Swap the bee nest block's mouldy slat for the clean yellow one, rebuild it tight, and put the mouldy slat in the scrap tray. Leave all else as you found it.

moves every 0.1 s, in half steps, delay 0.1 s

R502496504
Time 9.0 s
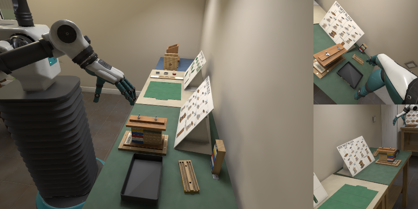C530 R468568373500600500600500508096t515488623i521606624m504606625r487607622l472604602e372545343

R502490504
R502478504e491456499
R501460502e485418500
R502442504e483390501
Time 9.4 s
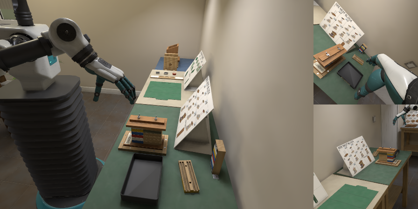C530 R468565373500600500600500508096t515488623i521606624m504606625r487607622l472604602e370536343

R501438506e485384504
R502436506e488388507
R503442503e493416505
R503448503e497438503
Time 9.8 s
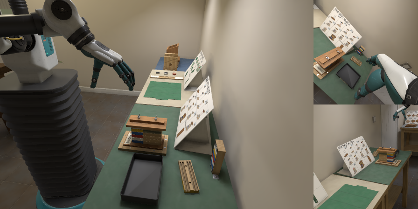C530 R468553373500600500600500508096t515488623i521606624m504606625r487607622l472604602e368513344

R503456503e500454500
R503462503e501470497
R502474504e504492494
R502490504e503506497
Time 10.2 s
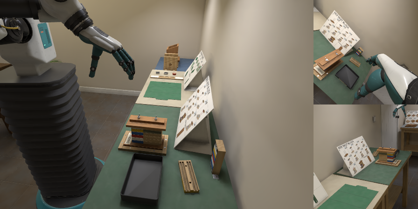C530 R468545373500600500600500508096t515488623i521606624m504606625r487607622l472604602e368505344

hold
hold
hold
hold
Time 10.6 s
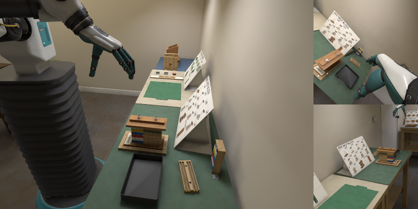C530 R468546373500600500600500508096t515488623i521606624m504606625r487607622l472604602e368505344

B500500501
B501502511
B503506528
B505510545
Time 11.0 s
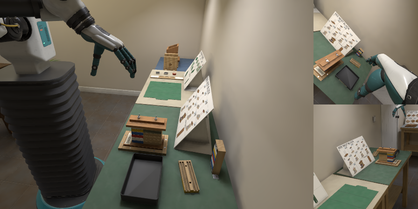C530 R471546378500600500599500512096t515488623i521606624m504606625r487607622l472604602e373505346

B506511553
B505511550
R503496503 B504508538
B502504518
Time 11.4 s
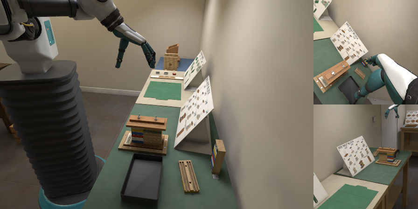C530 R486546402500600500597500525096t515488623i521606624m504606625r487607622l472604602e391505354

hold
hold
hold
hold
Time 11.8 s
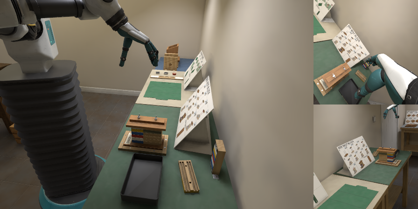C530 R486546402500600500597500526096t515488623i521606624m504606625r487607622l472604602e392506355

hold
hold
hold
hold
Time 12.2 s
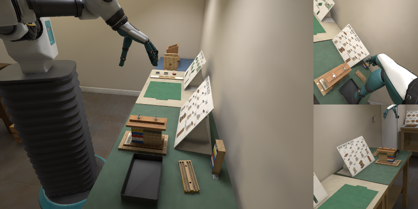C530 R486546403500600500597500526096t515488623i521606624m504606625r487607622l472604602e392505355

hold
Rm500499500
Ri498500500m500488501r500494501l500499500
Ri496500500m500457488r500467498l502482507
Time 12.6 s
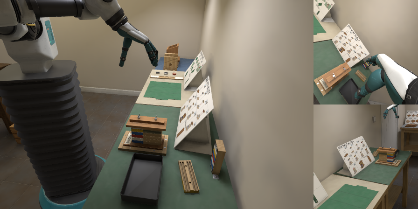C530 R486546402500600500597500526096t515488623i521606624m504603626r488605622l472604602e392505355

Ri495500500m501443464r502439474l505451500
Rm502459455r502447453l507439474
Ri498500500m502483467r504473453l505459452
Rm501496487r501494475l503486463
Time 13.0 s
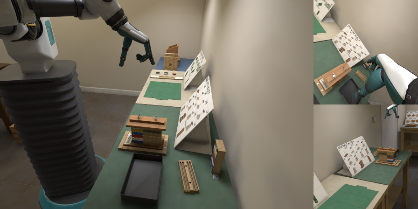C530 R486546402500600500597500526072t515488623i516604624m506545581r490541578l478538578e392505355

Rm500498493l500500483
Rr500500498
R499504506500498500500t500510501i500490501m500500497r500501496l501501497
R499516513500494500500t500512502i500489502
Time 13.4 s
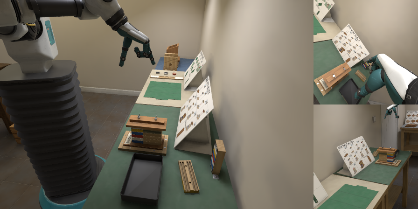C530 R486546402500600500596500526067t515491624i515602625m506544574r490540569l479539561e392506355

R496536519498488498500t500514501i500486501
R496560528495482497500t500512500i500487500
R494580538495478497500t500510500i500489500
R496594544491478496500t500510500i500489500
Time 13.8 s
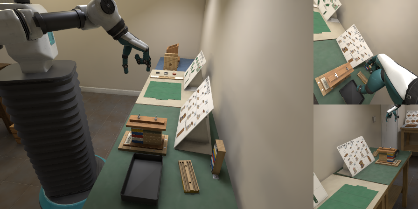C530 R485557407501600498593499537042t515507625i515584625m506544574r490540567l479539560e394518354

R493600551488478494500t500511500i500488500
R492602555488482492500t500509500i500488500
R494602555490486494500t500509500i500488500
R493602551493492495500t500509500i500494500
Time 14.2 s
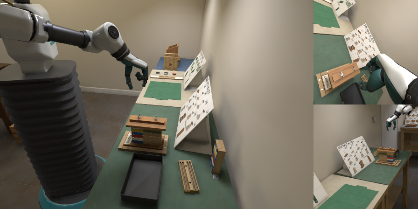C530 R484578416506599491588499548023t515519625i515570626m506544574r490540567l479539560e401503359

R492598545493496497500t500511500i500494500
R491592535t500504499i500493499r500500499
R493580522498500498500t501519494i503476492m500500498r500500497l500500498
R494562512500500498500t500507498i500493498m500500499r500500499l500500499
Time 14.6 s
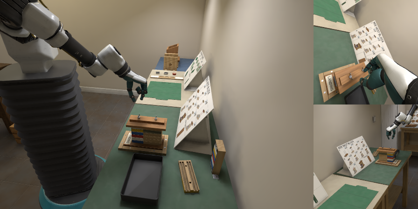C530 R483594422507599487587501550010t515528624i516561625m506544574r490540566l479539560e412498367

R497542505t502518494i503487494m500500498r500500498l500500498
R497524503t500496502i499508503m500500501r500500501l500500501
R498512502t499492503i498512504
R497506503
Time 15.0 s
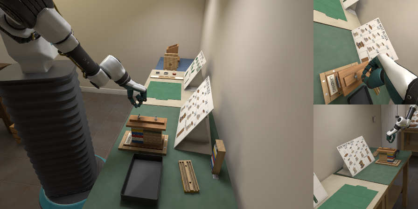C530 R482603423507599487587500550001t516535623i517557624m506544574r490540565l479539559e420500373

hold
hold
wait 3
R498494502
hold
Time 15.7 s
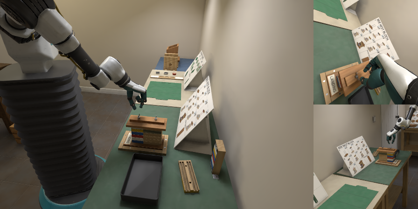C530 R482604423507599487587500550007t515531624i516563625m506544574r490540566l479539559e420500373

R498494502
hold
hold
hold
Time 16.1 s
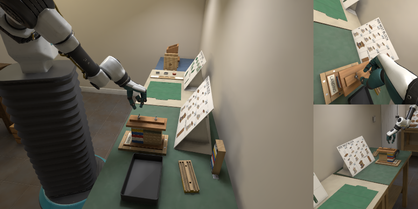C530 R482603423507599487587500550007t515531624i516563625m506544574r490540566l479539559e420500373

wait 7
R500496500
R501494494499504496500
R503490487499506494500
R506488480498510492500
R508486472498512490500
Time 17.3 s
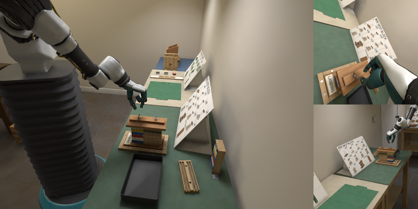C530 R483602420510599486589498546007t515531624i516563625m506544574r490540566l479539559e418501370

R507486466497516488500
R505484460497518488500
R502484454495522489500
R499486449493524489500
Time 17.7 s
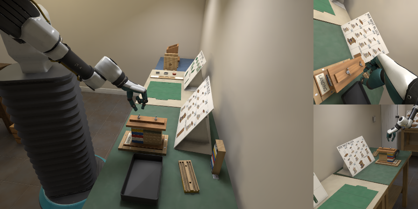C530 R485599412516597483593491535007t515531624i516563625m506544574r490540566l479539559e410507363

R494488446494526491500
R489490443492528492500
R483492442493528495500
R479496445491526498500
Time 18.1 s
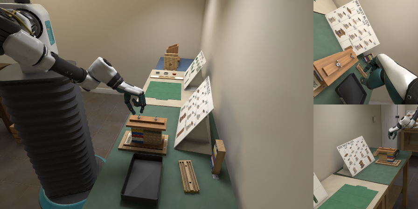C530 R483598400517595475598488518007t515531624i516563625m506544574r490540566l479539559e400517356

R476500450492524502500
R474502459493520504500
R476504466495516505500
R478506476496512509500
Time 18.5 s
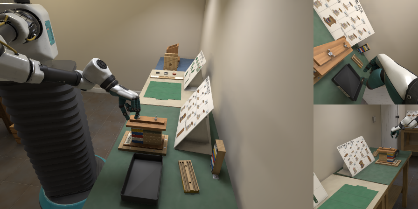C530 R478598391512595470599489506007t515531624i516563625m506544574r490540566l479539559e392528353

R485508487498506511500e461594511
R492508500500500510500e468600522
R497510515502494510500e471612535
R502510526504488509500e487600540
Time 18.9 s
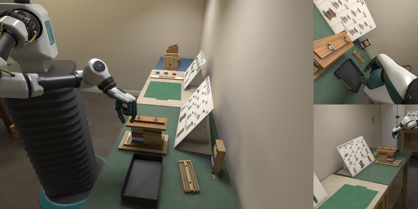C530 R475600389504595470600496503007t515531624i516563625m506544574r490540566l479539559e383548355

R505510538507484511500
R509508547506480509500
R510506555508476506500
R512504561510476506500
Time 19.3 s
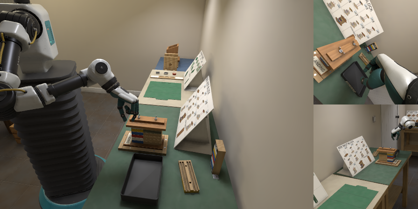C530 R476603398502597475599503516007t515531624i516563625m506544574r490540566l479539559e383572368

R513500565509474504500
R513496567509474502500
R512494563506474501500
R512492561506476501500
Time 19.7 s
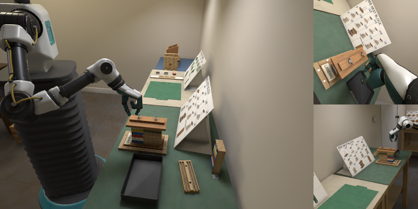C530 R479603410504598481594503534007t515531624i516563625m506544574r490540566l479539559e387583381

R511490557506478501500
R509488549506482499500
R507488541506484499500
R505490532504488499500
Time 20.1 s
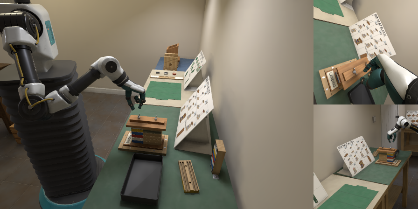C530 R481601420506599486589501546007t515531624i516563625m506544574r490540566l479539559e391589390

R503492522503492497500
R501496512502496498500
hold
hold
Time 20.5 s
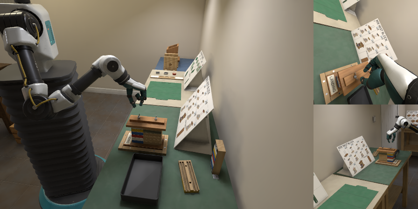C530 R482601423508599487587500550007t515531624i516563625m506544574r490540566l479539559e392589392

hold
R500512502500506502500
R500528502503514503500
R500542500505522503500
R502548500504524501500
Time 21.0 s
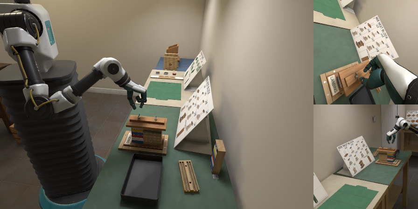C530 R482604423505599488590500544007t515531624i516563625m506544574r490540566l479539559e391591394

R502548500502518502500
R500540500500502500500
R497526503493462495500
R495514503486420491500
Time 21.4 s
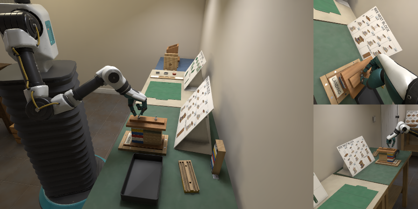C530 R482614422505599488590500543008t515531624i516563625m506544574r490540566l479539559e387594398

R494504501485396487500
R494498501491390488500
R494496499496390491500
R494496499499390494500
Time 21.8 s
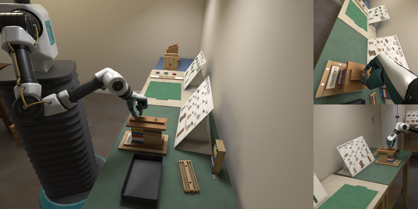C530 R482615422522597490540501592008t515531624i515564626m506544574r490540566l479539559e390584382

R496496501502390498500
R498494500502402502500
R499490504502472502500i500498499
R499488504500548500500
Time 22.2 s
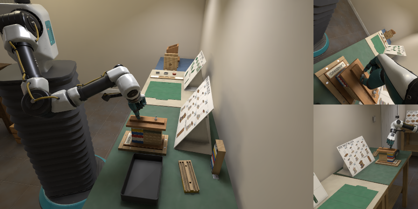C530 R482615422524597504485500599009t516529625i515563625m506544574r490540566l479539559e401580384

R497486505500596500500
R497484505500604502500i500501501
R501482506503608505500
R506484507506614509500i500501500
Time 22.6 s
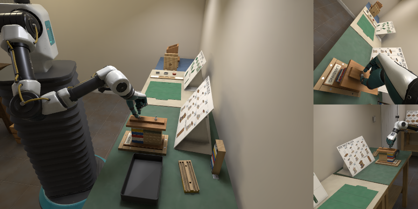C530 R482613422520597490541501591008t515530624i515563626m506544574r490540566l479539559e392581381

R507484505511620512500
R506486501519626512500
R506488499525628509500
R501492496528628504500
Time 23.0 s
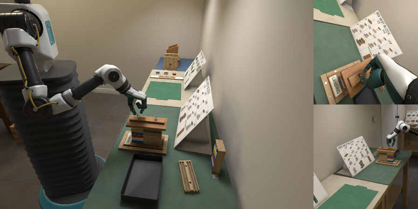C530 R483611422502600494598500522008t515530624i516563625m506544574r490540566l479539559e388595401

R499496494531628499500
R495496495529628491500
R493498497524628486500
R492498502517630484500
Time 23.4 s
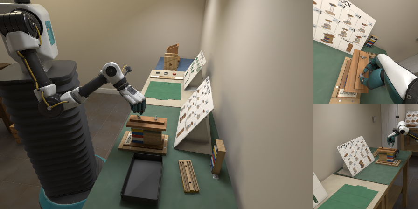C530 R482610422506599511586500449008t515530624i516563625m506544574r490540566l479539559e388600416

R493500506511632485500
R494504508505632487500
R496510509500624490500
R497516507497582495500
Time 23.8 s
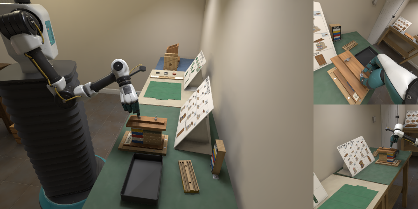C530 R482612422525597502505501400008t515530624i516563625m506544574r490540566l479539559e396599441

R498516502498528498500
R499512496499458504500
R499504494499406506500
R501498496496378511500
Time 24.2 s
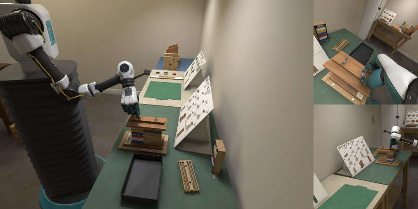C530 R482615422524597503510500401008t515530624i516563625m506544574r490540566l479539559e396599442

R502496500493370514500
R505494503485370516500
R505494505479370515500
R504496507474370512500t498501500
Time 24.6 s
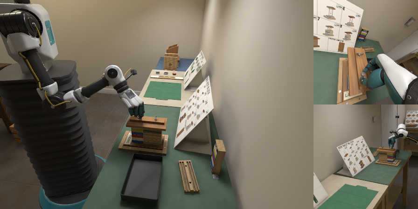C530 R482615421507599510582500443009t516530624i515564625m506544574r490540566l479539559e387602424

R502496510471370507500
R498496511469372499500
R496496511472374492500
R494496510479376488500
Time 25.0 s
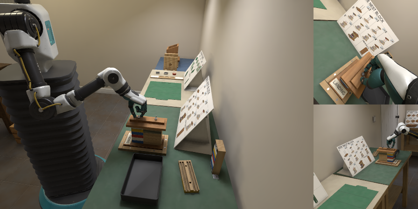C530 R483615422502600490596501527008t514531624i515564625m506544574r490540566l479539559e387597405

R493498506485376487500t501500500i500499501
R492498502491380488500
R494498499495386489500i500498500
R496496499501392494500
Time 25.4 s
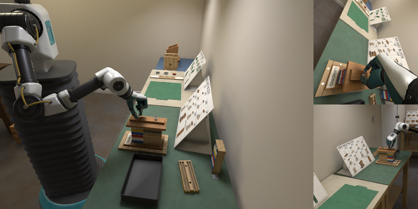C530 R482615422522597490537501593008t515531624i515564626m506544574r490540566l479539559e391583382

R498496498502392500500i500497499
R500496498503400503500
R498496502503434503500
Ri500498499
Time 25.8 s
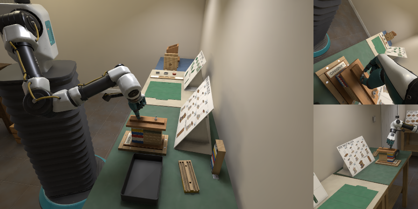C530 R482615422524597505478500598008t516530625i515563626m506544574r490540566l479539559e401580384

hold
R498496500500500500500t498501499
Ri500500499
Rt498502499
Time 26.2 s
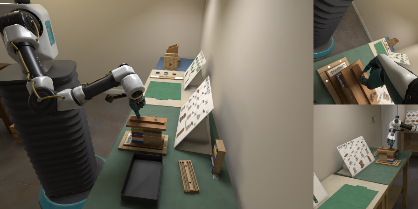C530 R482615422523597507472499596009t516529624i515562625m506544574r490540566l479539559e404580387

hold
Rt499506499i500495499
Rt500516496i502486496m500500497r500500497l500500498
Rt502526490i504476490
Rt502523490i504479490m500500497r500500497l501500497
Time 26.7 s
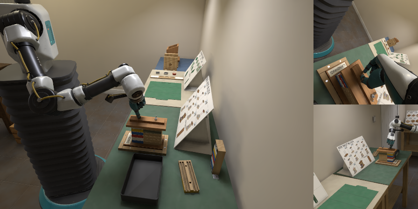C530 R482615422523597507473500596000t517538622i517553622m506544572r490540564l478539558e404580387

Rt498492502i498511503m500500502r500500502l500500502
R497500505500506500500i498514505r500500502l500500502
R497498505500542498500t498490503r500500502
R499494504497580497500t499495501i499504501m500500501r500500501
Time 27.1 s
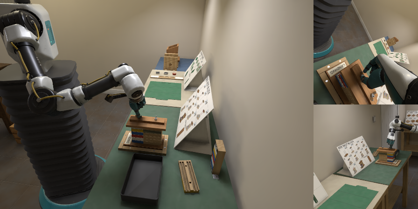C530 R482615422523597506476500597005t515533624i516561625m506544573r490540565l478539559e404580386

R497488505500600498500r500500501
R497482507502604502500t500499500
R501482506503608505500
R506484507509614510500
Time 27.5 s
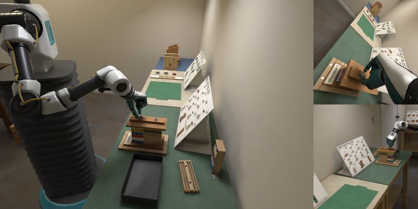C530 R482612422519597489550500587009t515530624i515563625m506544574r490540566l478539559e390584383

R507486505513620511500t500501500
R506486501519624512500
R503488497525628511500
R501492496528628506500
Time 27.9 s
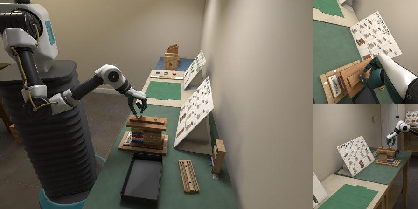C530 R483610422504600491595499532008t515531624i515563625m506544574r490540566l478539559e388593396

R497498497529628500500
R493498497529628493500
R492500500526628488500
R492498502519630483500
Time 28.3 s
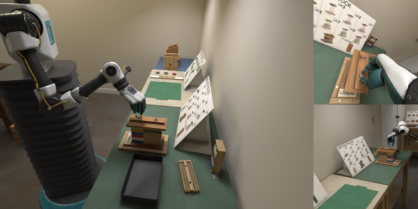C530 R482610421508599512580500440008t515531624i515563625m506544574r490540566l478539559e388601421

R493502504511632483500
R494506508503632487500
R496512509500622492500
R498514509499580496500
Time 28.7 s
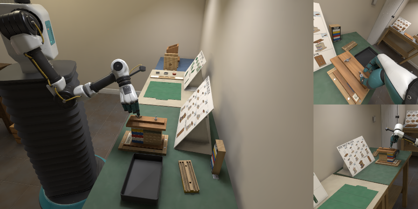C530 R482612422525597502505500400008t515531624i515563625m506544574r490540566l478539559e396599441

R498516502498528500500
R498514498499458504500
R499506494499406506500
R499498494498376511500
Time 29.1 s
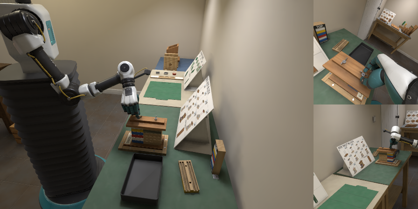C530 R482615422523597505520500402008t515531624i515563625m506544574r490540566l478539559e392600438

R502494498493370514500
R505494503485368516500
R508494506479370515500
R506494509472372511500
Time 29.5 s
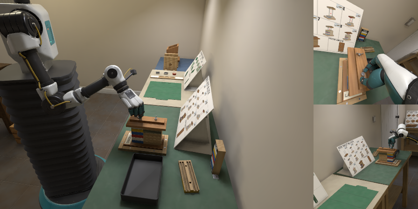C530 R482615421504600508588500452008t516530625i515563625m506544574r490540566l478539559e386601419

R502494510470372505500
R498496511469370499500
R496496509472370494500
R495496507477374489500
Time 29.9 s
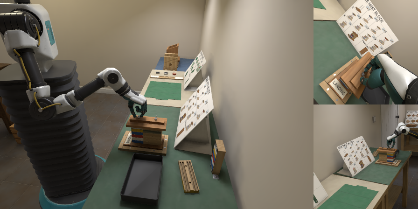C530 R483615422504599489593501538009t515530624i515564625m506544574r490540566l478539559e387595400

R493496506484378485500i500499500
R493498504491382486500
R494498501496386491500
R496496499499392496500
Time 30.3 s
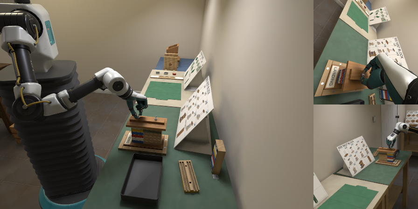C530 R482615422522597490536501593008t515531624i515564626m506544574r490540566l478539559e391583382

R498496498502392500500
R500494500502410502500
R499492504502480502500
R499490504500556500500i500499500
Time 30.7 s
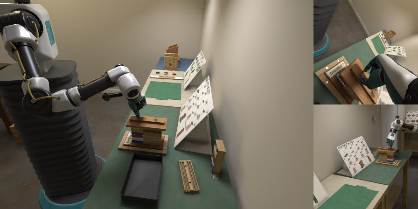C530 R483614422524597503485500599009t516530625i515563626m506544574r490540566l478539559e401580384

R497486505500598500500
R497482507502604502500
R501482506503606505500
R505484505509614510500i500501500
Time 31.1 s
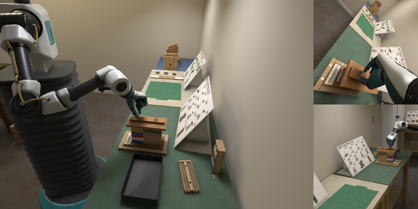C530 R482612422520597490543500590008t515531624i515563626m506544574r490540566l478539559e392581381

R507486505513622511500
R506488501519626512500
R503488497525628511500
R501492496528628504500
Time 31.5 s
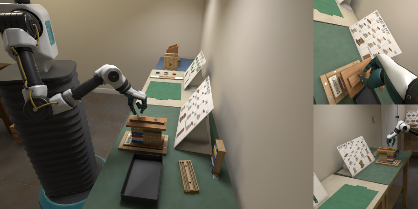C530 R483610422501600494598500520008t515531624i515563626m506544574r490540566l478539559e388595401

R497496495528630498500
R495498497529632491500
R493498497524630486500
R492498502517630484500
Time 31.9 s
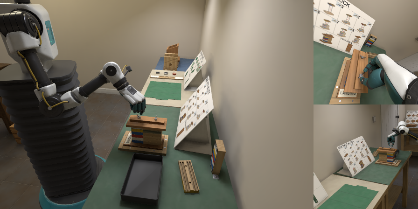C530 R482610421509599512579500438008t515531624i515563626m506544574r490540566l478539559e388601422

R491500504511632483500
R494506508505630487500
R496512509500620492500
R497514507497578497500
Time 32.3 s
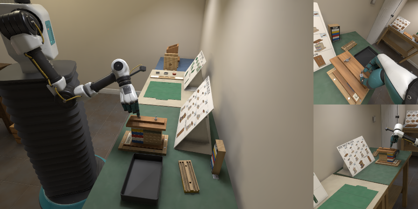C530 R482611422524597504514501401008t515531624i515563626m506544574r490540566l478539559e393600438

R499516504498534498500
hold
R496502501
hold
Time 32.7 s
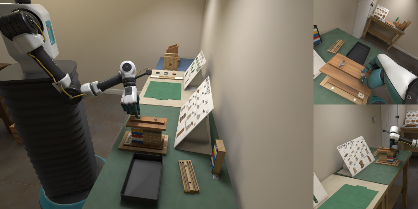C530 R482614422525597497489500401008t515531624i515563626m506544574r490540566l478539559e398598443

hold
hold
hold
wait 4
R498496500500492500500
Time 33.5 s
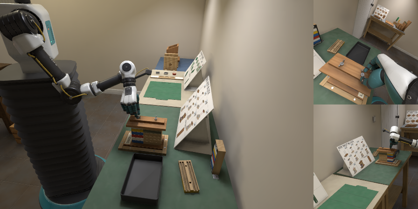C530 R482614422525597497490500401008t515531624i515563626m506544574r490540566l478539559e398598443

R502498498500450502500
R503500495499404506500
R503498495496376509500
R503496497491370512500
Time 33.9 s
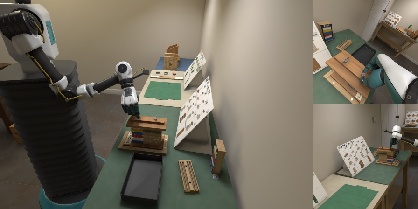C530 R483615422523597505520501402008t515530624i515563626m506544574r490540566l478539559e393600438

R504496501483370516500
R505496503477370516500i500499500
R504496507474372512500
R502494508471372507500
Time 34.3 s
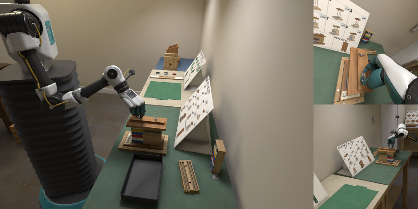C530 R483615421505600508588500453009t516530625i515564626m506544574r490540566l478539559e387601419

R500496508469372499500
R498496509472372492500i500499499
R495496507477374487500
R493496506482374486500t498501499
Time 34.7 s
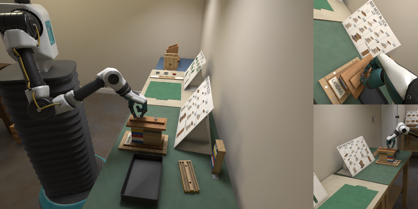C530 R483615422504599489593500537009t516530625i515563626m506544574r490540566l478539559e387595400

R492496502491380488500
R494496499496386491500t498501500
R498496498499390494500t499501500
R500496498502390500500
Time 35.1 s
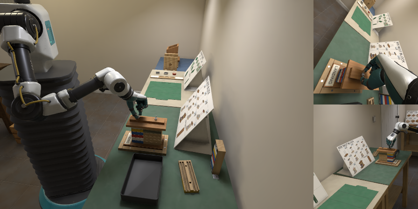C530 R482615422522597490537501593008t514530624i515563625m506544574r490540566l478539559e391583382

R500494500503408503500t500501500
R499492504502480502500
R499490506500556498500
R497486505500598500500i500500501
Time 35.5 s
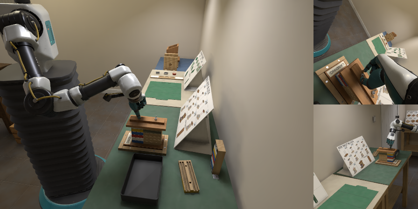C530 R483614422525597501492501600008t515530625i515563625m506544574r490540566l478539559e397580382

R497482505503604503500
R501482506503606505500
R505484505509614510500t501499500
R507486505513622513500
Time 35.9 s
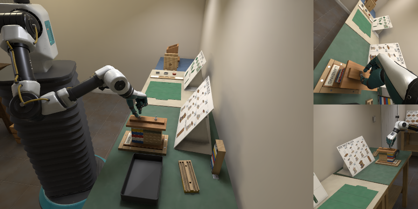C530 R482612422519597488550500586007t514531624i515563626m506544574r490540566l478539559e390584383

R506488499519626512500
R503490497525628509500
R501494496530628504500
R499498496531628499500
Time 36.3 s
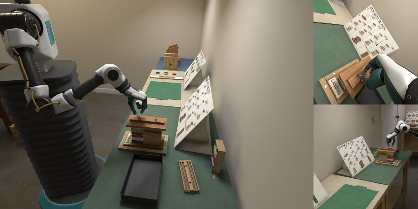C530 R483610422501600496600499509008t515530624i515563626m506544574r490540566l478539559e388597406

R495498497529628493500
R493500497524630488500
R492500502517632484500
R493502506511630485500
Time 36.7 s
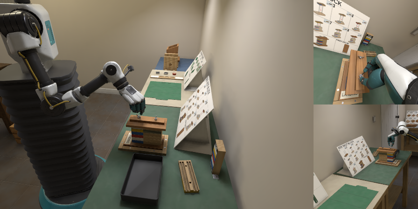C530 R483610421512599512571500430008t515530624i515563626m506544574r490540566l478539559e389601428

R494506508505632487500
R496512509500622492500
R497516507497578497500
R498516502498520500500
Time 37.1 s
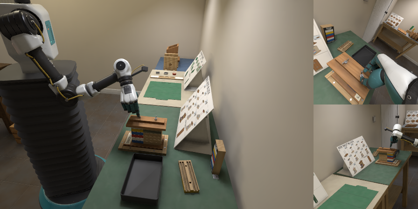C530 R482612422526597499496500400008t515530624i515563626m506544574r490540566l478539559e398597443

R498512498501452504500
R497506497499402506500
R499498496496376511500
R503496497491370514500i500500499
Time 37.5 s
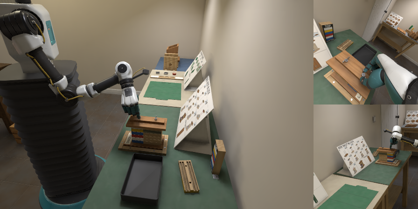C530 R483615422523597505522500402008t516530624i515563626m506544574r490540566l478539559e392600438

R507494503483372516500t498501500
R505494505477372516500
R504494507472372511500
R502494510470372505500t498501500
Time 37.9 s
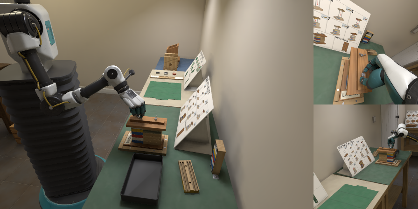C530 R483615421502600506593500464009t516530625i515563625m506544574r490540566l478539559e387600414

R498496509469370499500
R496496509472372494500t498502499
R493496506477374489500t498502499
R493496506485376487500
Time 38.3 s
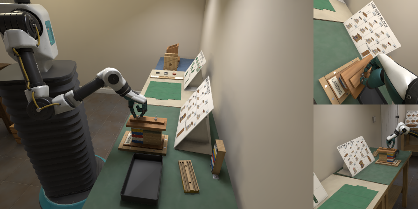C530 R483615422507599487587501549008t515530624i515563625m506544574r490540566l478539559e387592394

R494498501491382488500i500500501
R496498501496386491500
R498498498501390496500
R500496498502390500500
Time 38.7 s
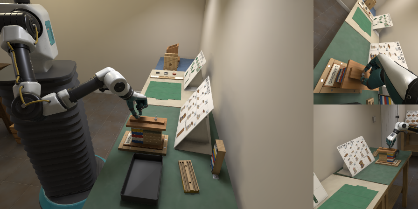C530 R482615422523597490536501593008t514531624i515564626m506544574r490540566l478539559e391583382

R500494500503402503500i500498499
R500494502503440503500t500501500
hold
R498496502500494502500
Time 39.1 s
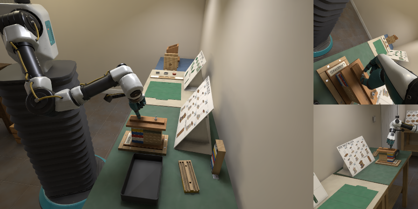C530 R483615422524597506473500596008t515530624i515563625m506544574r490540566l478539559e404580386

Ri500501500
R498496502500500500500
hold
hold
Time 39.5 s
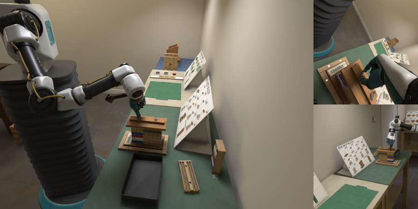C530 R482614422523597507472500596009t515530625i515563625m506544574r490540566l478539559e404580387

R499496504500542498500t499503500
R499492504499582496500
R497488507500604498500
R499484506500606502500t499500500
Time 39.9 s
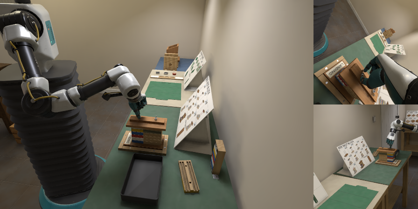C530 R483614422525597497507501600007t515532625i515563625m506544574r490540566l478539559e394580380

R502482508503606505500t501499500
R505484505509612510500t501498500
R507486503513618513500
R506488499519626512500
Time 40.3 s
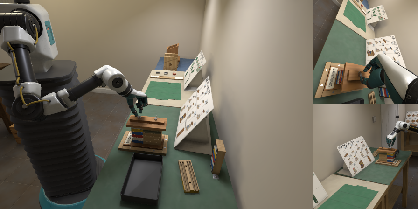C530 R483611422513598487572500569008t515531625i515563625m506544574r490540566l478539559e388590390

R503488497523628511500
R499492496528630506500
R497496497531628499500
R495500497529628491500
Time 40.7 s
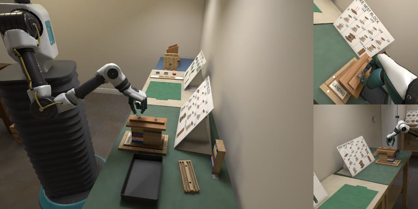C530 R483610422500600498600500501008t515530625i515563625m506544574r490540566l478539559e389597406

R493500497524630488500
R492500502517630486500
R491500506513630485500
R494506508505630487500
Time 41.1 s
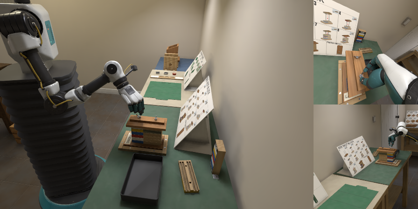C530 R483610421514598512565500424008t515530625i515563625m506544574r490540566l478539559e389601427

R496512509500622492500
R497516507497584497500
R497518505498530498500
R498514498498458502500
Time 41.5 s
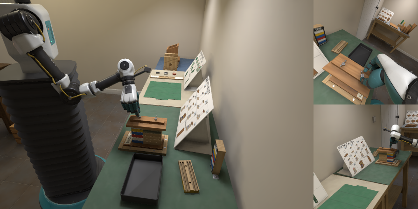C530 R482613422526597497491500400008t515530625i515563625m506544574r490540566l478539559e398598443

R497506497499404506500
R499496494496376511500
R502494498491372514500
R506494501484370518500
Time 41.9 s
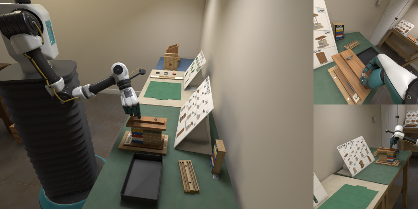C530 R482615421520598509541500409009t516530625i515564625m506544574r490540566l478539559e389601434

R505494505477370517500t498501499
R504494507472370512500i500499500
R502494510471370507500t497502499
R498496509471372498500
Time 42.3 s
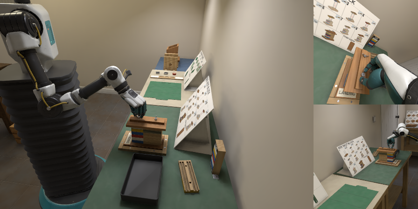C530 R483615421500600501599500483009t516530624i515563625m506544574r490540566l478539559e387599409

R496496509472372492500
R494496508477372487500
R493496506482374486500
R494496501489380488500
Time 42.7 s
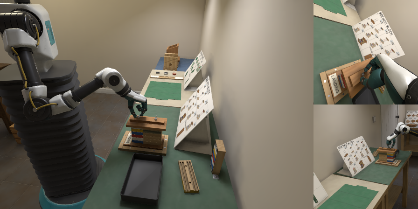C530 R483614422512598486577500564008t515530624i515563625m506544574r490540566l478539559e387589389

R496496501496386491500t499501500
R498496500499390494500
R498496498502388500500
R498494500502408502500
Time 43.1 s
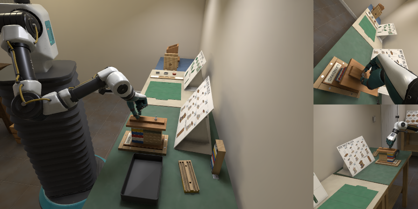C530 R483615422525597496511502599008t514530624i515563625m506544574r490540566l478539559e397580382

R499490504502478502500
R499488506502554498500
R497486505500596500500t499502500
R497482505502604502500
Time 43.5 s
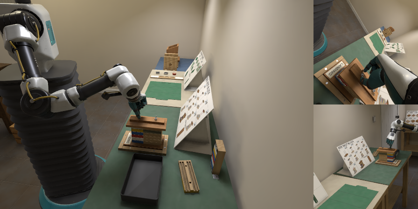C530 R483614422525597499500501600008t514530624i515563625m506544574r490540566l478539559e397580382

R501482506503606505500t501500500
R506484507509614510500
R507486505513620513500t501499500
R506488501520626514500
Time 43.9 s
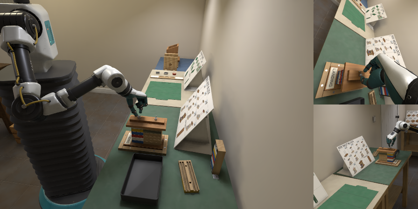C530 R483611422512598487574500567007t515531624i515563625m506544574r490540566l478539559e388590391

R503490497525626511500
R501494496530628504500
R497496495530628497500
R495498497527628492500
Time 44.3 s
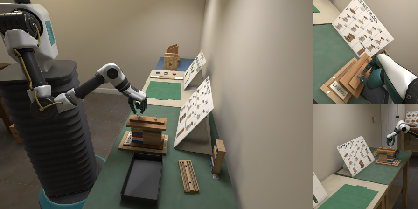C530 R483610422501600499600499499008t515530624i515563625m506544574r490540566l478539559e388597406

R494500499524628488500
R493500504517628486500
R493502504513632485500
R494506508506632488500
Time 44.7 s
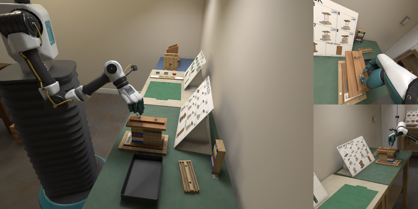C530 R482610421517598511554500416008t515530624i515563625m506544574r490540566l478539559e391601433

R496512509500620492500
R498516509497576497500
R497518505498532500500
R496512501
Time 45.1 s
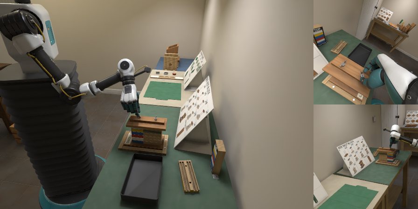C530 R483613422526596497490500400008t515530624i515563625m506544574r490540566l478539559e398597443

hold
R497496503500500500500
hold
hold
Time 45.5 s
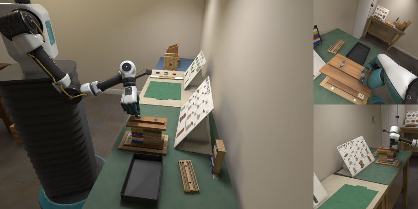C530 R482614422526597497489500401008t515530624i515563625m506544574r490540566l478539559e398597443

hold
R500498498500450502500
R501500494499400506500
R500498492496372511500
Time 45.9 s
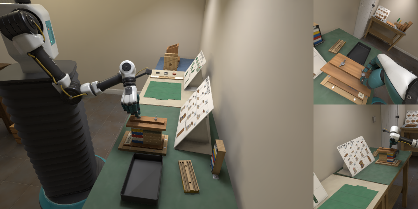C530 R483615422524597503510500400008t515530624i515563625m506544574r490540566l478539559e392600438

R503494497491372514500
R504494501485372516500
R505496505479372515500t498501500
R504496507474372510500i500501500
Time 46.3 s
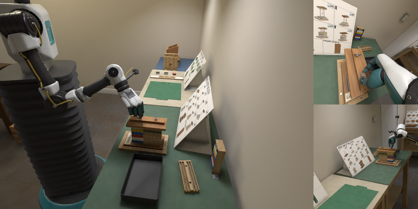C530 R483614421507599510583500444009t516529625i515563625m506544574r490540566l478539559e387601418

R502496510470372505500t498502500
R498496509469372499500
R495496507470372493500t498502499
R495496505477374489500t498502499i500499500
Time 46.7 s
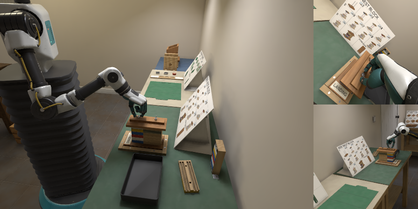C530 R483614422501600493599500516009t515530625i515564625m506544574r490540566l478539559e387597404

R495496505483376487500
R494498501491380488500
R496498499495388489500
R498496498499392494500
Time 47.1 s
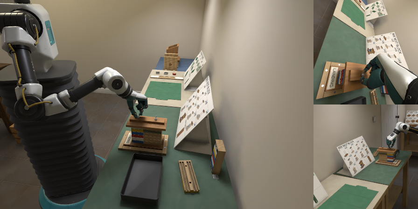C530 R482614422521597489545501589008t514531624i515564626m506544574r490540566l478539559e391583382

R500496498502392500500
R500494500503408503500
R500492502502478502500i500498500
R499490506500556500500t499501500
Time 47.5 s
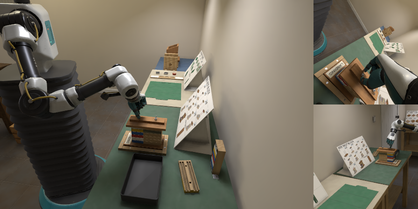C530 R483614422525597503486501599008t515530624i515564626m506544574r490540566l478539559e400580384

R497486505500600500500i500500499
R497482507503606503500t500501500i500501500
R501482506503606505500t501500500
R505486505509614510500t501499500
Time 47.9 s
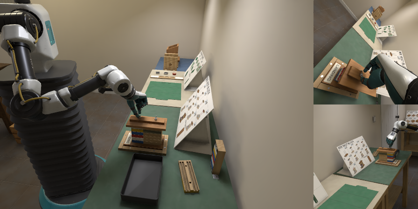C530 R482612422521597490543500590007t514531624i515563625m506544574r490540566l478539559e390584383

R507488503513622513500
R506488499520626514500
R503490497525628511500
R501494496530628506500
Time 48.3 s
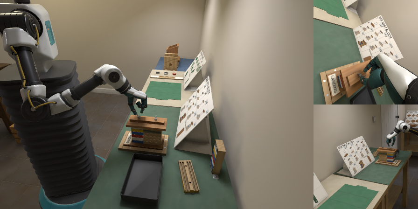C530 R483610422505599490591499541008t515531624i515563626m506544574r490540566l478539559e388593396

R497498495531628499500
R495500495527628492500
R494500499524628486500
R493500504519630483500
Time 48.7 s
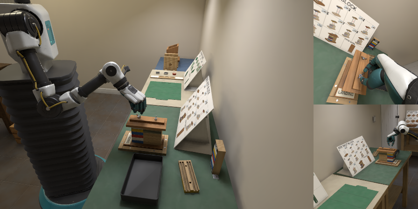C530 R483610421507599510585499447008t515530624i515563626m506544574r490540566l478539559e389601422

R493502506513630485500
R494508508506632488500
R496512509501622494500
R497516507497578497500
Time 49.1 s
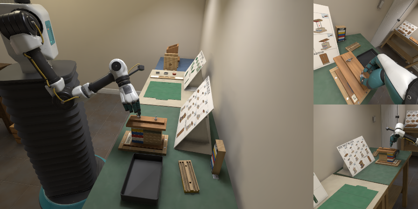C530 R482610421524597507524501403008t515530624i515563626m506544574r490540566l478539559e393600438

R497518503498522500500
R498514498499452504500
R499504496500400508500
R499496496496374511500
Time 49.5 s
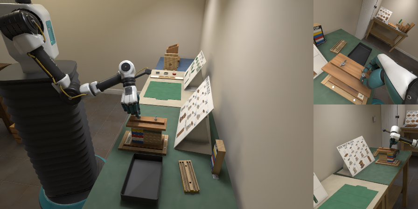C530 R483614422524597503511500401008t515530624i515563626m506544574r490540566l478539559e392600438

R502494498491370514500
R504494501483370516500
R505494505477370516500t498501500
R504494507472370511500
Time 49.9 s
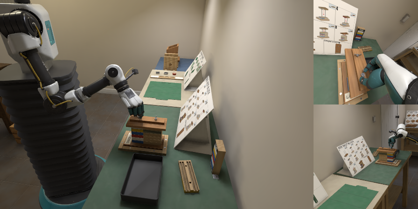C530 R483614421509599511577500436009t517530624i515563626m506544574r490540566l478539559e387601423

R500494510470372505500t497501500
R498496509469372499500
R496496509470372493500t497502499
R495496505477372487500
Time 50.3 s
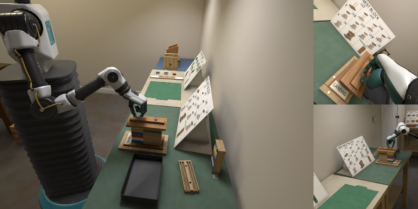C530 R483614422503599490596500528009t515530625i515564626m506544574r490540566l478539559e387595399

R493496504482374486500i500499499
R494498501491382488500
R496498501496386491500
R498496498499390496500
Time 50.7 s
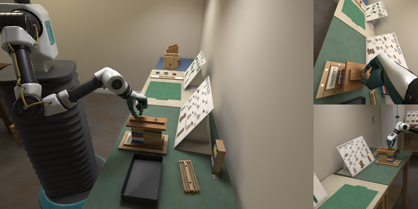C530 R482614422521597489544501590008t514531624i515563625m506544574r490540566l478539559e391583382

R500494498502390500500t500501500
R500494500503400503500i500499500
R499494504503436503500
Rt500501500
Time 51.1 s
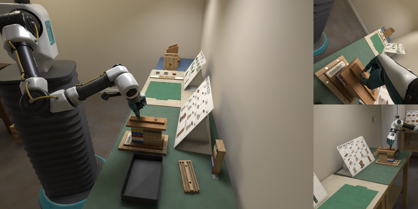C530 R483614422524597505477501597008t515530624i515563625m506544574r490540566l478539559e403580386

hold
hold
R498494502500542498500
R499492504500584498500i500501501
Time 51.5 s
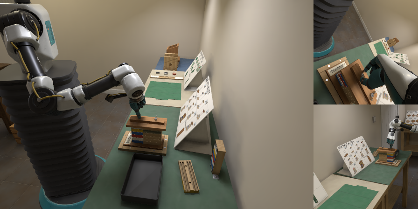C530 R482614422523597507472500596009t515530625i515563625m506544574r490540566l478539559e404580386

R497486507500604498500t499502500
R497482507502604502500t500500499
R502482508503606505500t500499500
R505484505509614510500i500499499
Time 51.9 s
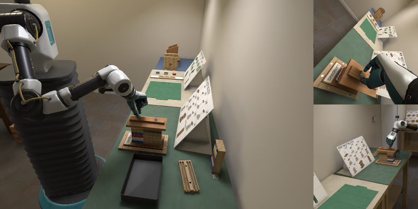C530 R482612422521597490541500591007t515532624i515564626m506544574r490540566l478539559e390583382

R507486505513620511500
R506488501519626512500
R503490497525626511500
R501492496528628506500
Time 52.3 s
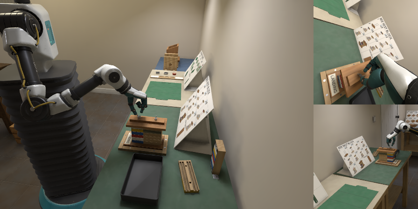C530 R483610422504600491595499533008t514530624i516563625m506544574r490540566l478539559e388595400

R497496495531628499500
R495498497529628493500
R493500497524628488500
R492498502517630486500
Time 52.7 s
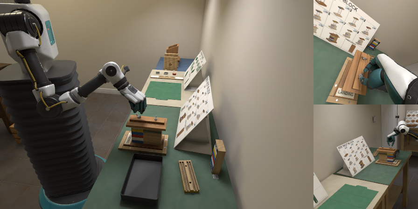C530 R483610421504600509591500458008t514530624i515563625m506544574r490540566l478539559e388600415

R491500504513632483500
R494506508505632487500
R496512509500624492500
R498516509499584496500
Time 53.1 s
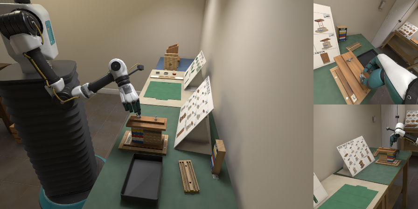C530 R482611421525597505515501401008t514530624i515563625m506544574r490540566l478539559e396599441

R499518504498528498500
R497514497499458504500
R497506495499404506500
R499498494496376511500
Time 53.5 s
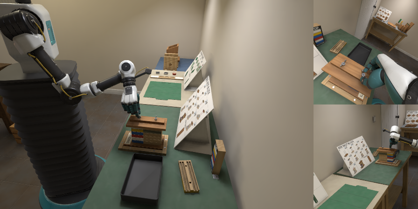C530 R483614422524597503510500400008t514530624i515563625m506544574r490540566l478539559e392600438

R502494500491372514500
R505494503483370516500
R505494505479368515500
R504494507472370512500
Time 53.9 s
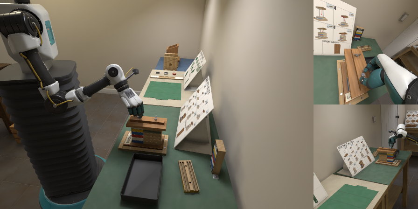C530 R483614421510599511575500434009t516530625i515563625m506544574r490540566l478539559e387602424

R502494508469372507500t498501500
R498494509469370499500i500500501
R496496509472370492500
R495496507477372487500
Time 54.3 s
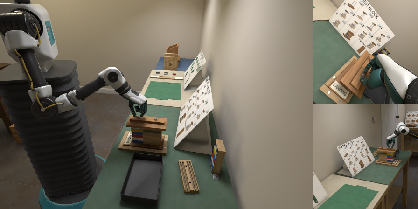C530 R483614422501600493599500516009t516530625i515563625m506544574r490540566l478539559e387597404

R493496506482374486500t498502499
R494496501489380488500i500499499
R494498501496386491500
R498496500501390494500
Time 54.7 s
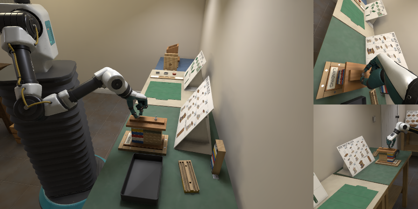C530 R482614422519597487554501584008t515531624i515564626m506544574r490540566l478539559e389586385

R498494498502390500500
R500492500502408502500i500499500
R499490504502480502500
R499490506502556498500
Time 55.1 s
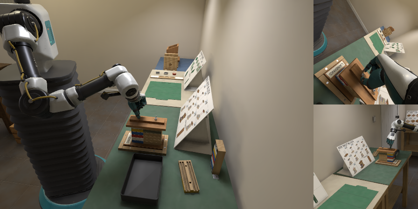C530 R483614422525597504483500598008t515530624i515563625m506544574r490540566l478539559e401579383

R497486505500598500500t499501500
R497482507502604502500
R501482506504606507500t501499500i500501500
R505484505509614510500
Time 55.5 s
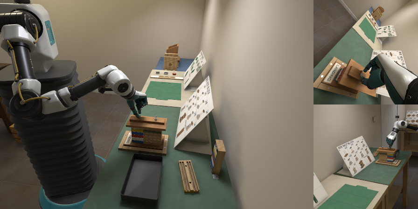C530 R482612422521597490543500590007t514531624i515563625m506544574r490540566l478539559e390583382

R507486503513622513500
R506488501519626512500
R504490499525628511500
R501492496530628506500
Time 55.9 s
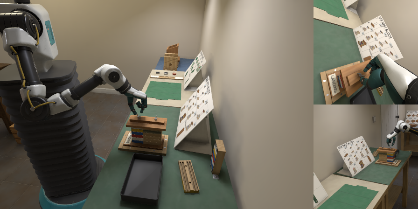C530 R483610422504600492595499531008t515530624i515563625m506544574r490540566l478539559e389595401

R497496495531628499500
R495498497527628492500
R494500499524630486500
R492498502517630484500
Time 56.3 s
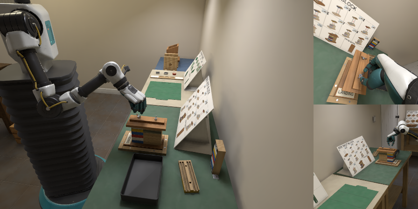C530 R483609421507599510585500447008t515530624i515563625m506544574r490540566l478539559e389601422

R491500504511632483500
R494506508505630487500
R496512509502622491500
R497516507499578496500
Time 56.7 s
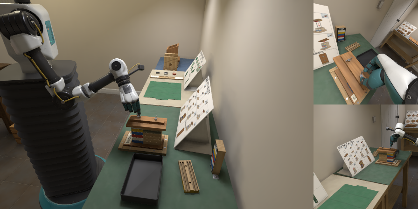C530 R482610421524597506524500403008t515530624i515563625m506544574r490540566l478539559e393600438

R499516504
R496512501
hold
hold
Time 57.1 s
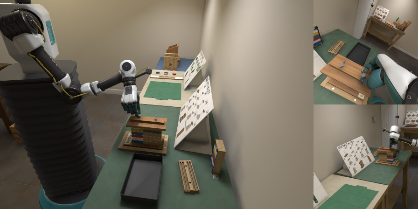C530 R482614422526597497490500401008t515530624i515563625m506544574r490540566l478539559e398598443

hold
R498496502500492500500
R500498500501452504500
R502500498499406506500
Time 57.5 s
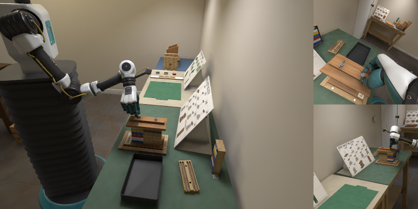C530 R482614422526597499494500400008t515530624i515563625m506544574r490540566l478539559e396599441

R503498495496378511500
R503494497491370512500
R504494501485370516500i500499500
R505494505479372515500t499501500
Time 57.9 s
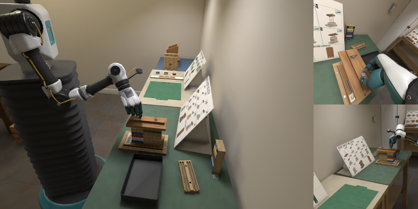C530 R483614421512599511569500427009t516529624i515564625m506544574r490540566l478539559e387601424

R504494507472374511500
R502496508468372505500t498502500
R498496509469374499500
R498496509472372494500
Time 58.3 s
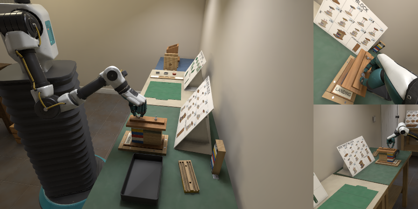C530 R483614422501600496600500505009t515529625i515563626m506544574r490540566l478539559e387597405

R495496507477372489500t499502500
R495498503483376487500
R494498501491382488500
R494498501496388491500
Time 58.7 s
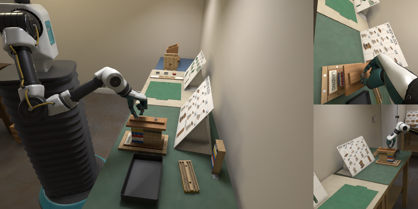C530 R483614422517598486561501579008t515530625i515563626m506544574r490540566l478539559e389586385

R498496498501390494500
R500496498502392500500t499502499
R500494498503410503500
R500492502500482502500t499501499
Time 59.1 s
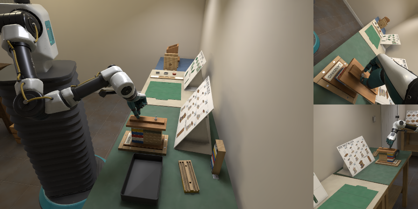C530 R482614422525597501493501600008t515531625i515563626m506544574r490540566l478539559e400579383

R499490504500556500500
R497486505500598500500
R497482507502604502500
R501482506503606505500t500499501
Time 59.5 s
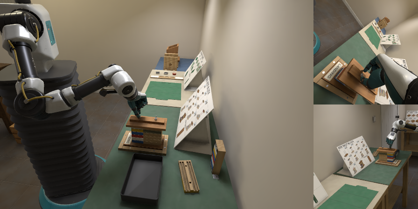C530 R482612422523597493527500596007t514532624i515563625m506544574r490540566l478539559e392581380

R505484505509612510500
R509486502513622513500
R508490500520626514500
R503490497525628511500t501500500
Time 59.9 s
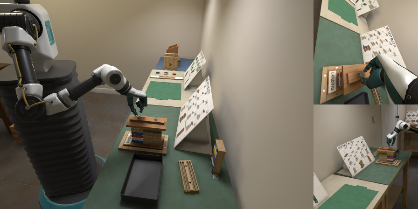C530 R483610422508599489586499550008t514531625i515563625m506544574r490540566l478539559e389593396

R499494494528630506500
R497496495531630499500
R495500497529630491500
R493500497524628486500
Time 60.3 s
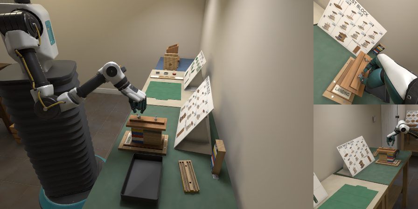C530 R483609422502600505597500477008t515531625i515563625m506544574r490540566l478539559e389599411

R492500502517630486500
R493502504511632485500
R494506508506632488500
R496512509500622492500
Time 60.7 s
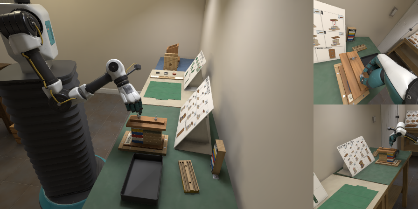C530 R482610421522597509534501406008t515531625i515563625m506544574r490540566l478539559e394600438

R498516509497578497500
R497518505498522500500
R498512498499456504500
R497504495499408506500
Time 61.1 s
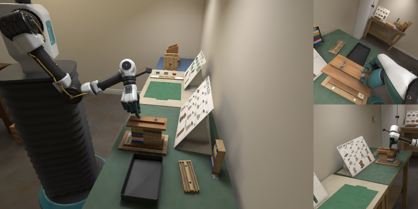C530 R483613422525597499495500400008t515531625i515563625m506544574r490540566l478539559e396598442

R499498494496382509500
R502496498492378512500
R504494501487380515500t498500499
R505494505481380515500
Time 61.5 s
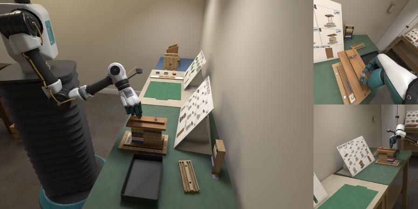C530 R482614421513598511565500424008t517530625i515563625m506544574r490540566l478539559e387602425

R506494507476378512500
R502496508473380508500t497501500
R500496508470382503500
R496496509470380496500
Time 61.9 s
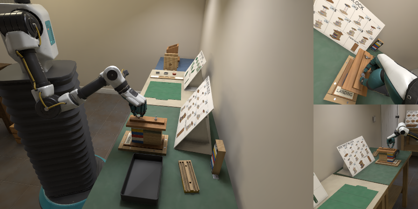C530 R483614421501600501599500486009t516529624i515563626m506544574r490540566l478539559e387599410

R495496507475380491500
R495498505481378488500
R495498503487382487500t499502500
R494498501493386487500t499502499
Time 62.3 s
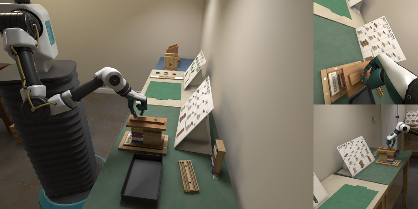C530 R483614422511598486578500563009t514530625i515563626m506544574r490540566l478539559e388591392

R496498499498390492500
R498496498501392496500
R500494500507444503500t501499500
R502494502514524509500
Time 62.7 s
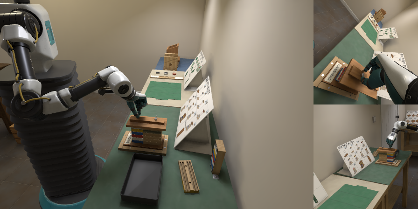C530 R482614422525597496513501599007t514532624i515563625m506544574r490540566l478539559e394580380

R502496500518582516500t501499501
R502496498520602518500
R505496495520600518500
R508496492518590516500
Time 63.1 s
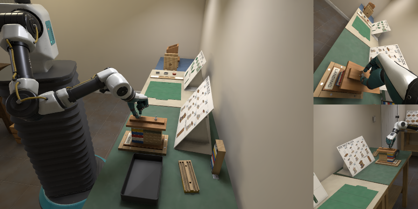C530 R483614421515599500555492583008t515530625i515563625m506544574r490540566l478539559e388580377

R512496491513574513500
R511498493508548508500
R505498495503526503500
R502498498
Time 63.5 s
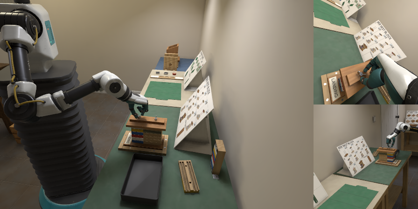C530 R484613420507600505586491551008t515530625i515563625m506544574r490540566l478539559e386584381

hold
R500498502500500500500
hold
hold
Rt500502500i500499500
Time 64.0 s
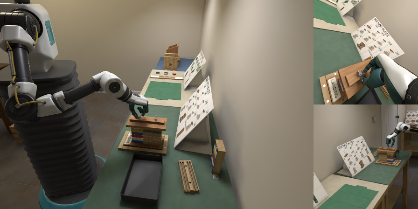C530 R485613419507600504587491549008t515530625i515563625m506544574r490540566l478539559e386584381

Rt501506500i501495500
hold
Rt500506500i500495500
Rt500505500i500495500
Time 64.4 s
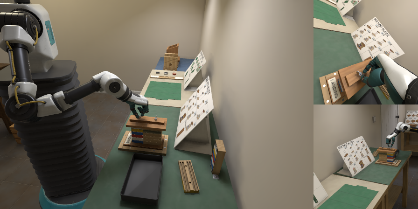C530 R485613419507600504587491549000t515536625i516558626m506544574r490540566l478539559e386584381

Rt500505500i501495500
Rt500505500i501494500
R498492502t500505498i501496498
R498486502t501509497i501492497m500500498r500500498l501500499
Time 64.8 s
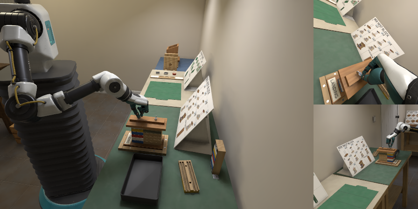C530 R485613419508600504587491549000t515540625i517554626m506544574r490540566l478539559e386584381

R498478502t501513495i502489495m500500497r500500497l501500497
R500472502t501512496m500500497r500500497
R504468509i502488496m500500497r500500497l501500497
R511466520m500500497r500500497
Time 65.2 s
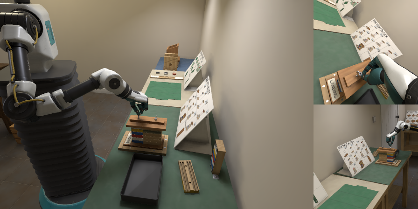C530 R485609419508600504587491549000t515541624i517554625m506544571r490540563l479539556e387582379

R523476536m500500497r500500497l500500498
R535494554502498500500
R545522572m500500497r500501497l500500498
R551544589500496500500
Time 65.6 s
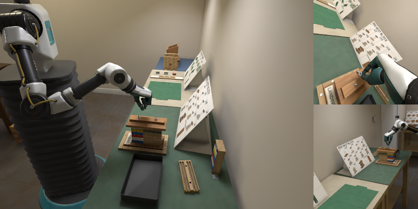C530 R490607427508600505586491549000t515541624i517554626m506544567r490540560l479539554e393587389

R553562599t502512496m500500497l500501498
R553572599m500500497r499501498
R551578597
R550582593498502498500
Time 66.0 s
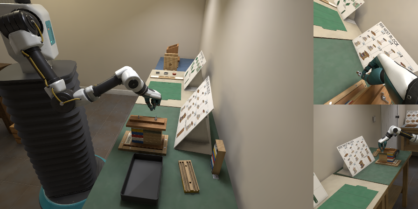C530 R502622447507600506586491551000t515541625i517554626m506544563r490541557l478540552e403596425

R546582592m500501499r500502499l500501499
R544584595
R536580588
R530576577
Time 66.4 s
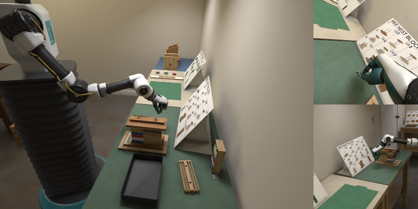C530 R512638466506600505586492550000t515541625i517554626m506545562r490543556l478541551e410591443

R521570555
R511558532500502498500
R503544512
R498532502
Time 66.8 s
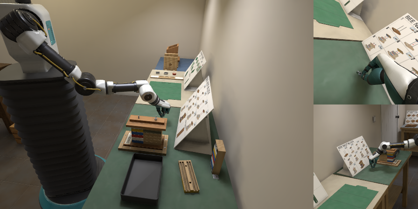C530 R515650474507600505586492550000t515541625i517554626m506545562r490543556l478541551e415587449

R498520498
R500512498t501510496i501490496
R500504500
hold
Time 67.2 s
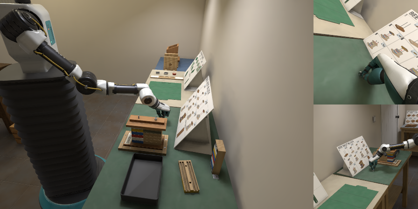C530 R515654474507600505586492550000t515543624i517552625m506545562r490543556l478541551e416586449

hold
Rt501507498i501493498m500500501
R496498501t501506498i501494498r500500501l501500501
Rt501504499i501495498m500499503r500499502l501500502
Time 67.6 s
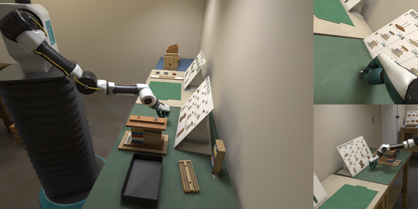C530 R515654474507600505586491550000t514542624i517553626m506545563r490543556l478541551e416586449

R496498501r500499502
R496498501m500499502r500499502l500499502
Rt501506498m500500501
R496498501m500500501
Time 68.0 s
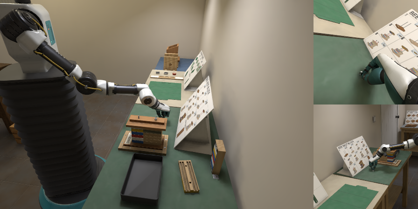C530 R515654474507600505586491550000t514542624i517553625m506544566r490542559l478541553e416586449

hold
hold
Rt501503499i500496499m500500501r500500501l501500501
R498498500t501497500i499502500m500500504r500500502l501499502
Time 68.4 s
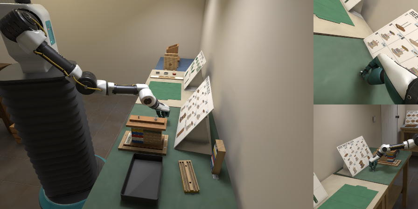C530 R515654474507600505586491550000t514542624i517554626m506544567r490542559l478540554e416586449

Rt501490500i499508500m500500506r500500504l501498503
Rt501489500i499509500m500500505r500500504l501498503
Rt501491500i499509500m500499504r500500502l500500502
Ri499504500m500500502r500500502l500500502
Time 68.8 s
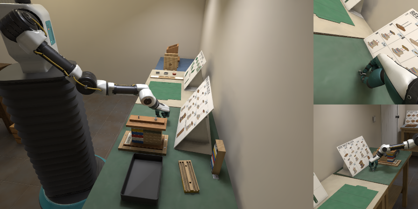C530 R515655474507600505586492550004t515533624i516561625m506544573r490542563l479538557e416586449

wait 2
Rr500499501l500501501
hold
Rr500499501
hold
R498494502
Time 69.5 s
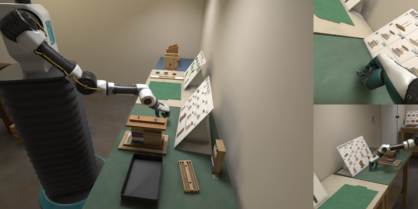C530 R515655474507600505586492550008t515530624i515563625m506544574r490540566l479539559e416586449

hold
hold
hold
R498486500
R498474500
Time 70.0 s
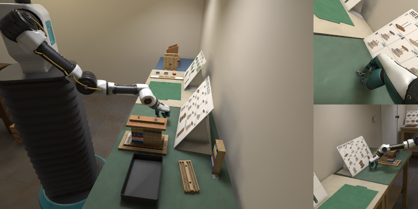C530 R515654474507600505586492550008t515530624i515563625m506544574r490540566l479539559e416586449

R497460497
R496452491
R496438472498500500500
R496426454496500501500
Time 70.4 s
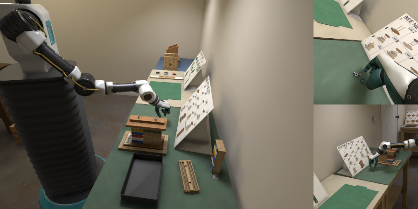C530 R515645471507600504586492550008t515530624i515563625m506544574r490540566l479539559e413589447

R492414430494498501500
R487410415494496499500
R485408405492496500500
R480408404492496500500
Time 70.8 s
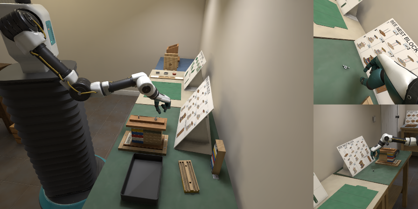C530 R513630458508600501586493551008t515530624i515563625m506544574r490540566l479539559e411591440

R478408404490496500500
R476408405489498498500
R477414409489498498500
R476422411490500500500
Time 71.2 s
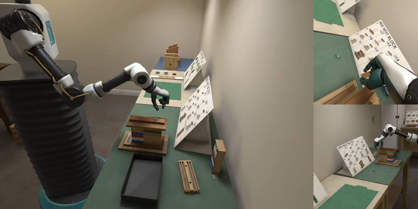C530 R508611436509599493585496553008t515530624i515563625m506544574r490540566l479539559e410591420

R478440421492500502500
R481460433492502502500
R485488450494502501500
R488506466494502501500
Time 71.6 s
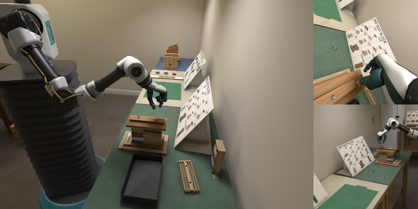C530 R504603422508599488585499553008t515530624i515563625m506544574r490540566l479539559e409588406

R492520483
R497520495
R498516500
R498510502
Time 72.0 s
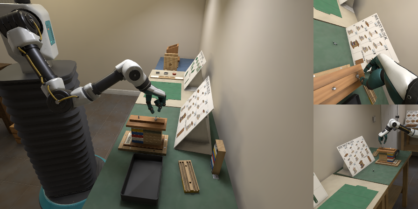C530 R504607419508599486585501552008t515530624i515563625m506544574r490540566l479539559e407588404

hold
hold
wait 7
R498510500500500498500
R498522500
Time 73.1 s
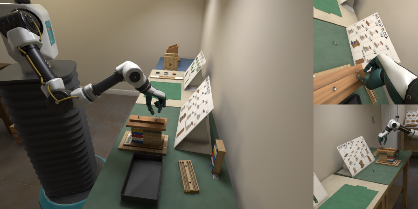C530 R504608420508599486585501552008t515530624i515563625m506544574r490540566l479539559e407588405

R496530499
R498524498500492498500
R496518501494456493500
R494510501491418490500
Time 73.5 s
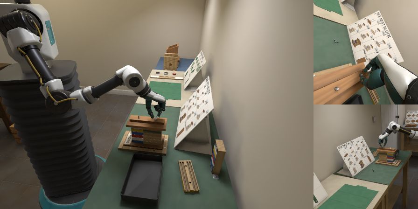C530 R504614419509599486583500556008t515530624i515563625m506544574r490540566l479539559e405589403

R494504499491396488500
R495498497493390489500
R495496497499390494500i500499500
R498494498500388500500t498500501
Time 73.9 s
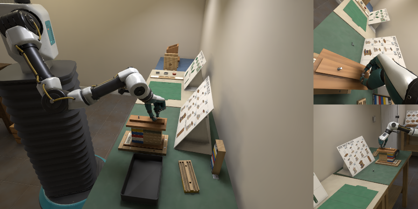C530 R503615419523597490537501593009t517530624i515564626m506544574r490540566l479539559e408584397

R500492500502432502500t498502500i501495499
R499490506502512500500t499507498i502490497m500500498r500500498l500500498
R497488505500578500500t499510497m500500497r500500497
R495482505500604502500t498505498i500498499m500500497r500500497l501500497
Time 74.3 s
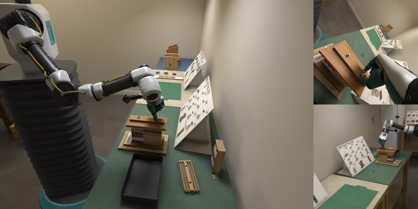C530 R504615419525597498505500600004t517532624i516558624m507544573r490540565l479539558e413580397

R497478507503608505500t499502500i500498500m500500497r500500497
R502482508508612508500t499494502i499506502m500499500r500500499l501500500
R505484505513614511500m500499503r500500502l500500503
R506486501519618512500
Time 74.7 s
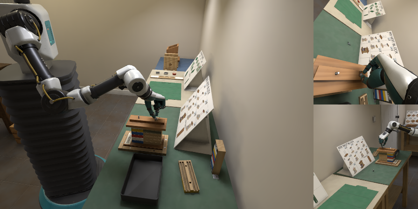C530 R503612419514598487571499570003t515533624i516560625m507543571r490540562l479539557e405588402

R503488497523620511500r500500502
R501492496528622508500t500499500m500500501r500500502
R497496495531626501500
R495498495530628495500
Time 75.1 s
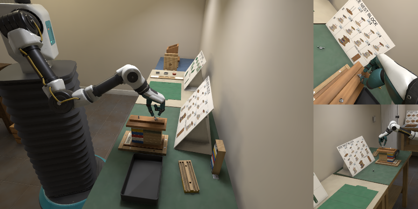C530 R504611419501600500600499496007t515531624i516563626m507543574r490540565l479539559e405593414

R493498497526628490500
R494498501521628485500
R493498504515630484500
R493500506507632486500
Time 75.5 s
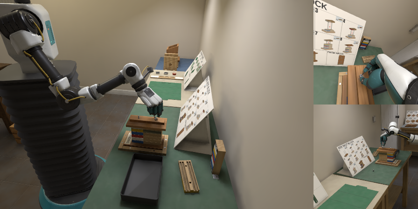C530 R503611418516598512561500421007t515531624i516563626m507543574r490540566l479539559e407594430

R494506508502630491500
R496512509499608496500
R497516507498564498500
R496516501498502500500
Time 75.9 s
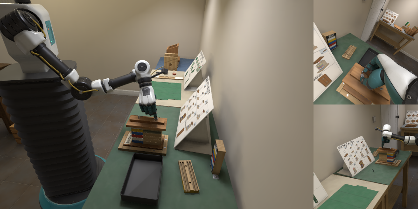C530 R503613419526596497487501401007t515531624i516563626m507543574r490540566l479539559e417587442

R495510497499434504500
R497502495499390506500
R501496496496372511500
R504496499489368515500
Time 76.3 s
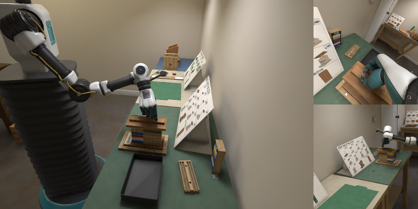C530 R503615419523597506521500402008t516530624i515563626m507543574r490540566l479539559e409592436

R505496503483370516500t498501500
R505494505477372516500
R504494507472376511500t498501500
R500494508470378505500t498501500
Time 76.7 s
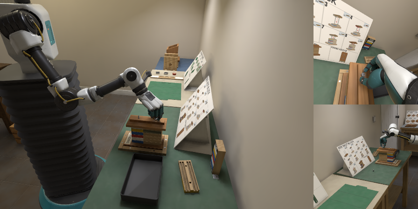C530 R504615418505600508589499454008t516530625i515563626m507543574r490540566l479539559e404595420

R498496509471378498500t498501499
R495496507472380494500t498501499
R495498505477382489500i500499499
R493498504483382487500t498501500
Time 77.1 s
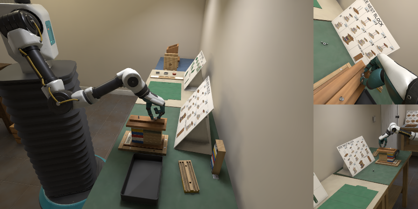C530 R504615419507599487590499544008t515530624i515564626m507543574r490540566l479539559e404590405

R492498502489384488500
R494496499493388489500
R496496499499390494500
R498496498500388500500
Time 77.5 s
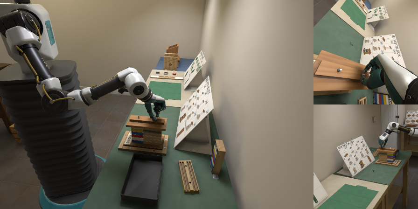C530 R503615419523597489541500591008t514530624i515563625m507543574r490540566l479539559e408584397

R500494498500402502500
R498494502502442502500t500501500i500499501
R498494502502478502500
Rt499502499
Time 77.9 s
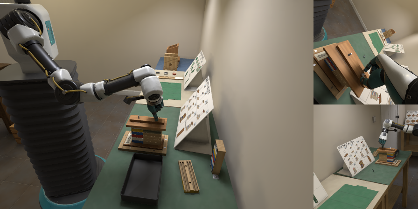C530 R504615419526597505480500598008t515530625i515563626m507543574r490540566l479539559e421575401

Ri500500499
hold
Ri500501500
hold
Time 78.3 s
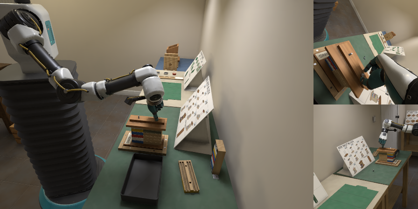C530 R504615419525597505479500598008t515530624i515562625m507543574r490540566l479539559e422575401

R497496503
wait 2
R498494502498542500500
R499494504498582498500t498503500
R497490505500606500500
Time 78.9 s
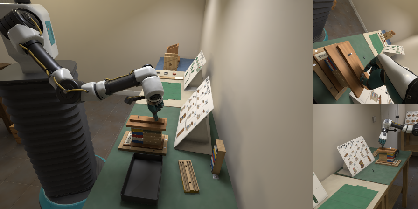C530 R504615419525597500496501600007t515531624i515563626m507543574r490540566l479539559e415579398

R499484504503608503500t500500501
R501482506506610507500
R505484505510612510500t501498500
R505486503515616513500
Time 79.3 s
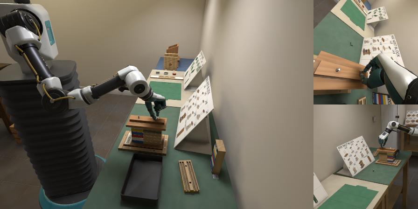C530 R504613419518598488557500582007t514532625i515563626m507543574r490540566l479539559e407585398

R504488499521618512500
R501490496525620509500
R499492494528624504500
R497496495531626499500
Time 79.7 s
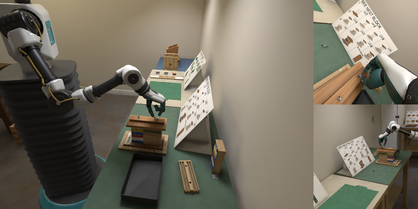C530 R504611419501600497600499507008t514530624i515563626m507543574r490540566l479539559e405592413

R495498497529628491500
R493500497524628486500
R492500502517630484500
R491500504511630485500
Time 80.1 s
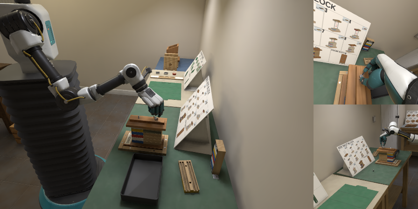C530 R504611418513598512569500428008t514530624i515563626m507543574r490540566l479539559e406594428

R494504508506630488500
R495510507501626494500
R497516507498586498500
R497518503498536500500
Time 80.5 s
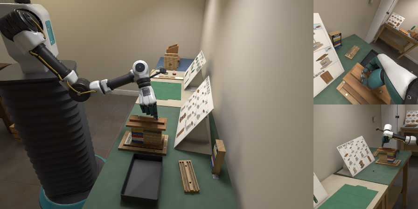C530 R504613419526596498491501400008t514530624i515563626m507543574r490540566l479539559e416587441

R495514497498464502500
R497506495499410504500
R497498495498378511500
R502494498493370514500
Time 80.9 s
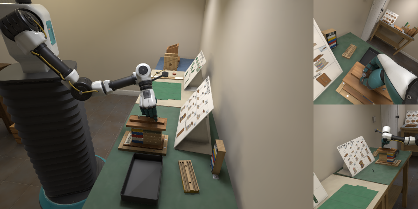C530 R504616418525597503511500401008t514530624i515563626m507543574r490540566l479539559e411591438

R504494501487370515500
R505494505481372517500
R503494505474372514500i500499500
R502494508471374509500t498502500
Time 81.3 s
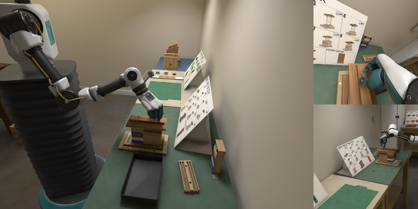C530 R504616418504600508589500454009t516530625i515564626m507543574r490540566l479539559e404594419

R500496508469378501500
R497496507470378496500
R495496505473378492500t498502499i500499499
R493496504479380488500
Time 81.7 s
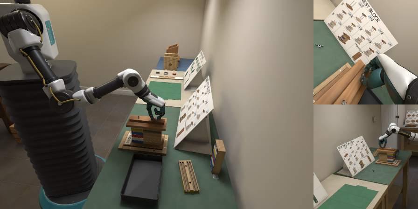C530 R504616419504599489594500535008t516530625i515563626m507543574r490540566l479539559e404591407

R494496501487382487500t498502499
R494496499493386487500
R496494499498390490500
R498494498499390496500
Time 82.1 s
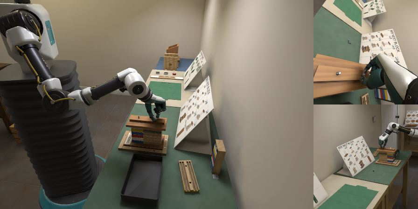C530 R504616419522597489542501591008t515531624i515563625m507543574r490540566l479539559e409583397

R500494498500392500500i500499500
R500490500502448502500
R499488504502528500500t498501500
R495486505500586500500
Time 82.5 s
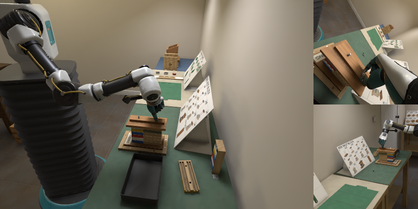C530 R504616419525597502491501600007t516531624i515563625m507543574r490540566l479539559e419577400

R495482507503604503500i500501501
R499480506506608507500t500499500i500501500
R503484505509612510500t501499500
R507486503513616511500
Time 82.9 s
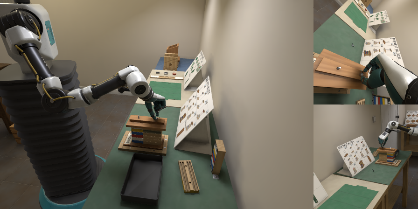C530 R504613419517598488560500580007t514531624i515563625m507543574r490540566l479539559e406587400

R506488501519620512500
R504490499523620511500
R499492496528620506500
R497496495531626501500
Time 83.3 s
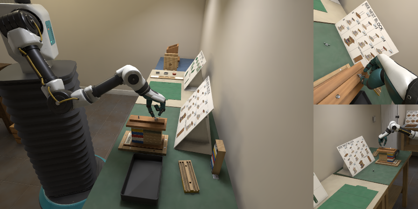C530 R504611419503600493597499523007t515531624i515563625m507543574r490540566l479539559e405591409

R495498495529628493500
R494498499526630488500
R492500502519628485500
R491500504513628485500
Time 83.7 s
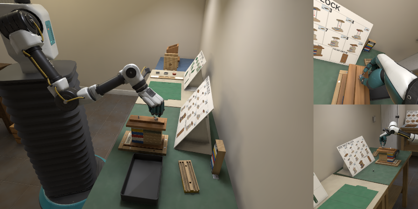C530 R504611418509599511581499441007t515531624i515563625m507543574r490540566l479539559e405594422

R493504506508630488500
R496510509502632491500
R498516509499602496500
R497518507498554500500
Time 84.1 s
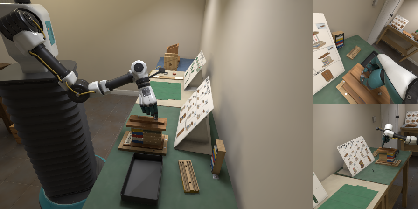C530 R504612419527596500496501400007t515531624i515563625m507543574r490540566l479539559e416588441

R495514503
hold
hold
hold
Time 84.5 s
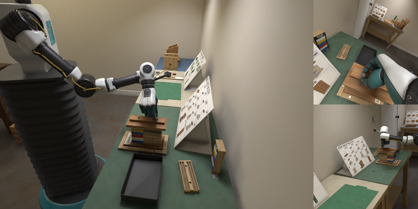C530 R503615419526597496482500402007t515531624i515563625m507543574r490540566l479539559e417587442

hold
hold
R498498500
hold
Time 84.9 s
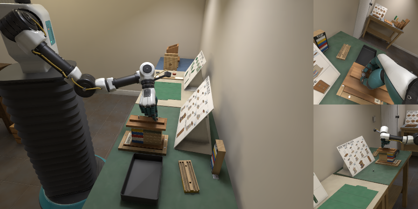C530 R503615419526597496483500402007t515531624i515563625m507543574r490540566l479539559e417586442

hold
hold
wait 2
R498496500500492500500
R500498498500450502500
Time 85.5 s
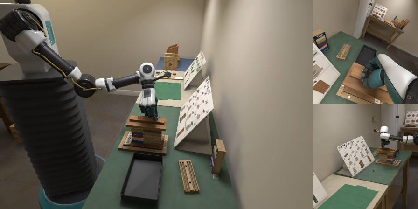C530 R503615419525597496484500401007t515531624i515563625m507543574r490540566l479539559e417587441

R499498496499404504500
R499498494496378509500
R501494496492370512500
R504494501487370515500
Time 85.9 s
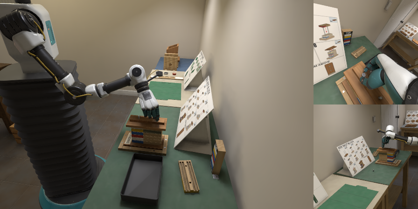C530 R504616418519598509545500411008t516530624i515564625m507543574r490540566l479539559e408593434

R505494503479372517500
R503494505474374512500
R500494508471378509500
R497494507469378501500t498501500i500499501
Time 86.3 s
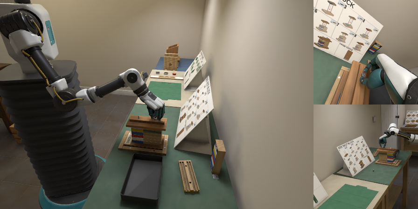C530 R504616419501600503597499476009t516530624i515564625m507543574r490540566l479539559e404594418

R495496507470378496500
R495498505475380491500t498501500
R495498503481382488500t497501500
R494498499487386489500i500499499
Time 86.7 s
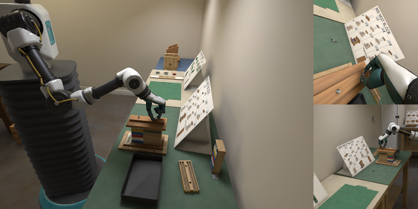C530 R504616419512598485578500563009t516530625i515563626m507543574r490540566l479539559e405589403

R493496497493388489500i500499499
R495496497498390492500t498502499
R497496497499390496500
R500494498500396502500
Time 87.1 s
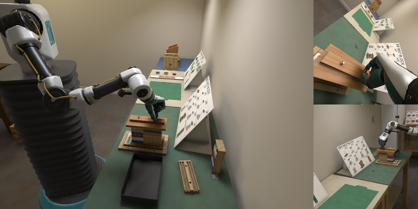C530 R504616419526597495514501599007t515531624i515563625m507543574r490540566l479539559e413581397

R500492500502456502500
R499488504502538500500t498500500
R495486505500592502500
R495482507503606503500t498500500
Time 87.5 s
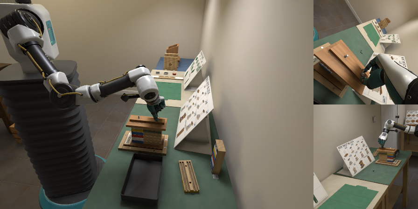C530 R504615419525597494520501598007t514531624i515562625m507543574r490540566l479539559e412581396

R499482506506608507500t501499500i500501500
R503484505509612510500
R507486503513616513500
R506488501519618512500
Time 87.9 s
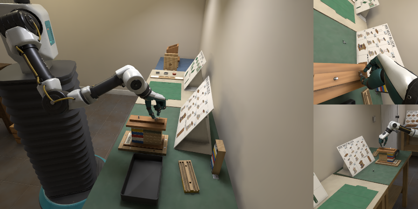C530 R504612419510599487582499558008t514530624i515563625m507543574r490540566l479539559e405589403

R503490497525620511500
R499492496528622504500
R497496495531626499500
R493498497529628493500
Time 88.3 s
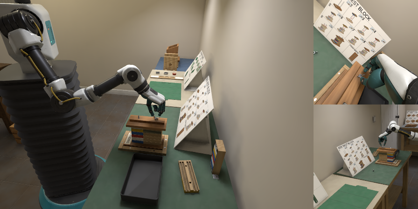C530 R504611419501600501599499489008t515530624i515563625m507543574r490540566l479539559e405592412

R493500497526628488500
R492502502519630485500
R493500504511628485500
R494504508506630488500
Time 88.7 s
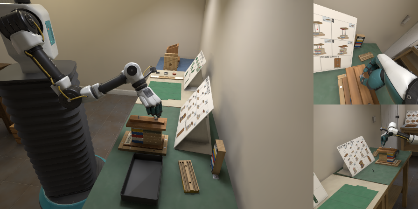C530 R504611418520597510546500411008t515530624i515563625m507543574r490540566l479539559e407594431

R496510509500630492500
R496516509499596496500
R497516505498548500500
R496516499499478504500
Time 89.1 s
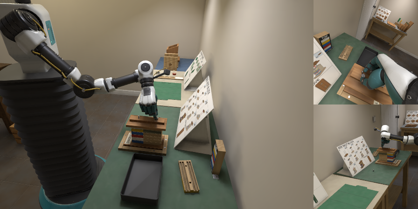C530 R504614419526596496484500401008t515530624i515563625m507543574r490540566l479539559e417587441

R497508495499418504500
R497502495498380509500
R500494498495370513500
R504494501487370517500
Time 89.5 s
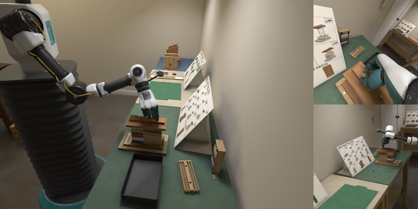C530 R503616418518598510549500413009t516530624i515563625m507543574r490540566l479539559e406594431

R505494503481372517500
R503494505476372514500t498501500
R502494508474376510500
R500494508470378505500i500499500
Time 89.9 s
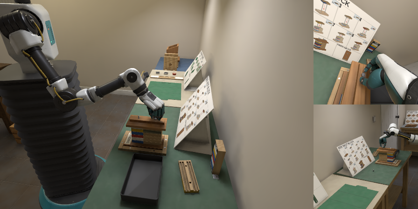C530 R504616418502600504595499470009t516530625i515564625m507543574r490540566l479539559e404594419

R497496507470378496500t498502500
R495496505473376492500t497502499
R493496504479380488500
R492496502485382487500
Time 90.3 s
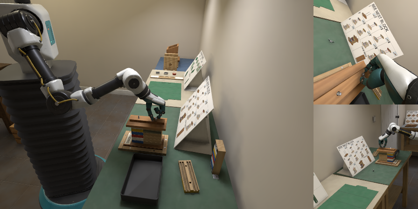C530 R504615419508599487587500550008t516530624i515564625m507543574r490540566l479539559e404591407

R494496499491388488500
R496496499496390491500t498501500
R498496498499390496500
R499496496500390500500
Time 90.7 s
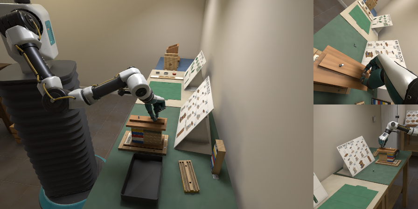C530 R503616419525597494519501598007t514531624i515564625m507543574r490540566l479539559e412581397

R500494498502410502500
R498492502502450502500
Ri500498500
R497494503t499500500i500499500
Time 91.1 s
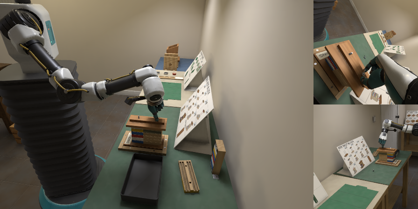C530 R504615419525597505479501598007t515531624i515563625m507543574r490540566l479539559e422575402

Ri500501500
R498496502500506500500
R499494504500542500500
R497490507500580498500
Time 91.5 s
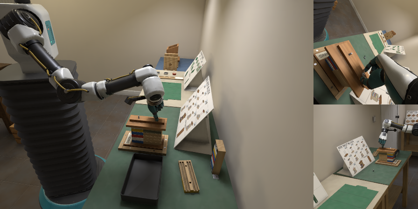C530 R504615419525597504483500599008t515531624i515563625m507543574r490540566l479539559e422575402

R495484507500602500500
R497482507503608503500t501500500
R501482506506610507500
R503484505510612510500
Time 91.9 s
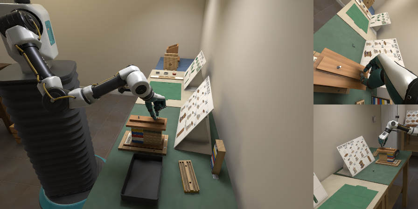C530 R504613419518598487557500582008t515531624i515563625m507543574r490540566l479539559e407585398

R505486503515616513500
R504488499521618512500
R503490495525620511500
R499494494528624504500
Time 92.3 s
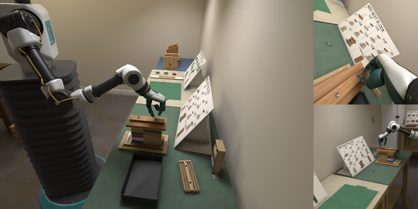C530 R504611419502600495599499517008t515531624i515563625m507543574r490540566l479539559e405591409

R497496495529626500500
R493498497529628491500
R494498499524630486500
R490502502517630484500
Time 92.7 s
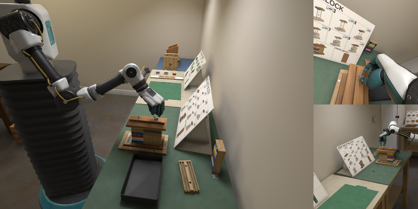C530 R504610418508599511583500445008t515531624i515563625m507543574r490540566l479539559e405594419

R491500504511630485500
R494506508506630488500
R496510509501626494500
R497516507498588498500
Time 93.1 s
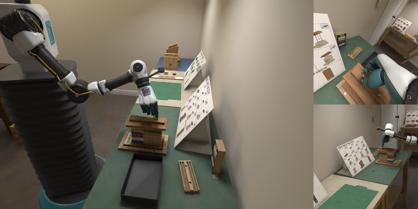C530 R504612419526597501500501400008t515531624i515563625m507543574r490540566l479539559e414589439

R497516503498534500500
R496514499498464502500
R497506495499408504500
R497500495498378511500
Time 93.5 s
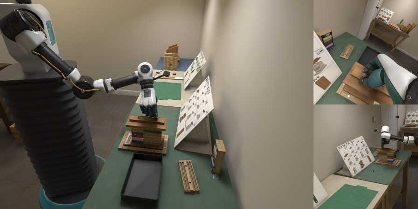C530 R504615419524597503512500401008t515531624i515563625m507543574r490540566l479539559e411591438

R502496498495372513500
R504496501487370517500
R505494503481370517500t498500500i500499500
R503494505474372512500
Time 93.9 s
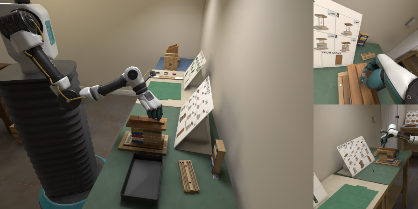C530 R504615418509599511577500436008t517530625i515564625m507543574r490540566l479539559e405595426

R502494508471374509500t497500500
R498496509470378503500
R495496507472378496500
R493496506475378491500
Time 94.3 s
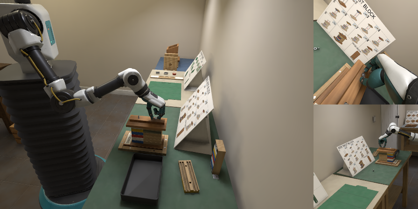C530 R504615419502600491597500525009t515530625i515564626m507543574r490540566l479539559e404592410

R493496504481380488500t498501499
R494496501487384487500
R494496499491386488500t498502499
R496496499496388491500i500498500
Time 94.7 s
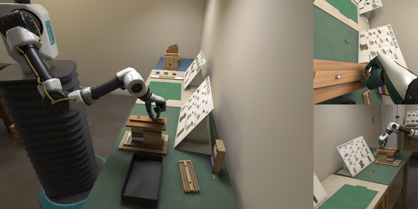C530 R503615419520597488550501587008t515530624i515564626m507543574r490540566l479539559e407585398

R498496498501390496500
R500494498502394500500i500498499
R500490500502450502500
R499488504502528500500
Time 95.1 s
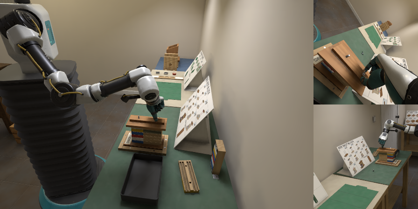C530 R504615419525597502491501600007t515531624i515562625m507543574r490540566l479539559e419577400

R497486505500586500500i500501500
R495482505501604504500t499501500
R499480506504608507500t501500501
R504484507509612510500
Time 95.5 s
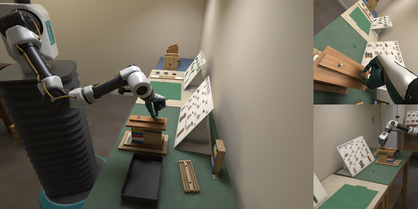C530 R503613419519597488552500585006t514531624i515562625m507543574r490540566l479539559e408585398

R505486505513614511500t501499500
R504488501519618512500
R503490497523620511500
R501492496528622506500
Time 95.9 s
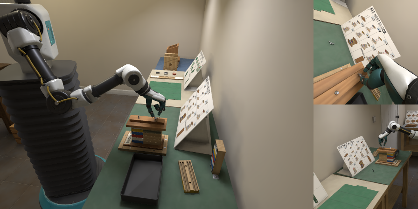C530 R504611419504600491594499533007t515531624i515563625m507543574r490540566l479539559e405590406

R497496495531626499500
R495498495529628493500
R493500497526628488500
R492500502519630485500
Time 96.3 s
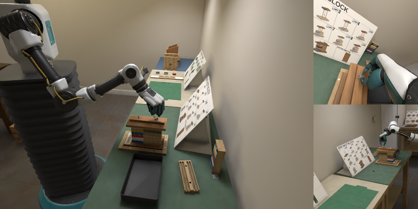C530 R504610418506599510587499451007t515530624i515563625m507543574r490540566l479539559e405594418

R491500506513630485500
R494504508508630488500
R496510509503632493500
R497514507497602497500
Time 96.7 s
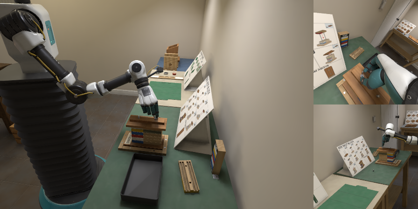C530 R503612418526597503506501400007t515530624i515563625m507543574r490540566l479539559e413590438

R497516507496554501500
R495514503
R494506501
hold
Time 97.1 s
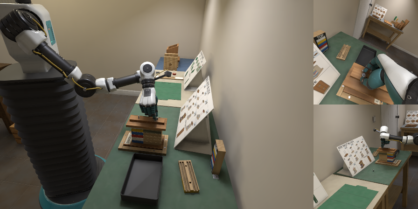C530 R503615419525597495483500402007t515530624i515563625m507543574r490540566l479539559e417587442

hold
R498496502
R498496500500488500500
R500498498500446502500
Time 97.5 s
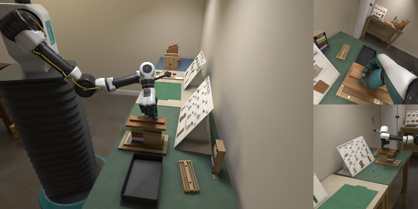C530 R503615419525597495483500401007t515530624i515563625m507543574r490540566l479539559e417586442

R499500496501402504500
R499498494498376509500
R502494498492370512500
R504494501485370516500
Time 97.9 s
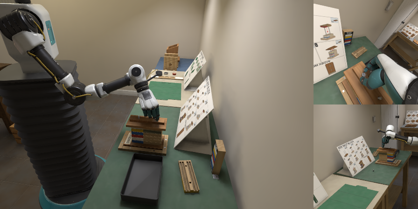C530 R503615418518598510547500412008t516530624i515563625m507543574r490540566l479539559e407594433

R505494503479372517500
R503494505474376512500
R502496508473378506500i500500501
R498496509471378500500t498502500
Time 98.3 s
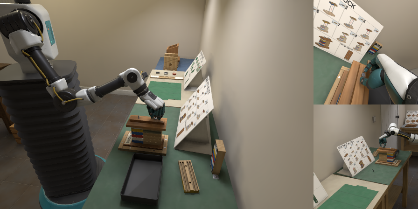C530 R504615419501600500599499489009t516529624i515563625m507543574r490540566l479539559e404593415

R495496507472380496500
R495496505475380491500t498502500
R495498503481382488500
R494498499487384487500i500499499
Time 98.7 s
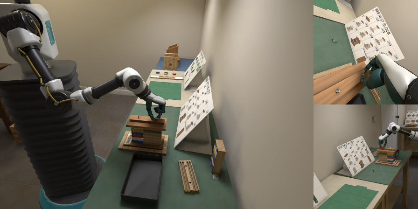C530 R504615419509599486583500556009t516530625i515564626m507543574r490540566l479539559e405590406

R494496499493386487500
R495496497498390492500t498502499i500499499
R497496497500392498500
R499494496500400502500i500498500
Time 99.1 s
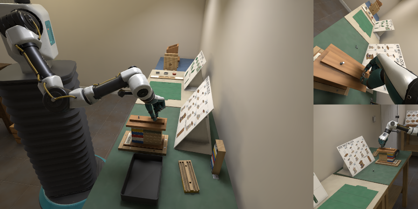C530 R503615419525597494520501598008t515531624i515564625m507543574r490540566l479539559e410583397

R500492502502464502500
R499488504502542500500t497501500
R495486505500594502500t497501500i500500499
R495480505503608505500i500501500
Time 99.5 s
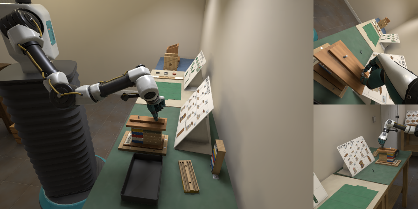C530 R504614419524597494521501598006t513532624i515562625m507543574r490540566l479539559e412581396

R499482506506610507500t501499500
R505484505509612510500t502499500
R507486505513614513500
R506488501520620514500
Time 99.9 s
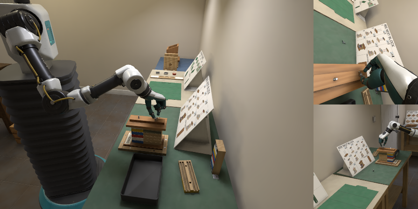C530 R504611419512598487577499564007t514531624i515563625m507543574r490540566l479539559e406587400

R502490498525620511500
R499494496528622504500
R497496495531626499500
R493500497529628491500
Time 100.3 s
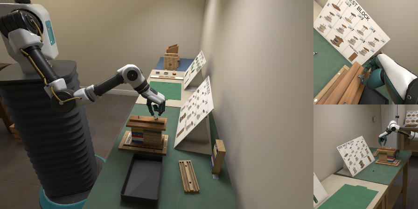C530 R504610419502600505597499476007t515531624i515563625m507543574r490540566l479539559e405593415

R493500497524628488500
R492502502517630486500
R493500504511630485500
R492506508506630488500
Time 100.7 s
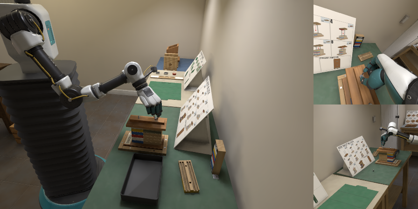C530 R504611418520597510544500410007t515531624i515563625m507543574r490540566l479539559e408593432

R494510510501628494500
R495514507500592498500
R497516505498540500500
R496516499498470502500
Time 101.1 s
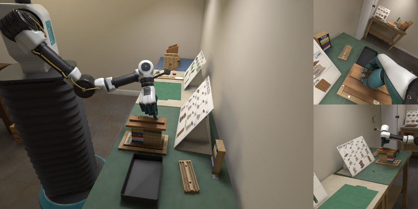C530 R504614419526597496484500401007t515531624i515563625m507543574r490540566l479539559e417587441

R497508497499414504500
R499500494498380509500
R502494498495372513500
R504494501487370515500t499500500
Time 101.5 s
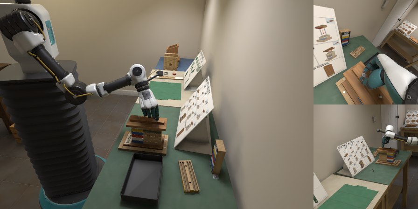C530 R504615418518598510550500413008t516530624i515563625m507543574r490540566l479539559e406594430

R505494503481370517500
R503494505474372514500
R502494508471376509500t498501500
R498494509470378503500
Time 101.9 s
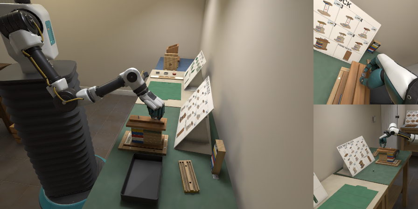C530 R504615419501600502598500482009t516530625i515563625m507543574r490540566l479539559e404594416

R495496507470378496500
R495496505473378492500t498501500
R495496503479380488500
R494496501485382487500t497502499i500499500
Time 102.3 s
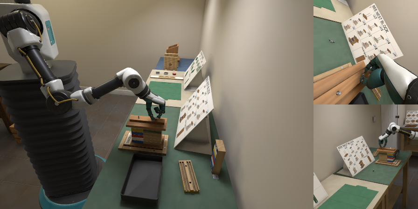C530 R504615419510598486580500559009t516530625i515564626m507543574r490540566l479539559e405589404

R494496499491386488500
R496496499496390491500
R497496497499390496500
R499496496502390500500
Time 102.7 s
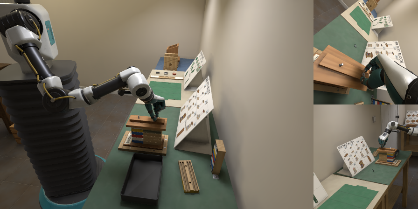C530 R503615419525597494518501598007t515531624i515563626m507543574r490540566l479539559e412581397

R500494500502414502500
R498492502502454502500
Rt498500500
hold
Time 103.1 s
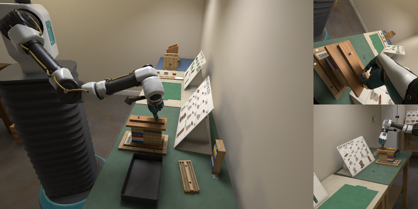C530 R504615419525597505479500598007t515531624i515563626m507543574r490540566l479539559e422575401

hold
Rt499500500
hold
R499496504
hold
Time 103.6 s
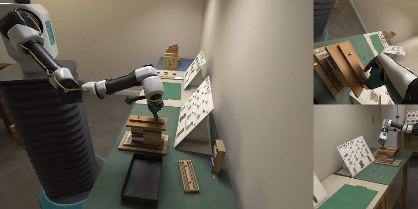C530 R504615419525597505479500598008t514530624i515563626m507543574r490540566l479539559e422575402

hold
R497496503500506500500t499501500
R499494504500542500500
R497492505500580500500
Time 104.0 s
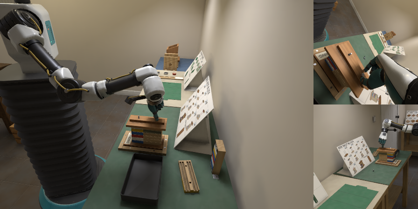C530 R504615419525597504483500599008t515530625i515563626m507543574r490540566l479539559e420576400

R495486505500602500500
R497482505501606504500t500501500
R501482506504610507500t501500500
R505484505510612510500
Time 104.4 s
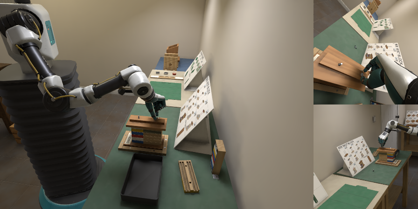C530 R504613419521597490540500592007t514531624i515563626m507543574r490540566l479539559e409583397

R505486503515616513500
R504488499521618512500
R502490498525622509500
R499494496528624504500
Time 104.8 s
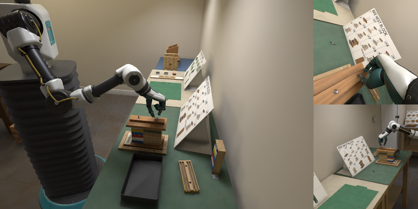C530 R504611419503600492596499527007t515531625i515563626m507543574r490540566l479539559e405591409

R497496495531626499500
R493498495529628491500
R491500498524630488500
R490502502517630486500
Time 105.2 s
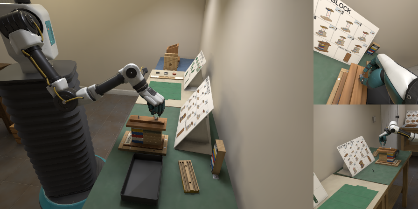C530 R504610418506599509589499454007t515531625i515563626m507543574r490540566l479539559e405594419

R493500504511628485500
R494506508504630489500
R496512509501626494500
R495516507498586498500
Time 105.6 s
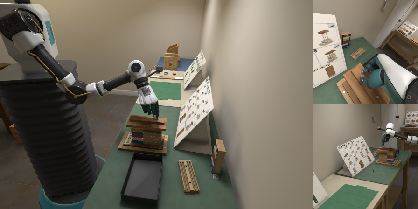C530 R503611419525597503511501401007t515531625i515563626m507543574r490540566l479539559e414589439

R497516503498536500500
R495514497498464502500
R497506495501410504500
R497500495498378509500
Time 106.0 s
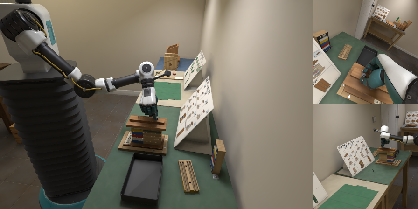C530 R504615419525597500501500400007t515531625i515563626m507543574r490540566l479539559e411591438

R502494498493370514500
R504494501486368518500
R507494505481370517500
R504494507476374514500
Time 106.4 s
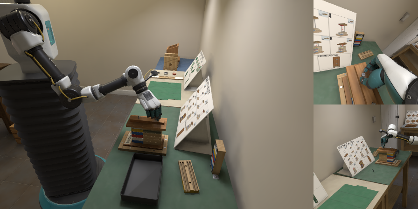C530 R504615418511599511570500428008t516530625i515563626m507543574r490540566l479539559e405595426

R502494508473376508500
R498496509469376501500t498501499
R495496507470378496500
R494496508475380491500
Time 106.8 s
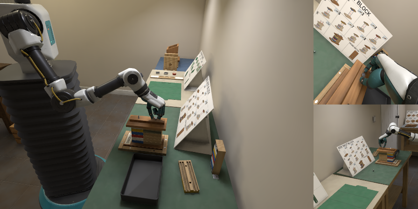C530 R504615419500600496600500505008t516530625i515563626m507543574r490540566l479539559e404593413

R495496505481380488500t498501500
R494498501487384487500
R494496499493388487500
R496496499496390491500t498502500i500500499
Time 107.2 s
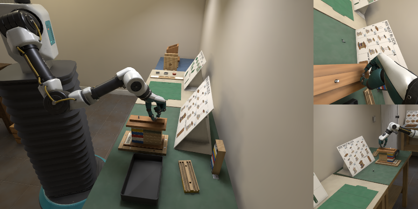C530 R504615419518597487558500581008t515530624i515563626m507543574r490540566l479539559e407585398

R497496497499390496500
R500494498502392500500i500499499
R500492500502448502500i500499500
R499488506502526500500
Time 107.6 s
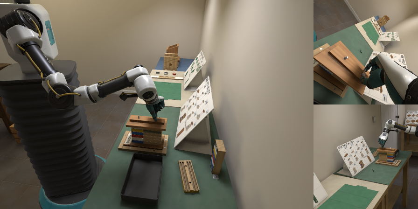C530 R504615419525597499498501600007t515531625i515564625m507543574r490540566l479539559e417578399

R497486507500586500500
R495482507503606503500
R499482506504608507500t501500500
R503484505509612510500
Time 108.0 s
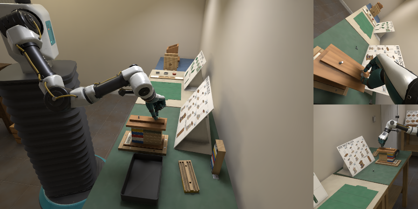C530 R504613419523597491535500594006t513531624i515563625m507543574r490540566l479539559e410583396

R505484503513614511500t502499500
R504488499519620512500t501499500
R503490497525626511500
R501492496530628506500
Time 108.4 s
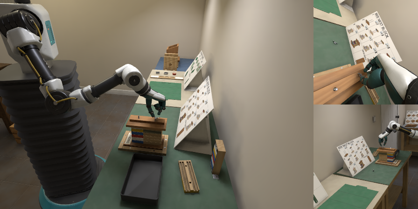C530 R504611419506599489591499542007t515531624i515563625m507543574r490540566l479539559e405590405

R497496497531628501500
R495498497529628493500
R493500497526630488500
R492500500519630485500
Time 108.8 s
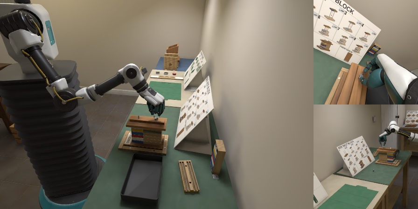C530 R504610418507599510586499449007t515530624i515563625m507543574r490540566l479539559e405594422

R491500504513630485500
R494504508506630488500
R496510509501630494500
R496514509498598498500
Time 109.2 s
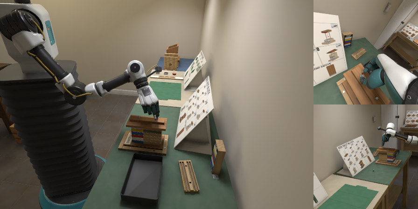C530 R503611418524597507526501403007t515530624i515563625m507543574r490540566l479539559e410592435

R495518505498550500500
R495514503
R496504501
hold
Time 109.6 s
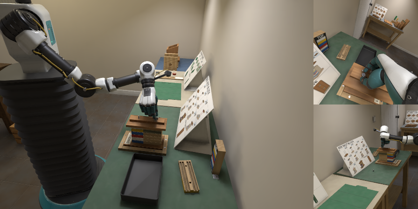C530 R503614419526597496482500402007t515530625i515563625m507543574r490540566l479539559e417587442

hold
R500498500500450502500
R501500496499400504500
R498498492496372509500
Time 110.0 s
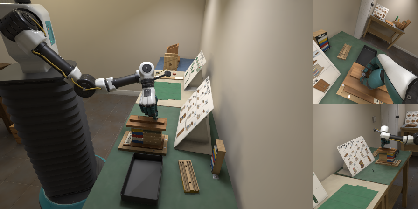C530 R504615419525597499492501400007t515530625i515563625m507543574r490540566l479539559e415588441

R501494496492370512500
R504494501487370515500i500500501
R505496505481372517500
R504494507474374514500t498501499
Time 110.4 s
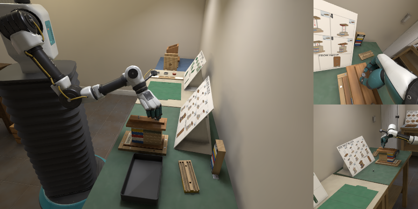C530 R504615418509599510578500438009t516530625i515564626m507543574r490540566l479539559e404595422

R502496508471376509500
R497496507469378501500i500499499
R495496507470378496500
R493496506475380491500t498502500
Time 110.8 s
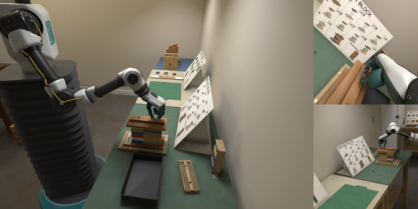C530 R504615419500600495600500507009t516530624i515564626m507543574r490540566l479539559e404593413

R493496504481380488500
R492498500487384487500
R494498499493386489500i500499500
R495498497498386492500
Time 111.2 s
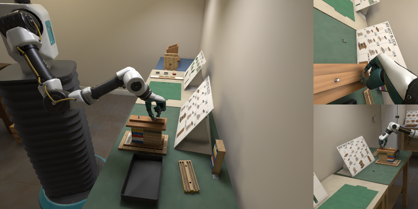C530 R504615419516598486564501577008t515530624i515564625m507543574r490540566l479539559e406587400

R497496497502388498500
R499496496502398502500
R500492502500466502500t498501500
R499488504500544500500
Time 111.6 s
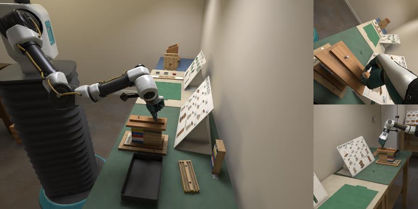C530 R504615419525597502489500599007t515531624i515563625m507543574r490540566l479539559e419577400

R495486505500594502500
R495482505503606503500
R499482506506610507500t501500500
R503484505509612510500t501499500
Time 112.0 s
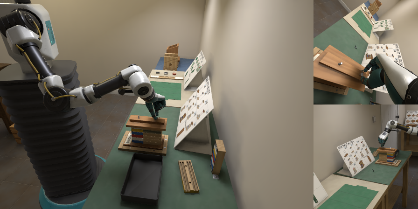C530 R504613419522597490539500592006t513531624i515563625m507543574r490540566l479539559e409583396

R507488503513616513500t501499500
R506490501520620514500t501499500
R503490497527626510500
R499492494530628504500
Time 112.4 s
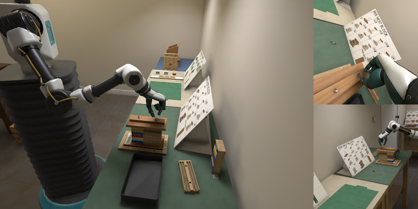C530 R504610419503600492596499528007t515530624i515563625m507543574r490540566l479539559e406591410

R497496495531628499500
R493500497529628491500
R492500500524628486500
R490502502517630486500
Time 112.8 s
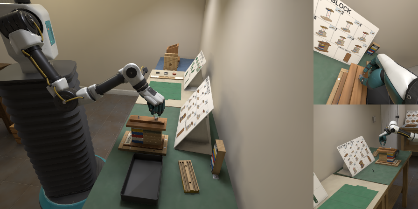C530 R504610418505599509589499455008t515530624i515563625m507543574r490540566l479539559e406594419

R493500504511630485500
R494506508504632489500
R496512509501626494500
R495516507498586498500
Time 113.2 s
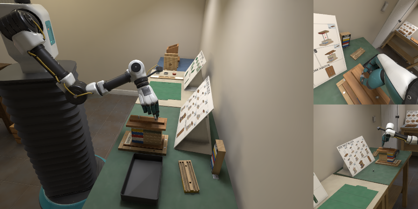C530 R504611419525597503510500401008t515530624i515563625m507543574r490540566l479539559e414589440

R497518503498534500500
R496514499501464504500
R497506495501410506500
R497498495498378509500
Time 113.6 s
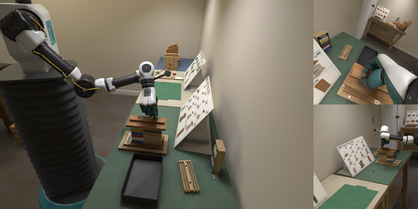C530 R504615419525597501501501400008t515530624i515563625m507543574r490540566l479539559e412591438

R502496498492370512500
R504494501485370516500
R505494505479372517500t498501500
R504494507474374514500
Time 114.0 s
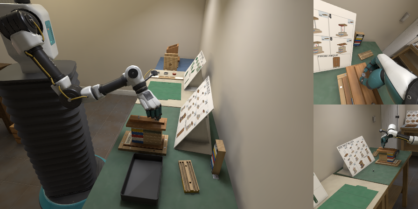C530 R504615418509599510577499436008t517530625i515563625m507543574r490540566l479539559e404595422

R502496508474376510500t497501500
R498496509472378502500
R495496507470378496500
R495496505475378491500t498502499
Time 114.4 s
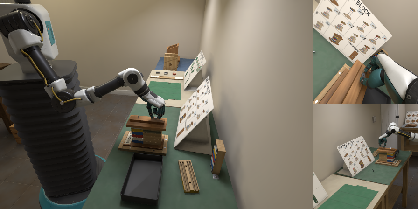C530 R504615419501600493599500515008t515530625i515563626m507543574r490540566l479539559e404592410

R495496503481382488500
R492498502487384487500
R494498499491384488500
R496496499496386493500
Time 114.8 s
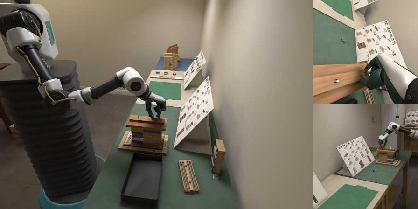C530 R504615419518597487558500582008t515530624i515563626m507543574r490540566l479539559e407585398

R497494497500388498500
R500494498502394502500t501500500
R500494500510456508500t501499500
R501494504516538515500
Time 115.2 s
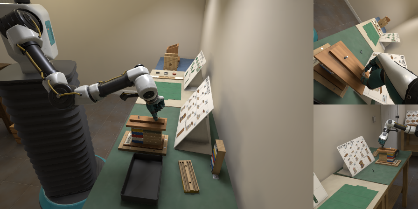C530 R504615418525597500496501600007t514531624i515563625m507543574r490540566l479539559e418578399

R500496498517594521500
R501494496517608521500
R505496495517602521500
R511496493514588517500
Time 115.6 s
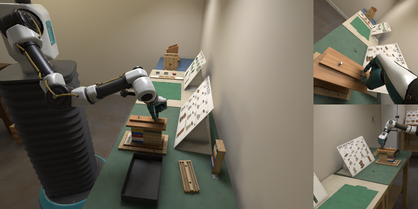C530 R504615418515599502538492592008t514530624i515563625m507543574r490540566l479539559e412580395

R513496493511564512500
R511496493506538507500
R505498497503518503500
hold
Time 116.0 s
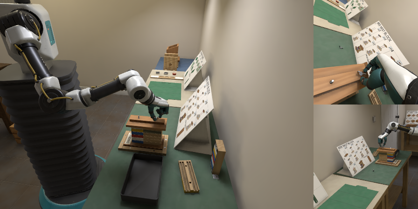C530 R506614417507600505576491564008t514530624i515563625m507543574r490540566l479539559e407583394

hold
hold
hold
Rt501504500i501495500
hold
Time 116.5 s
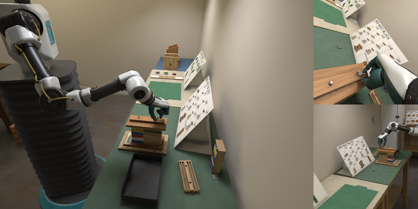C530 R506615416507600506578491562007t515530624i515563625m507543574r490540566l479539559e407583395

Rt500504500i500495500
Rt500503500i500495500
Rt500503500i501495500
Rt500503501i501494500
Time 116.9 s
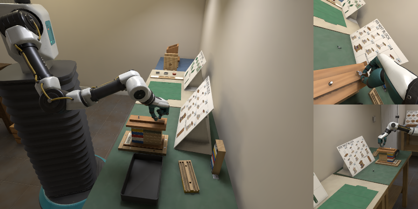C530 R506615416507600506578491562000t515535624i516556626m507543574r490540566l479539559e407583395

Rt500503500
Rt500505500
Rt500503499i500496499
Rt501507497i501492497m500500498r500500499l500500499
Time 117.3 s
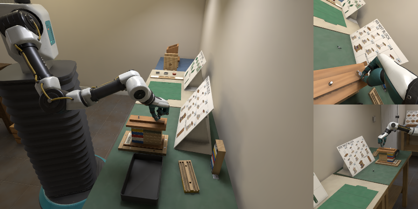C530 R506615416507600506578491562000t515538625i517553626m507543574r490540566l479539559e407583395

Rt501511496i502487495m500500497r500500497l500500497
Rt501512496m500500497
R496492501m500500497r500500497l501500497
R496484501m500500497r500500497
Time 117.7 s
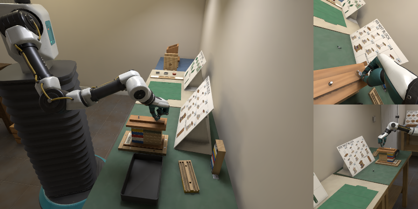C530 R506615416507600506578491562000t515538624i517551625m507543571r491540563l479539557e407583395

R498476500m500500497l501501498
R498470502m500500497r500500497l500500498
R500466510500502498500
R505462523500508498500m500500497r499500497l500500498
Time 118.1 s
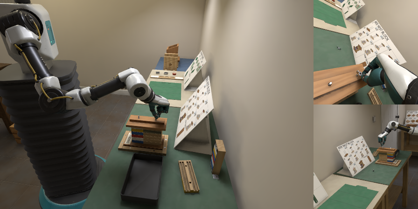C530 R506611416507600506578491562000t515538624i517551625m507543567r491540560l479540554e408582394

R512474542500514500500
R518494562500522500500
R522524577500530500500m500501498r500501499l500501499
R524548589500538500500
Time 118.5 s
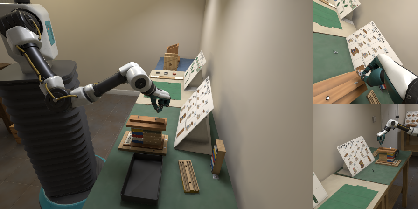C530 R509607423508600505583491555000t515538624i517551625m507543565r490540558l479540552e410585401

R521570594500542500500
R517582593498544500500m500501499r500502499l500501499
R510592582498546500500
R504598565498548498500
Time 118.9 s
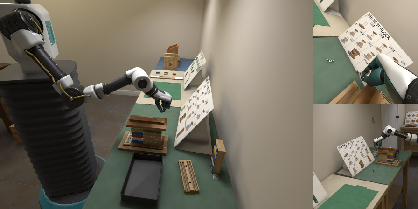C530 R514620440508600504595492530000t515539624i517551625m507545563r490541557l478541551e410592426

R496604546498546498500
R490604529498540498500
R489594517500530498500
R492580508500518498500
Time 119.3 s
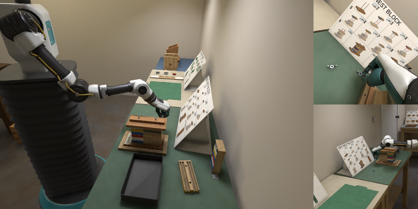C530 R514642451508600500600492498000t515539624i517551625m507545562r490542556l478542551e407593443

R495560505500510498500
R496538501
R496522501
R498512500
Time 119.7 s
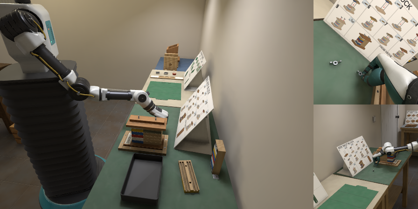C530 R514654452509600500599491492000t515539624i517551625m507545562r490542556l478542551e407593445

R498506500
hold
hold
hold
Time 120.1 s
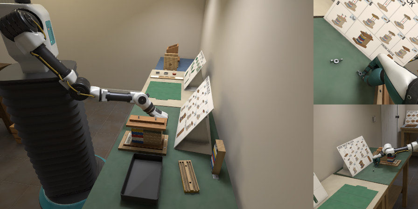C530 R514655451509600500599491492000t515539624i517551625m507545562r490542556l478542551e408592445

hold
R498498498
hold
hold
hold
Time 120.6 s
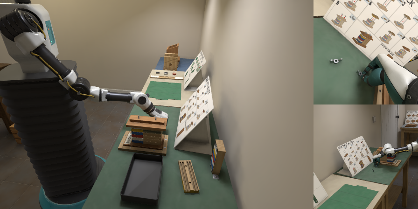C530 R514655451509600500599491492000t515539624i517551625m507545562r490542556l478542551e408592444

Rt501506498i501494498
Rt500499500i500499500
Rt500498500i500502500
R498496500t500496500i500503499
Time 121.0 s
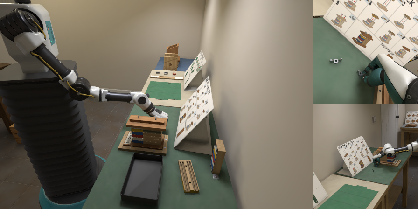C530 R514655451509600500599491492000t515538624i516553626m507545562r490542556l478542551e408592444

R498486500t500491500i498513500m500499503r500499502l500499501
R498472500t500490500i498513498m500499506r500497503l501497503
R498456502t500495500i499508499m500499504r500499506l501498505
R497448503t500500501i500501500m500499507r500499504
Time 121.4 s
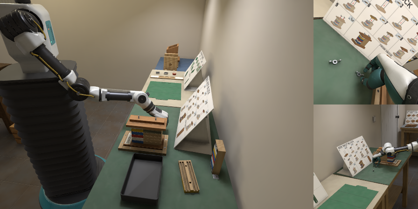C530 R514651451509600500599491492011t515528624i515564624m507544567r490540560l479539554e407593444

R497450503t500502500r500500503l500500502
R498458500m499500505r500500502l500500502
R500474500r500500502
Rr500500502l500500502
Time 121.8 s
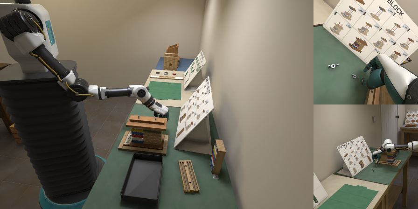C530 R514644451509600500599491492008t515530624i515564625m506543573r490540563l478539557e406594444

R498496502m500500501r500500502
Rr500500502l500500502
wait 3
Rt500495501i500506501m500500504
Rt500483503i500519503m499505522
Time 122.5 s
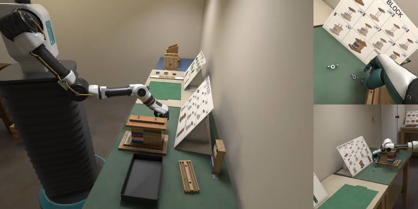C530 R514644451509600500599491492010t515529624i515565626m506543575r490540566l478539559e406593444

Rt500469501i505533501m498527543
Rt500465498i506531498m498551544
Rt500474496i506521496m501551525
Ri504510497m502537506
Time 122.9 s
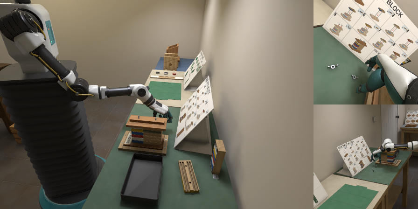C530 R514644451509600500599491492089t515492624i521602625m504589626r490540566l478539559e406593444

hold
hold
R498486498500496500500t500508502i501496501m500495500
R495474495500490502500t500517501i501489500m500488500
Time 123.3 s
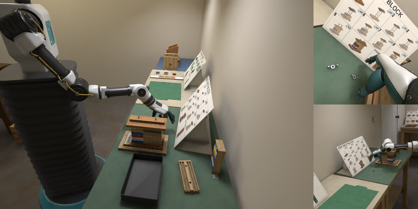C530 R514644451509600500599491492096t515488623i523603625m506606625r490540566l478539559e406593444

R494454491498480502500t500515501m500488500
R490442490497470503500t500510500i500494499m500488500
R486422485497458503500t500510500i500491499m500488500
R483412479494446501500t500505500i500489500m500489500
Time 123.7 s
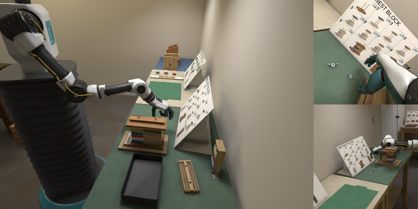C530 R513635449507600499599493507070t515505625i524591626m506590625r490540566l478539559e406594441

R478404474492434500500t500504500i500496500m500495500
R473408469490428500500t501500500i500499500m501500500
R468420458487424499500t500505500i500498500m500498500r500500499l501500499
R463434447487422497500t500503500m500498500r499500500l501500500
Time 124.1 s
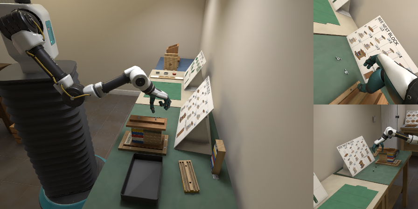C530 R508616442509600496583495555057t515511625i524583625m506582625r490540566l479539559e409592425

R457452436487420495500t500503500m500497500
R453466431488420492500t500499500m501500500r500500501
R453480431490426494500t500499500m500501500
R456490434493432495500m500501500
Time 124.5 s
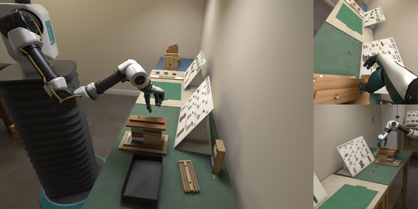C530 R500609431516598493548498588053t515513625i524581626m507580625r490540566l479539559e409588407

R463506445497446497500
R470518458500460498500
R480534474500478500500
R491540488500490500500
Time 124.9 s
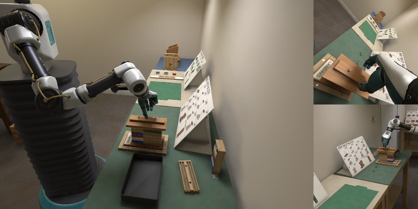C530 R493612420521598497515500599054t515512625i524581626m506581625r490540566l479539559e406581390

R495538497
R498526500
R498516500
R498508502
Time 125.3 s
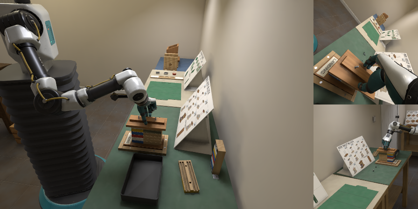C530 R493619420520598497513500599054t515512625i524581626m506581625r490540566l479539559e405583391

R498502502
hold
hold
Rt500505500i500495500m500495500
hold
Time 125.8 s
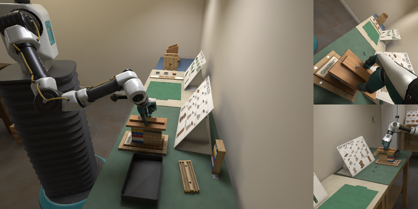C530 R493619420521598498514500599053t515513625i524581625m506581625r490540566l479539559e405583392

Ri500495500m500495500
Rt500504500i500495500m500495500
Rt500504500i500495500m500495500
Rt500504500i500495500m500495500
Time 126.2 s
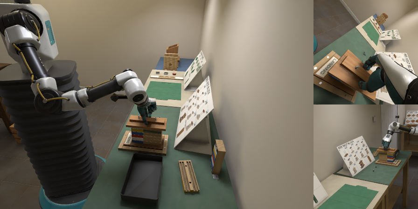C530 R493619420521598498513499599044t515518625i524578626m506575625r490540566l479539559e405583392

Rt500505500i500495500m500495500
Rt500505500i500494500m500495500
Rt500505500m500495500
Rt500500499i500494500m500497500
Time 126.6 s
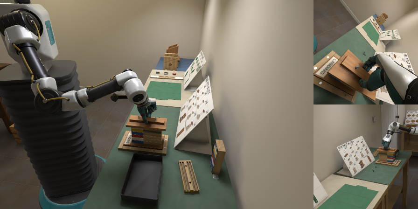C530 R493619420521598498514499599034t515523625i523574626m506568625r490540566l479539559e405583392

Ri500493500m500500499
Ri500493499m500500499
Ri500492499
Rt500499500i500493499
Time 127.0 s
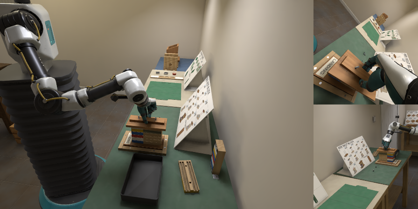C530 R493619420521598498514499599031t515522624i524568626m507568625r490540566l479539559e405583392

Rt500504500i500497500m500498500
Rt501514497i499493498m499493498r500500497l500500498
Rt502523494i499489496m499489496
Rt502524493i498487496m499489496r500500497l501500497
R498492498t502524493i498486496m500488495r500500497
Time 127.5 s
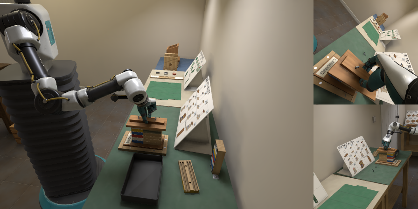C530 R493619420521598498514499599027t515525624i524566625m506566625r490540563l479539557e405583392

R498476498r500500497l501501497
R500454500r500500497
R500430500r500500497l500500498
R500424508r500501497l500500498
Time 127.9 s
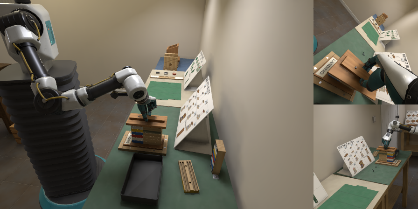C530 R493614420520598497514500599026t515525624i523566625m507566625r490540560l479540554e405582390

R500430518500498498500
R508450543500496498500
R514472569500494500500t501517496i499490497m499492497r499501498l500501499
R521502594t501519495i499489497m499491497
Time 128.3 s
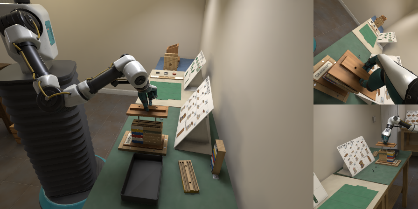C530 R495603425522598497512500599026t515524624i523566625m507566625r490541558l479540553e409579391

R522530608500496500500t502522493i499488496m499489496r500501499l500501499
R520552616500496500500t502525493i498487496m500488496r500502499l500501499
R518562617500496500500
R517568619500496500500
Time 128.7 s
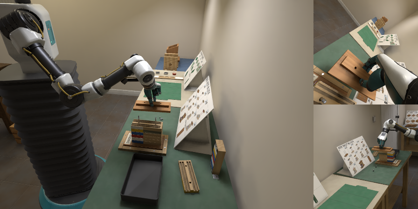C530 R500613449520598499509500600026t515524624i523566625m506566625r490543556l478542551e416587420

R517570619500496498500i499487496
R515570622500496498500
R513570620
R509568621
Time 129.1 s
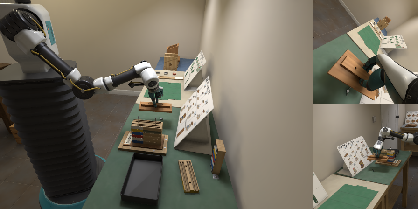C530 R504625469520598499506500600026t515524624i524566625m507566625r490543556l478542551e417587437

R503568622500500500500
R498564617502502500500
R490562609502508500500
R485556589500510498500
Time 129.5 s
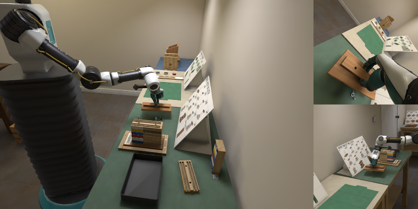C530 R505641496519598499508499600026t515524624i524566625m507566625r490543556l478542551e420579457

R484552565499510496500
R490542537
R493534514
R498520502
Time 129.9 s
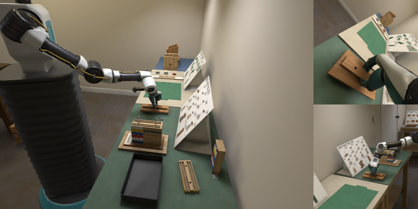C530 R503650505520598498512500599026t515524624i524566625m507566625r490543556l478542551e421576462

R498514498
hold
R498502498
hold
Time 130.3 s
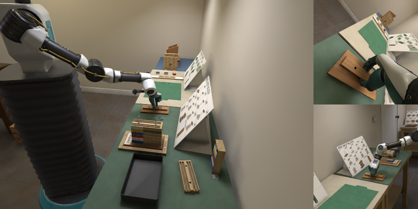C530 R503652505521598498512499599026t515524624i524565625m507566625r490543556l478542551e423574462

hold
Rt502519495i498491498m499491497
Rt501507499i499497499m500497499
Rt500499500i500501500m500501500
R498500498t500497500i501503500m500503500
R498488498t500495500i500505500m500505500
R497470497t500484500i500519500m500517500r500498504l500498504
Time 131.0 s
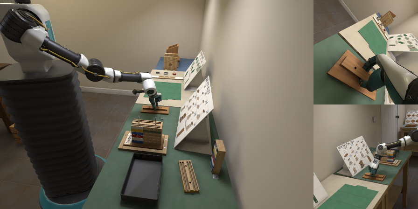C530 R503652505521598498512499599030t515522624i524567625m507568625r490543556l478542551e423574462

R500452484503500503500t500481500i500523500m500521500r500499504l500499503
R502444463503500505500t500487500i500516500r500498507l501498505
R504442429503498503500l500500503
R503444405502496500500r500499505l500500503
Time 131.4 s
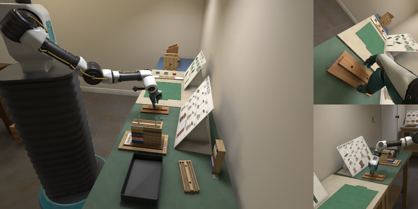C530 R504645501519598499512498599070t515504625i524589626m507588626r490541561l478540555e420578460

R500444383499496494500r500500502l500500502
R494444374498498490500r500500502
R487444372498500490500l501500501
R483442371498500490500l501500501
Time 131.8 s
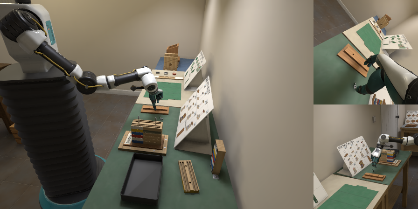C530 R504633477523597500510498599072t515503625i524590626m507590625r490540566l478540558e414589442

R479442371500502490500
R477442372500502490500
R475444370498500492500
R475448372496500493500
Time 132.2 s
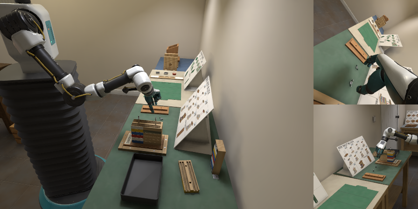C530 R500623455530595499511498599072t515503625i524590626m507590625r490540566l479540559e409592425

R474462377497502495500
R477478388497504497500
R481498408498504498500
R486514431
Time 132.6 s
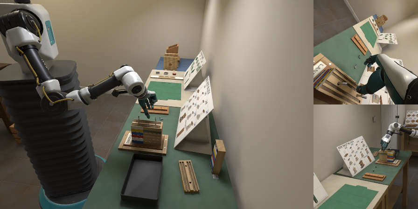C530 R495616430533594496512500599072t515503625i524590626m507590625r490540566l479540559e403588398

R493534461500502500500
R496546482
R499542496
R498532500
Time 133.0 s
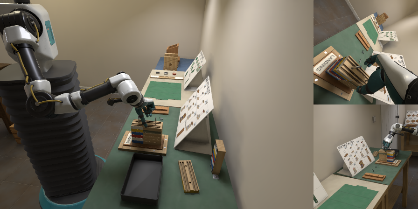C530 R493623420534594496513500599072t515503625i524590626m507590625r490540566l479540559e398585390

R498518500
R498510500
R498502500
R498500502
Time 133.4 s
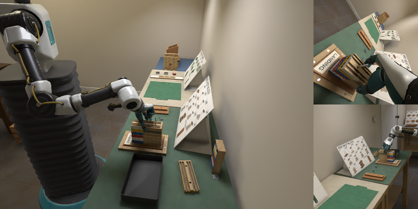C530 R493627420534594496513500599072t515503625i524590626m507590625r490540566l479540559e398586391

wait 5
R498496502
hold
hold
R500496502t500504500i500496500m500495500
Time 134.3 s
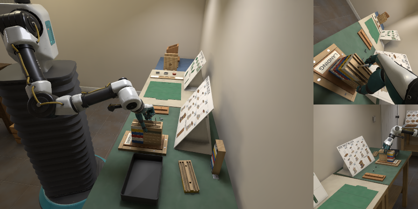C530 R493627420534594495513500599072t515503625i524590626m507590625r490540566l479540559e398586391

hold
R498496502i500496500m500495500
Rt500503500i500495500m500495500
Rt500503500m500495500
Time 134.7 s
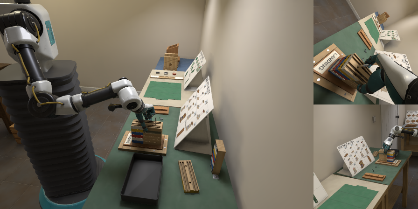C530 R493627420534594496513500599062t515507625i524585626m507584625r490540566l479540559e398586391

Rt500504500i500495500m500495500
Ri500495500m500495500
Rt500504500i500495500m499500500
Rt500502500i500499500m500498500
Rt500511499i499495499m500494498r500500498l500500499
Rt501519498i499491499m500490498r500500497l500500497
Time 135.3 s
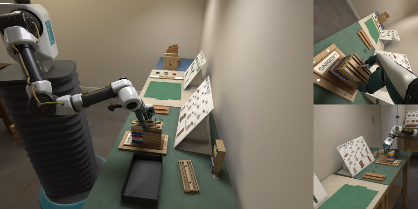C530 R493627420534594496513500599055t515510625i524580626m506580626r490540566l479540559e398586391

Rt501522497i499490499m500489497r500500497
R498488502t501523496i499488498m499487497r500500497l501500498
R498474502r500500497l501501498
R498452502r500500497l501501498
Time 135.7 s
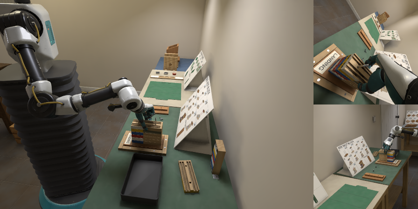C530 R493627420534594495513500599053t515512624i524579625m506579625r490540563l479540556e398586391

R498434502r500500497l500500498
R498422502r500500497l500500498
R499422504
R497432515500498498500r500501498l500501498
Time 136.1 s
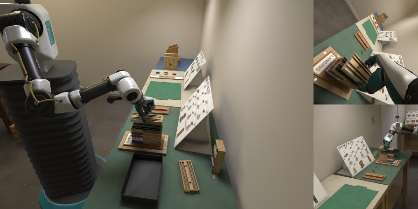C530 R493616420534594495513500599052t515511624i524579625m506579625r490540559l479540553e399583387

R493450532500496498500
R490478556500494500500
R489506576500492500500r499501499l500501499
R484536592500492500500
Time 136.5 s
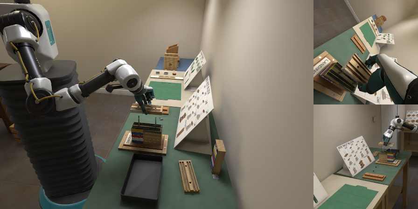C530 R493606426535594496511500599052t515511624i524579625m506579625r490541557l479541551e402582388

R480564601500494500500
R474582600500496500500t501523497r500502499
R471592599
R468594593500502500500
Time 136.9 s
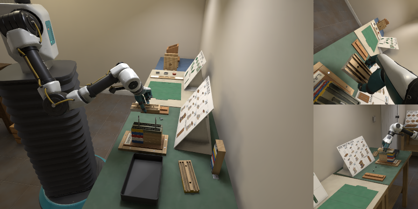C530 R489620447535594498506500600052t515511624i524579625m506579625r490543556l478542551e398597415

R466596594500504500500
R467594588500506500500
R469590579498506500500
R474580559498506500500
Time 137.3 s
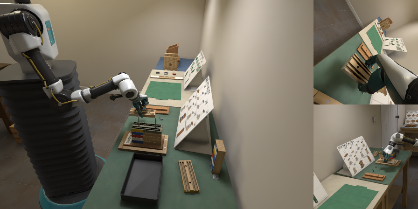C530 R483640465534594497509500600052t515511624i524579625m506579625r490543556l478542551e389601435

R480568539
R488554521500502498500
R496536509
R497522505
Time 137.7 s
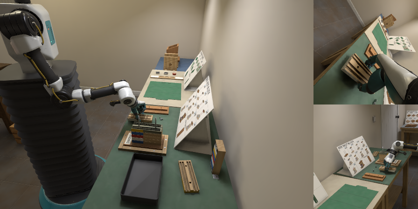C530 R480652471534594495511501599052t515511624i524579625m506579625r490543556l478542551e386602440

R498512502
hold
R498504500
hold
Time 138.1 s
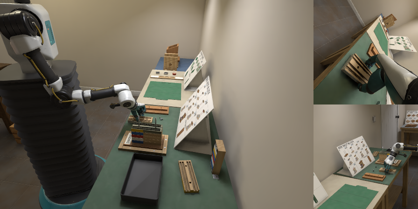C530 R480655472534594496512500599052t515511624i523578625m506578625r490543556l478542551e386602441

hold
Rt500512499i500495500m500495499
Rt500501500i500500501m500500501
Rt500498500i500502500m500502500
Rt500497500i500505500m500504500
R500492500t500492500i500513500m500511500r500499502l500499501
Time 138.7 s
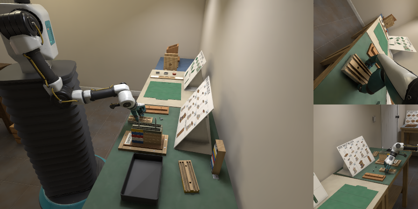C530 R480655472534594496511500599056t514508624i523578625m506579626r490543556l478542551e386602441

R500474500t501493500i501515501m500510500r500497503l501497503
R505450495t501497500r500499505l500499504
R509432486500498500500t500501500i500501500r500499504l500499503
R522420462500496500500t500502500i500498500l500499505
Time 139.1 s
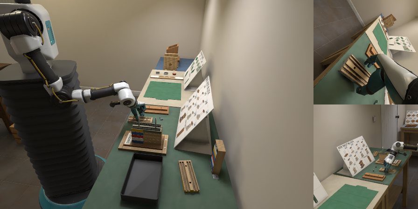C530 R481649471534594496511500599075t515501624i524593626m506590625r490541560l478540554e387602440

R534416441500494500500t500502500r500500502
R544414422500492500500r500500502l501500504
R546416412500490500500r500500502
R545416408498492498500r500500502
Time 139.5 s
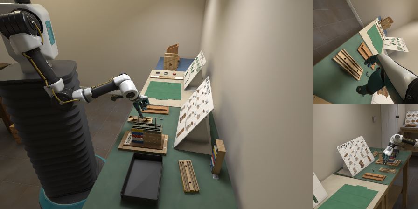C530 R488633459535594497507500600072t515503624i524591625m506590625r490541563l479539559e396599425

R540420407497494497500r500500502
R529434409
R516452408500502500500r500499501
R503476407500508502500
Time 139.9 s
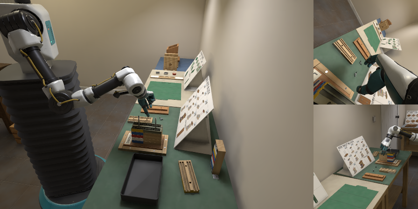C530 R495619440536593497503502600072t515503624i524590625m506590625r490541565l479539560e404591405

R496500409500514502500r500500501
R491522424500514502500
R491534443502510502500
R493544471502506500500
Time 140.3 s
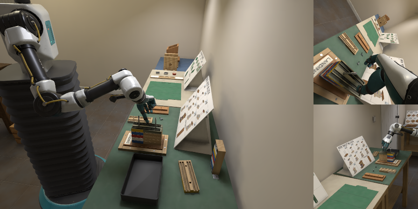C530 R494621423534594495511501599072t515503624i524590625m506590625r490540566l479539560e399586391

R495546489
R498540500
R498528502
R498516502
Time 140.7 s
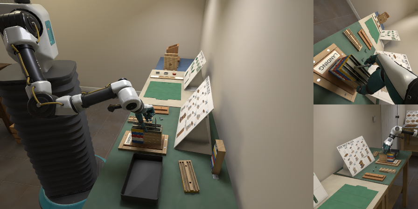C530 R493629420534594495513500599072t515503624i524590625m506590625r490540566l479539560e398587392

R498508500
R498502500
hold
hold
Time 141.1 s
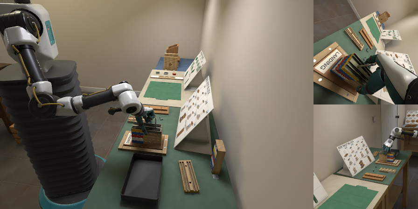C530 R493632420535594495513500599072t515503624i524590625m506590625r490540566l479539560e397588393

Rt500505500i500495500m500495500
hold
Rt500505500i500496500m500495500
Rt500504500i500495500m500495500
Rt500504500i500495500m500495500
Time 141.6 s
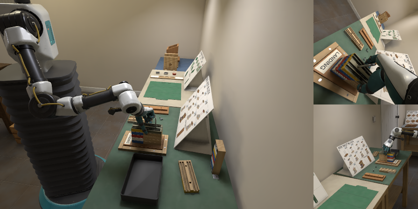C530 R493631420535594495513500599061t515508624i524585625m506585625r490540566l479539560e397588393

Rt500504500i500495500m501495500
Rt500504500i500495500m501498500
Ri500499500
Rt500512499i500496500m500495499r500500498l500500498
Rt501520498i499492499m499491498r500500497
R498494502t501522497i499490499m499489498r500500497l501500497
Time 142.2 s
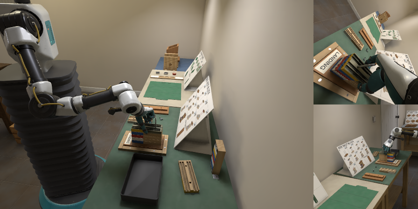C530 R493631420535594495513500599055t515511624i524581626m507581626r490540566l479539559e397588393

R498482502t502522496i499488498m499487497r500500497
R498466502r500500497l501500498
R498444500t501522496r500500497l500500498
R498428500r500500497l500500498
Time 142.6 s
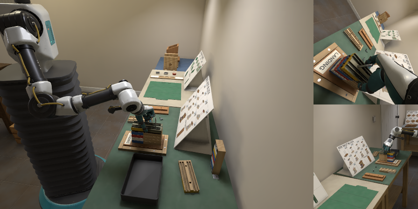C530 R493629420534594495513500599053t516512624i523580625m506580625r490540562l479540556e398587392

R498420502
R498420502500502502500r500501497l500501498
R501426496500506502500
R502434489498514500500
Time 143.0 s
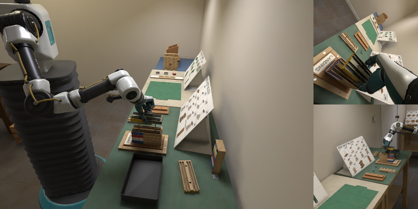C530 R493613420534594495514500599052t515512624i524580625m506580625r490541558l479540553e400581385

R502452475498528500500r499501499l500501498
R503470460498544500500
R502488444500558500500
R499498434500566500500r500501499
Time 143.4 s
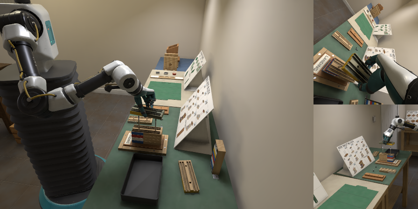C530 R494605415532594488531501595052t515512624i523580625m506580625r490542557l478541551e398577380

R492512430498568500500
R486524429498568500500
R472544439498566498500
R457560446500564498500
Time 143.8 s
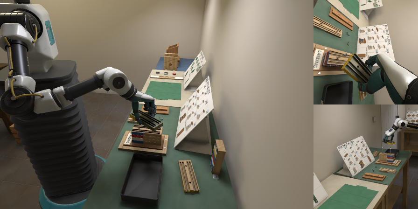C530 R492608401523594475570502572052t515512624i523580625m506580625r490542556l478541551e390574373

R441574456500560498500
R431576458498556498500
R421576460498552498500
R415576460498548498500
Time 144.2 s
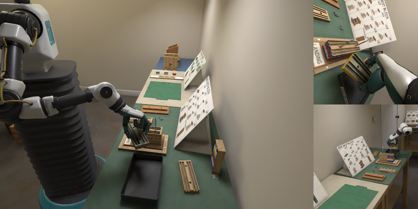C530 R480623389511594467594501533052t515512624i523580625m506580625r490542556l478541551e374579373

R413576458498546500500
R415576458498542500500
R429574459498538500500
R445572463498532500500
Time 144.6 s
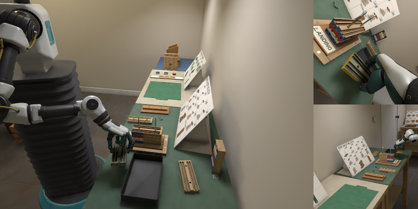C530 R462638381501594465600501503052t515512624i523580625m506580625r490542556l478541551e360582375

R468566475500524500500
R486558485500514500500
R499540494500506500500
R500528500
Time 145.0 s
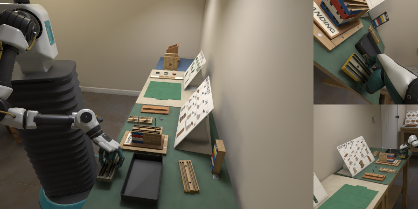C530 R456650376496594465599500489052t515512624i523580625m506580625r490542556l478541551e357586380

R500516502
R500510502
hold
R500500502
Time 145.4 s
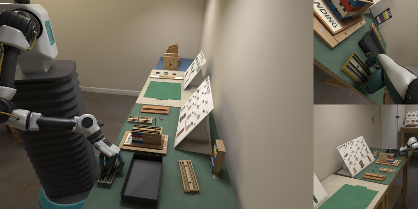C530 R456655376496594465599500489052t515512624i523580625m506580625r490542556l478541551e357588384

hold
hold
R500500502500502500500t500512499i500495500m500494499
Rt500501500i500501500m500500501
Rt500498500i500502500m500502500
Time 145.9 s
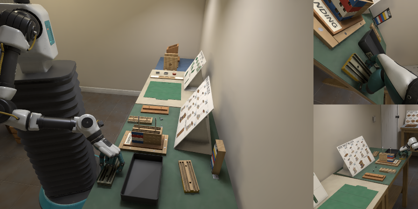C530 R456655376496594465599500488054t515511624i523580625m506580626r490542556l478541551e357589384

R500498502t500497500i500505500m500504500
R500484502t500492500i500510500m500510499r500499502l500499501
R502468500t500492500i500512500r500497503l501497503
R505444497t500496500i500506500m500505500r500499506l500498505
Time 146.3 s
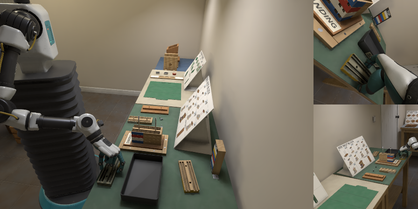C530 R456653376496594465599500488071t515503624i523590625m506589625r490541558l478540552e357587382

R512430489502500500500i500501500r500500504
R526430478506504501500t500501500r500500503l500500502
R543444464513508501500r500500502l501500502
R562466447523516501500r500500502
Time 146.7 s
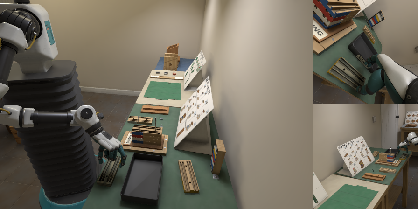C530 R460641371495595470599501485073t515503624i523591625m506590625r490540563l478539556e363576369

R572484430533522501500r500500502l501500502
R571496416540526497500r500500502l500500502
R563496408541524493500r500500502
R546494412534518488500l500500501
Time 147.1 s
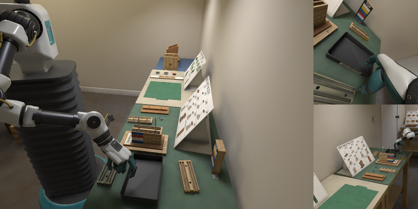C530 R474640356494600496595505471072t515503624i523591625m506590625r490540565l479539559e375566362

R530490425526510486500
R516490443515506486500
R508490461510504490500
R500494482
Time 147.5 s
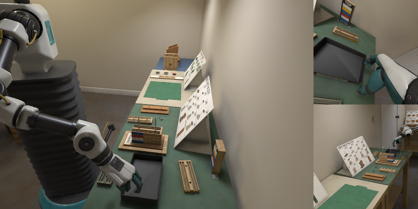C530 R478638344502600509594501466072t515503624i523591625m506590625r490540566l479539559e379561360

hold
R498498502
R499498504500500498500
hold
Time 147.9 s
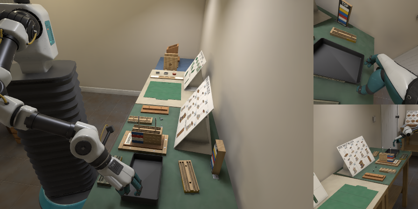C530 R478638343503599510594500466072t515503624i523591625m506590625r490540566l479539559e379560360

R498496502
hold
B500498504
B499493515
B497486531
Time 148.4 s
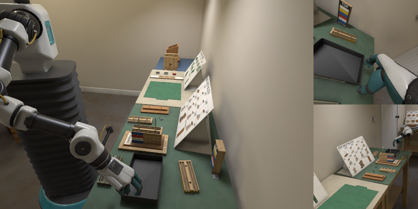C530 R480638344504599510594500467072t515503624i523591625m506590625r490540566l479539559e381561359

B496479546
B496474558
B496469567
B496467571
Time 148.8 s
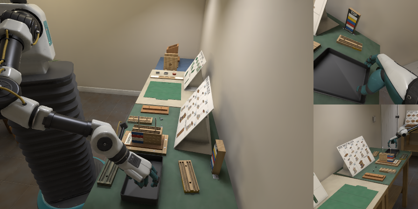C530 R498638354502599511598500480072t515503624i523591625m506590625r490540566l479539559e401561355

B496468569
R498494508498500500500 B496471566
B496475556
B497480545
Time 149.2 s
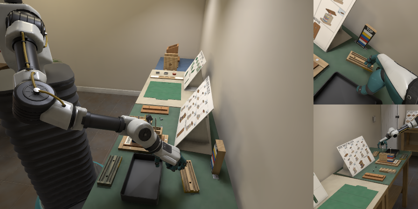C530 R522639372500599510600500500072t515503624i523591625m506590625r490540566l479539559e425560354

B498487529
hold
hold
hold
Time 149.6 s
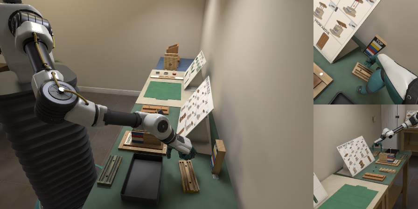C530 R529639380499599510600500507072t515503624i523591625m506590625r490540566l479539559e431560354

hold
R500498498
hold
hold
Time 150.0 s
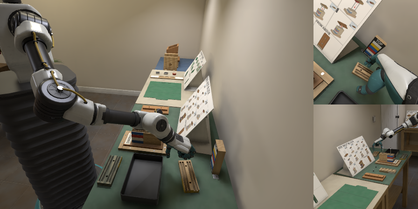C530 R529638380500599510600500507072t515503624i523591625m506590625r490540566l479539559e431561355

hold
hold
R504496501
R515500499
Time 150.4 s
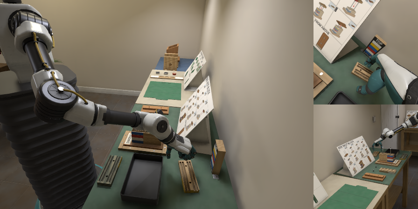C530 R529638380499599510600500507072t515503624i523591625m506590625r490540566l479539559e431561355

R527504497500502500500
R535508497
R537512497
R535518499500498500500
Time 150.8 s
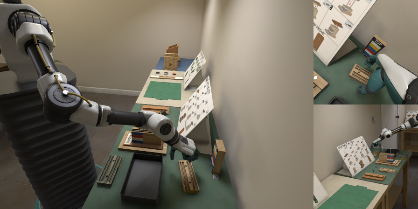C530 R535640378499599510600500506072t515503624i523591625m506590625r490540566l479539559e435568363

R523524498
R512526500
R502526500
R500518502
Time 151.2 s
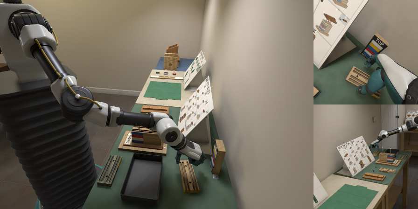C530 R540645378499599511600500507072t515503624i523591625m506590625r490540566l479539559e438572370

R498512502
R498506502
hold
hold
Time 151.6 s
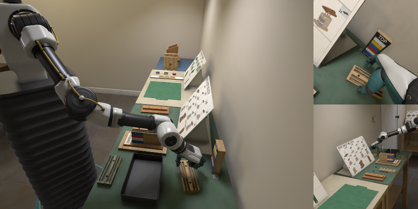C530 R540649378499599510600500507072t515503624i523591625m506590625r490540566l479539559e440574374

hold
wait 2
R496494501
hold
hold
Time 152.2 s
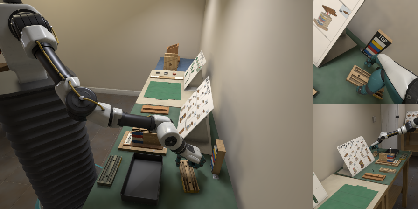C530 R540649378499599510600500507072t515503624i523591625m506590625r490540566l479539559e439574374

hold
R491506496500502500500
R487518491500504500500
R489526492
R494524499
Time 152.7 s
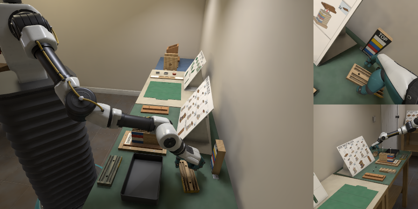C530 R539651377499599510600500506072t515503624i523591625m506590625r490540566l479539559e439574374

R497518504
R495510503
hold
R496496501
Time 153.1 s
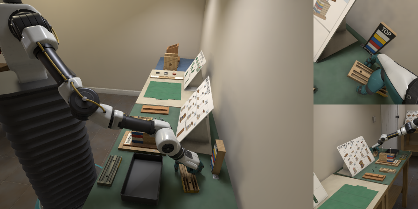C530 R539655376499599511600500506072t515503624i523591625m506590625r490540566l479539559e440576378

hold
R497496504
hold
Rm501500500
Rt500505500i500494500m501495500
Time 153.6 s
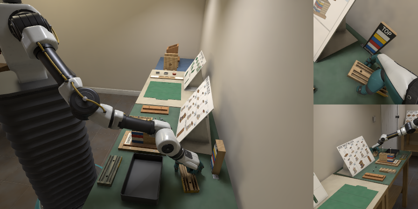C530 R539655376500599510600500506072t515503624i523591625m506590625r490540566l479539559e440576378

Rm500495500
Rt500505500i501494500m500495500
Rt500505500i501494500m500495500
Rt500505500i500494500m500495500
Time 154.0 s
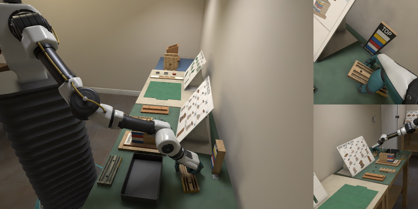C530 R539655376500599510600500506060t515509624i524583625m507584625r490540566l479539559e440576378

Rt500505500i500495500m500495500
Rt500499500i499500500m500495500
Rt500501500i500499500m500499500
Rt500509499i500496500m500497499r500500499l500500499
Rt501519498i499491499m500493498r500500497l501500497
Rt501523497i499489499m499490498
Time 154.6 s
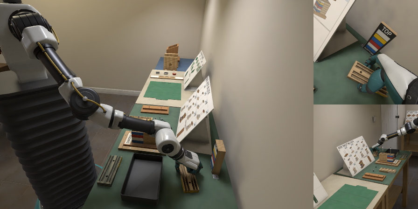C530 R539655376500599510600500506054t515511624i524580625m507581625r490540565l478539559e440576378

Rr500500497l501501497
R496486501t502523497i499488499m499489498r500500497
R496472501m500489498l500500498
R497456505500502500500r500500497l500500498
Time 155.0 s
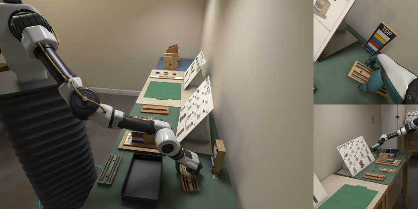C530 R539655376499599511600500505053t515512624i524580625m506580625r490540562l479540555e440576378

R498444512500504502500
R496436522500508502500t501523496r500501497l500501498
R494428529500514500500
R491426537500522500500
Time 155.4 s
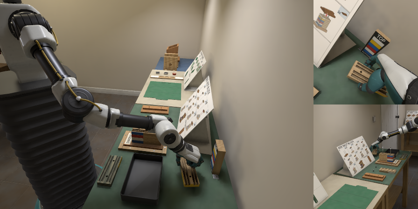C530 R539646378499599510600501503053t515512624i524580625m506580625r490540559l479540553e437573370

R488426540500528500500r499501499l500501499
R483426542500534502500
R478426540500540502500
R468424547498548502500r500501499l500501499
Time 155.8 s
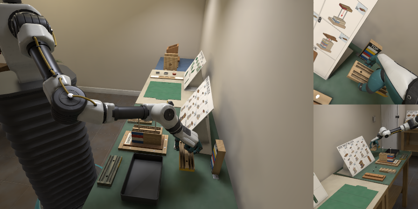C530 R537632386501600510599501485053t515513624i524580625m506580625r490542557l478541552e435568363

R458424555496552501500
R456428569498552500500
R456440585500546498500
R465450605502542498500
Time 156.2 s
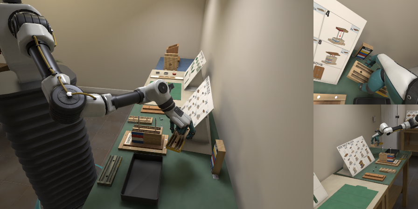C530 R530618396504600507588500453053t515513624i524580625m506580625r490542556l478542551e435568363

R476456620502538500500
R484458629502536500500
R484460631502534502500
R482466623500534502500
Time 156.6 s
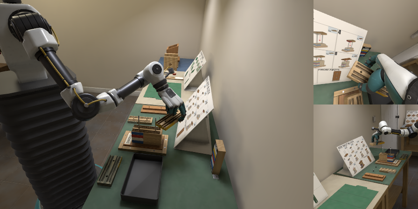C530 R525608417508599507572499431053t515513624i524580625m506580625r490542556l478542551e436587392

R479474606500530502500
R480482580500522502500
R485486556500516500500
R489490533500510500500
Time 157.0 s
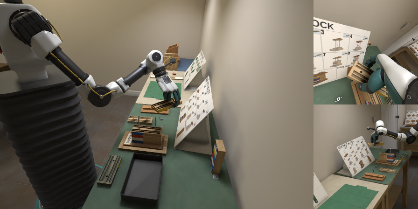C530 R522603438509599506556500417053t515513624i524580625m506580625r490542556l478542551e438589423

hold
hold
hold
R498496502
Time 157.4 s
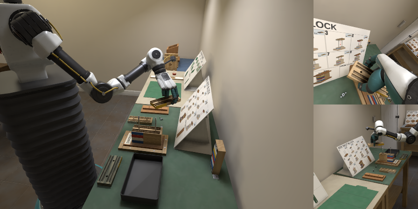C530 R522603442509599506552500415053t515513624i524580625m506580625r490542556l478542551e438588429

B500500499
B501504491
B502510477
B504517461
B505522448
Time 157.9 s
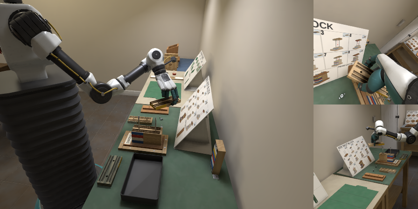C530 R521603438509599505550500413053t515513624i524580625m506580625r490542556l478542551e436588428

B507527438
B507530431
B508531428
B508529431
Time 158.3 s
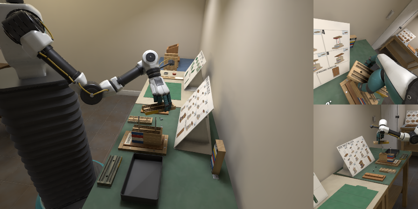C530 R510603419510599503532500405053t515513624i524580625m506580625r490542556l478542551e424588425

B507526439
B505521450
B503516463
B502509479
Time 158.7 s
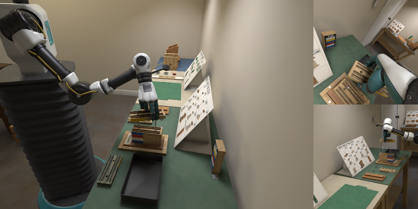C530 R499603404510599502515500401053t515513624i524580625m506580625r490542556l478542551e416588424

hold
hold
hold
hold
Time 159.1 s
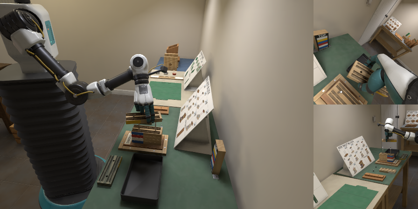C530 R497603401510599502513500401053t515513624i524580625m506580625r490542556l478542551e415588424

hold
R503496520500502498500
R508498535497506497500
R512500561497516497500
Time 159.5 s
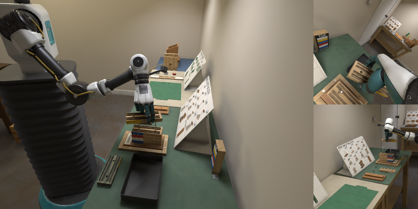C530 R497603402511599501513500401053t515513624i524580625m506580625r490542556l478542551e415588425

R512500577499524496500
R505506577500532500500
R497512560500532502500
R494518536501524504500
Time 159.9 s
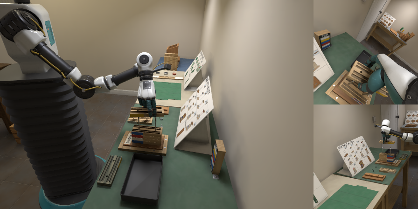C530 R500604415512599499498499400053t515513624i524580625m506580625r490542556l478542551e419585438

R493520516502512502500
R497516503
R496510501
R498502502
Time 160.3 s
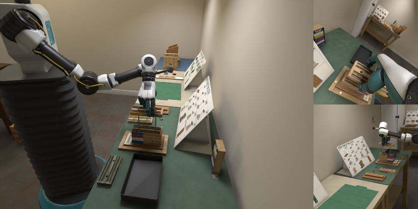C530 R500608420511599498487500401053t515513624i524580625m506580625r490542556l478542551e421583442

hold
R498496502
hold
hold
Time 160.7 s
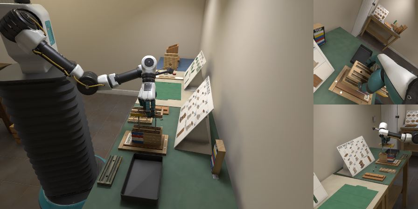C530 R500609420511599499487500401053t515513624i524580625m506580625r490542556l478542551e421583442

hold
hold
R496496499
hold
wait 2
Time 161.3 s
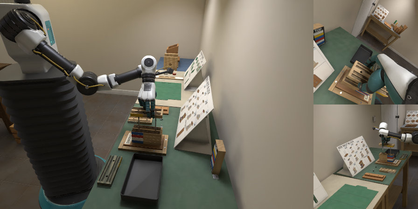C530 R500609420511599499487500401053t515513624i524580625m506580625r490542556l478542551e420584442

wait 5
Rt502523496i499487498
R500500500498502502500
R503504497498504502500
R503510497498504502500
R502512498500502502500
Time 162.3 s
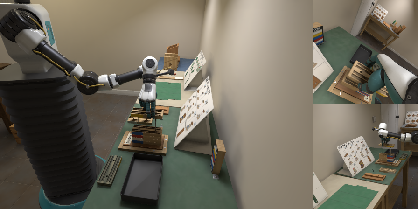C530 R500610419509600498485499401052t515512624i524580625m506580625r490542556l478542551e421583442

R500514500
R498514500
R497512503
R497512503
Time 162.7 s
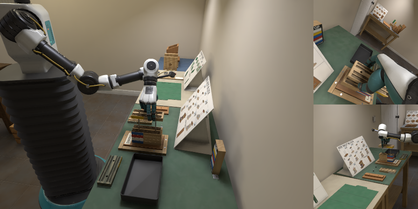C530 R501612419509600498485499401052t515512624i524580625m506580625r490542556l478542551e422582441

hold
hold
R497500503
R497492503
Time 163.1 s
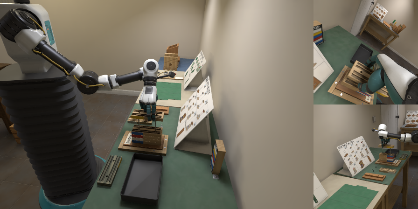C530 R501612419509600498485499401052t515512624i524579625m506580625r490542556l478542551e422582441

R497486503
R497480503
R497480503
R497484503
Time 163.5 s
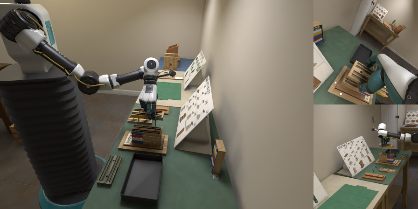C530 R501610419509600498485499401052t515512624i524579625m506580625r490542556l478542551e422582441

hold
hold
hold
hold
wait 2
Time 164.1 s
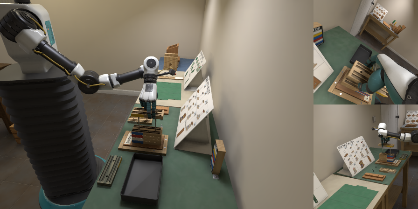C530 R501610419509600498485499401052t515512624i524579625m506580625r490542556l478542551e422582442

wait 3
R496502501498500502500
R496506501499500504500
R496510501
R496512501
R496514501
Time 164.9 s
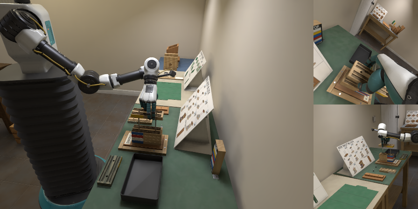C530 R500611419507600498485499401052t515512624i524579625m506580625r490542556l478542551e423582442

R496512501
R498506502
hold
R498496502
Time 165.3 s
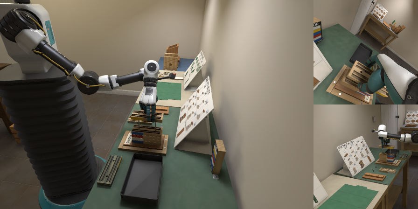C530 R500614419507600498485499401052t515512624i524579625m506580625r490542556l478542551e422582442

hold
hold
R498508500
R498524500
R496542501
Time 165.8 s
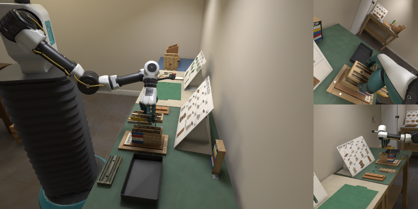C530 R500617419507600498485499401052t515512624i524579625m506580625r490542556l478542551e421583442

R498554500
R498554502
R497546503
R496530501
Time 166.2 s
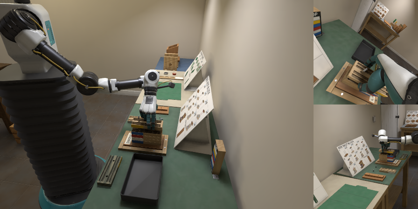C530 R500627419506600498485499401052t515512624i524579625m506580625r490542556l478542551e420584442

R498520500
R498512500
R498506500
hold
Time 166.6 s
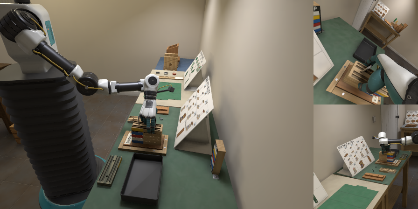C530 R500631419507600498485499401052t515512624i524579625m506580625r490542556l478542551e420584442

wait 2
Rt502517498i499491499m500492499
Rt501506500i500497500m500497500
Rt500499500i500501500m500501500
Rt500497500i500503500m500503500
R498482502t500496500i500505500m500505500
R497466503t500491500i500510500m500509500r500500503l500498503
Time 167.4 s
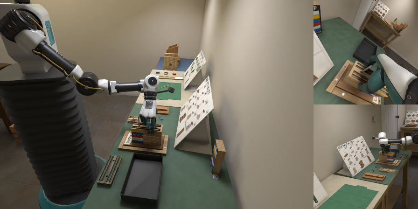C530 R500631419507600498485499401058t515509624i524582625m506583626r490542556l478542551e420584442

R496446499498492502500t500494500i500507500m500507500r500499504l500499503
R493436495499480504500r500498507l501498505
R482436500499464506500l501499503
R465446508502450508500r500501503
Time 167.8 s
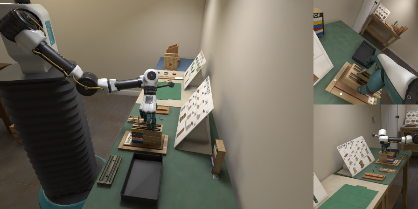C530 R500621418505600498494498400072t515503624i524590625m507590626r490541562l478540555e418586440

R450458522500436510500r500500502l500500502
R444464531500428510500t500501500r500500502
R451476538501422512500l500500502
R462484541501416512500
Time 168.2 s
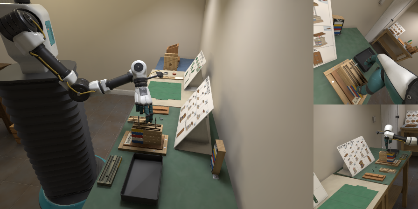C530 R490613423499600500537500407072t515503624i524590625m507590626r490541565l478540558e405594441

R481494543498412511500r500499501l501500501
R492502545495410507500
R498510546493408506500
R500516545493408506500l500499501
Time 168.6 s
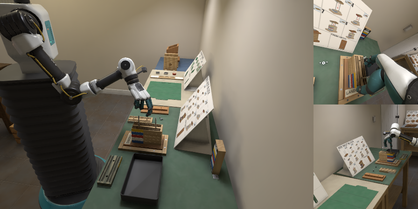C530 R487613431494600495583503444072t515503624i524590625m507590626r490540566l479540559e396598441

R501522547491406504500
R501524547490408502500
R499528548492410500500
R497530548491412498500
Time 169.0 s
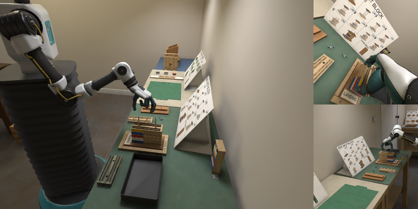C530 R487617438496599486600504497072t515503624i524590625m506590626r490540566l479539560e393600440

R493534551491412496500
R492534555492414494500
R489538558494414493500
R485540559496416493500
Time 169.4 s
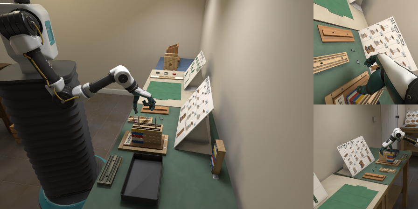C530 R487625449511598481580503559072t515503624i524590625m506590626r490540566l479539560e390601437

R481546562498418492500
R478550567500420492500
R474556567500430490500
R474556564501442487500
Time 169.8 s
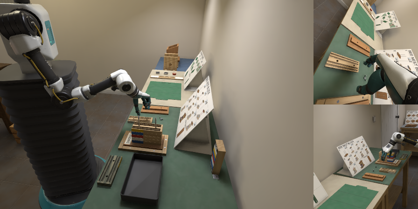C530 R485633460524596487543502590072t515503624i524590625m507590626r490540566l479539560e389601437

R476554549500462490500
R482550531501476494500
R489540517499488496500
R495528505500496498500
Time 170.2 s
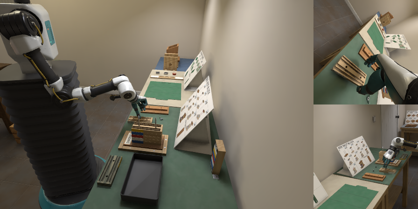C530 R482644471533594495515500599072t515503624i524590625m507590626r490540566l479539560e387601440

R497518503
R498510500
hold
R498500500
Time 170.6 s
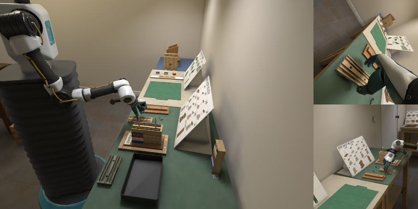C530 R481649471534594495513500599072t515503624i524590625m507590626r490540566l479539560e387602440

hold
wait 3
R500498502
hold
hold
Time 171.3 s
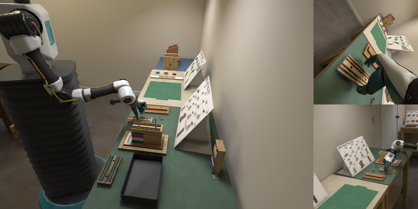C530 R481649471534594495513500599072t515503624i524590625m507590626r490540566l479539560e387601440

R500496502
hold
hold
R494510499500498500500
R492522500500496500500
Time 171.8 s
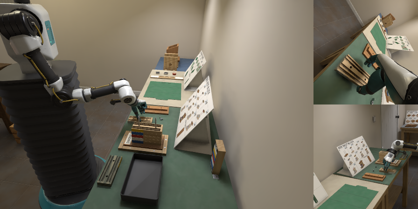C530 R482649471534594495513500599072t515503624i524590625m507590626r490540566l479539560e387601440

R492528500500496500500
R496522501
R496516501
R498510500
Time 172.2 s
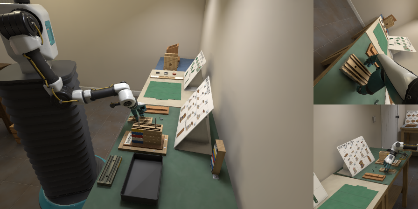C530 R481654471534594496511500599072t515503624i524590625m507590626r490540566l479539560e387602440

R498504502
hold
hold
Rt500505500i500495500m500495500
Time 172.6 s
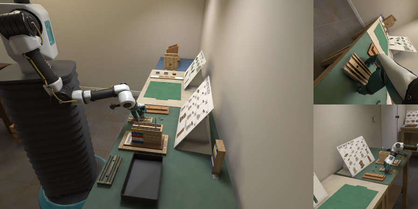C530 R480655471534594497511500599071t515503624i523590625m507590626r490540566l479539560e387602439

hold
Rt500505500i500494500m500495500
Rt500505500i500494500m500495500
Rm500495500
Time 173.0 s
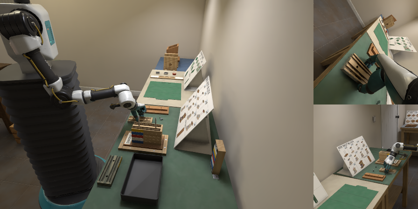C530 R480655471534594497511499599062t515509624i523587625m506585626r490540566l479539560e387602439

Rt500504500i501494500m500495500
Rt500499500i501494500m500498500
Rm500500499
Ri500495500
Ri500495500
hold
Ri500495500
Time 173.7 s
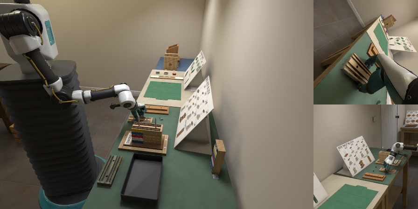C530 R481655471534594497511499599057t515509624i523581625m506582625r490540566l479539560e387602439

hold
Rt500502500i500499500
Rt500510500i500496500m500496500r500501498l500501499
Rt501518498i500492499m500492499r500500497l501500497
Rt501522497i499488499m500490498r500500497l501501497
Rr500500497
R498492500t501521497i499486499m499488498r500500497l501500498
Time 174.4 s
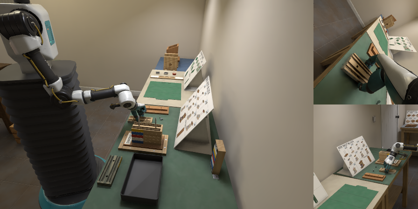C530 R480655471534594497511499599053t515513624i523581625m507581625r490540563l479539557e387602439

R498480498r500500497l500500498
R503456493500498500500r500500497l500500498
R508434482
R516416462500498500500t501523496r500501497l500501498
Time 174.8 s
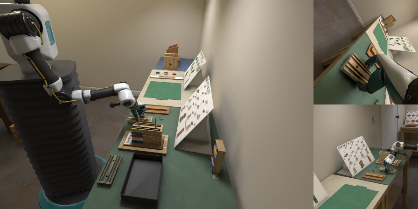C530 R481650470534594497510500599052t515512625i523580626m506580625r490540560l479540554e387602438

R523408439500496500500
R530402423
R530400415500496500500r500501499l500501498
R529400413
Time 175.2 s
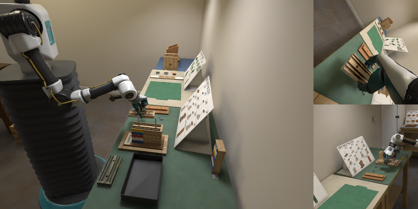C530 R485635460534594498508500600052t515512624i523580626m506580625r490541557l479541553e392600428

R527400414
R525404410500502500500r499501499
R522410409500504500500
R518424410500506500500
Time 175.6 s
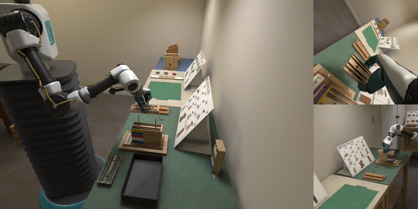C530 R491614439534594498508500600052t515512624i523580626m506580625r490542556l478541551e402590401

R514444417500508500500
R509468430500508500500
R506494447500506500500
R503510467
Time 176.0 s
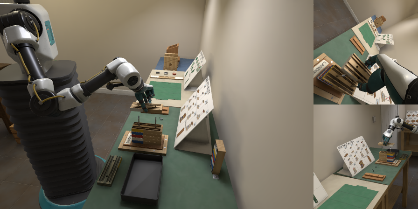C530 R493604423534594496513499599052t515512624i523580626m506580625r490542556l478542551e402580385

R500520484498502500500
R499516496
R498512502
R498506502
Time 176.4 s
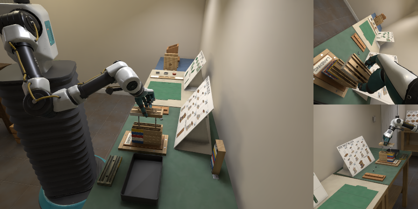C530 R493608420534594495514500599052t515512624i523580626m506580625r490542556l478542551e401580384

hold
hold
hold
hold
hold
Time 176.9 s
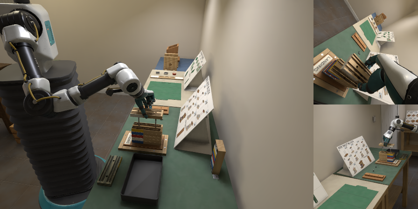C530 R493609420534594495514500599052t515512624i523580626m506580625r490542556l478542551e401581384

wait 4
R498502502
R499508504498498502500
R499512504
R501512504
R498514502
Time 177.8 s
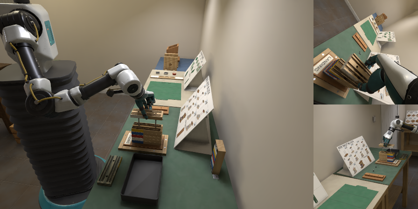C530 R494611420533594495513501599052t515512624i523580626m506580625r490542556l478542551e401582386

R498512502
R498506500
hold
hold
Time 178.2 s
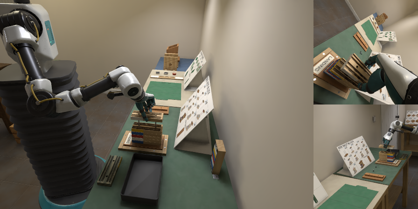C530 R494614420533594495513501599052t515512624i523580626m506580625r490542556l478542551e401583387

hold
R498510502
R498526502
R497544503
R497548503
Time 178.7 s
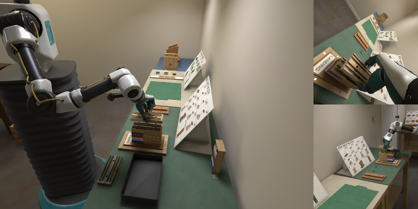C530 R494617420533594495513501599052t515512624i523580626m506580625r490542556l478542551e400584389

R497540503
R498528502500500500500t500523496r500501500
R498516502
R498508502
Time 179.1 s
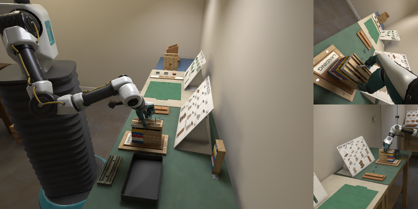C530 R494625420533594495513501599052t515512624i523580626m506580625r490542556l478542551e399586391

hold
R498498502
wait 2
Rt501512499i500494499m500495499
Rt500501500i500500501m500500501
Rt500498500i500502500m500502500
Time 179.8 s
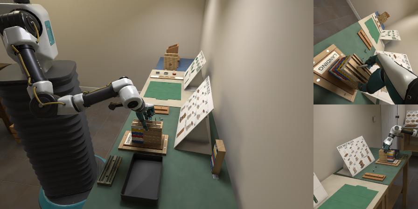C530 R494626420533594495513501599054t514511624i523580626m506580625r490543556l478542551e399587392

R498496500t500496500i500504500m500504500
R498484500t500491499i500510499m500510499r500499502l500499501
R498468502t500493500r500500504l501497503
R499456506t500496500i500505500m500505500r500499504l501498505
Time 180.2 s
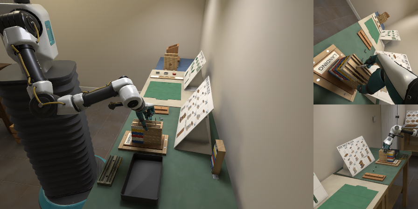C530 R494625420532594495513501599068t514504624i523588626m506588625r490542557l478541552e399587391

R499452515500500502500t501500500
R501466533501502504500r500497504l500500502
R504484554501502504500r500498504l500500502
R508508578503502505500
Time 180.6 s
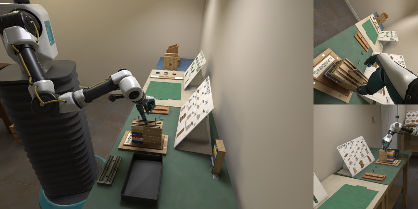C530 R494618426531595495514500599072t515503624i523590626m506590625r490540563l478539556e402587395

R510524596504502507500r500500502l501500502
R511538610504504507500r500500502
R511546619502502508500l500500502
R511548621501500506500
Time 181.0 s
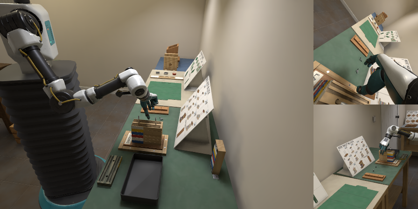C530 R497625447526597497516498599072t515503624i523590626m506590625r490540566l479539559e406593417

R511548619499498504500l500500501
R510550615499498504500
R509548609498496502500
R508540597500496500500
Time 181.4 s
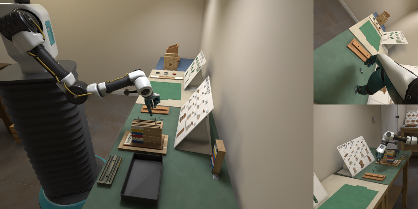C530 R500636469522598498514499599072t515503624i523590626m506590625r490540566l478539559e410591439

R506530579500496498500
R505522556500496498500
R503514538
R501504520500498498500
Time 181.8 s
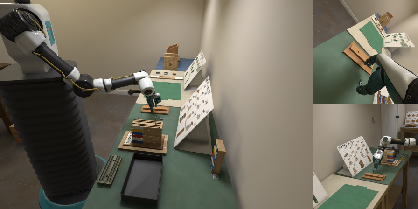C530 R501641481522597498511500599072t515503624i523590626m506590625r490540566l478539559e412589447

hold
hold
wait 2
B502503500
B505510501
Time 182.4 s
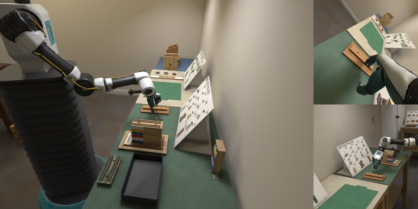C530 R502642482523597498511500599072t515503624i523590626m506590625r490540566l478539559e413588449

R499498504 B508515501
B506513501
hold
hold
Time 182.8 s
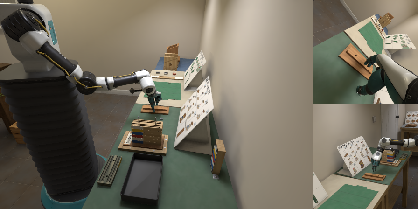C530 R503642489523597498511500599072t515503624i523590626m506590625r490540566l478539559e414588454

hold
hold
hold
hold
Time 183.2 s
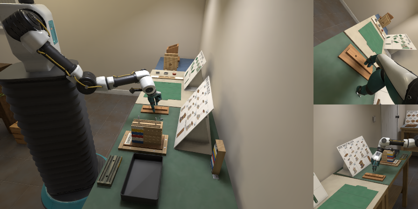C530 R502642488523597498511499599072t515503624i523590626m506590625r490540566l478539559e414588454

hold
hold
hold
hold
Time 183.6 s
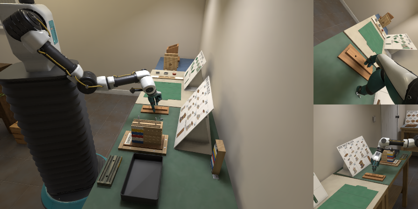C530 R503642489523597498511500599072t515503624i523590626m506590625r490540566l478539559e414588454

hold
R500494516500500502500t500513500i500489500m500488500
R504492534503500503500
R507490558503500505500t500505500i500491500m500494500
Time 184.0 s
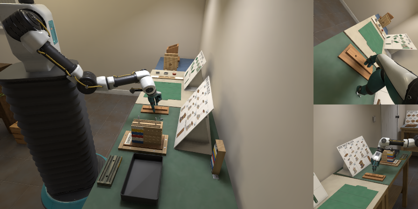C530 R503641490522598498511499599059t515510624i523584626m506584625r490540566l478539559e415587456

R505494569t500503500m500497500
R502504565498500500500t500504500m500497500
R499516549t500503500m500498500
R498522527498500498500t500506499i500496499m500496499r500501499
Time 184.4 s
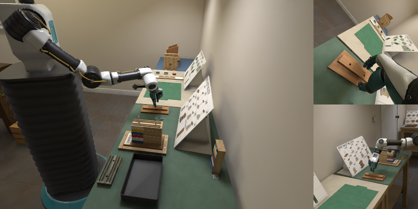C530 R504642501520598499511499599048t515515624i523578626m506578625r490540566l478539559e419582462

R498520509t500499500i500499500m501500500r500501500
R498516500m500501500
R498510500
hold
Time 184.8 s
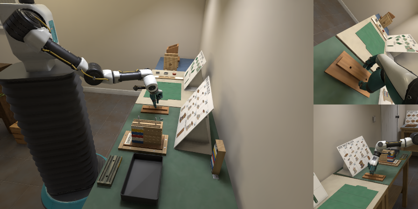C530 R504646504520598498511500599046t515516624i523577626m506577625r490541566l478539560e420579464

R497498503500500498500
hold
hold
hold
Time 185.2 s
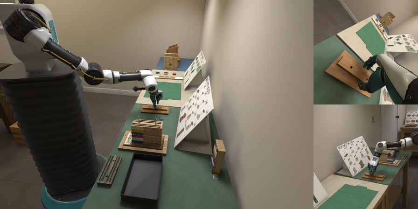C530 R504647504521598498511500599047t515516624i523577626m506578625r490541566l478539560e420580464

hold
R494508501
R491518504500498500500
R491522504
R495518503
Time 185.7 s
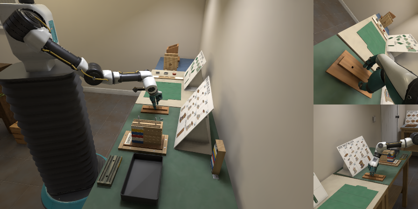C530 R504650504521598498510500600047t515516624i523577626m506578625r490541566l478539560e420579464

R498514500
R498508500
hold
Ri500501500
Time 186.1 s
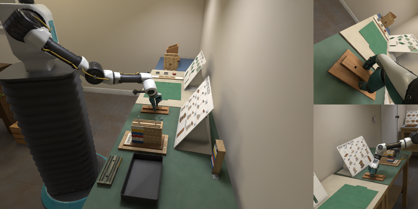C530 R504652505521598498510500600047t515516624i523577626m506578625r490541566l478539560e421578464

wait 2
Rt500505500i500495500m500495500
hold
Rt500505500i500494500m500495500
Rt500504500i500494500m500495500
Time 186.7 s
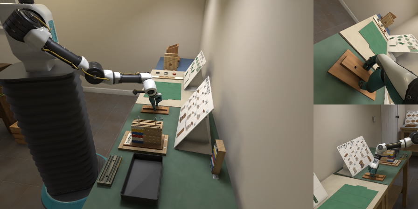C530 R504652505521598499510499600040t515519624i523575626m506574625r490541566l478539560e422578464

Rt500504500i500494500m500495500
Rt500504500i500494499m500495500
Rt500499500i500493499m500495500
Rm500498500
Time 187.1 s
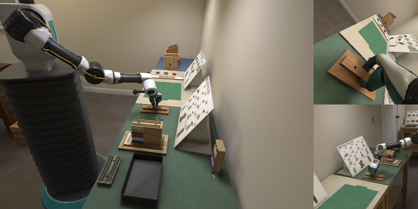C530 R504652505521598499510499600031t515523624i523570626m506568625r490541566l478539560e422578464

R498502498498500500500t500502500i500501500m500499500
Rt501512498i500497499m500496498r500500499l501500499
Rt501521495i499492498m500491496r500500497l501500497
Rt502526492i499488497m500488495
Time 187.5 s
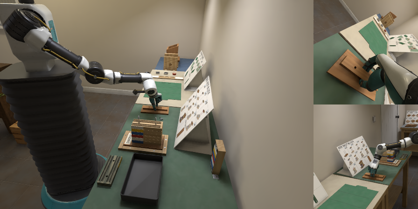C530 R504652505521598498510500600028t515524624i524567625m506567625r490541566l479539559e422578464

R496494499r500500497l501500497
R496480499i499488496m499487495r500500497
R500462490l501500498
R507444476502498502500r500500497l500500498
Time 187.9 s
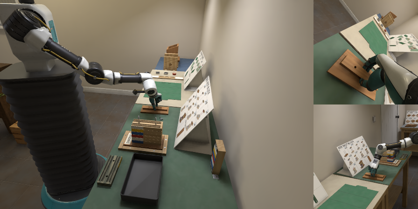C530 R503651504520598498510500600026t516525624i524566625m506566625r490540562l479539555e420580463

R507436449502494502500t501518495i499492498m500491497l500500498
R507432423500492500500t501520495i498491498m500490497r500501497l500501498
R503430403498494498500t501523493i498489497m500489496r500501497l500501498
R500430391t502525493i498488497m499487495
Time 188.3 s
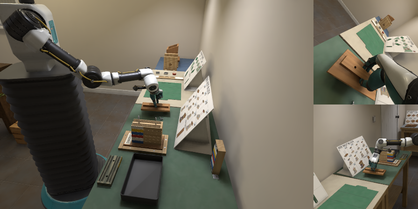C530 R505639493520598499506499600027t516525624i523566625m507566625r490541558l479540553e419584455

R495430388t502525492r500501498l500501499
R491430387
R489428388500502500500i499487496r499501499l500501499
R485428389
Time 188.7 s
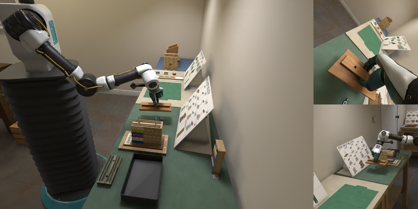C530 R504626470521598499506500600026t516525624i523566625m506566625r490542556l478541551e417588438

R483426389500504500500
R481424389500504502500
R480426394500504502500
R481430398500504500500
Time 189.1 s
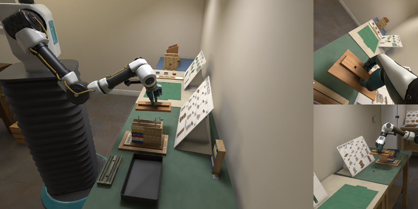C530 R501614451521598499508500600026t516525624i524566625m506566625r490542556l478541551e416587422

R479440406500506500500
R480454419500506500500
R482470437
R487482454500504500500
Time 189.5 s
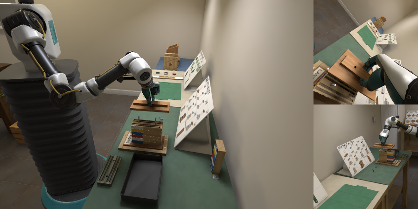C530 R497603432521598498511500599026t516525624i524566625m506566625r490542556l478541551e413581400

R492490473
R495494489
hold
hold
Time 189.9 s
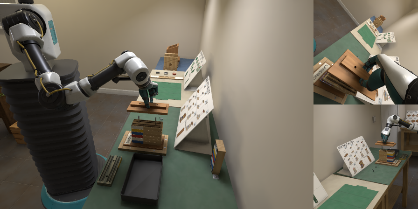C530 R495601425521598498513499599026t516525624i524566625m506566625r490542556l478541551e410577392

hold
hold
B499498500
B496493500
B493489499
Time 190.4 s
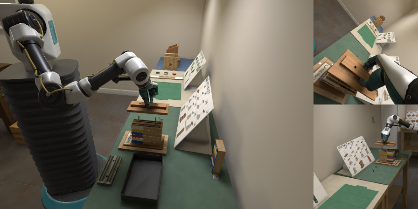C530 R495601425521598498513500599026t516525624i524566625m506566625r490542556l478541551e410577392

B494490499
hold
R497494505
hold
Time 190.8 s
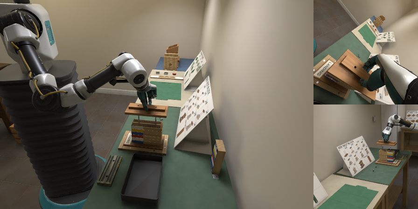C530 R493601419521598498513499599026t516525624i524566625m506566625r490542556l478541551e409577387

R500494510498500500500
hold
hold
hold
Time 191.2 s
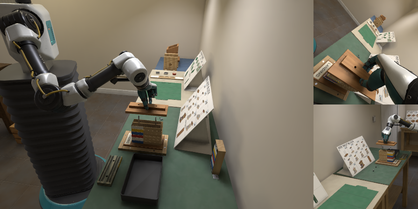C530 R494601422521598497513500599026t516525624i524566625m506566625r490542556l478541551e409577388

hold
hold
hold
R498504500
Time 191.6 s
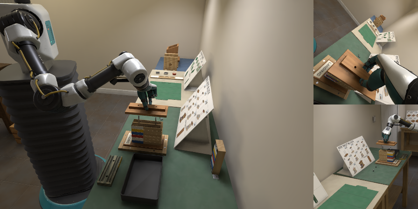C530 R494601421521598497513500599026t516525624i524566625m506566625r490542556l478541551e409577388

R497514497
R497520497
R498516498
R496510501
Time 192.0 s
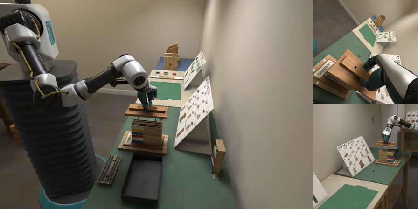C530 R494604420521598497513500599026t516525624i524566625m506566625r490542556l478541551e408578388

R496504501
R497500503
hold
hold
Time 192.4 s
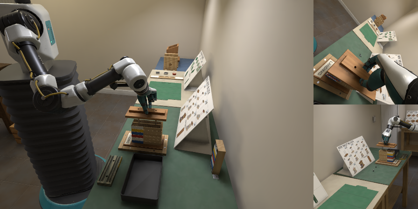C530 R494606420521598497513500599026t516525624i524566625m506566625r490542556l478541551e407578388

hold
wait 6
R498502500502500502500
R500508500502498502500
R500512500502498502500
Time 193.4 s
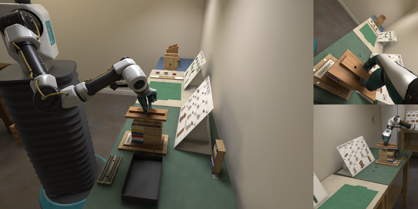C530 R494607420520598498513499599026t516525624i524566625m506566625r490542556l478541551e407578388

R498512502
R497512503
R497512503
hold
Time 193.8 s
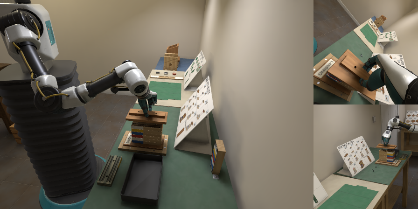C530 R494610420520598499513498599026t516525624i524566625m506566625r490542556l478541551e407579389

R498500500
R498496500
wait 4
R497494503
hold
hold
hold
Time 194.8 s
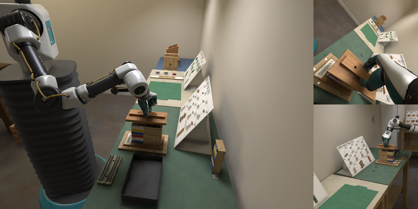C530 R494611420520598499513498599026t516525624i524566625m506566625r490542556l478541551e407580389

R497512503
R497526503
R497534503
R498528502
R498520502
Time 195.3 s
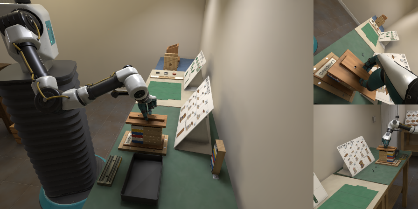C530 R494616420520598499513498599026t516525624i524566625m506566625r490542556l478541551e406582391

R498510500
hold
hold
hold
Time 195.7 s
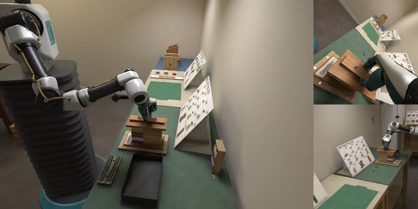C530 R494619420520598499513498599026t516525624i524566625m506566625r490542556l478541551e406582392

R497496503t501519495i499490497m500491496r500501500
Rt500506499i500497499m500497499
Rt500499500i500501500m500501500r500499500
R498494500t500497500i500503500m500503500r500499500
R498484500t500496500i500505500m500505500
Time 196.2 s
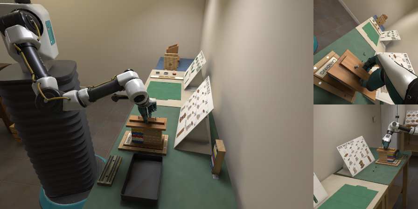C530 R494619420520598499513498599030t515523625i524568625m506568626r490542556l478541551e406582392

R498470500t500486500i500516500m500516500r500500503l500500503
R498454502t500488500i500513500m500514500r500499504l500499503
R498444502t500493500m500508500r500499507l501498506
R498448502l500499504
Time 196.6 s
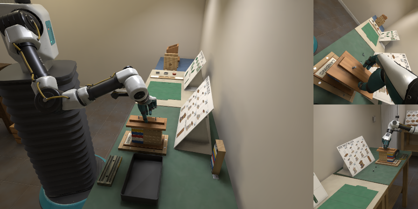C530 R494613420520598499513498599056t515511625i524582625m506583626r490541560l478540554e407580390

R496460501r500500504l500500503
R497478503r500500502l500500502
R498490502r500500502l501499502
Rl501500501
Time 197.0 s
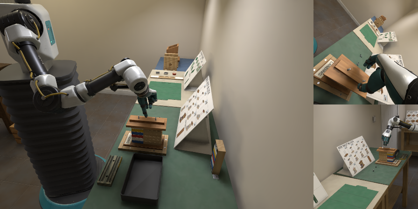C530 R493607420520598499513498599057t515510625i524583625m506583626r490541565l478539558e408578388

Rl501500501
Rl500500501
Ri500502501m500499499
Rt500495500i498507501m499489496
Rt500487500i495515500m498470480
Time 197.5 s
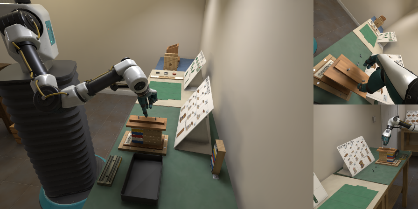C530 R494607420520598499513498599058t515509625i524586626m506579624r490541566l478539560e408578388

Rt500481499i494518498m499465462
Rt500483498i494514497m501476460
hold
hold
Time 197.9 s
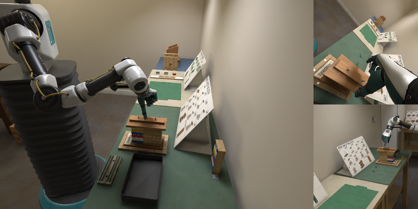C530 R494607420520598499513498599070t515489623i516605624m506543580r490541566l478539560e408578388

Ri499501500m501500495
Rm501500496
R499496506500504500500t500516501i499482502
R507498515500512500500t500517501
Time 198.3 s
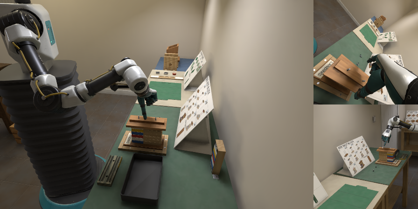C530 R494607420520598499513498599064t515492624i515600625m507543575r490541566l478539560e408578388

R515502529500522502500t500514501i500486501
R526504543500536502500t500513500i500488500
R534506558501552504500t500514500i500489500
R540510569503566505500t500513500i500489500
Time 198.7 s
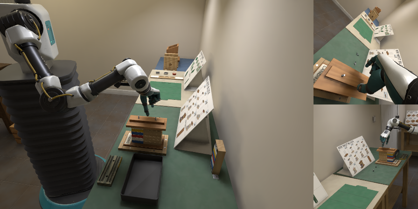C530 R498608426518598496531498595037t515510625i515582626m507543575r490541566l478539560e409582394

R544518574508576506500t500510500i500488500
R543528572512582506500t500509500i500487500
R539542565512584506500t500509500i500494500
R533558554511584504500t500506500i500496500
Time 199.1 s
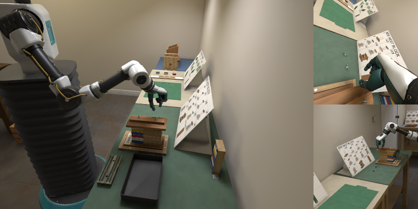C530 R507614441509600496579495561015t515525625i515566626m507543575r490541566l478539560e410591422

R526572543511580502500t500505499i501491498m500500499l501500499
R523586536510578500500t500503500i500497500m499501500l501500500
R517590529508568498500t500507498i501493498m500500499
R514590524505558497500t500501500i500502500m500501500
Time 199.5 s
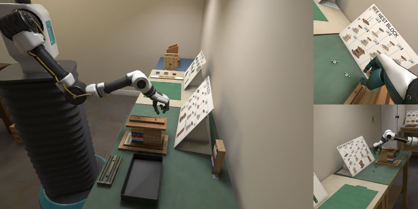C530 R513630448506600500599494514006t515531624i516561625m506543574r490541566l479539559e407594438

R508582519503542495500
R503570514501526496500m500500501
R499556506499514496500
R498540502
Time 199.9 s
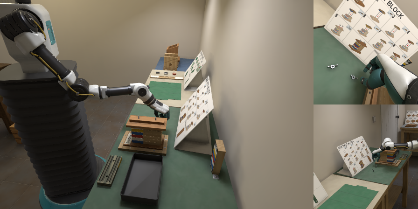C530 R514644451508600500599492493007t515531624i516562625m507544575r490541566l479539560e407593444

R498526500
R498514500500502500500
R498506500
hold
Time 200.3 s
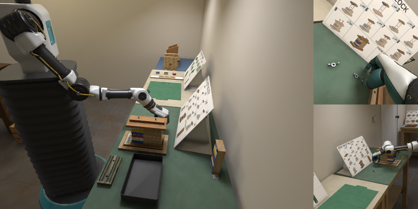C530 R514650451508600500599492491007t515531624i516563625m507544575r490541566l479539560e407593444

hold
hold
R492504502500508498500
R489512505498514498500
R489520505498514498500
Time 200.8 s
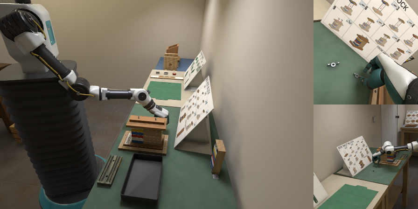C530 R513651451509600499599491487007t515531624i516563625m507544575r490541566l479539560e406593445

R495520503
R496516501
R498510500
hold
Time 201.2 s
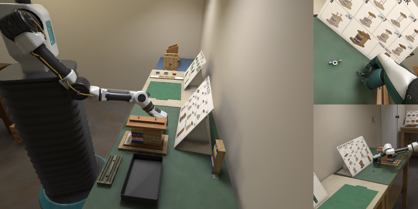C530 R513655451509600498598491484007t515531624i516563625m507544575r490541566l479539560e407593446

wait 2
Rt500504500i500498500
hold
Rt500504500i500497500
Rt500504500
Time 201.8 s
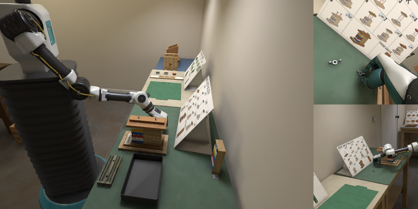C530 R513655451509600498598491484003t515534624i516561625m507544575r490541566l479539560e407593446

Ri500497500
Rt500504500
Rt499504500i500497500
Ri500497500
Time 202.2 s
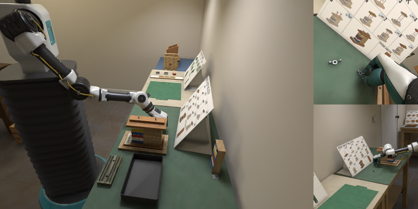C530 R513655451509600498598491484000t515538624i516558625m507544575r490541566l479539560e407593446

Rt500504500i500497500
Ri500496500
Ri500498499m500500499
Rt501506497i501494497m500500498r500500498l500500498
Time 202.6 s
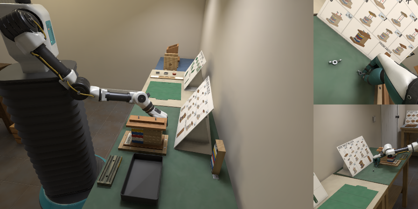C530 R513655451509600498598491484000t515540625i516556626m507544575r490541566l479539560e407593446

Rt502510496i502490496m500500497r500500497
Rt501510496m500500497r500500497l501500497
R498494502m500500497r500500497
R498488502m500500497r500500497l501500497
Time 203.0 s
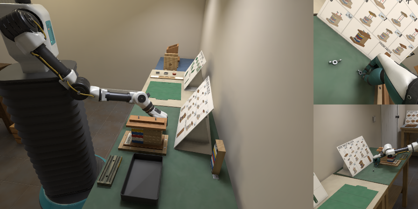C530 R513655451509600498598491484000t515542624i517555625m507544571r490541563l479539557e407593446

R498478502m500500497r500500497
R498468500500498500500m500500497r500500497l500500498
R498458500500496500500m500500497r500501497l500500498
R501442496500488500500
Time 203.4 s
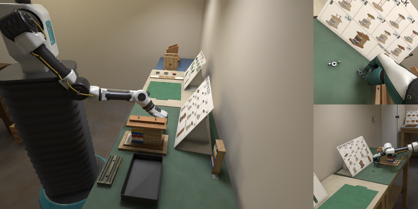C530 R513651451509600498598491484000t515542624i517555625m507544567r490540559l479539554e406593446

R506428492500476502500m500500497r500501498l500501498
R511414485500462502500
R514408478500450500500
R509406467500442500500m500501498r499501499l500501499
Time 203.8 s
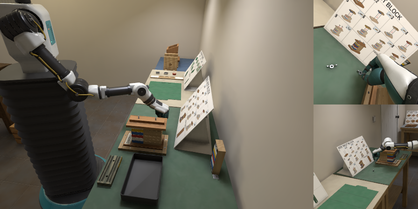C530 R514639450509600499600491499000t515542624i517555625m507544565r490541557l479540552e406593442

R502406456502438500500
R496408446502436500500
R490412439500434500500
R484416430500434500500
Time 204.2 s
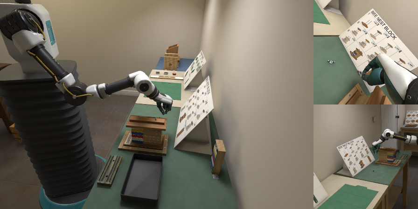C530 R515622442509600503592491538000t515542624i517555625m507545563r490542556l478541551e411591427

R478420423500434502500
R474430420500438502500
R471444429502446502500
R474466438502458502500
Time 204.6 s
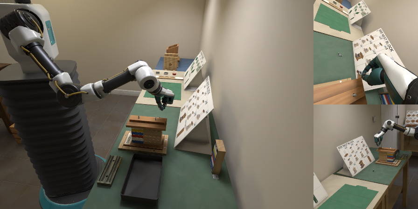C530 R511606426507600506563491577000t515542624i517555625m507545563r490542556l478541551e418579401

R479484453502468502500
R485506471500480502500
R493516485500490500500
R495516497
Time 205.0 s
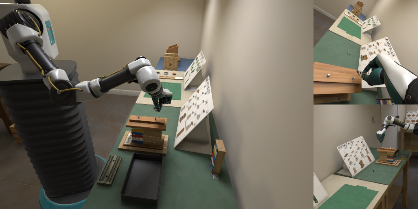C530 R507604418505600508546491588000t515542624i517555625m507545563r490542556l478541551e419574396

R498510500
hold
hold
hold
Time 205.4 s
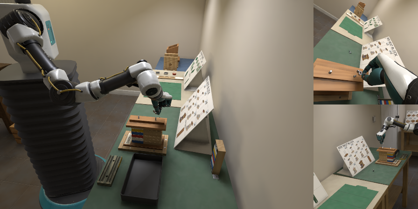C530 R507607417505600508546491588000t515542624i517555625m507545563r490542556l478541551e418575396

R496498501
hold
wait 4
R496502501
R494508499
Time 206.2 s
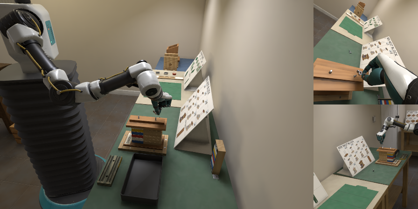C530 R507607417505600508546491588000t515542624i517555625m507545563r490542556l478541551e418575396

R494514499
R494516499
R496512501
R496508501
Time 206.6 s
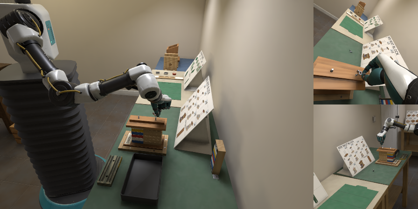C530 R507611417505600508546491588000t515542624i517555625m507545563r490542556l478541551e417576396

R498504502
R501502506
R499498504
R496496501500500500500
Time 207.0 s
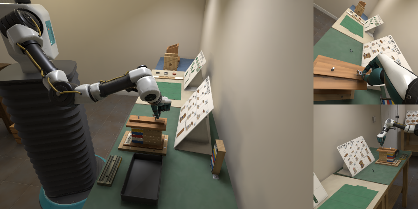C530 R507612417505600508546491588000t515542624i517555625m507545563r490542556l478541551e417576397

R495496497
R500496498
R502496502
R501498506
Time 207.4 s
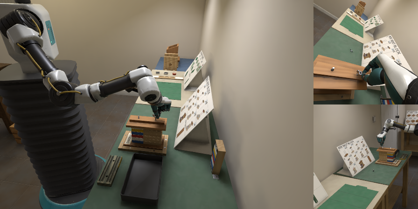C530 R507612417505600508546491588000t515542624i517555625m507545563r490542556l478541551e418576397

hold
R495498505
R494498501
R494498499t502509497r500501499l500501500
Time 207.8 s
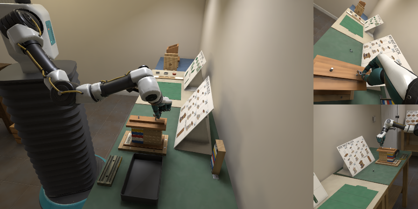C530 R507612417505600508546491588000t515542624i517555625m507545563r490542556l478541551e418576397

R498496498
R500496498
R500494502
R499496504
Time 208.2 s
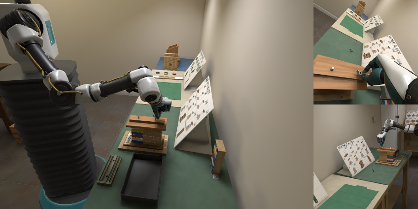C530 R507613417505600508546491588000t515541624i517555625m507545563r490543556l478542551e418576397

R497500505
R496502501
R494504501
R496504501
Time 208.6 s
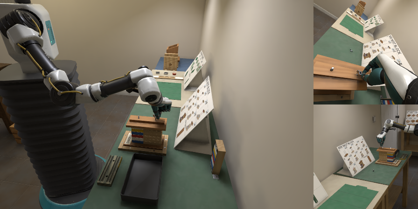C530 R507613417505600508546491588000t515541624i517555625m507545563r490543556l478542551e418576397

hold
hold
hold
R496496501t501505498i501496498
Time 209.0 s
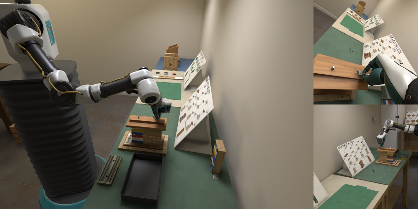C530 R507614417505600508546491588000t515541624i517555625m507545563r490543556l478542551e417577397

Rt500501500i500499500
Rt500498500i500502500
Rt500496500i499504500
Rt500491500i499507500m500500502r500499502l500499501
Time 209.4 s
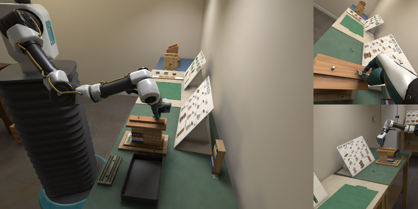C530 R507614417505600508546491588000t515539624i517556625m507545563r490543556l478542551e417577397

Ri499507500m500497504r500497503l501497503
Ri499503500m500500505r500498506l500499504
Rm500500504r500499504l501499503
Rt500499500m499502505l500501504
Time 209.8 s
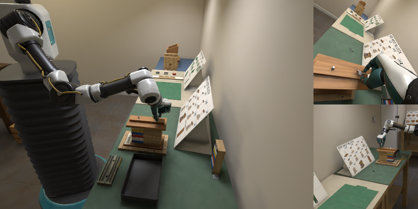C530 R507614417505600508546491588006t515532624i516563625m507543567r490540559l478540554e417577397

Rm499500506r500500502l501499504
Rm500499504r500500502l501499504
Rm500499503r500500502
R495494503498504498500r500500502
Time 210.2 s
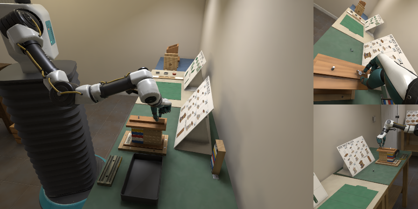C530 R507614417505600508546491588007t515531624i515563625m506543573r490540563l479539559e417577397

R488492509490508494500r500500502
R482494512480514486500r500500502
R479496515470522478500
R483498514474546483500
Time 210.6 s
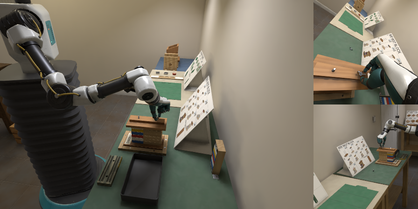C530 R505614418511599498551496586007t515531624i515563625m506543574r490540566l479539560e410582397

R492500510489580498500
R501500504508606508500
R504500501519614510500
R503500497525616509500
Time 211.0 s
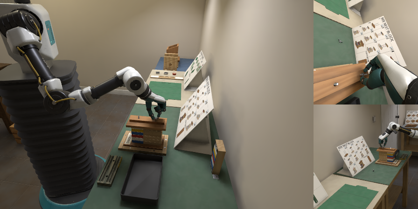C530 R504614419507599489589499546007t515531624i515563625m506543574r490540566l479539560e405591407

R499498496526616506500
R497498497529618500500
R495498497527616494500i500500501
R494498499524616488500
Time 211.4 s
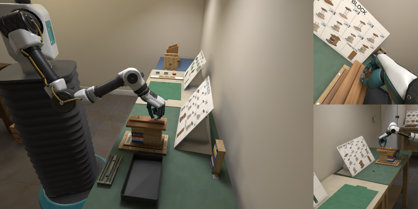C530 R504614418501600504598500479008t514530624i515563625m506543574r490540566l479539560e404593416

R494498499519616485500
R493500504513618485500t502501500
R493500506508620488500i499500499
R495500507502620491500
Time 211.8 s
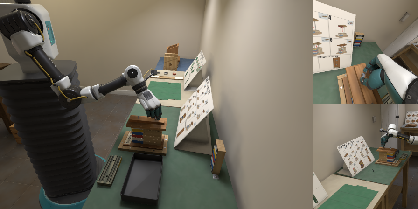C530 R504614418520597510545500411008t514530624i516563626m506543574r490540566l479539560e407594433

R498498509501620496500t502501500
R499496506t503501500
R500492500498486502500i500499500
R499488494499414504500
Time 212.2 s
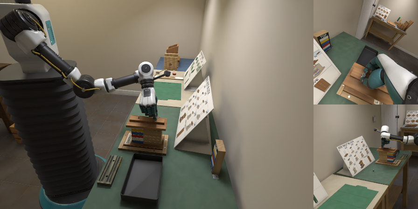C530 R504614419526597497485501401008t514531624i515563625m506543574r490540566l479539560e416588441

R498482492498380509500
R501478496495372513500
R504482501488370517500t499500500
R505484505481370517500t498500500
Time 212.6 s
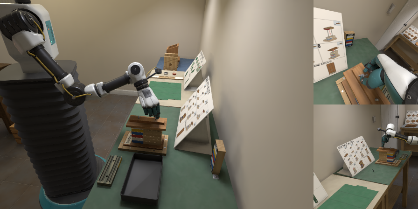C530 R504612418515598511560500420007t517531624i515563625m506543574r490540566l479539560e406594426

R504486509474370514500
R502490510471372509500
R500494508470372503500
R495496507472374496500
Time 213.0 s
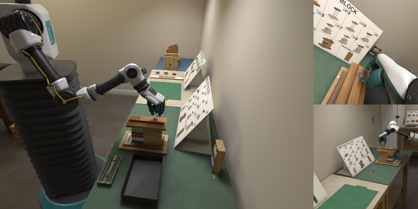C530 R504610419500600498600500495007t515531624i515563625m506543574r490540566l479539560e406591412

R493496506475376491500
R493498504481378488500
R494498501487382487500
R496498499493386489500
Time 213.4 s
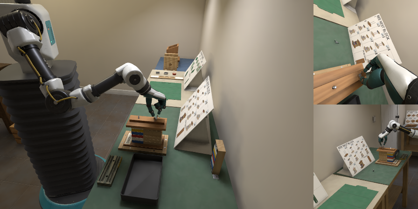C530 R504610419514598486570500571007t515531624i515563625m506543574r490540566l479539560e407585399

R495502497498388492500
R497508497502390498500
R498512498504412499500
R498514502504450501500
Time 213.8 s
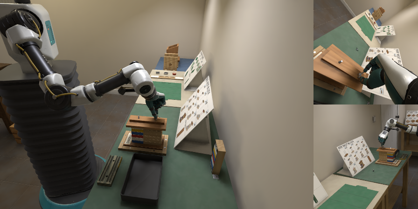C530 R504611418525597496511501599007t515531624i515563625m506543574r490540566l479539560e414579397

R497514503500506502500
R497508503498560502500
R495500503498596502500
R497496505503610503500
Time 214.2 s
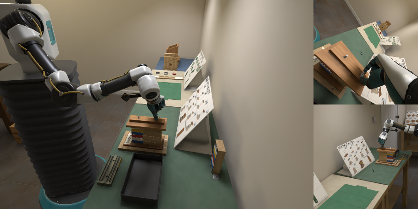C530 R504614419525597498506500600007t515531624i515563625m506543574r490540566l479539560e415579398

R503498505506614507500
R505498505511614512500t501500500i500499500
R505498503515616513500
R504498499519618512500
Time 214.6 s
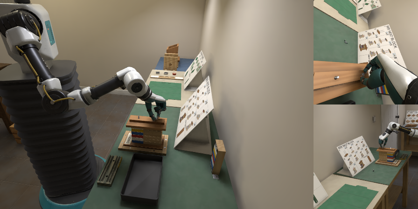C530 R504614419510599488579499561008t514530625i515563626m506543574r490540566l479539560e405589404

R503498497525620509500
R499498496528622504500t502501500
R497498495530626497500
R495498497529630491500
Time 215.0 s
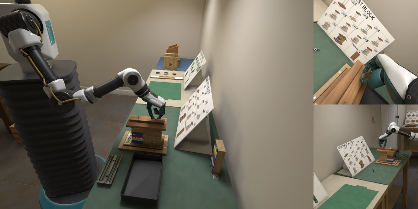C530 R504614418501600502599500484009t514530625i515563626m506543574r490540566l479539560e404594416

R494498499524630486500
R492498502517630484500t502502499
R493498506511630485500
R494498508504630489500i499500499
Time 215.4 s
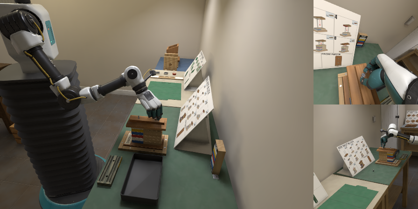C530 R504615418518598511550500414009t514530624i515563626m506543574r490540566l479539560e407594432

R498498509499628494500
R498496509498606498500t503502500
R499494506498560500500t502501500
Rt501504499i500497499m500500499r500500499l500500499
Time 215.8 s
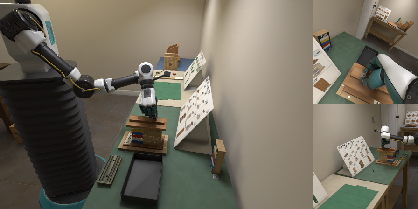C530 R504615419525597494476500403007t515531624i515563625m506543574r490540566l479539560e419584443

Rt501508498i501492498m500500497r500500497l500500498
Rt502510498i502491498l501500497
R496494501500494500500t501503500i500498500m500500497r500500497
R498492498500460502500m500500497r500500497l501501497
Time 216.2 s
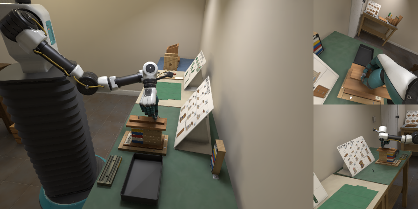C530 R504615419525597493472500404000t514535623i517557624m506543572r490540563l479539557e420584443

R497490497500416502500m500500497
R499486494499386506500t501501500m500500497r500501498
R499482494498374509500t501495501i499505502m500499504r500500505l500500504
R503480497493372514500t500495501m500498504r500500505
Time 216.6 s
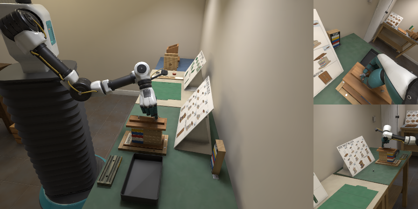C530 R504613418521597507529500404001t515535624i516558624m506544568r490540561l479540555e408593432

R504482501485372516500i499504501m500499504
R506484507479372515500m500501502l500500501
R502488508474370512500r500500501
R500490510471372507500m500501501
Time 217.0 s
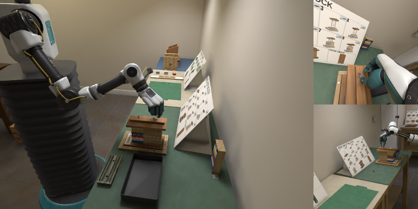C530 R504611418505600508587500451007t515530625i515563626m506542573r490540566l479540559e406594420

R498494509469374499500
R495496507472374492500
R493498504477376489500
R492498502483380488500
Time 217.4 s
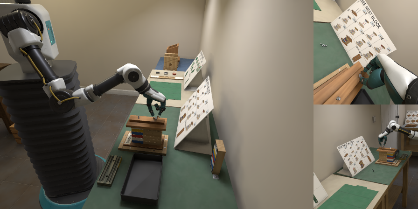C530 R504610419507599487589500545008t515530625i515563626m506543574r490540566l479539559e406588404

R494498499489384488500
R496498499496388491500
R495504497501390496500
R498508498502394500500
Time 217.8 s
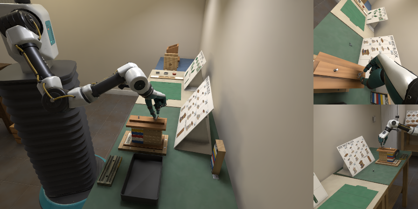C530 R504610419522597489540501592008t515530625i515563626m506543574r490540566l479539559e410582396

R498512500502428500500
R497516503502470502500
R495514503500530502500
R497504503500576502500
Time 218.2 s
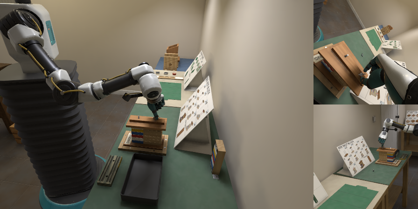C530 R504613419525597502490500600008t515530625i515563626m506543574r490540566l479539559e419576399

R497500503500604502500
R499496504503612505500
R503496505506612509500
R507496505511614512500
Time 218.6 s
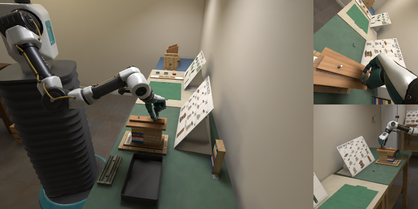C530 R504614418518598488557500582009t514530625i515564626m506543574r490540566l479539559e406587400

R506498501517616512500
R503498497523620511500i500499499
R501498496526622506500t501502499
R497498495529622500500
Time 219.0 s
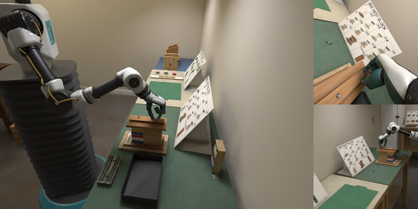C530 R504614418501600495599500517009t514529625i515563625m506543574r490540566l479539559e404592411

R495498497530626495500
R493498497526628490500t502502500
R492498500521630485500
R492498502513630485500
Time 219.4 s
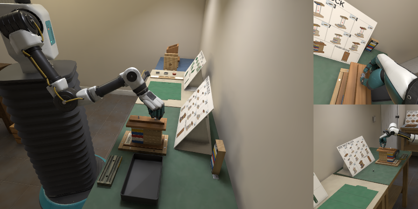C530 R504615418507599511584500445008t514530624i515563625m506543574r490540566l479539559e404594421

R493498506507630486500i500500501
R495498507502628491500
R496498509499622494500
R499494504498552498500
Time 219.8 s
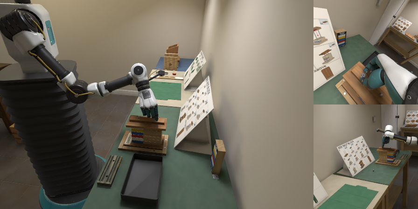C530 R503615418525597501501501400008t514530624i515563626m506543574r490540566l479539559e415588440

R500490500500462502500t503502500
R497488495501416504500
R495488495498440502500
Rt501500500
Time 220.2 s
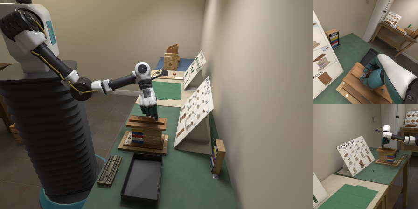C530 R504614418524597504513500401007t516531624i515563626m506543574r490540566l479539559e411591437

Rt499499500
R501498504500500500500
R500494502498474502500t498499500
R502490502497432507500
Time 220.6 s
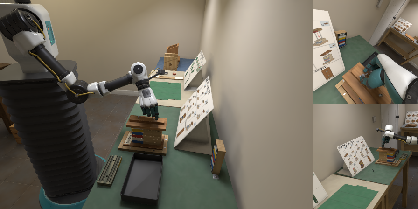C530 R504613418523597505523500403007t516531624i515563626m506543574r490540566l479539559e410592436

R502486500493398514500
R502482500487380515500
R503484503479374515500
R504486507474372512500
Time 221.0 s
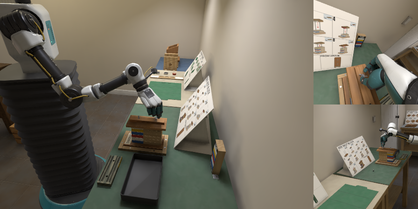C530 R504611418508599510580500440007t515531624i515563626m506543574r490540566l479539559e406594421

R502490510471374507500
R498494509467372501500
R494496508470372495500
R493496504475374489500
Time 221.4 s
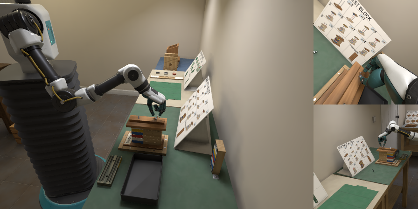C530 R505610419502600491597500522007t515531624i515563626m506543574r490540566l479539559e406590409

R492496502483378488500
R492498500489382488500
R494500499495386489500
R495504497499390494500
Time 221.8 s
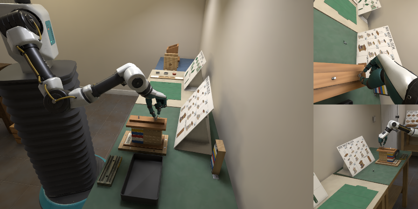C530 R504610419518597486558501582007t515531624i515563626m506543574r490540566l479539559e408585399

R497508497502392498500
R498512500502422500500
R497514503502462502500
R496512501
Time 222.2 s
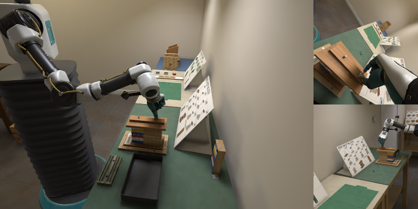C530 R504613419526597501494500600007t515531624i515563626m506543574r490540566l479539559e419577399

R496502501500500500500
R496498501
hold
hold
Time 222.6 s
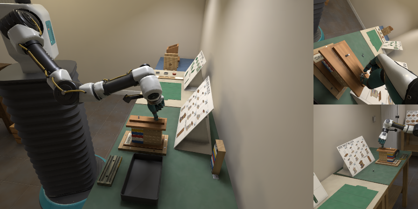C530 R504615419525597503490500599007t515531624i515563626m506543574r490540566l479539559e420576400

R498498502500542500500
R499498504500584500500
R497498505501608504500
R499496504503610505500i500500499
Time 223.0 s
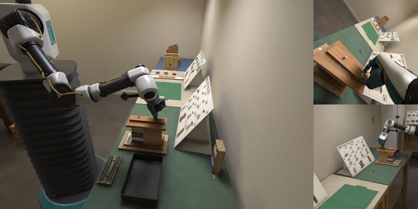C530 R504615419524597496516501599008t515531624i515564626m506543574r490540566l479539559e413580398

R503496503506614509500i500499499
R505496503513614511500
R504496501519618512500t501500500
R502496498523618509500
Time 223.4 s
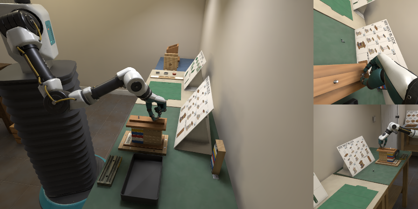C530 R504615419508599488585500552009t514530625i516564625m506543574r490540566l479539559e405590406

R499496496526620506500t502501500i499498500
R497498497529622500500
R495498497530628495500
R492498500526628488500i500498499
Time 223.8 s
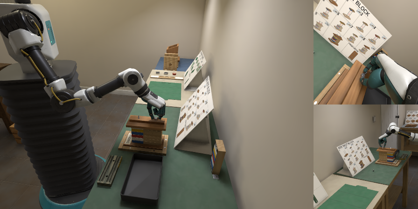C530 R504615418502600504596499473009t514529625i515563626m506543574r490540566l479539559e404594418

R492498502521630485500t503502499i500499499
R493500506514628482500
R494498508509630486500
R496498509502630491500t503502500
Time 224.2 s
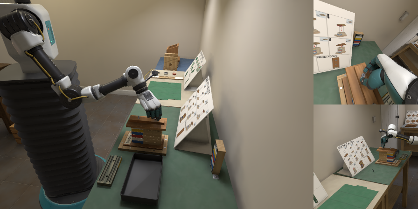C530 R504615418521597509541500409008t514530624i515562625m506543574r490540566l479539559e408593434

R498496509499618496500
R499492506498544500500
R500490500498454502500i500501500
R498486492499394506500t503501500i500501501
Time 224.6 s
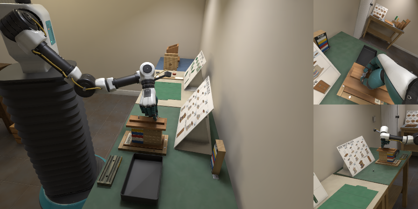C530 R504615419525597497490500401007t515531624i515562625m506543574r490540566l479539559e414589440

R498480492498374511500
R502478498491372514500t500500501
R503482503486372518500t499499500
R504486507477370517500t498499500
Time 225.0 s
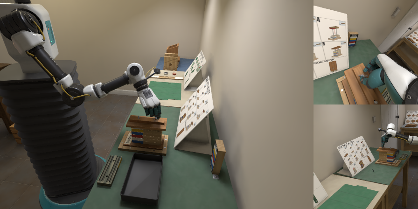C530 R504612418516598511558500419007t517532624i515563626m506543574r490540566l479539559e407594428

R504488509473372514500
R502492510471372507500
R498494509469372501500
R493498506472372494500
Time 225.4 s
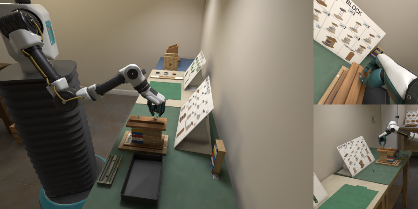C530 R505610419500600499600500492008t515531624i515563626m506543574r490540566l479539559e406592414

R493498506477374489500
R493498504483378488500
R492498502489382488500
R494500499496386491500
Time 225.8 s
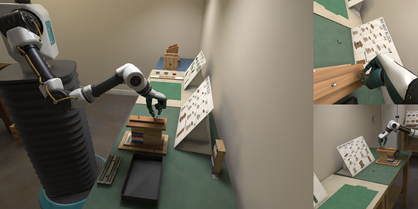C530 R504610419516598485564501577008t515531624i515563626m506543574r490540566l479539559e408585399

R495506497499390496500
R497508497502394498500
R498512500504426499500
R497514503502472502500
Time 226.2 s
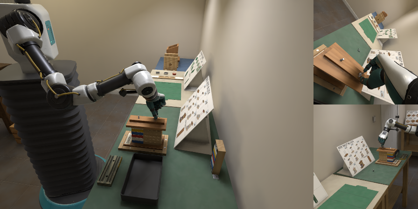C530 R504612418526597500497501600008t515531624i515563626m506543574r490540566l479539559e419577399

R497512503500530502500
R497504503498576502500
R497500503501604504500
R499498506503612505500
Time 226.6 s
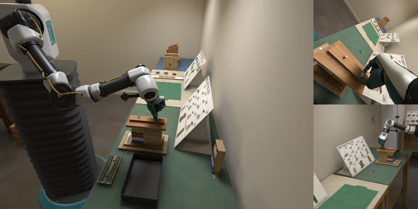C530 R504615419524597494522501597008t515531624i515564626m506543574r490540566l479539559e410582397

R503498505506614509500
R505498503513614511500i500498499
R504498501517616512500
R503498497523618509500
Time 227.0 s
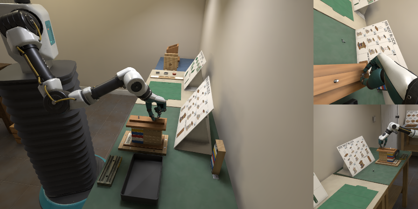C530 R504615419509599488584499554009t514530625i516563625m506543574r490540566l479539559e405590406

R502496498526620506500
R497498497529624502500i499499500
R495498497530626495500t502502500
R494498499526630488500
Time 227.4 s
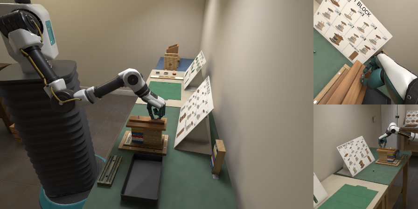C530 R504615418501600502599499486009t514529625i515563625m506543574r490540566l479539559e404593415

R492498502521628485500
R493498504515628484500t503502499
R493498506509630486500t503502499
R496498509502628491500
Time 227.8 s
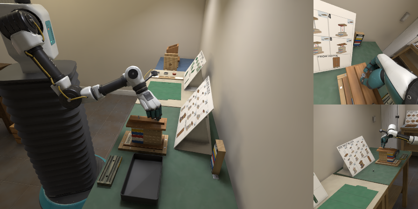C530 R504615418520598510543500410008t514530624i515563625m506543574r490540566l479539559e408593434

R498498511499624496500i499500500
R500494508498588498500t503502500
R499494504498544500500t504501500
Ri500500499
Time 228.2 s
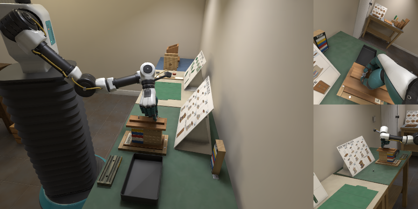C530 R504615419525596493474500403007t514531624i515563626m506543574r490540566l479539559e420584443

Ri500501500
Ri500501500
R498494500500482500500
R500492498500442502500t502501500
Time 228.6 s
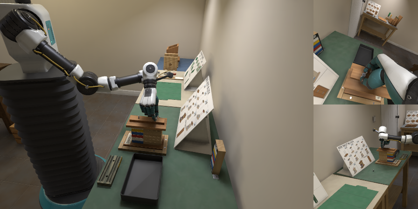C530 R504615419525597493473500404008t516531624i515563625m506543574r490540566l479539559e419585443

R499490494501402504500
R499484494500380508500
R499480496496372511500t499500500
R502480500489370515500t498499500
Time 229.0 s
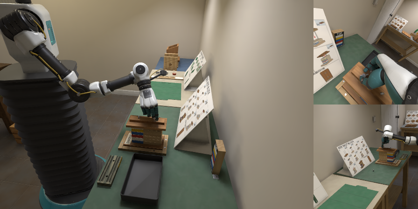C530 R504613418520598508537500407007t517531624i515563625m506543574r490540566l479539559e408594431

R505482503483372516500
R504486507476372514500
R502488510472372511500
R498494509468372505500
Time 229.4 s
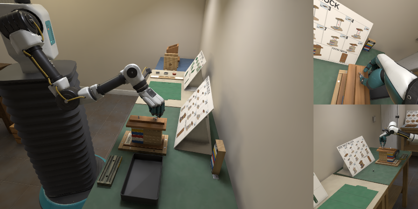C530 R504611418502600505595499469008t516531624i515563625m506543574r490540566l479539559e406593416

R496496509469372499500
R493498506473374492500
R493498504481378488500
R492498502487382487500
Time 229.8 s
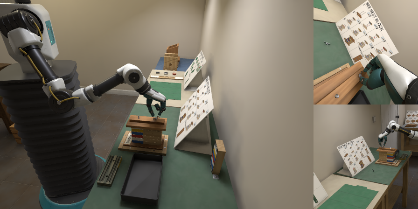C530 R504610419508599486585500552008t516530624i515563625m506543574r490540566l479539559e406588403

R494498499493384489500
R495502497498386492500
R497506497501390496500
R498510500502406500500
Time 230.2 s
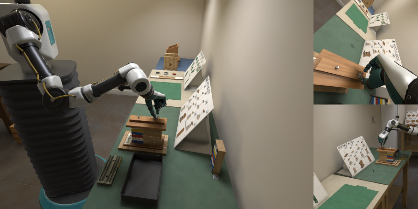C530 R504611418523597491532501595008t516530624i515563625m506543574r490540566l479539559e411581396

R497514503502442502500
R497516505500494502500
R497510503500550502500
R497502503500590500500
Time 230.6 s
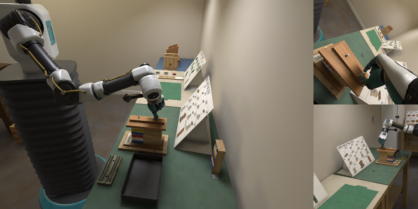C530 R504615419525597501497500600008t516530624i515563625m506543574r490540566l479539559e416578398

R497498503501608504500
R499496506504612507500
R505496505509612510500i500499500
R505498503513616513500i500498500
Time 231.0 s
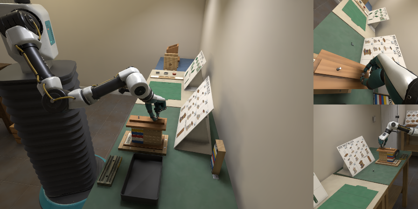C530 R504615418518598488555500583009t515530624i515565625m506543574r490540566l479539559e407585399

R504498499519618512500
R502498498525620509500
R499498496528622504500
R497498497528624498500t501502500
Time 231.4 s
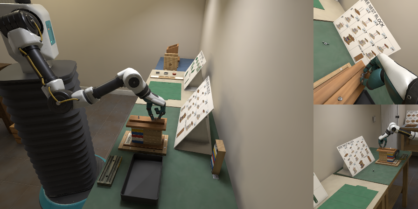C530 R504615418502600494598500519009t514529624i516563626m506543574r490540566l479539559e404592410

R495498497529628491500i499499500
R494498499524628486500t501503500
R492498502519628485500
R493498504513630485500t502503500
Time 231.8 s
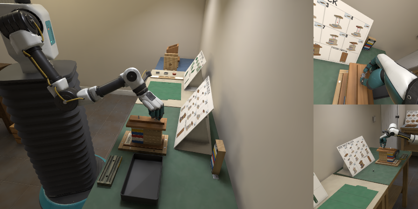C530 R504615418509599511579500438009t514529625i515563626m506543574r490540566l479539559e404595423

R493498506505630487500
R496498509501628494500
R498496509500600498500t503503499i500499499
R500492502498516500500
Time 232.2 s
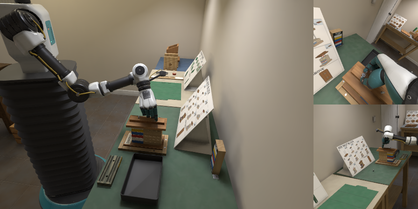C530 R504615418525597499493501400007t514531625i515563626m506543574r490540566l479539559e416587441

R499488496498434502500
R496484493498388509500i500501500
R499478494497374513500t502501500
R504480499491370516500t500499500
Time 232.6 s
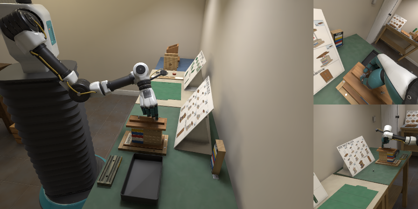C530 R504613418521598508535500406005t516532624i515562625m506543574r490540566l479539559e408593432

R507482505483370516500t499498500
R506488507476372514500
R502490508472372511500t499499500
R498492509470372505500
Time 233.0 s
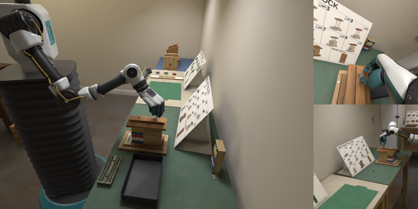C530 R504611418502600505594499467007t516531624i516563625m506543574r490540566l479539559e406593416

R496496509469374499500
R493498506474376494500
R493498504479376488500
R492498502487380487500
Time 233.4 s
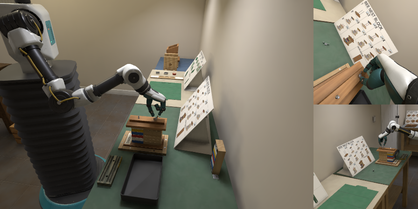C530 R504611419506599488591500541007t515531624i516563625m506543574r490540566l479539559e406590407

R494500499491386488500
R495500497496388493500
R497506497500388498500
R498510498502402500500
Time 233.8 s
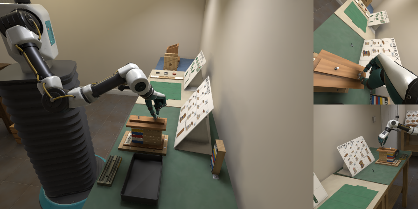C530 R504611418524597492526501597007t515531624i516563625m506543574r490540566l479539559e414580397

R497514503504440501500
R497514503502476502500
R496508501
hold
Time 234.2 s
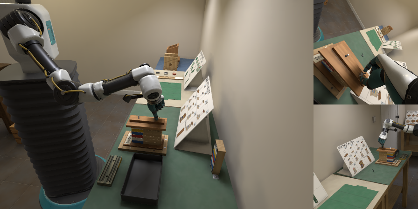C530 R504614419525597503490500599007t515531624i516563625m506543574r490540566l479539559e419576400

hold
hold
R499498504500542500500
R497500505498582500500
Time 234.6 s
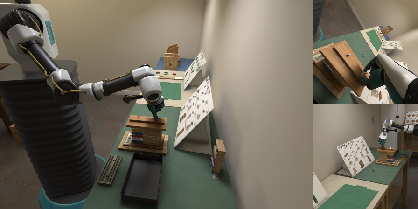C530 R504615419525597503490500599007t515531624i516563625m506543574r490540566l479539559e420576400

R495500505500606502500
R499496504503610505500
R503496503509614510500
R505496503513616513500
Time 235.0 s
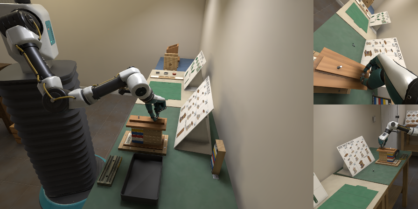C530 R504615419517598488558500581008t515530624i515564625m506543574r490540566l479539559e406587400

R504498501517618512500i499499500
R502498500521618510500
R501498496526620506500
R499498496529620500500t501501500
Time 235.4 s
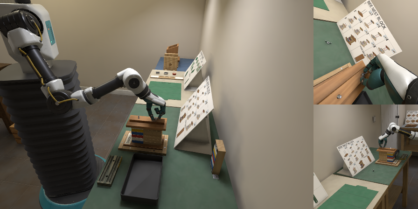C530 R504615418501600495599499515009t514529624i515563625m506543574r490540566l479539559e404592412

R495498497528622496500
R494498499526626490500t502502500
R492498500521628485500
R493500504513628485500t502502500i500499500
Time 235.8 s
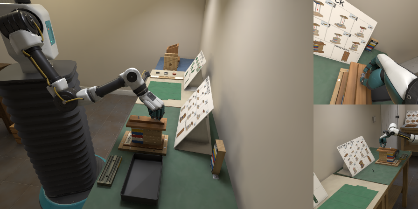C530 R504615418507599510583500445009t514529624i515563625m506543574r490540566l479539559e404595421

R493500506507630486500t502503500
R496498509502628491500
R498496509499622496500
R499494506498552498500
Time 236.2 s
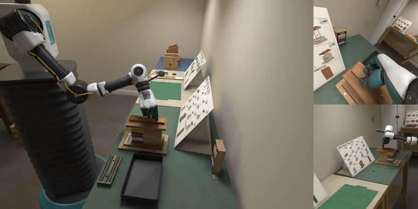C530 R504615418525597501501501400008t514531625i515563625m506543574r490540566l479539559e415588440

R500490500498462500500t503501500
R497488495499398506500
R496480493498376511500i500501500
R502478498493372514500t500500499
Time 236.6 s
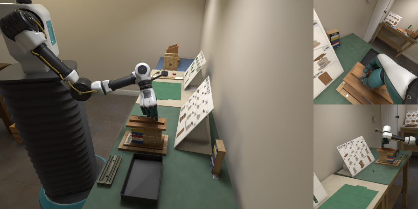C530 R504615418524597504516500401007t516531625i515563625m506543574r490540566l479539559e411591437

R505480503486370518500t499499500
R506484507479372517500
R504488507474372514500t499499500
R502492508471372507500
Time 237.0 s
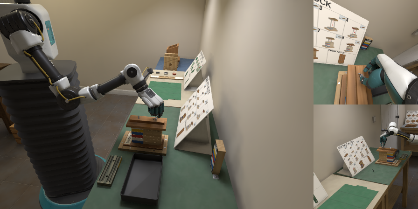C530 R504611418503600507591500459008t516531625i515563625m506543574r490540566l479539559e406593417

R498496509469374501500
R494498508470374495500
R493498506475376489500
R492498502483380488500
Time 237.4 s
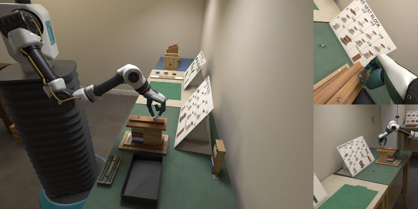C530 R504611419504599489594500533008t515530624i515563625m506543574r490540566l479539559e406590408

R494498499489384488500
R496498499496386491500
R496504499499388494500
R497508497502392498500
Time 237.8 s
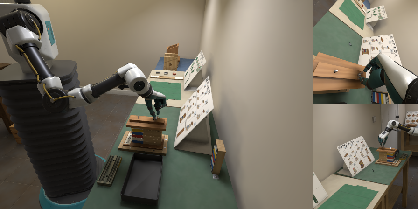C530 R504611419523597491533501594008t515530624i515563625m506543574r490540566l479539559e412581396

R498512500502422502500
R497514503502466502500
R497514505500524502500
R497506503500574502500
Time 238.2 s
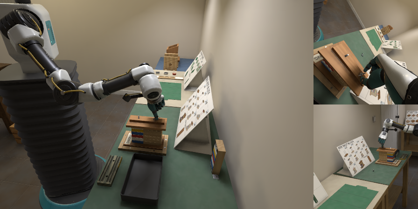C530 R504615419525597502492500600008t515530624i515563625m506543574r490540566l479539559e418578399

R497500503501602504500
R499496504503612505500
R503496505506612509500i500498500
R505496503511614512500
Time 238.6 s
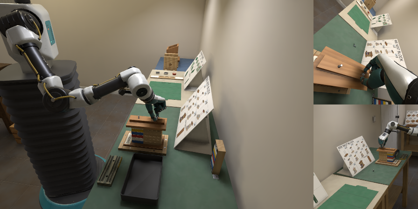C530 R504615419518598488556500583009t515530624i515565626m506543574r490540566l479539559e406587400

R504498501515616513500
R504498499521620510500
R502498498526620506500i500498499
R497498497529620502500t501502500
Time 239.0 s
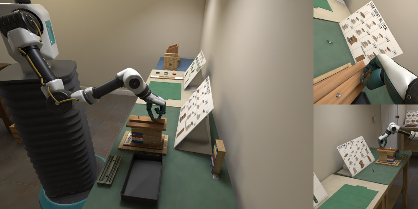C530 R504615419502600494598499519009t514529624i515563626m506543574r490540566l479539559e404592411

R495498495530622495500
R493498497526624490500
R494498499522628487500t502502500i499499500
R493498504515628484500
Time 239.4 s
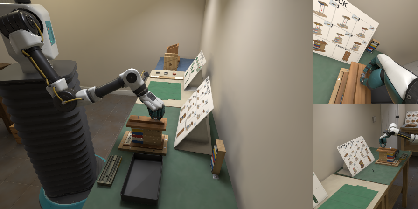C530 R504615418509599511580500440008t514530625i515563625m506543574r490540566l479539559e404595424

R493498506509630486500t502503500
R494498510504630489500i499500500
R498498509499626496500
R500496508498596500500t503502500
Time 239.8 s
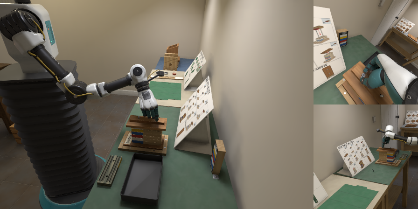C530 R504616418526597502504501400007t514531625i515563625m506543574r490540566l479539559e415589440

R499494504498550500500t503501499
Ri500501500
hold
hold
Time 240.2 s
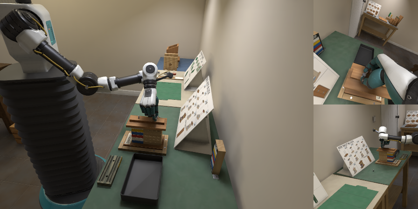C530 R504616419525597493472500404007t514531624i515563625m506543574r490540566l479539559e420584443

R498492500500456502500t503501500
R500490498501410504500
R499486494499380506500
R499480496496374511500t499500500
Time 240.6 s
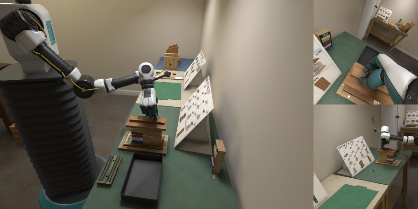C530 R504615419524597500500500400007t517531624i515564625m506543574r490540566l479539559e414589439

R502480498491370514500t498499500
R505482503486370518500
R505484505479372515500
R502488508474372512500
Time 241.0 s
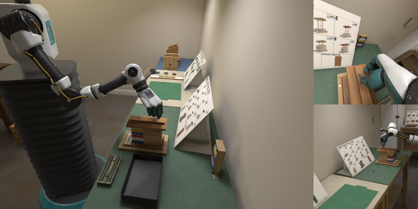C530 R504612418509599510576500435008t516531624i515564625m506543574r490540566l479539559e406594424

R500492508470372505500
R498496509469372499500
R495498507472376494500
R493498506477376489500
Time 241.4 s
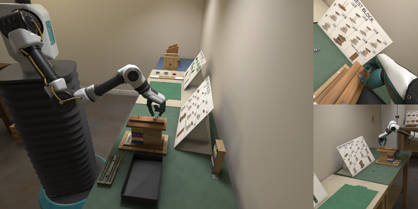C530 R504611419503599490596500527008t516531624i515564625m506543574r490540566l479539559e406590408

R492498502485380487500
R492498500491382488500
R493500497496388493500
R495504497501390496500
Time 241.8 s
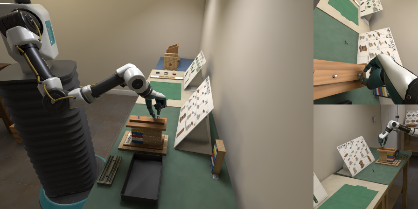C530 R504611419521597488546501589008t516531624i515564625m506543574r490540566l479539559e410582397

R498508498502396500500
R498512500504432501500
R497516505502476502500
R497514503500536502500
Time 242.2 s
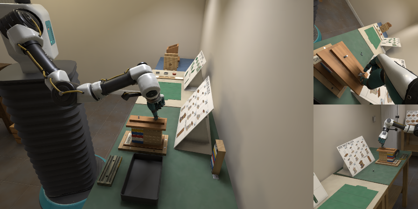C530 R504614419525597503491500600008t516531624i515564625m506543574r490540566l479539559e419576400

R497504503498580500500
R497498503498604502500
R499496506503612505500
R503496505508614508500i500499500
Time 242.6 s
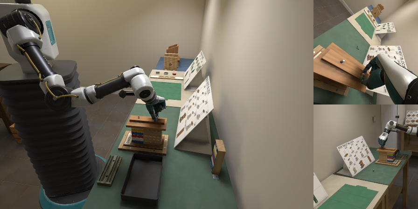C530 R504615419521597490542501591009t515530624i515564626m506543574r490540566l479539559e408585398

R505496503513614511500
R504496501517618512500
R503498497523620511500i500499499
R501498496526620506500
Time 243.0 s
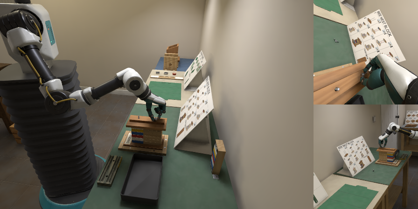C530 R504615419506599489590500543009t514529624i515564626m506543574r490540566l479539559e405590406

R497498497529622500500t501502500i499499500
R495498497527626494500
R493498497524628488500
R492498500521628485500t502502500
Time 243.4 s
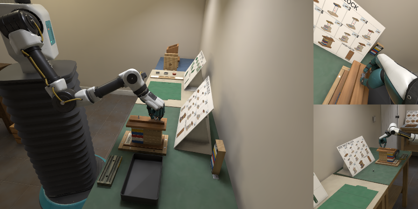C530 R504615418505599509588500453009t514530625i515563626m506543574r490540566l479539559e404595422

R493498504515630484500
R493498506507630486500
R496498509500630492500t502502500
R498496509497618497500
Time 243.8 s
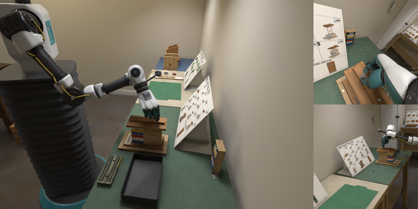C530 R504616418522597508531501405008t514530625i515563626m506543574r490540566l479539559e408593434

R499492504498544500500
R500488498500456502500
R496486493499394506500
R499480494496374509500
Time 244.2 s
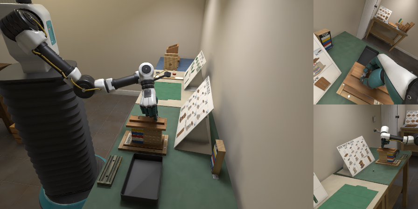C530 R504615419525597500498501400007t515531625i515563626m506543574r490540566l479539559e414589440

R502480498491370514500t500500499i500501500
R505482503486370518500t499499500
R506484507479372517500
R504488509474372512500
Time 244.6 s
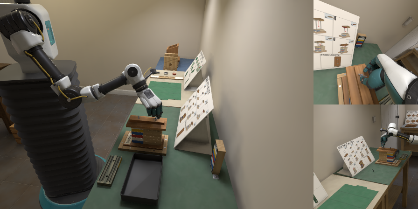C530 R504612418507599510582500442007t516531624i515563626m506543574r490540566l479539559e406594421

R502490508471372507500
R497494507469372501500
R495496505472374494500
R493500506477376489500
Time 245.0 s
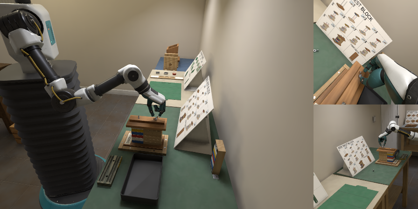C530 R504611419502600491597500525008t515531625i515563626m506543574r490540566l479539559e406590408

R493498504483378488500
R492498500491384488500
R496498499496388491500
R495506497501390496500
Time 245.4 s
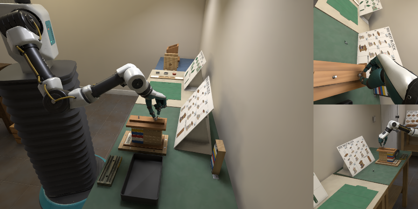C530 R504611419518597487556501583008t515531625i515563626m506543574r490540566l479539559e408585398

R498508498502394498500
R498512500504426499500
R498514502502466502500
R496512501
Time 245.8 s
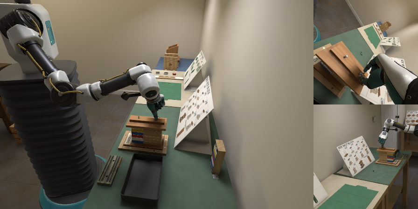C530 R504613419526597502493500600008t515531625i515563626m506543574r490540566l479539559e419577399

hold
R496496499500500500500
R496496501
hold
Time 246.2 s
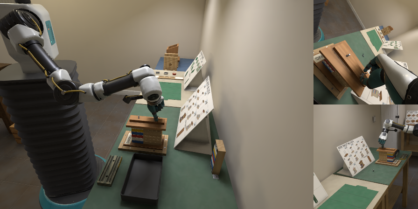C530 R504615419525597503489500599008t515531625i515563626m506543574r490540566l479539559e420576400

R498498502500520500500
R499498504498558500500
R499500504498592500500
R497498507501608504500
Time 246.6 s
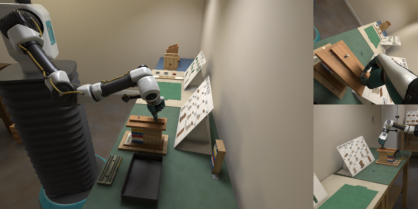C530 R504615419524597498506500600008t515531625i515563626m506543574r490540566l479539559e416579398

R501496504504612507500i500499500
R505496503509612510500
R504498501515616511500
R504498499521618510500
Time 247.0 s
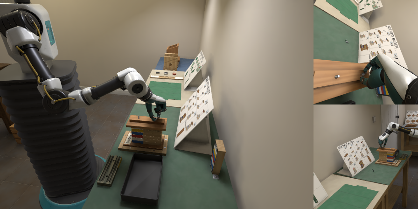C530 R504615419511599487578500563009t514530625i516564626m506543574r490540566l479539559e405589404

R502498498525620509500t501501499
R499498496528620504500i499499499
R497498497529622500500
R495498497527624492500t502501500
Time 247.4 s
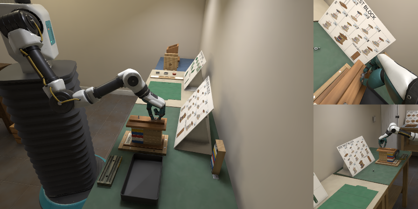C530 R504615418501600502599499486009t514530624i515563625m506543574r490540566l479539559e404594416

R494498499524626486500
R492498502519628483500t502502500
R491498506513630485500
R494498508506630488500
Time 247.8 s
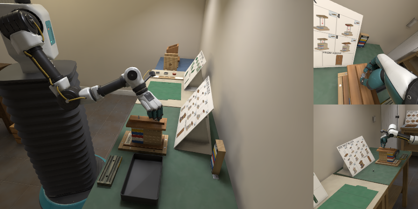C530 R504616418517598511554500416009t514529624i515563625m506543574r490540566l479539559e406594431

R496498509501628494500i499500500
R498496509498600498500
R499492504498514500500t503502500
R500488498500434502500
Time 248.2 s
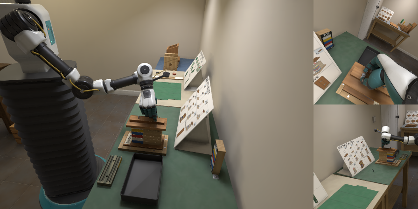C530 R504616418525597497487500401008t514531624i515563625m506543574r490540566l479539559e416587441

R498484492500386508500
R499478494494374512500i500500501
R502480500489370517500t499499500
R505484505484370518500
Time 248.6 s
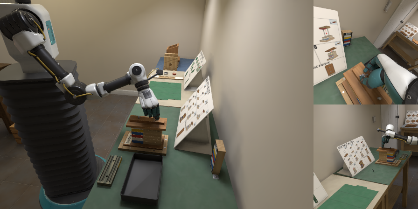C530 R504613418517598510555500416006t517532624i515563626m506543574r490540566l479539559e406594427

R506486507477372516500t498499500i500500499
R504490507472372511500
R500492508470374505500
R496496509469374499500
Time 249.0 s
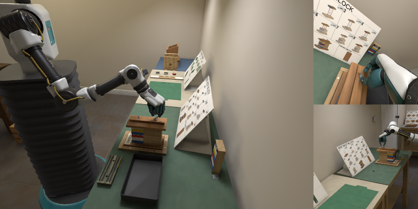C530 R504611418500600500599500488007t515531624i515563625m506543574r490540566l479539559e406592413

R494498508474374494500
R493498504479376488500
R494498501487382487500
R494498499491384488500
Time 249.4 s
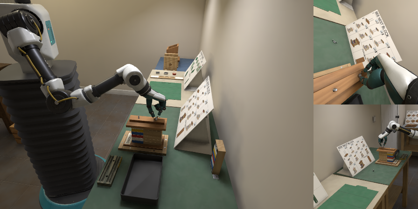C530 R504611419513598485574500567007t515531624i515563625m506543574r490540566l479539559e407586400

R495500497496388493500
R495506497500390498500
R498510498502402500500
R498514502504438501500
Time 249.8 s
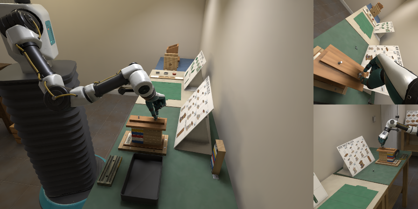C530 R504612418525597494517501599007t515531624i515563625m506543574r490540566l479539559e413580397

R497514503502488502500
R495510503500546502500
R495504503498586500500
R497498505501604504500
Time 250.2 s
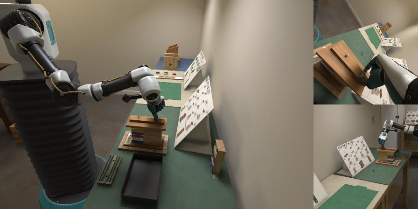C530 R504615419525597499502500600007t515531624i515563625m506543574r490540566l479539559e416578398

R501496506504608507500
R505496505509612510500i500499500
R505498503511616512500t502500500
R504498499517618512500
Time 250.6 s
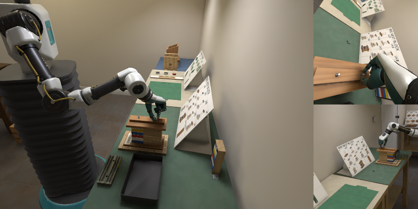C530 R504616419514598487568500574008t514530624i515564625m506543574r490540566l479539559e406587401

R502498498523618509500
R501498496526618504500
R499498496527616500500
R495498497527618494500t503502500
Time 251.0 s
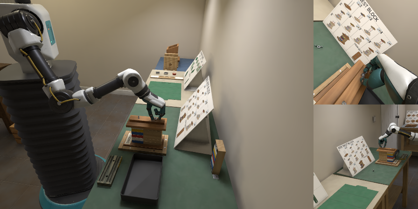C530 R504616418500600500600500493009t514529625i516563625m506543574r490540566l479539559e404593415

R494498499524616490500i499499501
R494498499518606488500
R494498501512590489500t504503499
R495498503508580490500i500499499
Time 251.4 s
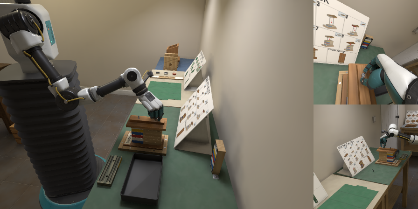C530 R504616418513598512569500427009t513529625i515563626m506543574r490540566l479539559e404595427

R495496505506578490500t505503499
R495496507503578493500
R497496507501578496500t506504499
R497496507500578498500t506504500
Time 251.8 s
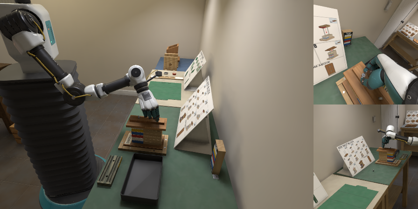C530 R504616418524597506523500403009t513530624i515564626m506543574r490540566l479539559e410592437

R497496507500576498500
R499494506500556500500t507504500i500498499
R499494504500528500500i499497499
Rt508504499
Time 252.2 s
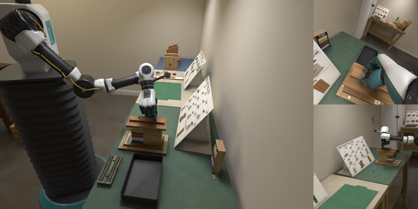C530 R504616418525597495480500402009t513530624i515565626m506543574r490540566l479539559e418586442

hold
R498496502500502502500i500496499
Rt508504499
hold
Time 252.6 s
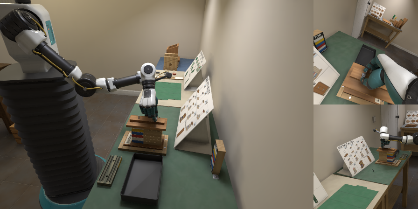C530 R504616418525597495479500402008t514530624i515564626m506543574r490540566l479539559e418585442

R498494500500490500500t509504500i500496499
R498492500500466500500
R498486498500454498500
R498476498500466498500i500496499
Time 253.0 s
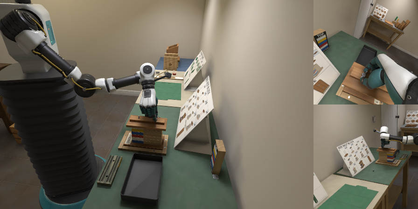C530 R504616419525597497488500401008t515531625i515563625m506543574r490540566l479539559e416587441

R500468500t506503499
R501460504500494500500t504503499
R505460511500488502500t498500500i499502501
R510464524501472504500t494497500
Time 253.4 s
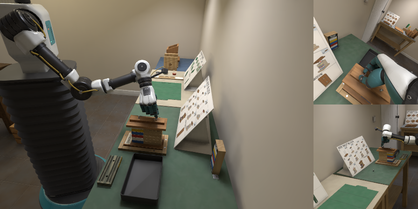C530 R504610419525597501505500400003t522534624i516560625m506543574r490540566l479539559e414589439

R515476538501454504500t494497500i500502500
R518492553497434507500t496498500i500501500
R522508563495420507500
R524520570493414506500
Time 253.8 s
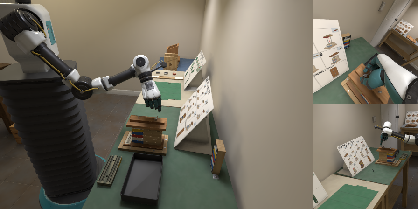C530 R507606425521597508532500405007t516531624i515562625m506543574r490540566l479539559e414589441

R523530573493412506500
R519540574491412504500
R517548574490414502500
R513552575490416500500
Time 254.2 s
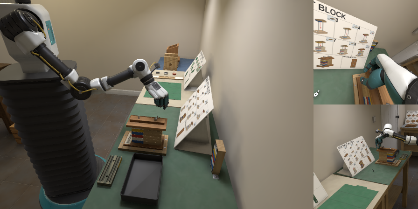C530 R512614441509599511584499446008t515530624i515563625m506543574r490540566l479539559e410591443

R511554575489418498500
R510558578491420496500
R507560576491424496500
R505562577492426494500
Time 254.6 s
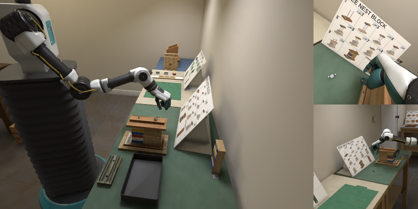C530 R515625455504600507600496498008t515530624i515563625m506543574r490540566l479539559e411591445

R502562573494430493500
R501566567496438493500
R498562556496452493500
R497558540499468494500
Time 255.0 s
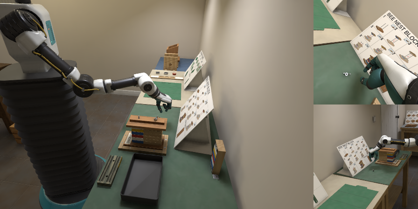C530 R516636468505600504592494539008t515530624i515563625m506543574r490540566l479539559e413588447

R497548523499482496500
R496538511502492498500
R497524503
R498514500
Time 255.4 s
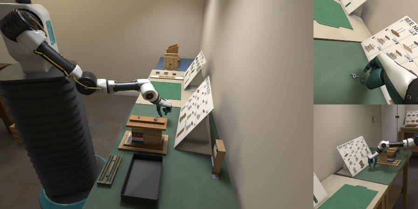C530 R517647473507600504584492553008t515530624i515563625m506543574r490540566l479539559e416586448

R498506500
hold
hold
hold
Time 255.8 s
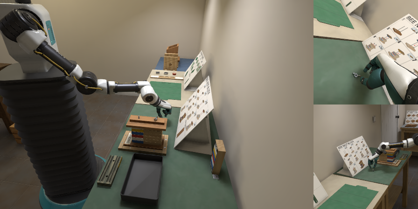C530 R517650473507600505584491553008t515530624i515563625m506543574r490540566l479539559e417586448

R493508504498498500500
R489518505
R491522504
R495518503
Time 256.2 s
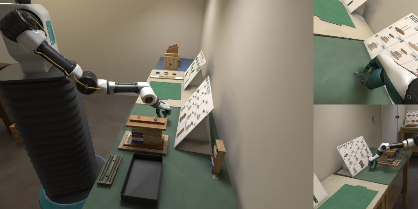C530 R516652474507600504584492554008t515530624i515563625m506543574r490540566l479539559e417586448

R498512502
R498506500
R498500500
hold
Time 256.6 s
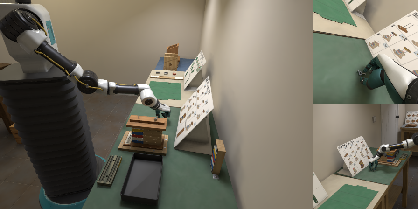C530 R515655474507600504584492554008t515530624i515563625m506543574r490540566l479539559e417585449

hold
Rt500505500i501495500
hold
Rt500505500i501495500
Rt500504500i500495500
Rt500504500i500495500
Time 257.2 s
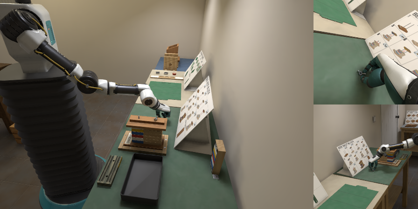C530 R515655474507600504584492554001t515535624i516558626m506543574r490540566l479539559e417585449

Rt499504500i500494500
Rt500504500
Rt500502499
Rt501506497i501493497m500500499r500500498l500500499
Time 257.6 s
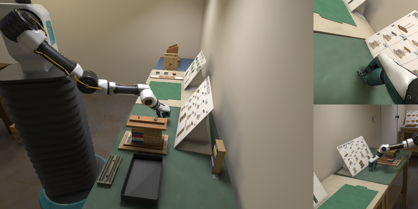C530 R515655474507600504584492554000t515539625i516554626m506543574r490540566l479539559e417585449

Rt501510496i502489495m500500497r500500497l500500497
R498492500t501512496i502489495r500500497
R498484500i502490496m500500497r500500497l501501498
R498474500m500500497r500500497l501501498
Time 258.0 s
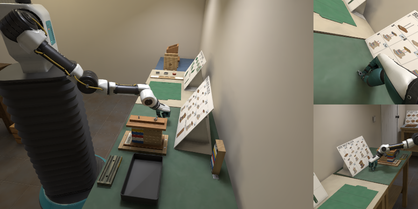C530 R516655474507600504584492554000t515539624i517552625m506544571r490540563l479540556e417585449

R496468499m500500497r500500497l501501498
R493456487500496500500t501510497m500500497r500500497l500500498
R487440468500492500500
R479424445500484500500m500500497r500501497l500500498
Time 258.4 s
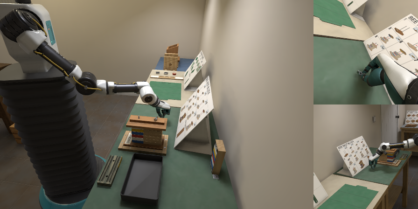C530 R515650473507600504583492554000t515540624i517553625m506544568r490540560l479541554e415587448

R468416423500476500500
R459412411500468502500t502510496m500500497l500501498
R454410406500464502500m500501498r499501499
R450410409500462502500
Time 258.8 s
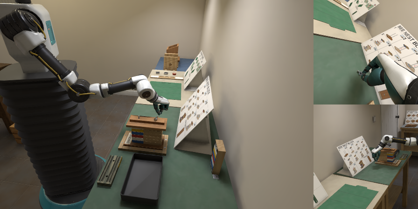C530 R508632457507600505573492568000t515540624i517553625m507544564r490541557l479541552e410592429

R449410409502462502500
R447412410502462502500m500501499r500501499
R444414408500464502500
R447422412500468502500
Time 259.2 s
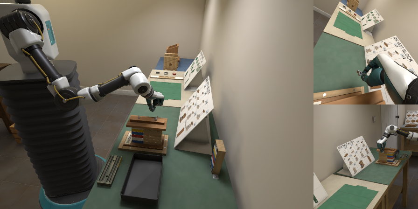C530 R499617441506600507556491582000t516540624i517553625m507545563r490542557l478542551e408590411

R451432419500472502500
R458450432500476502500
R466470448500482502500
R476494465500488502500
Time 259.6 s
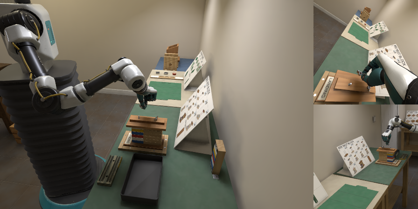C530 R489604424504600507537492593000t516540624i517553625m507546563r490542556l478542551e404577383

R488510482
R494518493500498500500
R498514498
R498508500
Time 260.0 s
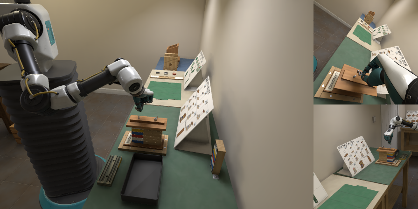C530 R486606421503600508533492594000t516540624i517553625m507546563r490542556l478542551e403575381

hold
hold
hold
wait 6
R498502502
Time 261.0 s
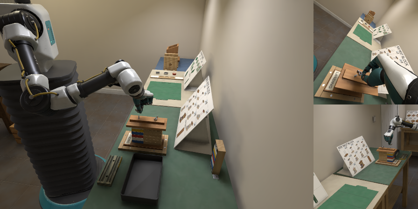C530 R486607420503600507533492594000t516540624i517553625m507546563r490542556l478542551e402576381

R498510502500498500500
R497516503
R497516503
R496514501
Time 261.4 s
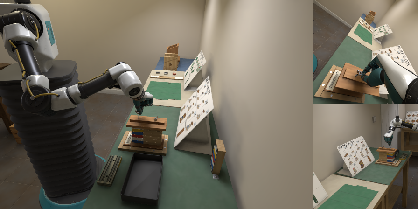C530 R486610421503600508532492594000t516540624i517553625m507546563r490542556l478542551e402577382

R498510500
R500506502
R503502505t503510497r500501500
R501498504
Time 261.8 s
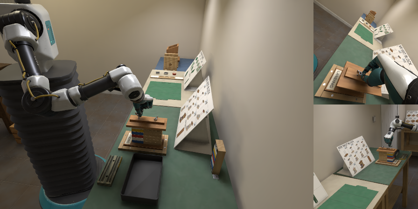C530 R486612420503600508533492594000t516540624i517553625m507546563r490542556l478542551e402578383

R497498503
R496498499
R502496500
R502496502
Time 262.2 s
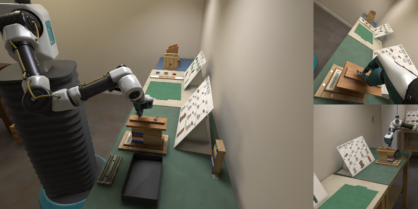C530 R486612420503600508533492594000t517540624i517553625m507546563r490543556l478542551e402578383

R501498506
R497500507
hold
R497498503
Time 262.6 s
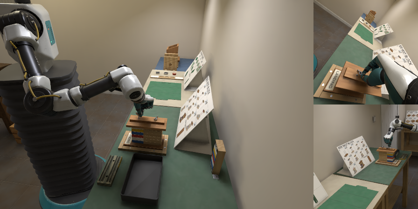C530 R487613421503600508533492594000t517540624i517553625m506546563r490543556l478542551e402578384

R496498499
R498498498
R500496500
R501496504
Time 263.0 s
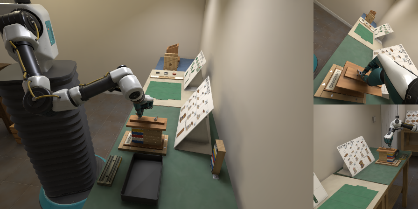C530 R487613421503600508533492594000t517540624i517553625m507546563r490543556l478542551e402578384

hold
R497502505
R497504503
R496506501
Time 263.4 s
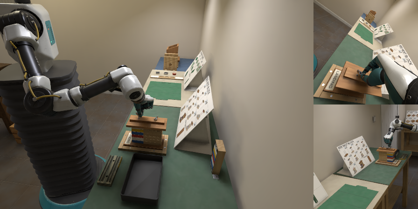C530 R487613421503600508533492594000t516539624i517553625m507546563r490543556l478542551e402579384

R498504500
hold
R498498500
hold
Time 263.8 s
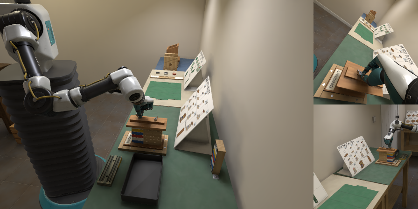C530 R486614421503600508533492594000t517540624i517553625m506546563r490543556l478542551e402579384

hold
hold
Rt500505498i500495498
Rt499500500i500499500
Rt500498500i500502500
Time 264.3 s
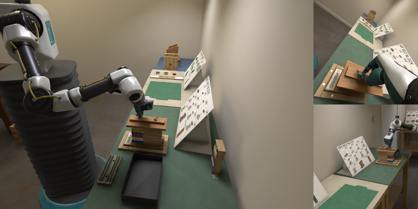C530 R486614421503600508533492594000t516539624i516553625m507546563r490543556l478542551e402579384

Rt501496500i500504500
Rt500492500i499509500m500500502r500499502l500499501
Ri499509500m500498507r500500504l500499504
Rt499496500i499506500m500499504r500500504l500499503
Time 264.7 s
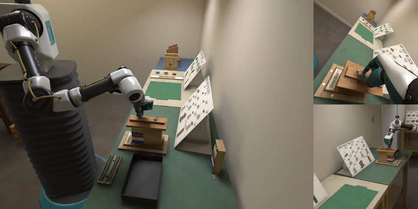C530 R486614421503600508533492594005t516533624i516560625m507545564r490542557l478541552e402579384

Ri499502500m500499506r500499503l501499505
Rm500500505r500497504
Rm500500505r500498504l501499504
Rr500499503l500500502
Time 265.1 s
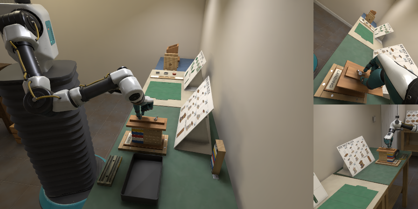C530 R486614421503600508533492594008t515531624i515563625m507544572r490540563l479539557e402579384

Rr500500502
R495496503497504497500m500500501l500500501
R487494507492508492500r500500501
R481494508483514481500
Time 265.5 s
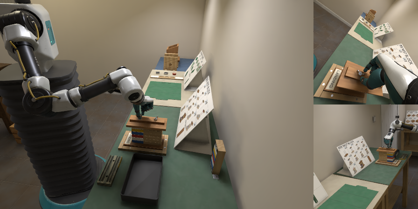C530 R486614421505600505535493594008t515530624i515563625m507544574r490540566l479539560e400579383

R478496511475522471500
R482498512476546475500
R492500510488580492500
R501500506504606507500
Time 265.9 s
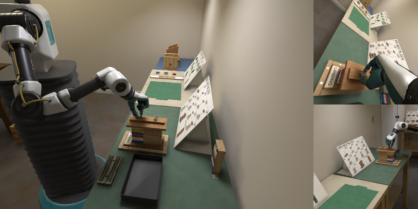C530 R483614422518598489554499584008t515530624i515563625m507544574r490540566l479539560e391583383

R506500501515616513500
R506500499521616512500
R503498497527616508500
R499498496528616504500
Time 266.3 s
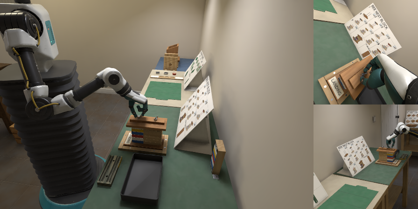C530 R484614422501600496599499512009t514530624i515563625m507544574r490540566l479539560e387597404

R497498497528616498500
R496500499525616492500
R494500499522618489500
R494500501517618486500i500499500
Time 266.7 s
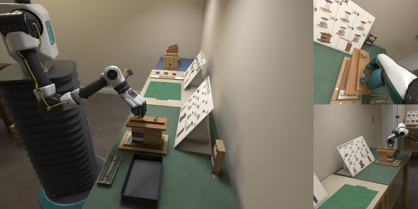C530 R483614421509599511578500438009t514530624i515564626m507544574r490540566l479539560e387601422

R495500505511618485500
R495500507506620488500
R496500509503620493500t502502500
R499496506500570498500
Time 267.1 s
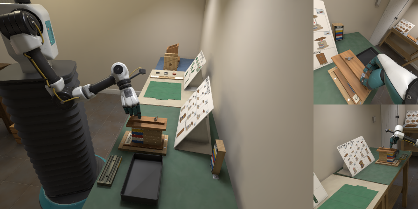C530 R483614421524597505520500402009t514530624i515563626m507544574r490540566l479539560e391601436

R500492502498478502500
R502488498498406509500
R501482496496374511500
R503480497489370515500
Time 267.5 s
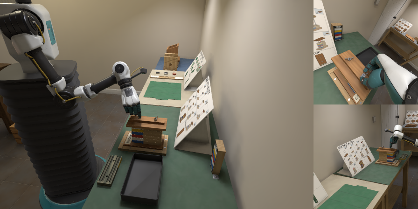C530 R483613421518598510548500412007t516531624i515563626m507544574r490540566l479539560e390601432

R505480503483370516500t500499500
R506484509477372516500t499499500
R505488511472374511500
R500492510468374503500
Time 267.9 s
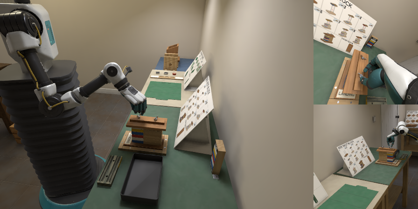C530 R484610421501600502598499481008t515530624i515563626m507544574r490540566l479539560e389598411

R496496509469372497500
R495496507473374492500
R493498504479376488500
R494498501487378487500
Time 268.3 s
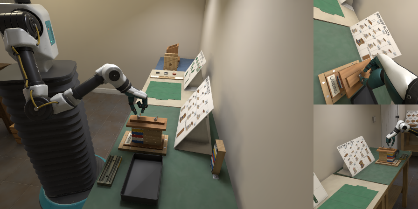C530 R483610422511598486579500562008t515530624i515563626m507544574r490540566l479539560e389590391

R494500499493384489500
R498500498498390492500
R500502498500394498500
R500506498502394502500
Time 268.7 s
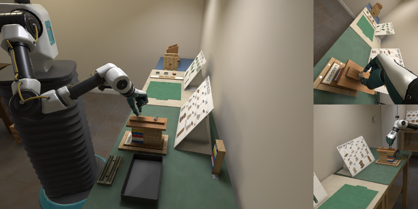C530 R483611421525597495513501599008t515530624i515563626m507544574r490540566l479539560e396579380

R500510500503416503500
R500516502502454502500
R498516502500508502500
R497508503500560500500
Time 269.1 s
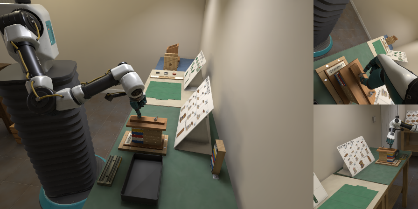C530 R484614422524597505480500598008t515530624i515563626m507544574r490540566l479539560e403579385

R495502503500594500500
R497498505500608502500
R501498506501608504500
R506498507506614509500
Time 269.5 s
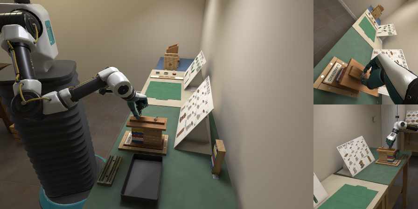C530 R483614422520597489546500589009t514530624i515564626m507544574r490540566l479539560e390584383

R507498505511618512500
R506498501518622514500
R504496499523626511500t502501500
R501498496528628508500t502502500i500500499
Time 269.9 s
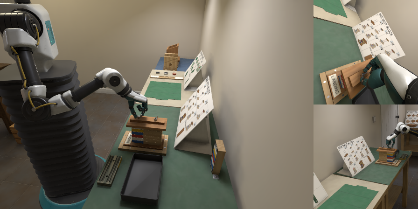C530 R483614422503600493596499527009t514529625i515563626m507544574r490540566l479539560e387595400

R499498496529628502500
R497500497530628495500
R496498499526628490500
R494500501519628485500t502503499i500501500
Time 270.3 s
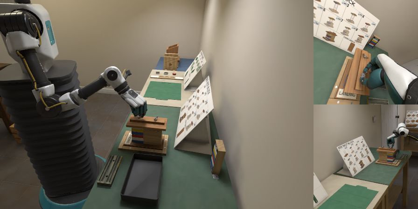C530 R483614421508599511583500444009t514529625i516563625m507544574r490540566l479539560e387601419

R493500504513630485500t501507498i500497499m500500499r500500499l500500499
R494500508508630488500t501511497i501492498m500500497r500500497l500500497
R496498509502632491500t501512497i501491498l501500497
R498498511499600496500m500500497r500500497
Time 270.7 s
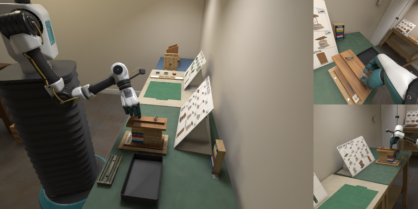C530 R483615421525597503510501401001t514535623i516559624m507544572r490540563l479539557e394599439

R499496506498554498500t503508498m500500497r500500497l501501498
Rt502505499i500498500m500500497l501500498
Rt503503499i500501500m500500497r500500497l500500498
Rt502501500i499502501m500500497r500501498l500500498
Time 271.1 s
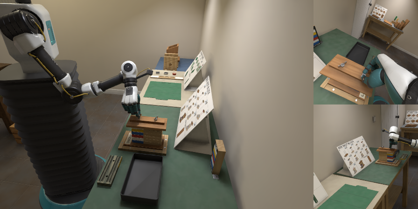C530 R483614422526596496486500401000t513536623i516557624m507544568r490540560l479539555e399597443

R498498502500490502500t502500500i499504501l500501499
R500494498501446504500t502499500i499504501m500500501r499501501l500501500
R499490496500402508500t502499501m499500502r499501502l500500502
R501484496496376511500i500502501m499500503r500500503
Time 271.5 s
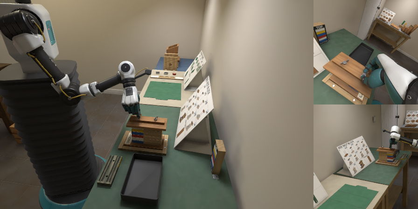C530 R483614421523597505519500402002t515535624i516561625m507544568r490541560l479540555e394600438

R502480498493370514500t501495501i500502501
R504480501487370515500m500500502r500500502l500500502
R503482505479370515500t500497500m500500502r500500502
R504486509474372512500m500500502r500500502l500500502
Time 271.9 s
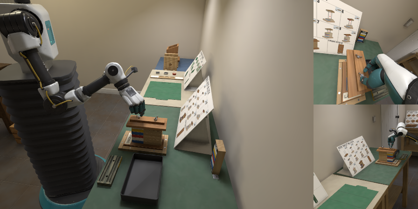C530 R483611421505600509588500452008t515531624i516563626m506544570r490541563l478540557e389600418

R502490510471372507500m500500502r500500502l500500502
R498494509469374499500m500500502r500500502
R495496507472374492500m500500502
R493498506477374489500m500500502l501499501
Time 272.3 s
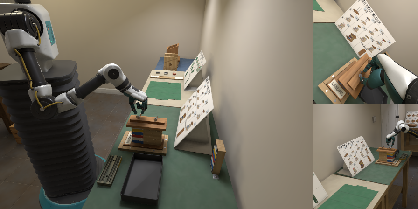C530 R483610422504599489593500536007t515531624i516563626m506544573r490541565l478540559e389594398

R493498504485378487500
R494498501491382488500
R496498499496388491500
R500500498501392494500
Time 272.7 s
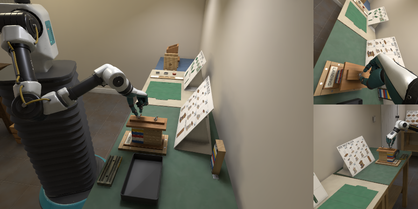C530 R483610422522597490538501593007t515531624i516563626m506544574r490541566l479539560e392581380

R500506498502394500500
R500508500502404502500
R500512502503438503500
R498516502502484502500
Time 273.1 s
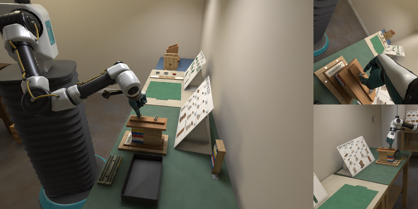C530 R483612422525597504481500598007t515531624i516563626m506544574r490541566l479539560e401578383

R497514503500540500500
R497506503498584498500
R497498505500604502500
R499496506503610503500
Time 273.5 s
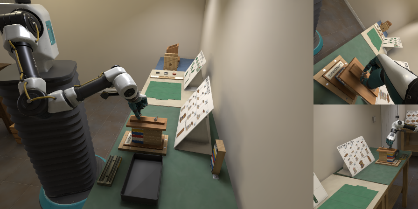C530 R483615421524597496512501599007t515531624i516563626m506544574r490541566l479539560e397580382

R504496507504612507500
R505496505509618510500
R507496503515622513500i499500499
R506496499522626514500
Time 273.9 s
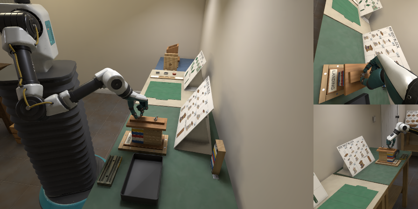C530 R483615422508599488584499555009t514530624i516563625m506544574r490541566l479539560e387592393

R503496497525628511500
R502496498528628504500
R497498497530630497500
R495498497526630490500t502501500
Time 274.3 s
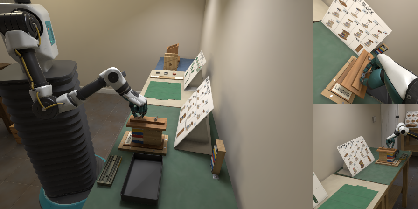C530 R483615421500600503598500483009t514530624i515563625m506544574r490541566l479539560e387598408

R494498499524630486500t502502500i499500501
R493498504517632484500
R493500506509632484500t502502500
R495500507502632489500
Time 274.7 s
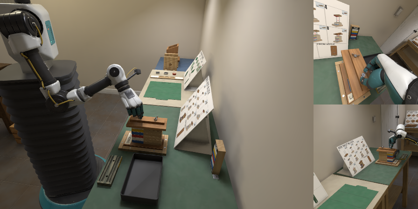C530 R483615421520597510539501408009t514530625i515564626m506544574r490541566l479539560e390601434

R497496507499602494500
R499492504500532498500
R500494502500490500500
R498494498i500499499
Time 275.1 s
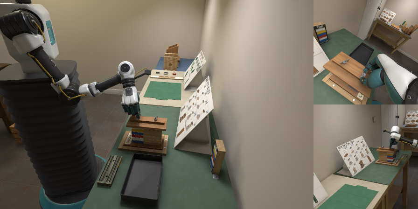C530 R483615422525597502506500400008t515531625i515563626m506544574r490541566l479539560e395599440

Rt502501499
hold
hold
R500496502500484500500
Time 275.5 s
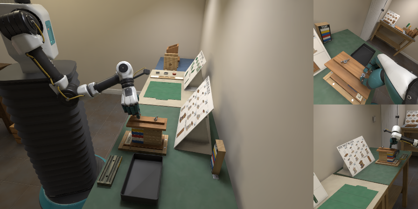C530 R483614421525597502507500400007t515531624i515562625m506544574r490541566l479539560e395599440

R500494502498458502500
R502488498497424507500
R502484498494396512500
R504480499489378515500t499499501
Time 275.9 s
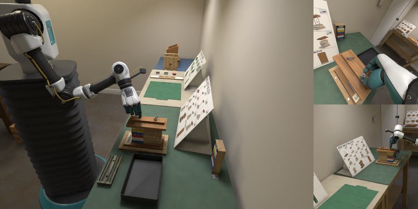C530 R483613421517598510550500413007t516531624i515562625m506544574r490541566l479539560e390601432

R503482503481372515500
R503484505474370514500
R502488508471372509500
R500490510470372503500
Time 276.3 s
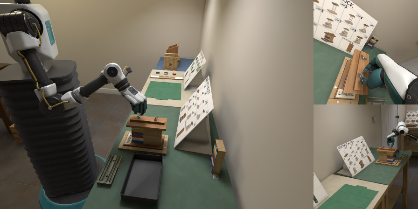C530 R484611421501600501599499483008t515530625i515562625m506544574r490541566l479539560e389599411

R496494509470374496500
R494496508473374492500
R493498504479376488500
R494498501487380487500
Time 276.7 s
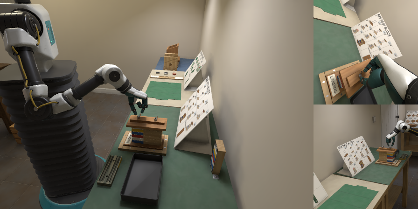C530 R483610422509599486583500555008t515530625i515562625m506544574r490541566l479539560e389593396

R494500499493386489500
R496500499498390492500
R500502498501392496500
R502506498502394502500
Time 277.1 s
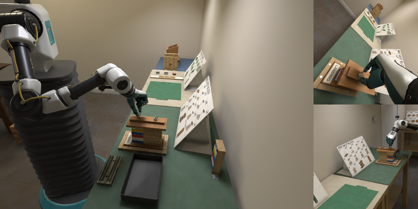C530 R483611422525597496512501599008t515530625i515562625m506544574r490541566l479539560e396579380

R500512500503420503500
R498516502503458503500
R496514501500488502500
R498504500
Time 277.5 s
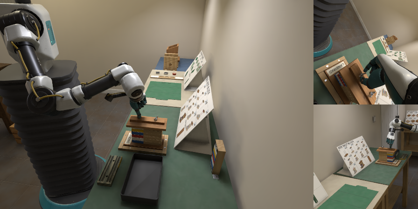C530 R483614422524597506476500597008t515530625i515562625m506544574r490541566l479539560e403579386

R498498500
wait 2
R498498502
hold
R498498502
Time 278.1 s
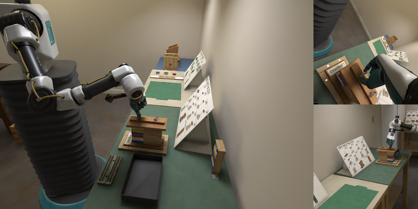C530 R483615422524597506476500597008t515530625i515562625m506544574r490541566l479539560e404580386

R498498502
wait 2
R498498502500540498500
R499500504499582496500
R497498505500606498500
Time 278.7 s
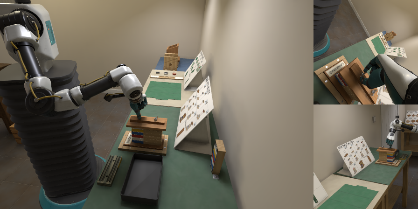C530 R484615422525597499501501600008t515530625i515563625m506544574r490541566l479539560e398580383

R499496506502608502500
R502496508506610507500
R505498505509616512500
R507498503513622513500
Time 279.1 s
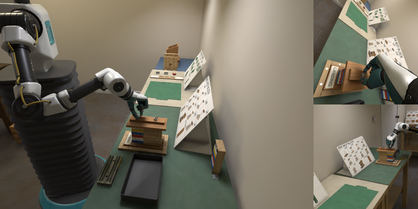C530 R483615422517598487561499579009t514530625i515563625m506544574r490541566l479539560e389586385

R504498501522626514500t501501499
R502498500527626510500
R499498496530626504500t501502499
R497498497530628497500i500500501
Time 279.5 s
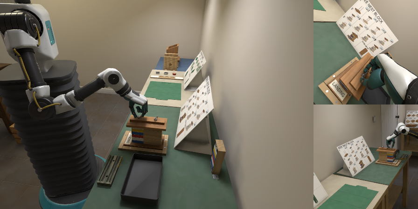C530 R484615421501600500600499495009t514529624i515563625m506544574r490541566l479539560e387598408

R496498499529628491500t502503500
R494498501526628488500
R493500504517630486500t503503500
R493500506511630485500
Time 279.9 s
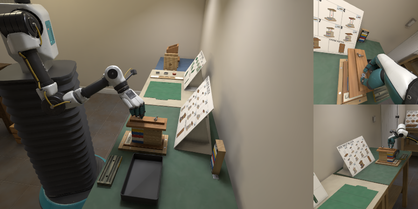C530 R483615421516598512561500420008t514530624i515563626m506544574r490541566l479539560e388602428

R496500509504632489500
R498498509501608494500t503502500i500499499
R501494506500522500500
R502490498499434506500t503501500
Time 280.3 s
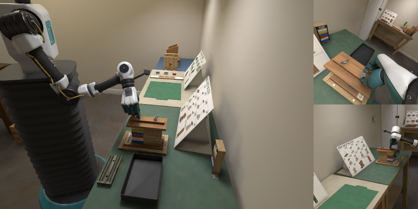C530 R483615422526597500499500400007t514532624i515563626m506544574r490541566l479539560e395599441

R501484494496382511500
R501478496491370514500i500501500
R503480503483370516500t500499500
R506484507477370517500t499499500
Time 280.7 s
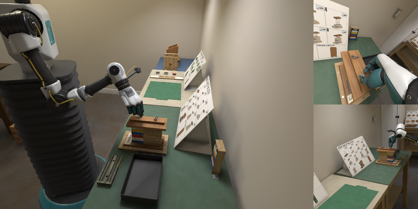C530 R483612421511599511575499434006t517532624i516563625m506544574r490541566l479539560e388601424

R505488511473372514500t498499500
R502490510469374507500
R498494509469372501500t499499500
R494496508470370495500
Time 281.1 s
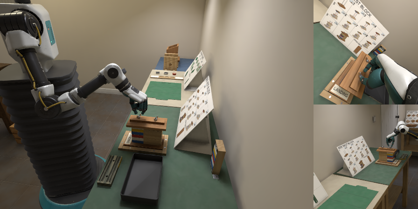C530 R484610422502600493599499514007t515531624i516563625m506544574r490541566l479539560e389596404

R493498506475372489500
R493500504483378488500
R494500501489382488500
R494498499496388491500
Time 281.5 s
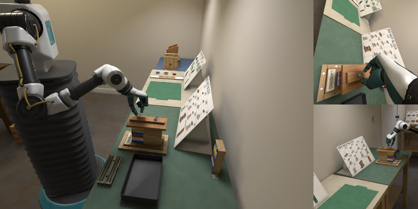C530 R483611422519597486555501584008t515530624i516563625m506544574r490541566l479539560e390585384

R498500498499392496500
R499506496502394500500
R500510500503402503500
R500514502503436503500
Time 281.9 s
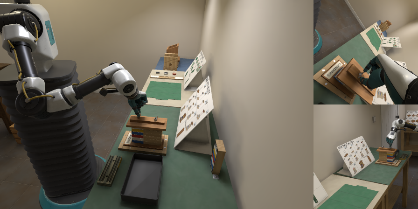C530 R483612422526597502488501599008t515530624i516563625m506544574r490541566l479539560e401579383

R499514504500482502500
R497512503500540500500
R495504503500582498500
R495500503500604500500
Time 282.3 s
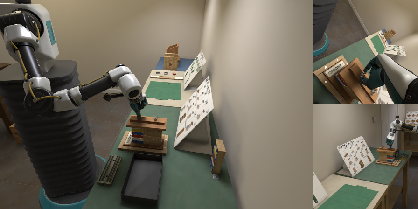C530 R483615422525597498503501600008t515530624i516564625m506544574r490541566l479539560e397580382

R499496506503608503500
R504496507506612507500
R507496505511616512500t501501500i499498500
R507498503515620513500
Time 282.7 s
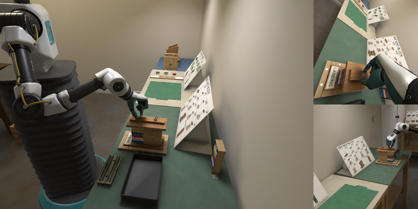C530 R483615422514598487571499571010t514529625i515564626m506544574r490541566l479539560e388589389

R506498499522624514500
R502498498527626510500t502502500
R499498496530630504500
R497498497530628497500t503503499
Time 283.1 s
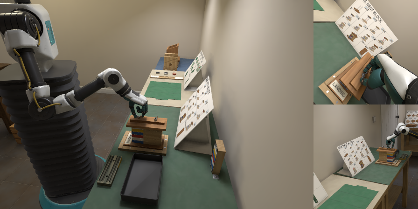C530 R484615422501600498600499504009t514529625i515563626m506544574r490541566l479539560e387597403

R496498499527628492500
R494498501524630486500
R493500504517630484500
R494500508511630485500
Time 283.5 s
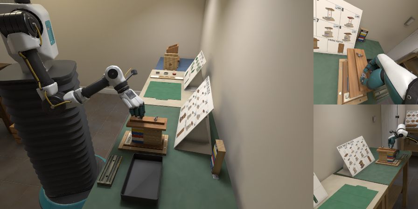C530 R483615421514598512567500426008t514530624i515563626m506544574r490541566l479539560e387601423

R496500509504630489500i500499499
R498498511501616494500
R500496508498574498500
hold
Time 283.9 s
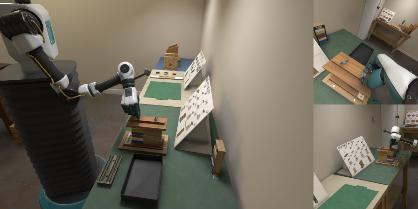C530 R483615422527596498492500400007t515531624i515563625m506544574r490541566l479539560e396599441

hold
hold
R498494498500452502500t503501501i500501501
R501490496501402506500
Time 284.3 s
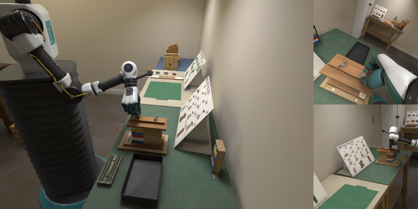C530 R483615422526597497488500401007t515531624i515562625m506544574r490541566l479539560e399597443

R501482494498372511500
R501478496493370514500t499499500
R502480502485370516500t498499500
R503484505479370515500
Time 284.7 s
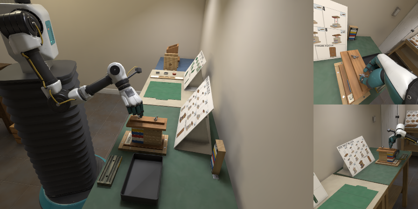C530 R483612421511599511574500432007t516531625i515563626m506544574r490541566l479539560e389601424

R504486509472372513500
R502488510469372507500
R498492509469372501500
R495496507472372494500
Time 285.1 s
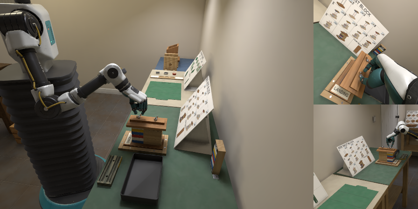C530 R484611422501600496600499502007t516531625i515563626m506544574r490541566l479539560e389598410

R493498506475374489500
R493498504480376486500
R494498501489382488500
R496498499496388491500
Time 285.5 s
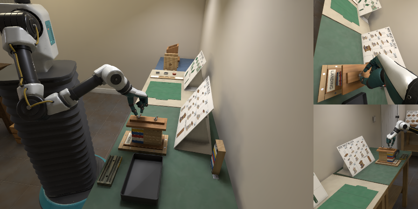C530 R483611422519597486556501583007t516531625i515563626m506544574r490541566l479539560e390585384

R497500497501392494500
R499506496502394500500
R502510498502400502500
R500514502503434503500
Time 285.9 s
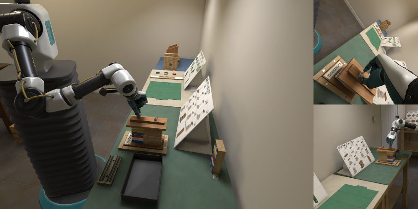C530 R483612421525597502488501599007t516531625i515563626m506544574r490541566l479539560e401579383

R498516502500478502500
R497512503500536500500
R497504505500580498500
R497500505500604500500
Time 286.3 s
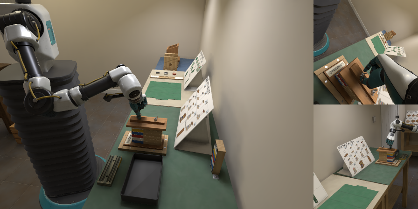C530 R484615422525597502493500600007t516531625i515563626m506544574r490541566l479539560e401580384

R499496506503610503500
R502496508506612507500
R505496505509614510500
R507498503513622513500t501500499i500499499
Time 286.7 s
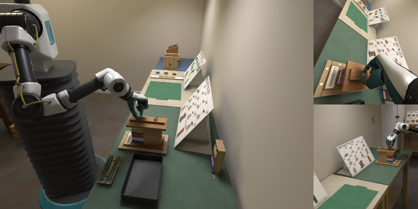C530 R483615422517598488562499579009t514530625i515564626m506544574r490541566l479539560e389585385

R504496501522626514500
R502496498527628510500i499499499
R501496496530628504500
R499498496530630497500
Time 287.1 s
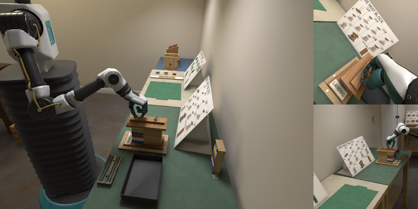C530 R484615421501600500600499495009t514529624i515563625m506544574r490541566l479539560e387598408

R495498497529628491500t502502500
R494498499524628486500
R492498502517630484500
R493500506511632485500t502502500i499500500
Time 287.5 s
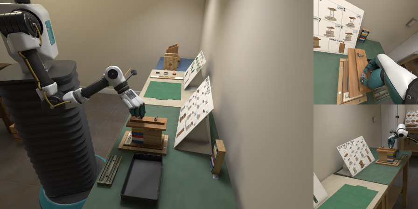C530 R483615421515598512560500420009t514530624i515563625m506544574r490541566l479539560e388602428

R496500509504632489500i499500501
R498496509501610494500t502502500
R499492504498524498500
R502488498499434504500t503501500
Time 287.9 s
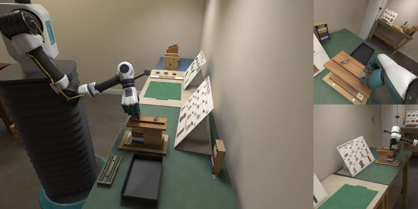C530 R483615422525597501502500400007t515531624i515564626m506544574r490541566l479539560e396599441

R501484494496382511500i500499499
R501478496491372514500t502500500
R504480501485370516500t499499500
R506482507479370515500t498499500i500501500
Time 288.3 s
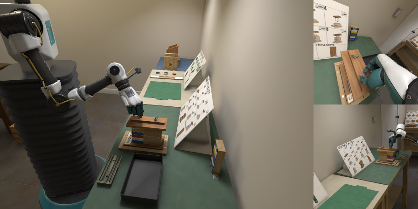C530 R483612421510599511575500434007t517531624i515562625m506544574r490541566l479539560e389601424

R504486509474372512500
R502488510469372507500
R498494509469374499500
R495496507472372494500
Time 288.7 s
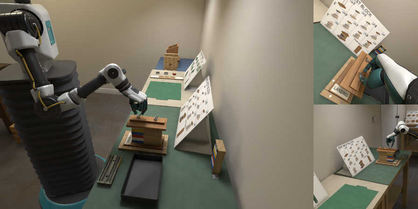C530 R484611422502600493599499515008t515531624i515563625m506544574r490541566l479539560e389596404

R493498506477374489500
R493498504482376486500
R494500501489382488500
R496498499496388491500
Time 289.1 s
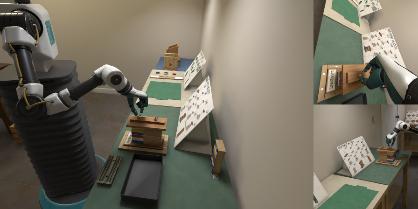C530 R483611422519597487555501584008t515531624i515563625m506544574r490541566l479539560e390585384

R500500498499392494500
R499504496502394500500
R500508498503404503500
R500512500503438503500
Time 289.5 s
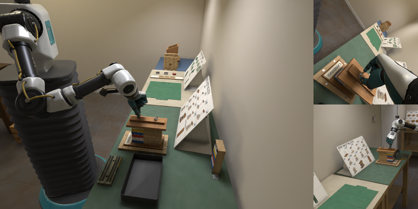C530 R483612422525597503487501599008t515531624i515563625m506544574r490541566l479539560e401579383

R498516502
hold
R496502501
R498498500500500500500
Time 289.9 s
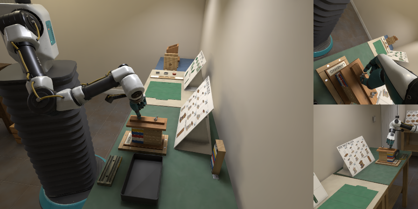C530 R483615422524597506476500597008t515531624i515563625m506544574r490541566l479539560e403580386

hold
hold
R498496502500508500500
R499498504500542500500
R499500504498580498500
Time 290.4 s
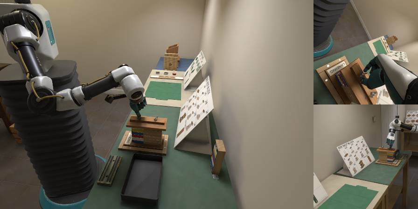C530 R483615422524597505480500598008t515531624i515563625m506544574r490541566l479539560e401580385

R497498505500602500500
R499496506500608502500
R502496508504610507500
R505498505509616510500
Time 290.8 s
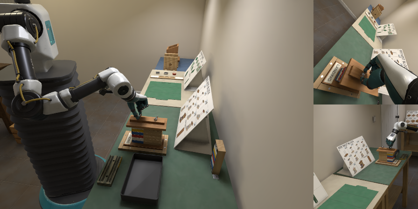C530 R483615422520597489546500589009t515530624i515564625m506544574r490541566l479539560e389586385

R507498503515620513500
R504498501521624512500i499499500
R502498498525626511500
R499498496530628505500
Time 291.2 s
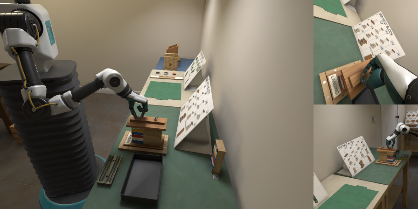C530 R484615422503600492596499527009t514529625i515563625m506544574r490541566l479539560e387597403

R499498496531628499500t502502500
R496500499529628491500
R494500501524628486500
R493500504517628484500
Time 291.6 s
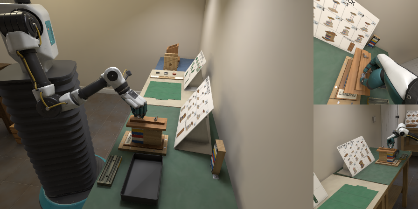C530 R483615421508599511583500444009t514529625i515563625m506544574r490541566l479539560e387601423

R493500506511630485500t503502499
R496500509504630491500t503503499
R498498511501608496500
R501492506498524500500
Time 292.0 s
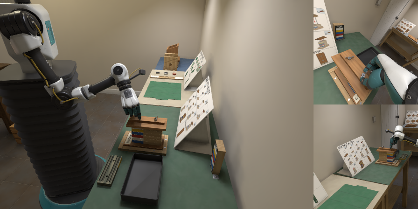C530 R483615421524597505520500402008t515530624i515563626m506544574r490541566l479539560e392600438

R502488498499432504500
R501484494496380511500
R499480496491370516500t502501500
R503482503484372518500t500499501
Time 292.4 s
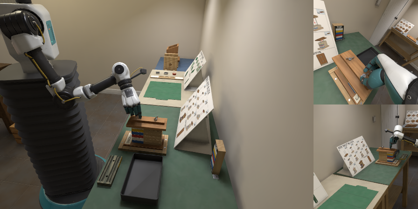C530 R483613421519598510549500413006t517532624i515563625m506544574r490541566l479539560e389601429

R506484507479370517500t498499501
R505488511472370513500t498499500
R502490510469370507500
R498494511469370501500
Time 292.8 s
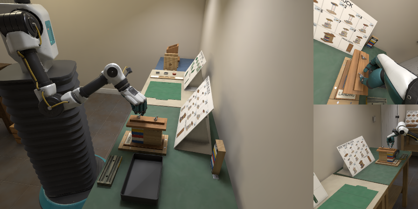C530 R484611421501600501598499482007t515531624i515563625m506544574r490541566l479539560e389598409

R495496507470372495500
R493498506475374489500
R493498504483376488500
R492498502489380488500
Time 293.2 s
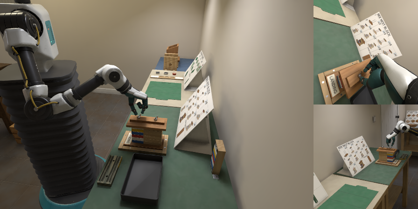C530 R484611422512598485578500563008t515531624i515563625m506544574r490541566l479539560e389588389

R494500499496386491500
R498502498499392496500
R500506498502394500500
R500508500502402502500
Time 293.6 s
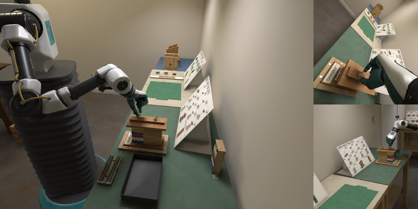C530 R483612422525597495513501599008t515531624i515563625m506544574r490541566l479539560e397579381

R498512502503436503500
R498514502503482503500
R497512503500540500500
R497506503500582498500
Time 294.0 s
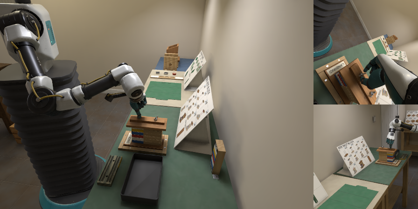C530 R484615422524597505481500598008t515531624i515563625m506544574r490541566l479539560e401580385

R495500505500604500500
R499496506501610504500
R504496507504610507500
R507498505509616512500
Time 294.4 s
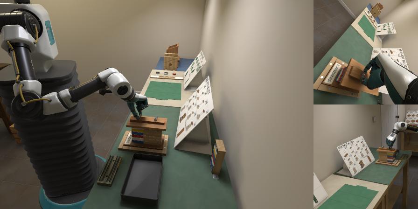C530 R483615422520597489548500588009t514530624i515564626m506544574r490541566l479539560e389586386

R507498503515620513500i500499499
R504496499521624512500t502501500
R502496498527626508500
R501498496530628504500
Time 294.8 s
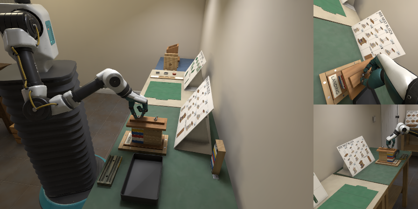C530 R484615422504599491593499536009t514529624i515563625m506544574r490541566l479539560e387595399

R497498497530630497500
R496498499527630492500t503502500i500500501
R494498501524630486500
R493500504517630484500
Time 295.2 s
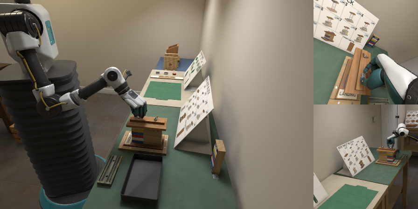C530 R483615421506599509587500451009t514529625i515563625m506544574r490541566l479539560e386601418

R493500506509628486500t503502500
R496500509504630489500
R498498511501618494500t503502500
R500496508500574498500
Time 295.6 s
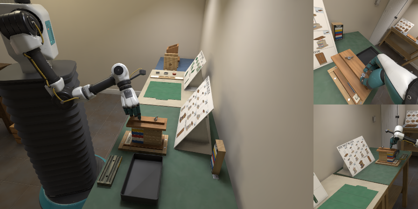C530 R483616421526597502508500400008t515530625i515564626m506544574r490541566l479539560e396598441

hold
hold
hold
R500494498498450502500t502501499
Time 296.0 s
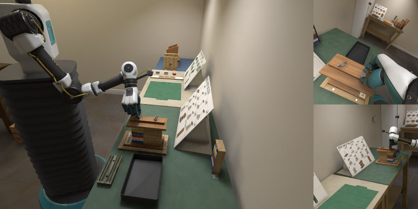C530 R483616422526597497486500401007t515531625i515563626m506544574r490541566l479539560e399597443

R502490498499400506500
R501484496496372511500
R502478498493372514500t500499500
R502480502485372516500t499499501
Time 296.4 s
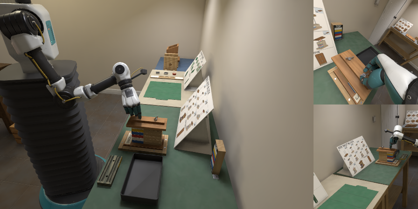C530 R483614421518598510548500412006t517532624i515563626m506544574r490541566l479539560e389601430

R503482505479370517500t498499501
R504486507474372512500
R502490510471372507500
R498494509469374501500
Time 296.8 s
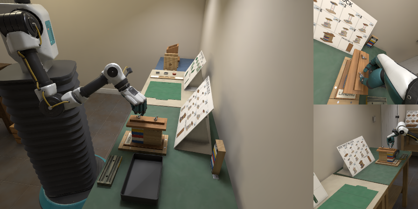C530 R484611421501600502598499480008t515531625i515563626m506544574r490541566l479539560e389598409

R496496509470372495500
R493498506475374489500
R493500504483376488500
R492498502489382488500
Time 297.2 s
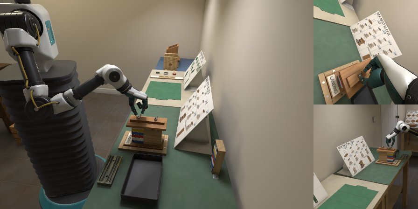C530 R484611422511598485579500562008t515531625i515563626m506544574r490541566l479539560e389589389

R494498499496386491500
R498500498499392494500
R500506498502394500500
R500508500503402503500
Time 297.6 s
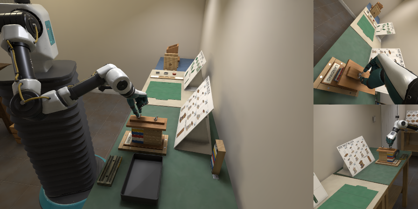C530 R483612422525597495514501599008t515531625i515563626m506544574r490541566l479539560e397579381

R500512502503434503500
R498516502502476502500
R497514503500534500500
R497506503500580498500
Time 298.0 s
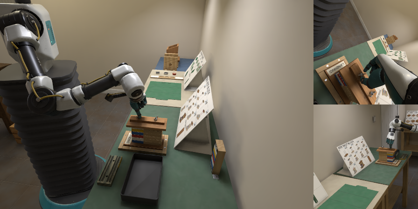C530 R484615422524597505479500598008t515531625i515563626m506544574r490541566l479539560e401580385

R495500503500604500500
R497496507501610504500
R504496507504610507500
R507496505509616510500
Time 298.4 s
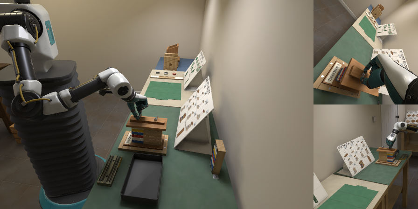C530 R483615422520597489546501589009t514530625i515564626m506544574r490541566l479539560e389586385

R507496503515622513500t501500499i500499499
R504498499521624512500
R503498497525628509500i499499499
R501496496528628504500t502502500
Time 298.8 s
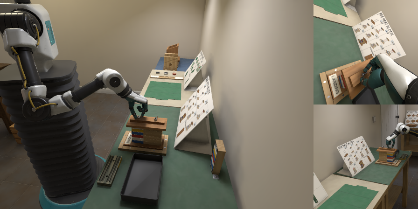C530 R484616422503600492596499527009t514529624i516563625m506544574r490541566l479539560e387597403

R497496497530628497500
R495498497529628491500
R494498499524630486500
R493498504517630484500
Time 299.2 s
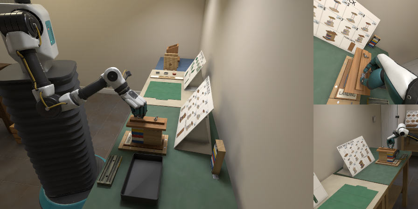C530 R483615421505599509589500454009t514530624i515563625m506544574r490541566l479539560e386601417

R493500506511630485500t503502499
R496500509504630489500
R498496509501610494500t503502500i500500501
R499492504498524498500t502502500
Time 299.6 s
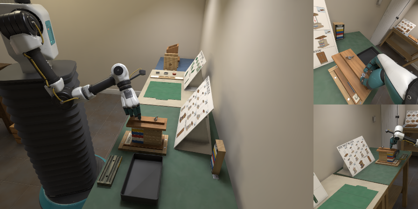C530 R483616422525597503510501401008t515531624i515563625m506544574r490541566l479539560e396599441

R502488498499434504500
R501484494496382511500
R501478496491372514500
R502480502484370518500t499499500
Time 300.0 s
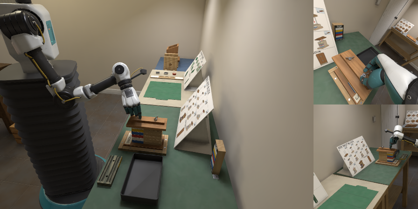C530 R483614421518598510550500413007t517532624i515563626m506544574r490541566l479539560e389601429

R506484507479372517500
R504488509474370512500
R502490510471372507500
R498492509469372501500
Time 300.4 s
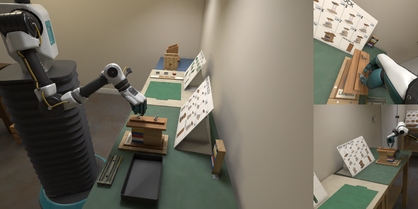C530 R484612421501600502598499483008t516531624i515563626m506544574r490541566l479539560e388598409

R496494509470372495500
R493498506477374489500
R493500504482376486500
R494500499491382488500
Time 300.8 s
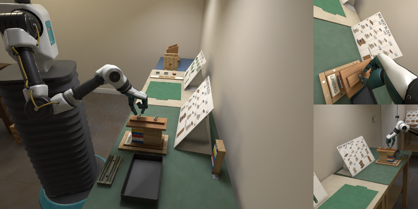C530 R483611422511598485577500564008t516531624i515563626m506544574r490541566l479539560e389588388

R496498499496388491500
R500500498499394496500
R500504498502394500500
R500508498503404503500
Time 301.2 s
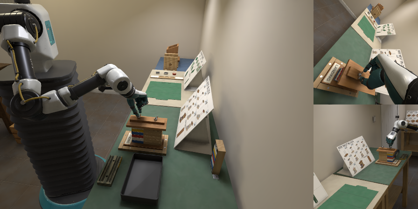C530 R483612422524597493521501598008t516531624i515563626m506544574r490541566l479539560e394580380

R500512500503436503500
R498516502
hold
R496502501
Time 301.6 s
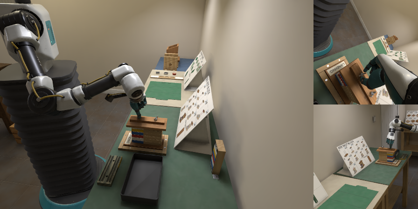C530 R483615422524597506476500597008t516531624i515563626m506544574r490541566l479539560e404580386

hold
hold
R498498502500506500500
R499498504500542498500
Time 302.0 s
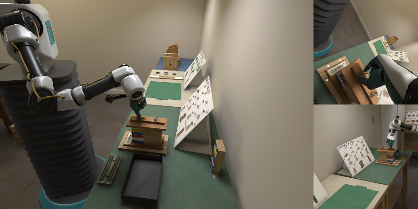C530 R483615422523597506476500597008t516531624i515563626m506544574r490541566l479539560e403580387

R499500504499580496500
R497498505500602498500
R499496504500608502500i500500499
R504496507506610507500
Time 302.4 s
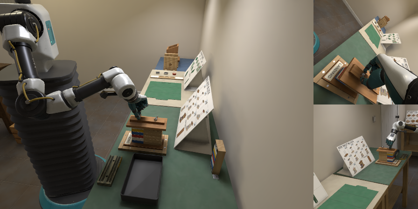C530 R483616422524597494520501598008t515531624i515564626m506544574r490541566l479539560e394581382

R505498505509614510500
R507498503513620513500i499499500
R504498501521624512500
R504498499527628510500
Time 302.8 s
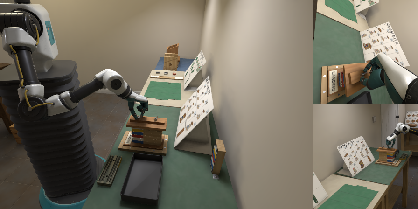C530 R484616422507599489588500547009t515530624i515563625m506544574r490541566l479539560e387595399

R501498496530628504500i500499500
R497498497531630499500
R494498499529630491500
R494500501524628486500t502502500
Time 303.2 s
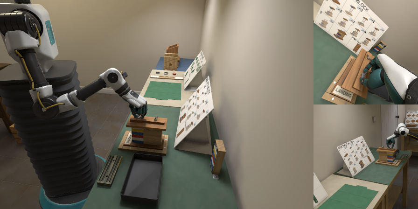C530 R483615421504600508593500463009t514529624i515563626m506544574r490541566l479539560e386601418

R493500504517628484500
R493500506511630485500
R496500509504632489500t503502500
R498498509501608494500
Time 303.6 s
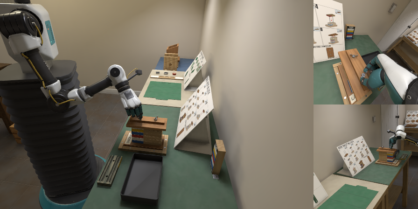C530 R483616421523597508530500405008t514530624i515563626m506544574r490541566l479539560e392600438

R501492504498522500500
R502488498499432506500
R501484494497382513500
R500480498491372514500i500501500
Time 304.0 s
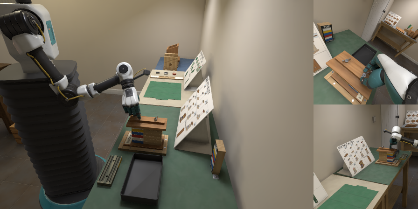C530 R484615421522597507529500404007t516531625i515563625m506544574r490541566l479539560e390601434

R503480503483370516500t499500500
R506482507479370517500
R504486509473370514500
R502490510469372507500t499499500
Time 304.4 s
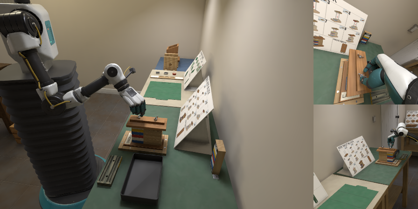C530 R484612421504600506592499462007t516531624i515563625m506544574r490541566l479539560e389599414

R498494511469372499500
R495496507472372494500
R493500506477374491500
R493500504483378488500
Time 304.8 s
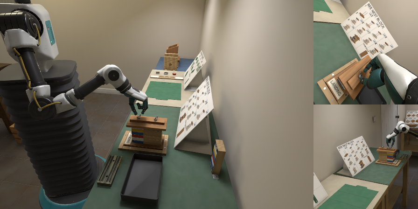C530 R484611422507599487589500546008t515530624i515563625m506544574r490541566l479539560e389591393

R492500502489382488500
R496498499493388489500
R498500498499390494500
R500506498502394500500
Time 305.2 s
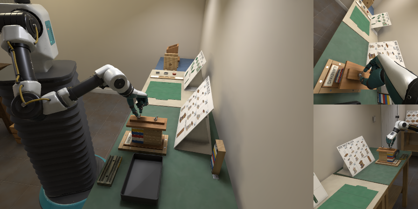C530 R483611422523597489538501592008t515530624i515563625m506544574r490541566l479539560e392582381

R500508498503402503500
R500512500503436503500
R498516502502482502500
R497514503500542500500
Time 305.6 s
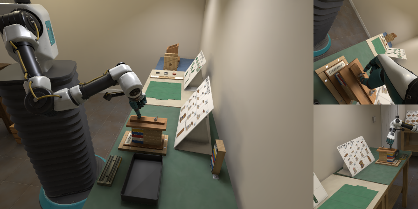C530 R483614422525597505478500598008t515530624i515563625m506544574r490541566l479539560e403579385

R497506505500584498500
R497498505500604500500
R499496506501608504500i500499500
R504496507506610509500
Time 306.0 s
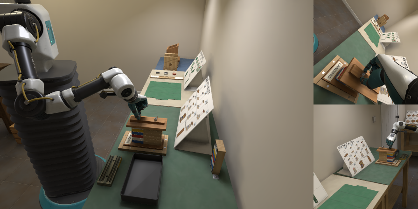C530 R483616422523597492531500595009t514530624i515564626m506544574r490541566l479539560e391584383

R505498505509616512500
R506498501515620513500t501501500
R504498499519620512500
R502498498525620509500i499498499
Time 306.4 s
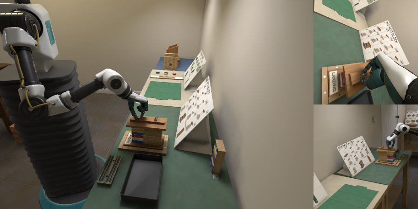C530 R483616422508599488584500554010t514529625i516564626m506544574r490541566l479539560e387592394

R500498498528622504500t502502499
R497498497528620498500t502503499
R496498499527618494500
R496498499523610491500
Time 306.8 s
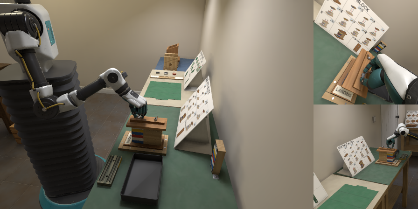C530 R483616421503600507594499465009t514530624i515563625m506544574r490541566l479539560e386601417

R494498501516594490500t503502500
R495498503510582490500
R495500505506578490500t503503500
R495500505505576493500
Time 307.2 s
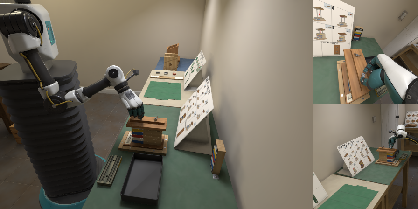C530 R483616421516598512561500420009t514530624i515563625m506544574r490541566l479539560e387602428

R497500507503576493500t504503500
R497498507501578496500i499499500
R498498509500578498500
R499498506500560500500
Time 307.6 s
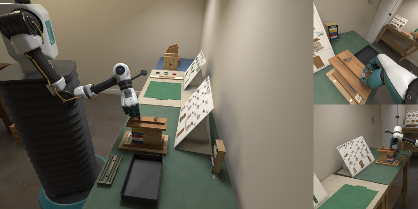C530 R483616421526596502506500400008t514530625i515564625m506544574r490541566l479539560e396599441

R499498504500532502500t505502499
Ri500498500
hold
R498498502500500500500t506502500
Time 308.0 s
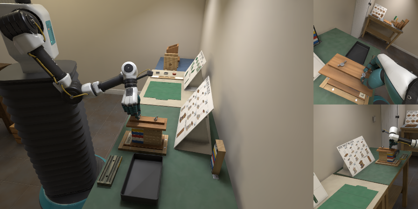C530 R483616422526597496486500401008t514531624i515564626m506544574r490541566l479539560e399597443

Ri500497499
hold
R500498502500494500500t506495500i499504499
R500496500500470500500t507481500i499519499
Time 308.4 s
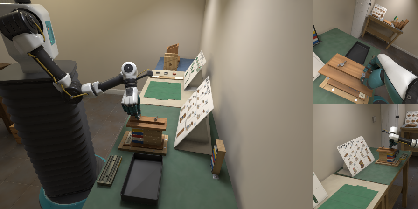C530 R483616422525597496487500401009t514530624i515564625m506544574r490541566l479539560e399597443

R500492498500452500500t507468499i499531498
R498482498500462500500t501474498i500524499
R498472500500484500500t496489499i501509500
R498462500500496500500t495500500i501499501
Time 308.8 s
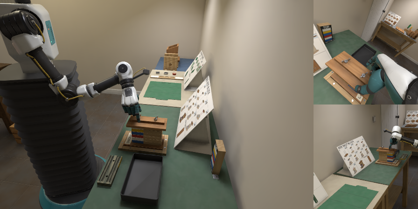C530 R483614421525597502510500400053t520501623i514593624m506544574r490541566l479539560e394599440

R495460495500496502500t496503501
R489468480499488504500
R481480463497478507500
R471496443494464512500
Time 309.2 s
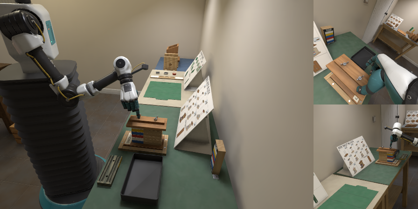C530 R481608418522597504518500402049t515503624i515590625m506544574r490541566l479539560e395599435

R462510433489454517500
R459526427485446522500
R459538427481440525500
R460550431479440525500
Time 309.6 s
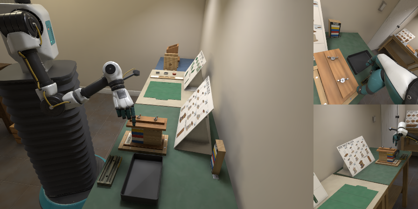C530 R474612405510600502547497412049t515503624i515590625m506544574r490541566l479539560e388601419

R463558435477440524500
R463564437476440522500
R463568437476438520500
R461568439475438518500
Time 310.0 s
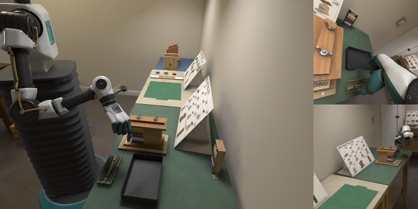C530 R465626390494599484583496444049t515503624i515590625m506544574r490541566l479539560e370593390

R462568441477440516500
R465566446480446511500
R471562453486454509500
R481554470491470506500
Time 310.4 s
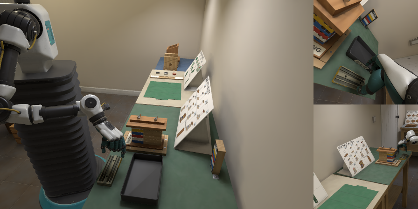C530 R458639378494595468598499479049t515503624i515590625m506544574r490541566l479539560e360582376

R488548482495482503500
R495538495498492500500
R498526500
R501514504
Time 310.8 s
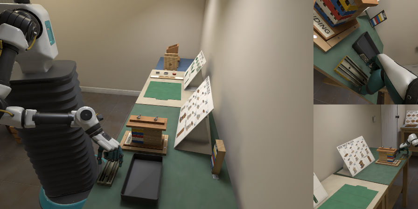C530 R456647375495594466599500487049t515503624i515590625m506544574r490541566l479539560e358583377

R500508502
R502502502
hold
hold
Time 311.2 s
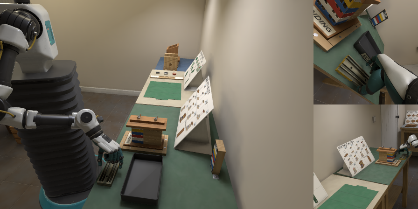C530 R456649375495594466599500487049t515503624i515590625m506544574r490541566l479539560e358584379

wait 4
R502498502
hold
hold
hold
R497510505
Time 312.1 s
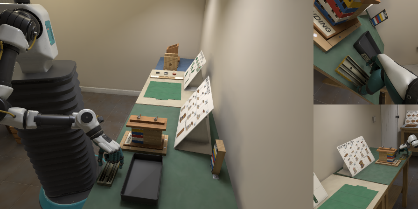C530 R457649375495594466599500487049t515503624i515590625m506544574r490541566l479539560e358585379

R495522507
R495528505
R499524504
R500518502
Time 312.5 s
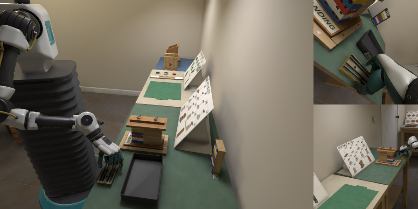C530 R456654376495594466599500487049t515503624i515590625m506544574r490541566l479539560e357588383

R500510502
R500502502
R500500502
hold
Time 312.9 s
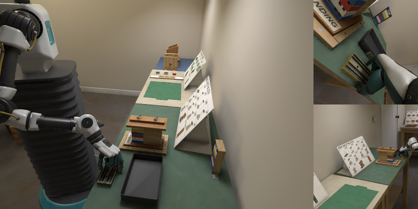C530 R456655376495594466599500487049t515503624i515590625m506544574r490541566l479539560e357588384

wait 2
Rt500505500i500494500
hold
Rt500505500i500494500
Rt500504500i500494500
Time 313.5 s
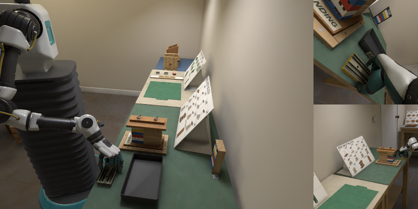C530 R456656376495594466599500487043t515507624i515586625m506544574r490541566l479539560e357589384

Rt500504500i500495500
Rt500504500i500495500
Rt501500500i500499500
Rt501508500i501492500m500500499r500500499l500500499
Rt501516499i501484498m500500497r500500497l500500497
Rt501522497i502478496
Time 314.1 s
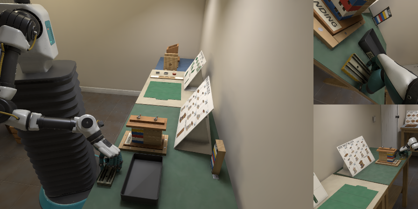C530 R456656376495594466599500487036t515511624i515580625m506544573r490541565l479539559e357589384

R500490502m500500497r500500497l501500497
R500474502t501523497i502477496m500500497r500500497
R506454501m500500497l501501498
R518434500498498498500m500500497r500500497l500500498
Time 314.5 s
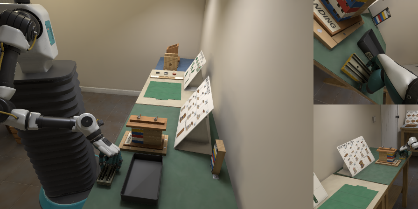C530 R456651376495594466599500487035t515512625i515579625m506544569r490540561l479539555e357586381

R537428494
R559434489498500500500t501523496m500500497r500501497l500500498
R585446478
R608458471500502500500m500500497l500501498
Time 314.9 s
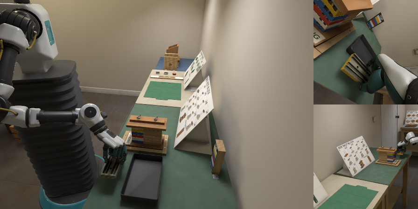C530 R467639373496594465599500487035t515512625i515579625m506544565r491541558l479540553e367582376

R616472467502500500500m500501498r499501498
R610482469
R588496474500498500500
R565508481500496500500m500500499r500501499l500501499
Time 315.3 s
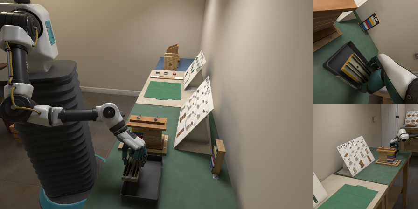C530 R488636366495594466599500488035t515512624i515579625m506545563r490542556l478540551e385586383

R539518489
R518522496
R504520499
R498512500
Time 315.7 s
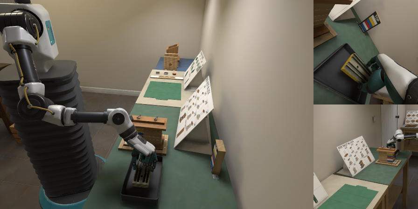C530 R493640364496594466599501489035t515512624i515579626m506545563r490543555l478541551e391587388

R498504502
R498500502500500498500
hold
hold
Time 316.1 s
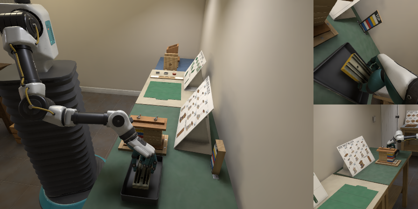C530 R493641364496594466599500489035t515512624i515579626m506545563r490543555l478541551e391588389

hold
hold
hold
R496496501
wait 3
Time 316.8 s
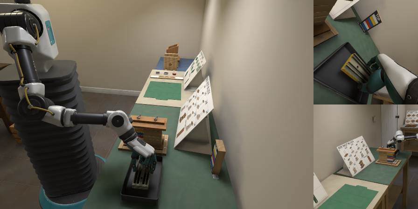C530 R493641364496594466599500489035t515512624i515579626m506545563r490543555l478541551e391588388

R498510500500502500500
R499526496
R498544498500502502500
R500550500
R498542502
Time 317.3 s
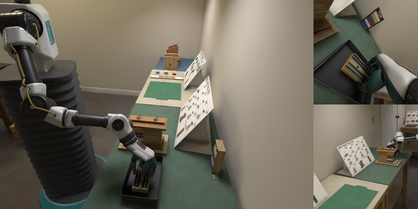C530 R493646363496594466599500488035t515512624i515579626m506545562r490543555l478541551e392589391

R498528502
R498516502
R498510502
hold
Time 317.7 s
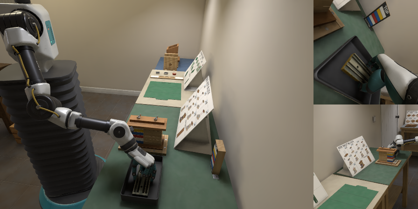C530 R493654363495594466599501488035t515512624i515579626m506545562r490543555l478541551e394590395

R498498500
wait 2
Rt500517498i502483497
Rt500506500i501494500
Rt500499500i500501500
R498496500t500497500i500503500
R498482502t500495500i500505500
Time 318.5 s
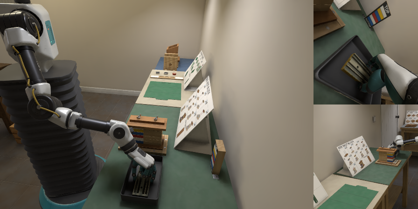C530 R493655363495594466599501488038t515510625i515581626m506545562r490543555l478541551e394590395

R500466502t500485499i500517499m500499505r500499504l500500503
R500444502t500488500i500514500m500499506l500499503
R500428502500500498500t500493500i500508500m500500506r500498506l501498506
R505410497504498491500m500500506r500499503l500499504
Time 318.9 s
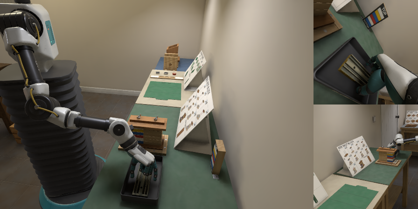C530 R493648363495594466599500488058t515497624i515596625m506544568r490542559l478541554e392588390

R512402491510496481500t500501500m500500505r500500502l500500503
R521392483515494474500m500500504r500500502l500500502
R527390482520492469500m500500502
R525400484518490471500r500500502
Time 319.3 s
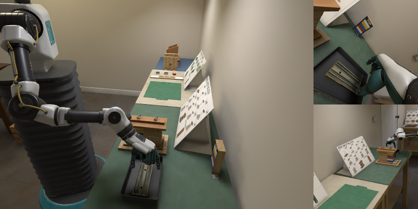C530 R496628361509596472599488490057t515498624i515596626m506544574r490541563l478540558e387578375

R520416487515490476500r500500502l501500501
R515436493511492483500r500500502
R509454496506494490500
R504476501503496495500
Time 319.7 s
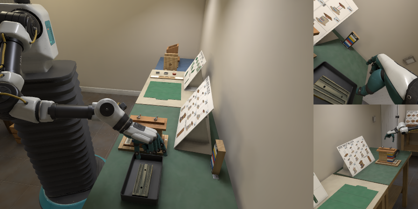C530 R501613358525595483596473494057t515498624i515596626m506544574r490541565l479539559e385565364

hold
R500496502
hold
hold
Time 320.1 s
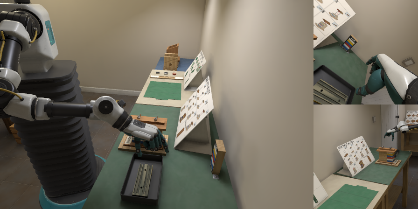C530 R501612358527595484596472496057t515498624i515596626m506544574r490541565l479540559e385564364

hold
hold
hold
hold
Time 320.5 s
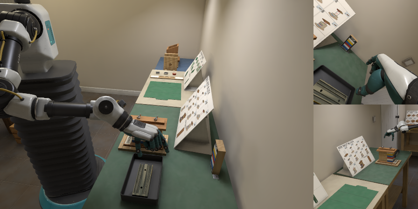C530 R501612358527595484596472495057t515498624i515596626m506544574r490541565l479540559e385564364

hold
hold
hold
hold
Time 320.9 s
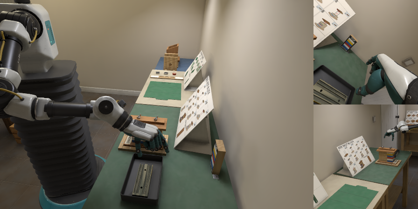C530 R501612358527595484596472495057t515498624i515596626m506544574r490541565l479540559e385564364

done
